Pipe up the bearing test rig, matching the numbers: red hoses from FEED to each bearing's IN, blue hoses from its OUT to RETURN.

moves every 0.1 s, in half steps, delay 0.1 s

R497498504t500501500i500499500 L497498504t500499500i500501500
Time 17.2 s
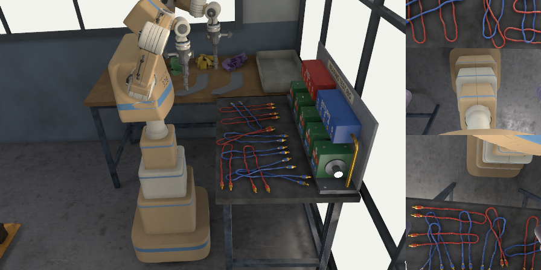C536 R469663579500600500499500600126t500426646i500574647e448596526 L502662629500600500501500400126t500575646i500426647e453596672

R505506497501502497500t500512500i500488500 L499502512499488498500t500488500i500512500
R521518488502504495500 L500510524498470496500
R536532479500508491500t500511499i500489499 L503518539497452495500t500489500i500511500
R549544473501510488500t500507499i500490499 L505524548497438495500t500493500i500511500
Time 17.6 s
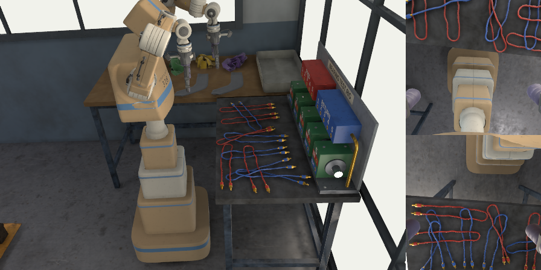C536 R472665577502600501501499600109t500437646i500563647e449597525 L502664631502600499515499401110t500564646i500437647e454595674

R555550467502512486500t500506500i500489500 L505526553497432493500t500494500i500511500
R557550467503514483500t500505500i500488500 L505526553497430493500t500495500i500511500
R558552464503514483500t500506500i500488500e515530471 L504528556497428493500t500494500i500511500
R560554463503514483500t500507500i500488500e508524474 L504528556495428494500t500493500i500511500
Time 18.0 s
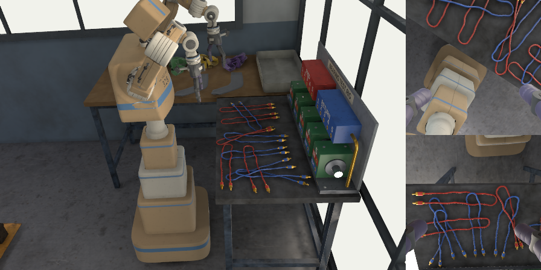C536 R484676570512599502510496599089t500444646i500550647e454603519 L505670642507600499560495420090t500556646i500449647e458595685

R560552463503512483500t500508500i500488500e510526475 L506528555492428493500t500492500i500511500
R561552465505512482500t500508500i500488500e518536472 L507528557492426493500t500492500i500511500
R561554465505514482500t500508500i500488500e522542472 L506528555490428493500t500492500i500512500
R560554463505514482500t500508500i500488500e520546473 L505528553490430493500t500492500i500512500
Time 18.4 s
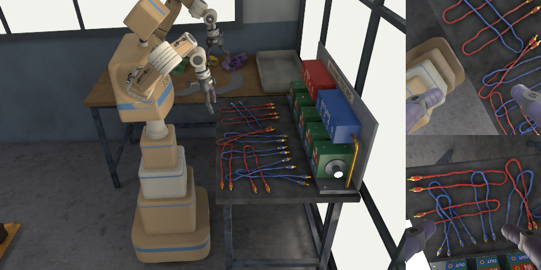C536 R498688562522597504518492598066t500454646i500536647e457609513 L507677653513599498592488462068t500547646i500462647e463597698

R560552463505512482500t500508500i500488500e519548474 L504528556488428493500t500492500i500512500
R559550466506512484500t500511500i500488500e519552474 L504526556486428493500t500489500i500513500
R552544469504512485500t500512500i500488500e518550476 L505528557486428493500t500488500i500513500
R543538473503510488500t500512500i500495500 L507528557486426493500t500488500i500506500
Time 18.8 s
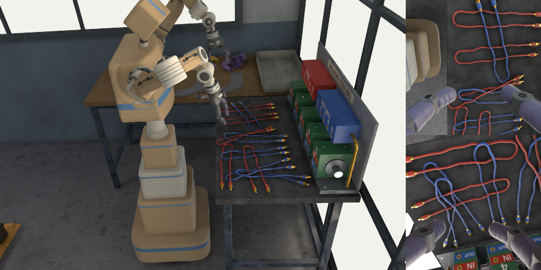C536 R511700555533594506526485596041t500465646i500522647e461619507 L508683664519598497598482513043t500535647i500476647e465601711

R527524483503506492500t500512500i500495500 L506528555484428494500t500487499i500506499
R513508494t500512500 L506528555482428495500t500487499
Rt500504499i500491498 L504528556482428495500t500490497i500517494e500524547
R497496504499500498500t500515494i500475489 L504528556480430496500t500496500i500501500e497522546
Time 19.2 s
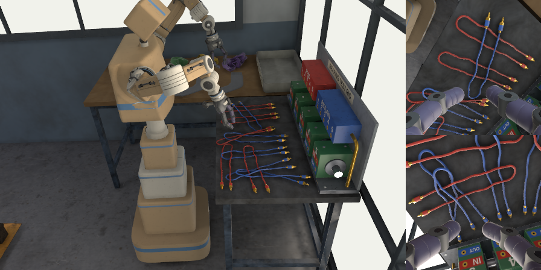C536 R516704551537593506529483594020t500480646i500516647e462625504 L510689675524597497577483562020t500520646i500483646e466606722

R496496502t500506498i500492497 L506528555480432494500t500491497i500514495e495526546
Rt500514495i500485492 L508528554480430494500t500481492i500524487
Rt500496503i500514505 L505528553478430495500t500501501i500494502
Rt500495503 L505528553478430495500i500487505
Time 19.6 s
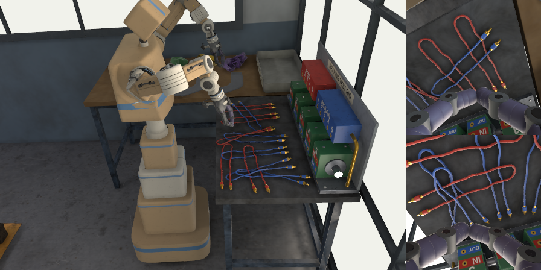C536 R516704551537593506528483594000t500489643i500502641e462625504 L512695687530595496537493593000t500509642i500498641e465612733

Ri500513505 L505526553478434495500
L507526552476434496500
L504524547478442495500e485530538
L503520540480450496500e486524531
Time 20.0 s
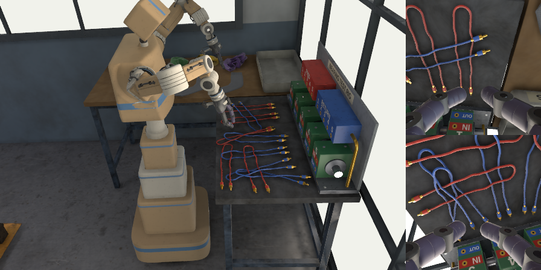C536 R516704551537593506528483594015t500484646i500515646e462625504 L514702697535594495489509599015t500516646i500485646e462619743

L503510525488468497500
L500504509493484499500
L498500501
hold
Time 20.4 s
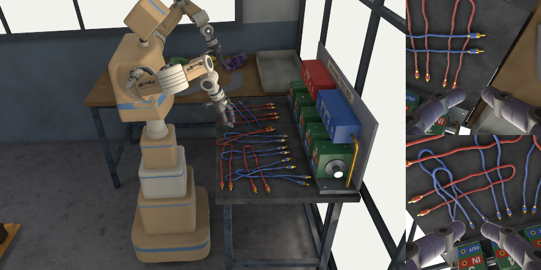C536 R516704552537593506528483594016t500484646i500516646e462625504 L515704702537593494470518594016t500517646i500484646e460623748

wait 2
L496496500
R496494500 L496494500
L496494500
hold
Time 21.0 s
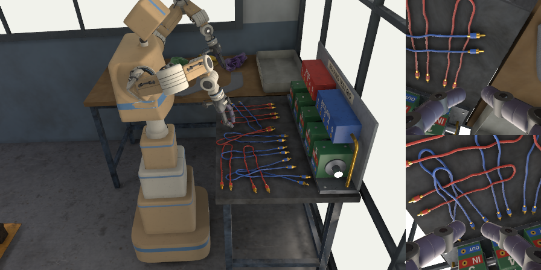C536 R516704552537593506528483594016t500484646i500516646e462625504 L515704702537593495470518594016t500517646i500484647e460623748

hold
hold
R496492502e509514496 L497492499e509514505
R496478502e519530489 L497478499e519530513
R497462499e525532488 L497462499e525534515
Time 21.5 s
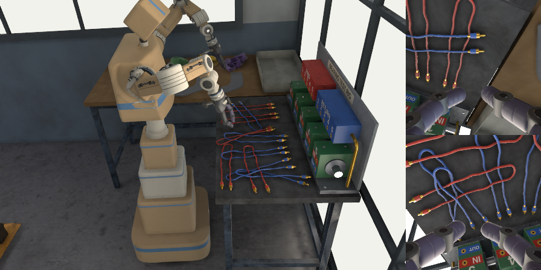C536 R516703552537593506528483594016t500484646i500516646e462626504 L515703702537593495470518594016t500517646i500484647e460624748

R499454498e523516493 L498454501e527526510
R497456499e514492498 L498456501e520506504
R496466502e507480501 L498466501e511488499
R496482502e504484503 L496482500
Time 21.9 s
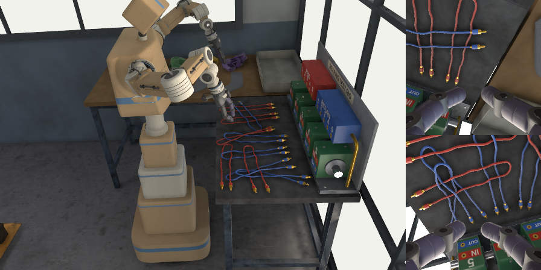C536 R516695551537593506528483594016t500484646i500516646e466629502 L515695702537593494470518594016t500517646i500484647e464628751

Re504496503
L497498499
hold
hold
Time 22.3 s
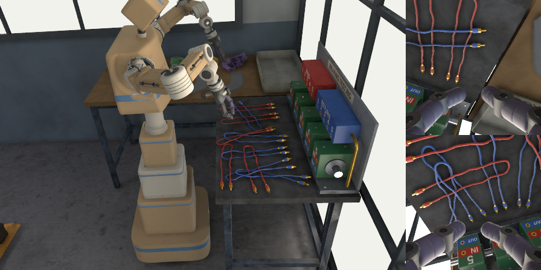C536 R516693552537593506528483594016t500484646i500516646e466627502 L515693702537593495470518594016t500517646i500484647e464627751

B500500501
B502501507
B506502518
B510503532
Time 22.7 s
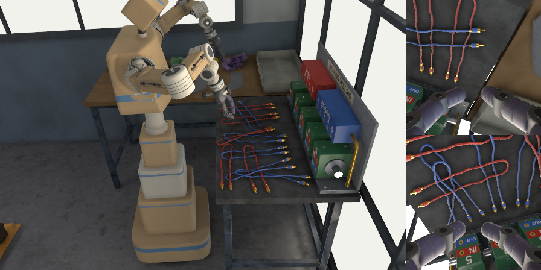C536 R517693553537593506527483595016t500484646i500516646e467627502 L514693703537593495469517593016t500517646i500484647e464627752

B514505545
B518507556
B521508565
R496496502 B523509573
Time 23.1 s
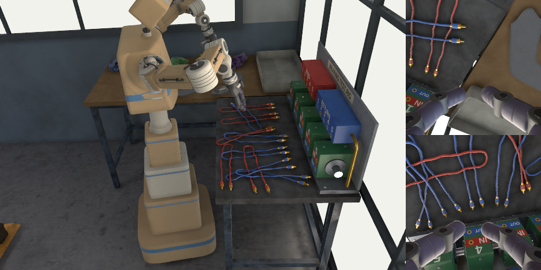C536 R533693570536593511514483598016t500484646i500516646e488627512 L509693718538593500456517588016t500517646i500484647e454627759

B524510578
B524510580
B524509578
B523509573
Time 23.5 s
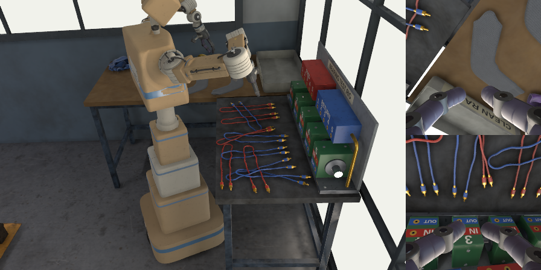C536 R552693603532593519492483598016t500484646i500516646e520627535 L496693742537593509438518576016t500517646i500484647e433627768

B521508568
B518507558
B515506548
B511504536
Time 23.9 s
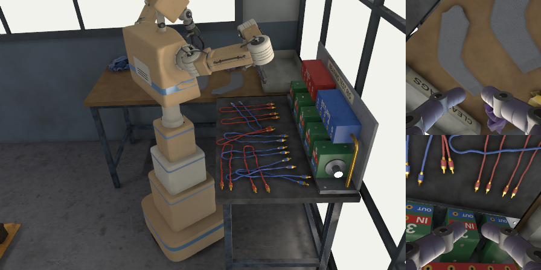C536 R562693632528593525474483595016t500484646i500516646e545627561 L481693759534593515425518563016t500517646i500484647e413627773

B507502523
hold
hold
hold
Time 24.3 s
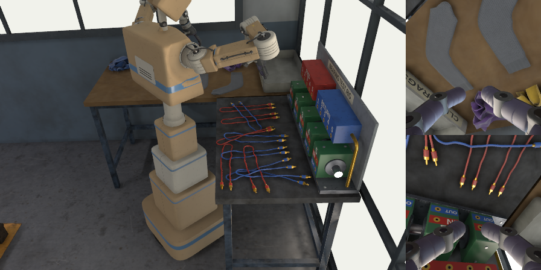C536 R564693641527593526468483593016t500484646i500516646e553627572 L476693763534593517421518559016t500517646i500484647e406627773

hold
hold
hold
hold
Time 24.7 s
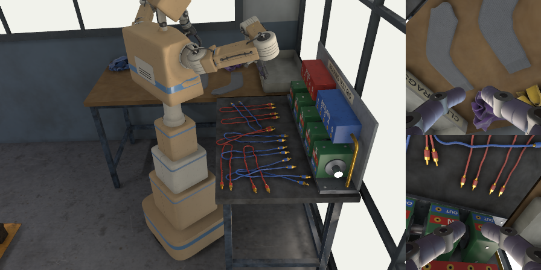C536 R564693641527593526468483593016t500484646i500516646e553627572 L476693763533593517421518559016t500517646i500484647e406627773

hold
R504518485498504501500e498500496
R511542473497510504500e497504488
R517562461494514505500e501518484
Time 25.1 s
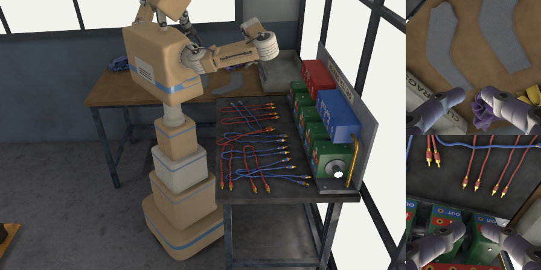C536 R565696639527593525470484594016t500484646i500516646e553627571 L476693763533593517421518559016t500517646i500484647e406627773

R520576453493518508500e504532485
R522584448492518506500
R523586445492520506500
R523586445492520506500
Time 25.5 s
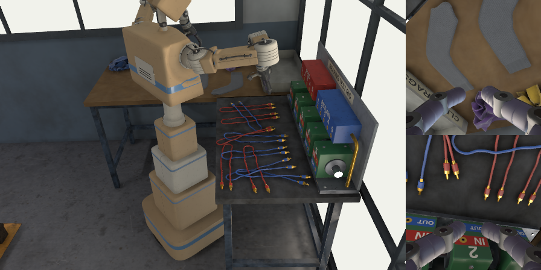C536 R569712630525595517483488598016t500484646i500516646e553632567 L476693763533593517421518559016t500517646i500484647e406627773

R524586447491520504500
R524586447491520504500
R522584448493518503500
R522584448493518503500
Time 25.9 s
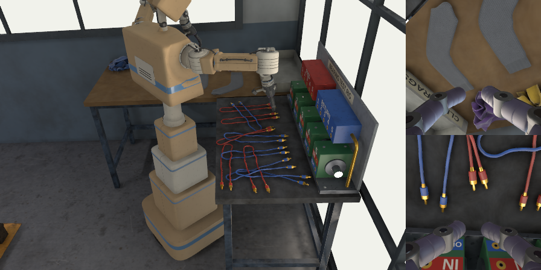C536 R575731618522597507498494600016t500484646i500516646e553642565 L476693762533593517421518559016t500517646i500484647e406627773

R521580450492518502500
R517564461494516501500e504522514
R513552467494512501500e504518514
R508524483
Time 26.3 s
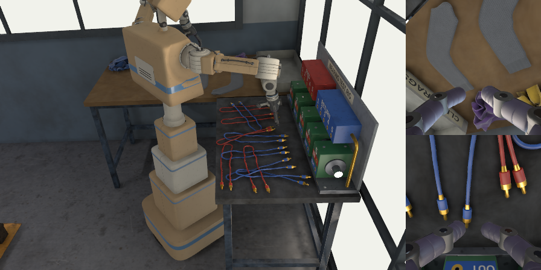C536 R579747609521598499510499600016t500484646i500516646e553649565 L476693762533593517421517559016t500517646i500484647e406627773

hold
R497496499
hold
R497498499500502500500
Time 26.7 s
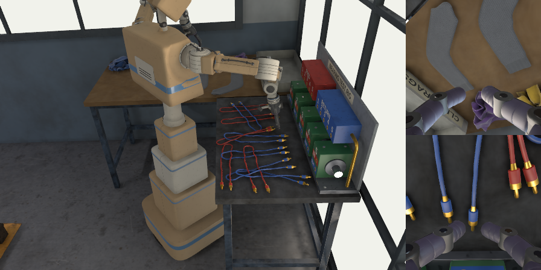C536 R580750607521598498511500599016t500484646i500516646e553650566 L476693762533593517421517559016t500517646i500484647e406627773

hold
R500508500502500504500
R506528499502498510500
R511548499501498517500
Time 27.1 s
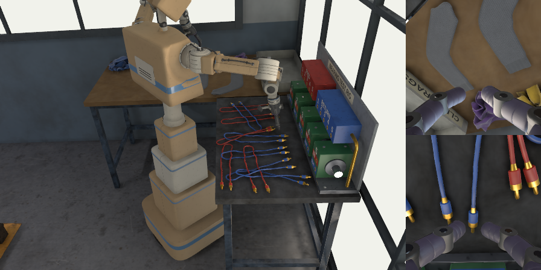C536 R580751607519598498512500599016t500484646i500516646e554650566 L476693762533593517421517559016t500517646i500484647e406627773

R513560499500500520500
R513556499501500517500
R508540498501500513500
R502522499502500508500
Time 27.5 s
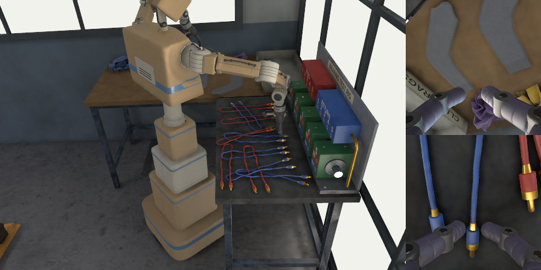C536 R583763607506600499511501599016t500484646i500516646e555657573 L476693762533593517421517559016t500517646i500484647e406627773

hold
R497500499
hold
hold
Rt500504500i500496500
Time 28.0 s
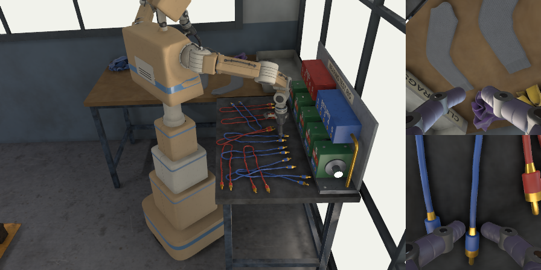C536 R583765607503600499511500599016t500483646i500516646e555659576 L476693762533593517421518559016t500517646i500484647e406627773

hold
hold
Rt500504500i500496500
Rt500504500i500496500
Rt500504500i500496500
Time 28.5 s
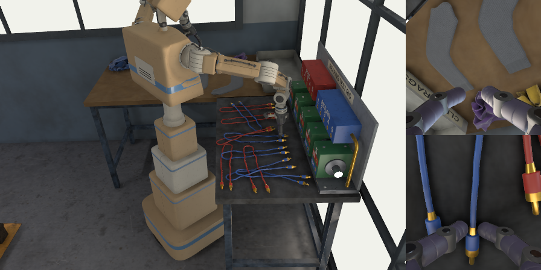C536 R583765607503600499511501599009t500486646i500512646e555659576 L476693762533593517421518559016t500517646i500484647e406627773

Rt500505500i500496500
Rt500507497i500490496
Rt500522488i500470482
Rt500533478i500455465
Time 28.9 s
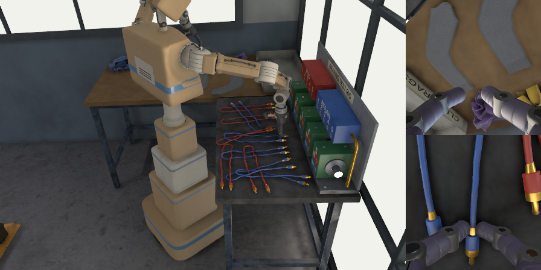C536 R583765607503600499511501599004t500489646i500510647e555659576 L476693762533593517421518559016t500517646i500484647e406627773

Rt500536475i500452459
hold
Ri500453460
hold
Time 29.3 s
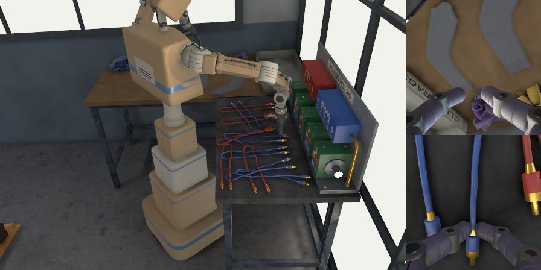C536 R583765607503600499511500599002t500491645i500509646e555659576 L476693762533593517421517559016t500517646i500484647e406627773

hold
R497476504
R498456514502500499500
R504450542506498495500t500533478i500455463
R513456571510496489500t500528483i500460472
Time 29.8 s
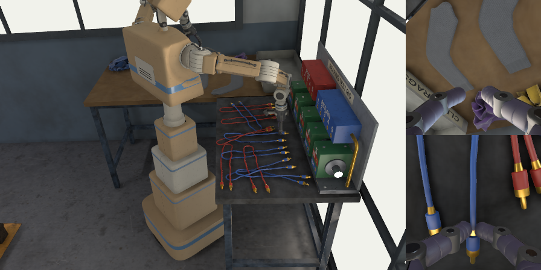C536 R584760609503600500511499599002t500491645i500509646e555657575 L476693762533593517421517559016t500517646i500484647e406627773

R524470588513496485500t500523487i500467479e508492540
R527482596517496485500t500517491i500475486e506496546
R530492592517494485500e504506547
R531496580516496486500t500520490i500472484
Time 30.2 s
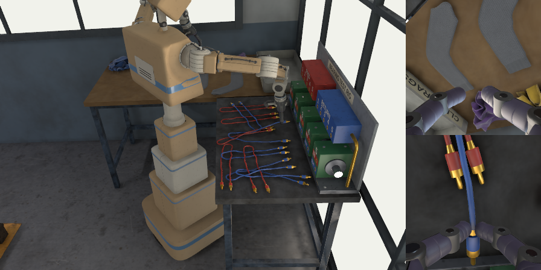C536 R589755628513599511507488599002t500490645i500509646e556655581 L476693763533593517421517559016t500517646i500484647e406627773

R531506556508498489500t500523488i500467480
R529510533t500518491i500474486
R515508513t500520490i500472484
R504500503502500499500t500518491i500474486
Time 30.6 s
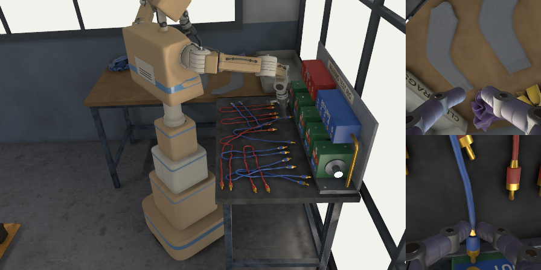C536 R596757639518597516505483598002t500490646i500509646e557658590 L476693763533593517421517559016t500517646i500484647e406627773

hold
hold
R503494496500504500500
R505490497500508500500
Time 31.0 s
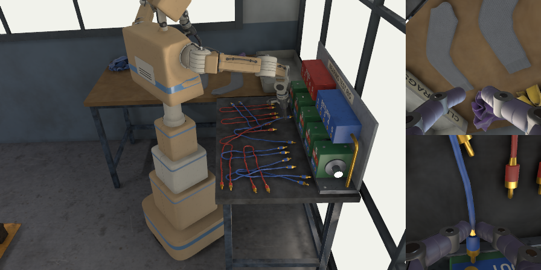C536 R596757639518597516505483598003t500490646i500509646e557658590 L476693762533593517421518559016t500517646i500484647e406627773

R508490498
R507494497
R510496498
R510496498
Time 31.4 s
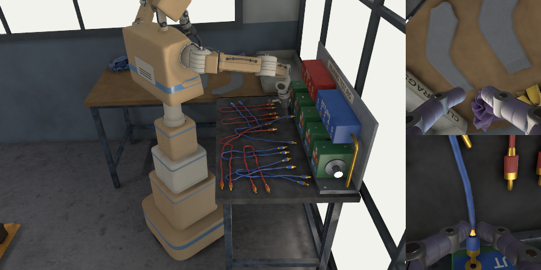C536 R598756639519597516508483598003t500490646i500509646e557658591 L476693763533593517421517559016t500517646i500484647e406627773

R508492498
R507488497
R510490498
R516492497t500520490i500472484
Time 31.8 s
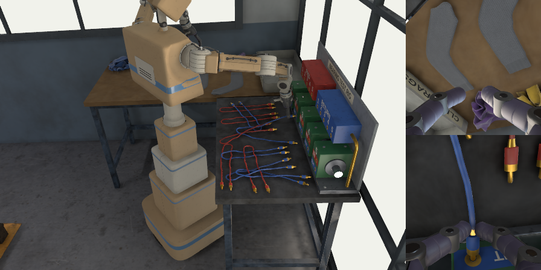C536 R600755639518597516508483598003t500490646i500509646e557658592 L476693763533593517421518559016t500517646i500484647e406627773

R521494497t500523487i500467479
R522496496t500527485i500463475
R524496495t500530482i500459470
R527496496t500533479i500456465
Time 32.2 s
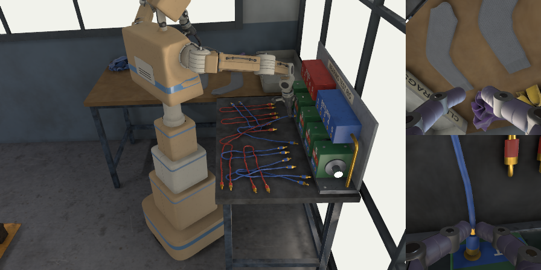C536 R602755639517597515508483598002t500490646i500509646e556658594 L475693763534593517421518559016t500517646i500484647e406627773

R527496496t500535475i500453459
hold
hold
Ri500453460
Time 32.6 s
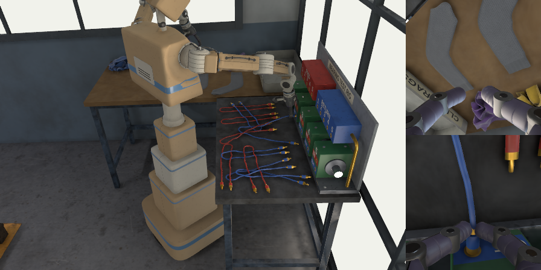C536 R604755638517597515508483598002t500491645i500509646e556659597 L475693763534593517421518559016t500517646i500484647e407627773

hold
R512496497
R503496496
R495498498
R490496498
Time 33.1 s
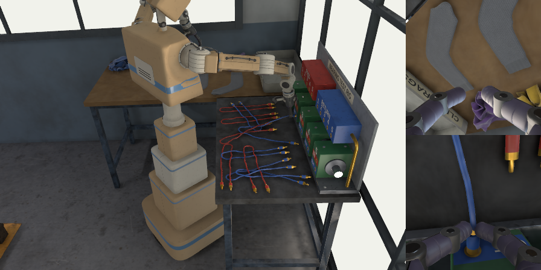C536 R603755638518597515508483598002t500491645i500509646e556658595 L476693763533593517421518559016t500517646i500484647e407627773

R490496498
Rt500533478i500455463
hold
Rt500534476i500453460
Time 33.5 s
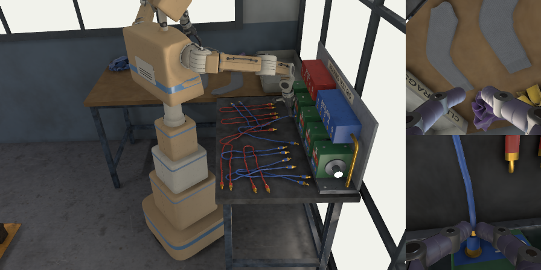C536 R603755638519597516508483598002t500491645i500509646e557658593 L476693762533593517421517559016t500517646i500484647e406627773

hold
R491496500t500526484i500462473
R491494500t500508495i500486492
Rt500495500i500505500
Rt500493501i500508501
Rt500493501i500509501
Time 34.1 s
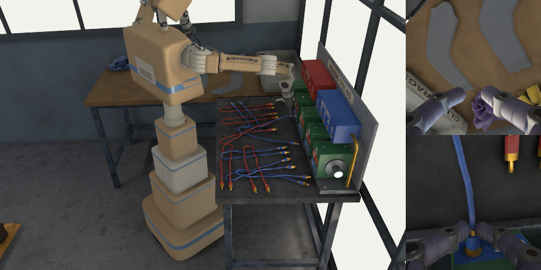C536 R603754638519597516509483598004t500489645i500509645e557657593 L476693762533593517421517559016t500517646i500484647e406627773

Ri500506501
R496494497t500499500i500502500
R489478492t500501500
R481462483500502500500
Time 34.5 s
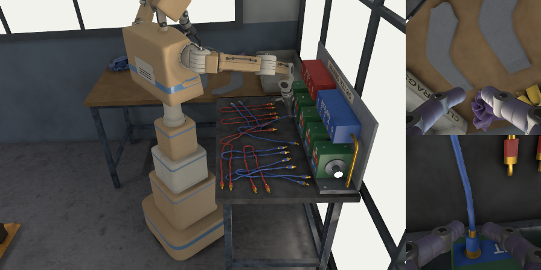C536 R602754638519597516508483598018t500482646i500517646e557657592 L476693763533593517421518559016t500517646i500484647e406627773

R474462459496506502500
R473472433494510501500
R475488414489514501500e495480447
R476496403487518501500
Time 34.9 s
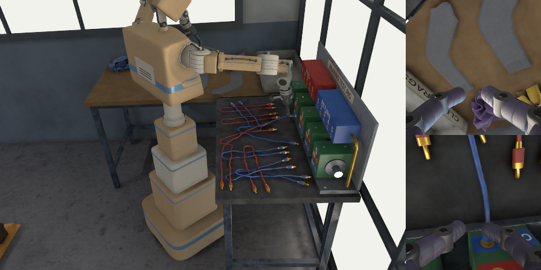C536 R598748631519597513512485598017t500483646i500516646e557653582 L476693763533593517421518559016t500517646i500484647e406627773

R476502401487518501500
R476506401487518501500
R477504405489516501500
R480504410489514501500
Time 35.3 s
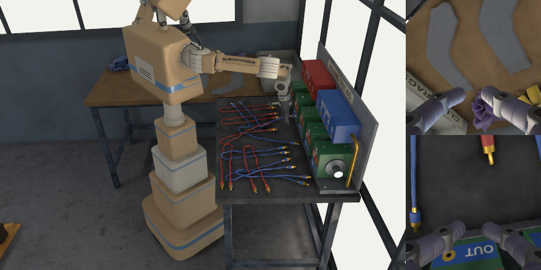C536 R593748610520598502525493597017t500483646i500516646e555650570 L476693762533593517421517559016t500517646i500484647e406626773

R481502423491512500500
R484502443493510499500
R490500469496506500500
R495498489
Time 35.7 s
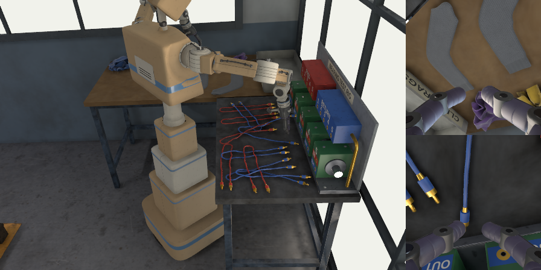C536 R590749594520598494533499594017t500483646i500516646e551650560 L476693762533593517421517559016t500517646i500484647e406626773

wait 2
R498496501
hold
R498496501
hold
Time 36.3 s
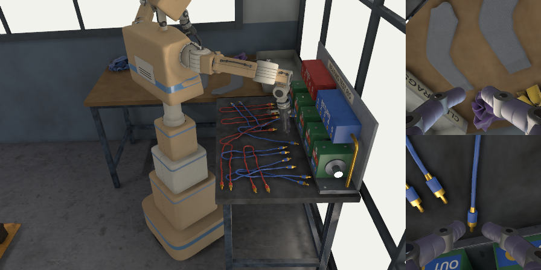C536 R590750592519598493534500594017t500483646i500516646e551650560 L476693762533593517421517559016t500517646i500484647e406626773

R498496501
R498496501
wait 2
R503518496503500505500
R508540494504500514500
R512558492506500517500
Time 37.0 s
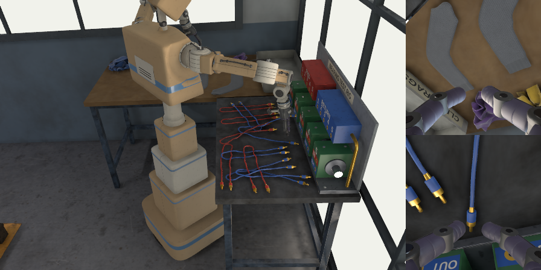C536 R590751592518598494534500594017t500483646i500516646e551651561 L476693762533593517421517559016t500517646i500484647e406626773

R513560494507500519500
R509548496507500514500
R505532497504500509500
R501514497
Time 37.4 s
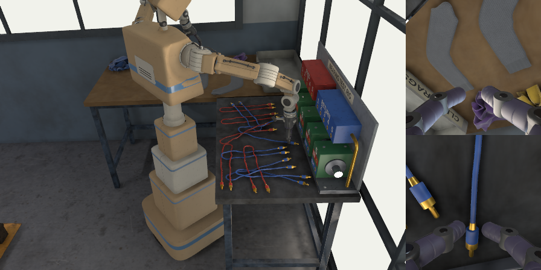C536 R593763591505600498534500594017t500483646i500516646e553658569 L476693762533593517421517559016t500517646i500484647e406626773

R497502499
hold
hold
Rt500504500i500496500
hold
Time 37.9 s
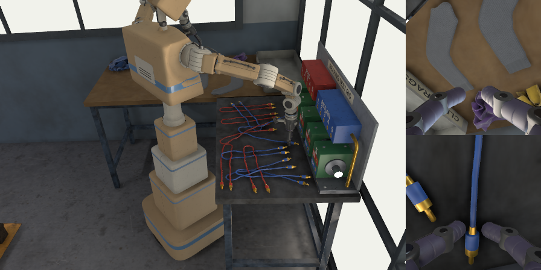C536 R593765591503600498534500594016t500484646i500516646e554660571 L476693762533593517421517559016t500517646i500484647e406626773

Rt500505500
Rt500505500i500496500
Ri500496500
Rt500505500i500496500
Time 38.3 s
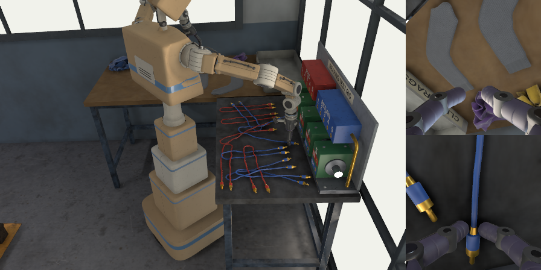C536 R593765591503600498534501594008t500488646i500512646e554660571 L476693762533593517421517559016t500517646i500484647e406626773

Rt500505500i500496500
Rt500508497i500489496
Rt500522488i500469482
Rt500534477i500454464
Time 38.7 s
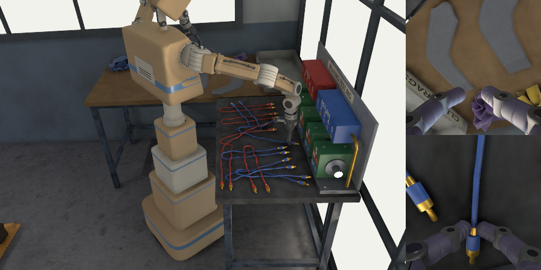C536 R593765591503600498534501594004t500490647i500510647e554660571 L476693762533593517421518559016t500517646i500484647e406626773

Rt500536474i500452459
hold
hold
R496478500
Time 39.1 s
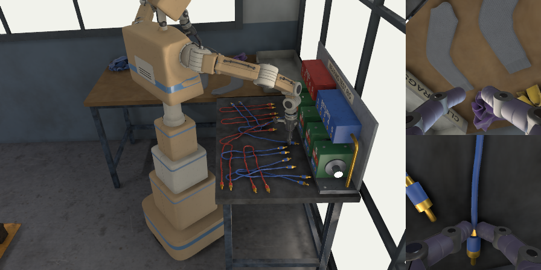C536 R593765591503600498534500594002t500492646i500510646e554660571 L476693762533593517421517559016t500517646i500484647e406626773

R493452499
R490424498501496497500t500533477i500454463e500452467
R488408499500492496500t500529482i500459471e496444462
R488400499499486494500t500525486i500464477
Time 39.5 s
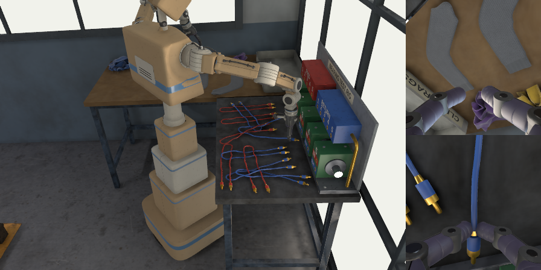C536 R592757591504600499533500594002t500492646i500510646e553654566 L476693762533593517421517559016t500517646i500484647e406626773

R495398498499482494500t500528482i500460472
R501400488498480492500t500531479i500456467
R509402478497480493500t500534476i500453462
R521410464497480493500t500535474i500452459
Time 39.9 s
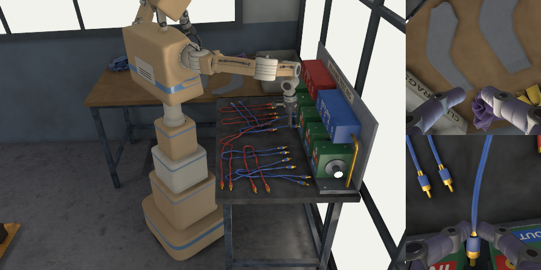C536 R592737590510599499522498598002t500491646i500510646e550645557 L476693762533593517421517559016t500517646i500484647e406627773

R530418455497482493500
R537432452497484493500t500535475
R543444455497486493500
R543462469497490495500
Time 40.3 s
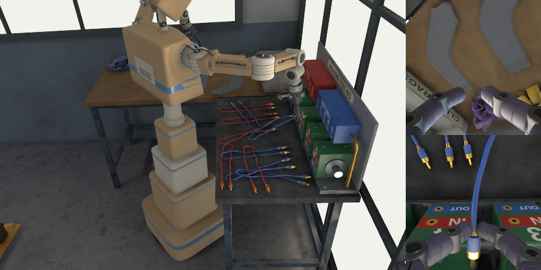C536 R598720582516599499508499600002t500492645i500510646e546640551 L476693762533593517421517559016t500517646i500484647e406627773

R537478485
R520490495
R506496499
Rt500533477i500454463
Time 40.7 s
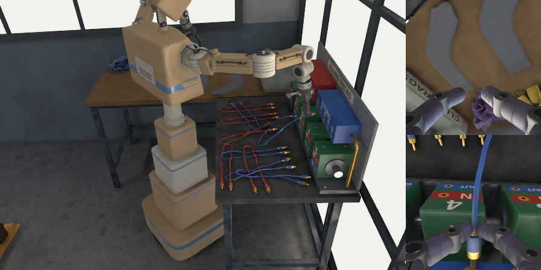C536 R606715577517598499504500600002t500492645i500510646e547638553 L476693762533593517421517559016t500517646i500484647e406627773

Rt500528482i500459471
Rt500523487i500466479
Rt500518491i500474486
R496496502
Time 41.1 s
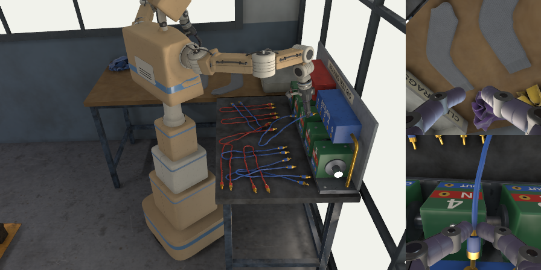C536 R606715577518598499504500600002t500491646i500510646e548638553 L476693762533593517421517559016t500517646i500484647e406627773

R495496503
hold
hold
hold
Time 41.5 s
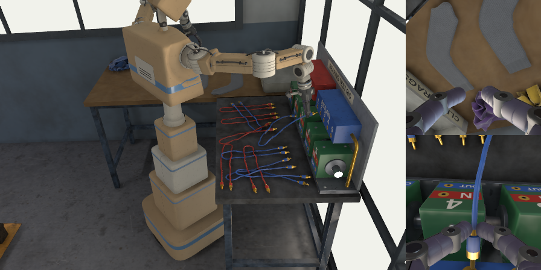C536 R606715577518598499504500600002t500491646i500510647e547638553 L476693762533593517421517559016t500517646i500484647e406627773

R505498496
R511498495500502500500
R514498498
R513496499
R506492499
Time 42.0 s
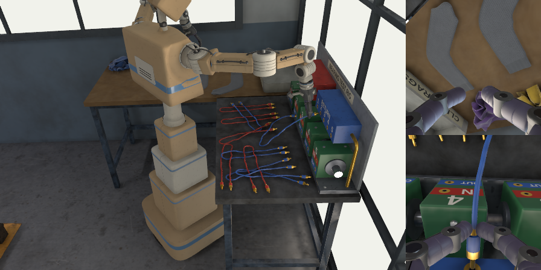C536 R608716577518598499505500600002t500491646i500510647e549638555 L476693762533593517421517559016t500517646i500484647e406627773

R500486500
R497482499
R500482500
R507486501
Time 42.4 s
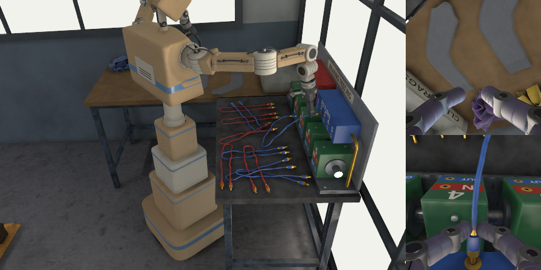C536 R610714576518598499505500600002t500491646i500510646e549637557 L476693762533593517421517559016t500517646i500484647e406627773

R513492500t500520489i500471483
R518494500t500524486i500466479
R522496501t500527483i500462474
R524498500t500530480i500458469
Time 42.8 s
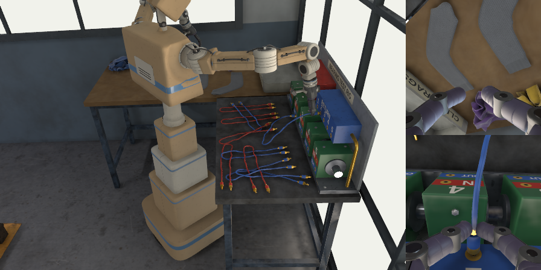C536 R612712576517599499505500600002t500491646i500510646e551636560 L476693762533593517421518559016t500517646i500484647e406627773

R527496501t500533477i500455464
R527496501t500535474i500452459
R517500499
R508498498t500535475
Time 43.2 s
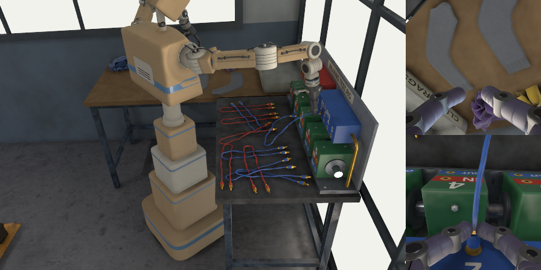C536 R613712576516599499505501600002t500492645i500510646e552636565 L475693763534593517421518559016t500517646i500484647e407627773

R500498500
R493498499e490492478
R487496500
R487496500
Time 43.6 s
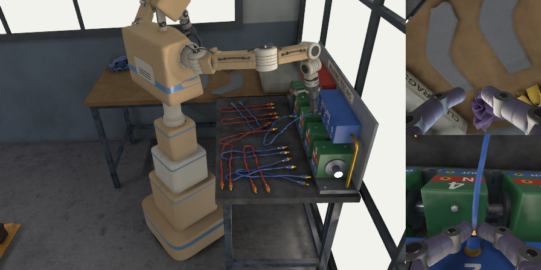C536 R613713576517598499505500600001t500492645i500510646e551636561 L476693763533593517421517559016t500517646i500484647e407627773

Rt500533477i500454463
R489496501i500453462
Rt500535475i500452460
hold
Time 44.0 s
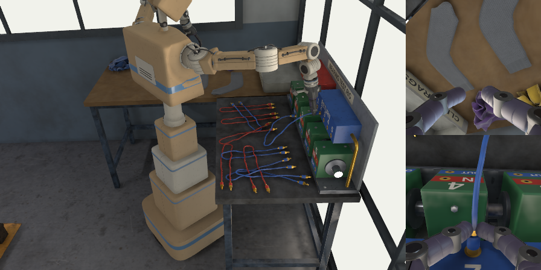C536 R613713576518598499505500600001t500492645i500509646e550635559 L476693762533593517421517559016t500517646i500484647e406627773

Rt500526483i500462473
R489494501t500508495i500485492
Rt500494500i500504500
Rt500492500i500507500
Rt500492501i500509501
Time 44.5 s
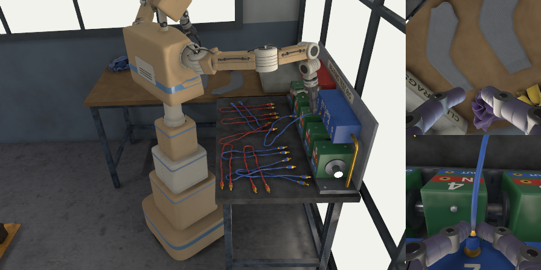C536 R612712577518598499505500600003t500489645i500509646e550635559 L476693762533593517421517559016t500517646i500484647e406627773

Rt500495501i500506501
Rt500499500i500502500
Rt500501500
Ri500499500
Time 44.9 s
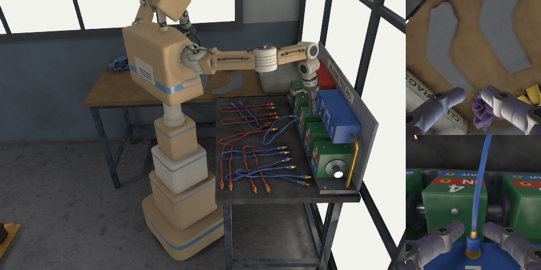C536 R612712576518598499505500600018t500482646i500517646e550635559 L476693762533593517421517559016t500517646i500484647e406627773

hold
hold
R488474497
R480454490
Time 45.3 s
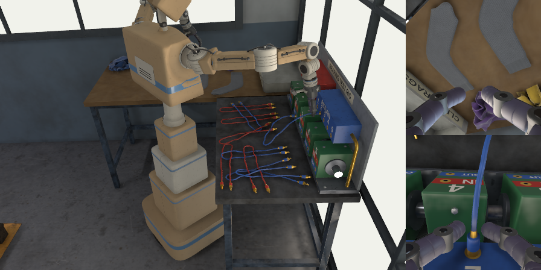C536 R611712576518598499505500600016t500483646i500516646e550635559 L476693762533593517421517559016t500517646i500484647e406627773

R472460464501496497500e478486462
R464482442500494496500
R443518458501492493500
R425546495501490493500
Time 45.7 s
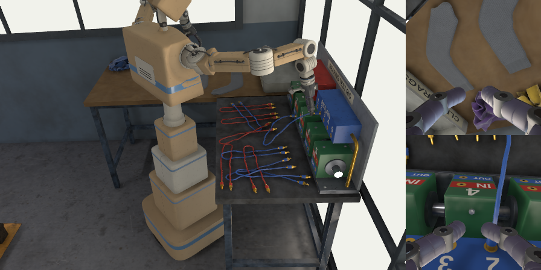C536 R606706568520598500502500600016t500483646i500516646e545634550 L476693762533593517421517559016t500517646i500484647e406627773

R417556521501490493500
R419558534501490493500
R420558537501490493500
R421562535501490493500
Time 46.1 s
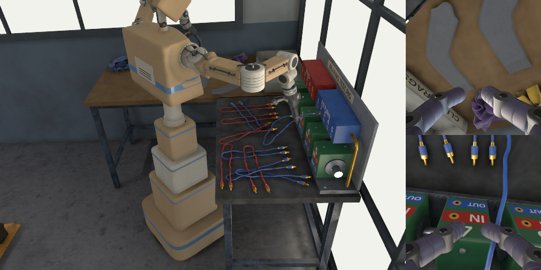C536 R590719573526597502495500600016t500483646i500516646e535644537 L476693762533593517421517559016t500517646i500484647e406627773

R427568532501490493500
R436574528501490493500
R450582521502492495500
R464584513502494495500
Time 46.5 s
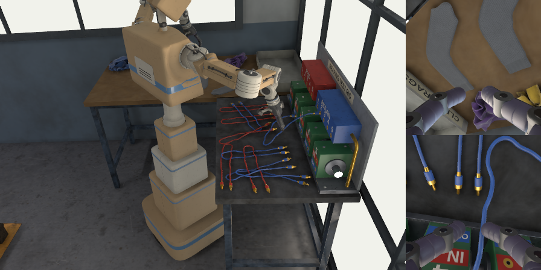C536 R576734579531595503488501599016t500483646i500516646e531649533 L476693762533593517421517559016t500517646i500484647e406627773

R478574506502494495500
R487558501502494495500
R495532498
hold
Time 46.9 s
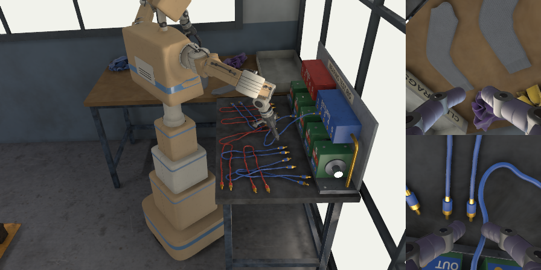C536 R572749581534594505485500599016t500483646i500516646e532650535 L476693762533593517421517559016t500517646i500484647e406627773

hold
hold
hold
hold
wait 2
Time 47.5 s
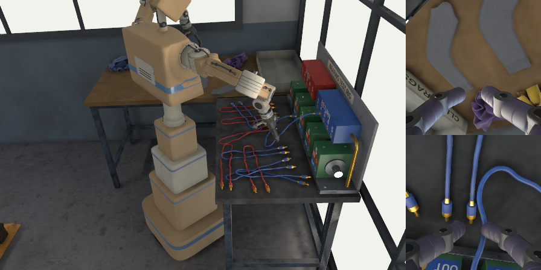C536 R572749580534594505484500599016t500483646i500516646e532650535 L476693762533593517421517559016t500517646i500484647e406627773

R504512494499500507500t500499500i500502500
R510526489497500517500
R519534489496500524500e540500543
R527532496495500527500t500499500e548508555
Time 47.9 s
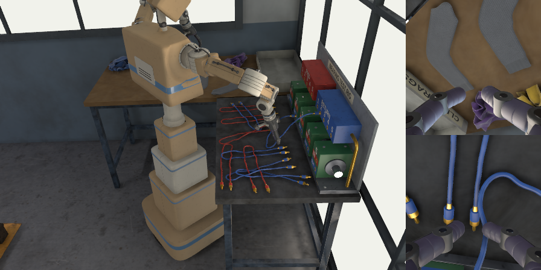C536 R574753579527596504484500599018t500483646i500517646e535649537 L476693762533593517421517559016t500517646i500484647e406627773

R531532501495500527500e549514563
R533530504497500526500e551518571
R525524506497502521500e541520565
R518516505498500514500
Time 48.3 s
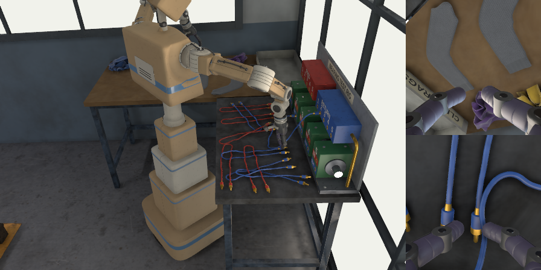C536 R580761579508600502485499599018t500482646i500517646e545652549 L476693762533593517421517559016t500517646i500484647e406627773

R506514504499500507500
R501514506i500501501
R497512508
R494512511
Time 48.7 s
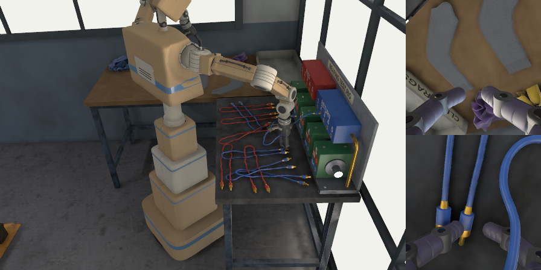C536 R582763580503600501485500599020t500482645i500518647e549654556 L476693762533593517421517559016t500517646i500484647e406627773

R486512509
R478508501
R470500497
R468500493
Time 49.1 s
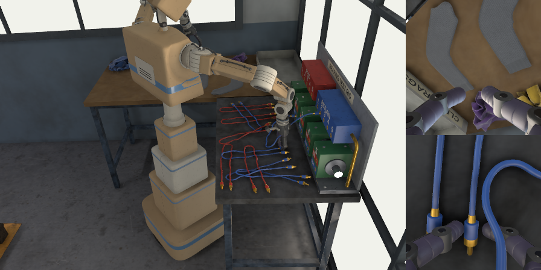C536 R580765581503600501485500599018t500482646i500517646e549655556 L476693763533593517421517559016t500517646i500484647e406627773

hold
R489500496
Rt500499501
hold
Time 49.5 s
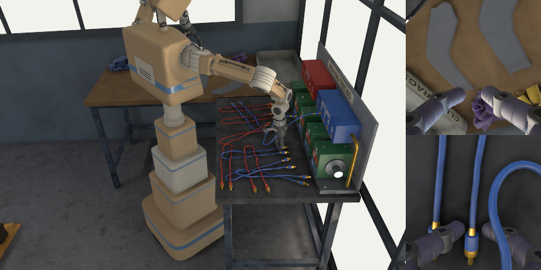C536 R577765581503600501485499599018t500483646i500517646e547655554 L476693762533593517421517559016t500517646i500484647e406627773

hold
R496502497t500501501i500499501
R498502496t500504500i500496500
Rt500505500i500495500
Rt500505500i500494500
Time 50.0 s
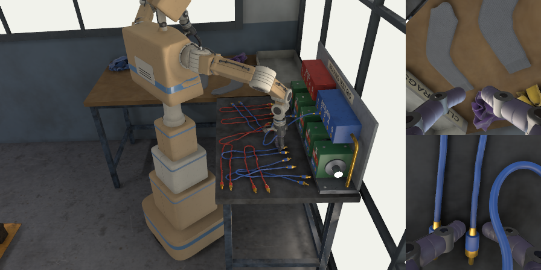C536 R577765581503600501485500599015t500484646i500516647e547655553 L476693762533593517421518559016t500517646i500484647e406627773

Rt500505500i500495500
Rt500505500i500495500
Rt500506500i500495500
Rt500506500i500495500
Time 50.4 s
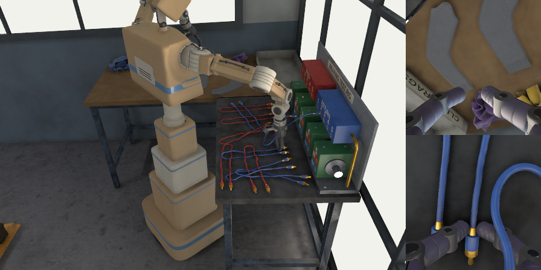C536 R577765580503600500485500599006t500488646i500510647e547655554 L476693762533593517421518559016t500517646i500484647e406627773

Rt500507497i500490496
Rt500522488i500469482
Rt500534477i500454464
Rt500538473i500451457
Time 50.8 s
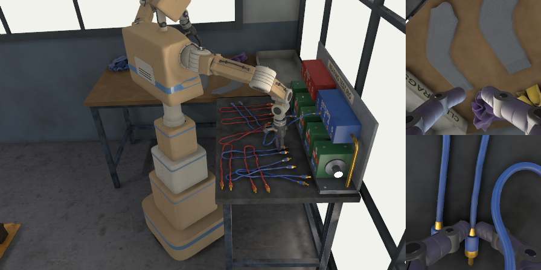C536 R577765580503600500485500599003t500489646i500508647e547655554 L476693762533593517421517559016t500517646i500484647e406627773

R496498502t500537474
R496476500
R496450500i500452458
R497420499t500535477i500453462
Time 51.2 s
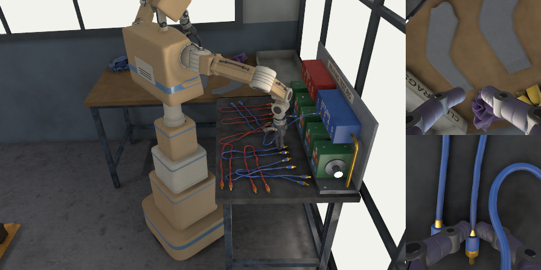C536 R576762580503600501485500599002t500490646i500508646e547654553 L476693762533593517421517559016t500517646i500484647e406627773

R502402499499502498500t500535476i500453461
R506392499499504498500t500536474i500451458
R512390501500504500500
R513390500498506501500
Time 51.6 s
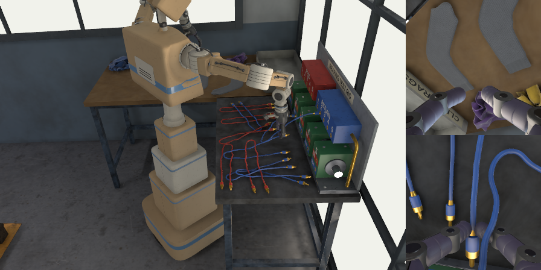C536 R578743580504600501486500599002t500490646i500508646e543648546 L476693762533593517421517559016t500517646i500484647e406627773

R515392499498506501500
R513404500
R512416501500504500500
R509420505
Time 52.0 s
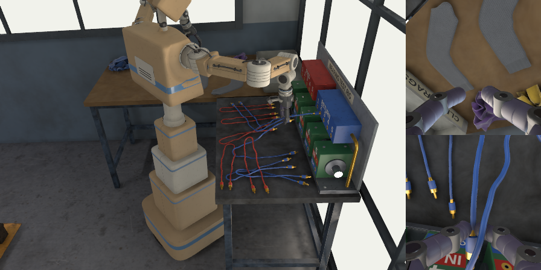C536 R581723580504600501490499599002t500490646i500508646e541643544 L476693762533593517421517559016t500517646i500484647e406627773

R515412513499504498500
R522406527497506499500e511412543
R527422553499506498500e522420565
R529454575499506498500
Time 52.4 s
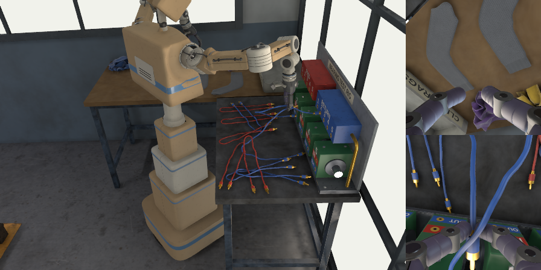C536 R585705584505600500493500600002t500490646i500508646e542630548 L476693762533593517421517559016t500517646i500484647e406627773

R525504581500506500500
R521544572500506500500
R512576550501506497500
R506594526e524554524
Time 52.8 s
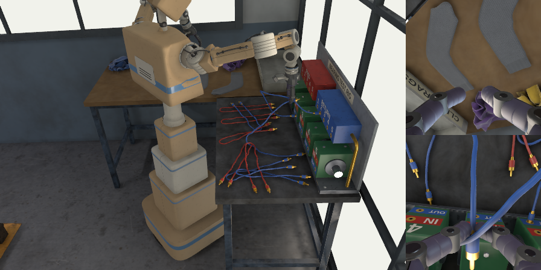C536 R591709600505600499498501600002t500490646i500508646e549623563 L476693763533593517421517559016t500517646i500484647e406627773

R498604510504504498500e520568510
R498606501502506499500e516572506
R497604499501506497500e513574509
R499602498501504497500
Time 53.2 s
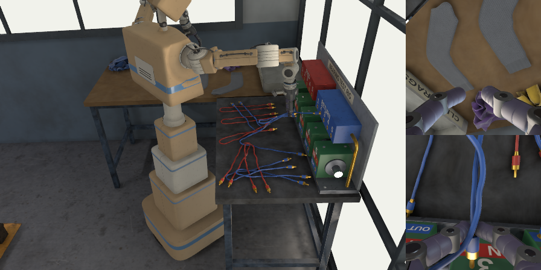C536 R591731602505600499501501600002t500490646i500508646e553636567 L476693762533593517421517559016t500517646i500484647e406627773

R502596499501504497500
R504588500501504497500
R511564499
R514544498
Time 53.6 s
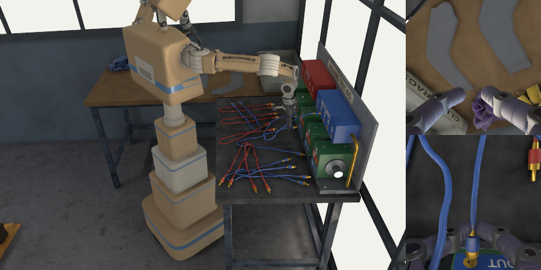C536 R593751602506600499504500600002t500490646i500508646e555648571 L476693762533593517421517559016t500517646i500484647e406627773

R511520499
hold
Rt500534477i500454462
Rt500529482i500459471
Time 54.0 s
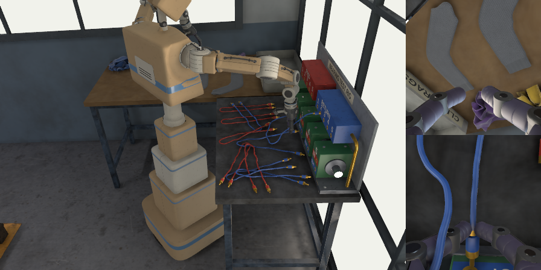C536 R595755602507600500504500600002t500490646i500508646e556652574 L476693762533593517421517559016t500517646i500484647e406627773

R499496498t500524487i500466479
R504496498500502500500t500519491i500473485
R510498498500504500500
R513498499
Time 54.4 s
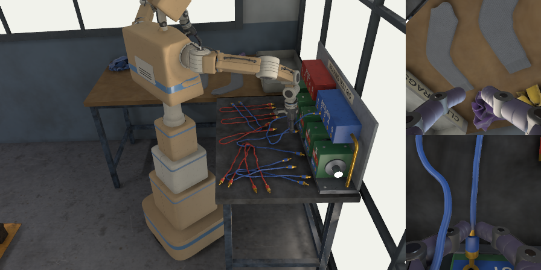C536 R596755602507600500505500600002t500490646i500508647e556652574 L476693762533593517421517559016t500517646i500484647e406627773

R511496499
R509492500
R508490498
R511492499
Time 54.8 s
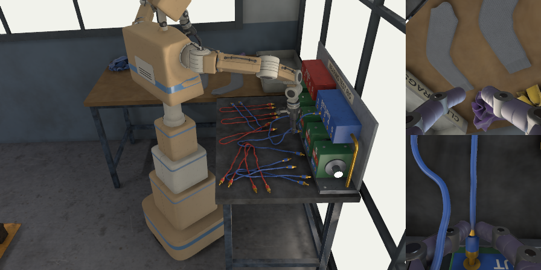C536 R598755601507600500506500600002t500489646i500508647e556653577 L476693762533593517421517559016t500517646i500484647e406627773

R517494499t500522489i500470483
R522496499t500525486i500466478
R524496500t500528483i500461473
R526496499t500531480i500458468
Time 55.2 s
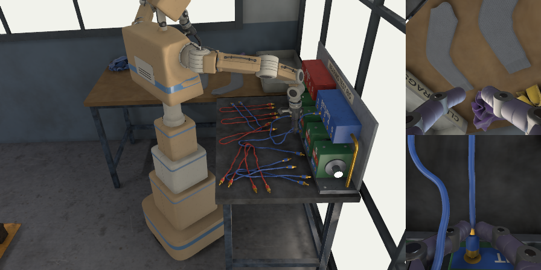C536 R600755601505600499506500600002t500490646i500508647e556654579 L476693763534593517421518559016t500517646i500484647e406627773

R530496497t500534477i500454463
R528496498t500537474i500451458
R519498498
R510498498
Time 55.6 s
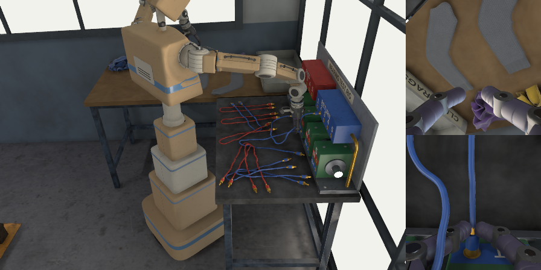C536 R602755601505600499506500600002t500490646i500508647e557655583 L475693763534593517421518559016t500517646i500484647e407627773

R501498497
R495498498
R488496499
hold
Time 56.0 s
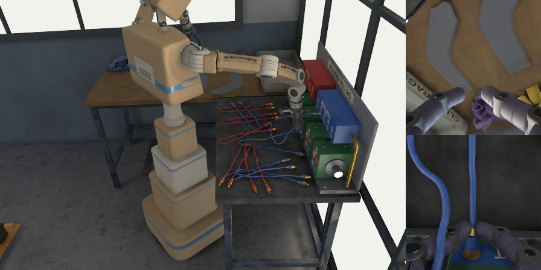C536 R602755601507600499506500600002t500490646i500508647e556654580 L476693763533593517421517559016t500517646i500484647e407627773

R491498500t500534477i500454462
Rt500535476i500453461
Rt500536474i500452458
R491496500t500536475i500452459
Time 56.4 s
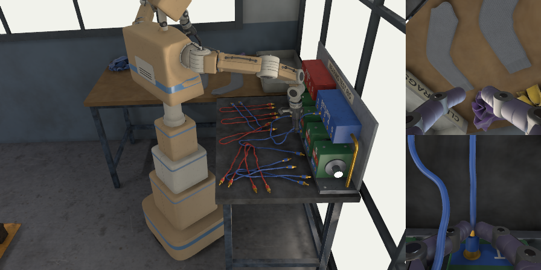C536 R601755601507600500506500600002t500490646i500508647e556653579 L476693762533593517421517559016t500517646i500484647e406626773

R491494500t500526484i500463474
Rt500507496i500488493
R491494500t500495500i500506500
Rt500493500i500508500
Rt500493500i500509500
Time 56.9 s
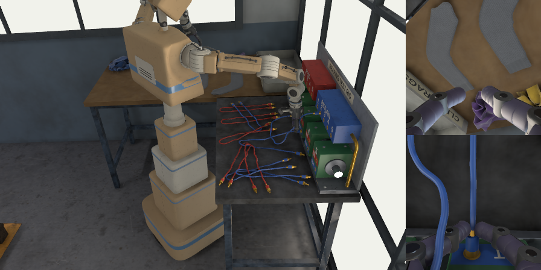C536 R601754601507600500506500600004t500489646i500509646e556653578 L476693762533593517421517559016t500517646i500484647e406626773

Rt500494501i500506501
Rt500497500i500502500
R497494499
R491474500i500499500
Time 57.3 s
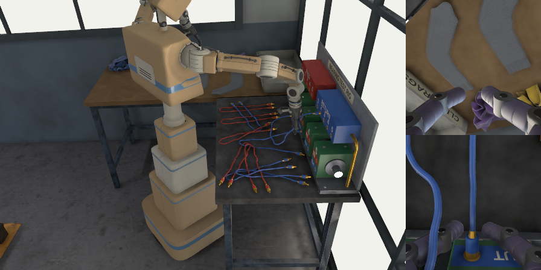C536 R601754601507600500506500600019t500481646i500517647e556653578 L476693762533593517421517559016t500517646i500484647e406627773

R482450500t500501500
R478424499500496500500
R478406499500492500500t500502500
R478392499502486499500
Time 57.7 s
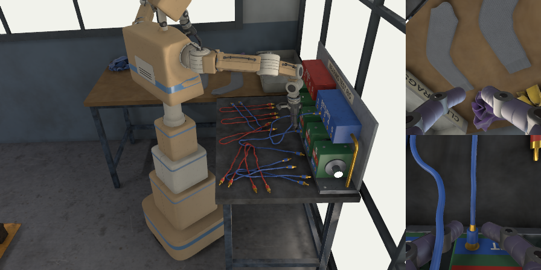C536 R598746601507600500505500600018t500481646i500516646e556648573 L476693762533593517421517559016t500517646i500484647e406626773

R479392499501482497500t500502500
R480390500501482497500
R482392504502482499500e488446488
R482394517502480499500e489440501
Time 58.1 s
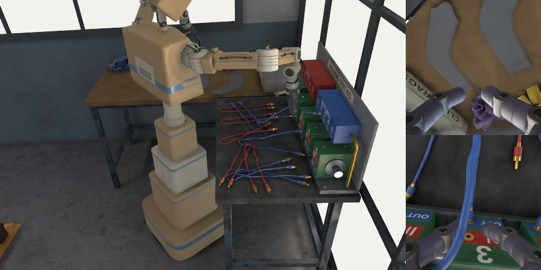C536 R594724601510600502494498600016t500483646i500516646e552637563 L476693762533593517421517559016t500517646i500484647e406627773

R478398533499480498500e492438515
R475418560498480496500e499446536
R475448583500480496500e505450557
R473482597501482497500
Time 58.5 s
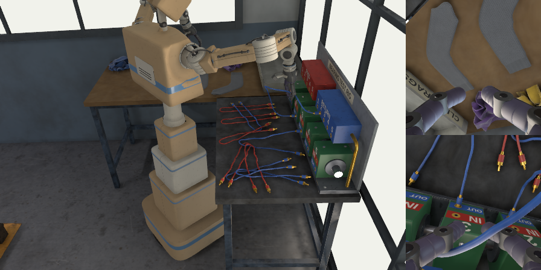C536 R591705608511599504480498598016t500483646i500516646e550626565 L476693762533593517421517559016t500517646i500484647e406627773

R468510597501482497500t500501500
R460544580501480497500
R457568553503480496500
R453584531503480496500
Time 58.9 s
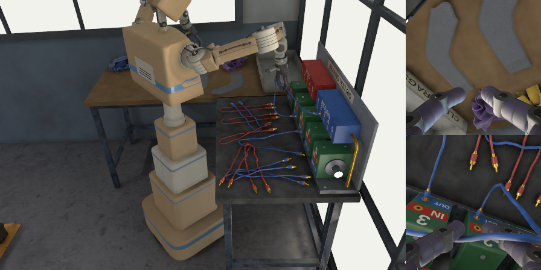C536 R585707627513599506467499594017t500483647i500516646e553623577 L476693763533593517421517559016t500517646i500484647e406627773

R453592513502480495500t500502499
R453596504502482495500
R453596502503484496500t500503499i500501500
R454594502503484496500e509564505
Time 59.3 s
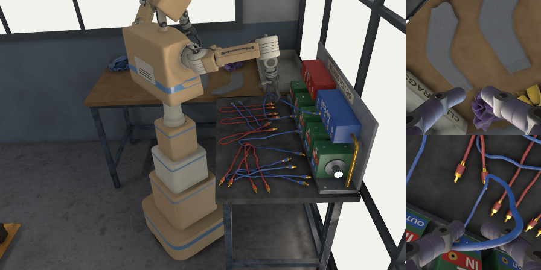C536 R576726632515598509454499589016t500483646i500516646e555633578 L476693762533593517421517559016t500517646i500484647e406627773

R456592501502484495500e507568506
R464576499502486495500e503554507
R471558498501490497500
R483532497t500499500
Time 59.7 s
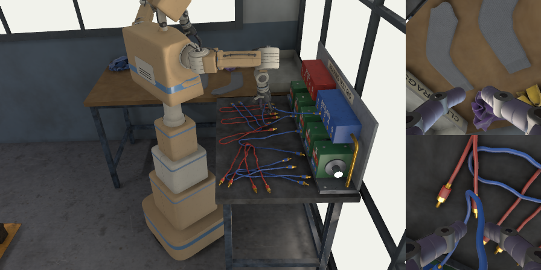C536 R568745632517598511445500583015t500485646i500516646e557645580 L476693763533593517421518559016t500517646i500484647e406627773

R492510497500498500500
hold
hold
R490516498498506505500t500498500i500501500
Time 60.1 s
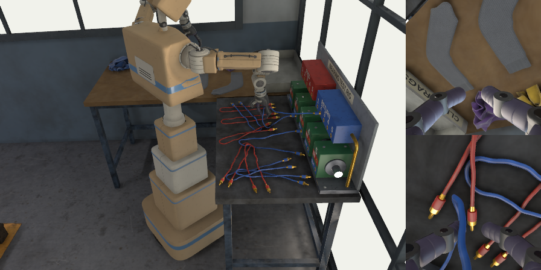C536 R565749632517598512443500582016t500484646i500516646e557648580 L476693763533593517421518559016t500517646i500484647e406627773

R486536498495514513500
R494548505491520518500t500498500
R509544515489522519500t500498500
R515538517490518516500
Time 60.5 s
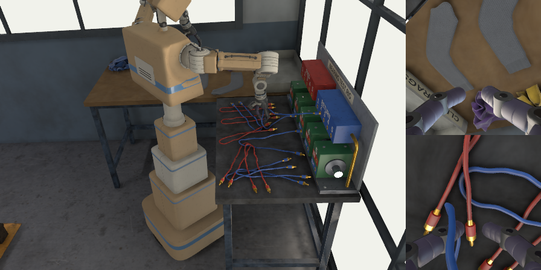C536 R564756632510599507450499587018t500482646i500517647e557652585 L476693762533593517421517559016t500517646i500484647e406627773

R513528514493512510500
R508520503497506504500
R504516494t500501501
R504512489500500500500
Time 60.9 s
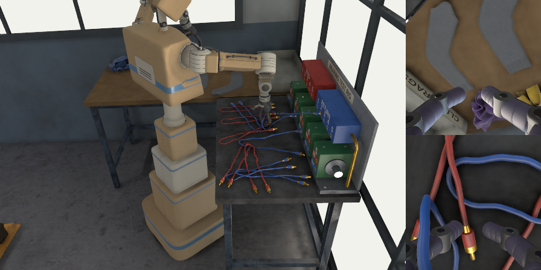C536 R567763635502600501459500591020t500481646i500517647e557657594 L476693763533593517421517559016t500517646i500484647e406627773

R505508491
R505504496t500501500
R504502500
hold
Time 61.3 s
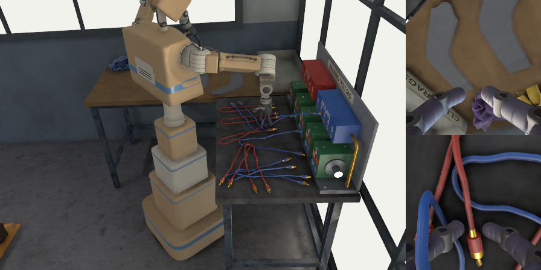C536 R568765633502600501459500591018t500482646i500517647e556658594 L476693763533593517421518559016t500517646i500484647e406627773

hold
hold
Rt500505500i500495500
hold
Rt500505500
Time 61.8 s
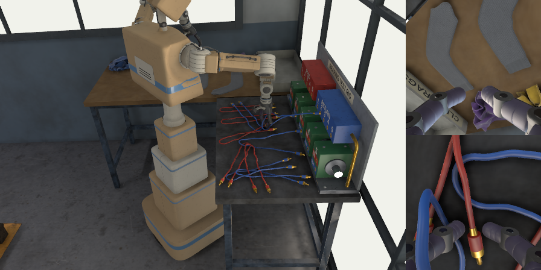C536 R568765634502600500459500591017t500483646i500517646e556658594 L476693763533593517421518559016t500517646i500484647e406627773

Rt500506500i500495500
Ri500495500
Rt500506500i500495500
Rt500508497i500491496
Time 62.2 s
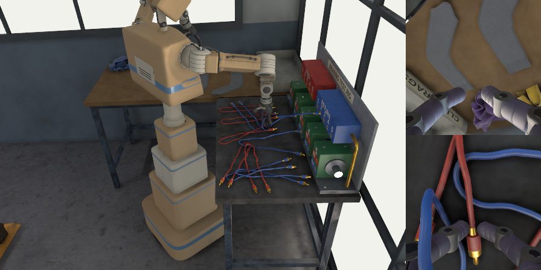C536 R568765633502600500459501591006t500488647i500511647e556658594 L476693763533593517421518559016t500517646i500484647e406627773

Rt500522488i500470483
Rt500534477i500455465
Rt500537473i500452458
Rt500536474i500452459
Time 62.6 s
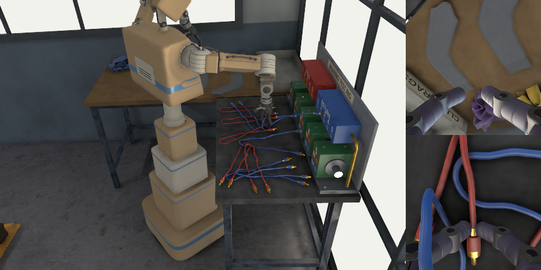C536 R568765634502600500459501591002t500491646i500509646e556658594 L476693763533593517421518559016t500517646i500484647e406627773

hold
hold
R496476500
R496450500
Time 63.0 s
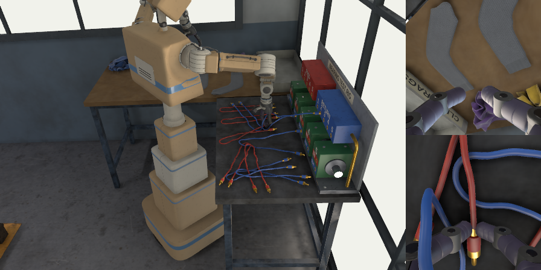C536 R568765634502600501459500591002t500491646i500509646e556658594 L476693763533593517421518559016t500517646i500484647e406627773

R504422500500502500500e506448489
R514408498500504500500
R523398498500508500500
R528400498500512500500
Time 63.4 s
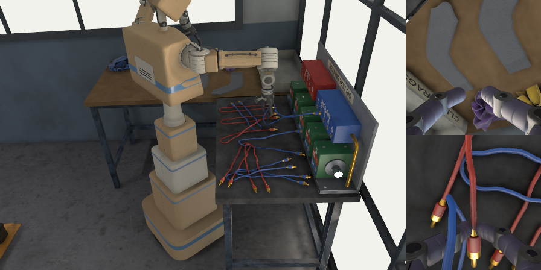C536 R570749634503600501461500592002t500491646i500509646e557649590 L476693763533593517421518559016t500517646i500484647e406627773

R531396496500514500500
R531398496499512498500
R532396498499510498500
R534398497500512500500e492444511
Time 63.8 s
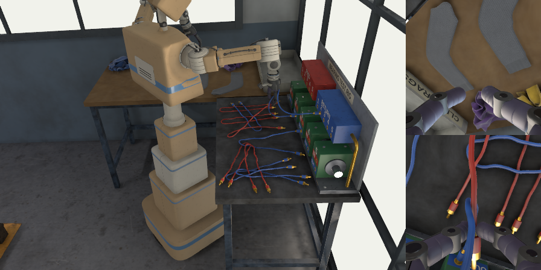C536 R577728633504600501469500595002t500491646i500510646e557638586 L476693763533593517421517559016t500517646i500484647e406627773

R532402489498512501500e486434509
R534404478499514498500e485436505
R532416454499514498500e482444486
R529434431499512498500e485460467
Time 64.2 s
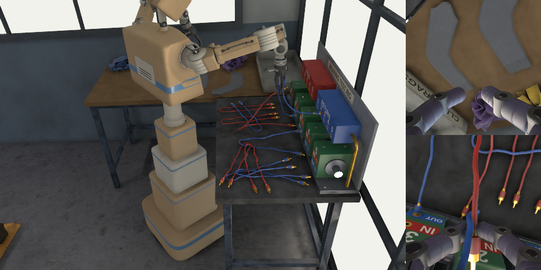C536 R585708631505600501478500598002t500491646i500510646e554625586 L476693763533593517421517559016t500517646i500484647e406627773

R525458411499512498500e487482449
R516486402499512498500e490500441
R510520405498512501500
R508546419498514501500
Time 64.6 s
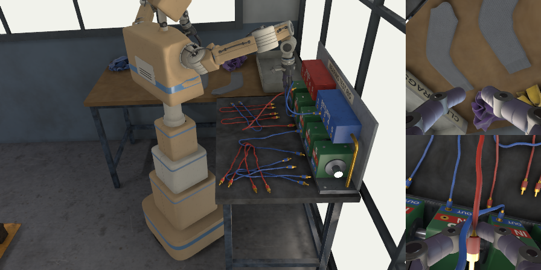C536 R590703613506600501487500599002t500491646i500510646e551621574 L476693762533593517421517559016t500517646i500484647e406627773

R504572443499514498500
R501590464498514496500
R499598485499512498500e514558502
R500602496499512498500e516566510
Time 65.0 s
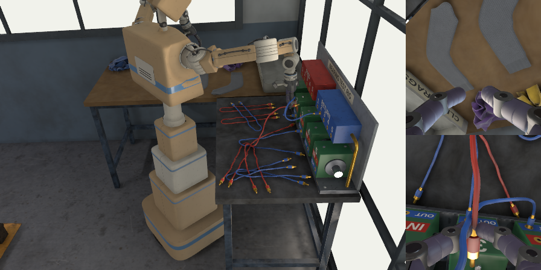C536 R591719602506600500497500600002t500491646i500509646e551629566 L476693762533593517421518559016t500517646i500484647e406627773

R503600501501512497500
R504590500501510497500
R511570499
R515546499
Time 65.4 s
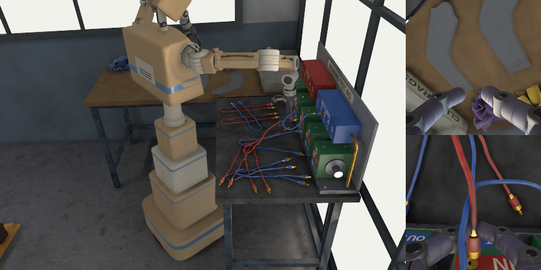C536 R593739601507600499504500600002t500491646i500509646e554641568 L476693762533593517421517559016t500517646i500484647e406627773

R510520502
R503506501t500532479i500456467
Rt500527484i500463475
Rt500521489i500470483
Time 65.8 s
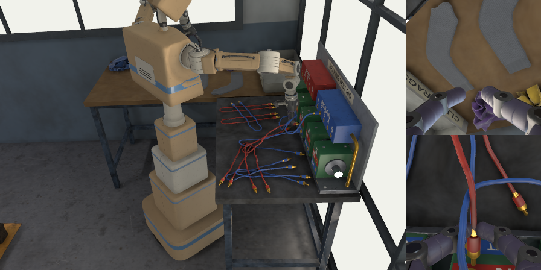C536 R595744602507600500504500600002t500491646i500509646e555645571 L476693762533593517421517559016t500517646i500484647e406627773

R497496499t500518491i500474486
R499492498500504500500
R503488496500506500500
R505490496
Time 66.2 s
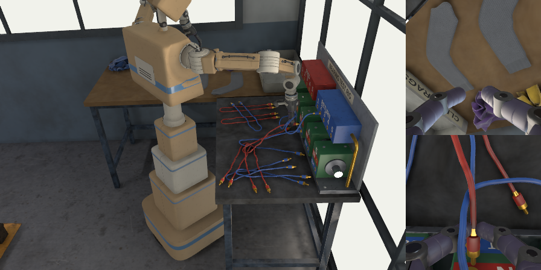C536 R595743601507600499506500600003t500490646i500509646e555645571 L476693762533593517421517559016t500517646i500484647e406627773

R505494497
R506496499
R509496500
R509494500
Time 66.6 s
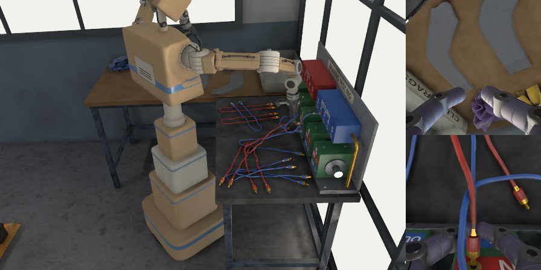C536 R597743601507600499507500600003t500490646i500509646e555644572 L476693762533593517421517559016t500517646i500484647e406627773

R508494498
R511494499
R515496499
R520496500t500523488i500469482
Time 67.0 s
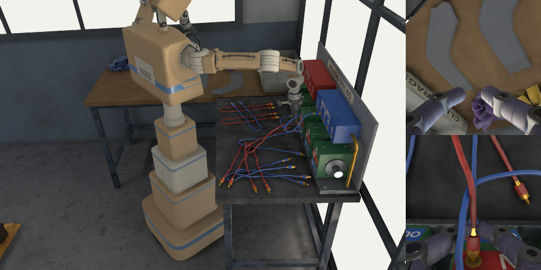C536 R599742601507600499507500600003t500490646i500509646e556645573 L476693762533593517421517559016t500517646i500484647e406627773

R522496499t500526485i500464477
R523496498t500529482i500460472
R527496496t500532479i500456467
Rt500535476i500453462e504514514
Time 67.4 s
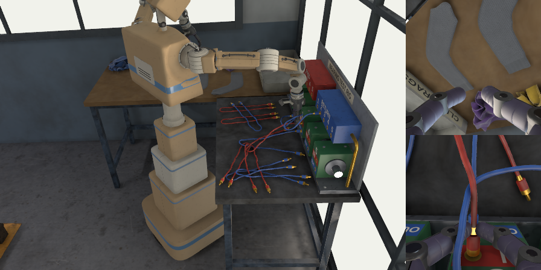C536 R602742601506600499507500600002t500491646i500509646e556645577 L475693763534593517421518559016t500517646i500484647e406627773

Rt500536474i500452459
R510498498
R501498497
R493496499
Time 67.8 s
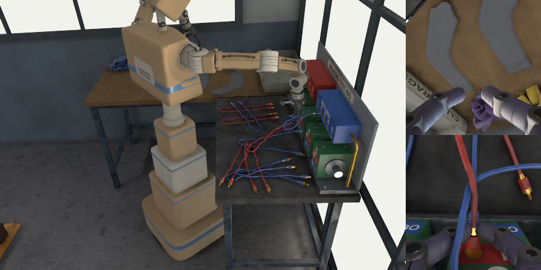C536 R602742601506600499507500600002t500491646i500509646e556647578 L476693763533593517421518559016t500517646i500484647e407627773

R488496499
R488496499
hold
hold
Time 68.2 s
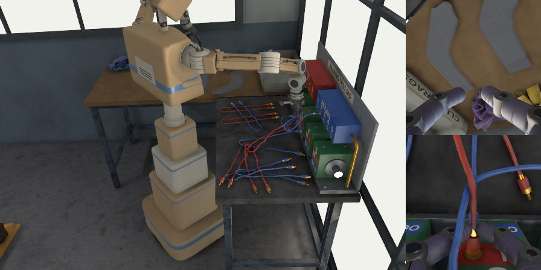C536 R601742601508600499507500600002t500491646i500509646e556646574 L476693762533593517421517559016t500517646i500484647e406627773

hold
Rt500535475i500452460
R489494501t500527483i500462473
Rt500508495i500485492
R490494498t500494500i500504500
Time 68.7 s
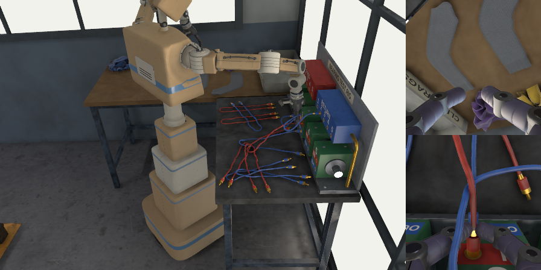C536 R601742601508600500507500600002t500491646i500509646e556646574 L476693762533593517421517559016t500517646i500484647e406627773

Rt500493500i500507500
Rt500492501i500509501
Rt500496501i500506501
Ri500502500
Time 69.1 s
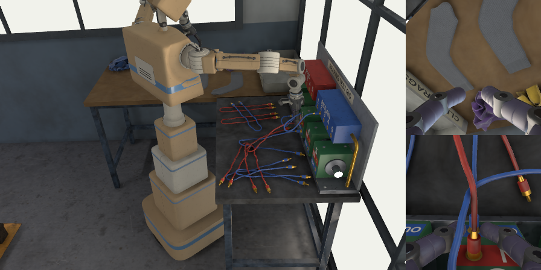C536 R600742601507600500507500600016t500483646i500516646e556646573 L476693762533593517421518559016t500517646i500484647e406627773

R498498501t500501500
R496490500t500492500i500508500
R493474499
R493456499
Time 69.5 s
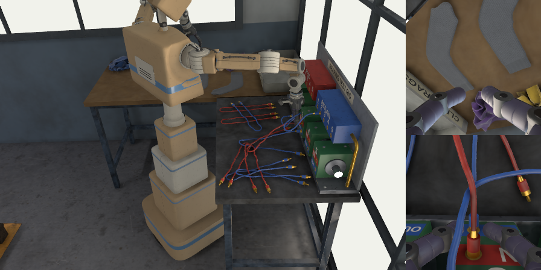C536 R600741601507600499507500600024t500479646i500520646e556646573 L476693762533593517421517559016t500517646i500484647e406627773

R493440499t500497500
R492430502t500498500
R490428502
R491424500
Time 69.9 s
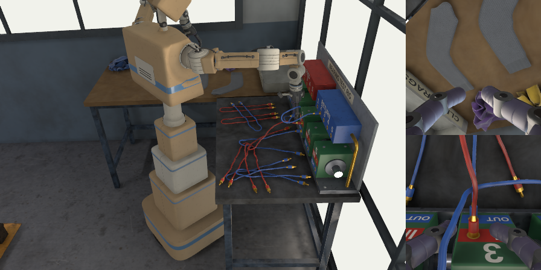C536 R599729601508600500507500600034t500474646i500525647e555641570 L476693762533593517421517559016t500517646i500484647e406627773

R490424498t500499499e495462498
R491430500e494454505
R491438500e495460509
R491454500e498476510
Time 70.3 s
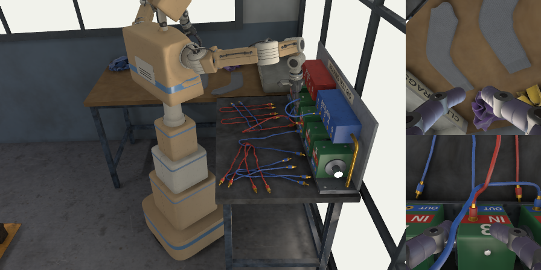C536 R598715601508600500507499600035t500474646i500525647e553633568 L476693762533593517421517559016t500517646i500484647e406627773

R494474501t500501500e500488509
hold
hold
hold
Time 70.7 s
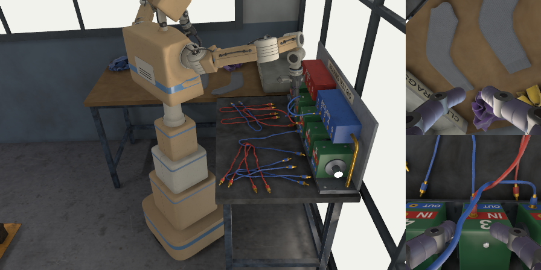C536 R597711601507600500507500600033t500475646i500525647e552629568 L476693762533593517421517559016t500517646i500484647e406627773

Rt500499501
hold
hold
hold
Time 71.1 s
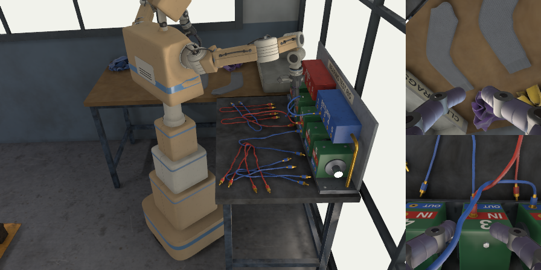C536 R597711601507600500507500600034t500475646i500525647e552629568 L476693762533593517421517559016t500517646i500484647e406627773

hold
hold
hold
hold
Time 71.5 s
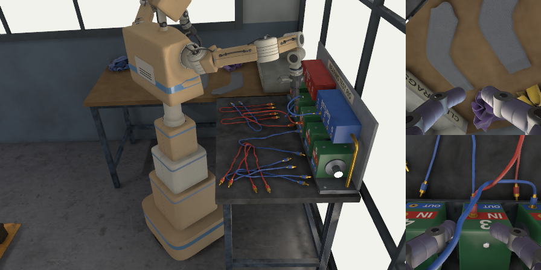C536 R597711601507600500507500600034t500475646i500525647e552629568 L476693762533593517421517559016t500517646i500484647e406627773

hold
Rt500499499
hold
hold
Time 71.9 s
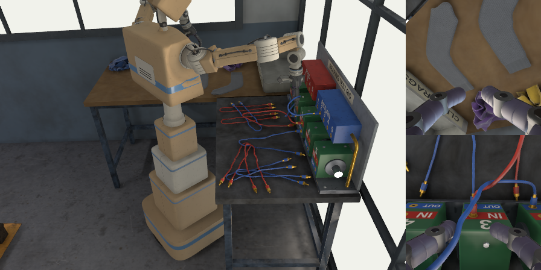C536 R597711601507600500507500600034t500474646i500525647e552629568 L476693762533593517421517559016t500517646i500484647e406627773

hold
hold
hold
hold
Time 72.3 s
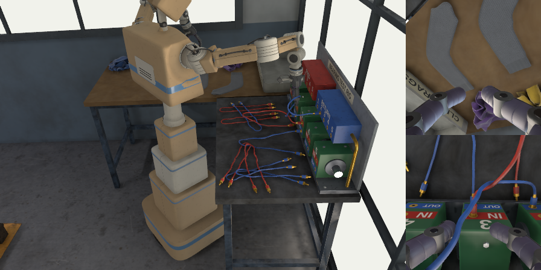C536 R597711601507600500507500600034t500474646i500525647e552629568 L476693762533593517421517559016t500517646i500484647e406627773

Rt500500501
hold
hold
hold
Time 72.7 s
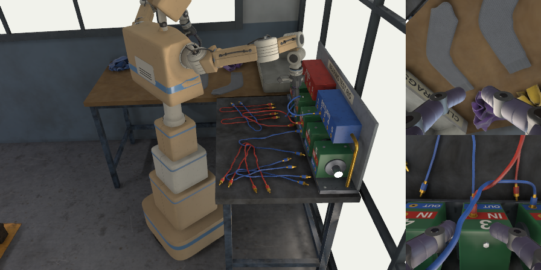C536 R597711601507600500507500600034t500475646i500525647e552629568 L476693762533593517421517559016t500517646i500484647e406627773

Rt500499500
hold
R495496498
R481496498499500503500
R465498496501500506500e497494495
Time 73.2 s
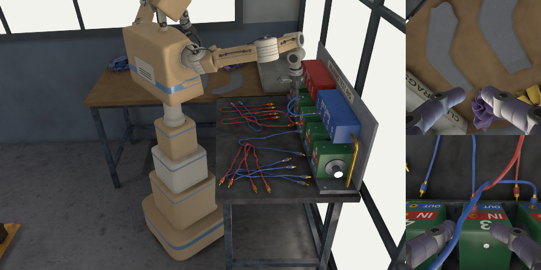C536 R597711601507600500507500600034t500474646i500525647e552629568 L476693762533593517421517559016t500517646i500484647e406627773

R447502496501498511500e494492487
R436504495500498513500t500499499e492496484
R429506494500498513500e493504481
R427506495501498515500
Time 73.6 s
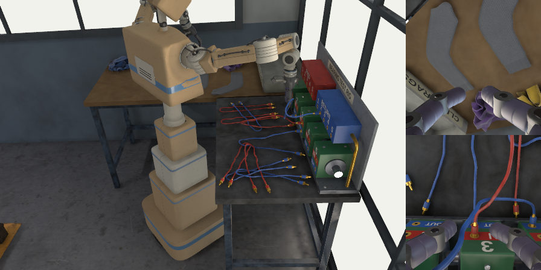C536 R586712600500600500506500600034t500474646i500525647e551629564 L476693762533593517421517559016t500517646i500484647e406627773

R429506496501498515500
R431506495501498515500e493500486
R438506496501498513500t500501500e493498486
R448504498501498511500e495498489
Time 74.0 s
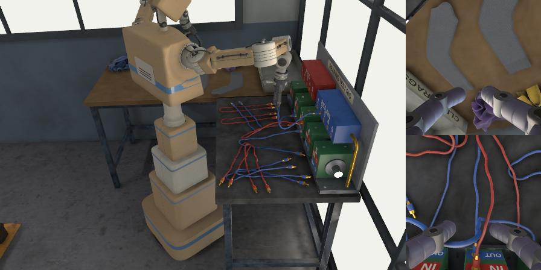C536 R572714600490600500505500600035t500473645i500525647e549630559 L476693762533593517421517559016t500517646i500484647e406627773

R471500498501500506500
R487498500
hold
R497498499
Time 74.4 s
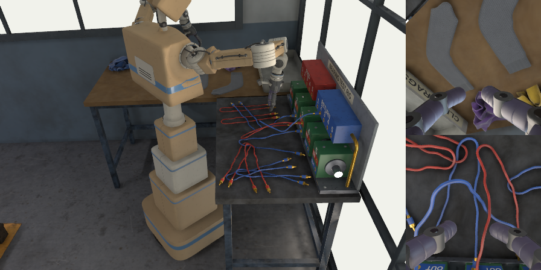C536 R567714600487599501505500600034t500474645i500525647e548630557 L476693762533593517421517559016t500517646i500484647e406627773

hold
hold
hold
hold
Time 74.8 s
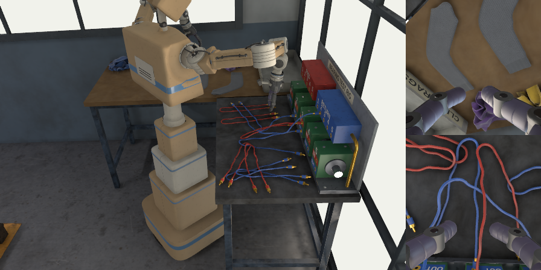C536 R567715599487599501505500600034t500474645i500525647e548630556 L476693762533593517421517559016t500517646i500484647e406627773

hold
hold
hold
hold
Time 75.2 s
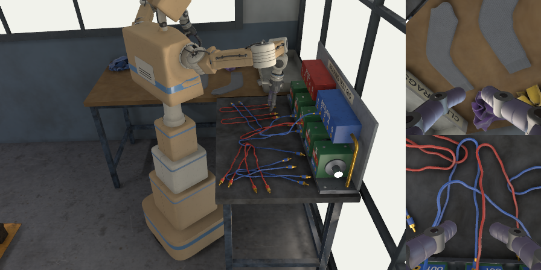C536 R567715599487599501505500600034t500474645i500525647e548630556 L476693762533593517421517559016t500517646i500484647e406627773

hold
hold
hold
R509498478498504496500t500504501i500495500
R524500453496508491500t500509501
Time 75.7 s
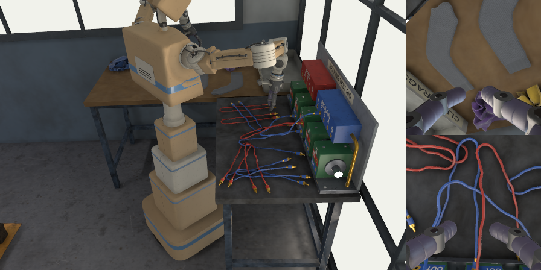C536 R567715599487599501505500600034t500475646i500525647e548630556 L476693762533593517421517559016t500517646i500484647e406627773

R538504431493512486500t500504500i500495500
R548506418492516482500t500505500i500495500
R553506411492518479500t500504499i500495499
R554510413492518479500t500514495i500482493
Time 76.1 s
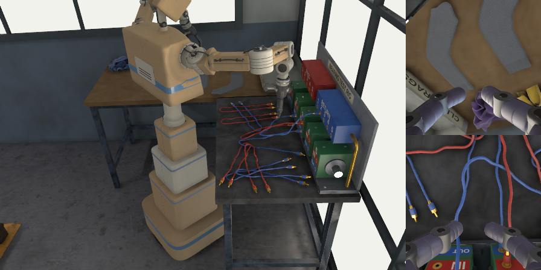C536 R576716584497600497515503599021t500481646i500519647e545633550 L476693762533593517421518559016t500517646i500484647e406627773

R550524419491518476500t500505498i500492497
R548542424492522473500t500511496i500482493
R539566442492522473500t500493503i500508504
R529586458494520472500
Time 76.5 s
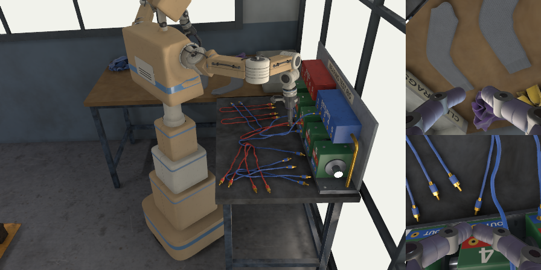C536 R587723568512599492529504596000t500491643i500505642e540639542 L476693762533593517421517559016t500517646i500484647e406627773

R517596479494518474500e498538496 Le503502501
R507596492498516477500e503536507
R502584499498514481500e510530513
R502562504499510485500e509524514
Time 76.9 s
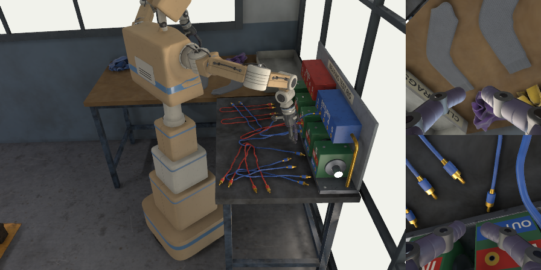C536 R592743563526595486542502591015t500484646i500515646e540646542 L476693762533593517421517559016t500517646i500484647e406627773

R499534503
R496510502502502495500
R496498502501500497500
hold
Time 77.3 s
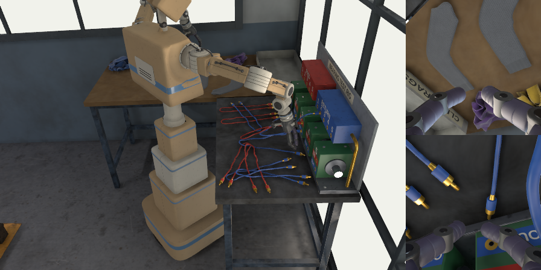C536 R592750563531594484545500589016t500483646i500516647e541650543 L476693762533593517421517559016t500517646i500484647e406627773

R496496502501500502500
R494488505505500511500
R492486511509500520500
R501512517515500526500
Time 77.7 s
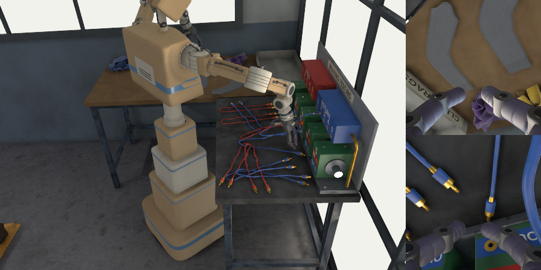C536 R591749564526596487545500589016t500483646i500516647e541649543 L476693762533593517421517559016t500517646i500484647e406627773

R514544520516500530500
R521562521515498528500
R520562519510498522500
R512550512505500511500
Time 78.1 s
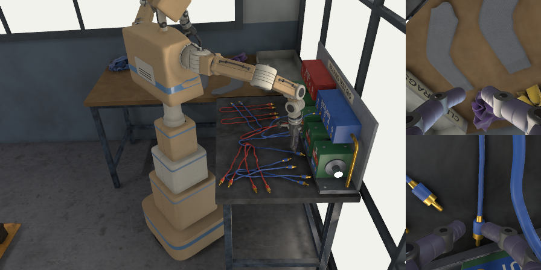C536 R594759569506600497544500590016t500483646i500516647e548653554 L476693762533593517421517559016t500517646i500484647e406627773

R504534505
R499516498
hold
hold
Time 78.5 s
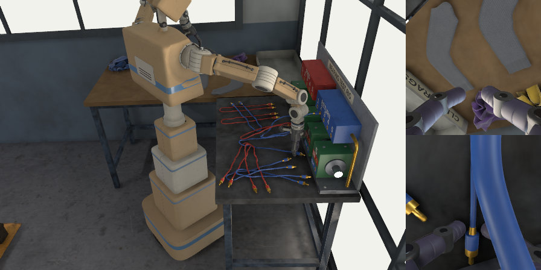C536 R595765570503600499545500589016t500484646i500516646e551659562 L476693762533593517421517559016t500517646i500484647e406627773

hold
hold
Rt500501500i500498500
Rt500504500i500496500
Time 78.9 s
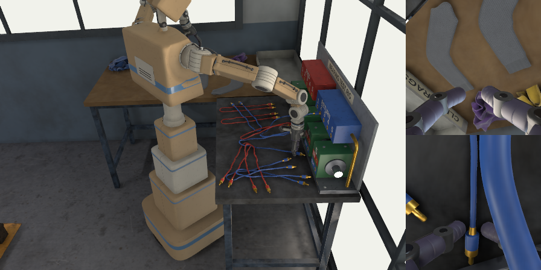C536 R595765570503600498545500589015t500484646i500516646e551659563 L476693762533593517421517559016t500517646i500484647e406627773

hold
Rt500504500i500496500
Rt500505500i500496500
Ri500496500
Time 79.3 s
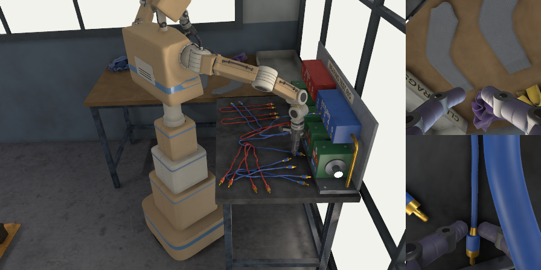C536 R595765569503600498545500589009t500486646i500512646e551659563 L476693762533593517421517559016t500517646i500484647e406627773

Rt500505500i500496500
Rt500505500i500498500
Rt500511495i500485493
Rt500525486i500466478
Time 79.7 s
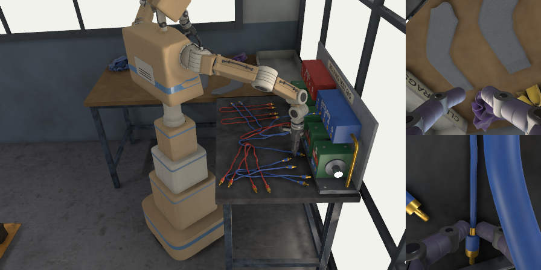C536 R595765569503600498545501589005t500489647i500510647e551659563 L476693762533593517421518559016t500517646i500484647e406627773

Rt500535475i500453460
Rt500535475i500452459
hold
hold
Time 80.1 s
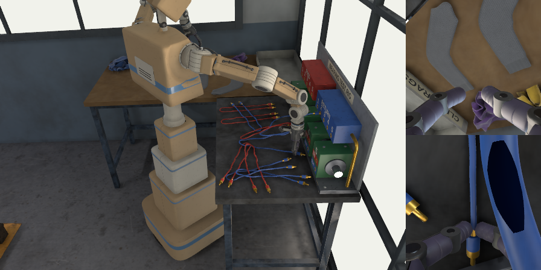C536 R595765569503600498545500589002t500491645i500509646e551659563 L476693762533593517421517559016t500517646i500484647e406627773

R489478501
R483454501502498499500
R478430499501494497500t500533478i500454463
R475414498500488496500t500528483i500460472
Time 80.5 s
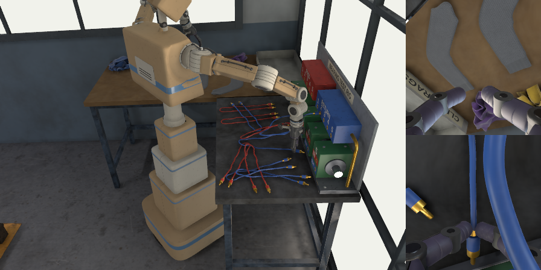C536 R594760570503600499544500590002t500491645i500509646e550656559 L476693762533593517421517559016t500517646i500484647e406627773

R483404497499482494500t500523487i500466479
R495402494499478494500t500522488i500467480
R507404488497474493500t500526485i500462475
R518406483496470491500t500529482i500458470
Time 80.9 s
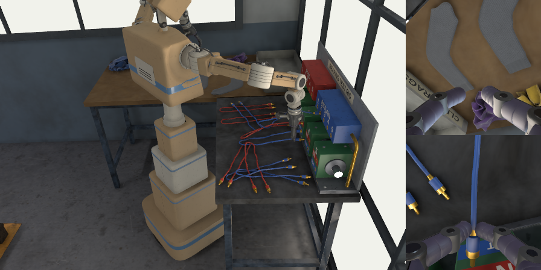C536 R592741569508600499531498595002t500490645i500509646e544648547 L476693762533593517421517559016t500517646i500484647e406627773

R524408480498470490500t500532478i500455464
R526414481498472490500t500535475i500452459
R531424481497476493500
R533438485496482495500e510472517
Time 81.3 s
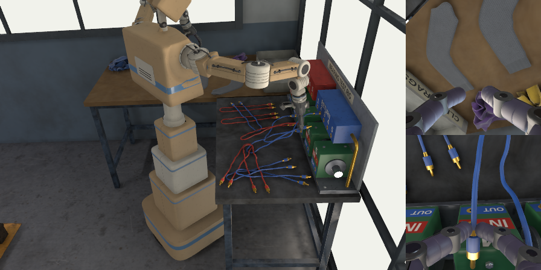C536 R598723564516599500510498599002t500491645i500509646e540644542 L476693762533593517421517559016t500517646i500484647e406627773

R534458493496490497500e519476526
R533474495
R519490498
hold
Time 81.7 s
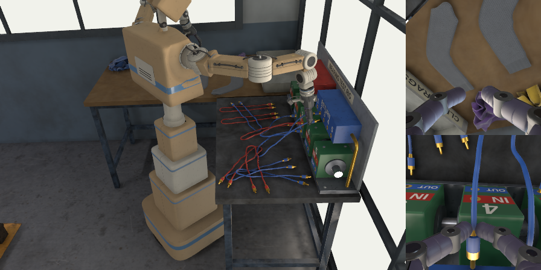C536 R605716562517599500504500600002t500491645i500509646e543640546 L476693762533593517421517559016t500517646i500484647e406627773

hold
hold
hold
hold
R496496502
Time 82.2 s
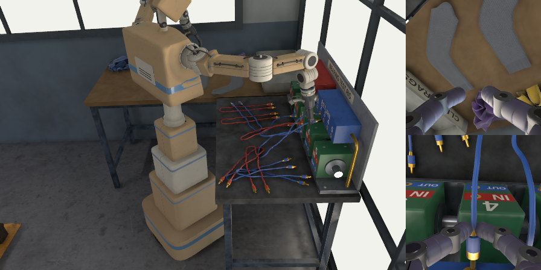C536 R605716562517599499504500600002t500491645i500509646e544639547 L476693762533593517421517559016t500517646i500484647e406627773

hold
hold
R496496502
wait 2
R504496498500502500500
R511496495500504500500
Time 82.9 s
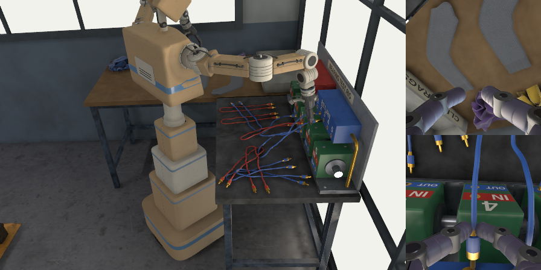C536 R606716563517599499504500600002t500491645i500509646e544639547 L476693762533593517421517559016t500517646i500484647e406627773

R514496496
R513496499499502498500
R507490501
R500486500
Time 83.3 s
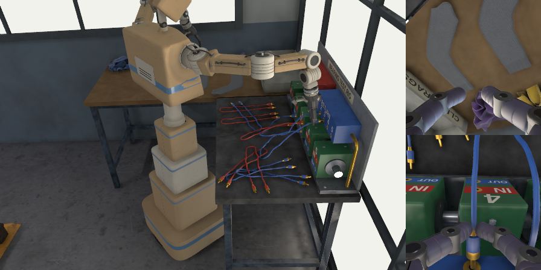C536 R609716562517599499506500600002t500491645i500509646e546639550 L476693762533593517421517559016t500517646i500484647e406627773

R498482501
R500482500
R507488501
R513494500
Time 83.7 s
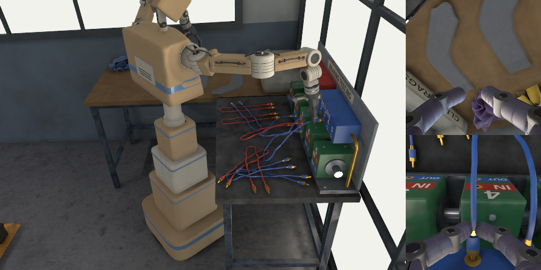C536 R609713562517599499506500600002t500491645i500509646e546638551 L476693762533593517421517559016t500517646i500484647e406627773

R521496501
R525494502
R524496500
R527496501
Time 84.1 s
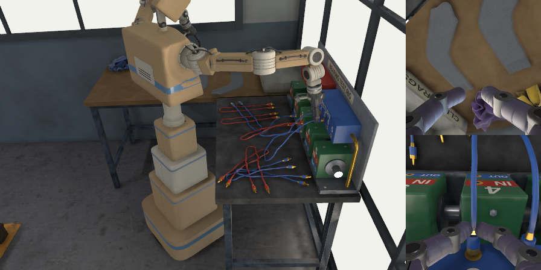C536 R611713561516599498506500600002t500491645i500509646e549637556 L476693762534593517421518559016t500517646i500484647e406627773

R527498501
R517500499
R509500500
R500500500
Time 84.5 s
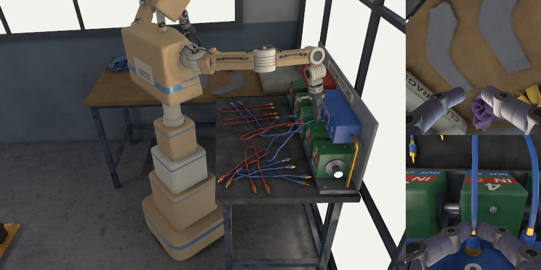C536 R613713562516599498506501600002t500491645i500509646e550637560 L475693763534593517421518559016t500517646i500484647e407627773

R494498501
R487498501
R487498501502500499500
hold
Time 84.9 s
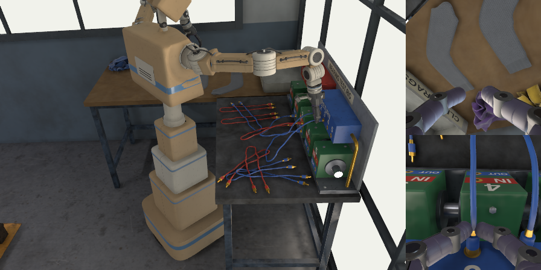C536 R612713562517598499506500600001t500491645i500509646e548637555 L476693762533593517421517559016t500517646i500484647e407627773

hold
hold
Rt500534476i500453460
R489494501t500526484i500462473
Rt500508495i500485492
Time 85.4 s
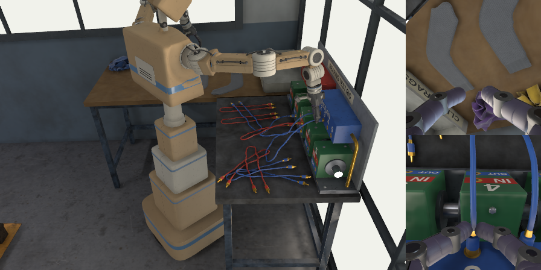C536 R612713562518598499506500600001t500491645i500509646e547637553 L476693762533593517421517559016t500517646i500484647e406627773

Rt500494500i500505500
Rt500493501i500508501
R491496500t500493501i500509501
Rt500496501i500506501
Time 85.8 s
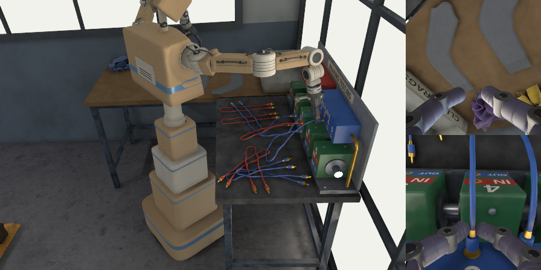C536 R611713562517598499506500600008t500487645i500511646e547637553 L476693762533593517421517559016t500517646i500484647e406627773

R496494500t500499500i500502500
R490476498
R481456491i500499500e490478489
R472458473500498500500e479476474
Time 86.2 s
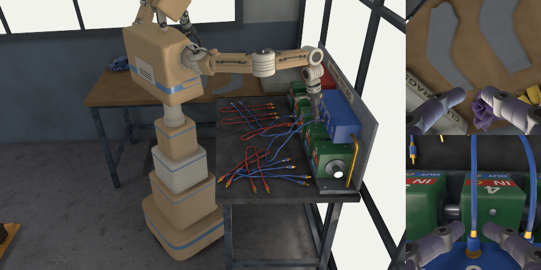C536 R611711561517599499506500600017t500483646i500517646e547637553 L476693762533593517421517559016t500517646i500484647e406627773

R462472462500494500500e471484463
R453494500500490500500e471498461
R447508551500490500500e480506472
R444512584500490500500e489502485
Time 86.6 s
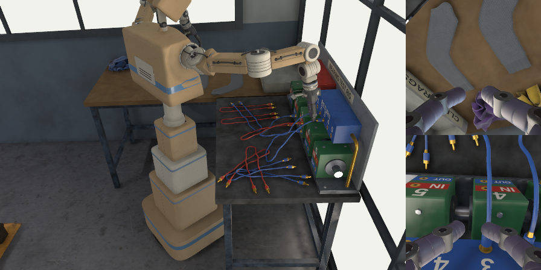C536 R604706558518598500502499600017t500483646i500516647e541634545 L476693762533593517421517559016t500517646i500484647e406627773

R444512593500492500500e499500498
R446512592500494500500
R446512592502494499500
R447512589503492501500
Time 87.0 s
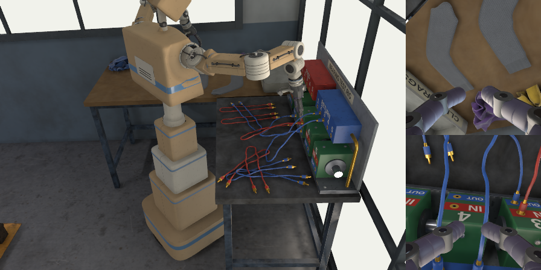C536 R594709576519598500497500600017t500483646i500516647e540635543 L476693762533593517421517559016t500517646i500484647e406627773

R448512591503492501500
R449512590501492502500
R448512593502492499500e527472553
R448512591503494501500
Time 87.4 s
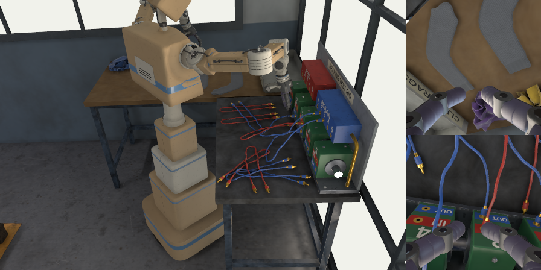C536 R583712594519598501491500600017t500483646i500516647e544632549 L476693762533593517421517559016t500517646i500484647e406627773

R447512589503494501500
R449518588502492499500
R452528586502490499500
R456548576501490502500
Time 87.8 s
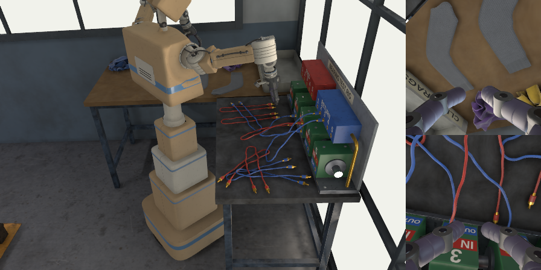C536 R573715613520598502487500599017t500483646i500516647e550627563 L476693762533593517421517559016t500517646i500484647e406627773

R463566562501490502500
R475582541502492499500
R484592523504492498500e518574534
R493594508502492499500e512580516
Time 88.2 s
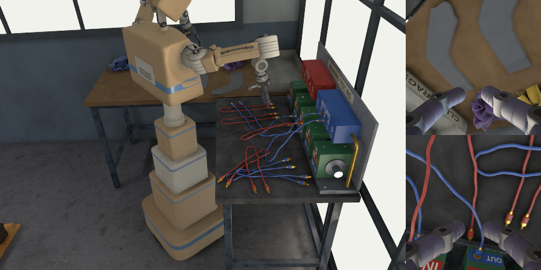C536 R566729626519598503480501598017t500483646i500516647e555632578 L476693763533593517421517559016t500517646i500484647e406627773

R497594499502494499500
R498576496501496497500
R498556496501496497500
R498530496
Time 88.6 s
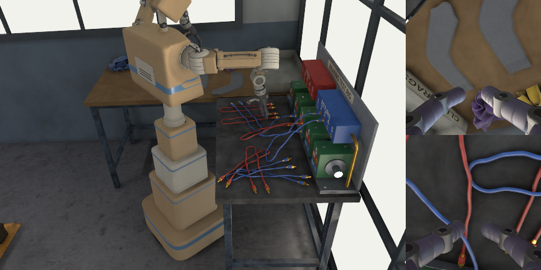C536 R565748628520598505476500597017t500483646i500516647e557646582 L476693762533593517421517559016t500517646i500484647e406627773

hold
R499498498
hold
hold
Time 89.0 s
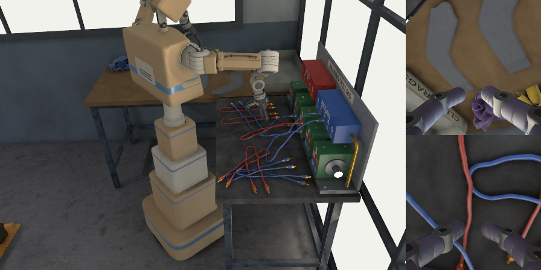C536 R565752627520598505475500597017t500483646i500516647e557649582 L476693763533593517421518559016t500517646i500484647e406627773

hold
R499498498
hold
R498498496
hold
R499496498
hold
R502502499500498500500t500505500i500495500
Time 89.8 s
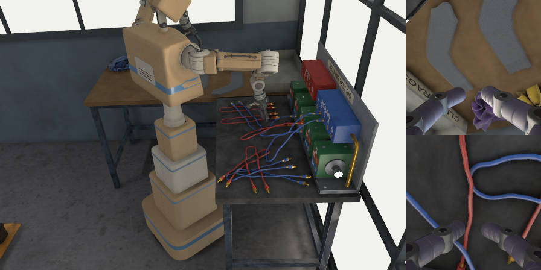C536 R565752627520598505475500597017t500483646i500516647e557649581 L476693762533593517421517559016t500517646i500484647e406627773

R507514497500494500500
R511524495500492500500t500505500i500495500
R510530498502494499500t500505500i500495500e496528497
R504532498t500505500i500495500e496534500
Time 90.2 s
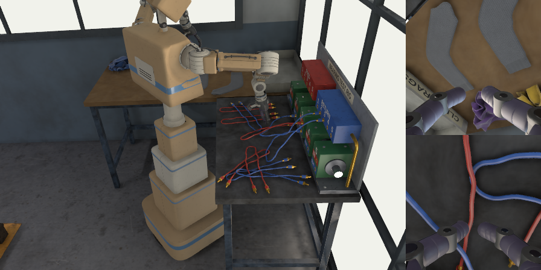C536 R567755627520598506472500596008t500488646i500512647e557651581 L476693763533593517421518559016t500517646i500484647e406627773

R501534497500498500500t500505500i500495500
R499532498t500505500i500495500
R497528499t500509496i500486494
R497518499t500521488i500468480
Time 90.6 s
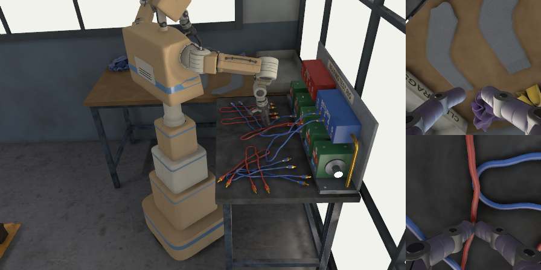C536 R568763627519598506470500595000t500493646i500507647e556657582 L476693762533593517421517559016t500517646i500484647e406627773

R497508499t500532477i500455462
Rt500535474i500452457
Rt500534474
Ri500453457
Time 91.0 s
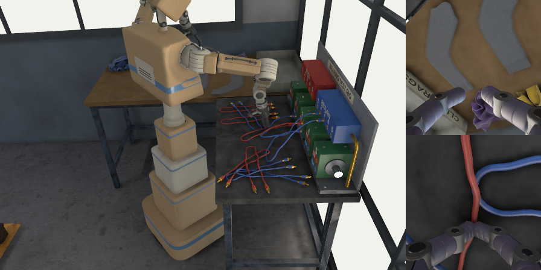C536 R568765627520598506470500595000t500495645i500505646e556658582 L476693763533593517421518559016t500517646i500484647e406627773

R497500495500502500500
R491500486500508500500
R484500475500514500500
R475500461500520500500
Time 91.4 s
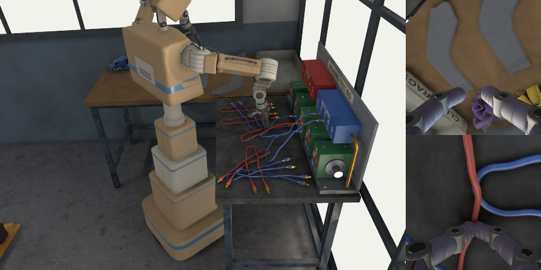C536 R568765626520598506472500596000t500495645i500505646e556659582 L476693763533593517421518559016t500517646i500484647e406627773

R471500452500522500500
R474500455500522500500
R479500464500518500500
R487500477498510501500
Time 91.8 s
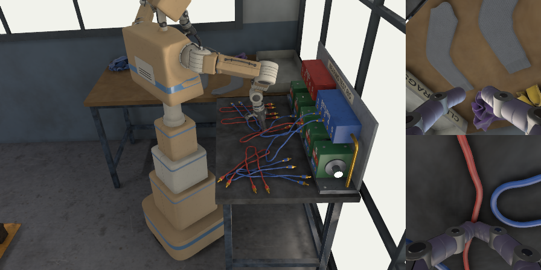C536 R563765618521598504486499599000t500495645i500505646e555659575 L476693762533593517421518559016t500517646i500484647e406627773

R493500490498504501500
hold
hold
hold
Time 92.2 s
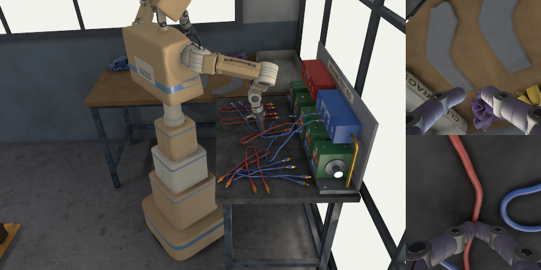C536 R562765616521598502491500600000t500495645i500505646e555659574 L476693763533593517421518559016t500517646i500484647e406627773

R498496496t500529479i500458464
R498492496t500511492i500479485
Rt500490500i500506498
Rt500484501i500516500
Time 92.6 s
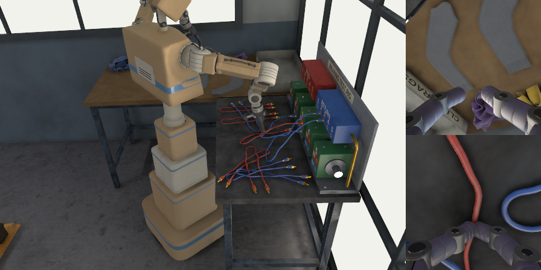C536 R562765616521598502491500600000t500495645i500505646e555659574 L476693762533593517421517559016t500517646i500484647e406627773

Rt500485502i500516502
hold
hold
hold
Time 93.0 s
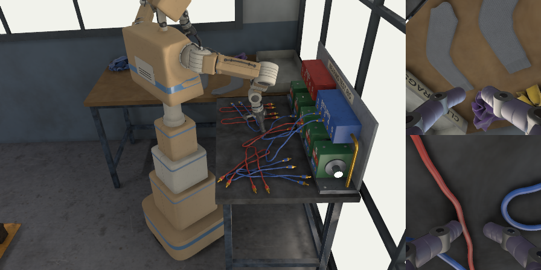C536 R562764616521598502491500600023t500479646i500519646e555659574 L476693762533593517421517559016t500517646i500484647e406627773

R497498499
R496492500
R490472498
R486448498
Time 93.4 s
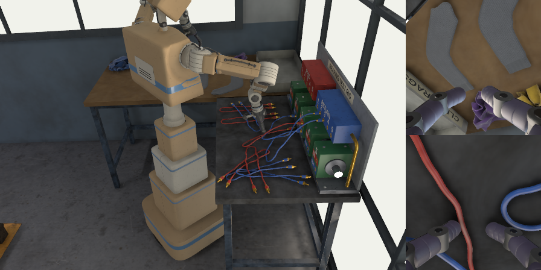C536 R561764616521598502491500600026t500478646i500521647e555659574 L476693762533593517421517559016t500517646i500484647e406627773

R484428499500496500500e503458492
R487414500499490503500
R493406499497478504500
R497404499495468504500
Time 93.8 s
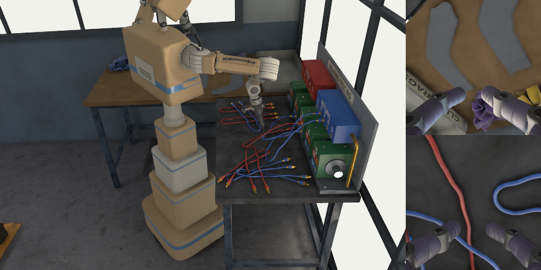C536 R559750616520598503487500599026t500478646i500521647e555651570 L476693762533593517421517559016t500517646i500484647e406627773

R497396499495466504500
R497394499495468504500
R498392501497468504500e487436482
R499390503497466504500e483424488
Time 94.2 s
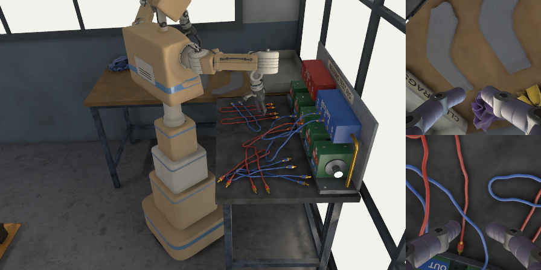C536 R558730616517598505466501594026t500478646i500521647e553640564 L476693762533593517421517559016t500517646i500484647e406627773

R496398515497466504500e486426502
R491402533497464504500e487422524
R485418558497460504500e494426549
R483444577497460504500e502444570
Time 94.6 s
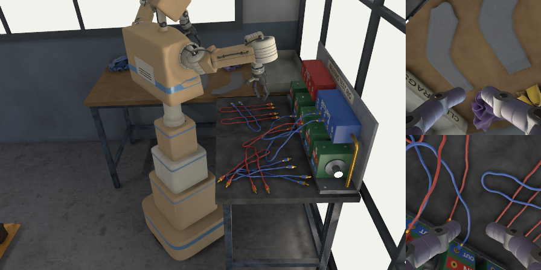C536 R558709619514599508443501582026t500478646i500521647e549625563 L476693762533593517421517559016t500517646i500484647e406627773

R481466595500462504500e508462587
R477484601500466504500
R477494601501468502500
R474498600501468502500
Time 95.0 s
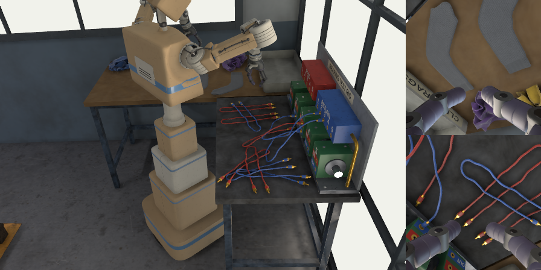C536 R554701638509599509423501564026t500478646i500521647e550616580 L476693763533593517421517559016t500517646i500484647e406627773

R476498600503468501500
R477498601503468501500
R478498599504470500500
R476498600504470500500
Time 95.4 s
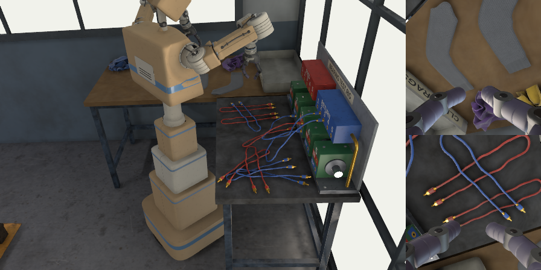C536 R550701659505599511411500545026t500478646i500521647e550615600 L476693763533593517421517559016t500517646i500484647e406627773

R478504599504466500500
R480516593504464500500
R483540581504462500500
R486564564506460499500
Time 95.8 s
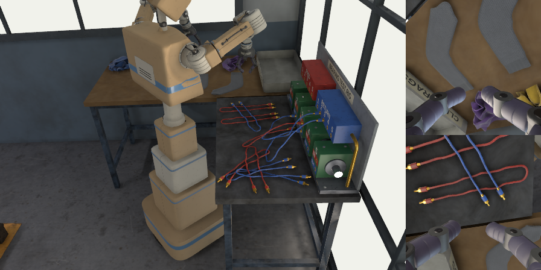C536 R545703681501599513402498522026t500478646i500521647e545617618 L476693763533593517421518559016t500517646i500484647e406627773

R492584539506464499500
R498598519506466499500
R502602504506468499500
R502602495505470497500e506562513
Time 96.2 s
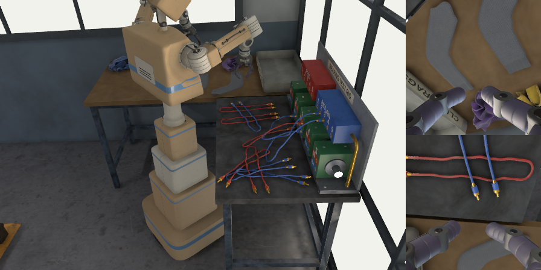C536 R543719691497599516400498495026t500478646i500521647e544628629 L476693763533593517421518559016t500517646i500484647e406627773

R501602493505470497500e503560512
R499596494505472497500
R502578495506478499500
R501560493504484500500e501556502
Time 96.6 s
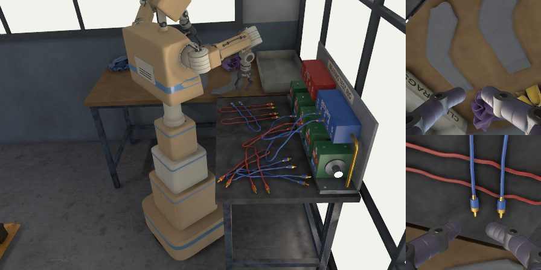C536 R543741692494598518404499473026t500478646i500521647e544641632 L476693763533593517421518559016t500517646i500484647e406627773

R500530496504492498500e502538499
hold
hold
R500494496500500500500
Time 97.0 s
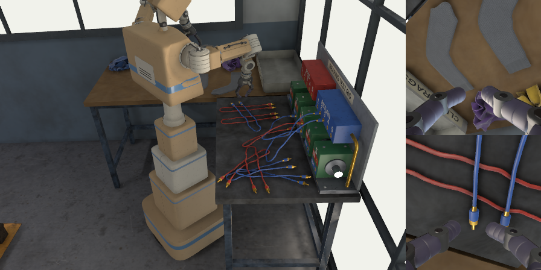C536 R543749691493598520406500466026t500478646i500521647e544648631 L476693763533593517421518559016t500517646i500484647e406627773

R500496496
hold
hold
hold
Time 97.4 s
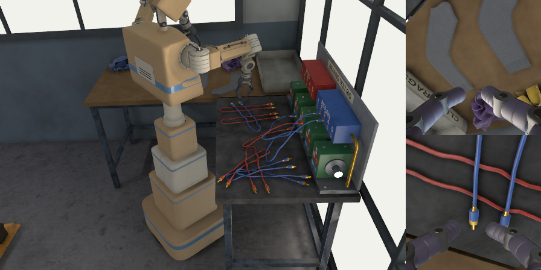C536 R543749691493598519406500466026t500478646i500521647e544648631 L476693763533593517421518559016t500517646i500484647e406627773

hold
R499498494
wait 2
R500500496t500501500i500499500
R503512488497506499500t500504499i500494498
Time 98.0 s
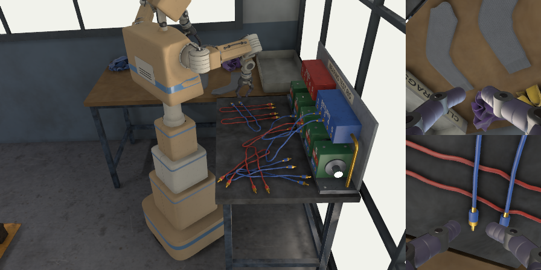C536 R543749691493598519406500466026t500478646i500521647e545648631 L476693763533593517421518559016t500517646i500484647e406627773

R505526482493512499500t500515495i500479492
R501538493490516498500t500506498i500492497
R493546508489520496500t500514495i500480492
R489546519489520496500t500493503i500510505
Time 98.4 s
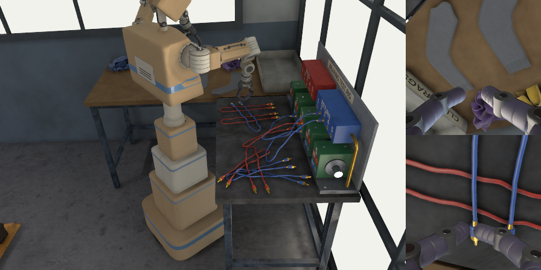C536 R544756690495599515403499474003t500488643i500508642e543652633 L476693763533593517421518559016t500517646i500484647e406627773

R487540519489518496500t500493503
R487532515494514496500e451548536
R493522508e466540522
R497510499499502498500i500502500
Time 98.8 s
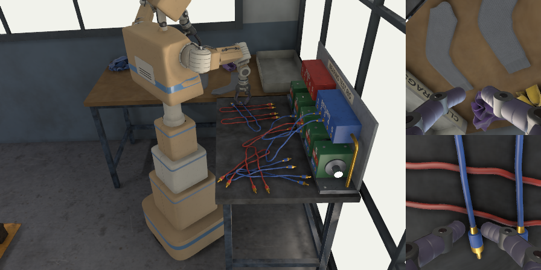C536 R542764694498600509401500486017t500483646i500516647e533662642 L476693763533593517421518559016t500517646i500484647e406627773

R498502496
hold
hold
Rt500504500i500496500
hold
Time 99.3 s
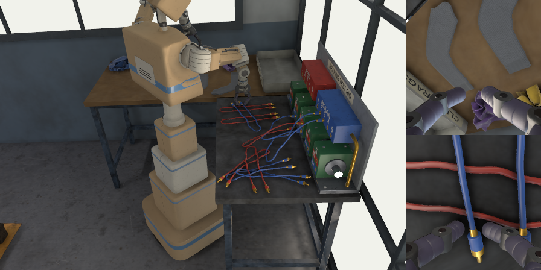C536 R542765694499600508401500486018t500482646i500517646e531664643 L476693763533593517421518559016t500517646i500484647e406627773

Rt500504500
Rt500504500i500496500
Rt500504500i500496500
Rt500504500i500496500
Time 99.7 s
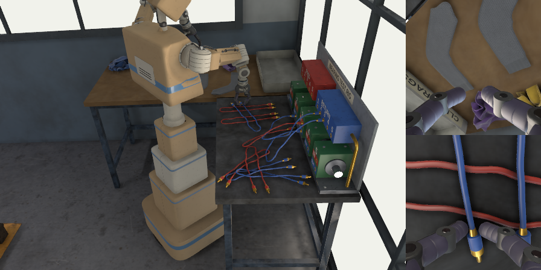C536 R542765694499600508401500486010t500487646i500513646e531664643 L476693763533593517421518559016t500517646i500484647e406627773

Rt500505500i500495500
Rt500500501i500495500
Rt500507497i500490496
Rt500522488i500469482
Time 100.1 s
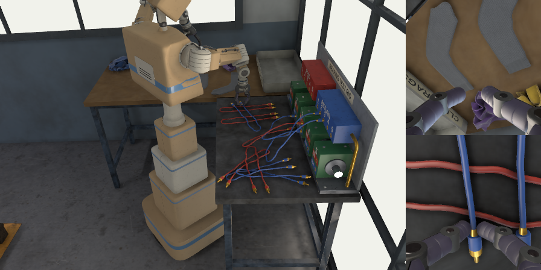C536 R542765694499600508401500486005t500489647i500511647e531664643 L476693763533593517421518559016t500517646i500484647e406627773

Rt500534477i500455464
Rt500537474i500451458
hold
hold
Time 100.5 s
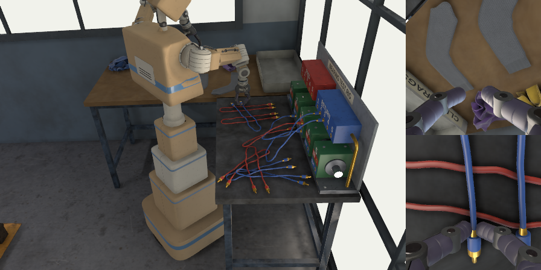C536 R542765694499600508401500486002t500491646i500510646e531664643 L476693763533593517421518559016t500517646i500484647e406627773

R500472496t500531480i500457467
R505448496500502500500t500526485i500463476
R520438495503508501500t500520490i500470483
R532444494504516500500t500518491i500473486
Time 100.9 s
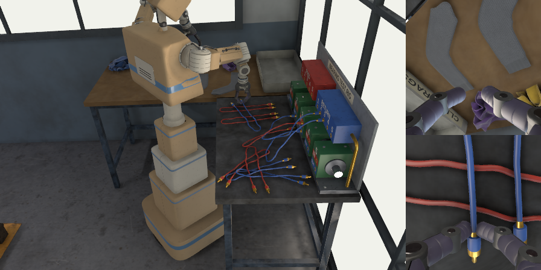C536 R542760694499600509401500487002t500491646i500510646e533660642 L476693763533593517421518559016t500517646i500484647e406627773

R540452492506530499500
R543458493510542498500i500473485
R548458493513548499500
R556454492513550500500
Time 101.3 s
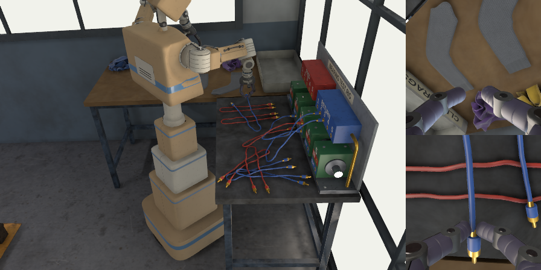C536 R550750693502599513400501507003t500490646i500510647e540654636 L476693763533593517421518559016t500517646i500484647e406627773

R564454490513552500500
R568454490516552501500
R566456489516550501500
R562458486517550503500
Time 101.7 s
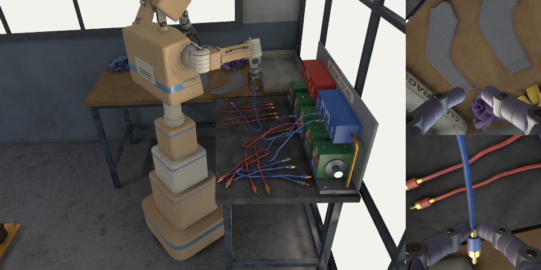C536 R563741693508597521409499542003t500490646i500510647e546651629 L476693763533593517421518559016t500517646i500484647e406627773

R558464482518548505500
R558468477520548504500
R563474466520546504500
R571480453520548506500
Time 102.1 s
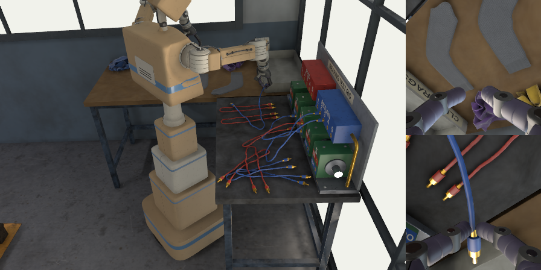C536 R576734690515594529430489570003t500491646i500510647e551650620 L476693763533593517421518559016t500517646i500484647e406627773

R563492446521546508500e521508437
R551506448522546509500
R537524456522544509500
R526540466522544509500
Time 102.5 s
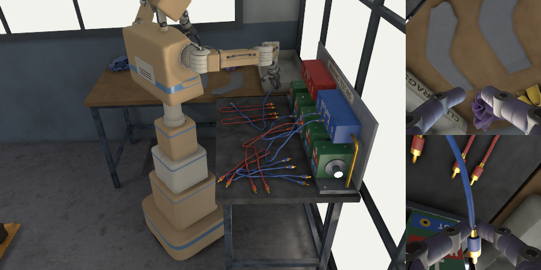C536 R590732680521591537458474587003t500491646i500510647e555652606 L476693763533593517421518559016t500517646i500484647e406627773

R514556478523544511500
R506566489523544511500
R504562494522538509500t500521489i500470483
R503552496519530509500t500524487i500466479
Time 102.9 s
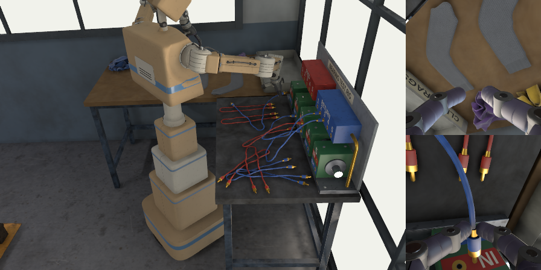C536 R594744676527586543489458590003t500491646i500510647e555663598 L476693763533593517421518559016t500517646i500484647e406627773

R510544498511516506500t500527484i500462474
R517534499
R513520499t500521489i500469482
Rt500518491i500473485
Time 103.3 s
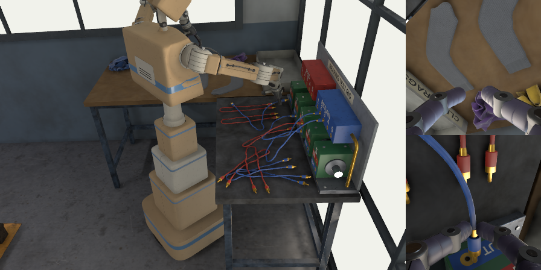C536 R597754676529584547504450587003t500491646i500510647e553670598 L476693762533593517421518559016t500517646i500484647e406627773

hold
hold
hold
hold
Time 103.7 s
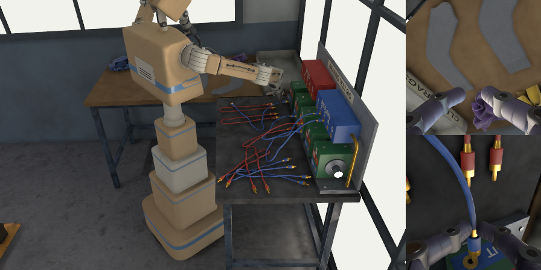C536 R598755676529583547503450587003t500491646i500510647e552671599 L476693763533593517421518559016t500517646i500484647e406627773

R497496499
hold
R496496500
R497496499
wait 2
R502504499500508500500
R504508498500512500500
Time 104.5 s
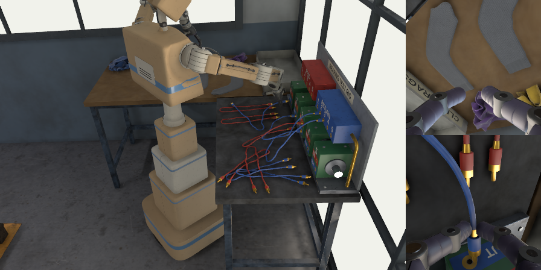C536 R598755676529583547503450587003t500491646i500510647e552671599 L476693763533593517421518559016t500517646i500484647e406627773

R501506497500510500500
hold
hold
hold
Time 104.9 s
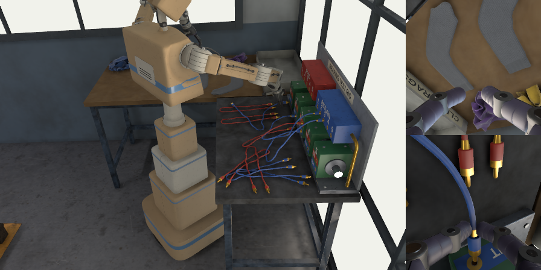C536 R598756676532583545509450586003t500491646i500510647e552672600 L476693763533593517421518559016t500517646i500484647e406627773

R501500497
R504500498502502499500
R508498498
R512496497
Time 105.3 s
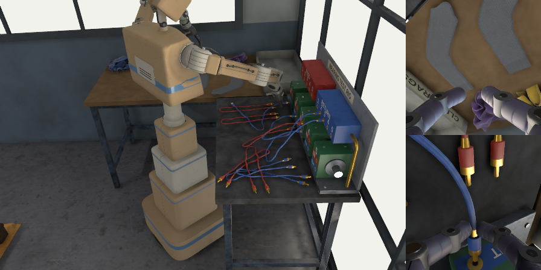C536 R599757676532583545509450586003t500491646i500510647e552673601 L476693763533593517421518559016t500517646i500484647e406627773

R512490497
R508488494
R510490493
R515492495
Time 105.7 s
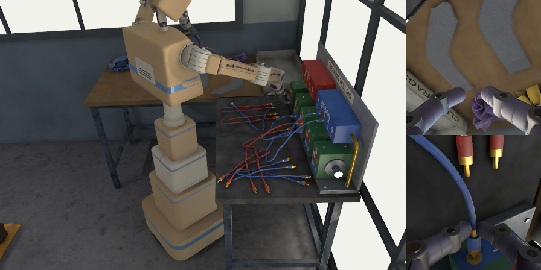C536 R601756676532583545509450586003t500491646i500510647e552672601 L476693763533593517421518559016t500517646i500484647e406627773

R521494497t500522488i500468481
R524494495t500526485i500464476
R524496495t500529482i500460471
R531494494t500532479i500456466
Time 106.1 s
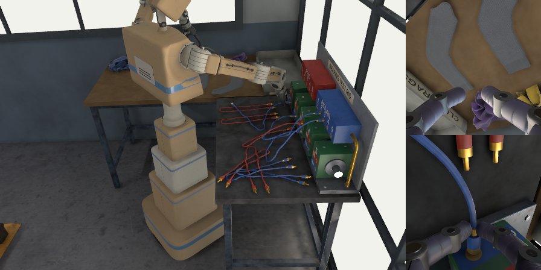C536 R603756676531583545509450586003t500491646i500510647e551672604 L475693763534593517421518559016t500517646i500484647e406627773

R530494493t500534476i500453461
Rt500535475i500451459
R519494493
R508494494
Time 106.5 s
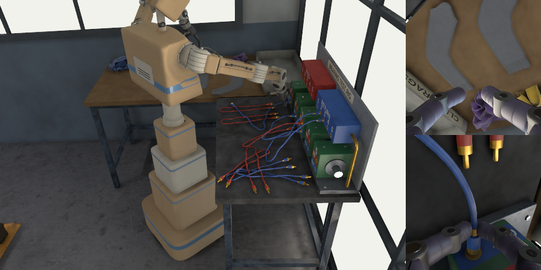C536 R604756676530584545509450586002t500491645i500510646e551672606 L475693763534593517421518559016t500517646i500484647e407627773

R500494496
R496494495
R496494495
hold
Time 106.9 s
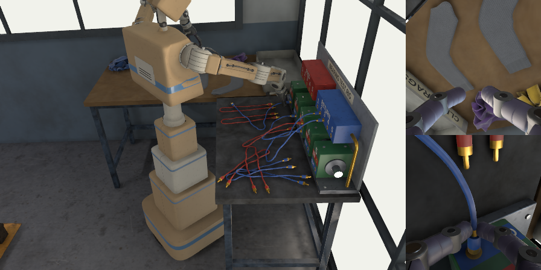C536 R603756675532583545509450586002t500491645i500510646e551672603 L476693763533593517421517559016t500517646i500484647e407627773

hold
Rt500533477i500453462
Rt500529482i500459471
R505498496500496500500t500523487i500466479
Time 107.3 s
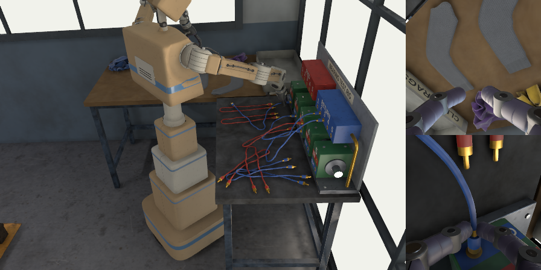C536 R603755675533583545509450586002t500491645i500510646e552672602 L476693763533593517421518559016t500517646i500484647e406627773

R512498497500494500500t500518491i500473485
R518496496t500520490i500471484
R522494496t500524487i500466479
R529496495t500527484i500462474
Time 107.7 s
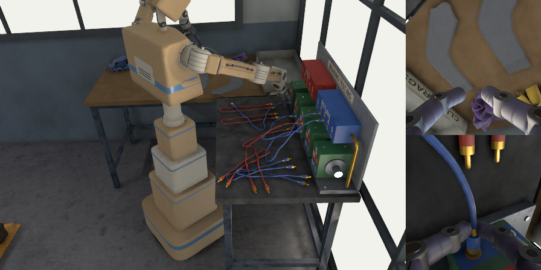C536 R604756676530584546507450586003t500491646i500510647e551672604 L475693763534593517421518559016t500517646i500484647e406627773

R534496493t500530481i500458469
R534494493t500533478i500454464
R530494493500504496500t500536475i500451459
R515496495
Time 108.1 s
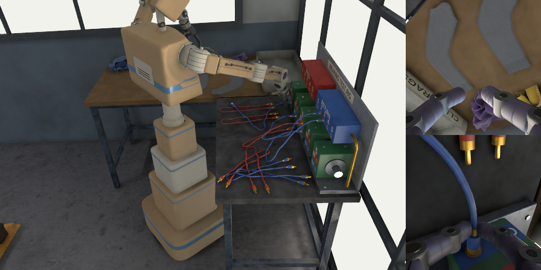C536 R605756675529584546506450586002t500491645i500510646e550672608 L475693763534593517421518559016t500517646i500484647e407627773

R505496496t500535475
R494496496
R488496497
hold
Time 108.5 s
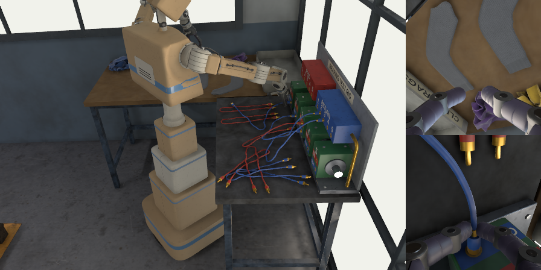C536 R605756675531583546507450586002t500491645i500510646e551672605 L476693763533593517421517559016t500517646i500484647e407627773

R489496496t500533477i500453462
Rt500534477
Rt500535475i500452459
Ri500452460
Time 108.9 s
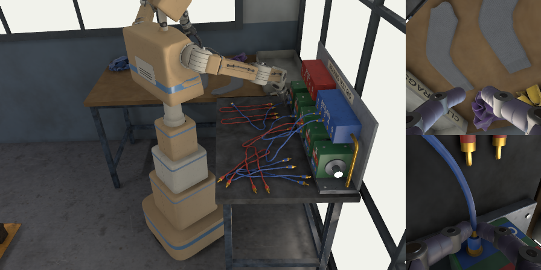C536 R604756675532583545507450586002t500491645i500510646e552672602 L476693763533593517421517559016t500517646i500484647e406627773

R491496500t500526483i500461472
R491494500t500508495i500484491
Rt500494500i500504499
Rt500493500i500507500
Rt500492501i500508501
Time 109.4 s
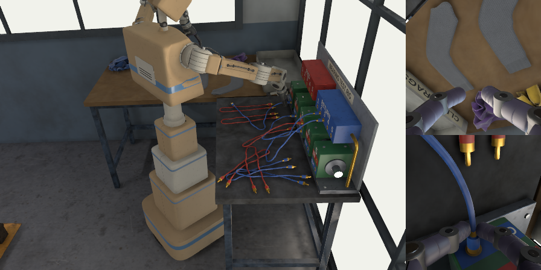C536 R604755675532583546507450586006t500488645i500511646e552672602 L476693763533593517421517559016t500517646i500484647e406627773

Rt500495501i500506501
R496492497t500499501i500502501
R490474487t500501500e509482482
R483454477i500499500e517470461
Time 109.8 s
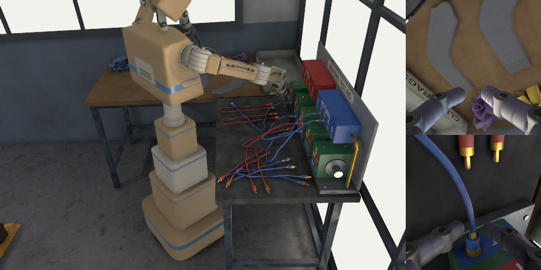C536 R603754675531583546507450586018t500483646i500517647e552672602 L476693763533593517421518559016t500517646i500484647e406627773

R478430473
R477414475497496499500
R483418483491482495500
R487428491485468492500
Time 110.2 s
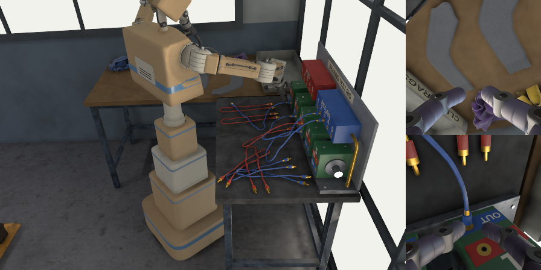C536 R599740670532583545505451587016t500483646i500516647e555664591 L476693762533593517421518559016t500517646i500484647e406627773

R488418497480458490500
R487400500477454489500
R478392501477450489500
R470396503477446489500e501422526
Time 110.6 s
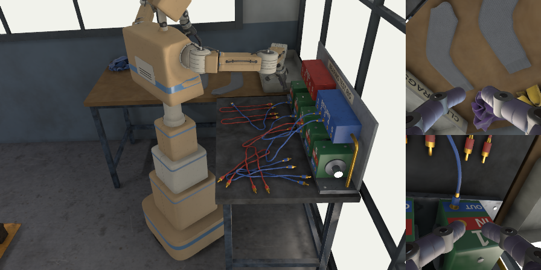C536 R597722670525587542474465590016t500483646i500516647e557652591 L476693763533593517421517559016t500517646i500484647e406627773

R456424510479442488500
R441452515479440488500
R427492519479438488500
R422524521480440490500
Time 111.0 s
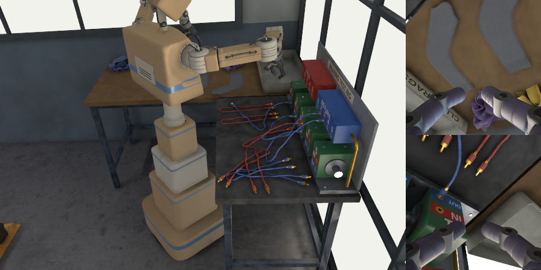C536 R587709672517591537436481575016t500483646i500516647e557639595 L476693763533593517421517559016t500517646i500484647e406627773

R418546523483444492500
R418554523486448493500
R415558522489450494500
R415560522489450496500
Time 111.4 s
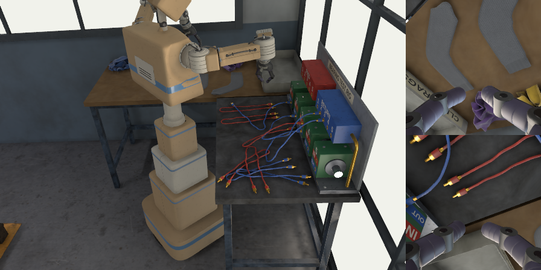C536 R570719677509595531411494545016t500483646i500516647e556641602 L476693763533593517421517559016t500517646i500484647e406627773

R415560522489452496500
R415558522491450495500e486520555
R415560522492448497500
R418558523495450498500
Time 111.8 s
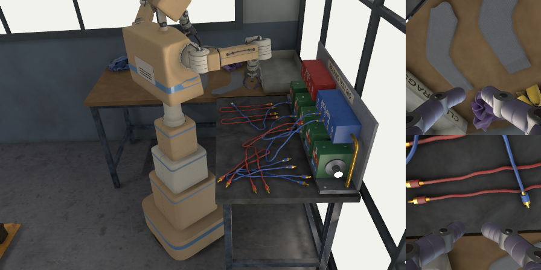C536 R552733682502597526401499510016t500483646i500516647e554646612 L476693763533593517421518559016t500517646i500484647e406627773

R420558522495452498500
R421556520495452498500
R432546516497460499500
R448534511497468499500
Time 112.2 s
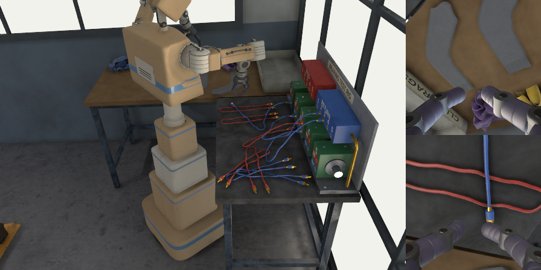C536 R536745687495598521403500476016t500483646i500516647e549652623 L476693763533593517421518559016t500517646i500484647e406627773

R471518505500482500500
hold
hold
hold
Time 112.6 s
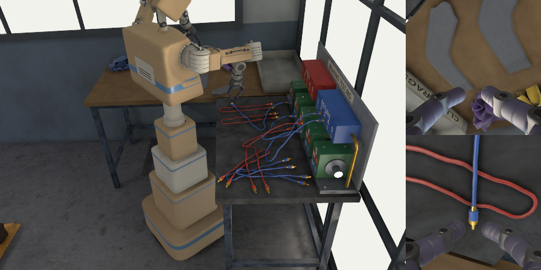C536 R530749689493598520406500465016t500483646i500516647e546655628 L476693763533593517421518559016t500517646i500484647e406627773

hold
hold
hold
R500498496
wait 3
R500514496496500497500t500499500i500501500
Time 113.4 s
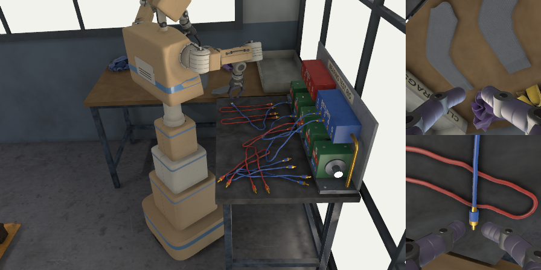C536 R531749688493598520406500465016t500483646i500516647e546655627 L476693763533593517421518559016t500517646i500484647e406627773

R499532498492500497500
R494542507489498496500
R489544519489498494500t500499500
R486544522489500494500
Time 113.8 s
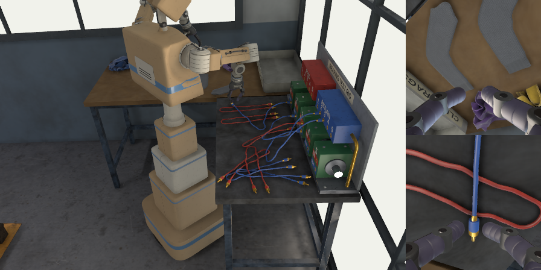C536 R530756689494599514406500465018t500482646i500517647e543658632 L476693763533593517421518559016t500517646i500484647e406627773

R484538523489500494500
R488528517
R493520508
R500510496
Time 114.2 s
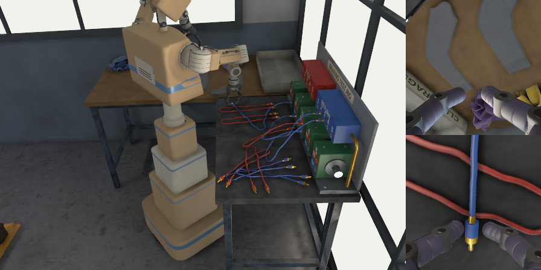C536 R528764694497600507407500464019t500482646i500517647e532664643 L476693763533593517421518559016t500517646i500484647e406627773

R503502488499500498500
R505498482
R505498482
hold
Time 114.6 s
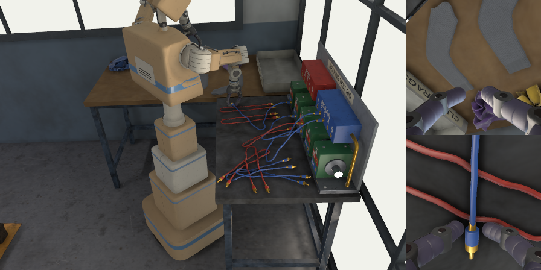C536 R528765692498600506407500464019t500482646i500517647e531665642 L476693763533593517421518559016t500517646i500484647e406627773

R501498493
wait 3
Ri500501500
hold
R499498494
hold
hold
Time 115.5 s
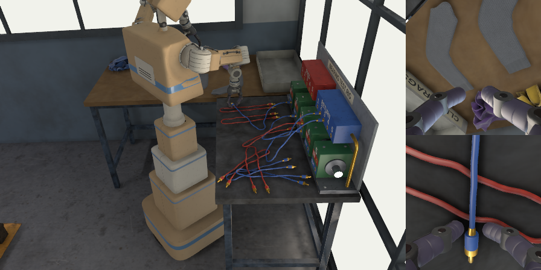C536 R529765691498600506407500465019t500482646i500517646e533665641 L476693763533593517421518559016t500517646i500484647e406627773

hold
Rt500505500i500496500
hold
Rt500505500i500495500
Rt500505500i500495500
Rt500505500i500495500
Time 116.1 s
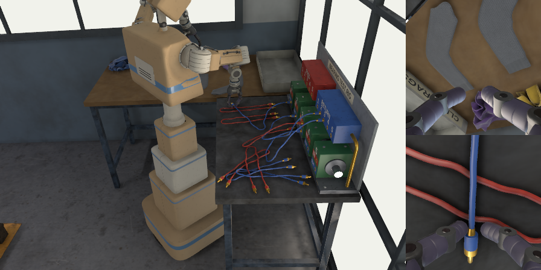C536 R529765691498600506407500465012t500486646i500515647e533665641 L476693763533593517421518559016t500517646i500484647e406627773

Rt500505500i500495500
Rt500505500i500495500
Rt500507497i500488496
R499500498t500522488i500468482
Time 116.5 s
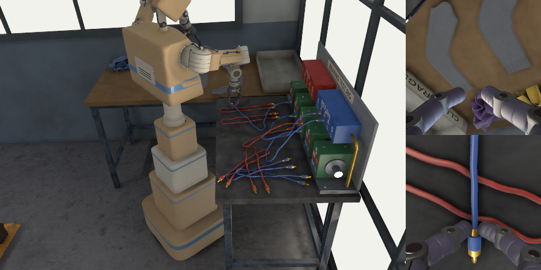C536 R529765691498600506407500464005t500491647i500512647e533665641 L476693763533593517421518559016t500517646i500484647e406627773

Rt500534476i500453463
Rt500536473i500450457
Ri500450458
Rt500535474
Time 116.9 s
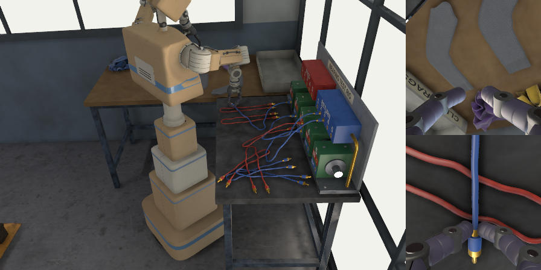C536 R529765691498600506407500464002t500492646i500511647e533665641 L476693763533593517421518559016t500517646i500484647e406627773

hold
hold
R496472497
R494446496
R494420496500504500500t500533477i500452462
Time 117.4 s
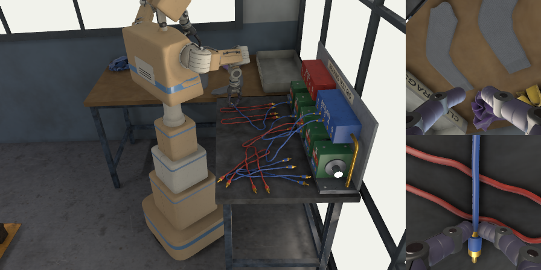C536 R529764691498600506407500464002t500493645i500511647e533664641 L476693763533593517421518559016t500517646i500484647e406627773

R496410495500510500500t500534476i500452461
R496400495500522500500t500535474i500450458e516438497
R496396497498534501500e508432498
R498392496497536499500e501422502
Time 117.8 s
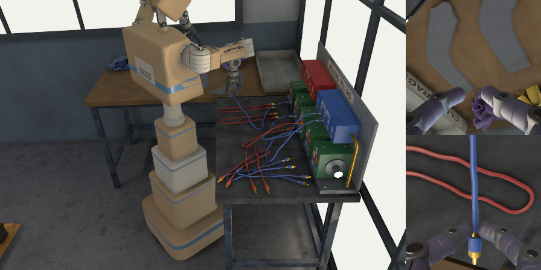C536 R528746691499600507404501472002t500493646i500511647e538652639 L476693763533593517421518559016t500517646i500484647e406627773

R498388496497534499500e493412503
R498392496497532499500e488408499
R500388491498532501500e482402495
R506394475498532501500e490406478
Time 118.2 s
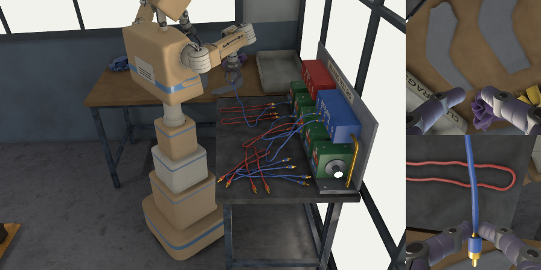C536 R528724691502600506400502497002t500492645i500511647e538635638 L476693763533593517421518559016t500517646i500484647e406627773

R515404456497534499500e499416461
R526426433499540498500e515436442
R533452416499542498500e524452429
R538476403500540500500e531468421
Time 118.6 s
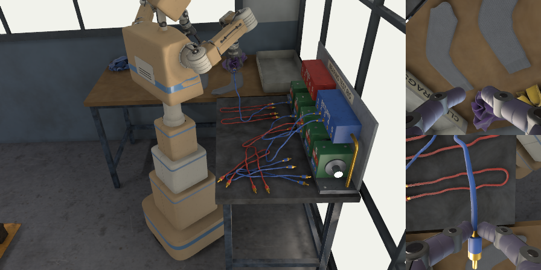C536 R531704684504600505403503522002t500493645i500511647e539617629 L476693763533593517421518559016t500517646i500484647e406627773

R539490395498536501500
R539498395497532499500
R541498395499532498500
R541498395501532497500e520494407
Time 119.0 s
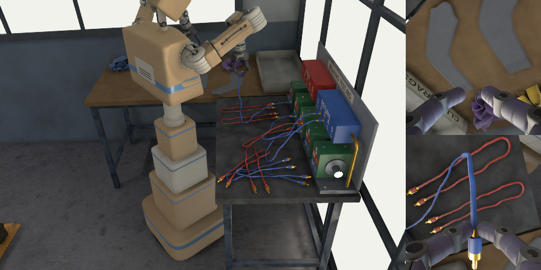C536 R539701663506600504412503547002t500493645i500511647e546613611 L476693763533593517421518559016t500517646i500484647e406627773

R541498395499532498500t500533477i500452462e509488407
R538498398499530498500t500529482i500458470e504496410
R538498398499532498500t500528483i500459472e505510407
R540498397501532497500t500524486i500463477e501516402
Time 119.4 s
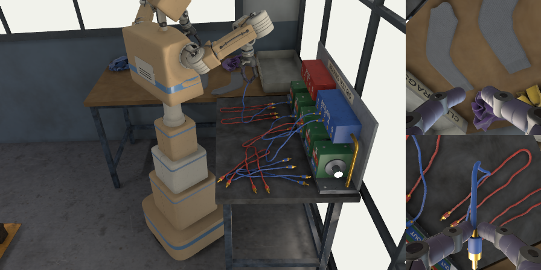C536 R548701642508600503425504566002t500493646i500511647e549612590 L476693763533593517421518559016t500517646i500484647e406627773

R540498397501530497500t500520490i500469483
R540498397501532497500t500523487i500465479
R539498400501532497500t500520489i500469482
R542498401500534496500t500524486i500464478
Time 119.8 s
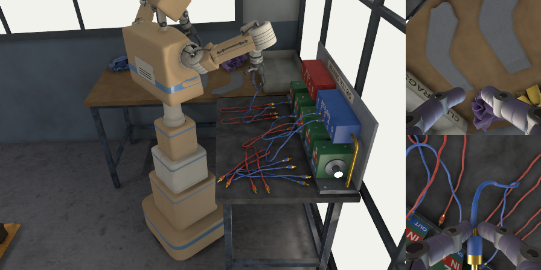C536 R556701620510599503442504581003t500492646i500511647e548617568 L476693762533593517421518559016t500517646i500484647e406627773

R547502403500538496500t500527483i500460473e477536427
R559508415500538496500t500530480i500456468e479530446
R571516431500534496500t500533477i500453463e488522470
R586524448500534496500t500535474i500450457
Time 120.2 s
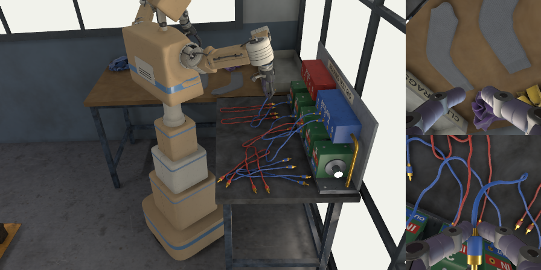C536 R566703601512599502465503594002t500492646i500511647e543625551 L476693762533593517421518559016t500517646i500484647e406627773

R594530465502532495500
R599534480502534495500i500450458
R600536491504534494500
R594530498503528492500
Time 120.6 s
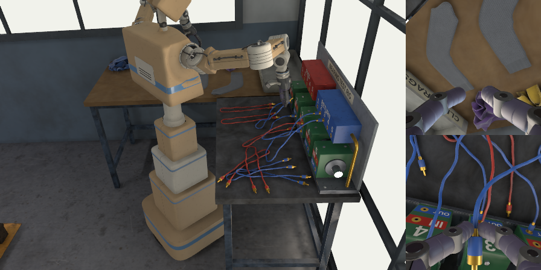C536 R585709592514599500488502599002t500493645i500511647e544628552 L476693762533593517421517559016t500517646i500484647e406627773

R583524498501520493500e532518554
R568514499500512496500
R551508500501504497500
R529498504
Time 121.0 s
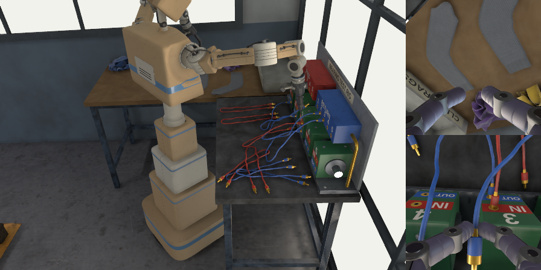C536 R603716591516599499504501600002t500493645i500511647e550631561 L476693762533593517421517559016t500517646i500484647e406627773

R510496502t500533477i500452462
Rt500528482i500457470
Rt500523487i500464478
R496496502t500518491i500472485
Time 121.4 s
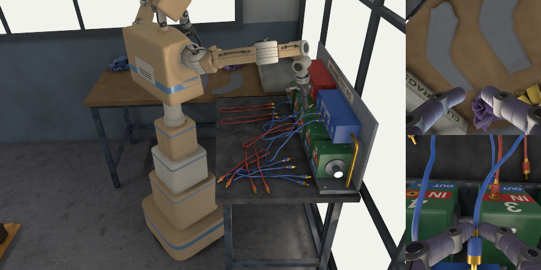C536 R607716591517599499504500600002t500493645i500511647e551631564 L476693762533593517421517559016t500517646i500484647e406627773

hold
R496496502
R495496504
R494496505
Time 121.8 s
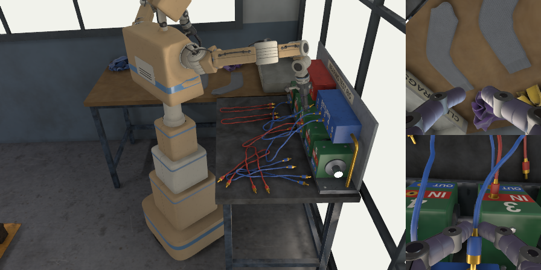C536 R607716592517599499504500600003t500492646i500511647e551631564 L476693762533593517421517559016t500517646i500484647e406627773

R495496503
hold
hold
R503504496
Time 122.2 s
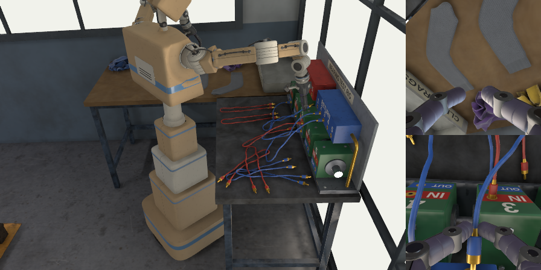C536 R607716592517599499504500600003t500492646i500511647e551631564 L476693762533593517421517559016t500517646i500484647e406627773

R506510495500498500500e508516512
R509512496e508518512
R506510495500498500500e507516510
R504504498
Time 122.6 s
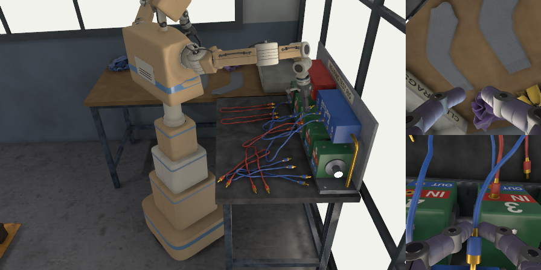C536 R608718592517599499503500600003t500492646i500511647e552633565 L476693762533593517421517559016t500517646i500484647e406627773

hold
hold
hold
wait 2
R495496498
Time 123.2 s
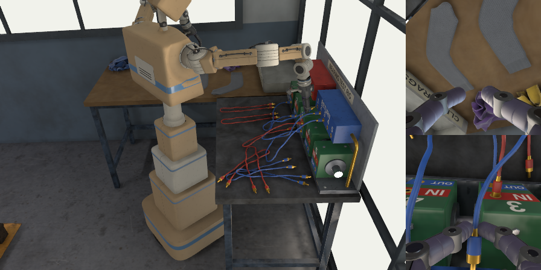C536 R609719591517599499503500600003t500492646i500511647e553634566 L476693762533593517421517559016t500517646i500484647e406627773

hold
hold
hold
R503496501500498500500
R507496501
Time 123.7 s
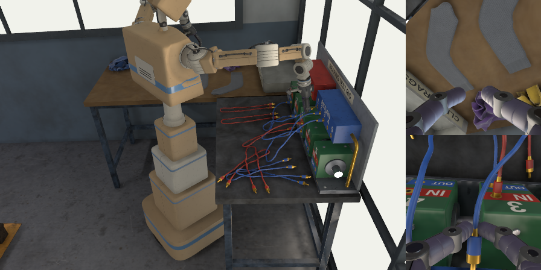C536 R609719591517599499503500600003t500492646i500511647e553634565 L476693762533593517421517559016t500517646i500484647e406627773

R509496500
R511494499
R509492500
R506488499
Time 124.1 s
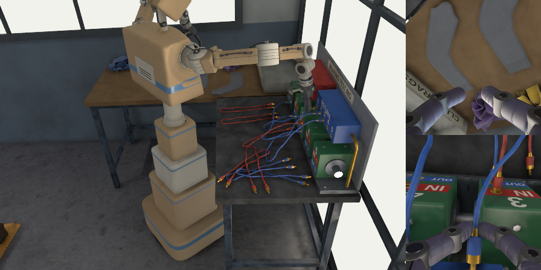C536 R612719591516599500502500600003t500492646i500511647e553634568 L476693762533593517421517559016t500517646i500484647e406627773

R499486498
R496482500t500522488i500467480
R494480501t500526485i500462476
R496478502t500529482i500458471
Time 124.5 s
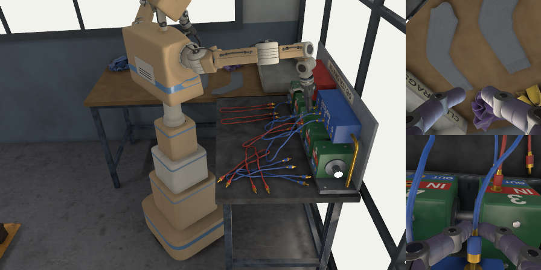C536 R611717591516599499502500600003t500492646i500511647e553634569 L476693762533593517421518559016t500517646i500484647e406627773

R498478501t500532479i500455466
R500478500t500534475i500451460
R504482500t500535474i500450458
R511488499
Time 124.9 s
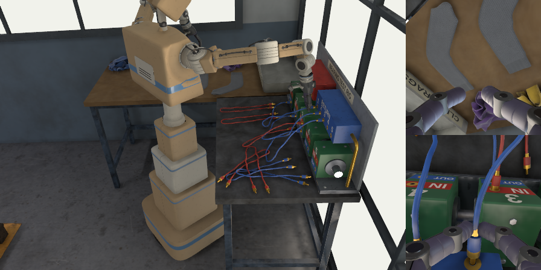C536 R611714591516599499502500600002t500493646i500511647e553632568 L476693762533593517421517559016t500517646i500484647e406627773

R515492499
R520494500
R517496499
R520494500
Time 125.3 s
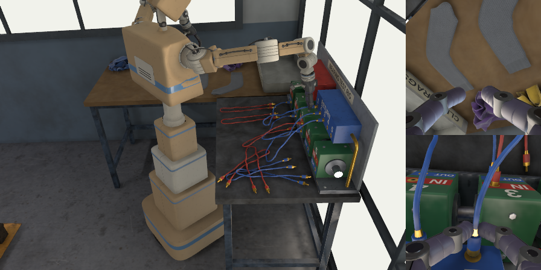C536 R612713591516599499502500600002t500493646i500511647e554632571 L476693762533593517421518559016t500517646i500484647e406627773

R524496500500500496500
R528498498
R528498498
R519496498
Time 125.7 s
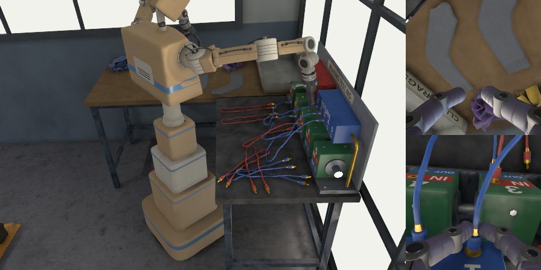C536 R614713591515599499502501600002t500493646i500511647e555633574 L475693763534593517421518559016t500517646i500484647e407627773

R511496499
R500496500
R493496499
R487496500
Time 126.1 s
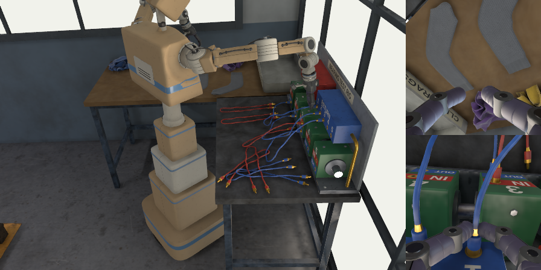C536 R614713591516599499502501600002t500493645i500511647e554632572 L476693763533593517421518559016t500517646i500484647e407627773

hold
R489494501
R489494501
hold
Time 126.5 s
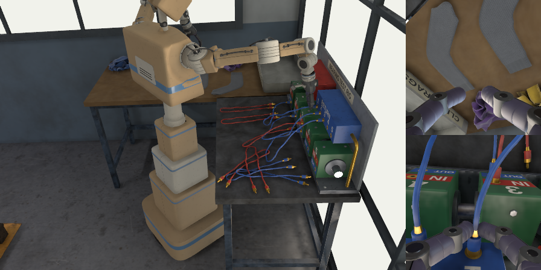C536 R613713591517598499502500600002t500493645i500511647e553632569 L476693762533593517421517559016t500517646i500484647e406627773

hold
hold
R489494501t500533476i500452461
Rt500521487i500466478
Rt500501497i500491495
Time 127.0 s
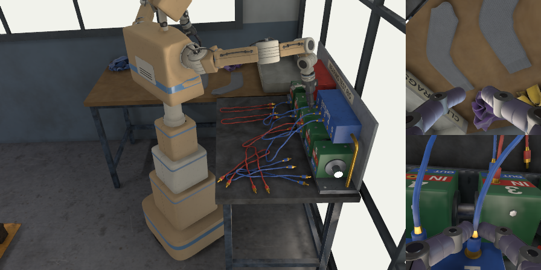C536 R613713591518598499502500600002t500493646i500511647e553632568 L476693762533593517421517559016t500517646i500484647e406627773

R490494498t500492501i500505500
R490494498t500491500i500506500
Rt500492501i500507501
Rt500497500i500504500
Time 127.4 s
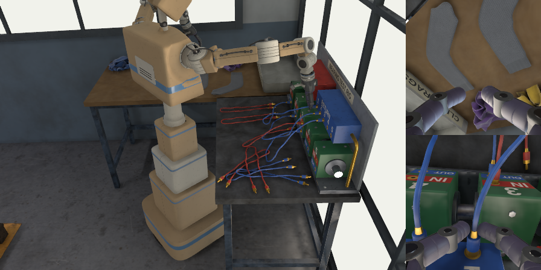C536 R612712591517599499502500600011t500486646i500513646e553632568 L476693762533593517421517559016t500517646i500484647e406627773

Ri500501500
Rt500501500
R498498501
R497498499
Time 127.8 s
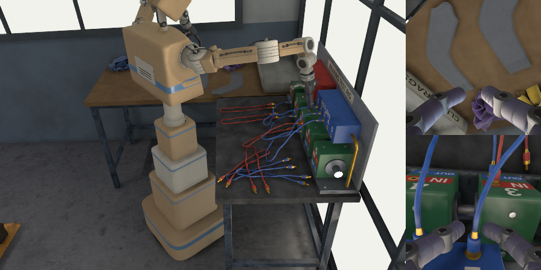C536 R612712591517599499502500600017t500483646i500517646e553632568 L476693762533593517421517559016t500517646i500484647e406627773

hold
hold
hold
R488474503
R479454512
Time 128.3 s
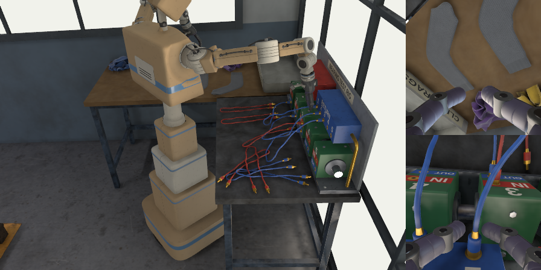C536 R613713591517599499502500600017t500483646i500516646e553632569 L476693762533593517421517559016t500517646i500484647e406627773

R473454541
R467468566500498500500
R443482562e496482506
R414492543500498500500e485482474
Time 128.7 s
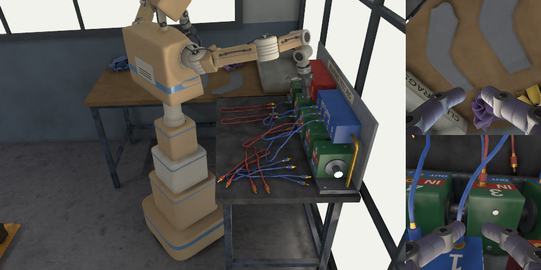C536 R608705598517598500501500600017t500483646i500516646e552628569 L476693762533593517421517559016t500517646i500484647e406627773

R394498519e481490454
R391498507500498500500e481494456
R392498504e482488466
R390498505501498502500
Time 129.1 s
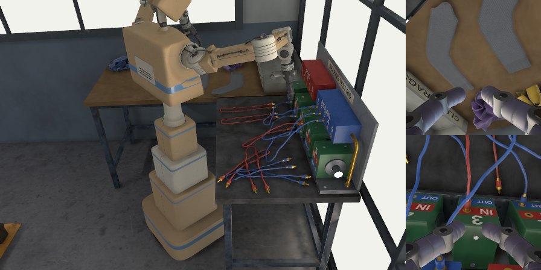C536 R589705605519598499500501600017t500483646i500516646e549626561 L476693762533593517421517559016t500517646i500484647e406627773

R395500512e489488485
R397502522501498502500e494476507
R408506543
R424510564
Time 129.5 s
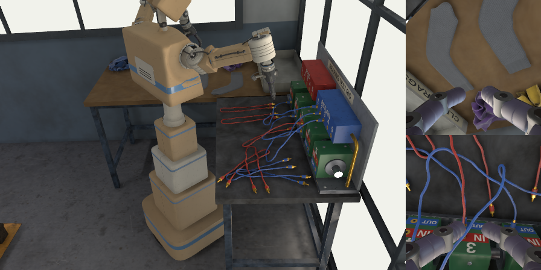C536 R568705608520598500499500600017t500483646i500516646e546622558 L476693762533593517421517559016t500517646i500484647e406627773

R451514585499498503500
R473516599501498502500
R489516603
R497516601503498501500e509500608
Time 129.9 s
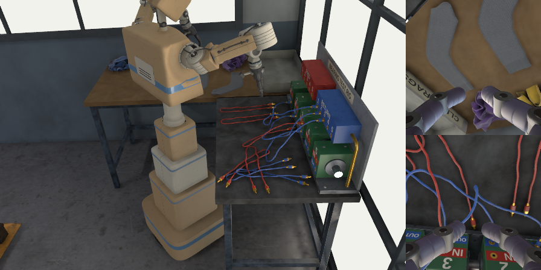C536 R558708624519598499498501600017t500483646i500516646e550617577 L476693763533593517421517559016t500517646i500484647e407627773

R501518601e501502606
R504518598502498499500
R507526596
R514538591502498499500
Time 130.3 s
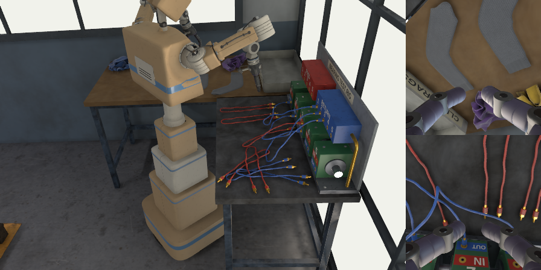C536 R558712645519598500497501600017t500483646i500516646e551617599 L476693763533593517421517559016t500517646i500484647e406627773

R525556572
R536572554502496499500
R545584530
R546586509503498496500
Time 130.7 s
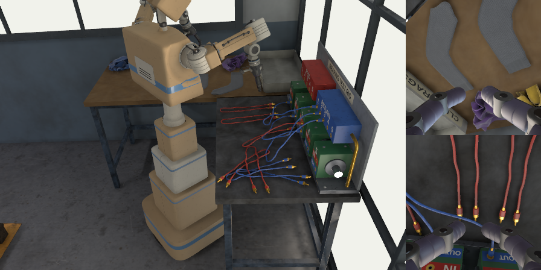C536 R563724662519598500496501600017t500483646i500516646e550627615 L476693763533593517421518559016t500517646i500484647e406627773

R547586498
R546584494503498496500e507578506
R540572492e505578502
R531554490e502564499
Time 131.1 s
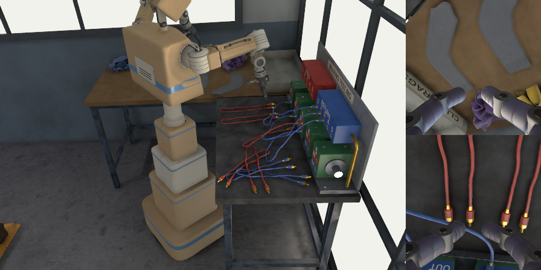C536 R572742664520598501495500600017t500483646i500516646e551641619 L476693763534593517421518559016t500517646i500484647e406627773

R518528492
hold
hold
hold
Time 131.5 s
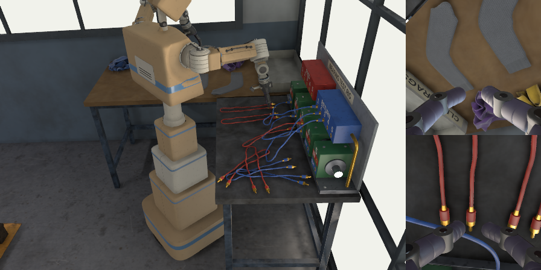C536 R576749663520598501494500600017t500483646i500516646e551650619 L476693763533593517421518559016t500517646i500484647e406627773

hold
hold
R500498496
R499498494
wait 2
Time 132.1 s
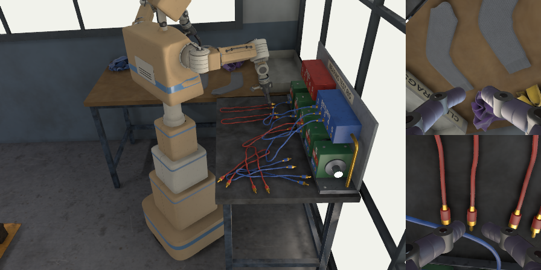C536 R577749663521598501494500600017t500483646i500516646e552649618 L476693763533593517421518559016t500517646i500484647e406627773

hold
R504518498499500503500
R508542498500500504500
R513558499501498506500
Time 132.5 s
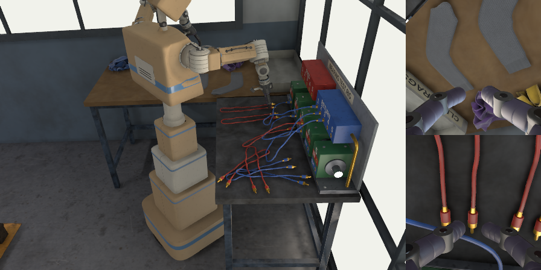C536 R577752663519598501494500600017t500483646i500516646e551651619 L476693763533593517421518559016t500517646i500484647e406627773

R512560497501498506500
R510548498500500504500
R504532498
R499516498500500500500
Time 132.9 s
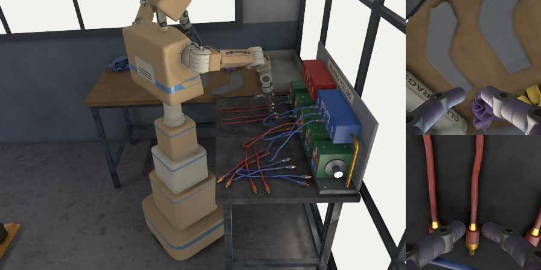C536 R580764663515599500494500600017t500483646i500516646e548661623 L476693763533593517421518559016t500517646i500484647e406627773

hold
hold
hold
R500500496t500504500i500496500
R500502496
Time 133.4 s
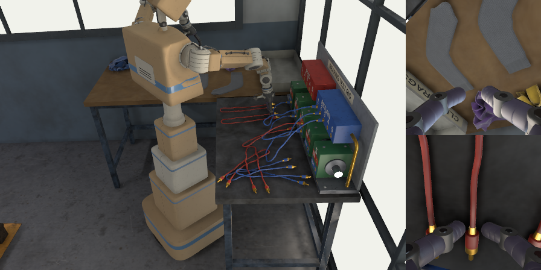C536 R580765663515599500494501600016t500483646i500516646e546663624 L476693763533593517421518559016t500517646i500484647e406627773

Rt500504500i500496500
Rt500504500i500496500
Rt500504500i500496500
Rt500505500i500496500
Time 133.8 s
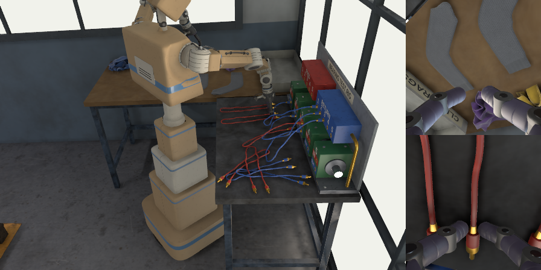C536 R580765663515599500494501600009t500487646i500512646e546663625 L476693763533593517421518559016t500517646i500484647e406627773

Rt500505500i500496500
Rt500506498i500491497
Rt500521489i500471483
Rt500533478i500456465
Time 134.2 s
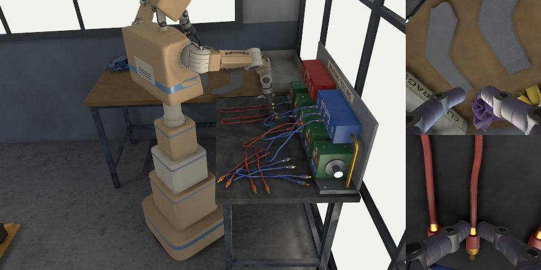C536 R580765663515599500494501600004t500489646i500509647e546663625 L476693763533593517421518559016t500517646i500484647e406627773

R493500499t500536475i500452459
R477490498
R462476498
R454450497t500533477i500455463
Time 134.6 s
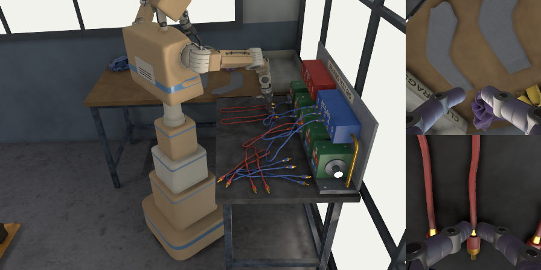C536 R577764663515599500494501600001t500491645i500509646e547662624 L476693763533593517421518559016t500517646i500484647e406627773

R456430496500502500500t500528483i500460472
R482418491500504500500t500523487i500467479e517442483
R515418480500506500500t500522488i500467480e514442478
R543432460500508500500t500526485i500463475e514452465
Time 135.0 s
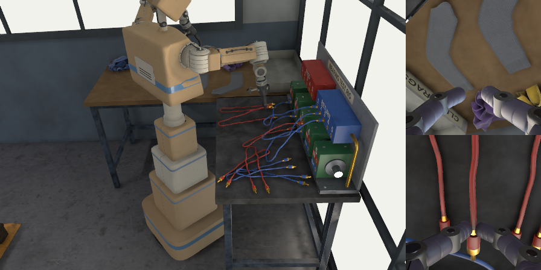C536 R572750662516599501495500600002t500491645i500509646e551652618 L476693763533593517421518559016t500517646i500484647e406627773

R556452441500508500500t500529482i500459470
R559472428500508500500t500532479i500455465
R560482425499506498500t500535475i500453459
R558490431499506498500t500531480i500457467
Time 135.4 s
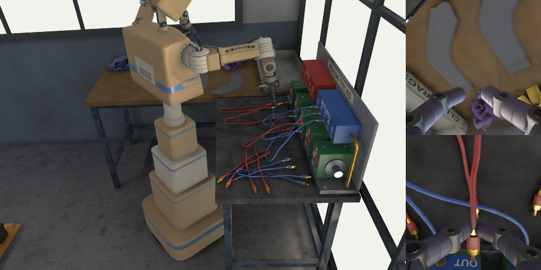C536 R583742650516599500501500600002t500491645i500509646e555644608 L476693763533593517421518559016t500517646i500484647e406627773

R556496441499506498500t500525485i500463475
R547504458t500520490i500470483
R533510476t500517491i500474486
R517506490
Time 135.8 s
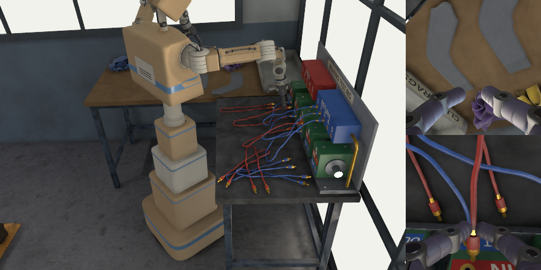C536 R594742640517599499504500600002t500490646i500509646e557645601 L476693762533593517421518559016t500517646i500484647e406627773

hold
hold
hold
R496498497
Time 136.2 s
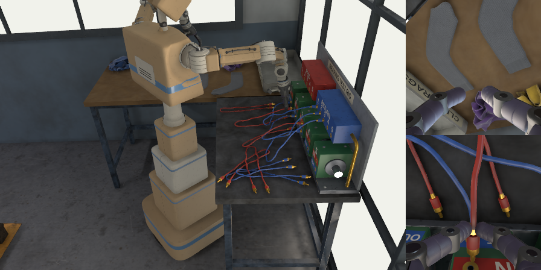C536 R596743639517598499504501600002t500490646i500509646e557646601 L476693763533593517421518559016t500517646i500484647e406627773

hold
R501496497
R508494498500504500500
R512494497
R514496496
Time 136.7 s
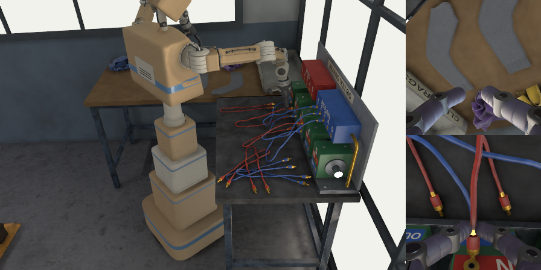C536 R597743639517599498506501600002t500490646i500509646e556646602 L476693763533593517421518559016t500517646i500484647e406627773

R513496499
R508494498
R507492497
R512494497
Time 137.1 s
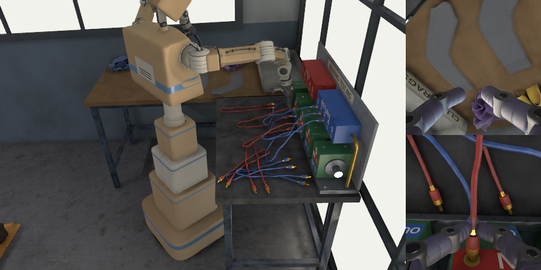C536 R600742639517599498506501600002t500490646i500509646e556647604 L476693763533593517421518559016t500517646i500484647e406627773

R514496498t500520490i500472484
R519496498t500523487i500467479
R522496496t500526484i500463474
R520498495t500529481i500459470
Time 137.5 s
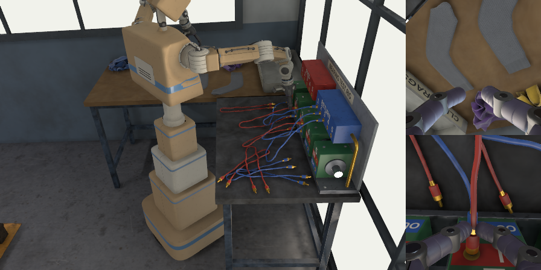C536 R602742639516599498506501600002t500490646i500509646e556647606 L476693763534593517421518559016t500517646i500484647e406627773

R524496495t500532479i500455465
R529496495t500535475i500453459
R531496494
Ri500453460
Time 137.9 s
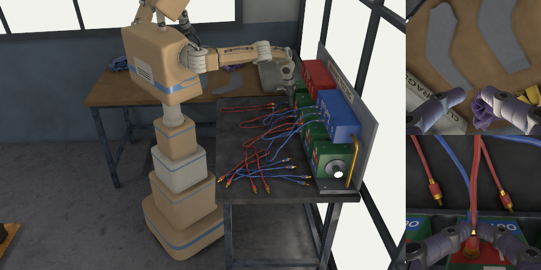C536 R604742639515599498506501600002t500491645i500509646e555649609 L475693763534593517421518559016t500517646i500484647e407627773

R516498497
R507498497
R498498496
R490498498
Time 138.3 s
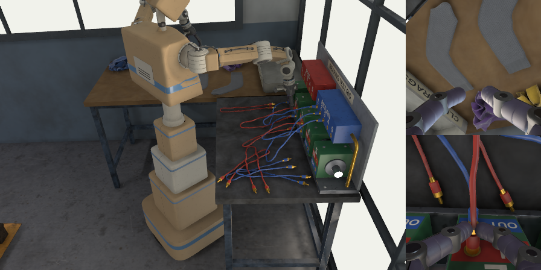C536 R603742639516599498506501600001t500491645i500509646e555649608 L476693763533593517421518559016t500517646i500484647e407627773

R488498497
hold
hold
R490496498
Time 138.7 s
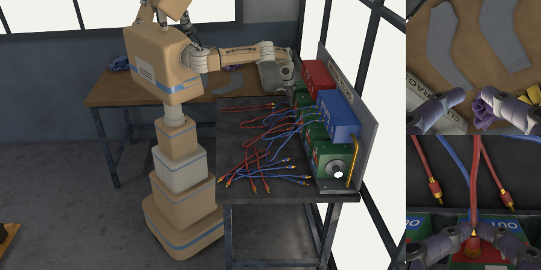C536 R603742639517598498506500600001t500491645i500509646e556647605 L476693763533593517421517559016t500517646i500484647e406627773

hold
Rt500531479i500456465
R491494500t500517490i500473483
Rt500499499i500497498
Rt500493501i500507501
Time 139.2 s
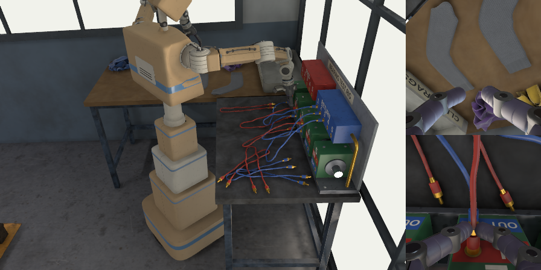C536 R603742639518598498506500600002t500491645i500509646e556647605 L476693762533593517421517559016t500517646i500484647e406627773

R490496498t500493501i500508501
Rt500493501i500509501
Rt500497500i500504500
R495486498t500500499i500501500
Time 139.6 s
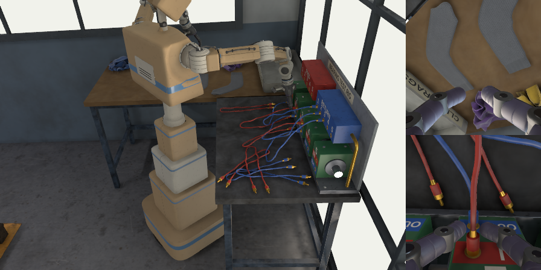C536 R602742639517598498506501600016t500483646i500516647e556647604 L476693763534593517421518559016t500517646i500484647e406627773

R487464500t500501500i500499500
R479436499502498499500
R474416497504494498500
R471402496507488497500
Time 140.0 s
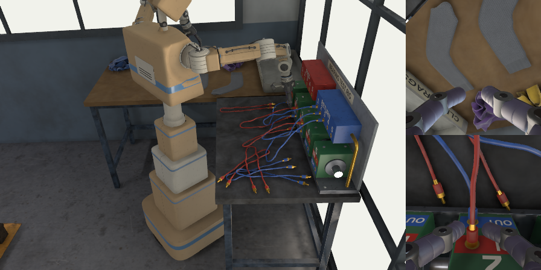C536 R600735639518598499505500600017t500483646i500516647e557642601 L476693763533593517421517559016t500517646i500484647e406627773

R472394498509484496500
R468396497511480495500
R457400498511478495500
R442412499510478493500
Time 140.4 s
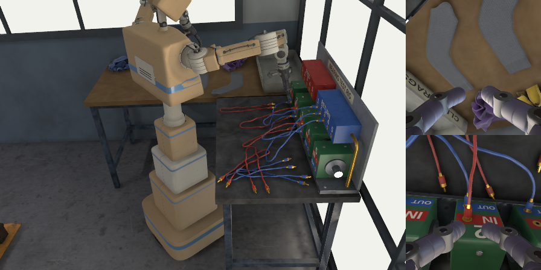C536 R595714639521597508494494600016t500483646i500516647e556630588 L476693763533593517421518559016t500517646i500484647e406627773

R425422500510480493500e480454443
R411438500510480493500e479460450
R403452501510482493500e481472460
R406464502508484494500e486480471
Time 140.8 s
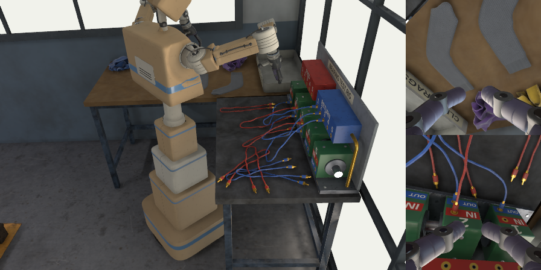C536 R581698639525595518479487597016t500483646i500516647e552622575 L476693762533593517421518559016t500517646i500484647e406627773

R419474502506486495500e486476484
R445484501504490498500e488476493
R471492500
R491496500501498502500
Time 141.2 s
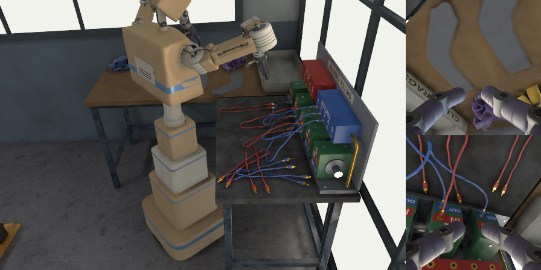C536 R565693640528592526469483594016t500483646i500516647e549617570 L476693762533593517421517559016t500517646i500484647e406627773

hold
hold
hold
hold
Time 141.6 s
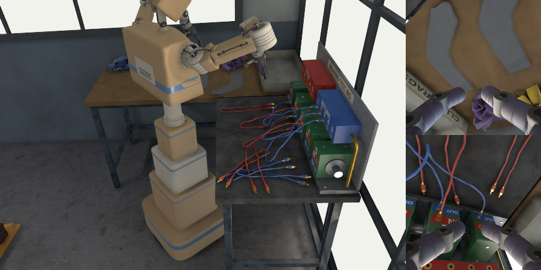C536 R564692640527593526468483593016t500483646i500516647e548616570 L476693762533593517421517559016t500517646i500484647e406627773

R496496500
hold
hold
R497498499
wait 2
B500499496
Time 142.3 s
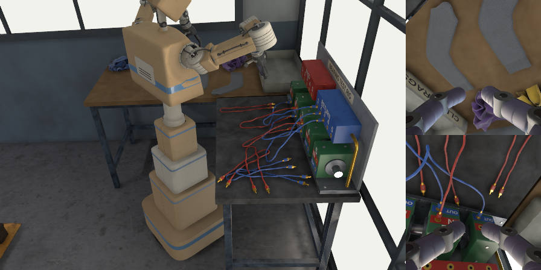C536 R564692641527593526468483593016t500483646i500516647e548616570 L476693763533593517421518559016t500517646i500484647e406627773

B500496487
B500493478
B499490469
B499487459
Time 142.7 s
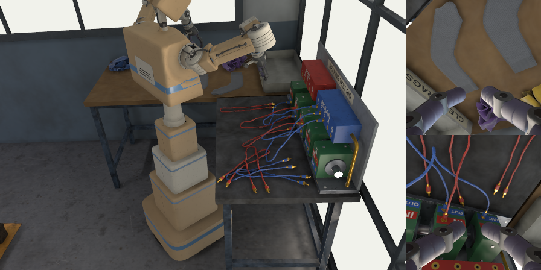C536 R564692636528593525471483594016t500483646i500516647e547616565 L480693760534593516423518561016t500517646i500484647e411627773

B499484452
B499482444
B499480437
B498478429
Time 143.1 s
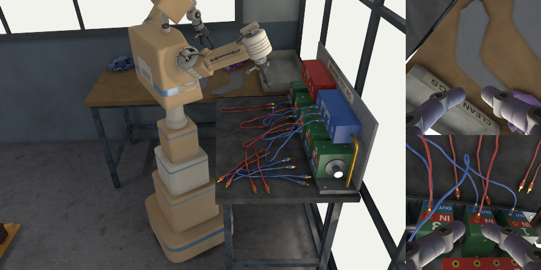C536 R565692613531593521484483597016t500483646i500516647e538616546 L499693748536593511432518571016t500517646i500484647e432627770

B498476424
B497475420
B497474417
B497473417
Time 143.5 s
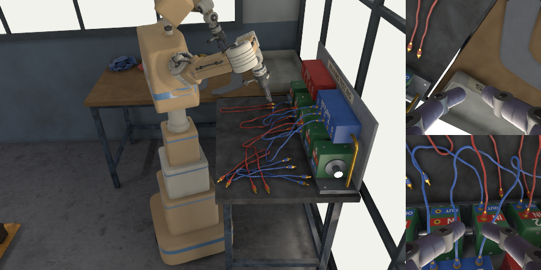C536 R561692578535593514505483598016t500483646i500516647e520616518 L525693724537593503449518584016t500517646i500484647e465627760

B498473414
B498474416
B497474416
B497474419
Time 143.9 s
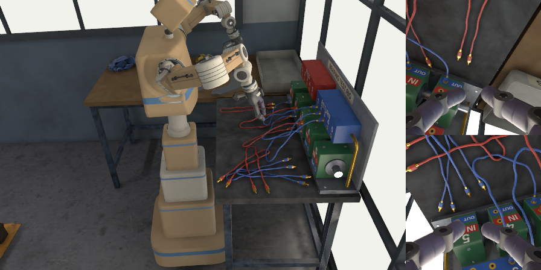C536 R546692540537593506529483594016t500483646i500516647e492616493 L547693691537593494471517594016t500517646i500484647e498627741

B498475421
B498477427
B498478430
B499480438
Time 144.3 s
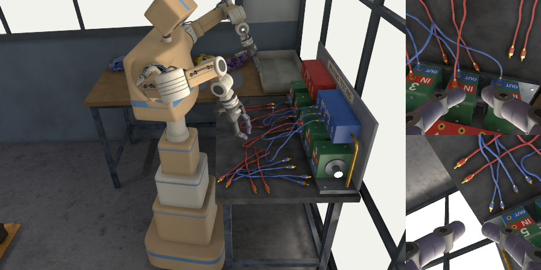C536 R525692509538593497550483585016t500483646i500516647e461616475 L560693655535593486493517598016t500517646i500484647e523627715

B499482444
B499485453
B499487461
B499490470
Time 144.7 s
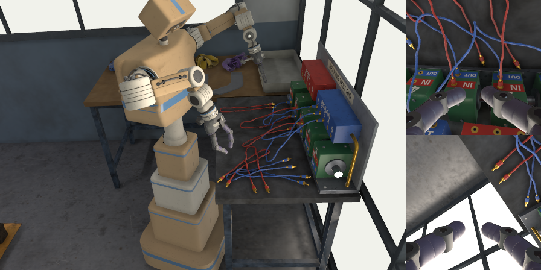C536 R505692490537593491563483575016t500483646i500516647e437616467 L564693628532593481510517598016t500517646i500484647e538627694

B500494479
B500497489
hold
hold
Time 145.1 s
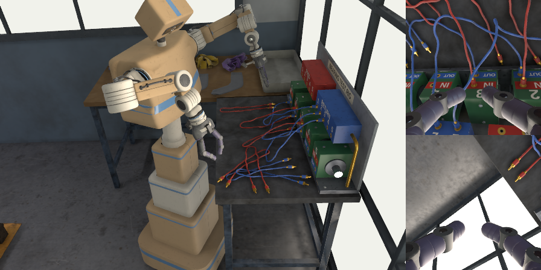C536 R497692484536593488568482571016t500483646i500516647e427616465 L565693618531593478516517597016t500517646i500484647e543627685

hold
hold
hold
L501506522e492504517
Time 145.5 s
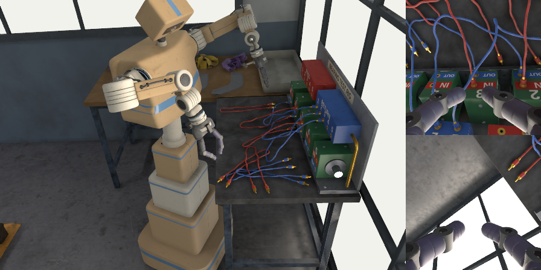C536 R497692484536593488568483571016t500483646i500516647e427616465 L565693618531593478516518597016t500517646i500484647e542627685

L506516546503498501500e484502536
L509524571504496503500e473502550
L513528584506496504500e466502560
L515532593506496504500e462512564
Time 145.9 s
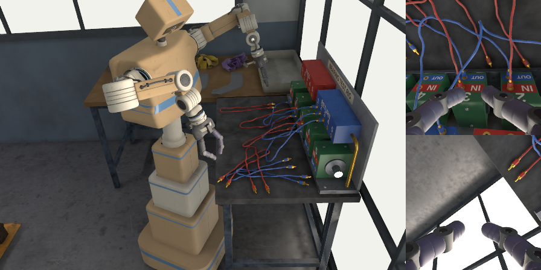C536 R497692484536593488568483571016t500483646i500516647e427616465 L567697629530593481514516598016t500517646i500484647e539627692

L515532593506496504500e463520557
L515532593506496504500
L514532595506496504500
L513532593505494502500
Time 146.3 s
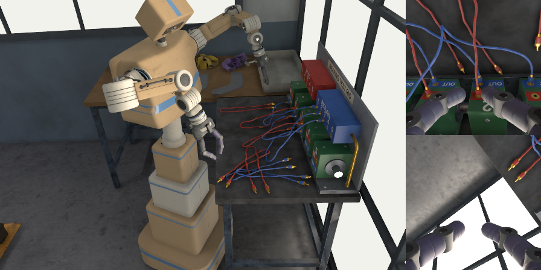C536 R497692484536593488568483571016t500483646i500516647e427616465 L570705648527595485511513599016t500517646i500484647e531632705

L514534595505494502500
L514538591508494503500
L514544586508494503500
L512556576508494503500
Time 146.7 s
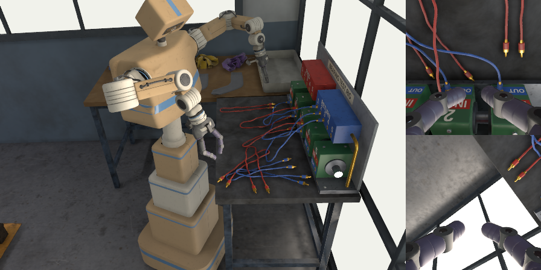C536 R497692484536593488568483571016t500483646i500516647e427616465 L574713668525596490507509599016t500517646i500484647e523641714

L510566564508494503500
L505580548508496503500
L504588531507496501500
L501594515505496502500
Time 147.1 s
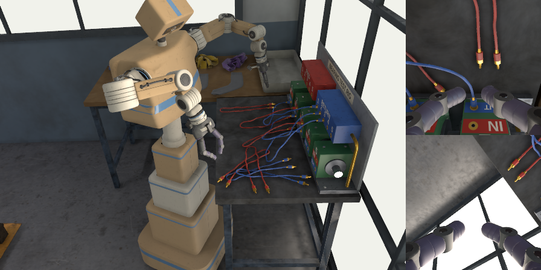C536 R497692484536593488568483571016t500483646i500516647e427616465 L576729680522597495504504600016t500517646i500484647e520645716

L499590503505496502500
L496574497504496500500
L496556495
L496528495500498500500
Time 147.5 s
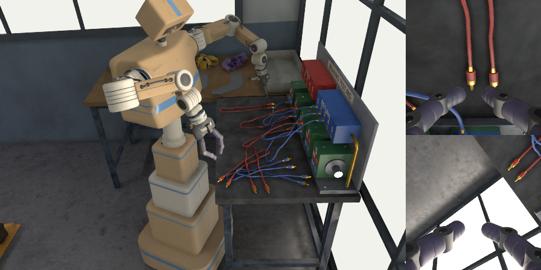C536 R497692484536593488568483571016t500483646i500516647e427616465 L576747682521598500501500600016t500517646i500484647e526647711

L496508497
L496498497
hold
hold
hold
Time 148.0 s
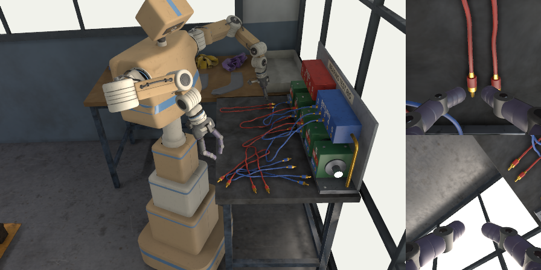C536 R497692484536593488568483571016t500483646i500516647e427616465 L576749682521598500500500600016t500517646i500484647e528648710

L498496496
hold
hold
L497496499
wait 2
L504516498501500506500e517512481
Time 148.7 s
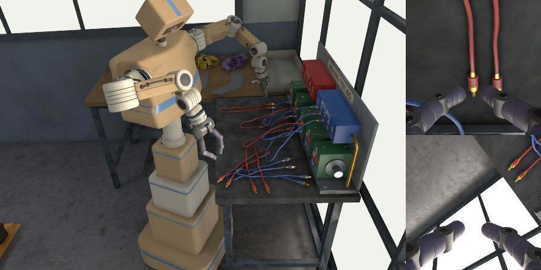C536 R497692484536593488568483571016t500483646i500516647e427616465 L576749681521598500500500600016t500517646i500484647e528648710

L510540498501500513500e535524462
L514558498500502518500
L516560497500502520500
L511550499501500515500
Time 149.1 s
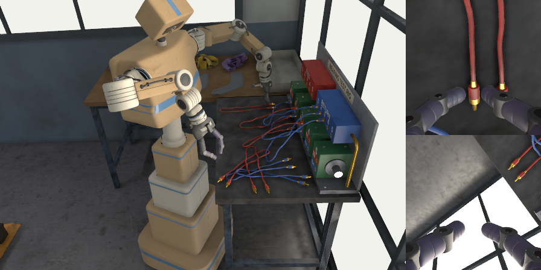C536 R497692484536593488568483571016t500483646i500516647e428616465 L579759681511599500501500600016t500517646i500484647e533652703

L504532500500500509500
L500514500500500504500
hold
hold
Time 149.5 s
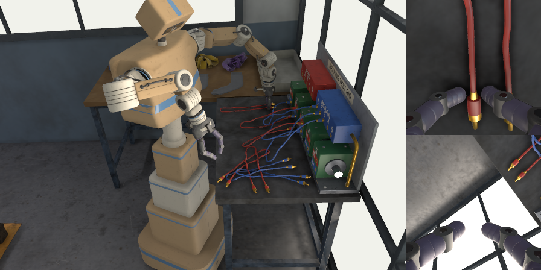C536 R497692484536593488568483571016t500483646i500516647e427616465 L580765681504600500501500600015t500517646i500485646e539657695

hold
L498500501t500496500i500504500
L498502501
Lt500496500
Lt500496500i500504500
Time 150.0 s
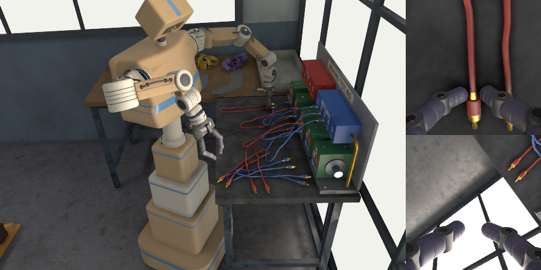C536 R497692484536593488568483571016t500483646i500516647e427616465 L580765681504600500501500600011t500515646i500487646e539657694

Lt500495500i500504500
Li500504500
Lt500495500i500504500
Lt500499500i500501500
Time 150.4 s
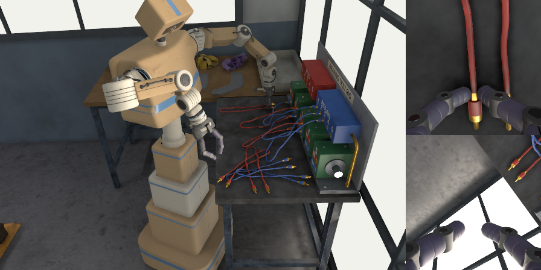C536 R497692484536593488568483571016t500483646i500516647e428616465 L580765681504600501500499600006t500512646i500490647e539657694

Lt500484493i500521489
Lt500471483i500539473
L496500497t500463475i500547459
L495486498
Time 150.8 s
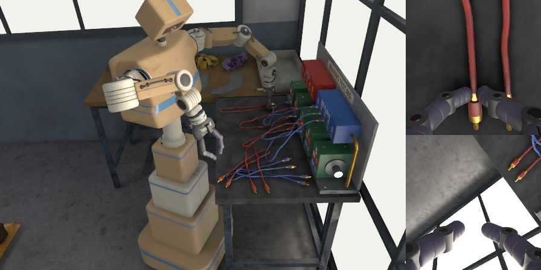C536 R497692484536593488568483571016t500483646i500516647e428616465 L580765681504600501501499600002t500511646i500492646e539657694

L493470499
L492460502t500467478i500545463
L491462500t500472483i500540472
L493476499t500477487i500533479
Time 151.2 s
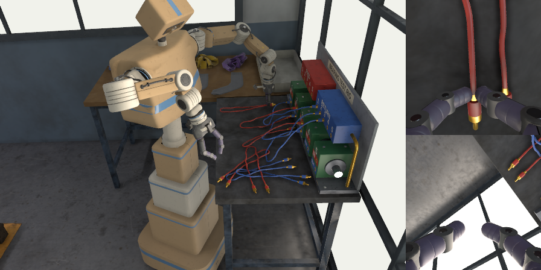C536 R497692484536593488568483571016t500483646i500516647e427616465 L579760681504600500501500600002t500510645i500492646e538654697

L496490500t500483491i500525486
hold
hold
L497492499
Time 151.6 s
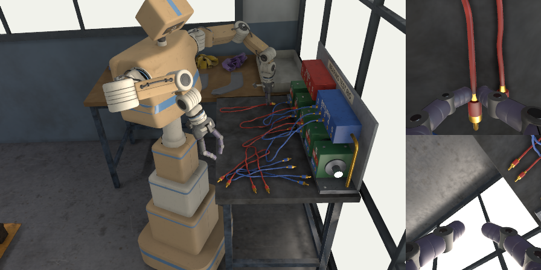C536 R497692484536593488568483571016t500483646i500516647e427616465 L579758681504600500501500600002t500511646i500492646e537653698

L497472499501502497500
L501448497499502494500
L515428495499502489500
L535422490500504487500
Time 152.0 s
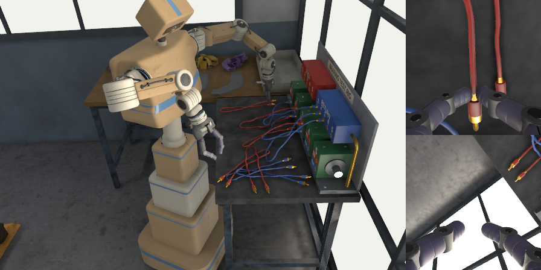C536 R497692484536593488568483571016t500483646i500516647e427616465 L580752681507600500502500600002t500511646i500492646e535651701

L559442484499504485500t500480490i500528484
L574470479500504487500t500477487i500533479
L567496482t500473485i500537475
L550508488500502496500t500470482i500541470e533504453
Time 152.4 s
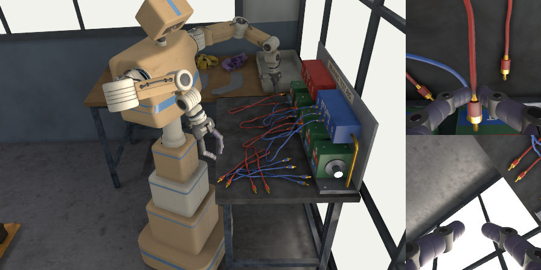C536 R497692484536593488568483571016t500483646i500516647e428616465 L593742677516599499504500600002t500511646i500492646e537647700

L525508497t500471482i500540470
Lt500474485i500536475
Lt500480490i500529483
Lt500483491i500525486
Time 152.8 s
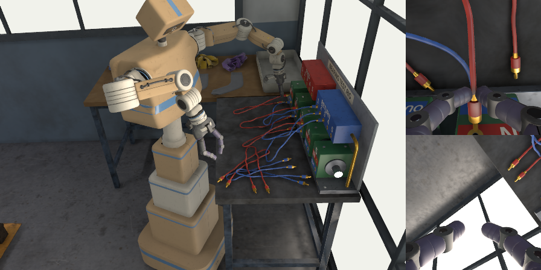C536 R497692484536593488568483571016t500483646i500516647e427616465 L598744677517598499505500600002t500510646i500492646e540648694

hold
hold
L504498498
L511498495
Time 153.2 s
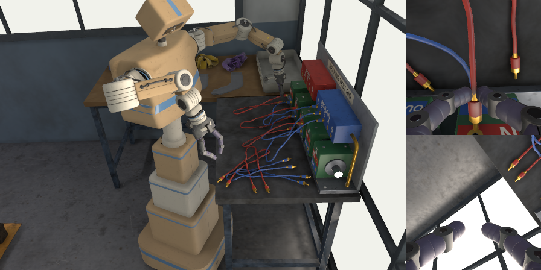C536 R497692484536593488568483571016t500483646i500516647e427616465 L598744677518598499505500600002t500511646i500492646e540648694

L514498496
L512496497
L509488500
L506482499
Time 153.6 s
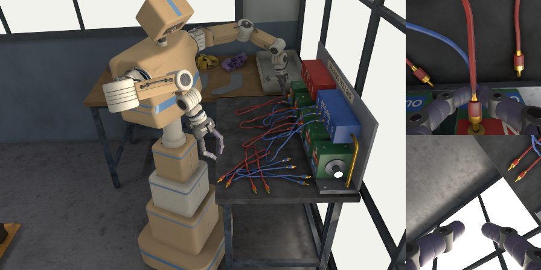C536 R497692484536593488568483571016t500483646i500516647e427616465 L601744676517598499505500600002t500511646i500492646e542649691

L506484499t500482491
L511492499t500480490i500528484
L516496497t500477487i500533479
L521496497t500473485i500537475
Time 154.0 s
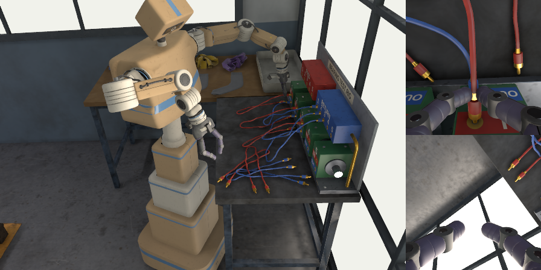C536 R497692484536593488568483571016t500483646i500516647e427616465 L602742676517599499505500600002t500511646i500492646e543648689

L522494496t500470482i500541470
L521494497t500467479i500544465
L525494497t500465475i500547459
L530494497
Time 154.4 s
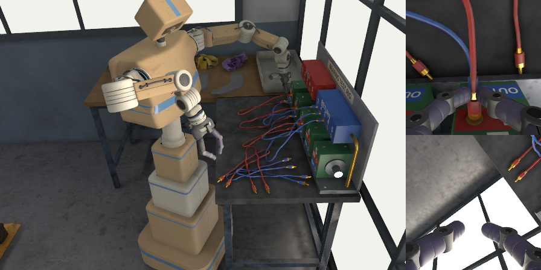C536 R496692484536593488568483571016t500483646i500516647e428616465 L604742676516599499505500600002t500510645i500492646e545649686

L529494495
L519498498
L510496498i500547460
L502496499
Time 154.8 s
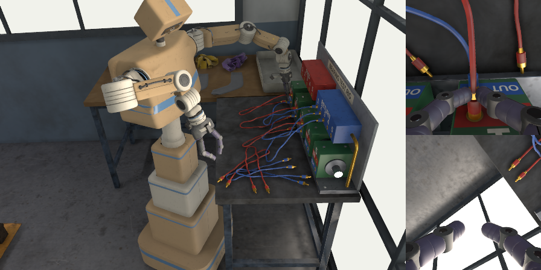C536 R496692484536593488568483571016t500483646i500516647e428616465 L605742676516599500505500600002t500510645i500492646e546650683

L493496499
L487496500
hold
L488496499500500500500
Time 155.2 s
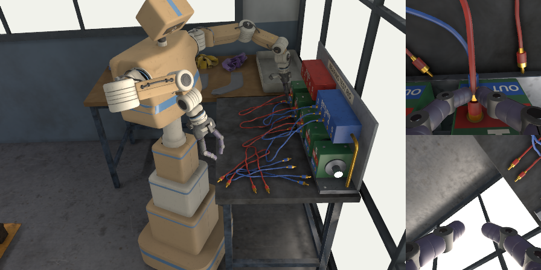C536 R498692484536593488568483571016t500483646i500516647e428616465 L605742676518598499505500600002t500510645i500492646e544648687

hold
hold
hold
L491494500t500468479i500544465
Lt500482490i500527483
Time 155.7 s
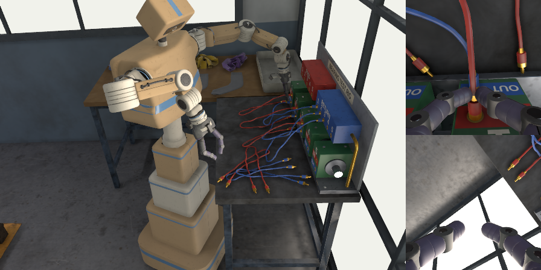C536 R497692484536593488568483571016t500483646i500516647e427616465 L605742676518598499505500600002t500510645i500492646e544648688

Lt500500499i500502498
Lt500506501i500492501
Lt500507501i500491501
L493494499i500491501
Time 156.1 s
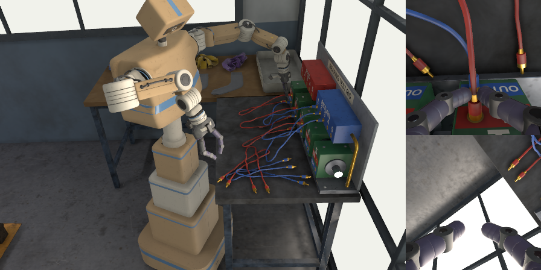C536 R497692484536593488568483571016t500483646i500516647e427616465 L604742676518598499505500600008t500513646i500489646e543648688

Lt500502500i500496500
L496494500i500499500
L489482505i500501500
L480470514500498500500
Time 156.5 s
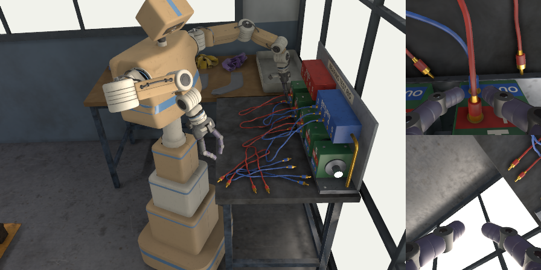C536 R497692484536593488568483571016t500483646i500516647e427616465 L603741676517598499505500600017t500517646i500483647e543648689

L479486536499492498500
L479514559501484497500
L483536568501480497500
L488542568500480496500
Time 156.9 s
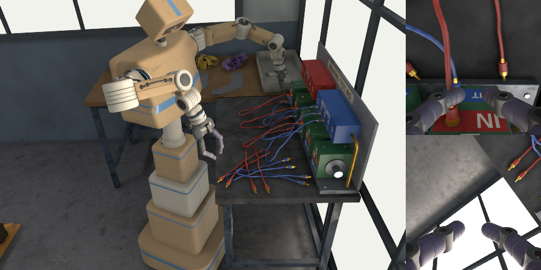C536 R497692484536593488568483571016t500483646i500516647e427616465 L600741685519598501497500600017t500517646i500484647e540647695

L491538555500484496500
L492528544501488497500
L494514520
L496502506
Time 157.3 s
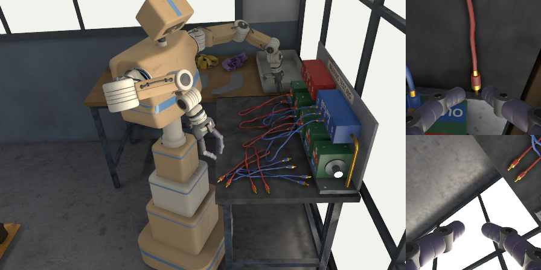C536 R497692484536593488568483571016t500483646i500516647e427616465 L599749696520598503487500599017t500517646i500484647e537651699

hold
hold
L501518497500498500500
L508542498499498503500
L511558499500498504500
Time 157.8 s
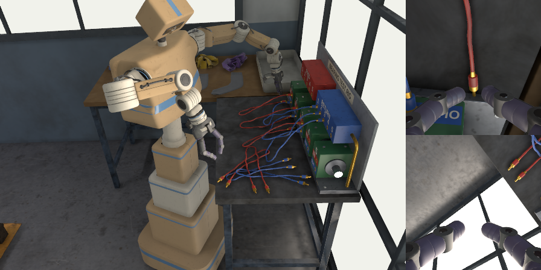C536 R497692484536593488568483571016t500483646i500516647e427616465 L599751696520598503486500599016t500517646i500484647e538653698

L513560499500498504500
L508550498
L503534501499500503500
L498514501
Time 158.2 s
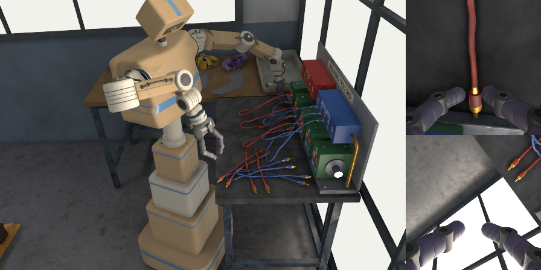C536 R497692484536593488568483571016t500483646i500516647e427616465 L602763696516599503485500599016t500517646i500484647e542664685

hold
hold
L497500499
hold
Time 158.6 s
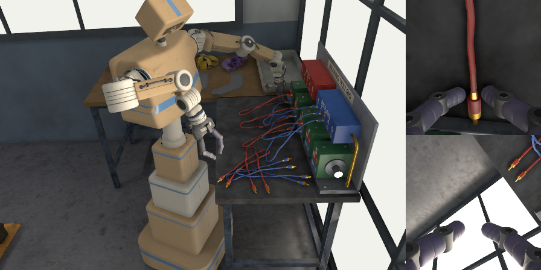C536 R497692484536593488568483571016t500483646i500516647e427616465 L602765696516599502485500599016t500517646i500484646e543667682

hold
Lt500496500i500504500
hold
Lt500496500i500504500
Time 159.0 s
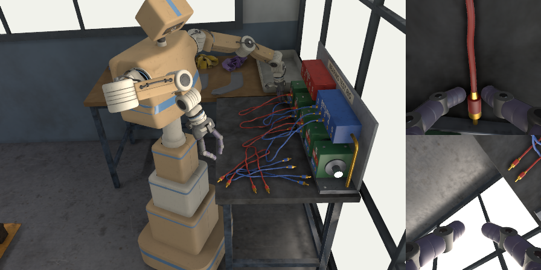C536 R497692484536593488568483571016t500483646i500516647e427616465 L602765696516599503485500599014t500516646i500485646e543668681

Lt500496500i500504500
Lt500496500i500504500
Lt500495500i500504500
Lt500499500i500501500
Lt500486493i500520489
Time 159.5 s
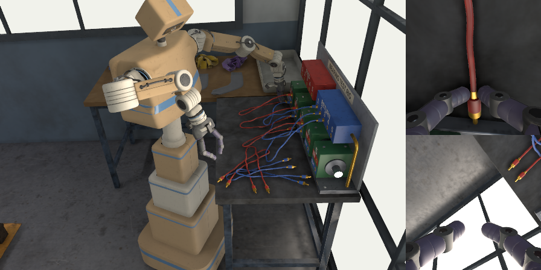C536 R497692484536593488568483571016t500483646i500516647e427616465 L602765696516599503485500599007t500513646i500489647e543668681

Lt500473484i500538474
Lt500465475i500547460
Lt500466477i500546462
Lt500467477
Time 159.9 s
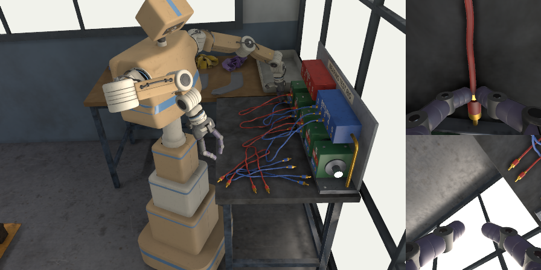C536 R497692484536593488568483571016t500483646i500516647e427616465 L602765696516599503485500599001t500510644i500492645e543668681

Li500545462
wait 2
L487474500
L475448498e487432566
L471418500501502497500
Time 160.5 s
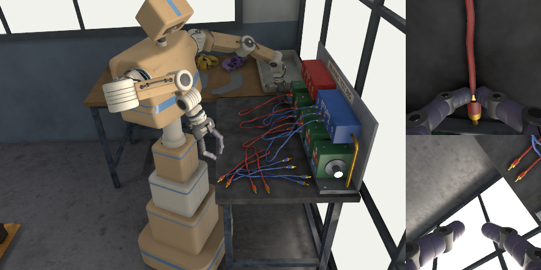C536 R497692484536593488568483571016t500483646i500516647e427616465 L602764696516599503485500599001t500509644i500492645e543666684

L471402500503504496500t500471482i500541470
L478390499506508495500t500476487i500534478
L483388497511512495500i500535477
L490386493513514494500t500473483i500539472
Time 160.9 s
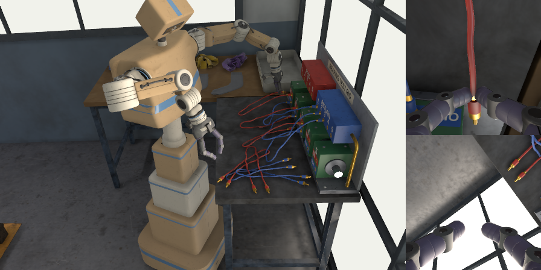C536 R497692484536593488568483571016t500483646i500516647e427616465 L597746696519598504488498599001t500510644i500492645e536650700

L496388491513514494500t500470480i500542467
L507396477513512494500t500467477i500545462
L521408459513512494500
L538436440513512494500e543466445
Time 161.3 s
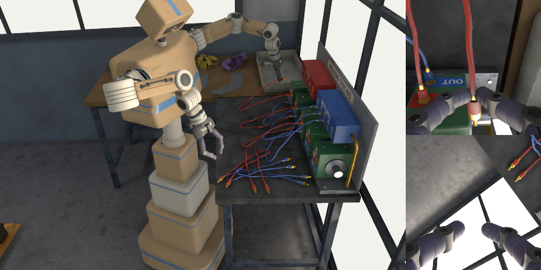C536 R497692484536593488568483571016t500483646i500516647e427616465 L597724694525596510497490599001t500509644i500492645e532642705

L551466434511510495500e552472427
L553484449507506497500
L543494473
L523496492500502500500t500471482i500541469
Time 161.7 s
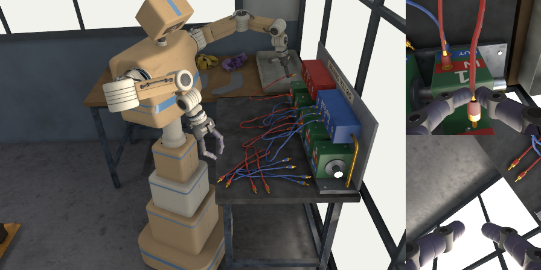C536 R497692484536593488568483571016t500483646i500516647e428616465 L607715683529594516503483598001t500509644i500492645e540636694

Lt500476486i500535477
L498496501t500482491i500527484
Lt500485493i500524488
hold
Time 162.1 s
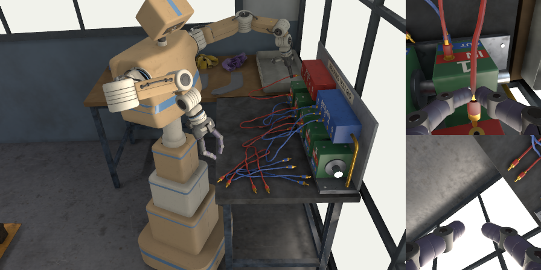C536 R497692484536593488568483571016t500483646i500516647e427616465 L610715682529595515504483598001t500510645i500492645e542636690

hold
Lt500484492
Li500524487
Lt500483492
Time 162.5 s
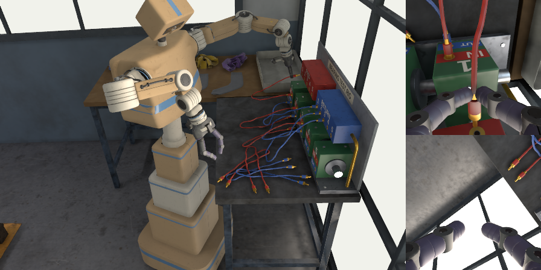C536 R497692484536593488568483571016t500483646i500516647e427616465 L611715682529595515504483598002t500510645i500492646e542637690

hold
hold
hold
hold
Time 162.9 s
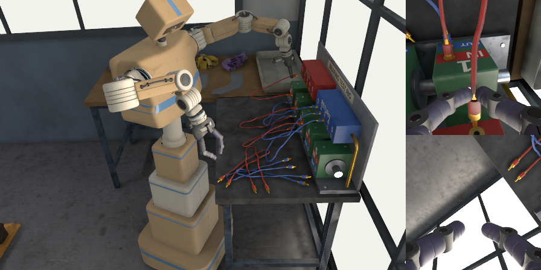C536 R497692484536593488568483571016t500483646i500516647e427616465 L611715682529595515504483598002t500510645i500492646e542637690

hold
L500492500500498500500
L504490500
L506492499500498500500
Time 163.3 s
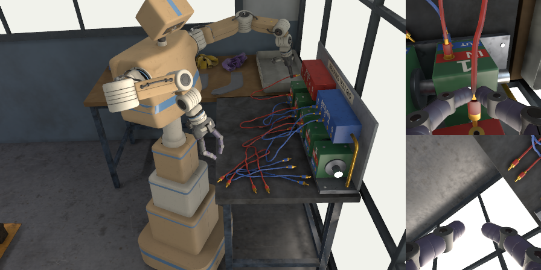C536 R497692484536593488568483571016t500483646i500516647e427616465 L611715682529595515504483598002t500510645i500492646e542636690

L506496499
L508496498
L509494500
L508486498
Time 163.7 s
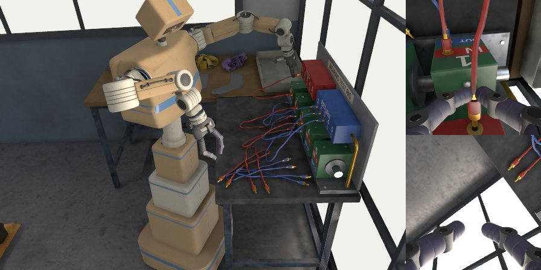C536 R497692484536593488568483571016t500483646i500516647e427616465 L613715682528595516503483598002t500510645i500492646e544636687

L505482497
L506484495
L510490498t500481490i500527484
L514494498t500478488i500531480
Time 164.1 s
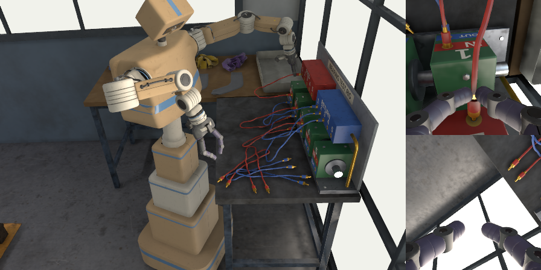C536 R497692484536593488568483571016t500483646i500516647e427616465 L615713681528595516503483598002t500510645i500492646e545636684

L519496498t500475485i500536475
L517498499t500471482i500539471
L519496498t500469479i500543465
L523498498t500466476i500546460
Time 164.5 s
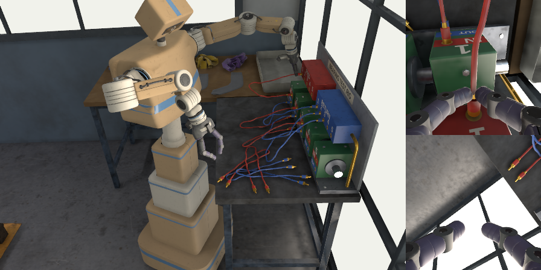C536 R497692484536593488568483571016t500483646i500516647e428616465 L617712681527595516503483598001t500510645i500492646e546636680

L528498498i500546461
L522498499
L520496500
L509498500
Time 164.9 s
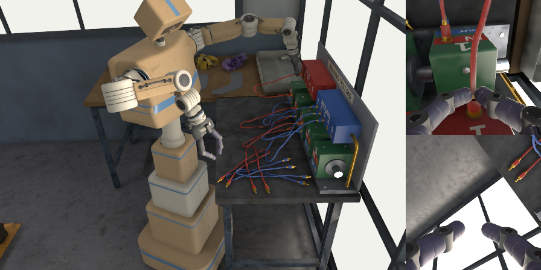C536 R496692484536593488568483571016t500483646i500516647e428616465 L618712681526595516503482598001t500509645i500492645e548637674

L500496500
L494496501
L487496500
L487496500
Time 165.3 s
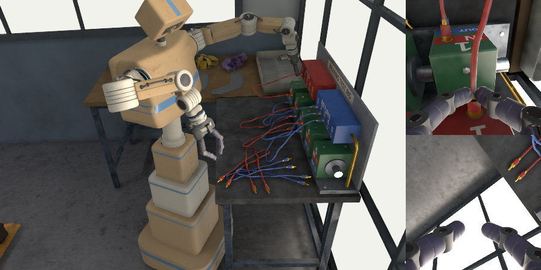C536 R497692484536593488568483571016t500483646i500516647e428616465 L618713681528595516503482598001t500509645i500492645e547636679

hold
hold
hold
hold
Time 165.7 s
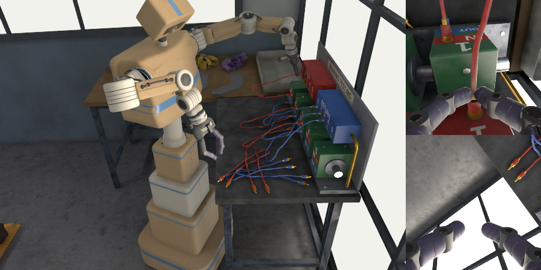C536 R497692484536593488568483571016t500483646i500516647e427616465 L617713681529594516503483598001t500509645i500492646e546636682

hold
L489494501t500470480i500542467
L489492501t500485492i500524486
Lt500502500i500500499
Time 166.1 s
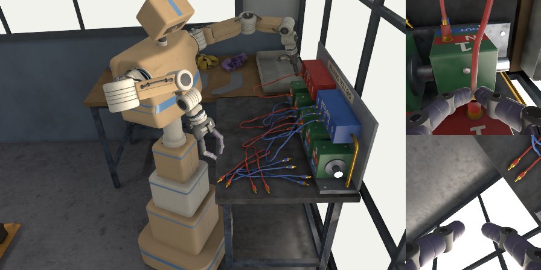C536 R497692484536593488568483571016t500483646i500516647e427616465 L617712681529594516503483598001t500509645i500492646e545636683

Lt500507501i500492501
Lt500507501i500490501
Lt500506501i500491501
Lt500502501i500496501
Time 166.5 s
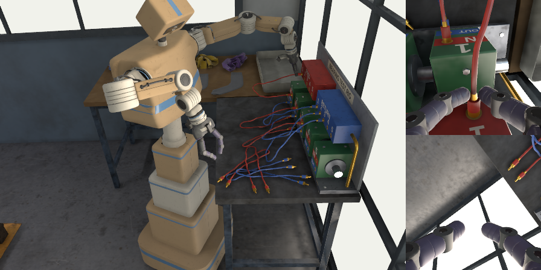C536 R497692484536593488568483571016t500483646i500516647e427616465 L616712681529595516503483598011t500515646i500487646e545636683

Li500499500
L497498499t500499500i500501500
L496498500
hold
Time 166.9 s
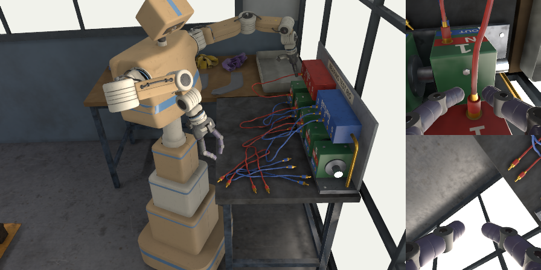C536 R497692484536593488568483571016t500483646i500516647e427616465 L617712681528595516503483598018t500517646i500483647e545636682

hold
hold
hold
L484478494t500503500i500497500
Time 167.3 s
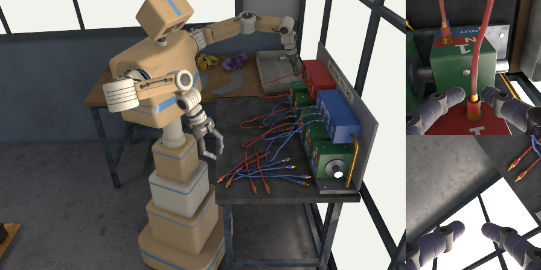C536 R497692484536593488568483571016t500483646i500516647e427616465 L616712681528595516503483598016t500517646i500484647e545636683

L468464484
L449476462496498502500
L437500441492496502500i500499500e487492524
L434524429492494502500e494498511
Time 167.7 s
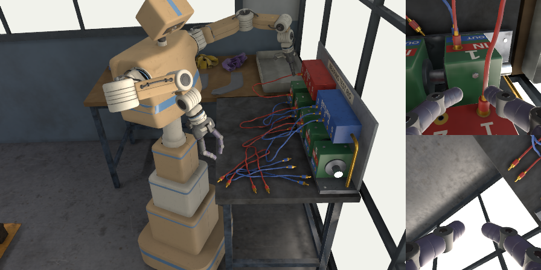C536 R497692484536593488568483571016t500483646i500516647e427616465 L610708676528595514502484599022t500519646i500481647e543634687

L437542426491494504500e502508499
L448560432489496505500
L458574443489496505500
L474588459489494505500
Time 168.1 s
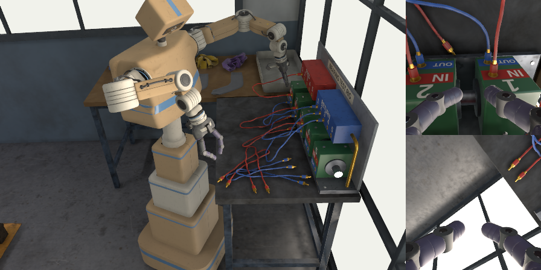C536 R497692484536593488568483571016t500483646i500516647e427616465 L598719661526596510499490600022t500519646i500481647e542635689

L490594474489494505500
L503600488491496504500
L509596496490496502500
L510582502492496502500
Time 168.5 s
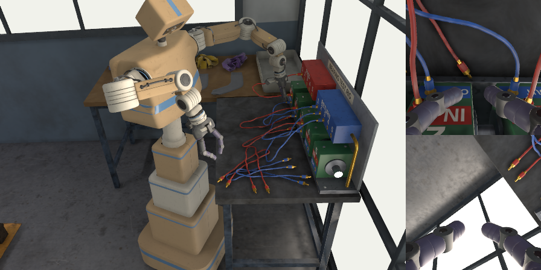C536 R497692484536593488568483571016t500483646i500516647e427616465 L597739656522597505495496600022t500519646i500481647e545645685

L508558503494498501500
L504532503
hold
hold
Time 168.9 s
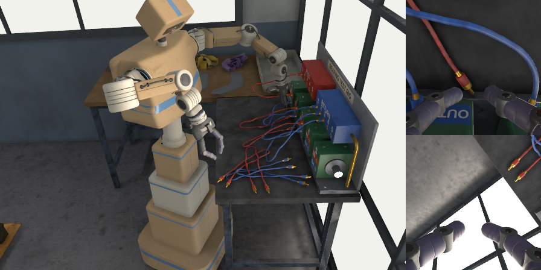C536 R497692484536593488568483571016t500483646i500516647e427616465 L599750656521598501494500600022t500519646i500481647e546652682

hold
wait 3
L498494501
hold
hold
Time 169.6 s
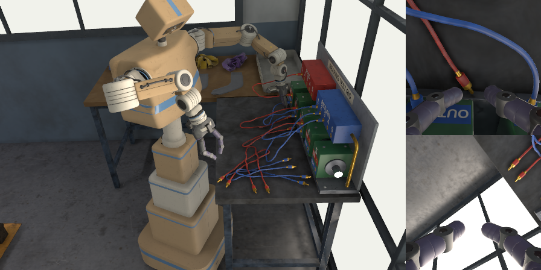C536 R497692484536593488568483571016t500483646i500516647e427616465 L599750656521598501494500600022t500519646i500481647e546652683

hold
L500512496500502500500
L505528491501504502500
L507538488501506502500
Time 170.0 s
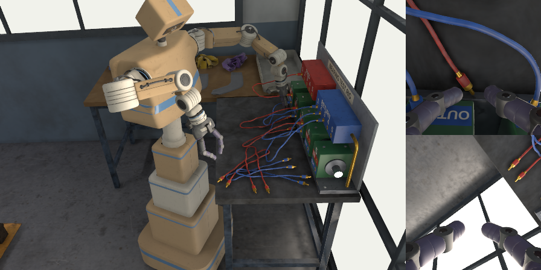C536 R497692484536593488568483571016t500483646i500516647e427616465 L599752656521598501494500600022t500519646i500481647e546653682

L508540485501506502500
L508540485501504502500
L507538488499504503500
L505530491
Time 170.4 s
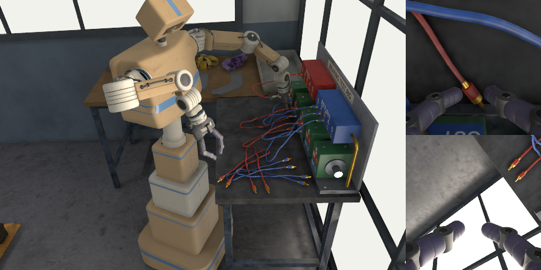C536 R497692484536593488568483571016t500483646i500516647e427616465 L602761653519598501498499600022t500519646i500481647e548659674

L500520496499500498500
L496510502500488500500
L496502506501478502500
L495500509501472502500
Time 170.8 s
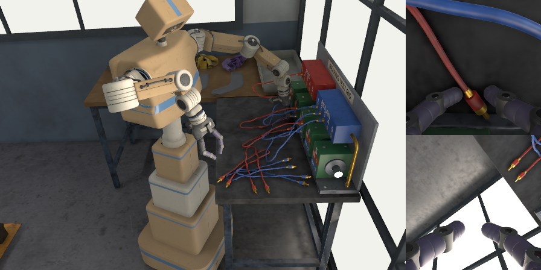C536 R497692484536593488568483571016t500483646i500516647e427616465 L602765652518598501494500600022t500519646i500481647e548663669

L497500508499470503500
L495500509499468503500
L493500510501468502500
L491502513501470502500t500502500
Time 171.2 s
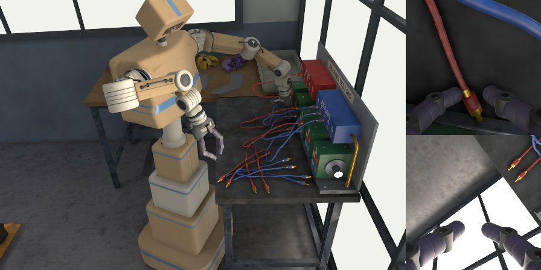C536 R497692484536593488568483571016t500483646i500516647e427616465 L602765653516599504473501596021t500518646i500481646e548665667

L491502513501472502500
L492502511501482502500t500503501
hold
Lt500498500i500506499
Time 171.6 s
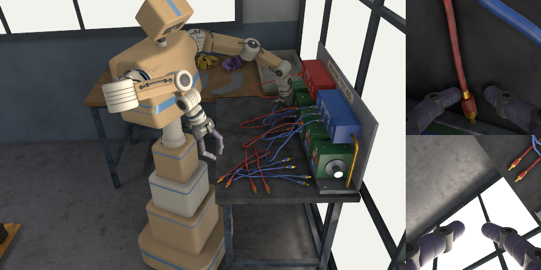C536 R497692484536593488568483571016t500483646i500516647e427616465 L602765655515599506459501591023t500519646i500480646e548666665

Lt500492498i500513496
Lt500488496i500518493
Lt500503501i500497501
Lt500503502i500495503
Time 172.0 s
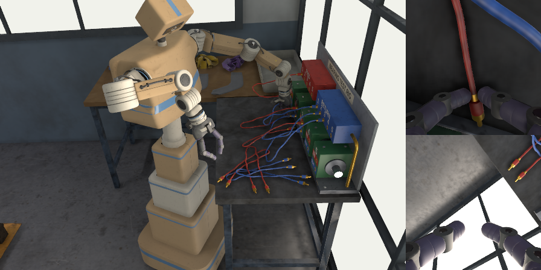C536 R497692484536593488568483571016t500483646i500516647e427616465 L601766655514599507459500591004t500512643i500491643e547666665

L495498498500496500500t500496499i500507498
L493498494500490500500t500481491i500530484
L493498494500490500500t500469480i500544467
Lt500469480i500541467
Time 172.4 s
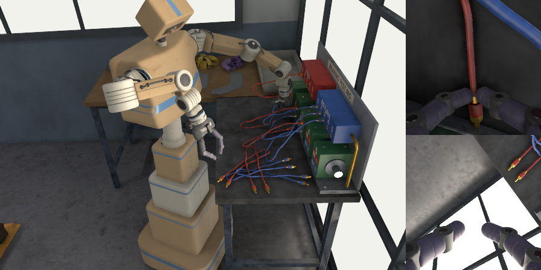C536 R497692484536593488568483571016t500483646i500516647e427616465 L601766654514599507455500589002t500511643i500492643e548666664

Lt500473483i500538472
Lt500478488i500532479
Lt500484492i500525486
Lt500488495i500519491
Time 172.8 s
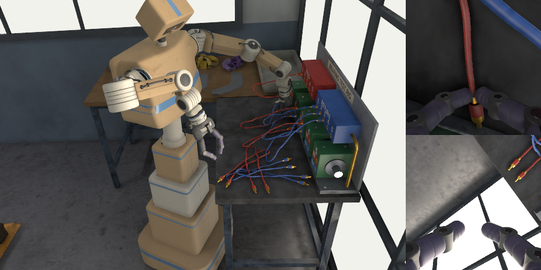C536 R497692484536593488568483571016t500483646i500516647e427616465 L601766654514599507454500589001t500510643i500492643e548667664

hold
hold
Lt500487494i500520490
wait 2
L487482501t500486494
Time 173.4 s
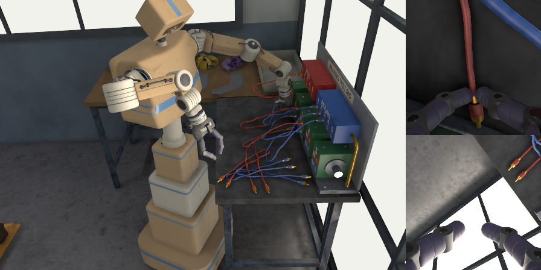C536 R497692484536593488568483571016t500483646i500516647e427616465 L601765654514599507454500589002t500510644i500492644e548666664

L477460502
L470434503500504500500e501446555
L470420503499510498500t500483492i500525487
L475408503500520496500t500480489i500530482
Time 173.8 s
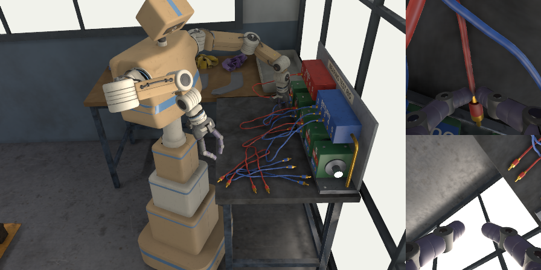C536 R497692484536593488568483571016t500483646i500516647e427616465 L597756654514599507456500590002t500510644i500492645e548660673

L481398502500528496500t500476486i500534477
L491396509502534495500t500472483i500538472
L501396517501536493500t500469480i500542467
L516404530501536493500t500468477i500544463
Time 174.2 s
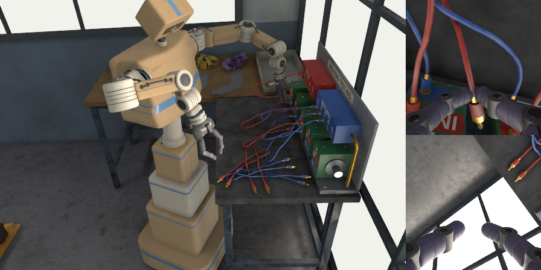C536 R497692484536593488568483571016t500483646i500516647e427616465 L595736656520598504475501597001t500510645i500492645e545648685

L532410545503534492500
L540426548504530494500
L542440542504526494500t500468478
L542460529502518495500
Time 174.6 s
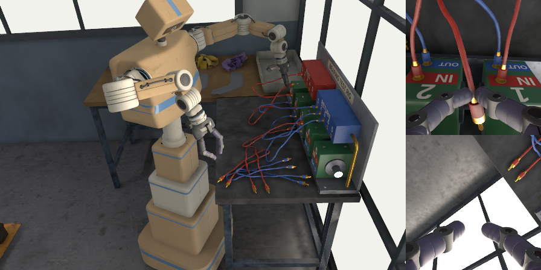C536 R497692484536593488568483571016t500483646i500516647e427616465 L602719664526597500498501600001t500509644i500492645e541641693

L541476516
L529486506502502499500
hold
hold
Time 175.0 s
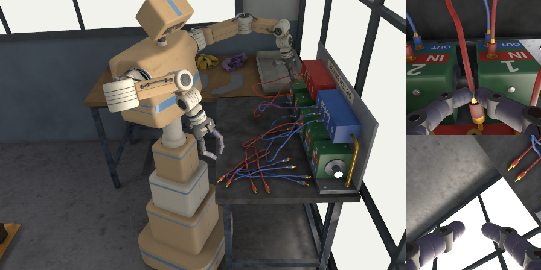C536 R497692484536593488568483571016t500483646i500516647e427616465 L610715667527596499504500600001t500509644i500492645e542639690

L496496500
hold
hold
hold
L499498498500514500500
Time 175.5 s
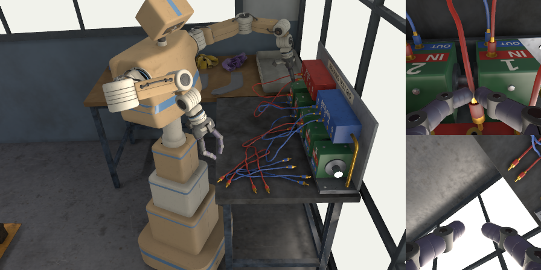C536 R497692484536593488568483571016t500483646i500516647e427616465 L610715667527596499504500600001t500509644i500492645e543639690

L502498499500526500500
L504496500500522500500
L504496500
L508496498
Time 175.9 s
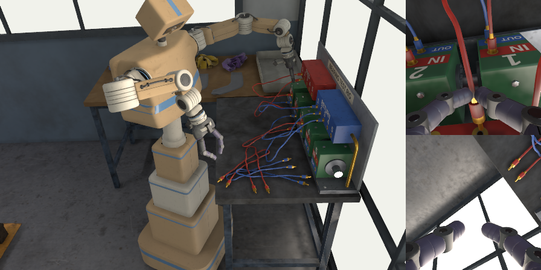C536 R497692484536593488568483571016t500483646i500516647e427616465 L611716667527596496516500599001t500509644i500492645e543639689

L508496498
L505490497
L502486499
L500484500
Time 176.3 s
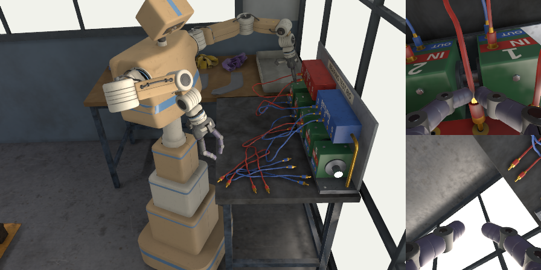C536 R497692484536593488568483571016t500483646i500516647e427616465 L613715667527596496517500599001t500509644i500492645e544639687

L500484500
L506488499
L511494499t500469479i500542466
L514496498t500473483i500539472
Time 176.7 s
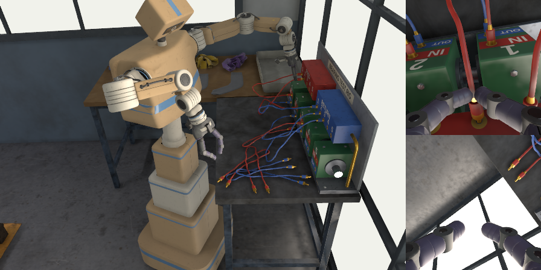C536 R497692484536593488568483571016t500483646i500516647e427616465 L613713667526596496517500599001t500509644i500492645e544638686

L519496498t500476486i500535477
L521496497t500479489i500530482
L521494497t500483492i500525486
L525496497t500487494i500520490
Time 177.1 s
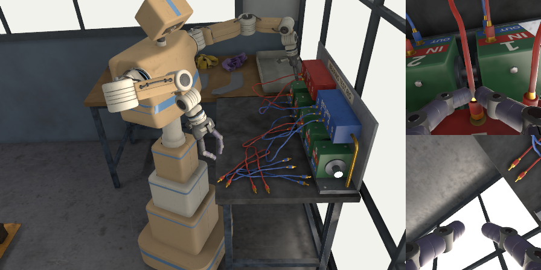C536 R497692484536593488568483571016t500483646i500516647e428616465 L615713667525597496517500599001t500509644i500492645e546638681

L528498498t500491496i500514494
L526498499t500495498i500508497
Lt500498499i500505498
L512500497
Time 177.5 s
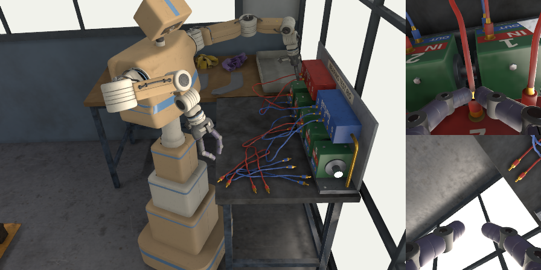C536 R496692484536593488568483571016t500483646i500516647e428616465 L616713667525597496517500599001t500509644i500491645e548638676

L501500497
L492500497
L488500499i500506498
L488498499
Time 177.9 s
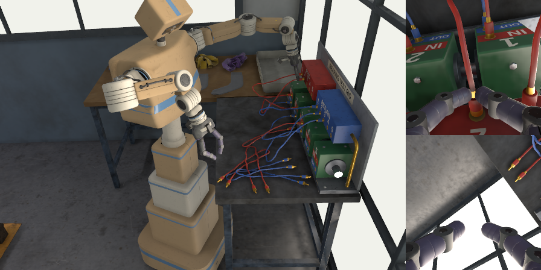C536 R497692484536593488568483571016t500483646i500516647e428616465 L616713667526596496517499599003t500510644i500491645e546638681

hold
hold
hold
L500496500
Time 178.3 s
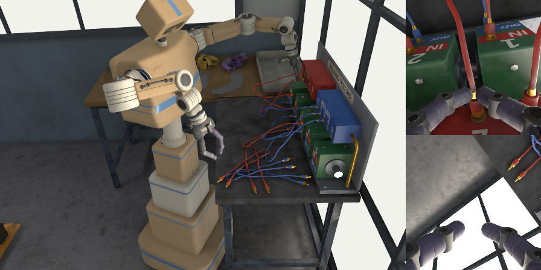C536 R497692484536593488568483571016t500483646i500516647e427616465 L616713667527596496517500599002t500511645i500492645e545638684

L509494500
L515494499
L521496497
L525498497
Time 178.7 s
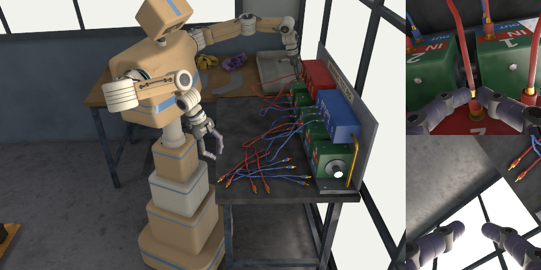C536 R497692484536593488568483571016t500483646i500516647e427616465 L616712667526596496517500599003t500510644i500491645e546638680

L530498497
L520502500
L504502500
L487504501
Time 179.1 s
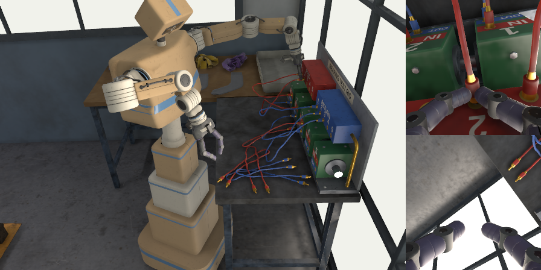C536 R497693484536593488568483571016t500483646i500516647e428616465 L620711666526596496517500599003t500510644i500490645e549638673

L475504503
L469504504
L469502504
hold
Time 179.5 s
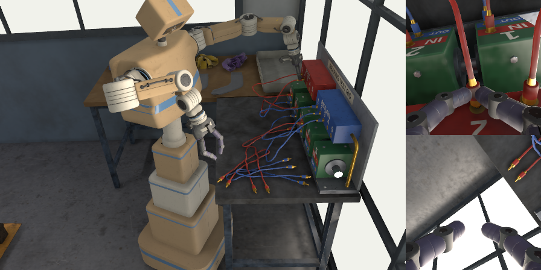C536 R497692484536593488568483571016t500483646i500516647e427616465 L618712666527596496517499599003t500510644i500491645e546638681

L487500501
hold
hold
Lt500499500
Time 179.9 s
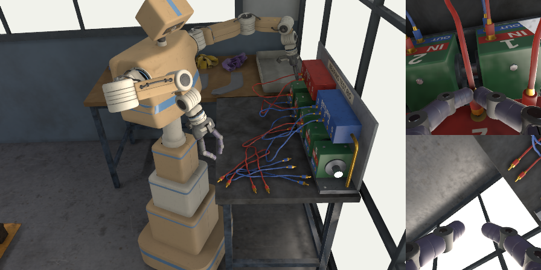C536 R497692484536593488568483571016t500483646i500516647e427616465 L615712667527596496517499599000t500508644i500493644e545638684

hold
Li500503499
Lt500502501i500499500
Lt500507502i500494502
L497498499t500509502i500490502
Lt500508501i500490502
hold
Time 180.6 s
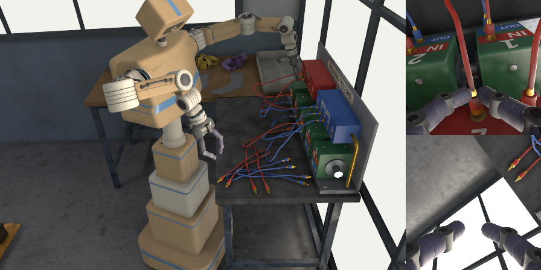C536 R497692484536593488568483571016t500483646i500516647e427616465 L615712667527596496517500599008t500513646i500489646e545638684

hold
Li500499500
hold
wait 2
L493498499
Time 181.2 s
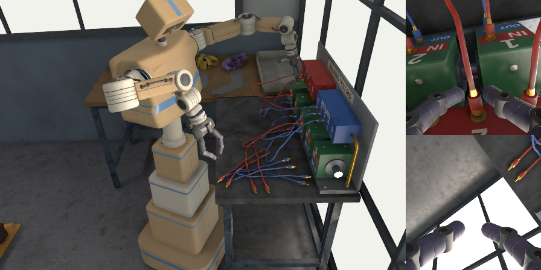C536 R497692484536593488568483571016t500483646i500516647e427616465 L615712667527596496517500599018t500518646i500483647e545638684

L491502500
L489502501
L491502500
hold
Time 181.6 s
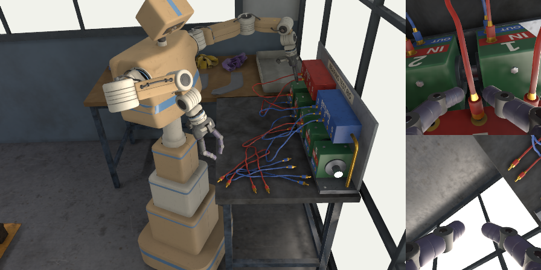C536 R497692484536593488568483571016t500483646i500516647e427616465 L614713667527596496517500599018t500518646i500483647e545638685

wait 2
Lt500496500i500505500
hold
Lt500496500i500505500
Lt500496500i500505500
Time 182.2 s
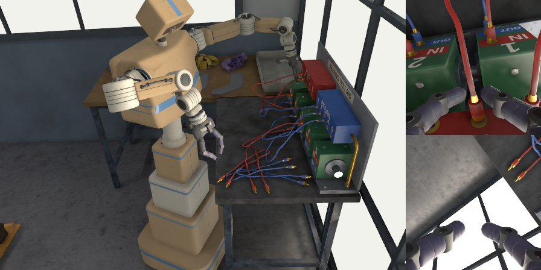C536 R497692484536593488568483571016t500483646i500516647e427616465 L614713667527596496517500599013t500515646i500486647e545638685

Lt500496500i500505500
Lt500496500i500505500
Lt500496500i500505500
Lt500501500i500506499
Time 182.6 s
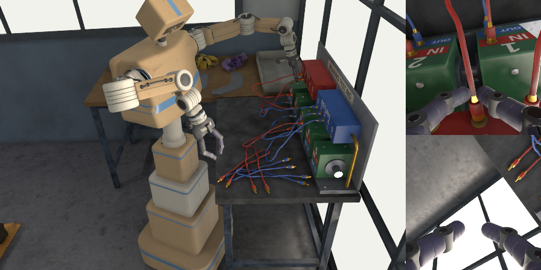C536 R497692484536593488568483571016t500483646i500516647e427616465 L614713667527596496517500599005t500511646i500490647e545638685

Lt500493497i500511495
Lt500483492i500525487
Lt500480490i500528484
Lt500480490
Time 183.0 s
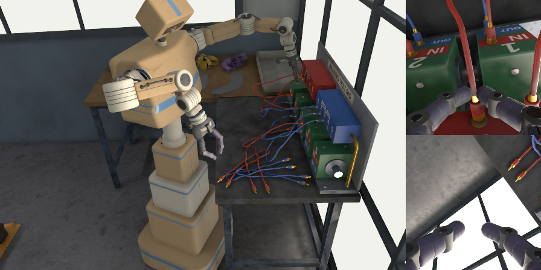C536 R497692484536593488568483571016t500483646i500516647e427616465 L614713667527596496517500599003t500511646i500491647e545638685

Lt500480490i500529483
Lt500479489i500530482
Lt500478489i500531481
Lt500478488i500532480
Lt500477487i500533479
L500496500t500476487i500534478
L504492500t500475486i500535477
L510490498500498500500t500473485i500538474
L516490497t500470482i500542469
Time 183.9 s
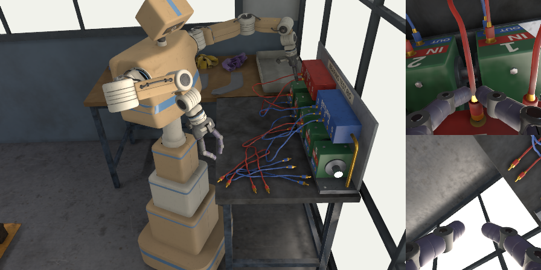C536 R497692484536593488568483571016t500483646i500516647e427616465 L615713667526596496517500599002t500510646i500491647e545638684

L521494497t500467479i500545464
L522496496t500465475i500548458
L527496496t500464474i500549456
L530496497i500549457
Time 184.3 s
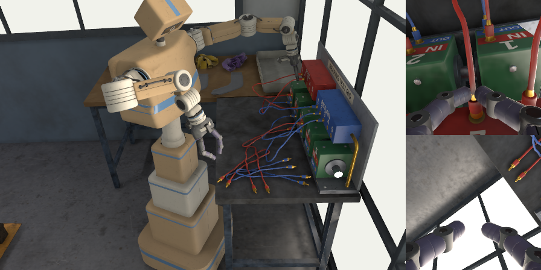C536 R496692484536593488568483571016t500483646i500516647e428616465 L616713667525597496516500599002t500509646i500491647e547638679

L531496496t500465475
hold
L517498499
L504498498
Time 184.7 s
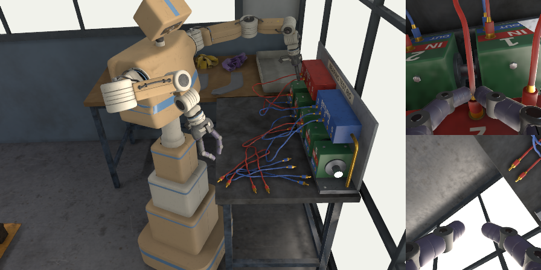C536 R496692484536593488568482571016t500483646i500516647e428616465 L617713667524597496516500599002t500509645i500491647e548639674

L494498501
L487496500
L484496499
hold
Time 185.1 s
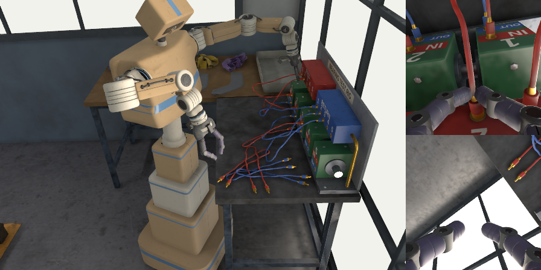C536 R498693484536593488568483571016t500483646i500516647e428616465 L616713667526596496516499599002t500509646i500491647e546638681

L489496501
hold
hold
L491494500t500468478i500546462
L491492500t500482490i500529482
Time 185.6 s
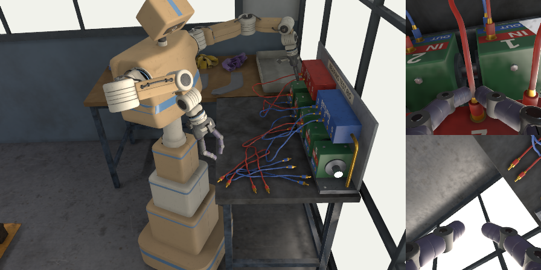C536 R497692484536593488568483571016t500483646i500516647e427616465 L616713667527596496516500599002t500509646i500491647e545638684

Lt500500498i500503496
Lt500506501i500493500
Lt500507501i500491500
Lt500507501i500491501
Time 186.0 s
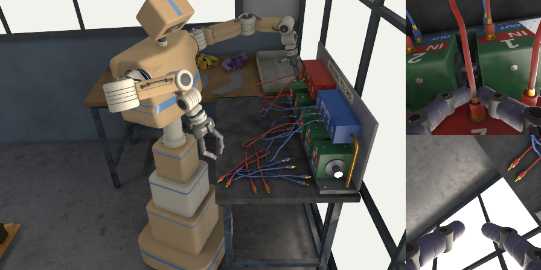C536 R497692484536593488568483571016t500483646i500516647e427616465 L615712667527596496516500599005t500512645i500490646e545638684

Lt500503500i500496500
Lt500500499
Lt500499500i500501500
L497498499t500499500
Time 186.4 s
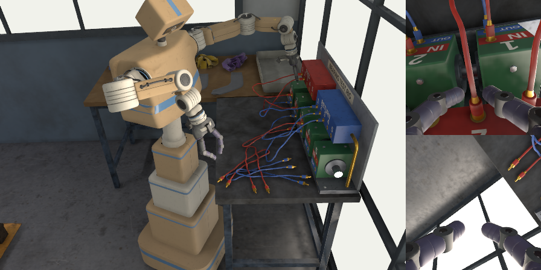C536 R497692484536593488568483571016t500483646i500516647e427616465 L615712667527596496516500599018t500518646i500483646e545638684

hold
L496496497
hold
hold
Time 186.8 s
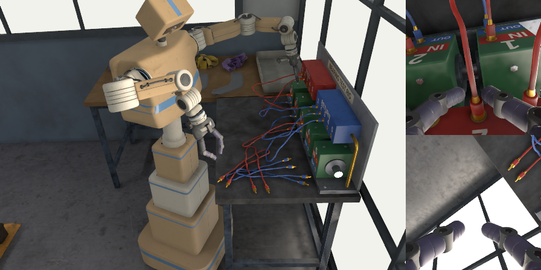C536 R497692484536593488568483571016t500483646i500516647e427616465 L615712666527596496516500599016t500517646i500484647e545638683

L489476494t500502500i500498500e496482502
L477458484e494468505
L467454458501502502500e496464495
L461466430503504505500e502462475
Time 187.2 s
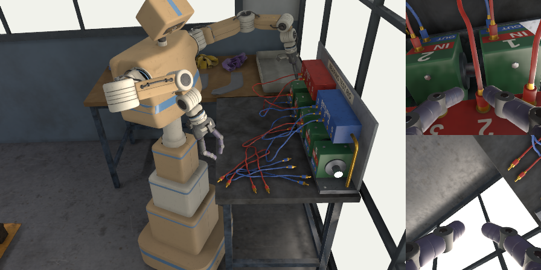C536 R497692484536593488568483571016t500483646i500516647e427616465 L613707664527596496516500599019t500518646i500482647e544635685

L458480411503506507500e509466458
L459490404502506508500e513474448
L462500405502504508500e514482440
L460510406502506508500e515492438
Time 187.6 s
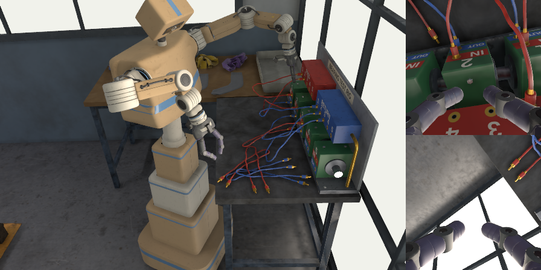C536 R497692484536593488568483571016t500483646i500516647e427616465 L605704646522597497520499598020t500519646i500482647e545628679

L464528413502506508500e517508437
L469548424500506509500e517522441
L478570444499506507500
L486588465501506506500
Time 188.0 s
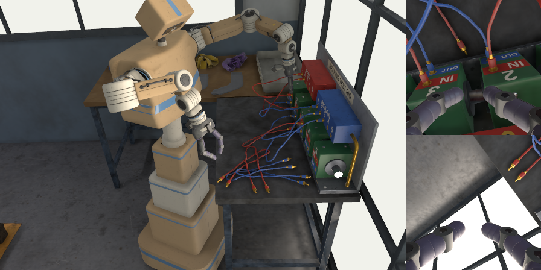C536 R497692484536593488568483571016t500483646i500516647e427616465 L598712628516599497524499597020t500519646i500482647e548629667

L490596483501504506500
L492596488501504506500
L494594492500504504500
L495592494500506504500
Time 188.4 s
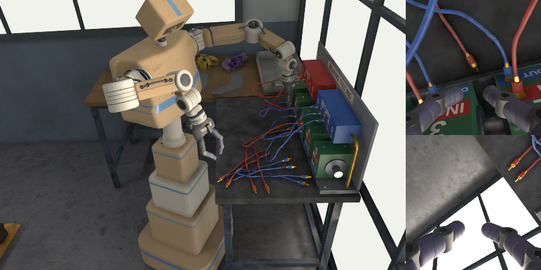C536 R497692484536593488568483571016t500483646i500516647e427616465 L597733624511599498527499596020t500519646i500482647e551640659

L496574495500504504500
L496554497499502503500
L496528500
L496508502
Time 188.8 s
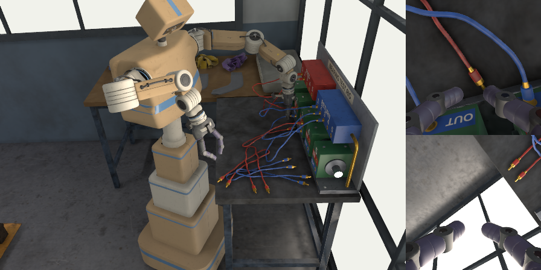C536 R497692484536593488568483571016t500483646i500516647e427616465 L596748623508600498530500596020t500519646i500482647e551651653

L497498504
hold
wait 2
L497496504
L495496504
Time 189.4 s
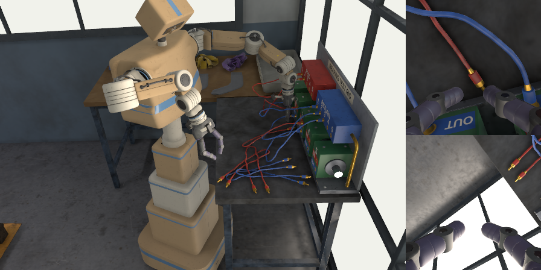C536 R497692484536593488568483571016t500483646i500516647e427616465 L596748623508600497530500596020t500519646i500482647e551652653

L495496504
hold
hold
L500516500502504504500
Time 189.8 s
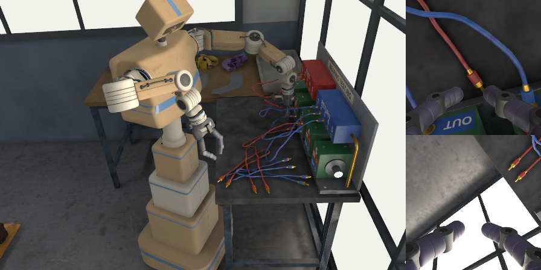C536 R497692484536593488568483571016t500483646i500516647e427616465 L596748623508600497530500596020t500519646i500482647e551652653

L504536500503508505500
L505546497502508504500
L503546496501506502500
L496542497500496500500
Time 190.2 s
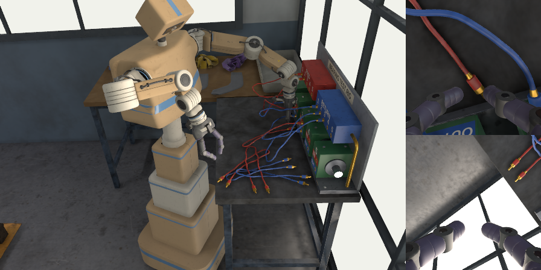C536 R497692484536593488568483571016t500483646i500516647e427616465 L597755623505600498533500594020t500519646i500482647e549658645

L492534497500484500500
L490524498499474498500
L490516498499468498500
L491512500499466498500
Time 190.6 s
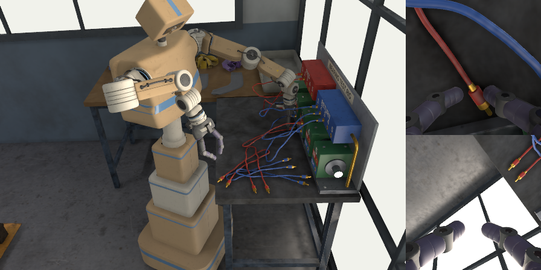C536 R497692484536593488568483571016t500483646i500516647e427616465 L597763622505600499525500597020t500519646i500482647e545667638

L491512500499470498500
L492506502499482498500
L492500502500492500500
hold
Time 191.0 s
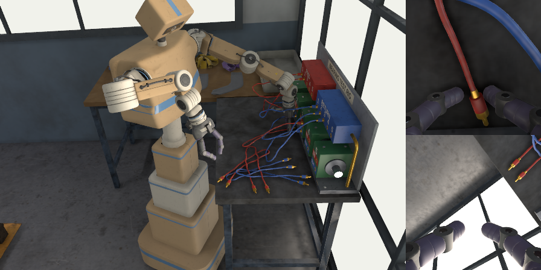C536 R497692484536593488568483571016t500483646i500516647e427616465 L597765621506600500505500600020t500519646i500482646e543670635

hold
L490500502t500496500i500504500
hold
Lt500496500
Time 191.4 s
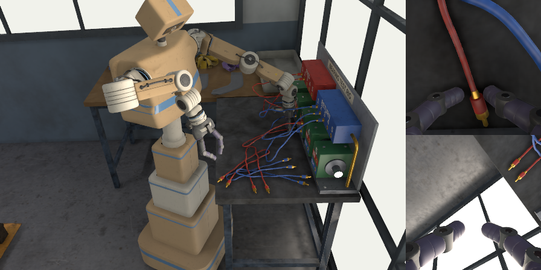C536 R497692484536593488568483571016t500483646i500516647e427616465 L597765621506600500504500600019t500518646i500483646e543671634

Lt500496500i500504500
Lt500496500i500504500
L492500502t500495500i500504500
Lt500495500i500504500
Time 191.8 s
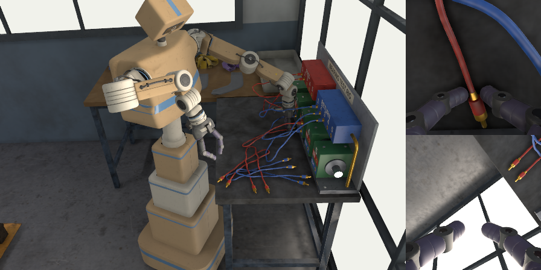C536 R497692484536593488568483571016t500483646i500516647e427616465 L596765621506600500503500600011t500515646i500488646e543671635

Lt500495500i500504500
Lt500499500i500501500
Lt500485493i500521489
Lt500471483i500539473
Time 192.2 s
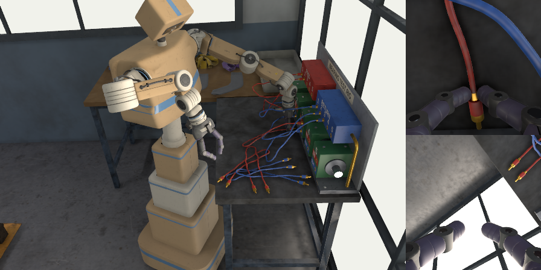C536 R497692484536593488568483571016t500483646i500516647e427616465 L596765621506600500503500600006t500512647i500490647e543670635

Lt500464475i500547460
hold
L495494503500510500500
L496484506500526500500
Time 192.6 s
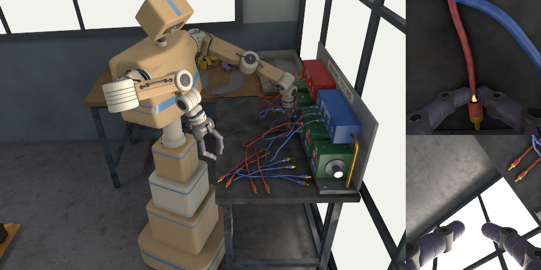C536 R497692484536593488568483571016t500483646i500516647e427616465 L596765621506600500503500600002t500510645i500492646e543671635

L498474510500536500500t500468479i500544465
L499468512498538501500t500473484i500538473
L497454512498530501500t500478488i500532480
L495432513499518498500t500483492i500525487
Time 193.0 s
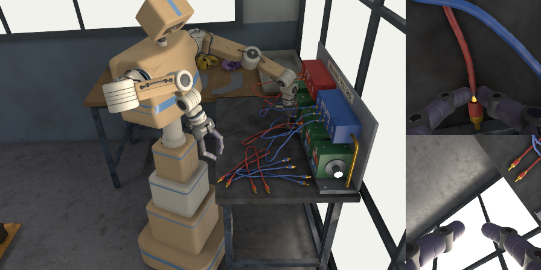C536 R497692484536593488568483571016t500483646i500516647e427616465 L597762622505600499525500597002t500510645i500492646e546666640

L493408512500506496500
L491394513499496494500t500481490i500527484
L490394516498488492500t500477488i500532480e507426561
L491392519498484490500t500474485i500536475
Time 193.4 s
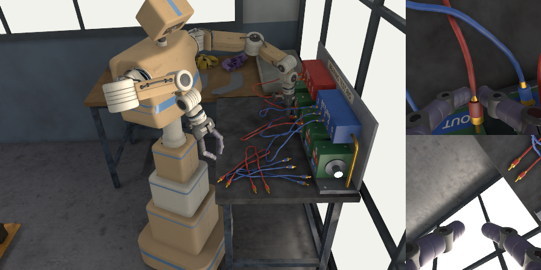C536 R497692484536593488568483571016t500483646i500516647e427616465 L597745624509600498531499595002t500511646i500492646e551652655

L495396531499482489500t500471482i500540470
L501406548499482489500t500468479i500544465
L505422566498482490500t500465476i500547460
L512438583497482488500e479466567
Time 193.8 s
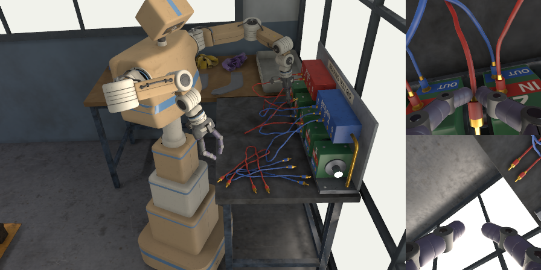C536 R497692484536593488568483571016t500483646i500516647e427616465 L597724631517598498519498598002t500510645i500492646e549639669

L524460588497484488500e479476559
L534484586498484490500e482494546
L541500560498488492500e497508512
L544502532e508506483
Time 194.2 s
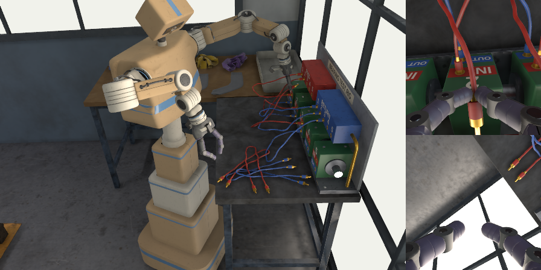C536 R497692484536593488568483571016t500483646i500516647e427616465 L602715648525597498507500600001t500510645i500492646e545634683

L531498510
L512496501t500468478i500544464
Lt500473484i500538473
Lt500478488i500532480
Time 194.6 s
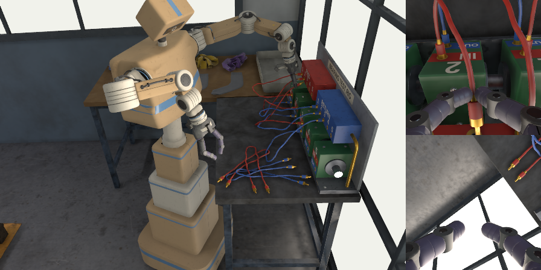C536 R497692484536593488568483571016t500483646i500516647e427616465 L609716652527596499504500600001t500510645i500492646e546635681

Lt500483492i500525487
hold
L497498499i500525486
L496498497
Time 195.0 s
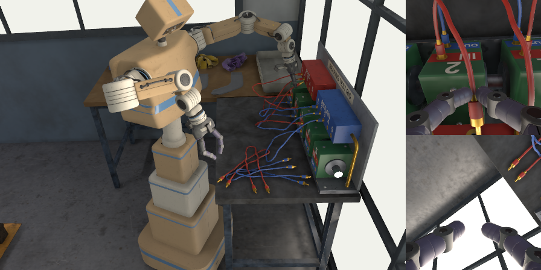C536 R497692484536593488568483571016t500483646i500516647e427616465 L609716652527596499504500600002t500510646i500492646e546635681

L496498497
hold
hold
L504504500500508500500
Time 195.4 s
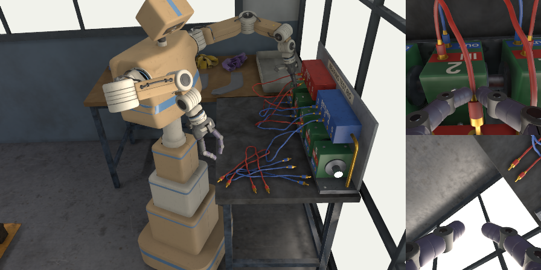C536 R497692484536593488568483571016t500483646i500516647e427616465 L609716652527596499504500600002t500510646i500492646e546635681

L511510499500514500500
L508508498500510500500
hold
hold
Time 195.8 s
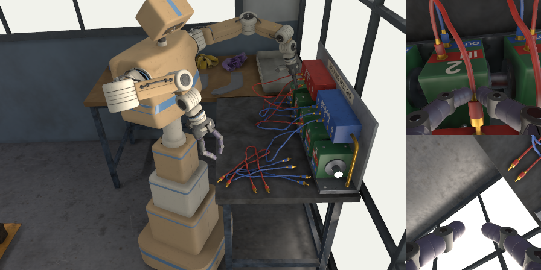C536 R497692484536593488568483571016t500483646i500516647e427616465 L611718652527596497511500599002t500510646i500492646e547636679

L496496502
L498496501
L503498501500502500500
L507498501500504500500
L512496501
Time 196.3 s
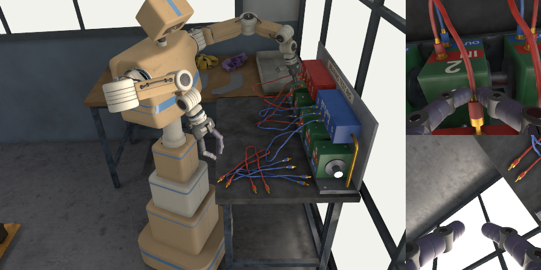C536 R497692484536593488568483571016t500483646i500516647e427616465 L612718652527596497511500599002t500510646i500492646e547636679

L513494499
L508490498
L504488500
L502484499t500479489i500530482
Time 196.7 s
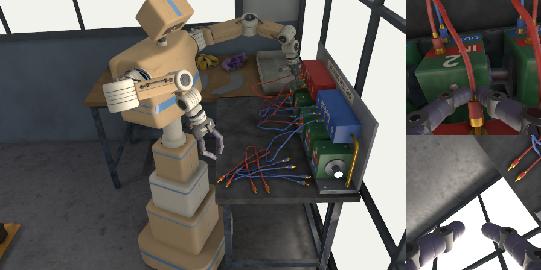C536 R497692484536593488568483571016t500483646i500516647e427616465 L614718652526596497513500599002t500510646i500492646e548636676

L500482500t500475486i500534477
L497480499t500472483i500538473
L497480499t500469480i500542468
L500480500t500466477i500545462
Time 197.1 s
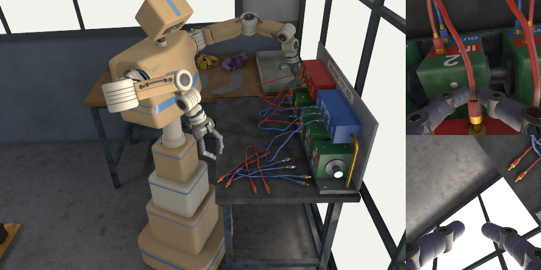C536 R497692484536593488568483571016t500483646i500516647e427616465 L613716652526596497513500599002t500510646i500492646e547635676

L502480499t500465475i500547459
L506482499i500547460
L513486499499502498500
L517490499
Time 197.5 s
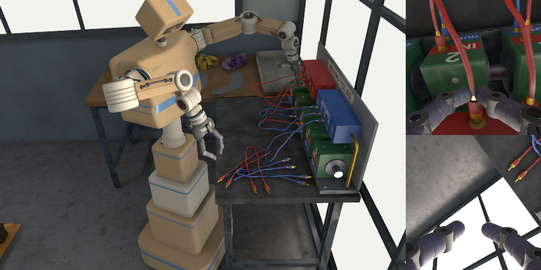C536 R497692484536593488568483571016t500483646i500516647e427616465 L613713652526596497513500599001t500509645i500491646e547634676

L517494499
L519494498
L523494498500500496500
L528496498
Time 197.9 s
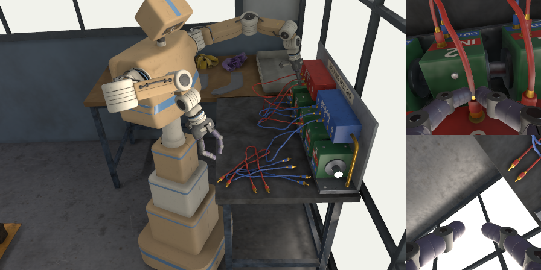C536 R496692484536593488568483571016t500483646i500516647e428616465 L615713652525597497513500599001t500509645i500491646e548634673

L528496498
L524496500t500466476
L522498501
L512498501
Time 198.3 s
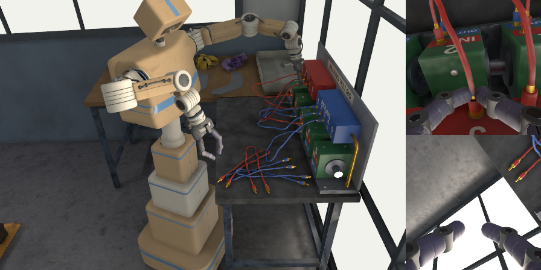C536 R496692484536593488568483571016t500483646i500516647e428616465 L617712652525597497513500599001t500509645i500491646e549635669

L503498501
L494498501
L487498501
L487496501
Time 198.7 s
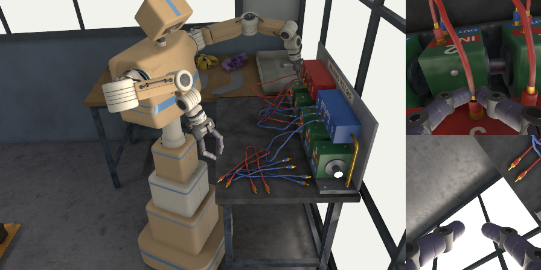C536 R497692484536593488568483571016t500483646i500516647e428616465 L616713652527596497513500599001t500509645i500491646e548634673

L489496501
hold
hold
L492494502t500466476i500546461
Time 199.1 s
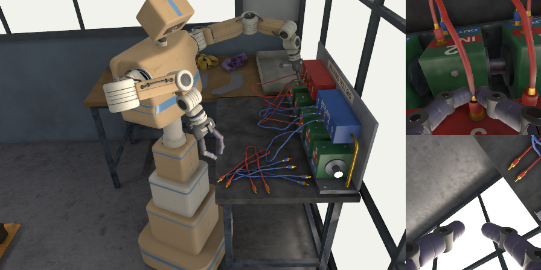C536 R497692484536593488568483571016t500483646i500516647e427616465 L616713652528596497513500599001t500509645i500491646e547634676

L492492502t500474484i500537474
Lt500492495i500514492
Lt500505500i500495500
Lt500507501i500492501
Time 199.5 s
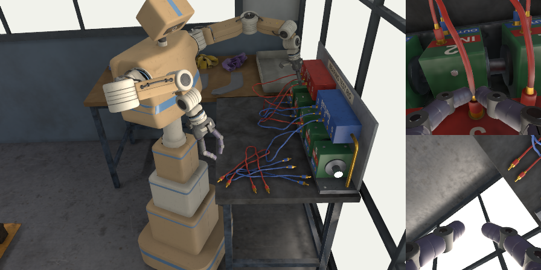C536 R497692484536593488568483571016t500483646i500516647e427616465 L616712652528596496513500599002t500510645i500492646e547634676

Lt500507501i500491501
Lt500504501
Li500498500
L495494498
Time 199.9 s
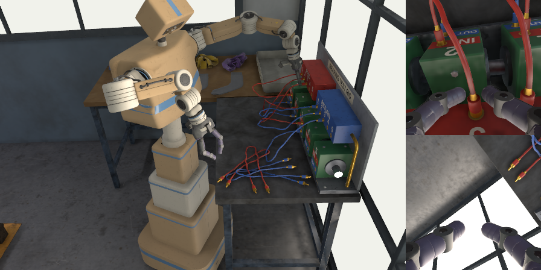C536 R497692484536593488568483571016t500483646i500516647e427616465 L615712652528596496513500599017t500517646i500484646e547634676

L487474495t500499500i500501500
L479454488
L472454458497500499500
L463466431493500499500
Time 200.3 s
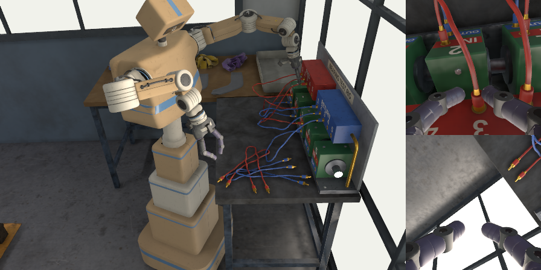C536 R497692484536593488568483571016t500483646i500516647e427616465 L613708651528596496513500599016t500517646i500484646e546631677

L444474423491502500500e496486502
L423476435490502498500e488476521
L409476448490502498500e482478533
L401474454488502499500e481478531
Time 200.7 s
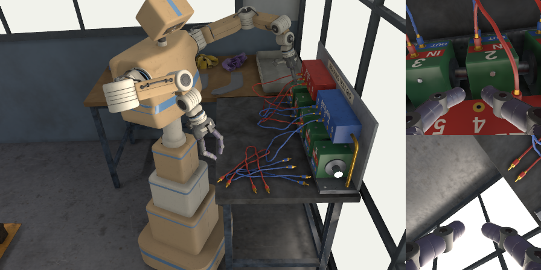C536 R497692484536593488568483571016t500483646i500516647e427616465 L603702636529595491514505599016t500516646i500484646e545628680

L398474457489502501500e482478524
L401476458491502500500e487480515
L401478458491502500500e487476506
L403476459491502500500e488468499
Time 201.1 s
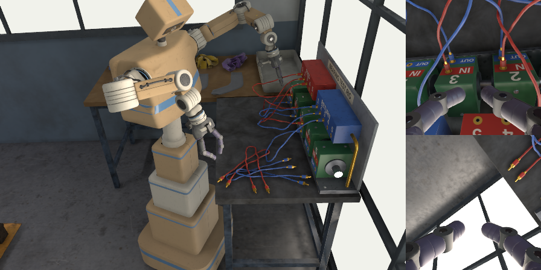C536 R497692484536593488568483571016t500483646i500516647e427616465 L583697627531594484515511598016t500516646i500484646e541623686

L416478467492500502500e492472493
L430482473494500501500
L459490484
hold
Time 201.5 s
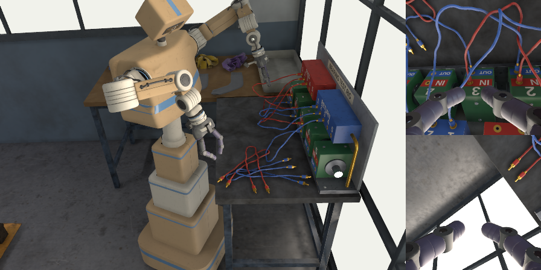C536 R497692484536593488568483571016t500483646i500516647e427616465 L565693619532593479516516597016t500516646i500484646e539617685

L496498502
hold
hold
hold
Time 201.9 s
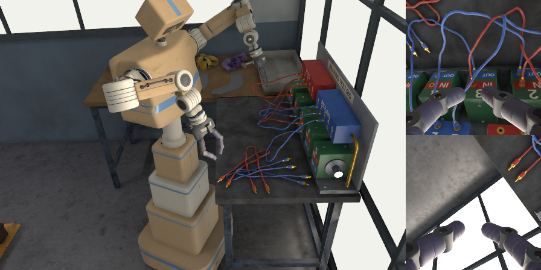C536 R497692484536593488568483571016t500483646i500516647e428616465 L564693618531593479516517597016t500516646i500484646e539617685

hold
B500500502
L498498501 B500502509
B500505520
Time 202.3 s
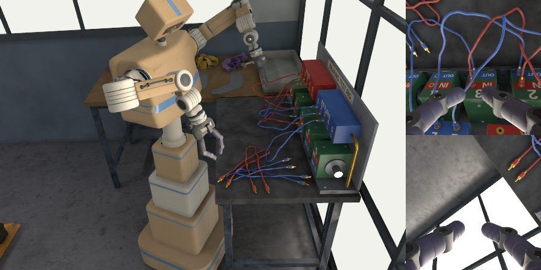C536 R497692484536593488568483572016t500483646i500516647e428616465 L564693619531593479516517597016t500516646i500484646e539617685

B500509532
B500511542
B500513553
B499515560
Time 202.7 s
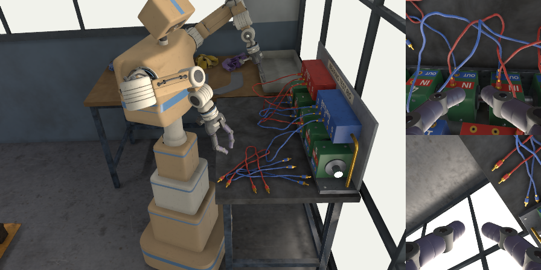C536 R510692494537593492560483578016t500483646i500516647e440616467 L563693634533593482506517598016t500516646i500484646e532617696

B499518569
B499519573
B499520579
B499521582
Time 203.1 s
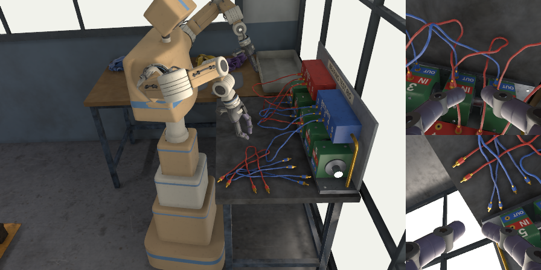C536 R532692516538593500543483589016t500483646i500516647e467616476 L555693665536593489486517598016t500516646i500484646e514617718

B499521582
B499521583
B499520581
B499519575
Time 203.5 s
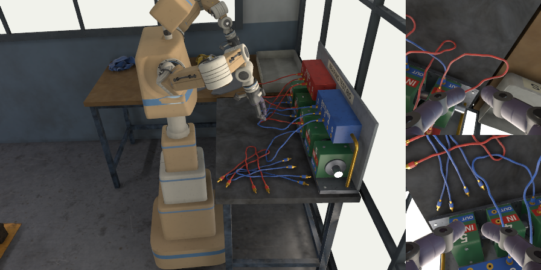C536 R551692549536593509521483596016t500483646i500516647e499616494 L538693698538593498463517591016t500516646i500484646e486617740

B499519573
B499517565
B499515558
B499512549
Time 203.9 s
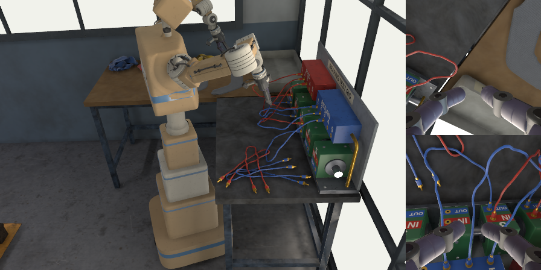C536 R561692579534593516501483599016t500483646i500516647e521616515 L518693723537593506445517582016t500516646i500484646e457617753

B500509538
L500496496500500500500 B500507528
B500504516
hold
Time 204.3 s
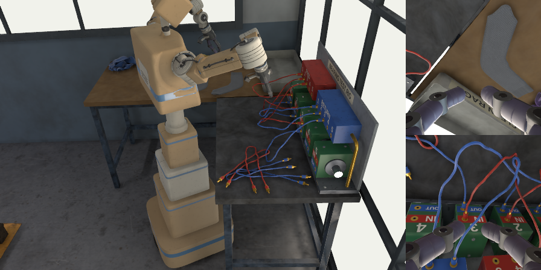C536 R564692595532593519491483598016t500483646i500516647e532616529 L506693733537593509437517576016t500516646i500484646e440617757

hold
hold
hold
hold
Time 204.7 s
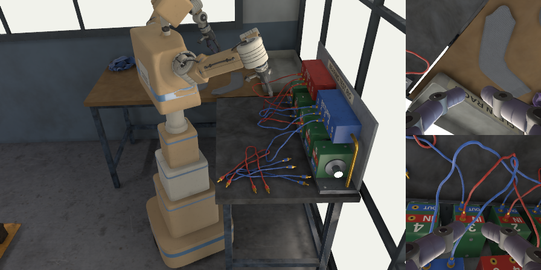C536 R564692595532593519490483598016t500483646i500516647e533616530 L506693733536593510437517576016t500516646i500484646e439617758

R503508479498498501500t500499500i500501500
R512522455496496502500
R520534429495496503500
R524540414493494503500
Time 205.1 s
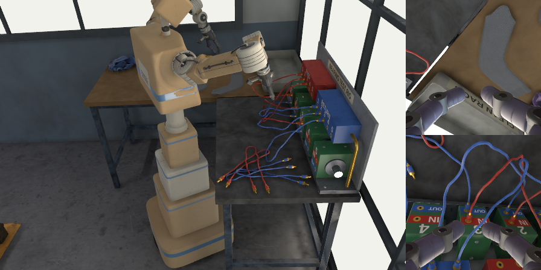C536 R566696589531593519489484598018t500482646i500517647e532619526 L506693734537593509437517576016t500516646i500484646e439617758

R526546406491494504500
R527546408491494504500
R528546409493494503500e477532465
R526548410491492504500e478528468
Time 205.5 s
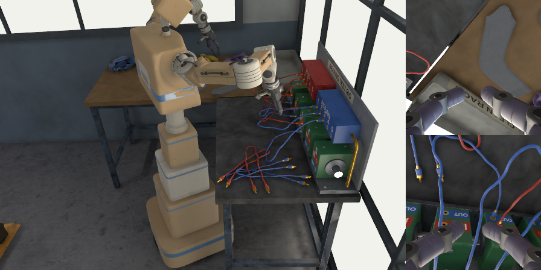C536 R572706569527595515485489598018t500482646i500517647e528629515 L506693733537593510437517576016t500516646i500484646e439617758

R524554416491492504500e489534481
R522568424489492505500e497538488
R518580441489492505500e510538502
R514590454491492504500e515536508
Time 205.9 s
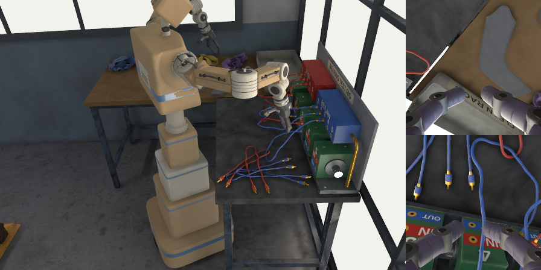C536 R577719552522597510479494598018t500482646i500517647e524636510 L506693733537593510437517576016t500516646i500484646e439617758

R507596472493494503500e520534515
R501598488493494503500e530538526
R497582499495494503500e530530526
R497560504496496502500
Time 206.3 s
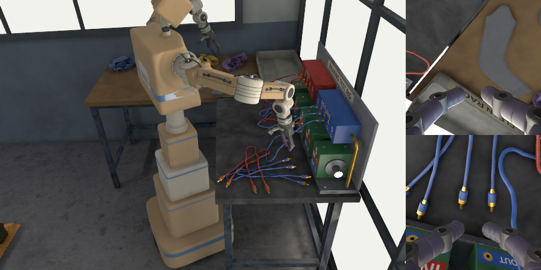C536 R579740547517598506475499597018t500482646i500517647e528644513 L506692733536593510437517576016t500516646i500484646e439617758

R497532504
R497510504
hold
hold
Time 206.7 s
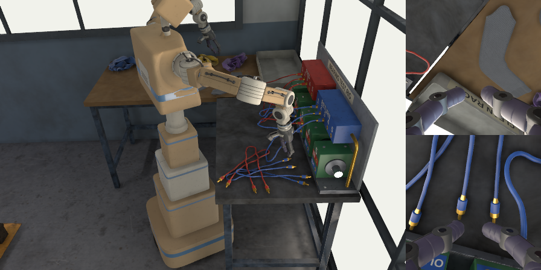C536 R579746547517598505474500596018t500482646i500517647e531647516 L506693733536593510437517576016t500516646i500484646e439617758

hold
hold
R499494503
hold
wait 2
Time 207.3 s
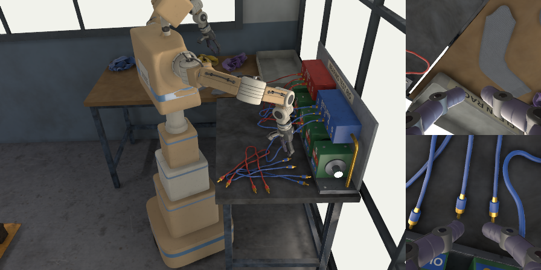C536 R579746547517598505474500596018t500482646i500517647e531646516 L506693733536593510437517576016t500516646i500484646e439617758

R496512506497496504500t500503499i500496499
R498530510497494508500t500506498i500491497
R499540512496494511500t500503499i500496499
R497544512496496511500t500499501i500502501e526530541
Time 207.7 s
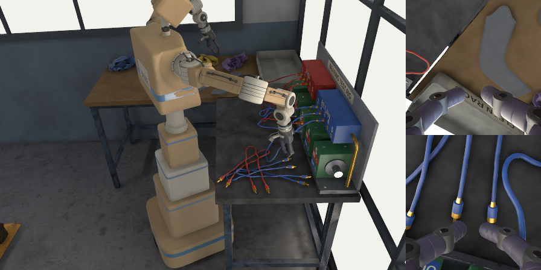C536 R579751549513599504471500596010t500486645i500512645e533648519 L506693733536593510437517576016t500516646i500484646e439617758

R494542516496496511500e524536542
R492540521497498508500e522530543
R489536527496498506500
R487530528498500505500
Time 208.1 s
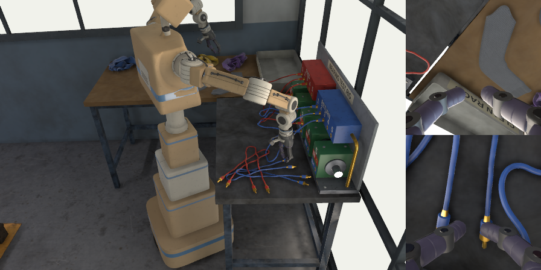C536 R578760552506600502469500595015t500484646i500515646e538654527 L506692733536593510437517576016t500516646i500484646e439617758

R490524520498500505500i500501500
R493522510
Ri500502500
R496504500
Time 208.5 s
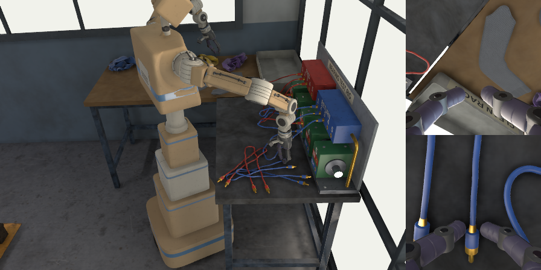C536 R577765556502600501469500595014t500484646i500515646e541658533 L506693733536593510437517576016t500516646i500484646e439617758

Rt500499500
Ri500502501
Rt500501500i500501501
R495502498t500504500i500496500
R492502497i500495500
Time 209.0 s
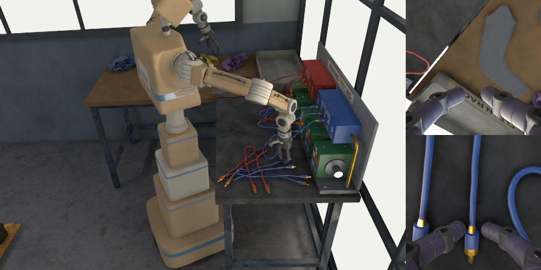C536 R577765556502600501469500595015t500484646i500516647e541658533 L506693733536593510437517576016t500516646i500484646e439617758

Rt500505500i500495500
Rt500505500i500496500
Ri500495500
Rt500501500i500499500
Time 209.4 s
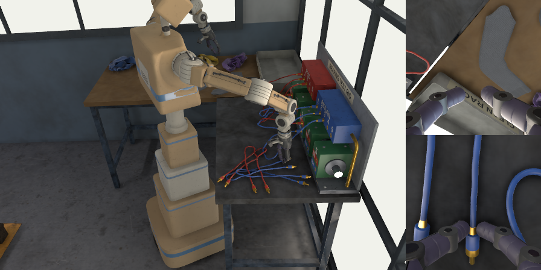C536 R577765556503600501469500595006t500488646i500511647e540658533 L506693733536593510437517576016t500516646i500484646e439617758

Rt500516492i500477488
Rt500530482i500460471
Rt500536475i500453459
hold
hold
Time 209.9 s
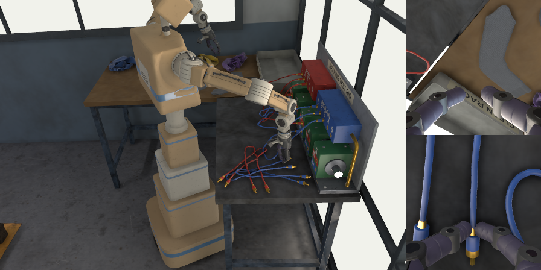C536 R577765556503600501469500595002t500491645i500509646e540658533 L506693733536593510437517576016t500516646i500484646e439617758

R503486501
R513466505
R522456509506506495500
R522464509516518492500
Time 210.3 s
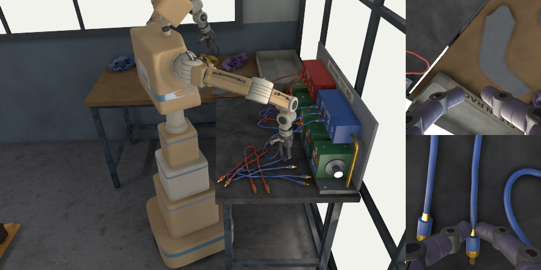C536 R579761557503600501469500595002t500491645i500509646e541657533 L506693733536593510437517576016t500516646i500484646e439617758

R519474509523524492500
R520478510524526491500
R522480514525526493500
R521482517525526493500
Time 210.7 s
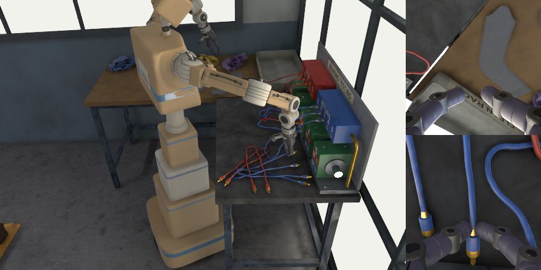C536 R584757559510598516485486598002t500491645i500509646e538655527 L506692733537593510437517576016t500516646i500484646e439617758

R519484517526524494500
R517488518526524494500
R521496512521518497500
R528508509511510499500
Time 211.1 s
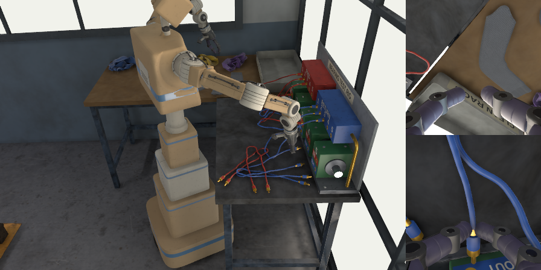C536 R589754563518594530501469595002t500491645i500509646e534656522 L506693733536593510437517576016t500516646i500484646e439617758

R523510507
hold
R500498500499500498500
hold
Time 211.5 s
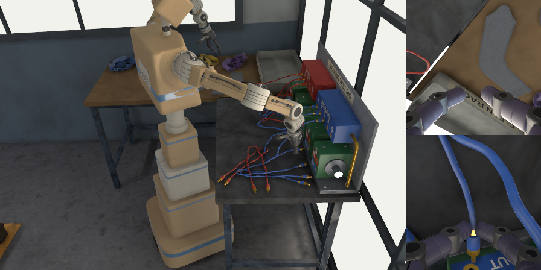C536 R593756564518593533504466594002t500491645i500509646e536659525 L506693733536593510437517576016t500516646i500484646e439617758

hold
R496496502
R498496501
R504494500500506500500
R511492499500510500500
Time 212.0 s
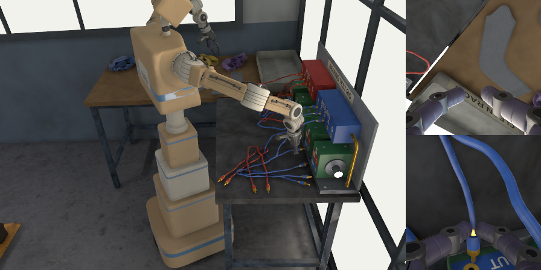C536 R593756564519593532504466594002t500491645i500509646e536659525 L506693733536593510437517576016t500516646i500484646e439617758

R513494500
R513494500
R511494499
R508492498
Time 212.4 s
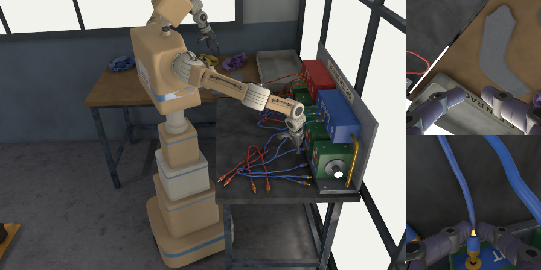C536 R596756564520593532508466594002t500491645i500509646e537659527 L506693733536593510437517576016t500516646i500484646e439617758

R509492500
R513492500
R518494500
R522496499
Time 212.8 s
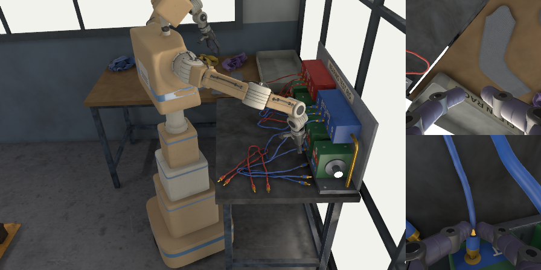C536 R597755563519593532508466594002t500491645i500509646e538659529 L506692733537593510437517576016t500516646i500484646e439617758

R520498500
R526494499
R530494499
R535494499
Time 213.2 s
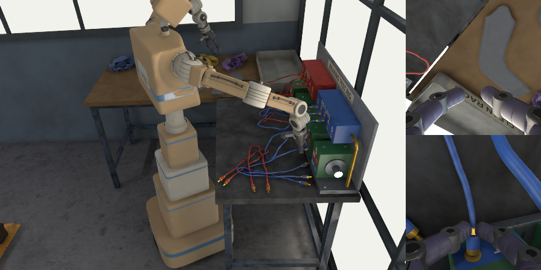C536 R599755563518593532508467594002t500491645i500509646e539660532 L506693733537593510437517576016t500516646i500484646e439617758

hold
R530494499i500453460
R513496500
R503496501
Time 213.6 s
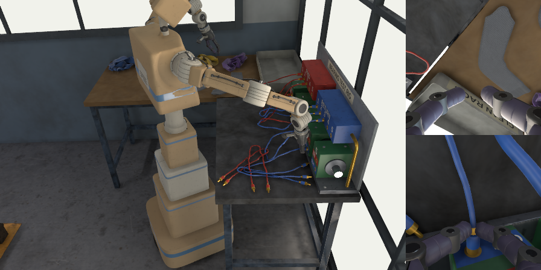C536 R600755563518593532508467594002t500491645i500509646e540661534 L505693734537593510437517576016t500516646i500484646e439617758

R494496501
R489496501
R489496501
R490496502
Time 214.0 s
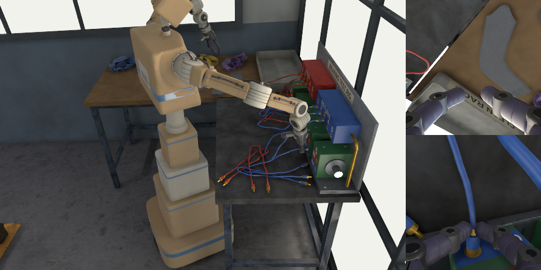C536 R600755563520593532508466594002t500491645i500509646e539660530 L507693733536593510437517576016t500516646i500484646e439617758

hold
hold
Rt500534477i500454461
R490494502t500524485i500464475
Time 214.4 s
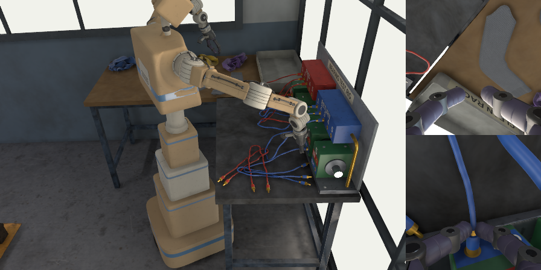C536 R600755563521593532508466594002t500491645i500509646e538659529 L506693733536593510437517576016t500516646i500484646e439617758

Rt500506496i500488493
Rt500494501i500506501
Rt500493501i500508501
Rt500493501i500509501
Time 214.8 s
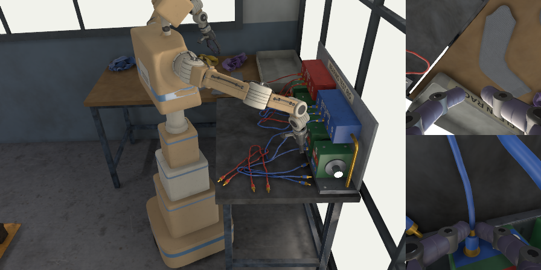C536 R599755563520593532508466594006t500488645i500510646e538659529 L506693733536593510437517576016t500516646i500484646e439617758

Rt500496501i500506501
Rt500499500i500502500
Rt500501500
R497498499i500499500
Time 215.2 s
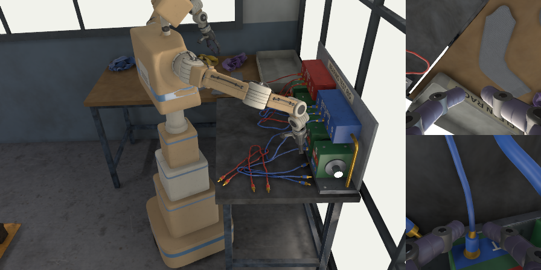C536 R599755563520593532508466594018t500482646i500517647e538659529 L506693733536593510437517576016t500516646i500484646e439617758

hold
hold
hold
R492476497497492499500
R485460492493484499500
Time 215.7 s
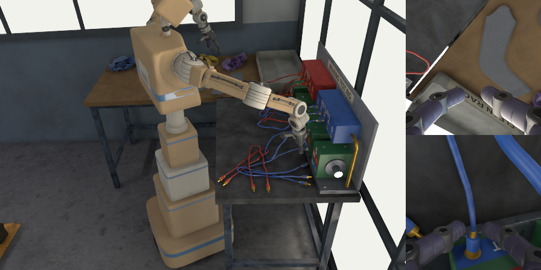C536 R599755563520593532508466594016t500483646i500516647e538659529 L506693733536593510437517576016t500516646i500484646e439617758

R484462481487478500500
R488480470483474501500
R491492467481472502500
R492500464478470501500e517484527
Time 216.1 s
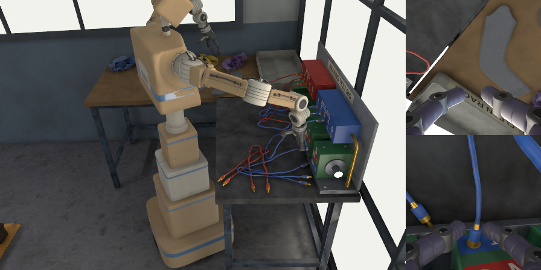C536 R597749559516595527494474596016t500483646i500516647e538654527 L506692733536593510437517576016t500516646i500484646e439617758

R494508463478470501500
R496518464478472501500
R499530465480472500500
R500540467480474500500
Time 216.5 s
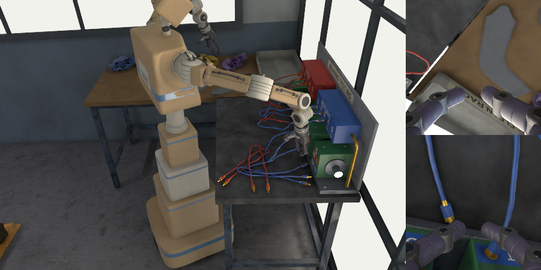C536 R596751551510598515473488596016t500483646i500516647e541653532 L506693733536593510437517576016t500516646i500484646e439617758

R502546471482478500500
R501546478485482501500
R500540487491488500500
R498530496496496500500
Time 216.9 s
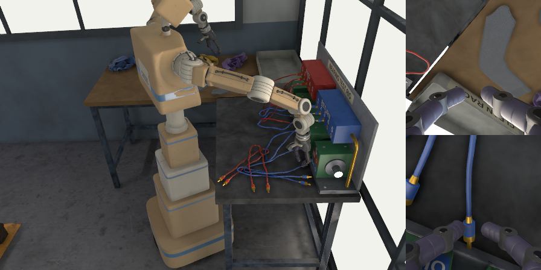C536 R596761545508600505457499590016t500483646i500516647e543660541 L506693733536593510437517576016t500516646i500484646e439617758

R498516501
hold
hold
R496502500
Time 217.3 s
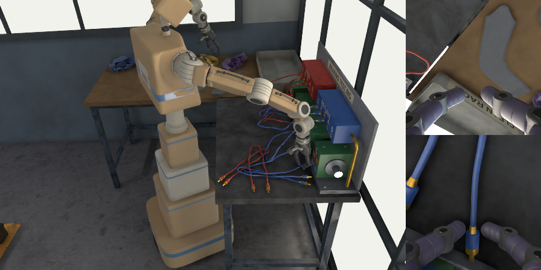C536 R597765544507600503456501590016t500484646i500516646e543664545 L506693733537593510437517576016t500516646i500484646e439617758

hold
hold
Rt500504500i500496500
hold
Rt500505500
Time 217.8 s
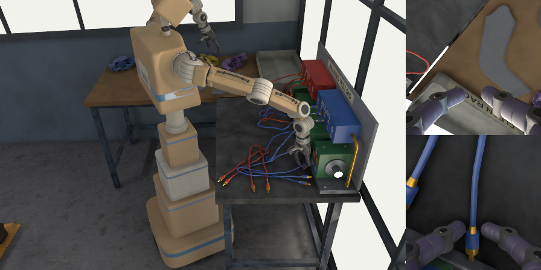C536 R597765544507600503456501590015t500484646i500516646e543664545 L506693733536593510437517576016t500516646i500484646e439617758

Rt500505500i500496500
Ri500496500
Rt500503500i500501500
Rt500514494i500481491
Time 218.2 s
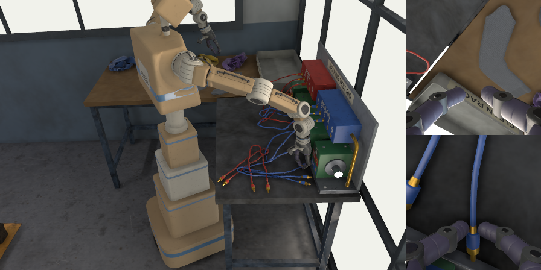C536 R597765544508600503456501590009t500487646i500512647e543664545 L506693733536593510437517576016t500516646i500484646e439617758

Rt500527484i500463476
Rt500535475i500453461
Ri500454462
Rt500533477
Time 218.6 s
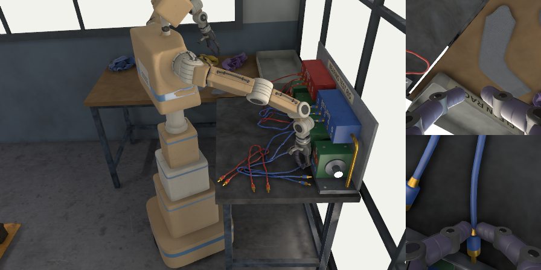C536 R597765544508600503456501590002t500491645i500509645e543664545 L506693733536593510437517576016t500516646i500484646e439617758

Ri500455463
hold
R493496503
R484478503
R472456502
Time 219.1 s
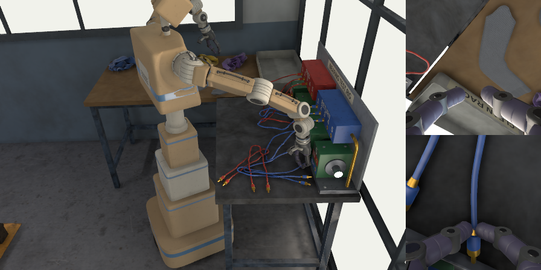C536 R597765544508600503455501590002t500491645i500509645e543664545 L506693733536593510437517576016t500516646i500484646e439617758

R467432500501506497500t500528481i500459470
R470416501501512497500t500523486i500466478
R474408501501520493500i500465478
R481408502502528490500t500527483i500461473
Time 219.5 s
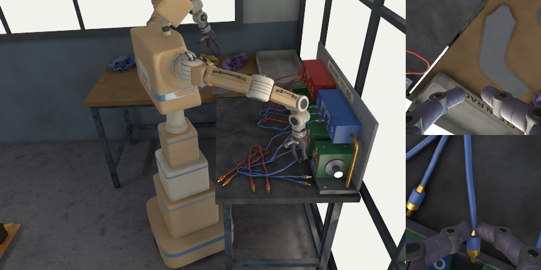C536 R592753544510600503459501591002t500491645i500509645e540652531 L506692733536593510437517576016t500516646i500484646e439617758

R491408504501532488500t500530480i500458468
R501408506503534488500t500533477i500455463
R517408508503534488500
R530408512503532488500
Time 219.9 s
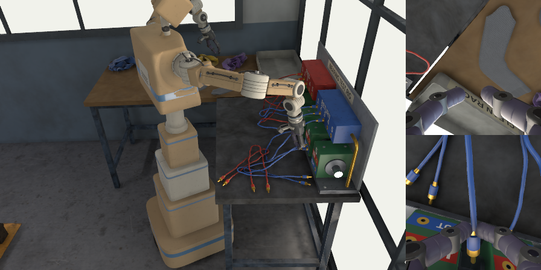C536 R590735545519598501480503598002t500491645i500509645e534643520 L506693733536593510437517576016t500516646i500484646e439617758

R542422514504528489500
R545440512505524491500
R545462507502516495500
R539480504
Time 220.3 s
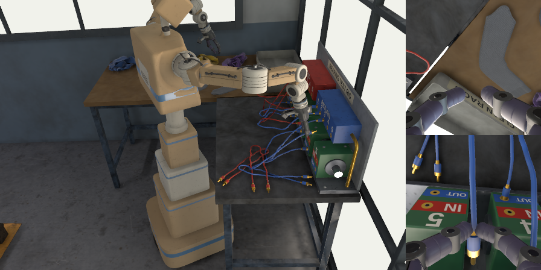C536 R599719547527596499501500600002t500491645i500509645e535638522 L506693733536593510437517576016t500516646i500484646e439617758

R523490502499500498500
R507494501
hold
hold
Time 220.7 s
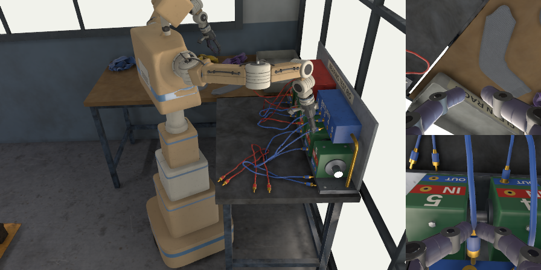C536 R605717547527596498504501600002t500491645i500509645e538637527 L506693733536593510437517576016t500516646i500484646e439617758

R500492500500504500500
R504490498500506500500
R506490499
R506494499500502500500
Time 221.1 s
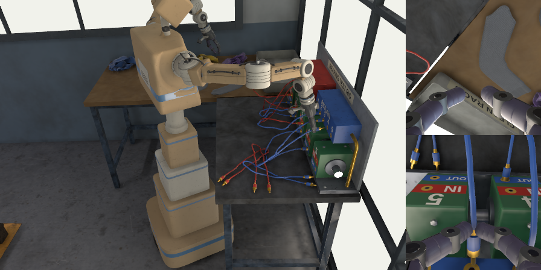C536 R605716547527596498506500600002t500491645i500509645e538637527 L506693733536593510437517576016t500516646i500484646e439617758

R508496498
R509496500
R507490501
R502486499
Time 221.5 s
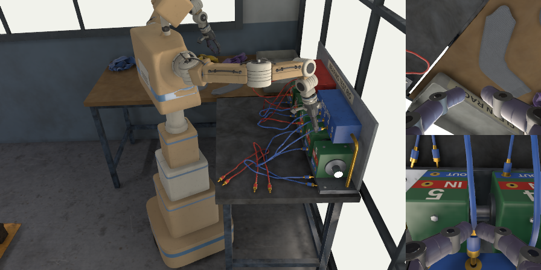C536 R608716547527596498507500600002t500491645i500509645e539637530 L506693733536593510437517576016t500516646i500484646e439617758

R500484500
R500484500
R504488500
R512492501
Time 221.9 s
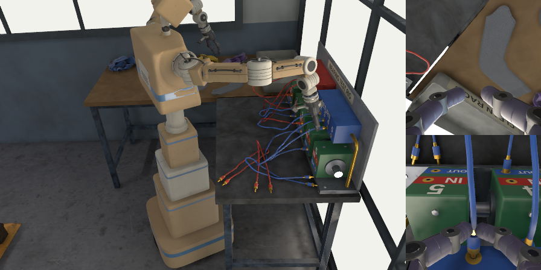C536 R609713547527596498507500600002t500491645i500509645e540636531 L506693733536593510437517576016t500516646i500484646e439617758

R516496501
R520496500
R520496500
R522494501
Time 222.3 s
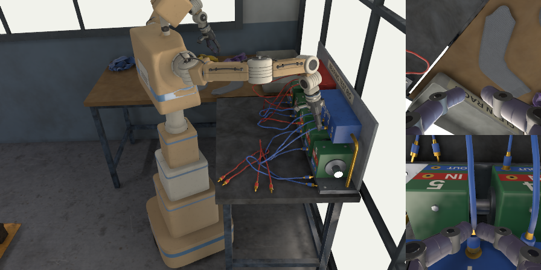C536 R610713547526596498507501600002t500491645i500509645e542636534 L506693733537593510437517576016t500516646i500484646e439617758

R527496501500500496500
R532498498
R526498499
R522496499
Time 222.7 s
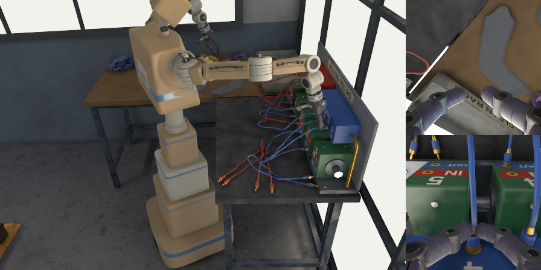C536 R612713547525597497507501600001t500491644i500509645e543636539 L505693734537593509437517576016t500516646i500484646e439617758

R513498499
R502498499
R494498501
R487498501
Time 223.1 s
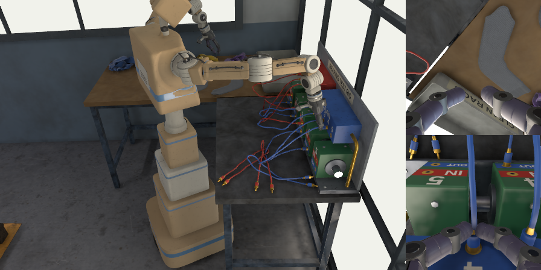C536 R612713547527596497507501600001t500491644i500509645e543636537 L506693733537593510437517576016t500516646i500484646e440617758

R487498501
hold
R489496501
hold
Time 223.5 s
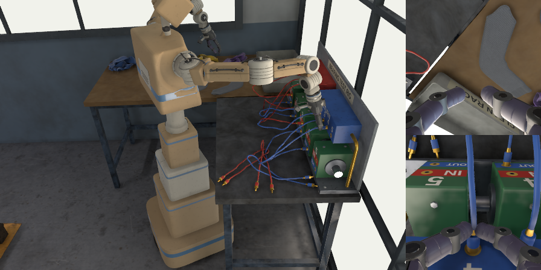C536 R612713547528596498507501600001t500491644i500509645e541636533 L507693733536593510437517576016t500516646i500484646e439617758

Rt500532478i500455464
R489494501t500524485i500464476
Rt500507496i500486493
R489494501t500494501i500505501
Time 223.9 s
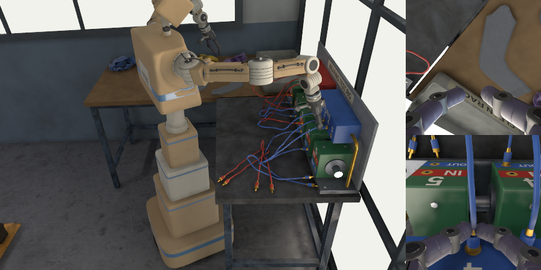C536 R611713547528596498507500600002t500491645i500509645e541636532 L506693733536593510437517576016t500516646i500484646e439617758

Rt500493502i500508502
Rt500492502i500509502
R496496500t500496501i500506501
Rt500499500i500502500
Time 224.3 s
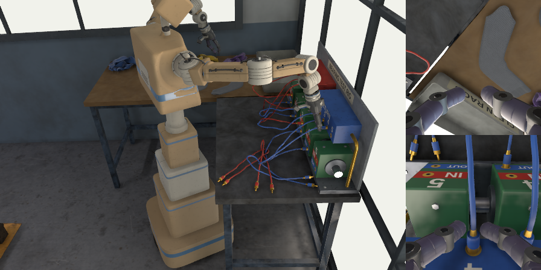C536 R610712547528596498507500600016t500483646i500516647e540636532 L506692733537593510437517576016t500516646i500484646e439617758

R490486498
R477468493i500499500
R458470476
R440492453501496502500
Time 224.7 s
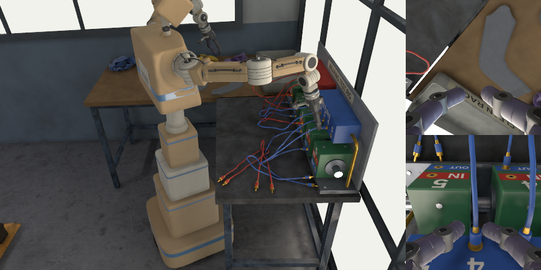C536 R608709546528596498507501600017t500483646i500517646e539634530 L506693733536593510437517576016t500516646i500484646e439617758

R433518437500494504500
R435536431500494504500
R444554438500494504500
R453570447500494504500
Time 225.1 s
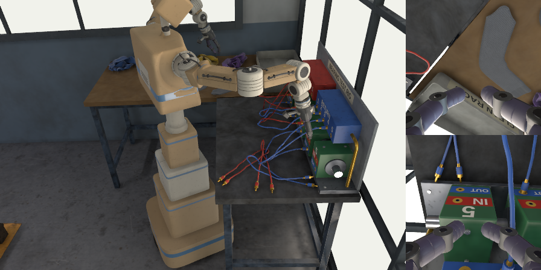C536 R595714533526597498503501600017t500483646i500516647e530637516 L506692733536593510437517576016t500516646i500484646e439617758

R466584461500494504500
R480592472500494504500
R493594486500494504500e517522517
R502594495501494502500
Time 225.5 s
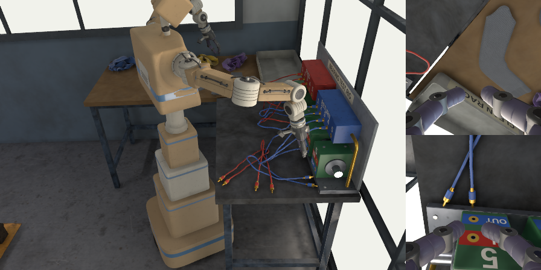C536 R590732525522597499499501600017t500483646i500516647e525644510 L506693733536593510437517576016t500516646i500484646e439617758

R506582499501494502500
R504566500
R503542501500498500500
hold
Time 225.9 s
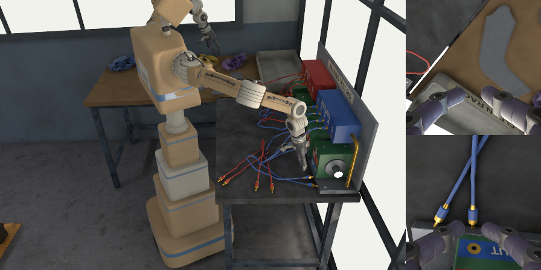C536 R591749524520598500496500600017t500483646i500516647e530650516 L506693733536593510437517576016t500516646i500484646e439617758

hold
hold
R496496502
hold
R498502501
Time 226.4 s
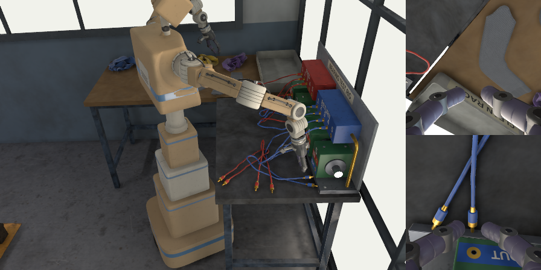C536 R591750524521598501495500600017t500483646i500516647e531651516 L506692733536593510437517576016t500516646i500484646e439617758

R503520501500498500500
R507538501501498502500
R510554502500496504500
R512556501
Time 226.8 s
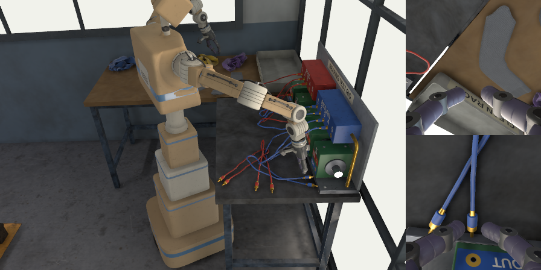C536 R592755524520598501495500600017t500483646i500516647e533654519 L506693733536593510437517576016t500516646i500484646e439617758

R507544501
R503528501500498500500
R500512500
R496502502500500500500
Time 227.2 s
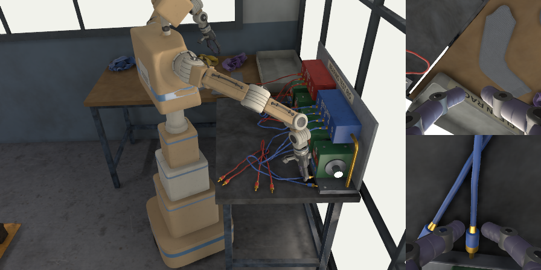C536 R594765525518598501493500600016t500483646i500516647e536662527 L506693733536593510437517576016t500516646i500484646e439617758

R496502502
hold
Rt500505500i500495500
hold
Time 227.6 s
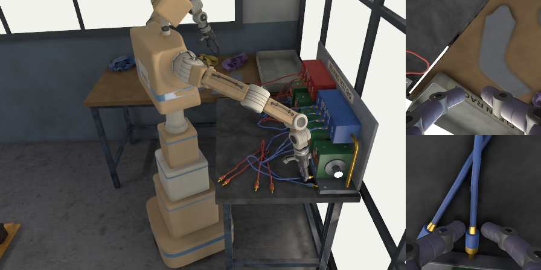C536 R594765524518598501493500600016t500483646i500516646e537662528 L506693733536593510437517576016t500516646i500484646e439617758

hold
Rt500505500i500495500
Rt500505500i500495500
Rt500505500i500501500
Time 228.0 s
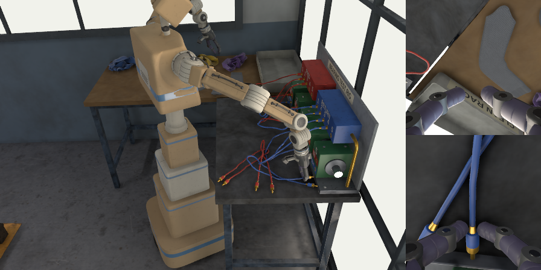C536 R594765524518598501493501600008t500486646i500511647e537662528 L506693733536593510437517576016t500516646i500484646e439617758

Rt500508496i500489495
Rt500522488i500469481
Rt500533478i500455465
R497500504t500535476i500453461
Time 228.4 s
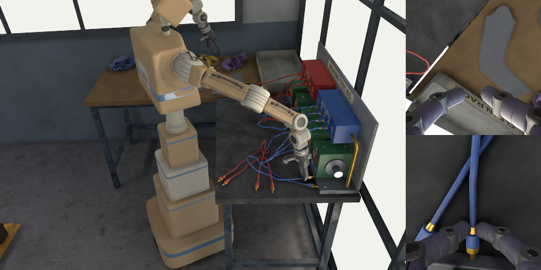C536 R594765524518598501493501600003t500489645i500509646e537662528 L506693733536593510437517576016t500516646i500484646e439617758

Ri500454461
hold
hold
hold
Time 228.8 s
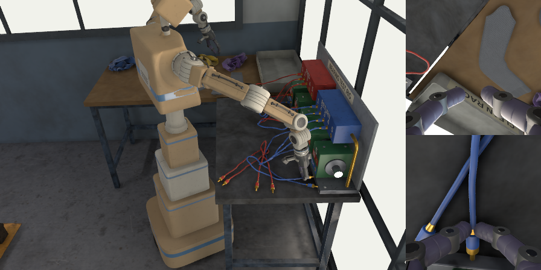C536 R594765524518598501493500600001t500490645i500508645e537662528 L506693733536593510437517576016t500516646i500484646e439617758

hold
hold
R486478504
R477454507
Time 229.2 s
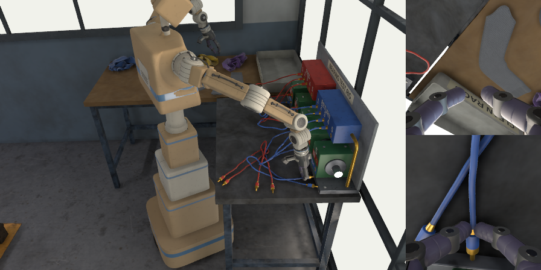C536 R594765524518598501493500600001t500490645i500508645e537662528 L506693733536593510437517576016t500516646i500484646e439617758

R468438508500510500500
R468438513500518500500t500531480i500457467
R488462512500518500500t500528483i500461472
R509494509501510502500t500531480i500457467
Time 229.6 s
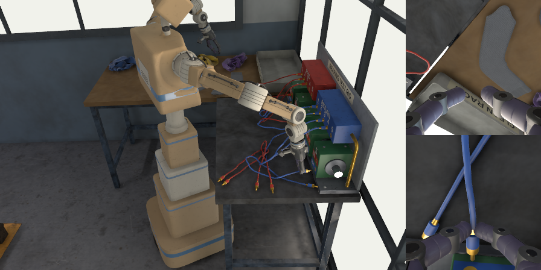C536 R589755526518598500499500600001t500490645i500508645e532654518 L506692733536593510437517576016t500516646i500484646e439617758

R512504507t500527484i500462474
Rt500521489i500469481
R497496499t500516492i500476487
hold
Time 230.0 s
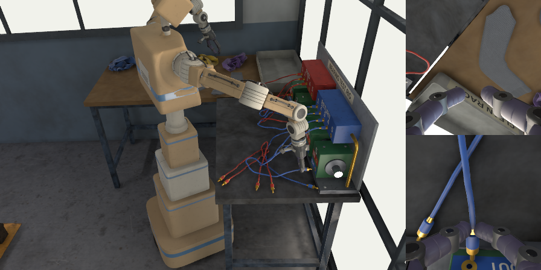C536 R591755527517599499504500600002t500490645i500508645e534654521 L507693733536593510437517576016t500516646i500484646e439617758

Rt500517492
hold
hold
R503498501500504500500
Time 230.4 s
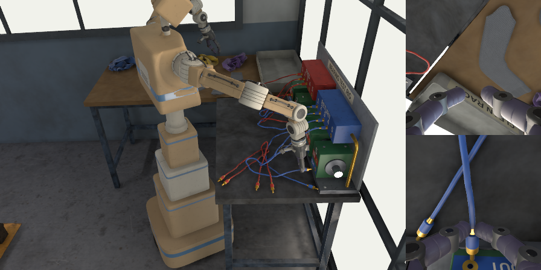C536 R591755527517598500504500600002t500489645i500508646e534654520 L506692733536593510437517576016t500516646i500484646e439617758

R509496500500508500500
R514496502
R514496502
R512496501
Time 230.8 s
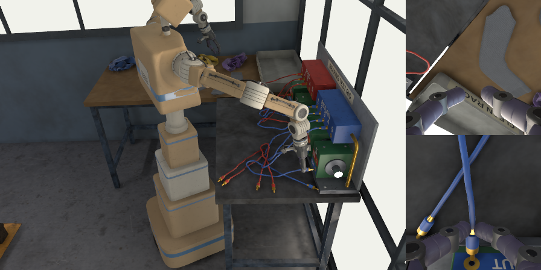C536 R593755527517599499507500600002t500489645i500508646e535655523 L506693733536593510437517576016t500516646i500484646e439617758

R508494498
R508494498
R512494501t500518491i500475486
R517494503t500521489i500470482
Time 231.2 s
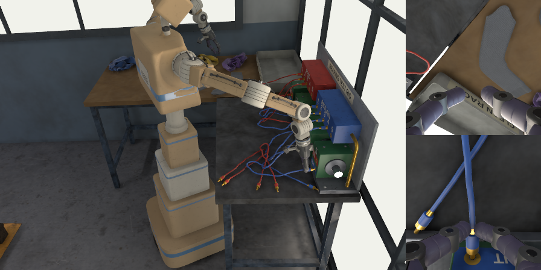C536 R596755526517599499507500600002t500489645i500508646e537656526 L506693733536593510437517576016t500516646i500484646e439617758

R521494501t500525486i500465477
R520496500t500528483i500461472
R522496501t500531480i500457467
R527496501t500534476i500454461
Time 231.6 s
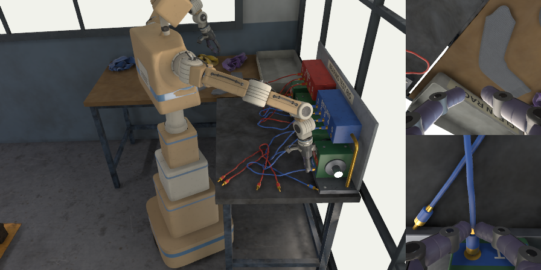C536 R597755526516599499507500600002t500490645i500508646e539657530 L506693733537593510437517576016t500516646i500484646e439617758

R533496500
R527498501e510506526
hold
R518498500
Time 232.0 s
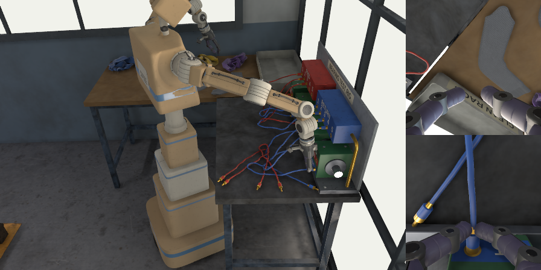C536 R599755526515599499507500600001t500490645i500508645e541659534 L505693734537593509437517576016t500516646i500484646e440617758

R507498501
R498498501
R492498502
R490498502
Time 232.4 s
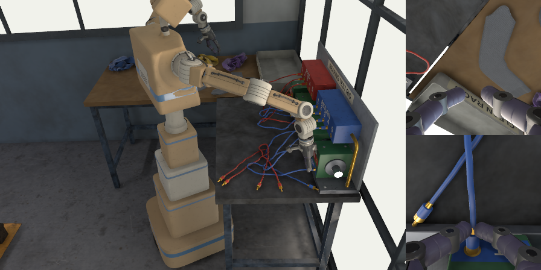C536 R599755526516599499507500600001t500490645i500508645e539657530 L506693733536593510437517576016t500516646i500484646e439617758

hold
hold
hold
R492494502
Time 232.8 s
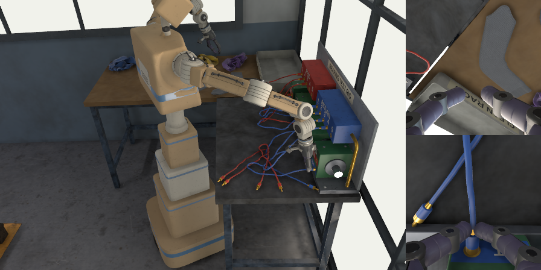C536 R598755526517598499507500600001t500490645i500508645e538656528 L506693733536593510437517576016t500516646i500484646e439617758

Rt500529481i500459469
R492494502t500514493i500479488
Rt500497500i500502499
Rt500493501i500508501
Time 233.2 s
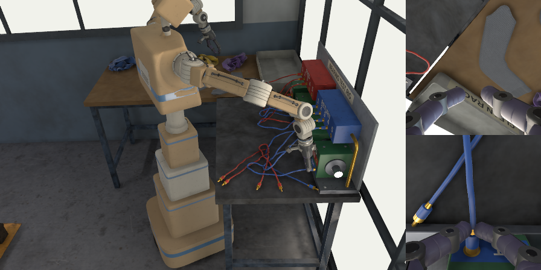C536 R598755527517598499507500600002t500490645i500508645e538656527 L506693733536593510437517576016t500516646i500484646e439617758

Rt500493501i500509501
Ri500508502
Rt500499500i500503501
R490486498
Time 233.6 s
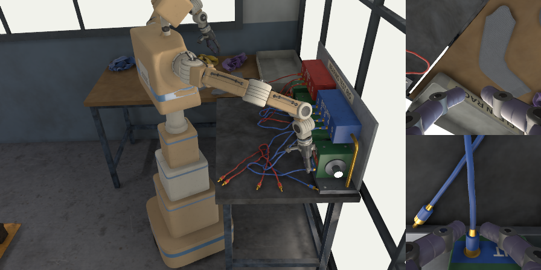C536 R597754526517599499507500600016t500483646i500516646e538655527 L506692733537593510437517576016t500516646i500484646e439617758

R478466491t500501500
R468456484500506500500
R462462480501518502500
R459472479504534503500
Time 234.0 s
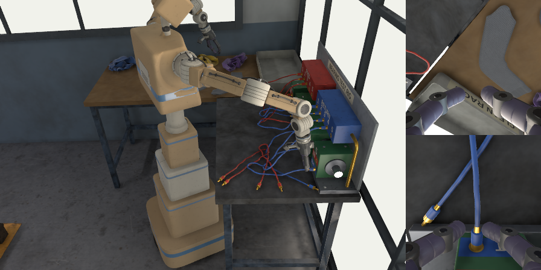C536 R594749525517598499508500600017t500483646i500517647e535652521 L506693733536593510437517576016t500516646i500484646e439617758

R460480481504548503500
R455488479503560505500
R447492481503568505500
R442498485502572504500
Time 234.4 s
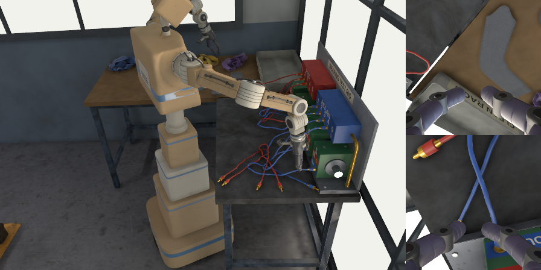C536 R586746520514599495540499592016t500484646i500516647e529650514 L506693733536593510437517576016t500516646i500484646e439617758

R441502492499572503500
R440506499499572503500
R441508506499570503500
R446510508498564501500
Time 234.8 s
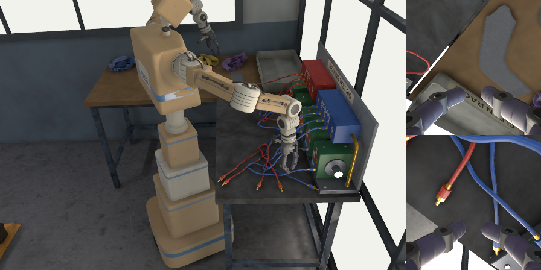C536 R574746518508599490580499560016t500484646i500516647e524650509 L506692733536593510437517576016t500516646i500484646e439617758

R453510509497554499500
R466506507499538498500
hold
hold
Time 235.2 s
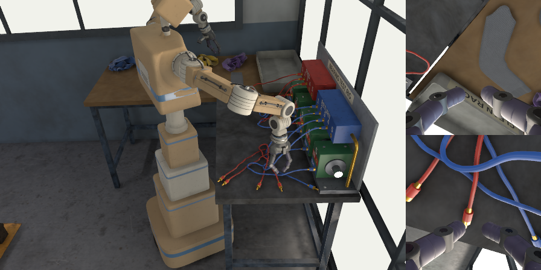C536 R565749519504599486597500526016t500484646i500516647e522651508 L506693733536593510437517576016t500516646i500484646e439617758

hold
R499518498511504504500
R498538492522508505500e507506506
R500550487527510505500
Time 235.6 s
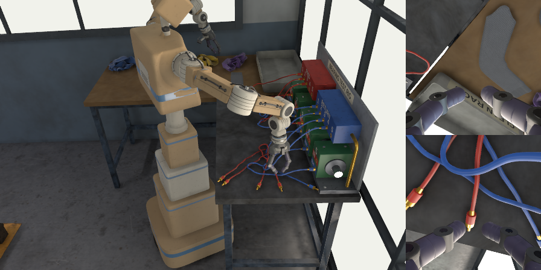C536 R565750519503599489597500523016t500484646i500516647e522652508 L506693733536593510437517576016t500516646i500484646e439617758

R502550486527510505500
R499542489521508503500
R499528494516506501500
R498512496509504500500
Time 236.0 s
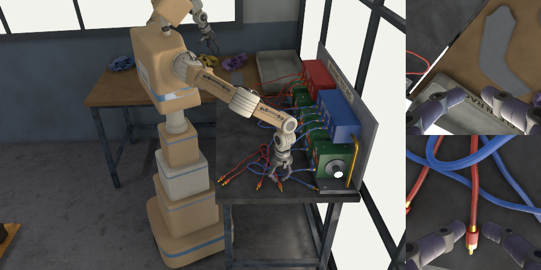C536 R565761517498600506599501516016t500484646i500516647e524655510 L506693733536593510437517576016t500516646i500484646e439617758

R497502499
hold
hold
Rt500505500i500495500
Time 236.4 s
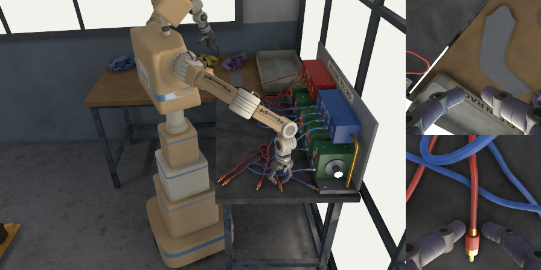C536 R565763517498599510599500514016t500484646i500516647e524657510 L506693733536593510437517576016t500516646i500484646e439617758

hold
Rt500505500i500495500
Rt500505500i500495500
Rt500505500i500495500
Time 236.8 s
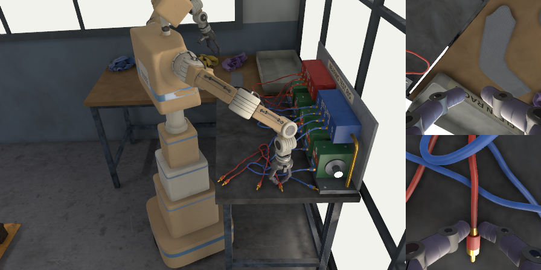C536 R565763517498599510599500514007t500489646i500512647e524657510 L506693733536593510437517576016t500516646i500484646e439617758

Rt500501499i500498499
Rt500513493i500480490
Rt500525486i500463477
Rt500534478i500454464
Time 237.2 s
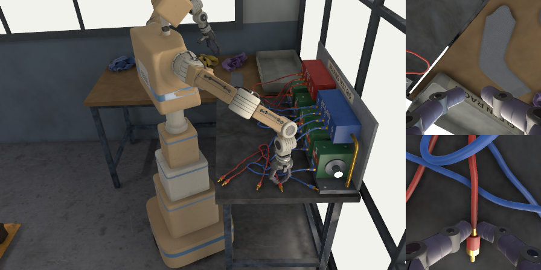C536 R565763517498599510599500514003t500490646i500510647e524657510 L506693733536593510437517576016t500516646i500484646e439617758

Rt500531480i500456467
Rt500525486i500462476
Rt500520490i500470483
Rt500518491i500472485
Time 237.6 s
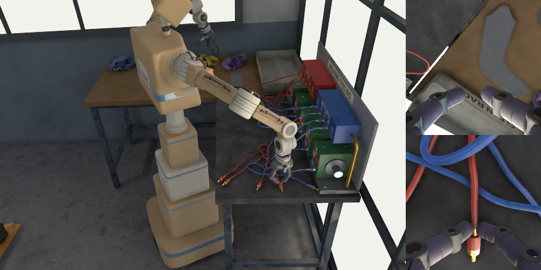C536 R565763517498599510599500514002t500491645i500510647e524657510 L506693733536593510437517576016t500516646i500484646e439617758

R498492501
R505474502
R512456503500498500500
R516452506499488498500
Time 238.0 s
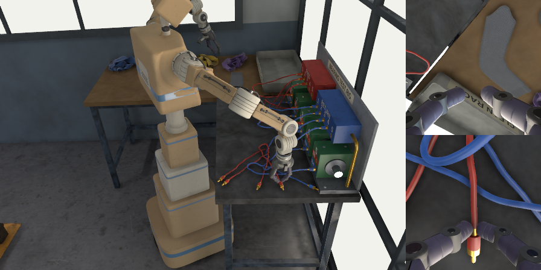C536 R566760517498599510599500514003t500491646i500510647e524656510 L506693733536593510437517576016t500516646i500484646e439617758

R516460506497476495500
R515470508496462491500
R517474508497452488500
R518474509495450489500
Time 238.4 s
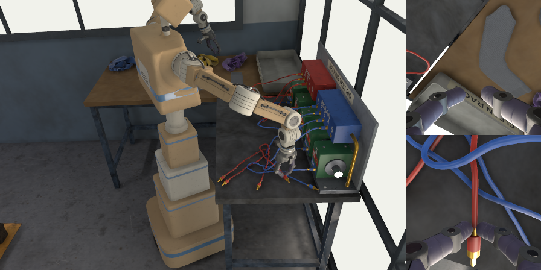C536 R570753518501600508594496535003t500491646i500510647e524653509 L506693733536593510437517576016t500516646i500484646e439617758

R520474510493450490500
R521474512493450490500
R524474513493448490500
R522474514493448490500
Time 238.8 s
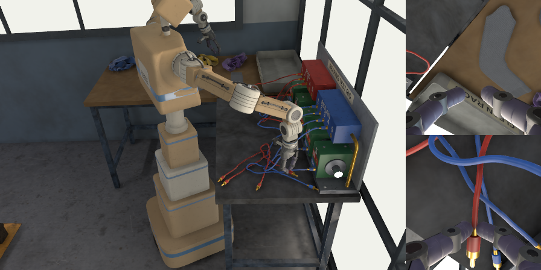C536 R575749520506600506575492566003t500491646i500510647e524651510 L506693733536593510437517576016t500516646i500484646e439617758

R522476514491448491500
R523476516491450491500
R526478519489450492500e515484517
R525480519489450492500
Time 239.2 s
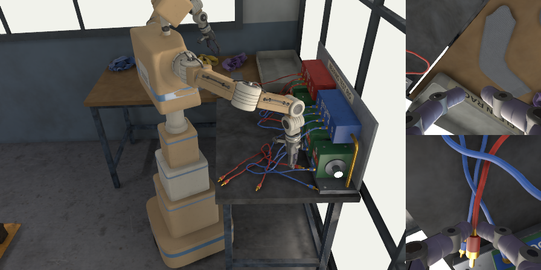C536 R581744523511599503545493589003t500491646i500510647e526649511 L506693733536593510437517576016t500516646i500484646e439617758

R524482518489450492500
R518486516488454493500
R519490513490460493500
R525500510494476496500
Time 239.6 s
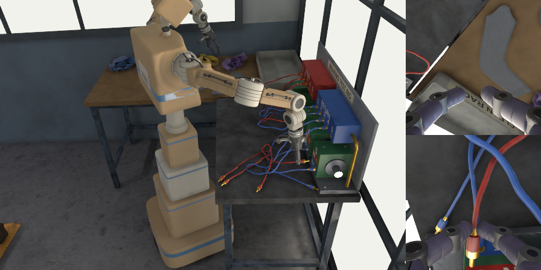C536 R586742526516599499512499599003t500491646i500510647e528647513 L506692733536593510437517576016t500516646i500484646e439617758

R528508509
R518506505
R505500502
R498496501
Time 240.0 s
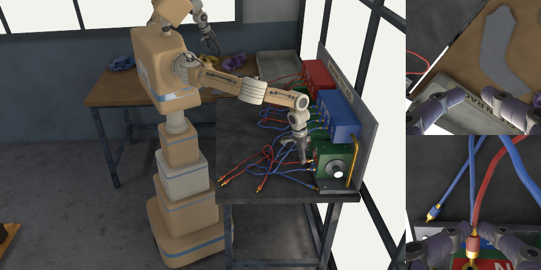C536 R591743527517599499505501600003t500491646i500510647e532648518 L506693733536593510437517576016t500516646i500484646e439617758

hold
hold
hold
R501500497500496500500
R504502494500494500500
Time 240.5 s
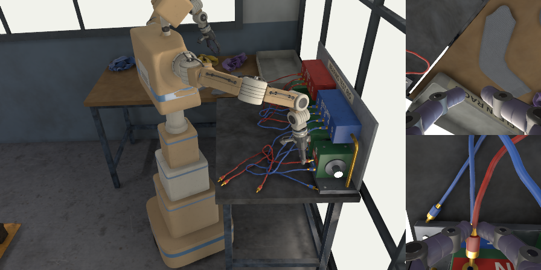C536 R591743527517599499505501600003t500491646i500510647e532648518 L506692733536593510437517576016t500516646i500484646e439617758

R505500496
R504498498
R505496502
R509494500
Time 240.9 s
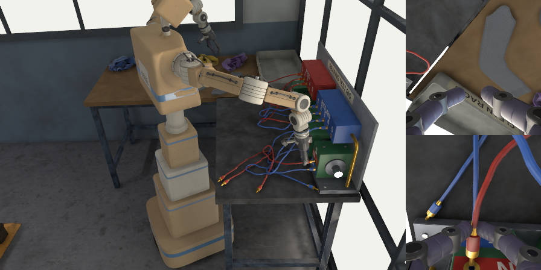C536 R593744526517599499502500600003t500491646i500510647e533648519 L506693733536593510437517576016t500516646i500484646e439617758

R509488500
R506482499
R507484501
R512490501
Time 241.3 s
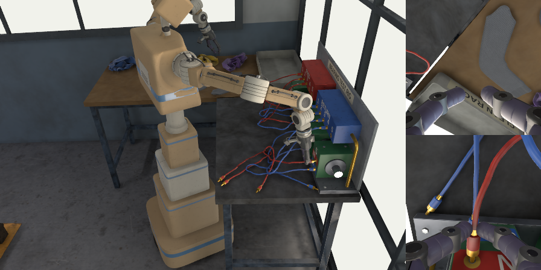C536 R595743526517599499502501600003t500491646i500510647e535648521 L506693733536593510437517576016t500516646i500484646e439617758

R516494501t500522488i500467481
R521496501t500525485i500463476
R521496501t500529482i500459471
R522494501t500532479i500455466
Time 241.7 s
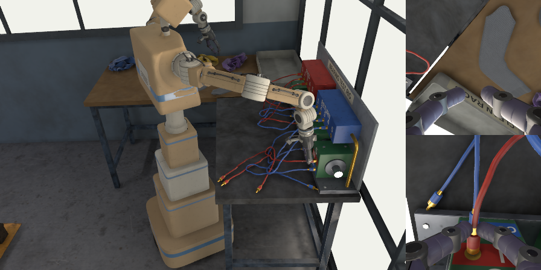C536 R597742526516599499502501600003t500491646i500510647e537648524 L506692733537593510437517576016t500516646i500484646e439617758

R528494502t500534476i500452461
R532494503t500535475i500450458
hold
R521496501
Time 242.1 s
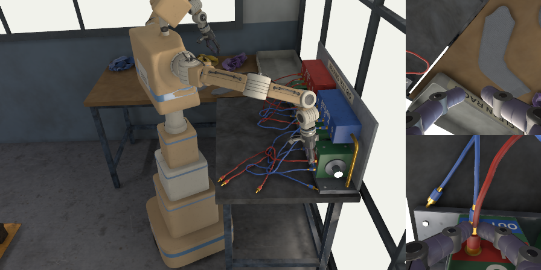C536 R599742526515599499502501600002t500492645i500510646e539650528 L506693733537593510437517576016t500516646i500484646e439617758

R512496501
R500496500
R494496501
R487496501
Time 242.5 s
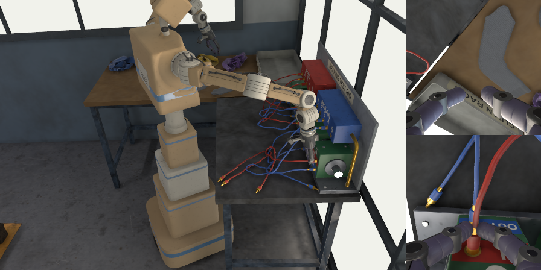C536 R598742526516599499502501600002t500492645i500510646e538649526 L506693733536593510437517576016t500516646i500484646e439617758

R487494501
Rt500533477i500453462
Rt500534476i500452461
R489496501t500535475i500451458
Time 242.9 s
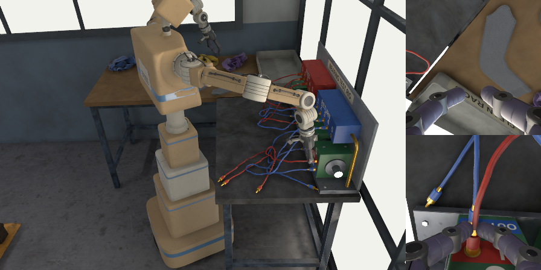C536 R598742526517599499502501600002t500492645i500510646e536648523 L507693733536593510437517576016t500516646i500484646e439617758

R489496501i500451459
R489494501t500526483i500461472
R489492501t500508495i500484491
Rt500494500i500503499
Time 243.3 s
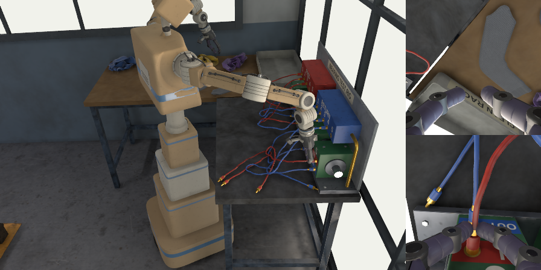C536 R598742526517598499502500600002t500492645i500510647e536648523 L506693733536593510437517576016t500516646i500484646e439617758

Rt500492500i500507500
Rt500491501i500508501
Rt500495501i500506501
Rt500499500i500502500
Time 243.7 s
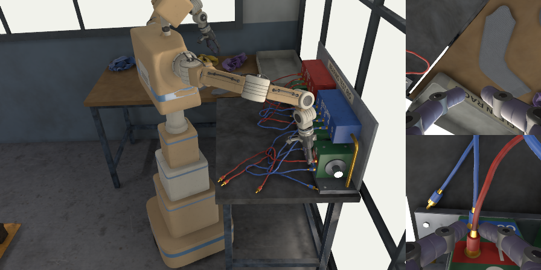C536 R597741526517599499502500600014t500484646i500515646e535648522 L506692733537593510437517576016t500516646i500484646e439617758

R498496501t500501500
R494480496500506500500i500499500
R489464490500514500500
R488468479504524498500
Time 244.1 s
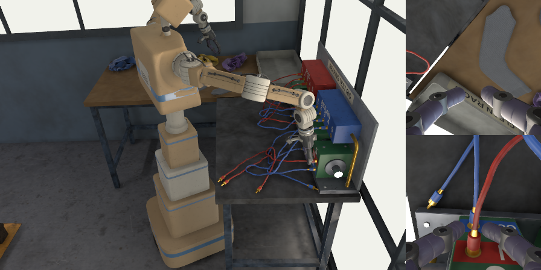C536 R597740526517599499504501600017t500483646i500516646e535647522 L506693733536593510437517576016t500516646i500484646e439617758

R489486468505530497500
R490498456506532499500
R492506451506534499500
R493518457506534499500
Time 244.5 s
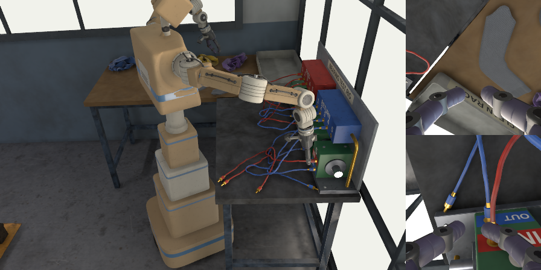C536 R595737519517598499523497597016t500483646i500516646e532647518 L506692733537593510437517576016t500516646i500484646e439617758

R493530466505532497500
R497546479505534497500
R499560489504534500500
R501564497503530501500
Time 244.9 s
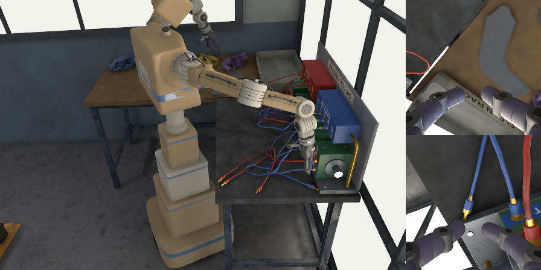C536 R595744511518598499546493589016t500483646i500516646e532651518 L506692733536593510437517576016t500516646i500484646e439617758

R501562502500524500500
R500558504499514498500
R502556508
R501542506
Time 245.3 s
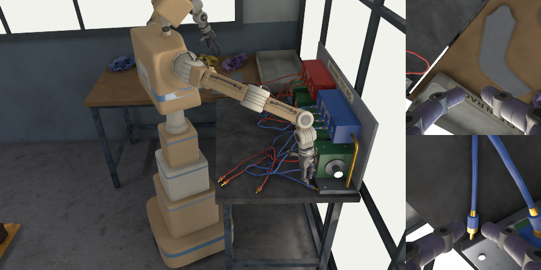C536 R595758511517599497561492579016t500483646i500516646e536661526 L506693733536593510437517576016t500516646i500484646e439617758

R500530504500500500500e508538540
R499514503
hold
hold
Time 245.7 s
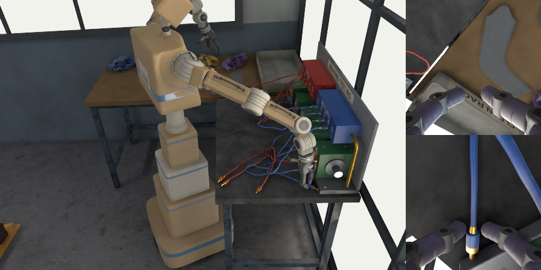C536 R596765512516599497561492579016t500484645i500516646e538668533 L506693733537593510437517576016t500516646i500484646e439617758

hold
Rt500503501i500495500
hold
Rt500504500i500495500
Rt500505500i500495500
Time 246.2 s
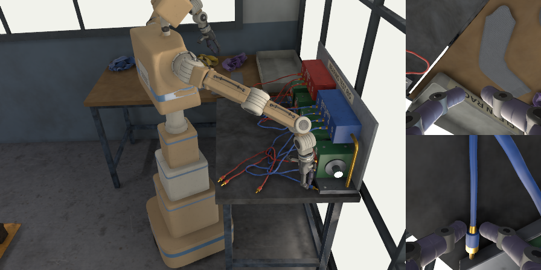C536 R596765512516599496561493579011t500485646i500513647e538669533 L506693733537593510437517576016t500516646i500484646e439617758

Rt500505500i500495500
Rt500504498i500493497
Rt500519491i500472484
Rt500531480i500456466
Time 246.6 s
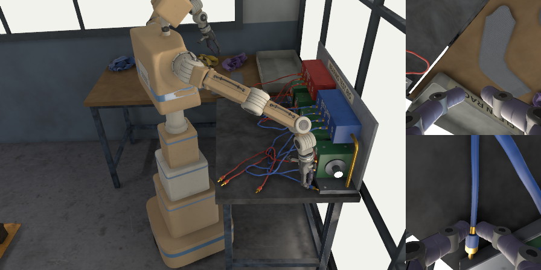C536 R596765512516599496561493579005t500489646i500510647e538669533 L506693733536593510437517576016t500516646i500484646e439617758

Rt500535476i500452459
hold
hold
R485480501
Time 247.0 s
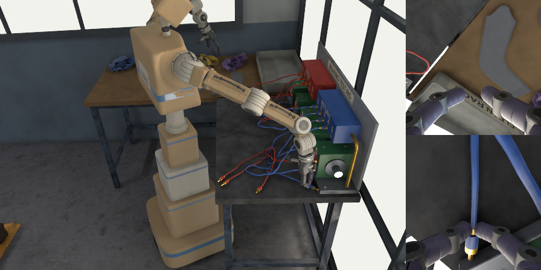C536 R596765512516599497561493579001t500491645i500508646e538669533 L506693733536593510437517576016t500516646i500484646e439617758

R472460502
R464434504499494498500
R463422511499488498500t500532479i500455463
R466410518498478496500t500527484i500460472
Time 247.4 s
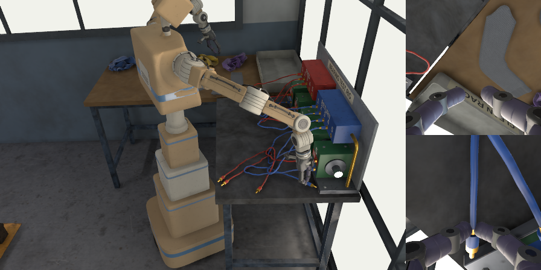C536 R592759512517598497560492580001t500491645i500508646e533660521 L506693733536593510437517576016t500516646i500484646e439617758

R473408528496470497500t500529481i500457467
R484410541494466496500t500532478i500454462
R491418551494466496500t500534476i500453459
R499422560494466496500t500534477
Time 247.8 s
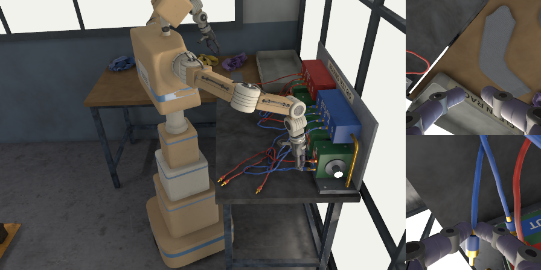C536 R587741517521598497544493590001t500491645i500508646e524649510 L506692733536593510437517576016t500516646i500484646e439617758

R507426563494468496500
R522428556494468496500
R534430544494468496500
R548440526494472496500e536474538
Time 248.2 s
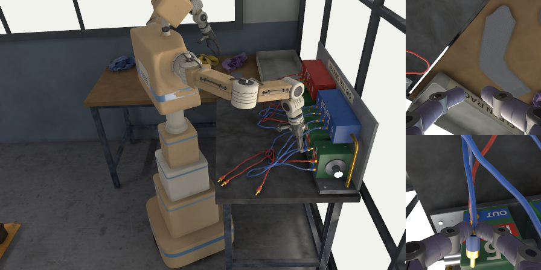C536 R590726529525597498521497598001t500491645i500508646e525645510 L506693733536593510437517576016t500516646i500484646e439617758

R555452514494478496500e538472544
R553468504496488497500
R542484500
R522494501
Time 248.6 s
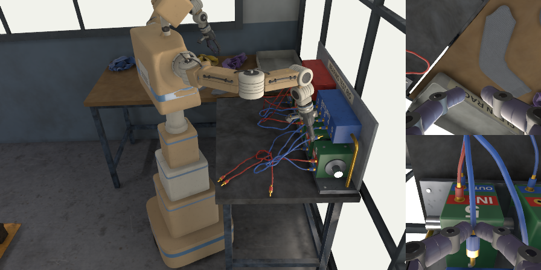C536 R601716533527596499505500600001t500491645i500508646e532640517 L506693733536593510437517576016t500516646i500484646e439617758

R504496500
hold
R496496500499500498500
hold
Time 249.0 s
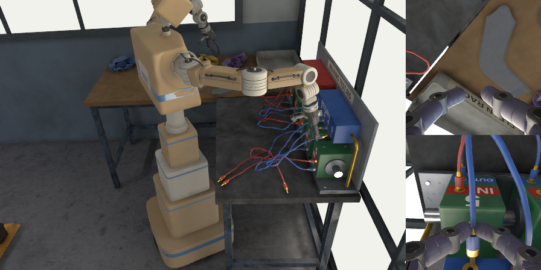C536 R604716532527596499505500600001t500491645i500508646e534640520 L506693733536593510437517576016t500516646i500484646e439617758

hold
hold
hold
hold
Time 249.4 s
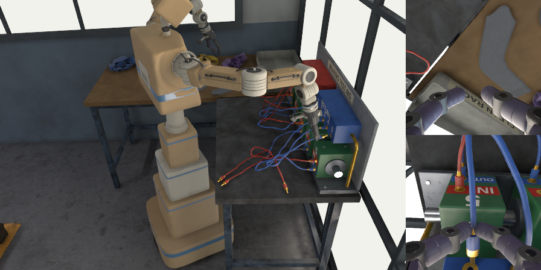C536 R604716532528596499505500600001t500491645i500508646e534640520 L506693733536593510437517576016t500516646i500484646e439617758

hold
hold
hold
R504494500500502500500
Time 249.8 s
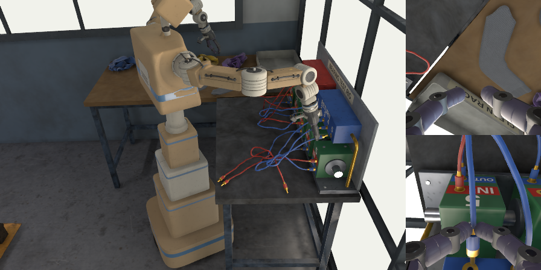C536 R604716532528596499505500600001t500491645i500508646e534640520 L506693733536593510437517576016t500516646i500484646e439617758

R511494499500504500500
R513496500
R513496500
R506490499
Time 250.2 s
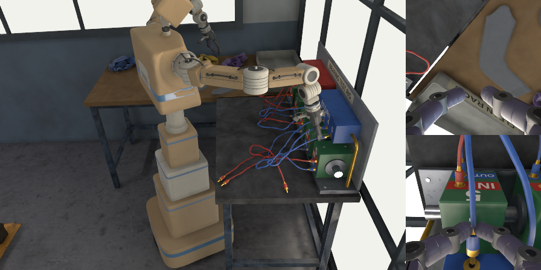C536 R607716532527596498506500600001t500491645i500508646e536640523 L506693733536593510437517576016t500516646i500484646e439617758

R501484502
R498480501
R501482502
R505486502
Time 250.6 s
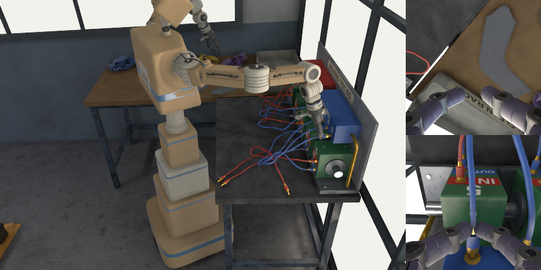C536 R608713532527596498506500600001t500491645i500508646e536639524 L506692733536593510437517576016t500516646i500484646e439617758

R512492501
R516494501t500533477i500453460
R521496501t500530481i500456466
R520498500t500527484i500460471
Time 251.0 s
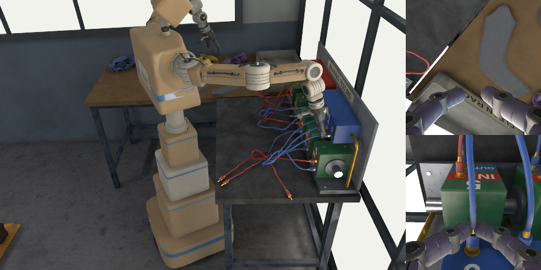C536 R610712532527596498507500600001t500491645i500508646e538638527 L506693733537593510437517576016t500516646i500484646e439617758

R522496501t500523487i500464477
R527498501t500520490i500469482
R531498501t500516492i500474486
R526500499t500512495i500480490
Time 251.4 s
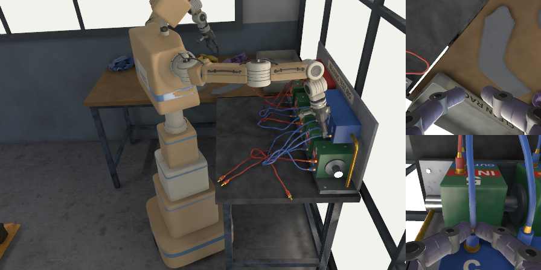C536 R611712532526597498507500600002t500490645i500509646e541638533 L505693734537593510437517576016t500516646i500484646e439617758

R522498499t500508497i500486494
R511500499500500496500t500504499i500492497
R503500501
R494500501
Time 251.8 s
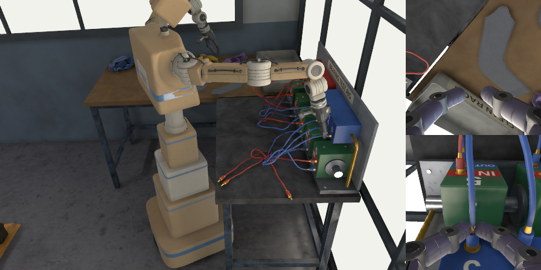C536 R611712532526597498507500600003t500490645i500509646e542639534 L506693733537593510437517576016t500516646i500484646e440617758

R487498501
R487498501t500506498i500490496
Rt500507497i500488495
Rt500509496i500487494
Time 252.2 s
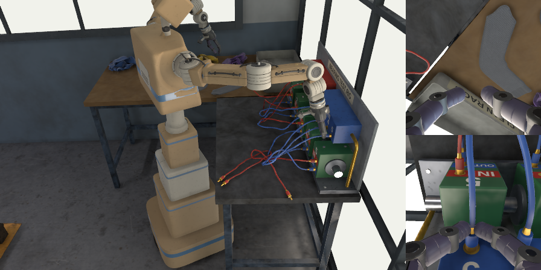C536 R611712532527596498507500600003t500489646i500508646e539638528 L507693733536593510437517576016t500516646i500484646e439617758

Ri500486494
Rt500510496i500485493
Rt500508496i500488494
R491496500t500502498i500496497
R491494500t500496500i500505500
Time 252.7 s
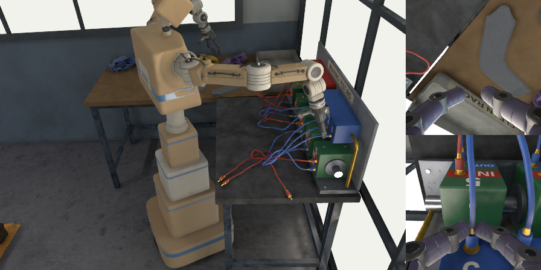C536 R611712532527596498507500600002t500489646i500508646e538638527 L506693733536593510437517576016t500516646i500484646e439617758

Rt500494500i500508500
Rt500494501i500509501
Ri500506501
Rt500499500i500502500
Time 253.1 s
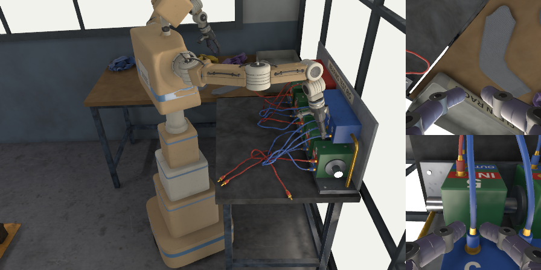C536 R610712532527596498507500600015t500484646i500515646e538638527 L506692733537593510437517576016t500516646i500484646e439617758

R491486504
R481466507
R466454522e482468480
R453454546502498499500e478462477
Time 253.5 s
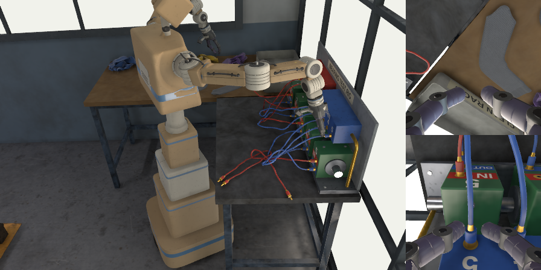C536 R608708533527596498507500600016t500483646i500516646e537637526 L506693733536593510437517576016t500516646i500484646e439617758

R443462567504496498500e476464476
R438472575508494498500e479476479
R441478576508494498500e484484485
R443482580508492498500e491484495
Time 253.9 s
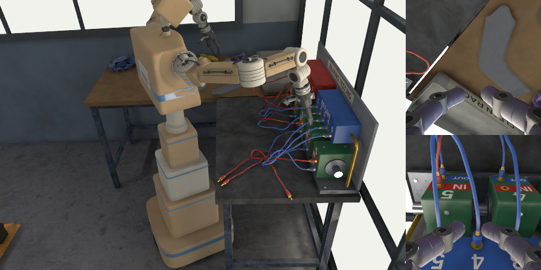C536 R597701547529596502504497600016t500483646i500516646e531630519 L506693733536593510437517576016t500516646i500484646e439617758

R443482582508494498500e496484502
R442482583509494500500
R443482582509494500500e504480514
R442484583506492499500e507474519
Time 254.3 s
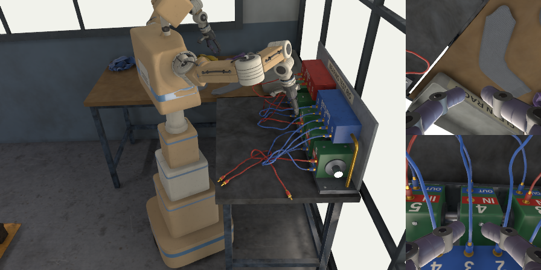C536 R586698563530595508499492600016t500483646i500516646e530627518 L506693733536593510437517576016t500516646i500484646e439617758

R443482582506494499500e510478522
R443482582508494498500e513480527
R443484580508494498500e513478532
R445482576508494498500
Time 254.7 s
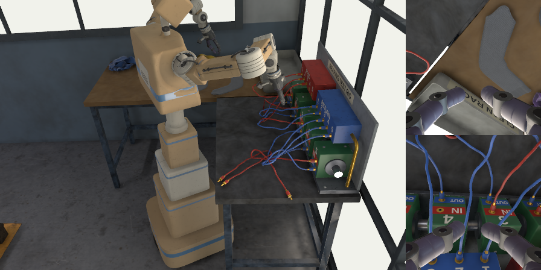C536 R574695581532594513495488599016t500483646i500516646e531622522 L506693733536593510437517576016t500516646i500484646e439617758

R449484570506494499500
R456486561506494499500
R472492540
R487496515
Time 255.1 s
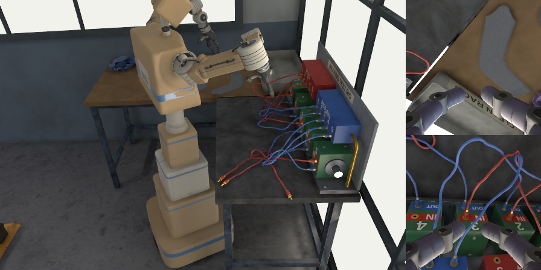C536 R565692595533593519491484598016t500483646i500516646e534618530 L506693733536593510437517576016t500516646i500484646e439617758

hold
hold
hold
hold
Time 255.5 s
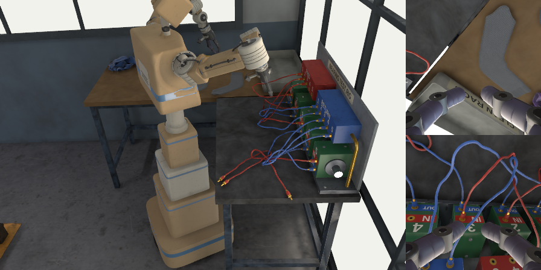C536 R564693596532593519491483598016t500483646i500516646e534617531 L506693733536593510437517576016t500516646i500484646e439617758

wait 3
B500500499
B500498493
R497496499 B499494481
B498490467
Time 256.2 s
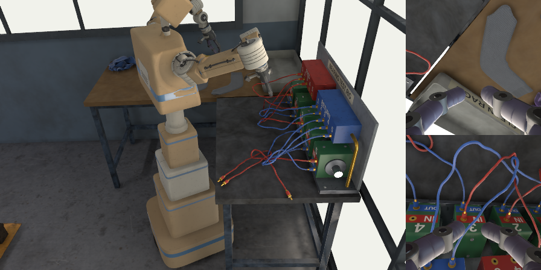C536 R564692594532593518492483598016t500483646i500516646e534617530 L508693732537593509438517576016t500516646i500484646e440617758

B498486454
B497483444
B496480435
B496478427
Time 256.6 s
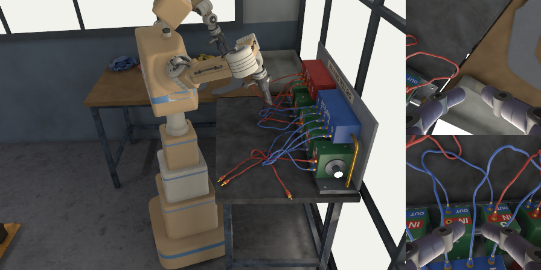C536 R560692571535593514506483598016t500483646i500516646e522617514 L523693716537593504449517584016t500516646i500484646e457617752

B496477424
B496476421
B495476421
B495477423
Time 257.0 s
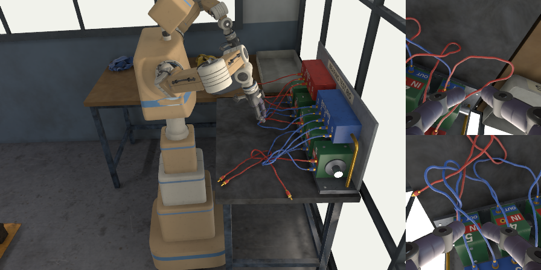C536 R546692537537593506528483595016t500483646i500516646e498617491 L543693686537593495469517594016t500516646i500484646e486617736

B496479431
B497481438
B497484448
B498488459
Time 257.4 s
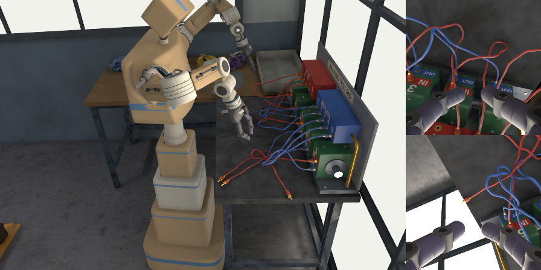C536 R528692509537593499546483587016t500483646i500516646e470617473 L554692657536593488488517598016t500516646i500484646e509617716

B499492472
B500495485
B500497491
B501496487
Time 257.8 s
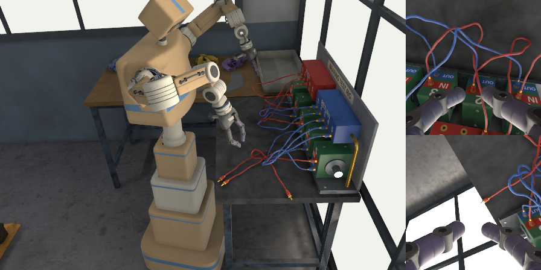C536 R520692501537593496552483584016t500483646i500516646e457617468 L557693646535593486495517598016t500516646i500484646e518617706

B502492475
B503488462
B503484449
B504481440
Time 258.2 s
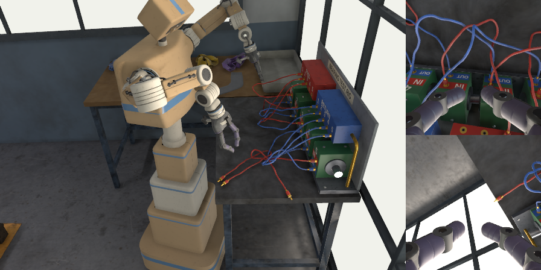C536 R512692491536593492559483579016t500483646i500516646e448617464 L561693632533593483504517598016t500516646i500484646e525617697

B504478431
B504477426
B504475422
B505475421
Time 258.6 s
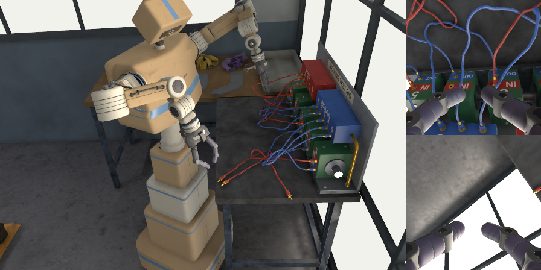C536 R487692469534593485574483566016t500483646i500516646e421617456 L564693598529593476524517596016t500516646i500484646e541617671

B505476424
B504477428
B504478433
B504482443
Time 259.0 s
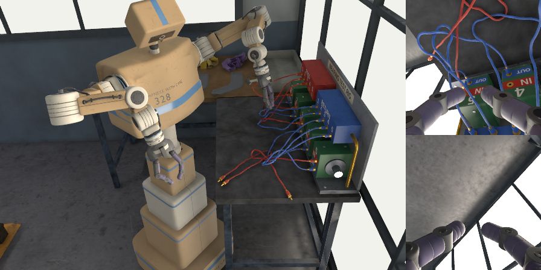C536 R457692452530593478586483548016t500483646i500516646e389617454 L560693561523593471544517588016t500516646i500484646e554617636

B503485452
B502489465
B501493478
hold
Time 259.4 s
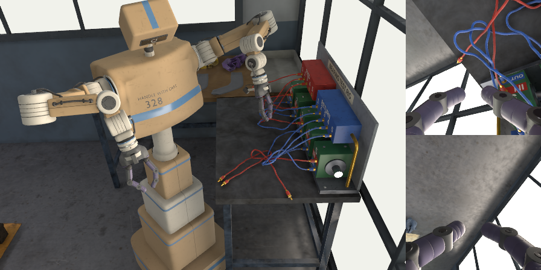C536 R437692446528593475591483537016t500483646i500516646e368617456 L553692540520593468555517582016t500516646i500484646e558617613

hold
hold
hold
hold
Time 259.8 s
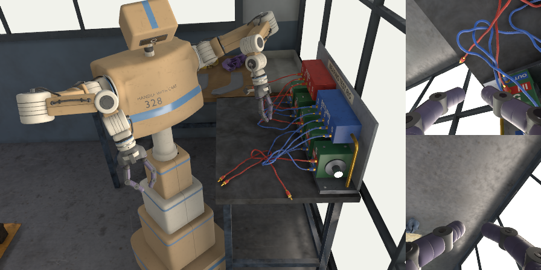C536 R437692446527593474592483536016t500483646i500516646e366617457 L553693540519593468555517582016t500516646i500484646e558617611

L496500500500502500500
L484516499505516497500
L471536496509534496500
L458554491513550494500
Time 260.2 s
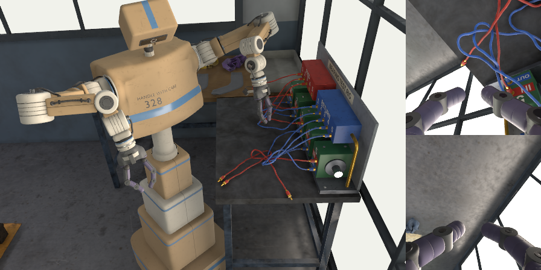C536 R437692446527593474592483536016t500483646i500516646e366617457 L551695539518593469561514578016t500516646i500484646e558618610

L452564487514560493500
L447570485514566493500
L443572487513568494500e500526443
L444570489511568495500e498530444
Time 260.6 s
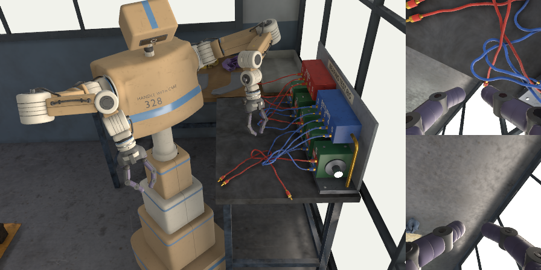C536 R437692446527593474592483536016t500483646i500516646e366617457 L541710536509596473589504545016t500516646i500484646e559623600

L446570488509570496500
L446572488507570497500
L446574488507570497500
L445574486505570497500
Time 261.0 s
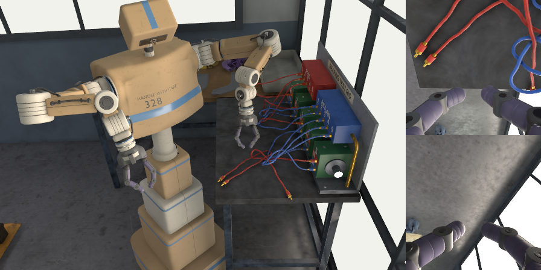C536 R437692446527593474592483536016t500483646i500516646e366617457 L529725534499597477600500496016t500516646i500484646e559630589

L445572486503570501500e483546446
L446570488501568502500
L448568489500568500500
L456558492498558501500
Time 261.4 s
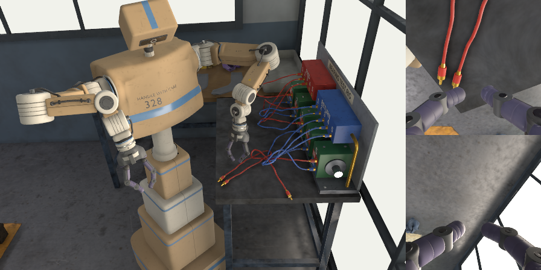C536 R437692446527593474592483536016t500483646i500516646e366617457 L518741530490598483586500449016t500516646i500484646e556640577

L464546495498546501500
L481524498498526501500
L493508499
L499498503
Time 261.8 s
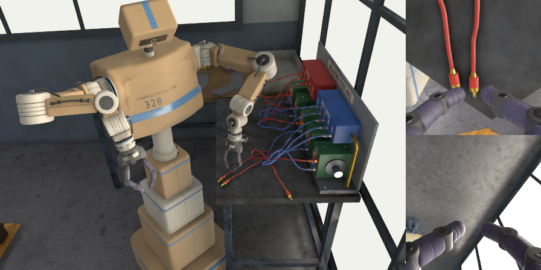C536 R437692445527593474592483536016t500483646i500516646e366617457 L512750529485598486568500427016t500516646i500484646e552647571

hold
L502500504
L507512506501500497500
L510526507506500493500
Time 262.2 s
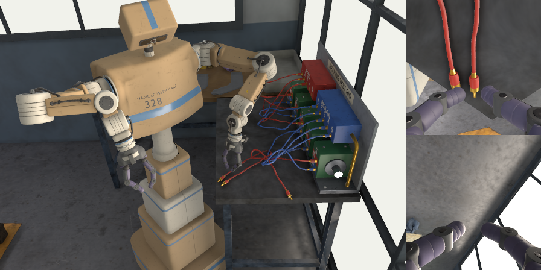C536 R437692446527593474592483536016t500483646i500516646e366617457 L512750529485598486569500427016t500516646i500484646e552648571

L503538501508498489500
L492546493510498489500
L484544485510498489500
L482540484510500489500
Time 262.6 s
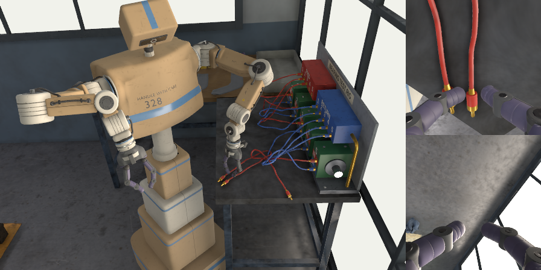C536 R437692446527593474592483536016t500483646i500516646e366617457 L512759528492599492569500428016t500516646i500484646e548652565

L484530490507500490500e463534469
L491522495e481530489
L497510499
L499502503
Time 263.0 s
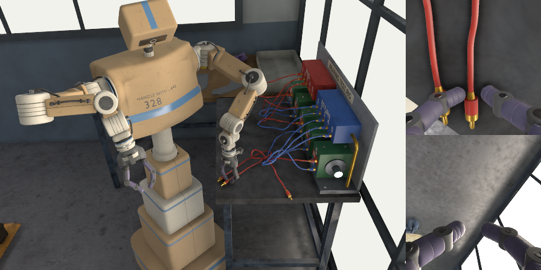C536 R437692445527593475592483536016t500483646i500516646e366617457 L510765526497600497569500428015t500516646i500484646e540659558

Lt500501500
hold
Lt500496500i500504500
hold
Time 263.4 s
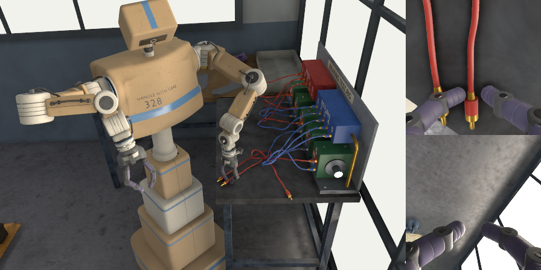C536 R437692446527593475592483536016t500483646i500516646e366617457 L510765526497600497569499428015t500516646i500484646e540660558

hold
Lt500495500i500504500
Li500504500
Lt500495500i500504500
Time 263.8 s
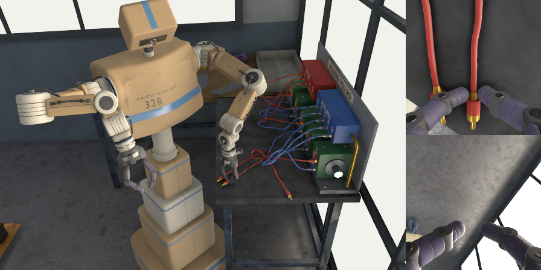C536 R437692445527593475592483536016t500483646i500516646e366617457 L510765526497600496569499428007t500512646i500488646e540660558

Lt500499500i500499500
Lt500486493i500520490
Lt500472484i500538475
Lt500464475i500548460
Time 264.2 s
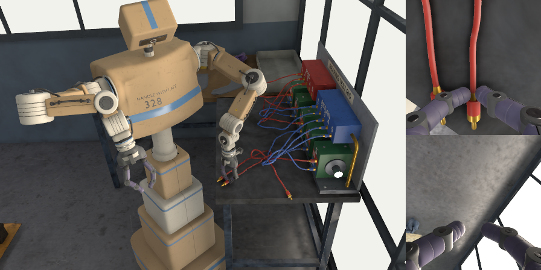C536 R437692445527593475592483536016t500483646i500516646e366617457 L510765526497600496569499428003t500510645i500490646e540660558

hold
Lt500466476i500547461
hold
hold
L500480518
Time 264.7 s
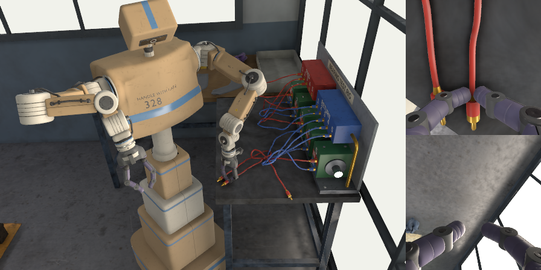C536 R437692445527593474592483536016t500483646i500516646e366617457 L509765526497600496569499428002t500508645i500490646e540660558

L501462535
L508452549500496500500t500468478i500545464
L513454560500490500500
L516462563498476501500t500466476i500547461
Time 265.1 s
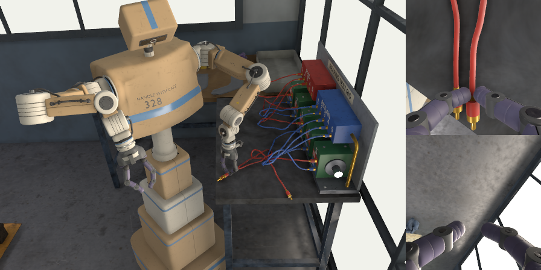C536 R437692446527593475592483536016t500483646i500516646e366617457 L510758533498600496571499429002t500508645i500490646e544656562

L518472558497460499500
L523476562496452497500t500468478i500545464
L525478568496450497500t500473483i500540473
L532476573496448500500t500478488i500533480
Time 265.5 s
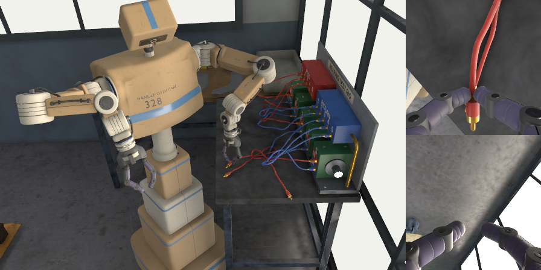C536 R437692446527593475592483536016t500483646i500516646e366617457 L515752545500600493587496452002t500508645i500490646e552652571

L537474573496448500500t500484492i500525487e536482572
L540472567496448500500e532476573
L542468562493448499500e526474578
L547466558494450501500e523478595
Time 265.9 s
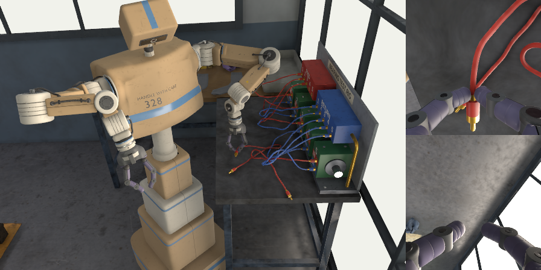C536 R437692446527593475592483536016t500483646i500516646e366617457 L523747560503599489599495488002t500509645i500490646e560649586

L551462553494450501500e520492612
L557462546494450501500e511490612
L560462543492450502500t500481490i500528485
L564464534492450502500t500482490i500527485
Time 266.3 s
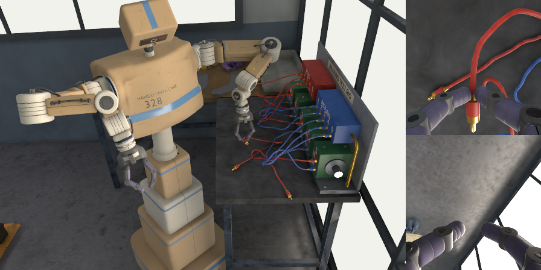C536 R437692446527593475592483536016t500483646i500516646e366617457 L534740570507599486597496525002t500509645i500490646e564646609

L566470527492450502500t500483492i500525487
L569476516490450502500
L572480508490450502500
L576484502490450502500t500483491
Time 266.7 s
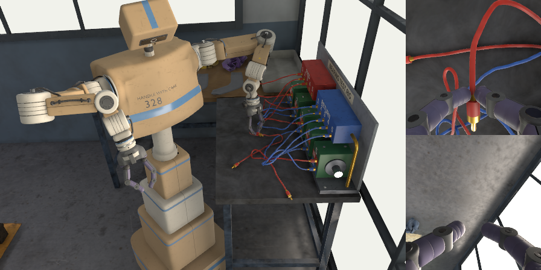C536 R437692446527593474592483536016t500483646i500516646e366617457 L549734574511598482581502558002t500509646i500490646e561644630

L576488497490450502500
L574492494488450503500
L573496490486450504500
L573500486486452504500
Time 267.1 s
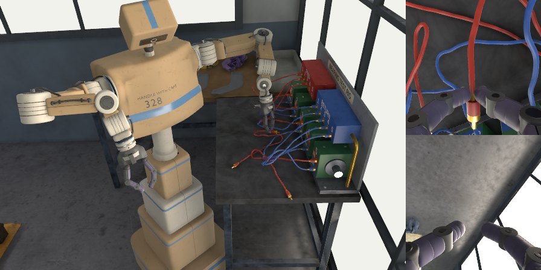C536 R437692446527593474592483536016t500483646i500516646e366617457 L565732573514597480555509583002t500509646i500490646e559644637

L576508482487452506500t500479488i500530482
L574516479487452506500t500476486i500535478
L568522475486454504500t500473483i500539473e514502465
L556522478488460503500t500470480i500543468
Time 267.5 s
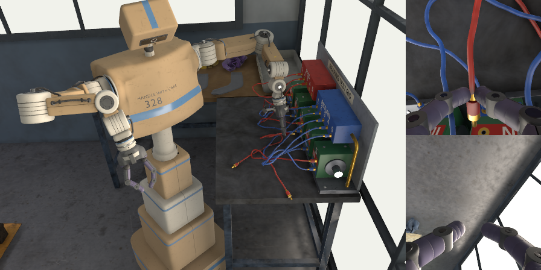C536 R437692446527593474592483536016t500483646i500516646e366617457 L581735569517596476523519595002t500509646i500490646e559645635

L547522482490468502500t500467477i500546463
L534522488494482501500t500466475i500547460
L532520492t500469479i500544466
L519512498t500473483i500539473
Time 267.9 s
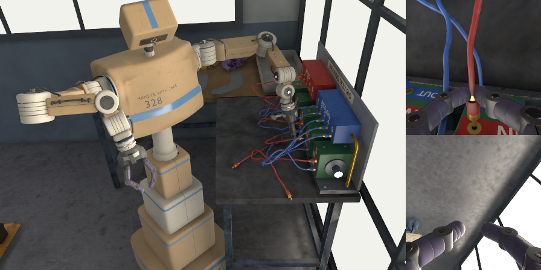C536 R437692446527593474592483536016t500483646i500516646e366617457 L591741565520595475503525597001t500508645i500490646e561646629

L504502500t500479488i500532481
Lt500484492i500525487
hold
hold
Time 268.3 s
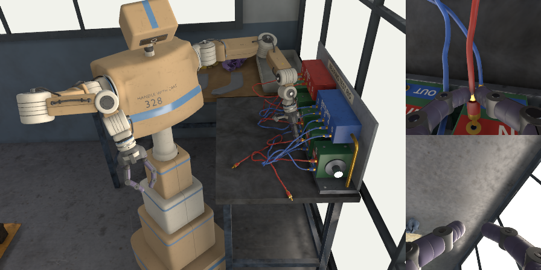C536 R437692446527593474592483536016t500483646i500516646e366617457 L593742565520595474504525597002t500509646i500490646e562647627

hold
L502500499500502500500
L505504497500506500500
L506502499
L504498500
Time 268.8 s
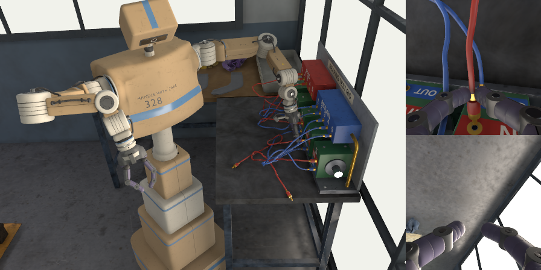C536 R437692446527593474592483536016t500483646i500516646e366617457 L594742565520594474505525597002t500509646i500490646e562647627

L507496501
L512496501
L512496501
L509494500
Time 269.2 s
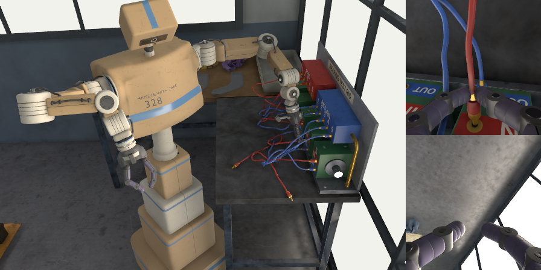C536 R437692446527593474592483536016t500483646i500516646e366617457 L596743565520595474506525597002t500509646i500490646e562648626

L509494500
L513494500t500479489i500530483
L518496500t500476486i500535478
L522496501t500473483i500539473
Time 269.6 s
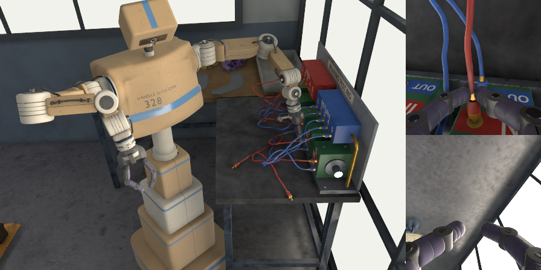C536 R437692446527593474592483536016t500483646i500516646e366617457 L597742564519595474506525597002t500509646i500490646e562648625

L522498501t500470480i500542468
L525496502t500467477i500546463
L530496499t500466476i500547461
L535496499
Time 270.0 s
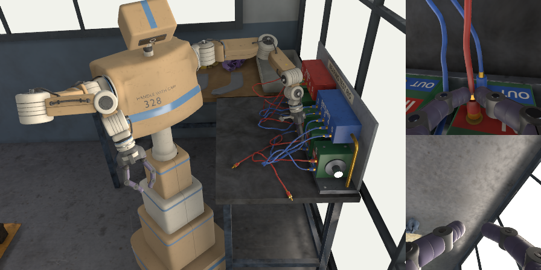C536 R436692446527593474592483536016t500483646i500516646e366617457 L599742564518595474507525597002t500509645i500490646e562648623

hold
hold
L516496501
L504496500
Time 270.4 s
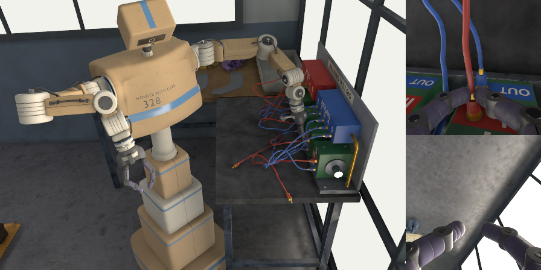C536 R436692446527593474592483536016t500483646i500516646e367617457 L600742564518595474507525597002t500508645i500490646e563648622

L496496502
L490496502
L489496501
hold
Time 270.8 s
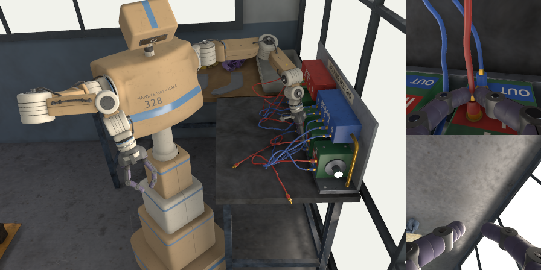C536 R437692446527593475592483536016t500483646i500516646e367617457 L600742564520595474506525597001t500508645i500490646e562648624

L492496502
hold
Lt500467476
L492496502t500475484i500537474
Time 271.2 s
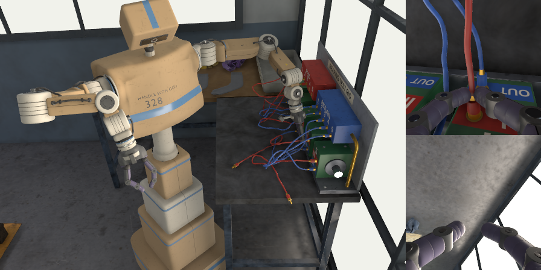C536 R437692446527593474592483536016t500483646i500516646e366617457 L600742564520594474506525597001t500509645i500490646e562648625

L492494502t500493495i500515492
Lt500506500i500496500
Lt500508501i500493501
Lt500508501i500491501
Lt500504501i500492501
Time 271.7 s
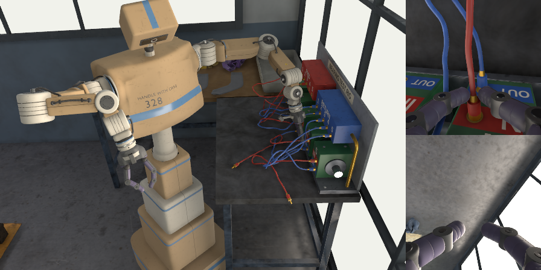C536 R437692446527593474592483536016t500483646i500516646e366617457 L599742564520595474506525597011t500515645i500487646e562648625

L498496501i500495501
Lt500499500i500497501
hold
L498494501
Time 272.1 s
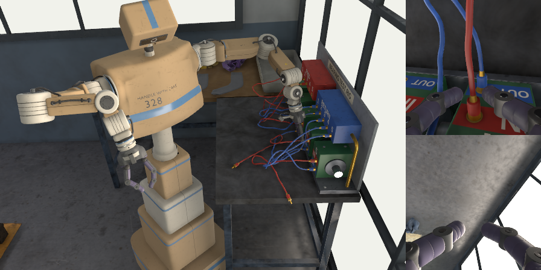C536 R437692446527593474592483536016t500483646i500516646e366617457 L599742564520595474506525597019t500517646i500481647e562648625

Li500501500
hold
Li500502500
Li500502500
L486490502
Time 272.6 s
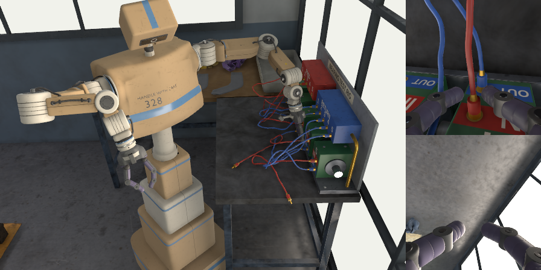C536 R437692446527593474592483536016t500483646i500516646e366617457 L599742565520595474506525597018t500517646i500482647e562648625

L465480505i500502500
L443466511502504499500
L427454514504512498500
Re504500500 L420444509505522497500i500500499e492476526
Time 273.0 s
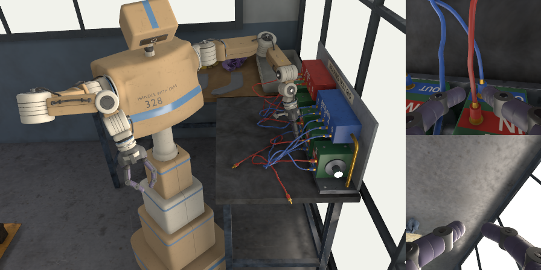C536 R437692446527593474592483536016t500483646i500516646e366617457 L591737566520595474508524597016t500517646i500484647e561646629

L418434494510530498500
L423430477512534497500
L430430455512536497500i500499500
L443438434513538499500
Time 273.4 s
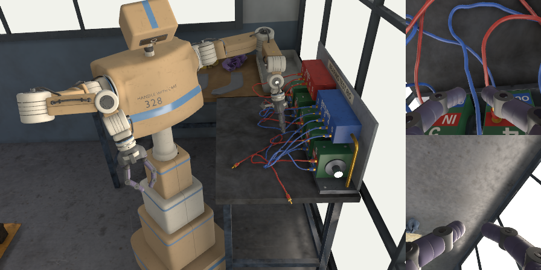C536 R437692446527593474592483536016t500483646i500516646e366617457 L575724564517595476529519594016t500517646i500484646e560641632

L452452416513538499500
L464468404510538498500
L474482397510536498500
L483498398508536498500e490482381
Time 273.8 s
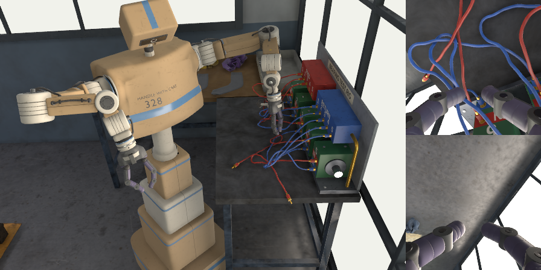C536 R437692446527593474592483536016t500483646i500516646e366617457 L567716546513597480554510584016t500517646i500484646e563634614

L489514397508536498500e483494384
L498530402505536497500e476508388
L503542403505538497500
L508554413505538497500
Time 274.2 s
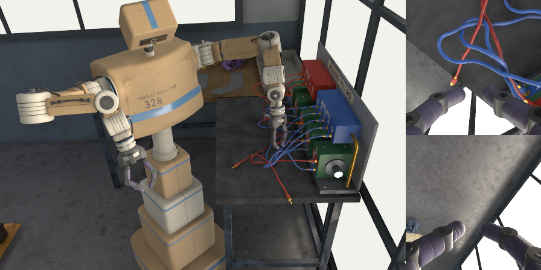C536 R437692446527593474592483536016t500483646i500516646e366617457 L565720524509598483574505567016t500517646i500484646e559632590

L511566420505540497500
L514576431505538497500
L516584444504534498500
L514578458503530496500
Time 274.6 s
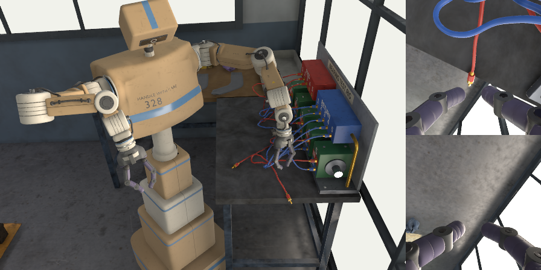C536 R437692446527593474592483536016t500483646i500516646e366617457 L567735507505599486589502545016t500517646i500484646e550641568

L514566474501524497500
L509542487501516497500
L505518497499508498500
L502502504
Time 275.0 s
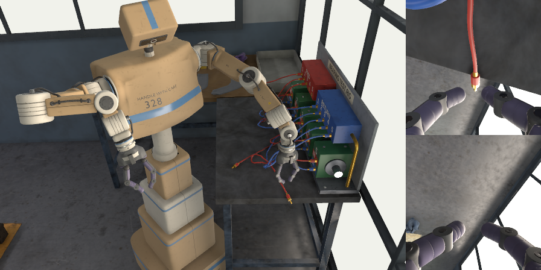C536 R437692445527593474592483536016t500483646i500516646e366617457 L569747501503599488595501530016t500517646i500484646e538655555

hold
hold
hold
hold
L499496512
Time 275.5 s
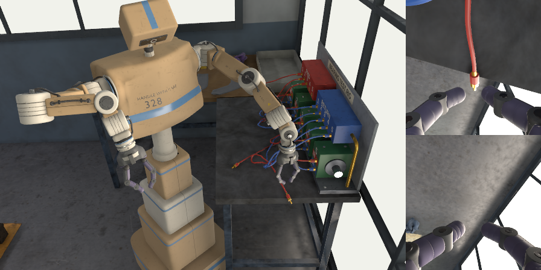C536 R437692446527593474592483536016t500483646i500516646e366617457 L569747501504599487595500530016t500517646i500484646e537656555

L498496514
hold
hold
hold
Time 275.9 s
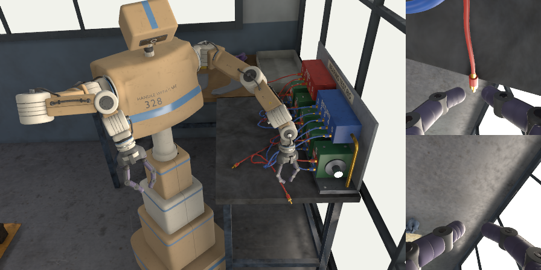C536 R437692445527593474592483536016t500483646i500516646e366617457 L569747502504599487595500530016t500517646i500484646e539655556

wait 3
L497514504497504499500
L498530501496506497500
L500540500495508498500
L502544499495510498500e474550492
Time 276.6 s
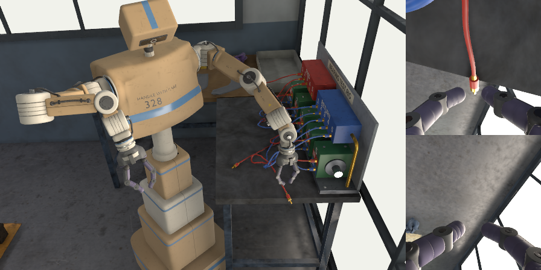C536 R437692446527593474592483536016t500483646i500516646e366617457 L569751502504599486596500528016t500517646i500484646e538658556

L502546499495510498500e468558493
L502540499495510498500e468558497
L498532501495508498500
L495520504495506498500
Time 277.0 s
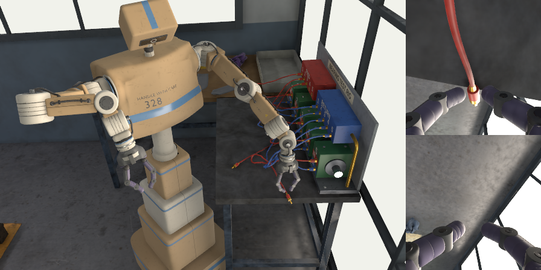C536 R437692445527593474592483536016t500483646i500516646e366617457 L570761501504598483598500522016t500517646i500484646e532669555

L498508505
hold
L496496506
hold
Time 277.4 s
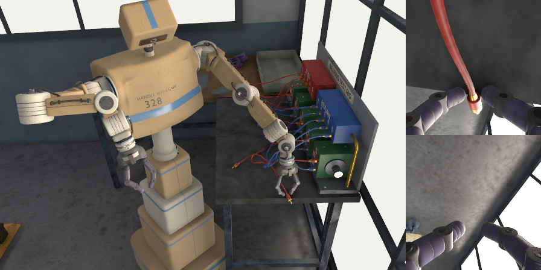C536 R437692446527593474592483536016t500483646i500516646e366617457 L570764500504598481598500519016t500517646i500484646e531672555

hold
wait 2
Lt500495500i500504500
hold
Lt500495500i500504500
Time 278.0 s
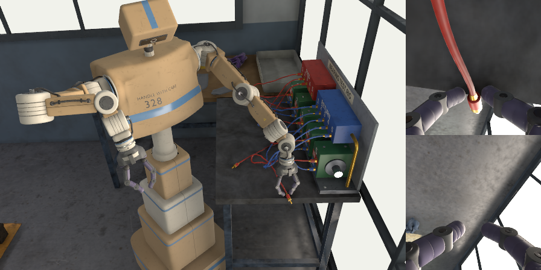C536 R437692446527593474592483536016t500483646i500516646e366617457 L570764500504598481598500519015t500516646i500484646e531672555

Lt500495500i500504500
Lt500495500i500504500
Lt500495500i500504500
Lt500492497i500511496
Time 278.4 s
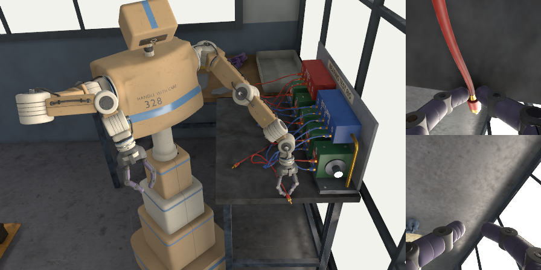C536 R437692446527593474592483536016t500483646i500516646e366617457 L570764500504598481598500519005t500510646i500488647e531672555

Lt500478487i500532481
Lt500466477i500547464
Lt500464473i500549458
hold
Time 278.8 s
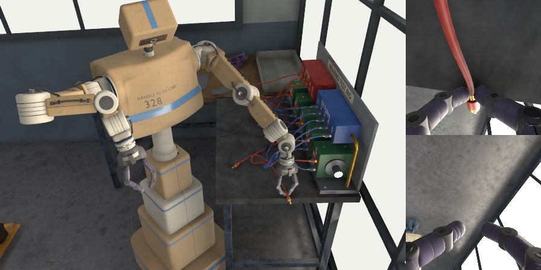C536 R437692445527593474592483536016t500483646i500516646e366617457 L570764500504598481598500519002t500508646i500489647e531672555

Lt500465474i500549459
hold
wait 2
L505474502496494500500e503490496
L509452500492486497500e528462502
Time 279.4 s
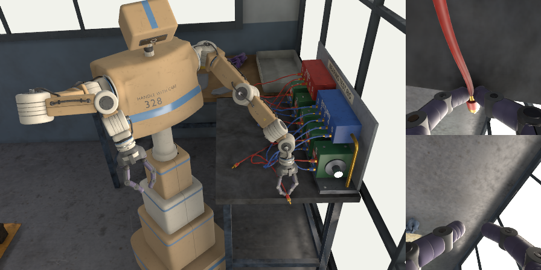C536 R437692446527593474592483536016t500483646i500516646e366617457 L570764500504598481598500519002t500507646i500489646e531672555

L512432503489478496500e564438528
L514418502489474496500e575434547
L517420503489464494500
L518432505489456494500
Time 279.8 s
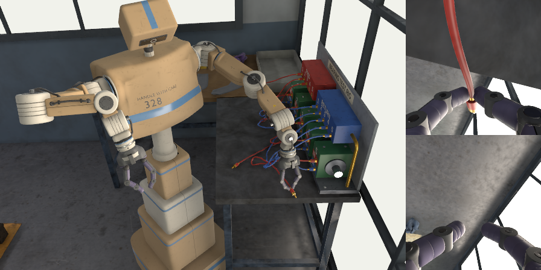C536 R437692445527593475592483536016t500483646i500516646e366617457 L574752499510596475595499533002t500507646i500489646e543661561

L519438507489452494500
L522440509490454493500
L523440516490454493500
L525438521490454493500
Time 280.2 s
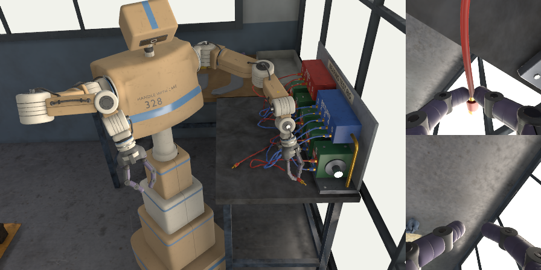C536 R437692446527593475592483536016t500483646i500516646e366617457 L579739499523593473579498562002t500507646i500489646e550654569

L524436528493454494500
L523436531496454495500
L522438538498452496500
L520438543500454496500
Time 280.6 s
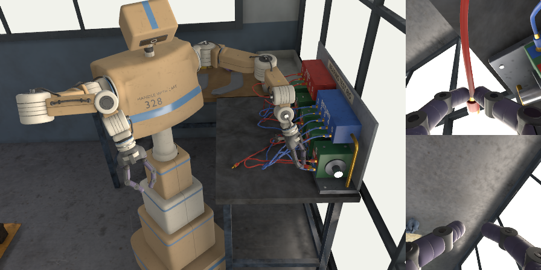C536 R437692446527593474592483536016t500483646i500516646e366617457 L585726504536591477554500584002t500508646i500489646e553649572

Re504500498 L518442553499454494500e500464500
L516450563497456493500e505458511
L514454582497466499500e517450536
L514462600501480506500e525448563
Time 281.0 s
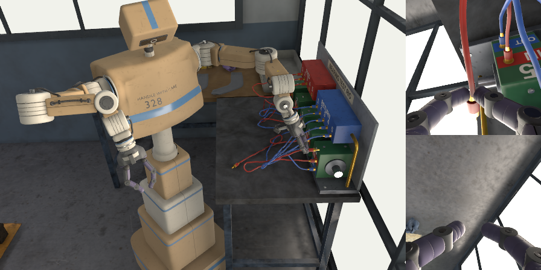C536 R437692445527593474592483536016t500483646i500516646e366617457 L589714515545589489524500597002t500508646i500489646e554641574

L509474608503490512500e526452578
L505482615501492513500e522452589
L502486612501494513500e515456588
L499490606503494512500e509466584
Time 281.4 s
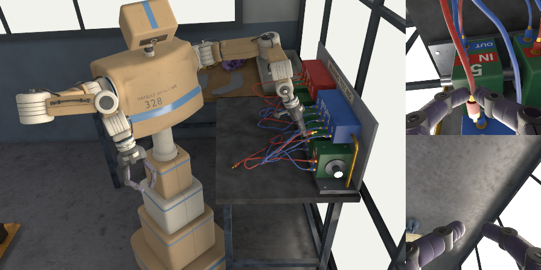C536 R437692446527593475592483536016t500483646i500516646e366617457 L592708536541591494514501599002t500508646i500489646e559631591

L499492591503494512500e503474567
L498492572e500484551
L498494543503498505500
L497496517
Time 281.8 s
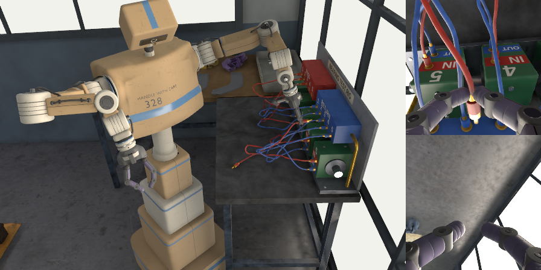C536 R437692446527593474592483536016t500483646i500516646e366617457 L592707555536593496510501600002t500508646i500489646e561625607

hold
hold
hold
hold
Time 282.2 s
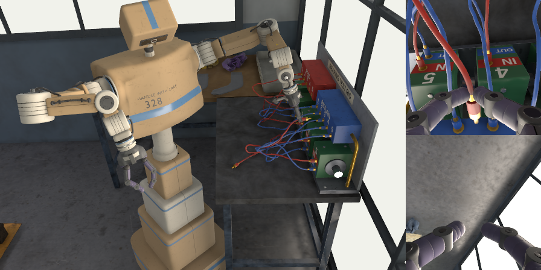C536 R437692446527593474592483536016t500483646i500516646e366617457 L592707557534594497509500600002t500508646i500489646e561625609

L498496501
L498496496
hold
hold
hold
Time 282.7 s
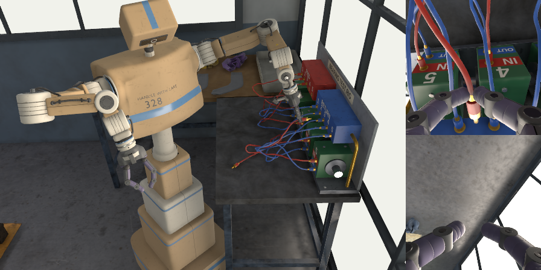C536 R437692446527593474592483536016t500483646i500516646e366617457 L592707556534594497509500600002t500508646i500489646e561625608

hold
B499502506
B497507520
B495513537
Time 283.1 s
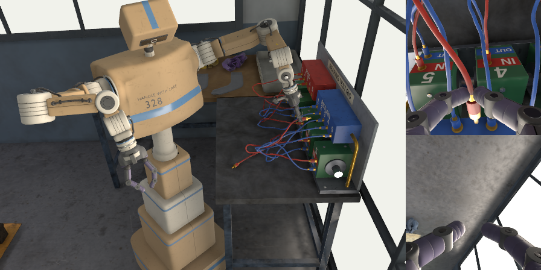C536 R439692446528593475591483537016t500483646i500516646e367617457 L592707558534594498508500600002t500508646i500489646e560625609

B493518553
B491521564
B490523566
B490523565
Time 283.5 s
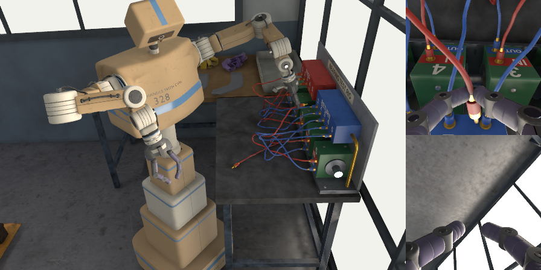C536 R462692456531593479584483551016t500483646i500516646e387617455 L596707591534594503492500600002t500508646i500489646e557625633

B492519557
B494514544
B497509526
hold
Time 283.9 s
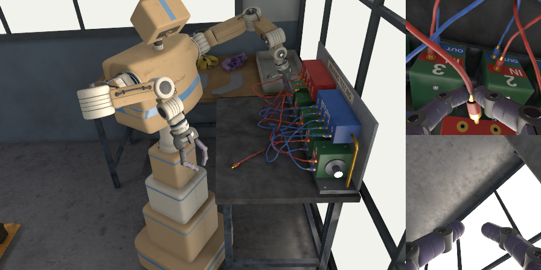C536 R482692470534593484576483563016t500483646i500516646e410617457 L595707623533594507478500597002t500508646i500489646e549625660

hold
hold
hold
hold
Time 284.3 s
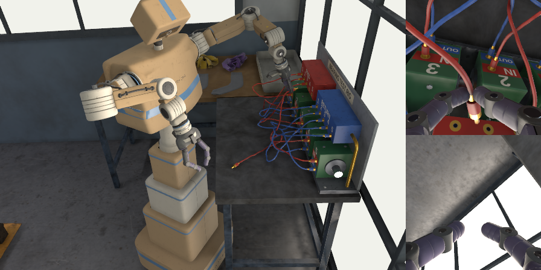C536 R483692469534593485575483564016t500483646i500516646e413617458 L594707623533594508477500597002t500508646i500489646e548625663

hold
hold
hold
L511504499500510500500
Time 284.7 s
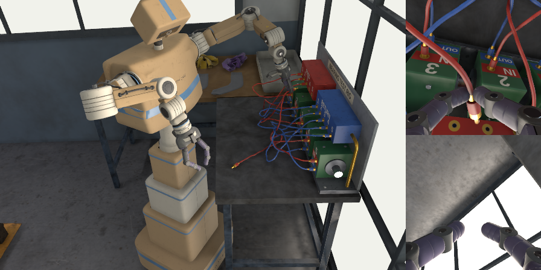C536 R483692470534593484575483564016t500483646i500516646e413617458 L595707624533594508477500597002t500508646i500489646e548625663

L524510500500520500500
L531514501500526500500
L535514499500528500500
L535516499500528500500
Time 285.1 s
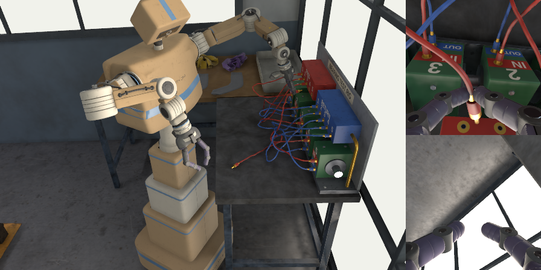C536 R483692470534593485575483564016t500483646i500516646e413617458 L600710623534594504491499600002t500508646i500489646e549627663

L533516500499528498500e505524502
L529512500499526498500e505524502
L524508500499520498500
L513504500499512498500
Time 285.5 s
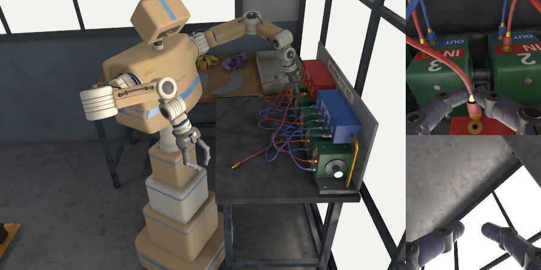C536 R483692470534593484575483564016t500483646i500516646e413617458 L607713623534594497510500600002t500507646i500489646e550631664

hold
hold
hold
L500496500500502500500
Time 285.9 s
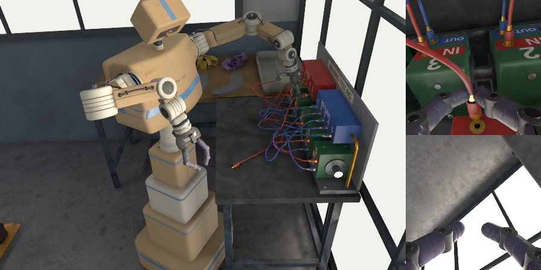C536 R483692470534593485575483564016t500483646i500516646e413617458 L608714622534594496513500599002t500507646i500489646e550632664

L504496500500504500500
L507496501500504500500e505510491
L510496502e506512489
L510492502
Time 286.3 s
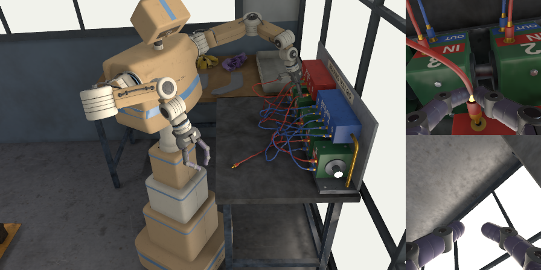C536 R483692470534593485575483564016t500483646i500516646e413617458 L610714622534594495515500599002t500507646i500489646e550632663

L507488501
L509488500
L512492501
L515496499
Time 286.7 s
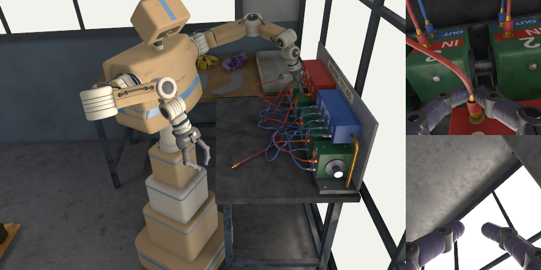C536 R483692470534593484575483564016t500483646i500516646e413617458 L612713622534594495515500599002t500507646i500489646e550633662

L520496500
L522498501
L522496501
L526496499
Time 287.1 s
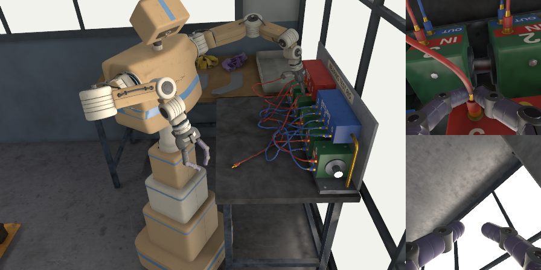C536 R483692470534593485575483564016t500483646i500516646e413617458 L614713622533594495515500599002t500507646i500489646e551633659

L530496499
L526498499
hold
L512496501
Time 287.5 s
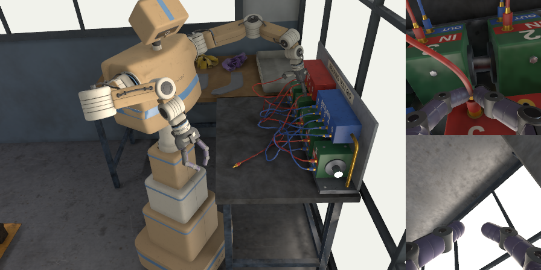C536 R483692469534593485575483564016t500483646i500516646e413617458 L615713622532595495515499599002t500507645i500489646e552633657

L501496502
L494496501
L487496501
L486494502
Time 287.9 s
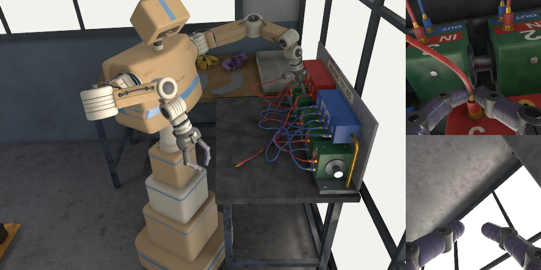C536 R484692469534593485575483564016t500483646i500516646e413617458 L615713622534594495515500599002t500507646i500489646e551633659

hold
hold
L489494501t500466475i500548460
L489492501t500474483i500539473
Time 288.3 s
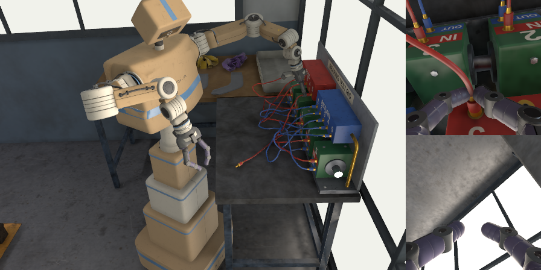C536 R484692470534593484575483564016t500483646i500516646e413617458 L614713622534594495515500599002t500507646i500489646e551633661

Lt500493495i500516492
Lt500507500i500497500
Lt500509500i500494500
Lt500509501i500493501
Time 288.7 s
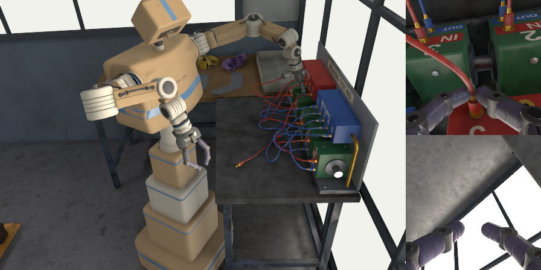C536 R483692470534593484575483564016t500483646i500516646e412617458 L614712622534594495515500599006t500511645i500488646e551633661

Lt500505501i500495501
Lt500501500i500498500
L497496499t500499500
L486478498i500501500
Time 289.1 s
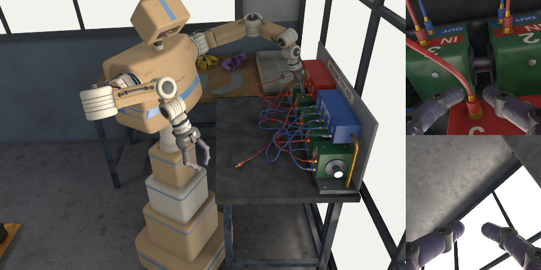C536 R483692470534593484575483564016t500483646i500516646e413617458 L613712622534594495515500599018t500518646i500483647e551633661

L472458493
L456460485503506501500
L443474478505516502500
L439486473509532505500
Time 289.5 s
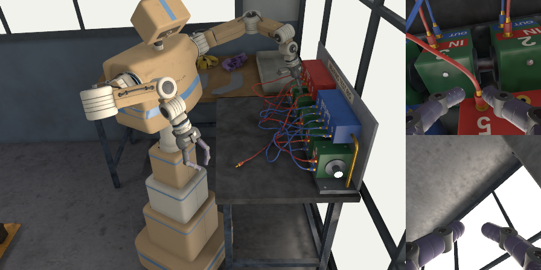C536 R483692470534593484575483564016t500483646i500516646e413617458 L607706620534594495518499598017t500517646i500484647e549630663

L437494470513544509500
L425500462516554510500
L413504457515558508500e501482479
L405508454515558508500
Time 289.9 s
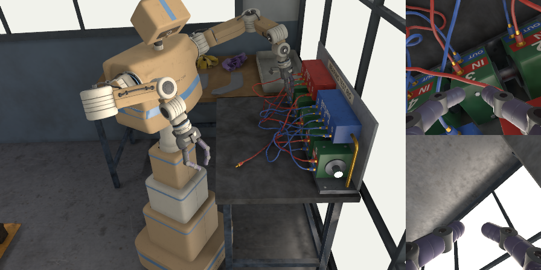C536 R483692470534593485575483564016t500483646i500516646e413617458 L593705613527596494549492587016t500517646i500484647e549628663

L406512449513558509500e504480465
L408518446511556510500e506484455
L413522441511558508500e507488448
L420528438509560509500e510498440
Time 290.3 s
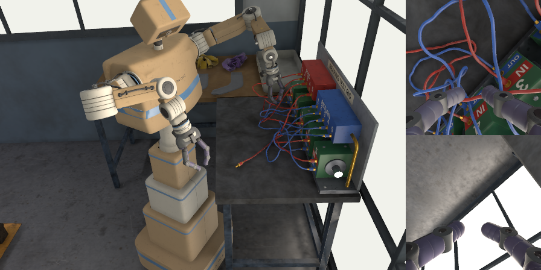C536 R483692470534593484575483564016t500483646i500516646e413617458 L574709602519598494580488558016t500517646i500484647e549623657

L424534436507562510500
L427538433507562510500
L429538434504558509500
L430540431502558508500
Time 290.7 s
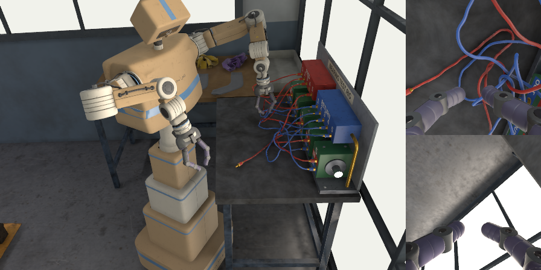C536 R483692470534593484575483564016t500483646i500516646e413617458 L558717588510599493598491517016t500517646i500484647e551624644

L433542432502560508500
L437544437499564507500
L442546441499566507500
L448552445497560508500
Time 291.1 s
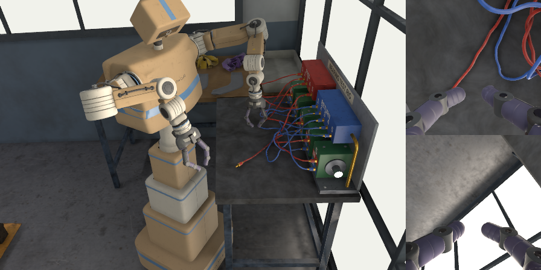C536 R483692469534593485575483564016t500483646i500516646e413617458 L544726574501600492596497473016t500517646i500484647e551630628

L450560446496554506500
L457568452495550504500
L463574458495548504500
L471566467495542504500
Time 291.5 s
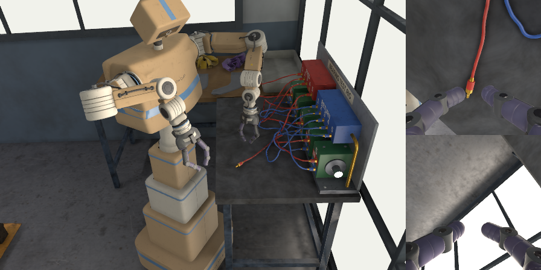C536 R483692469534593485575483564016t500483646i500516646e413617458 L534740563493599492578500437016t500517646i500484647e548639615

L481550478495534503500
L490528489495520503500
hold
hold
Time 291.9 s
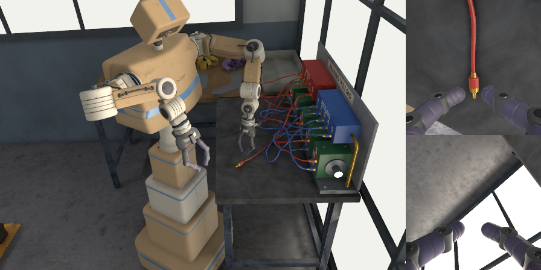C536 R483692469534593485575483564016t500483646i500516646e413617458 L531749558489599491564500423016t500517646i500484647e546647608

hold
hold
L499498503
L500498504
L501500506
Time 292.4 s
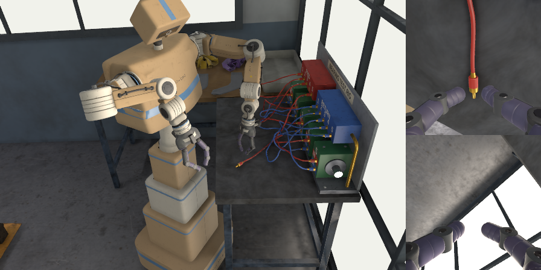C536 R483692469534593485575483564016t500483646i500516646e413617458 L531749558489599491564500423016t500517646i500484647e546647608

hold
hold
hold
L495518498503500496500
L493540494506500493500
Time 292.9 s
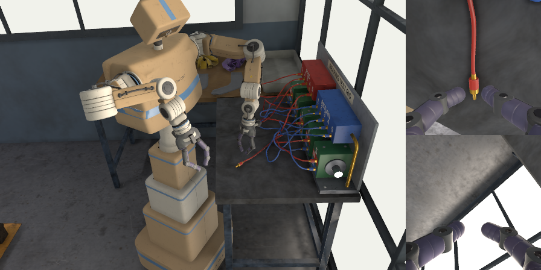C536 R483692469534593485575483564016t500483646i500516646e413617458 L531750558489599491564500423016t500517646i500484647e546647609

L489558492507500490500
L491560491507500490500
L490552493507500492500
L492534497504500494500
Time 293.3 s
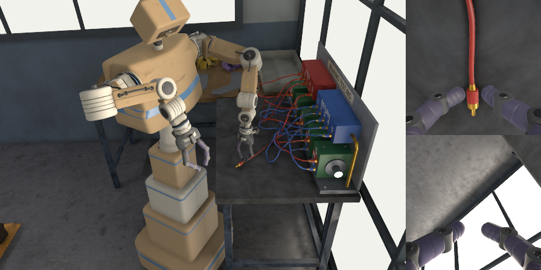C536 R483692469534593485575483564016t500483646i500516646e413617458 L530761556494600496564500423016t500517646i500484647e541655601

L496516502
hold
L499502503500500500500
hold
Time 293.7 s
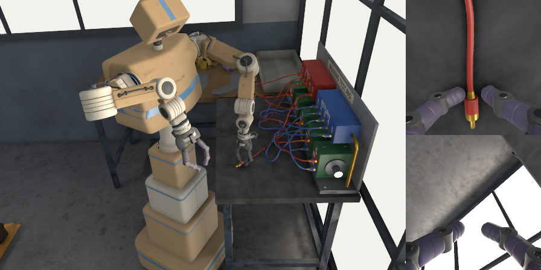C536 R483692469534593485575483564016t500483646i500516646e413617458 L529765556497600497564500423016t500517646i500484646e538658598

hold
Lt500496500i500505500
hold
Lt500495500
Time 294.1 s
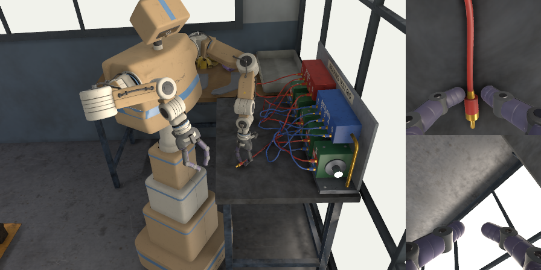C536 R483692469534593485575483564016t500483646i500516646e413617458 L529765556497600498564500423016t500516646i500484647e537658598

Lt500495500i500505500
L498502505i500505500
Lt500495500i500505500
Lt500499500i500501500
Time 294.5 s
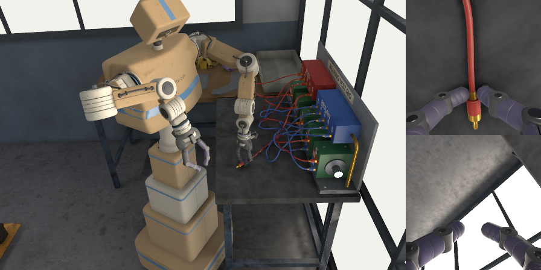C536 R483692469534593485575483564016t500483646i500516646e413617458 L529765555497600498564500423006t500511646i500489647e538658598

Lt500485493i500521489
Lt500472483i500539473
Lt500464474i500548458
Lt500465475i500548459
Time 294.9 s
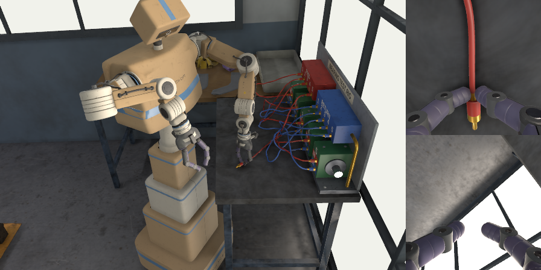C536 R483692469534593485575483564016t500483646i500516646e413617458 L529765555497600498564500423003t500509645i500490646e538658598

Li500548460
hold
hold
L499476507498494501500e508480503
L501448513496488502500
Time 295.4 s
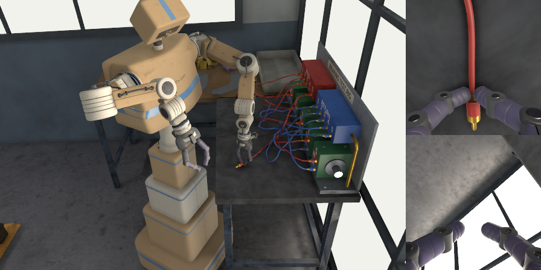C536 R483692469534593485575483564016t500483646i500516646e413617458 L529765556497600498564500423002t500509645i500490646e538658598

L508428523496480502500t500468478i500546463
L514424529497474504500t500467478
L514436531497462504500t500466476i500548460
L514448531496452502500
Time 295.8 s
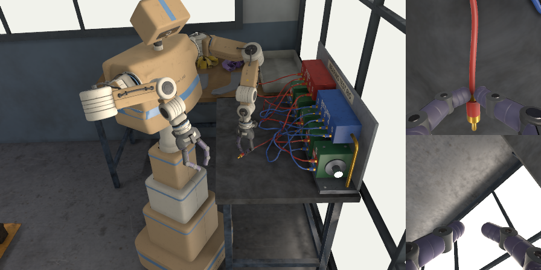C536 R483692469534593485575483564016t500483646i500516646e413617458 L531751560496600494576499435002t500509645i500490646e544649605

L517456532496448500500
L518456534494448501500
L522452538495446503500t500468478i500546463
L524452542493446503500t500472483i500540472
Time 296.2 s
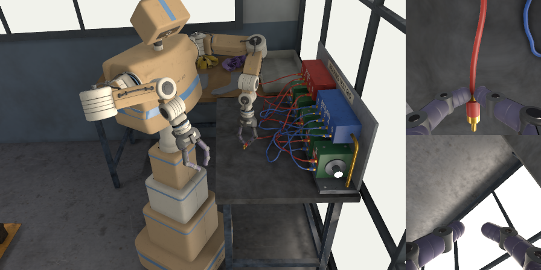C536 R483692469534593485575483564016t500483646i500516646e413617458 L535742566499599489594497467002t500509645i500490646e549644616

L528452545493446503500t500478488i500534480e515470561
L528454546493448503500t500482491i500528485e511472561
L529456548495448503500t500483491i500526486
L528462551497448504500t500481490i500529484
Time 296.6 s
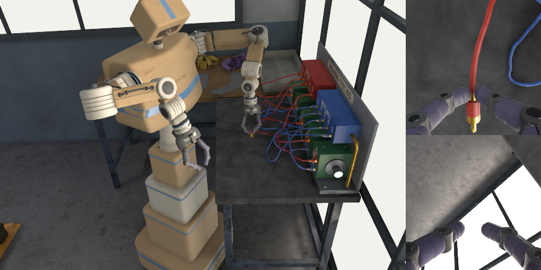C536 R483693469534593485575483564016t500483646i500516646e413616457 L541732574502599484600499505002t500509645i500490646e553638629

L531462547500446500500
L531466547502448499500t500477487i500533479
L533468551501448497500t500482491i500526486
L534468555499446498500
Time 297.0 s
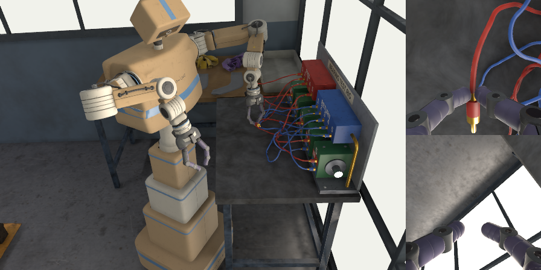C536 R483692469534593485575483564016t500483646i500516646e413617458 L548725584508599485591499542002t500509645i500490646e554635641

L534470555499448498500
L537470555498448496500
L536472554497448495500
L536474554496448495500e489488543
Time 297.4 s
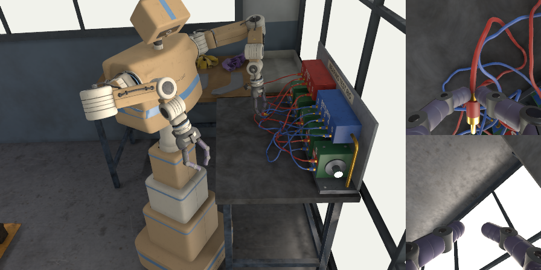C536 R483692470534593485575483564016t500483646i500516646e413617458 L556719596515598488568499573002t500509646i500490646e553632652

L534478555496450495500e487484539
L536478558496452495500e485480543
L545478567496458497500e482486551
L555478580499466498500
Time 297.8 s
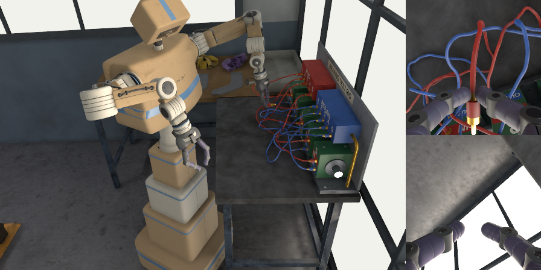C536 R483692470534593485575483564016t500483646i500516646e413617458 L564715607522597491538500592002t500509646i500490646e550629662

L560480589501468497500
L561486588500468496500
L565494582500468496500t500481490i500529484
L572500572502470495500i500528484
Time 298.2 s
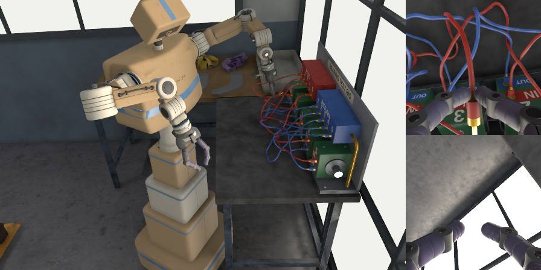C536 R483692470534593485575483564016t500483646i500516646e413617458 L577712625525597495515501599002t500509646i500490646e545630675

L580510557502482495500t500479489i500531482
L588520542500494496500t500475486i500535477
L590526526500500496500t500472483i500539472
L586526513t500469480i500543467
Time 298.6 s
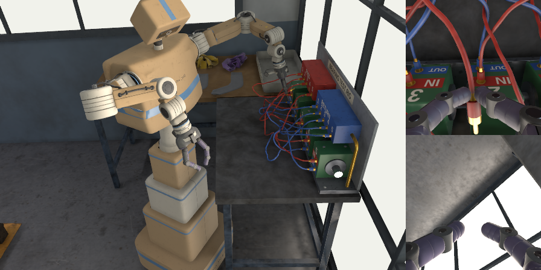C536 R483692470534593485575483564016t500483646i500516646e413617458 L595715637527596498504501600002t500509645i500490646e544634678

L571518504t500467477i500546462
L551506500500500496500t500465475i500548459
L525498497i500548460
L507496497t500467477i500546463
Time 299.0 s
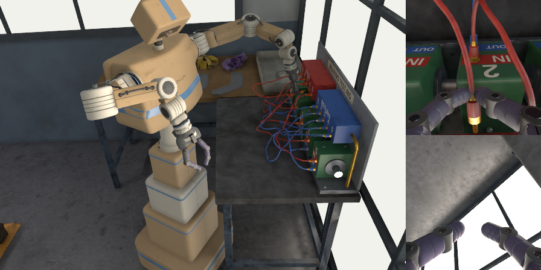C536 R484692470534593484575483564016t500483646i500516646e413617458 L609719638528596498504500600002t500509645i500490646e548636671

Lt500472483i500540472
Lt500478487i500534479
Lt500483491i500526486
hold
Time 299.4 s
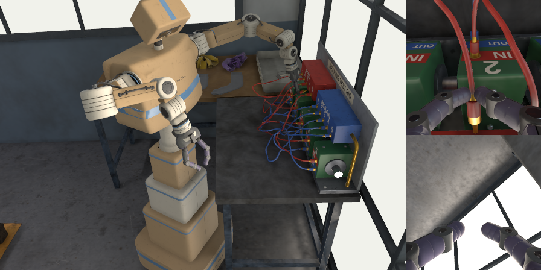C536 R483692470534593484575483564016t500483646i500516646e413617458 L610719638529596498504500600002t500509645i500490646e548636670

L495496498
L494496496
hold
hold
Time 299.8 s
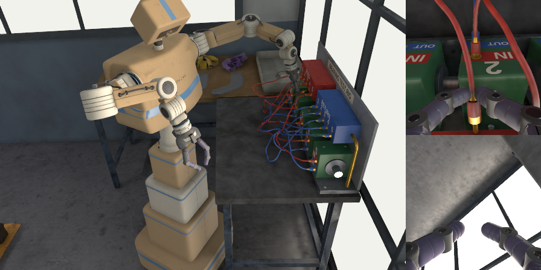C536 R483692470534593484575483564016t500483646i500516646e413617458 L609719637529596498504500600002t500509645i500490646e548636670

hold
L500488500500504500500
L503482501500508500500
hold
L498492501
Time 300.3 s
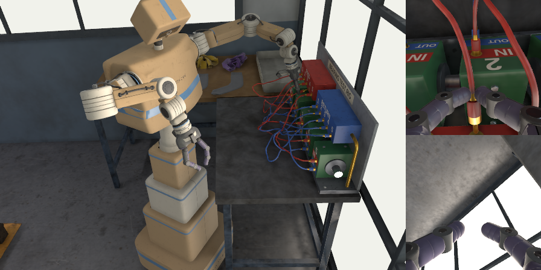C536 R483692470534593484575483564016t500483646i500516646e413617458 L610717637529596497508501600002t500509645i500490646e548635670

hold
hold
L502496499
L506496499
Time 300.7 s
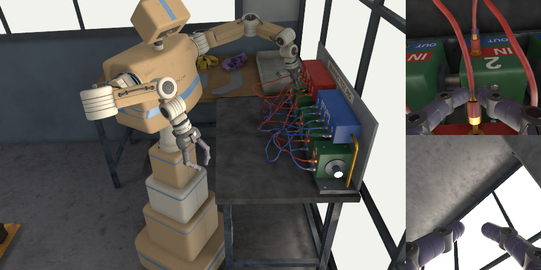C536 R483692470534593484575483564016t500483646i500516646e413617458 L610717637529596497508501600002t500509645i500490646e548635670

L509496500
L509496500
L504488500
L500480500
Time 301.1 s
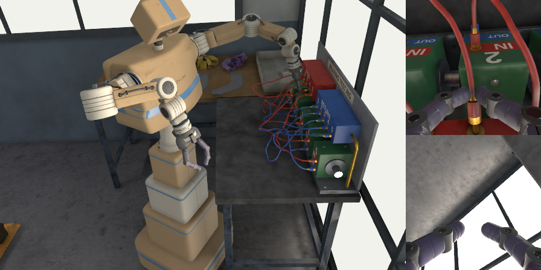C536 R483692470534593484575483564016t500483646i500516646e413617458 L613717637529596497508501600002t500509645i500490646e549635668

L497476499
L500476500t500481490i500529484
L506482499t500477487i500533479
L513490499t500474485i500538475
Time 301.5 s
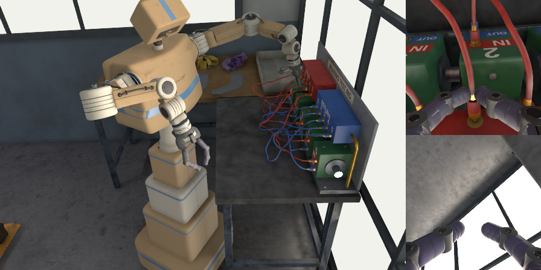C536 R483692470534593484575483564016t500483646i500516646e413617458 L612713637528596497508500600002t500509645i500490646e549634668

L517496499t500471482i500541470
L522496499t500468479i500545465
L520498500t500465475i500548459
L523496498
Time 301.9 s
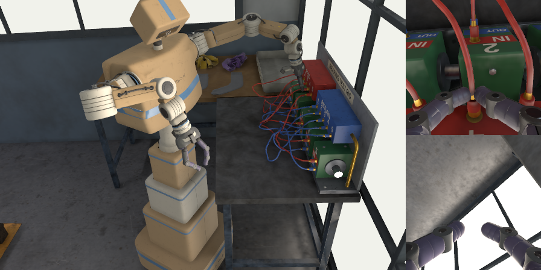C536 R483692470534593485575483564016t500483646i500516646e413617458 L614713637527596498508500600002t500509645i500490646e550634665

L530496497i500548460
L532496498
L526498499
L523496498t500466476
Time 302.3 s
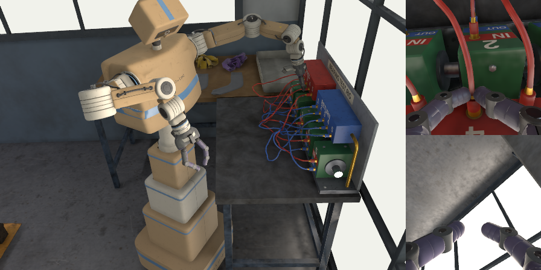C536 R483692469534593485575483564016t500483646i500516646e413617458 L616712637527596498508500600002t500508645i500490646e551634661

L513498500
L503498501
L496496500
L489496501e495492513
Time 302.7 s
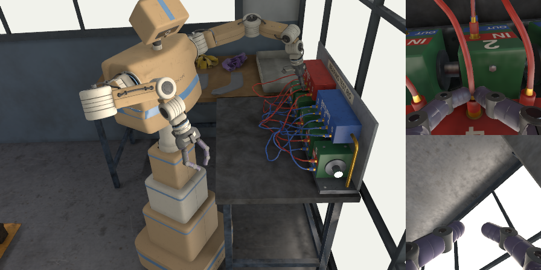C536 R483692470534593485575483564016t500483646i500516646e413617458 L616713637528596498508500600002t500508645i500490646e550634663

L489496501
hold
L491496500500502500500t500469479i500545465
Lt500466476i500548460
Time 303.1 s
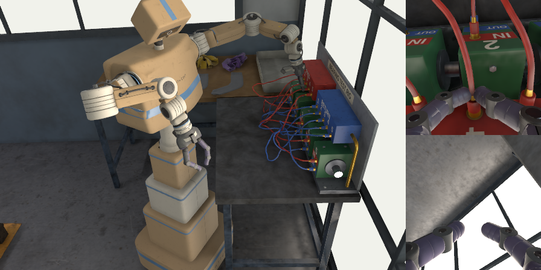C536 R484692470534593484575483564016t500483646i500516646e413617458 L615713637529596497508500600002t500509645i500490646e550633666

hold
Li500547461
L491494500t500474484i500538473
Lt500492495i500515492
L491494500t500506500i500496500
Lt500508501i500493501
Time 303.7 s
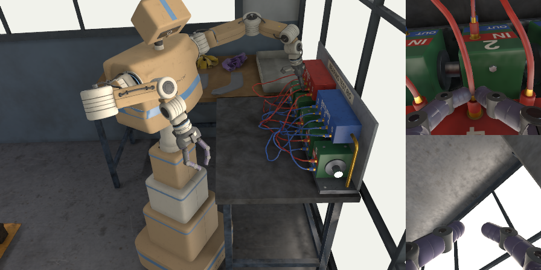C536 R484692470534593484575483564016t500483646i500516646e413617458 L615712637529596497508500600003t500510645i500491646e549633666

Lt500508501i500492501
Lt500505501
L496494500t500506500i500493500
L485478501t500516500i500483500
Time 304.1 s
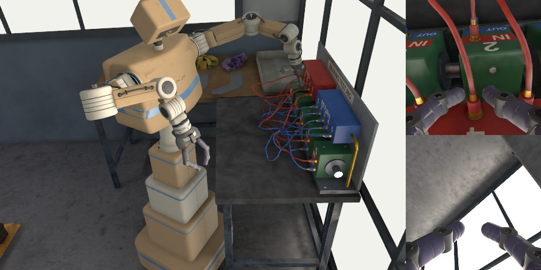C536 R483692470534593484575483564016t500483646i500516646e413617458 L614712637529596497508500600018t500518646i500483647e549632666

L468460502t500520500i500479500
L437456503501502502500
L413462503502504504500i500491500
L398472504503506505500
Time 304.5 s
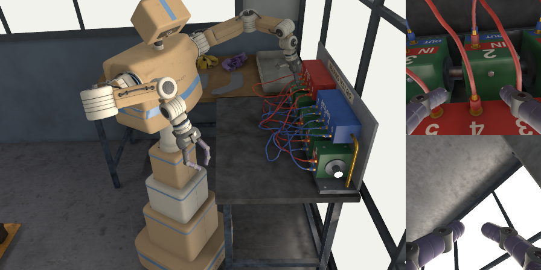C536 R483692470534593485575483564016t500483646i500516646e413617458 L606705637528596497509500600057t500537646i500464647e547630672

L393482504501508506500e469488548
L390486501501508506500e470486540
L390488496502506508500e475486532
L395488483502506508500e486486513
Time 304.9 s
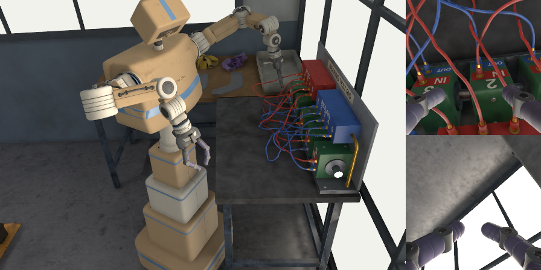C536 R483692470534593485575483564016t500483646i500516646e413617458 L584702638526597497514500599059t500538646i500462647e540629683

L399484468502508508500e494474496
L405482452502508508500e502456475
L414480439502508508500e507442455
L421478426502508508500e514438436
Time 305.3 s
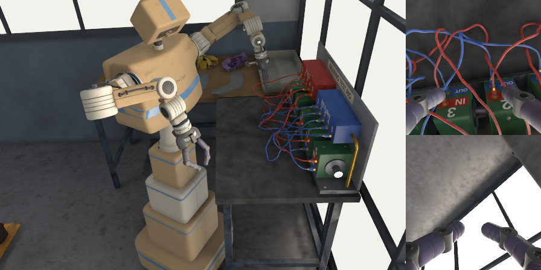C536 R483692470534593484575483564016t500483646i500516646e413617458 L565699630522598497519499598059t500538646i500462647e538623684

L430476420500508509500e513442425
L431476415500508509500
L433476414500508509500
L436476415499508507500
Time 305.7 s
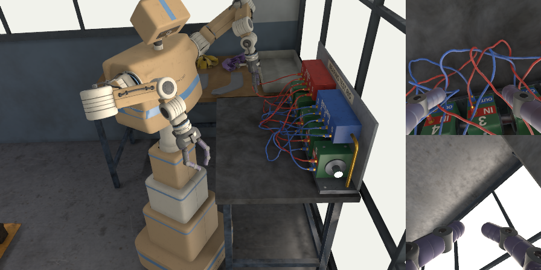C536 R483692470534593484575483564016t500483646i500516646e413617458 L551694614518598497525499597059t500538646i500462647e540611669

L437478417499508507500
L444480427501506506500
L456484443500504504500e491474438
L473490466499504503500
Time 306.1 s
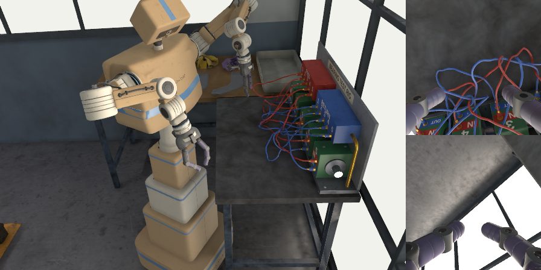C536 R483692469534593484575483564016t500483646i500516646e413617458 L539690598514599497529499596059t500538646i500462647e540603652

hold
L496498502
hold
hold
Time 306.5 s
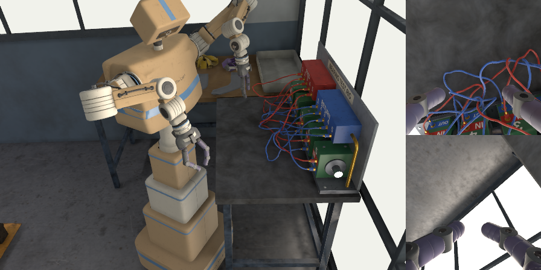C536 R483692469534593485575483564016t500483646i500516646e413617458 L537690595513599496530500595059t500538646i500462647e539601647

hold
hold
hold
hold
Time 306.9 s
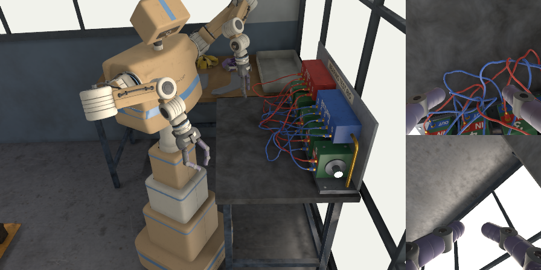C536 R483692469534593485575483564016t500483646i500516646e413617458 L537690595513599496530500595059t500538646i500462647e539601647

hold
hold
hold
hold
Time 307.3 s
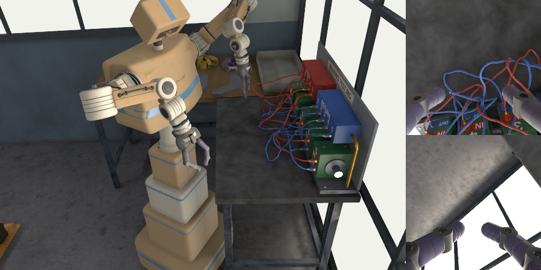C536 R483692469534593485575483564016t500483646i500516646e413617458 L537690595513599496530500595059t500538646i500462647e539601647

done
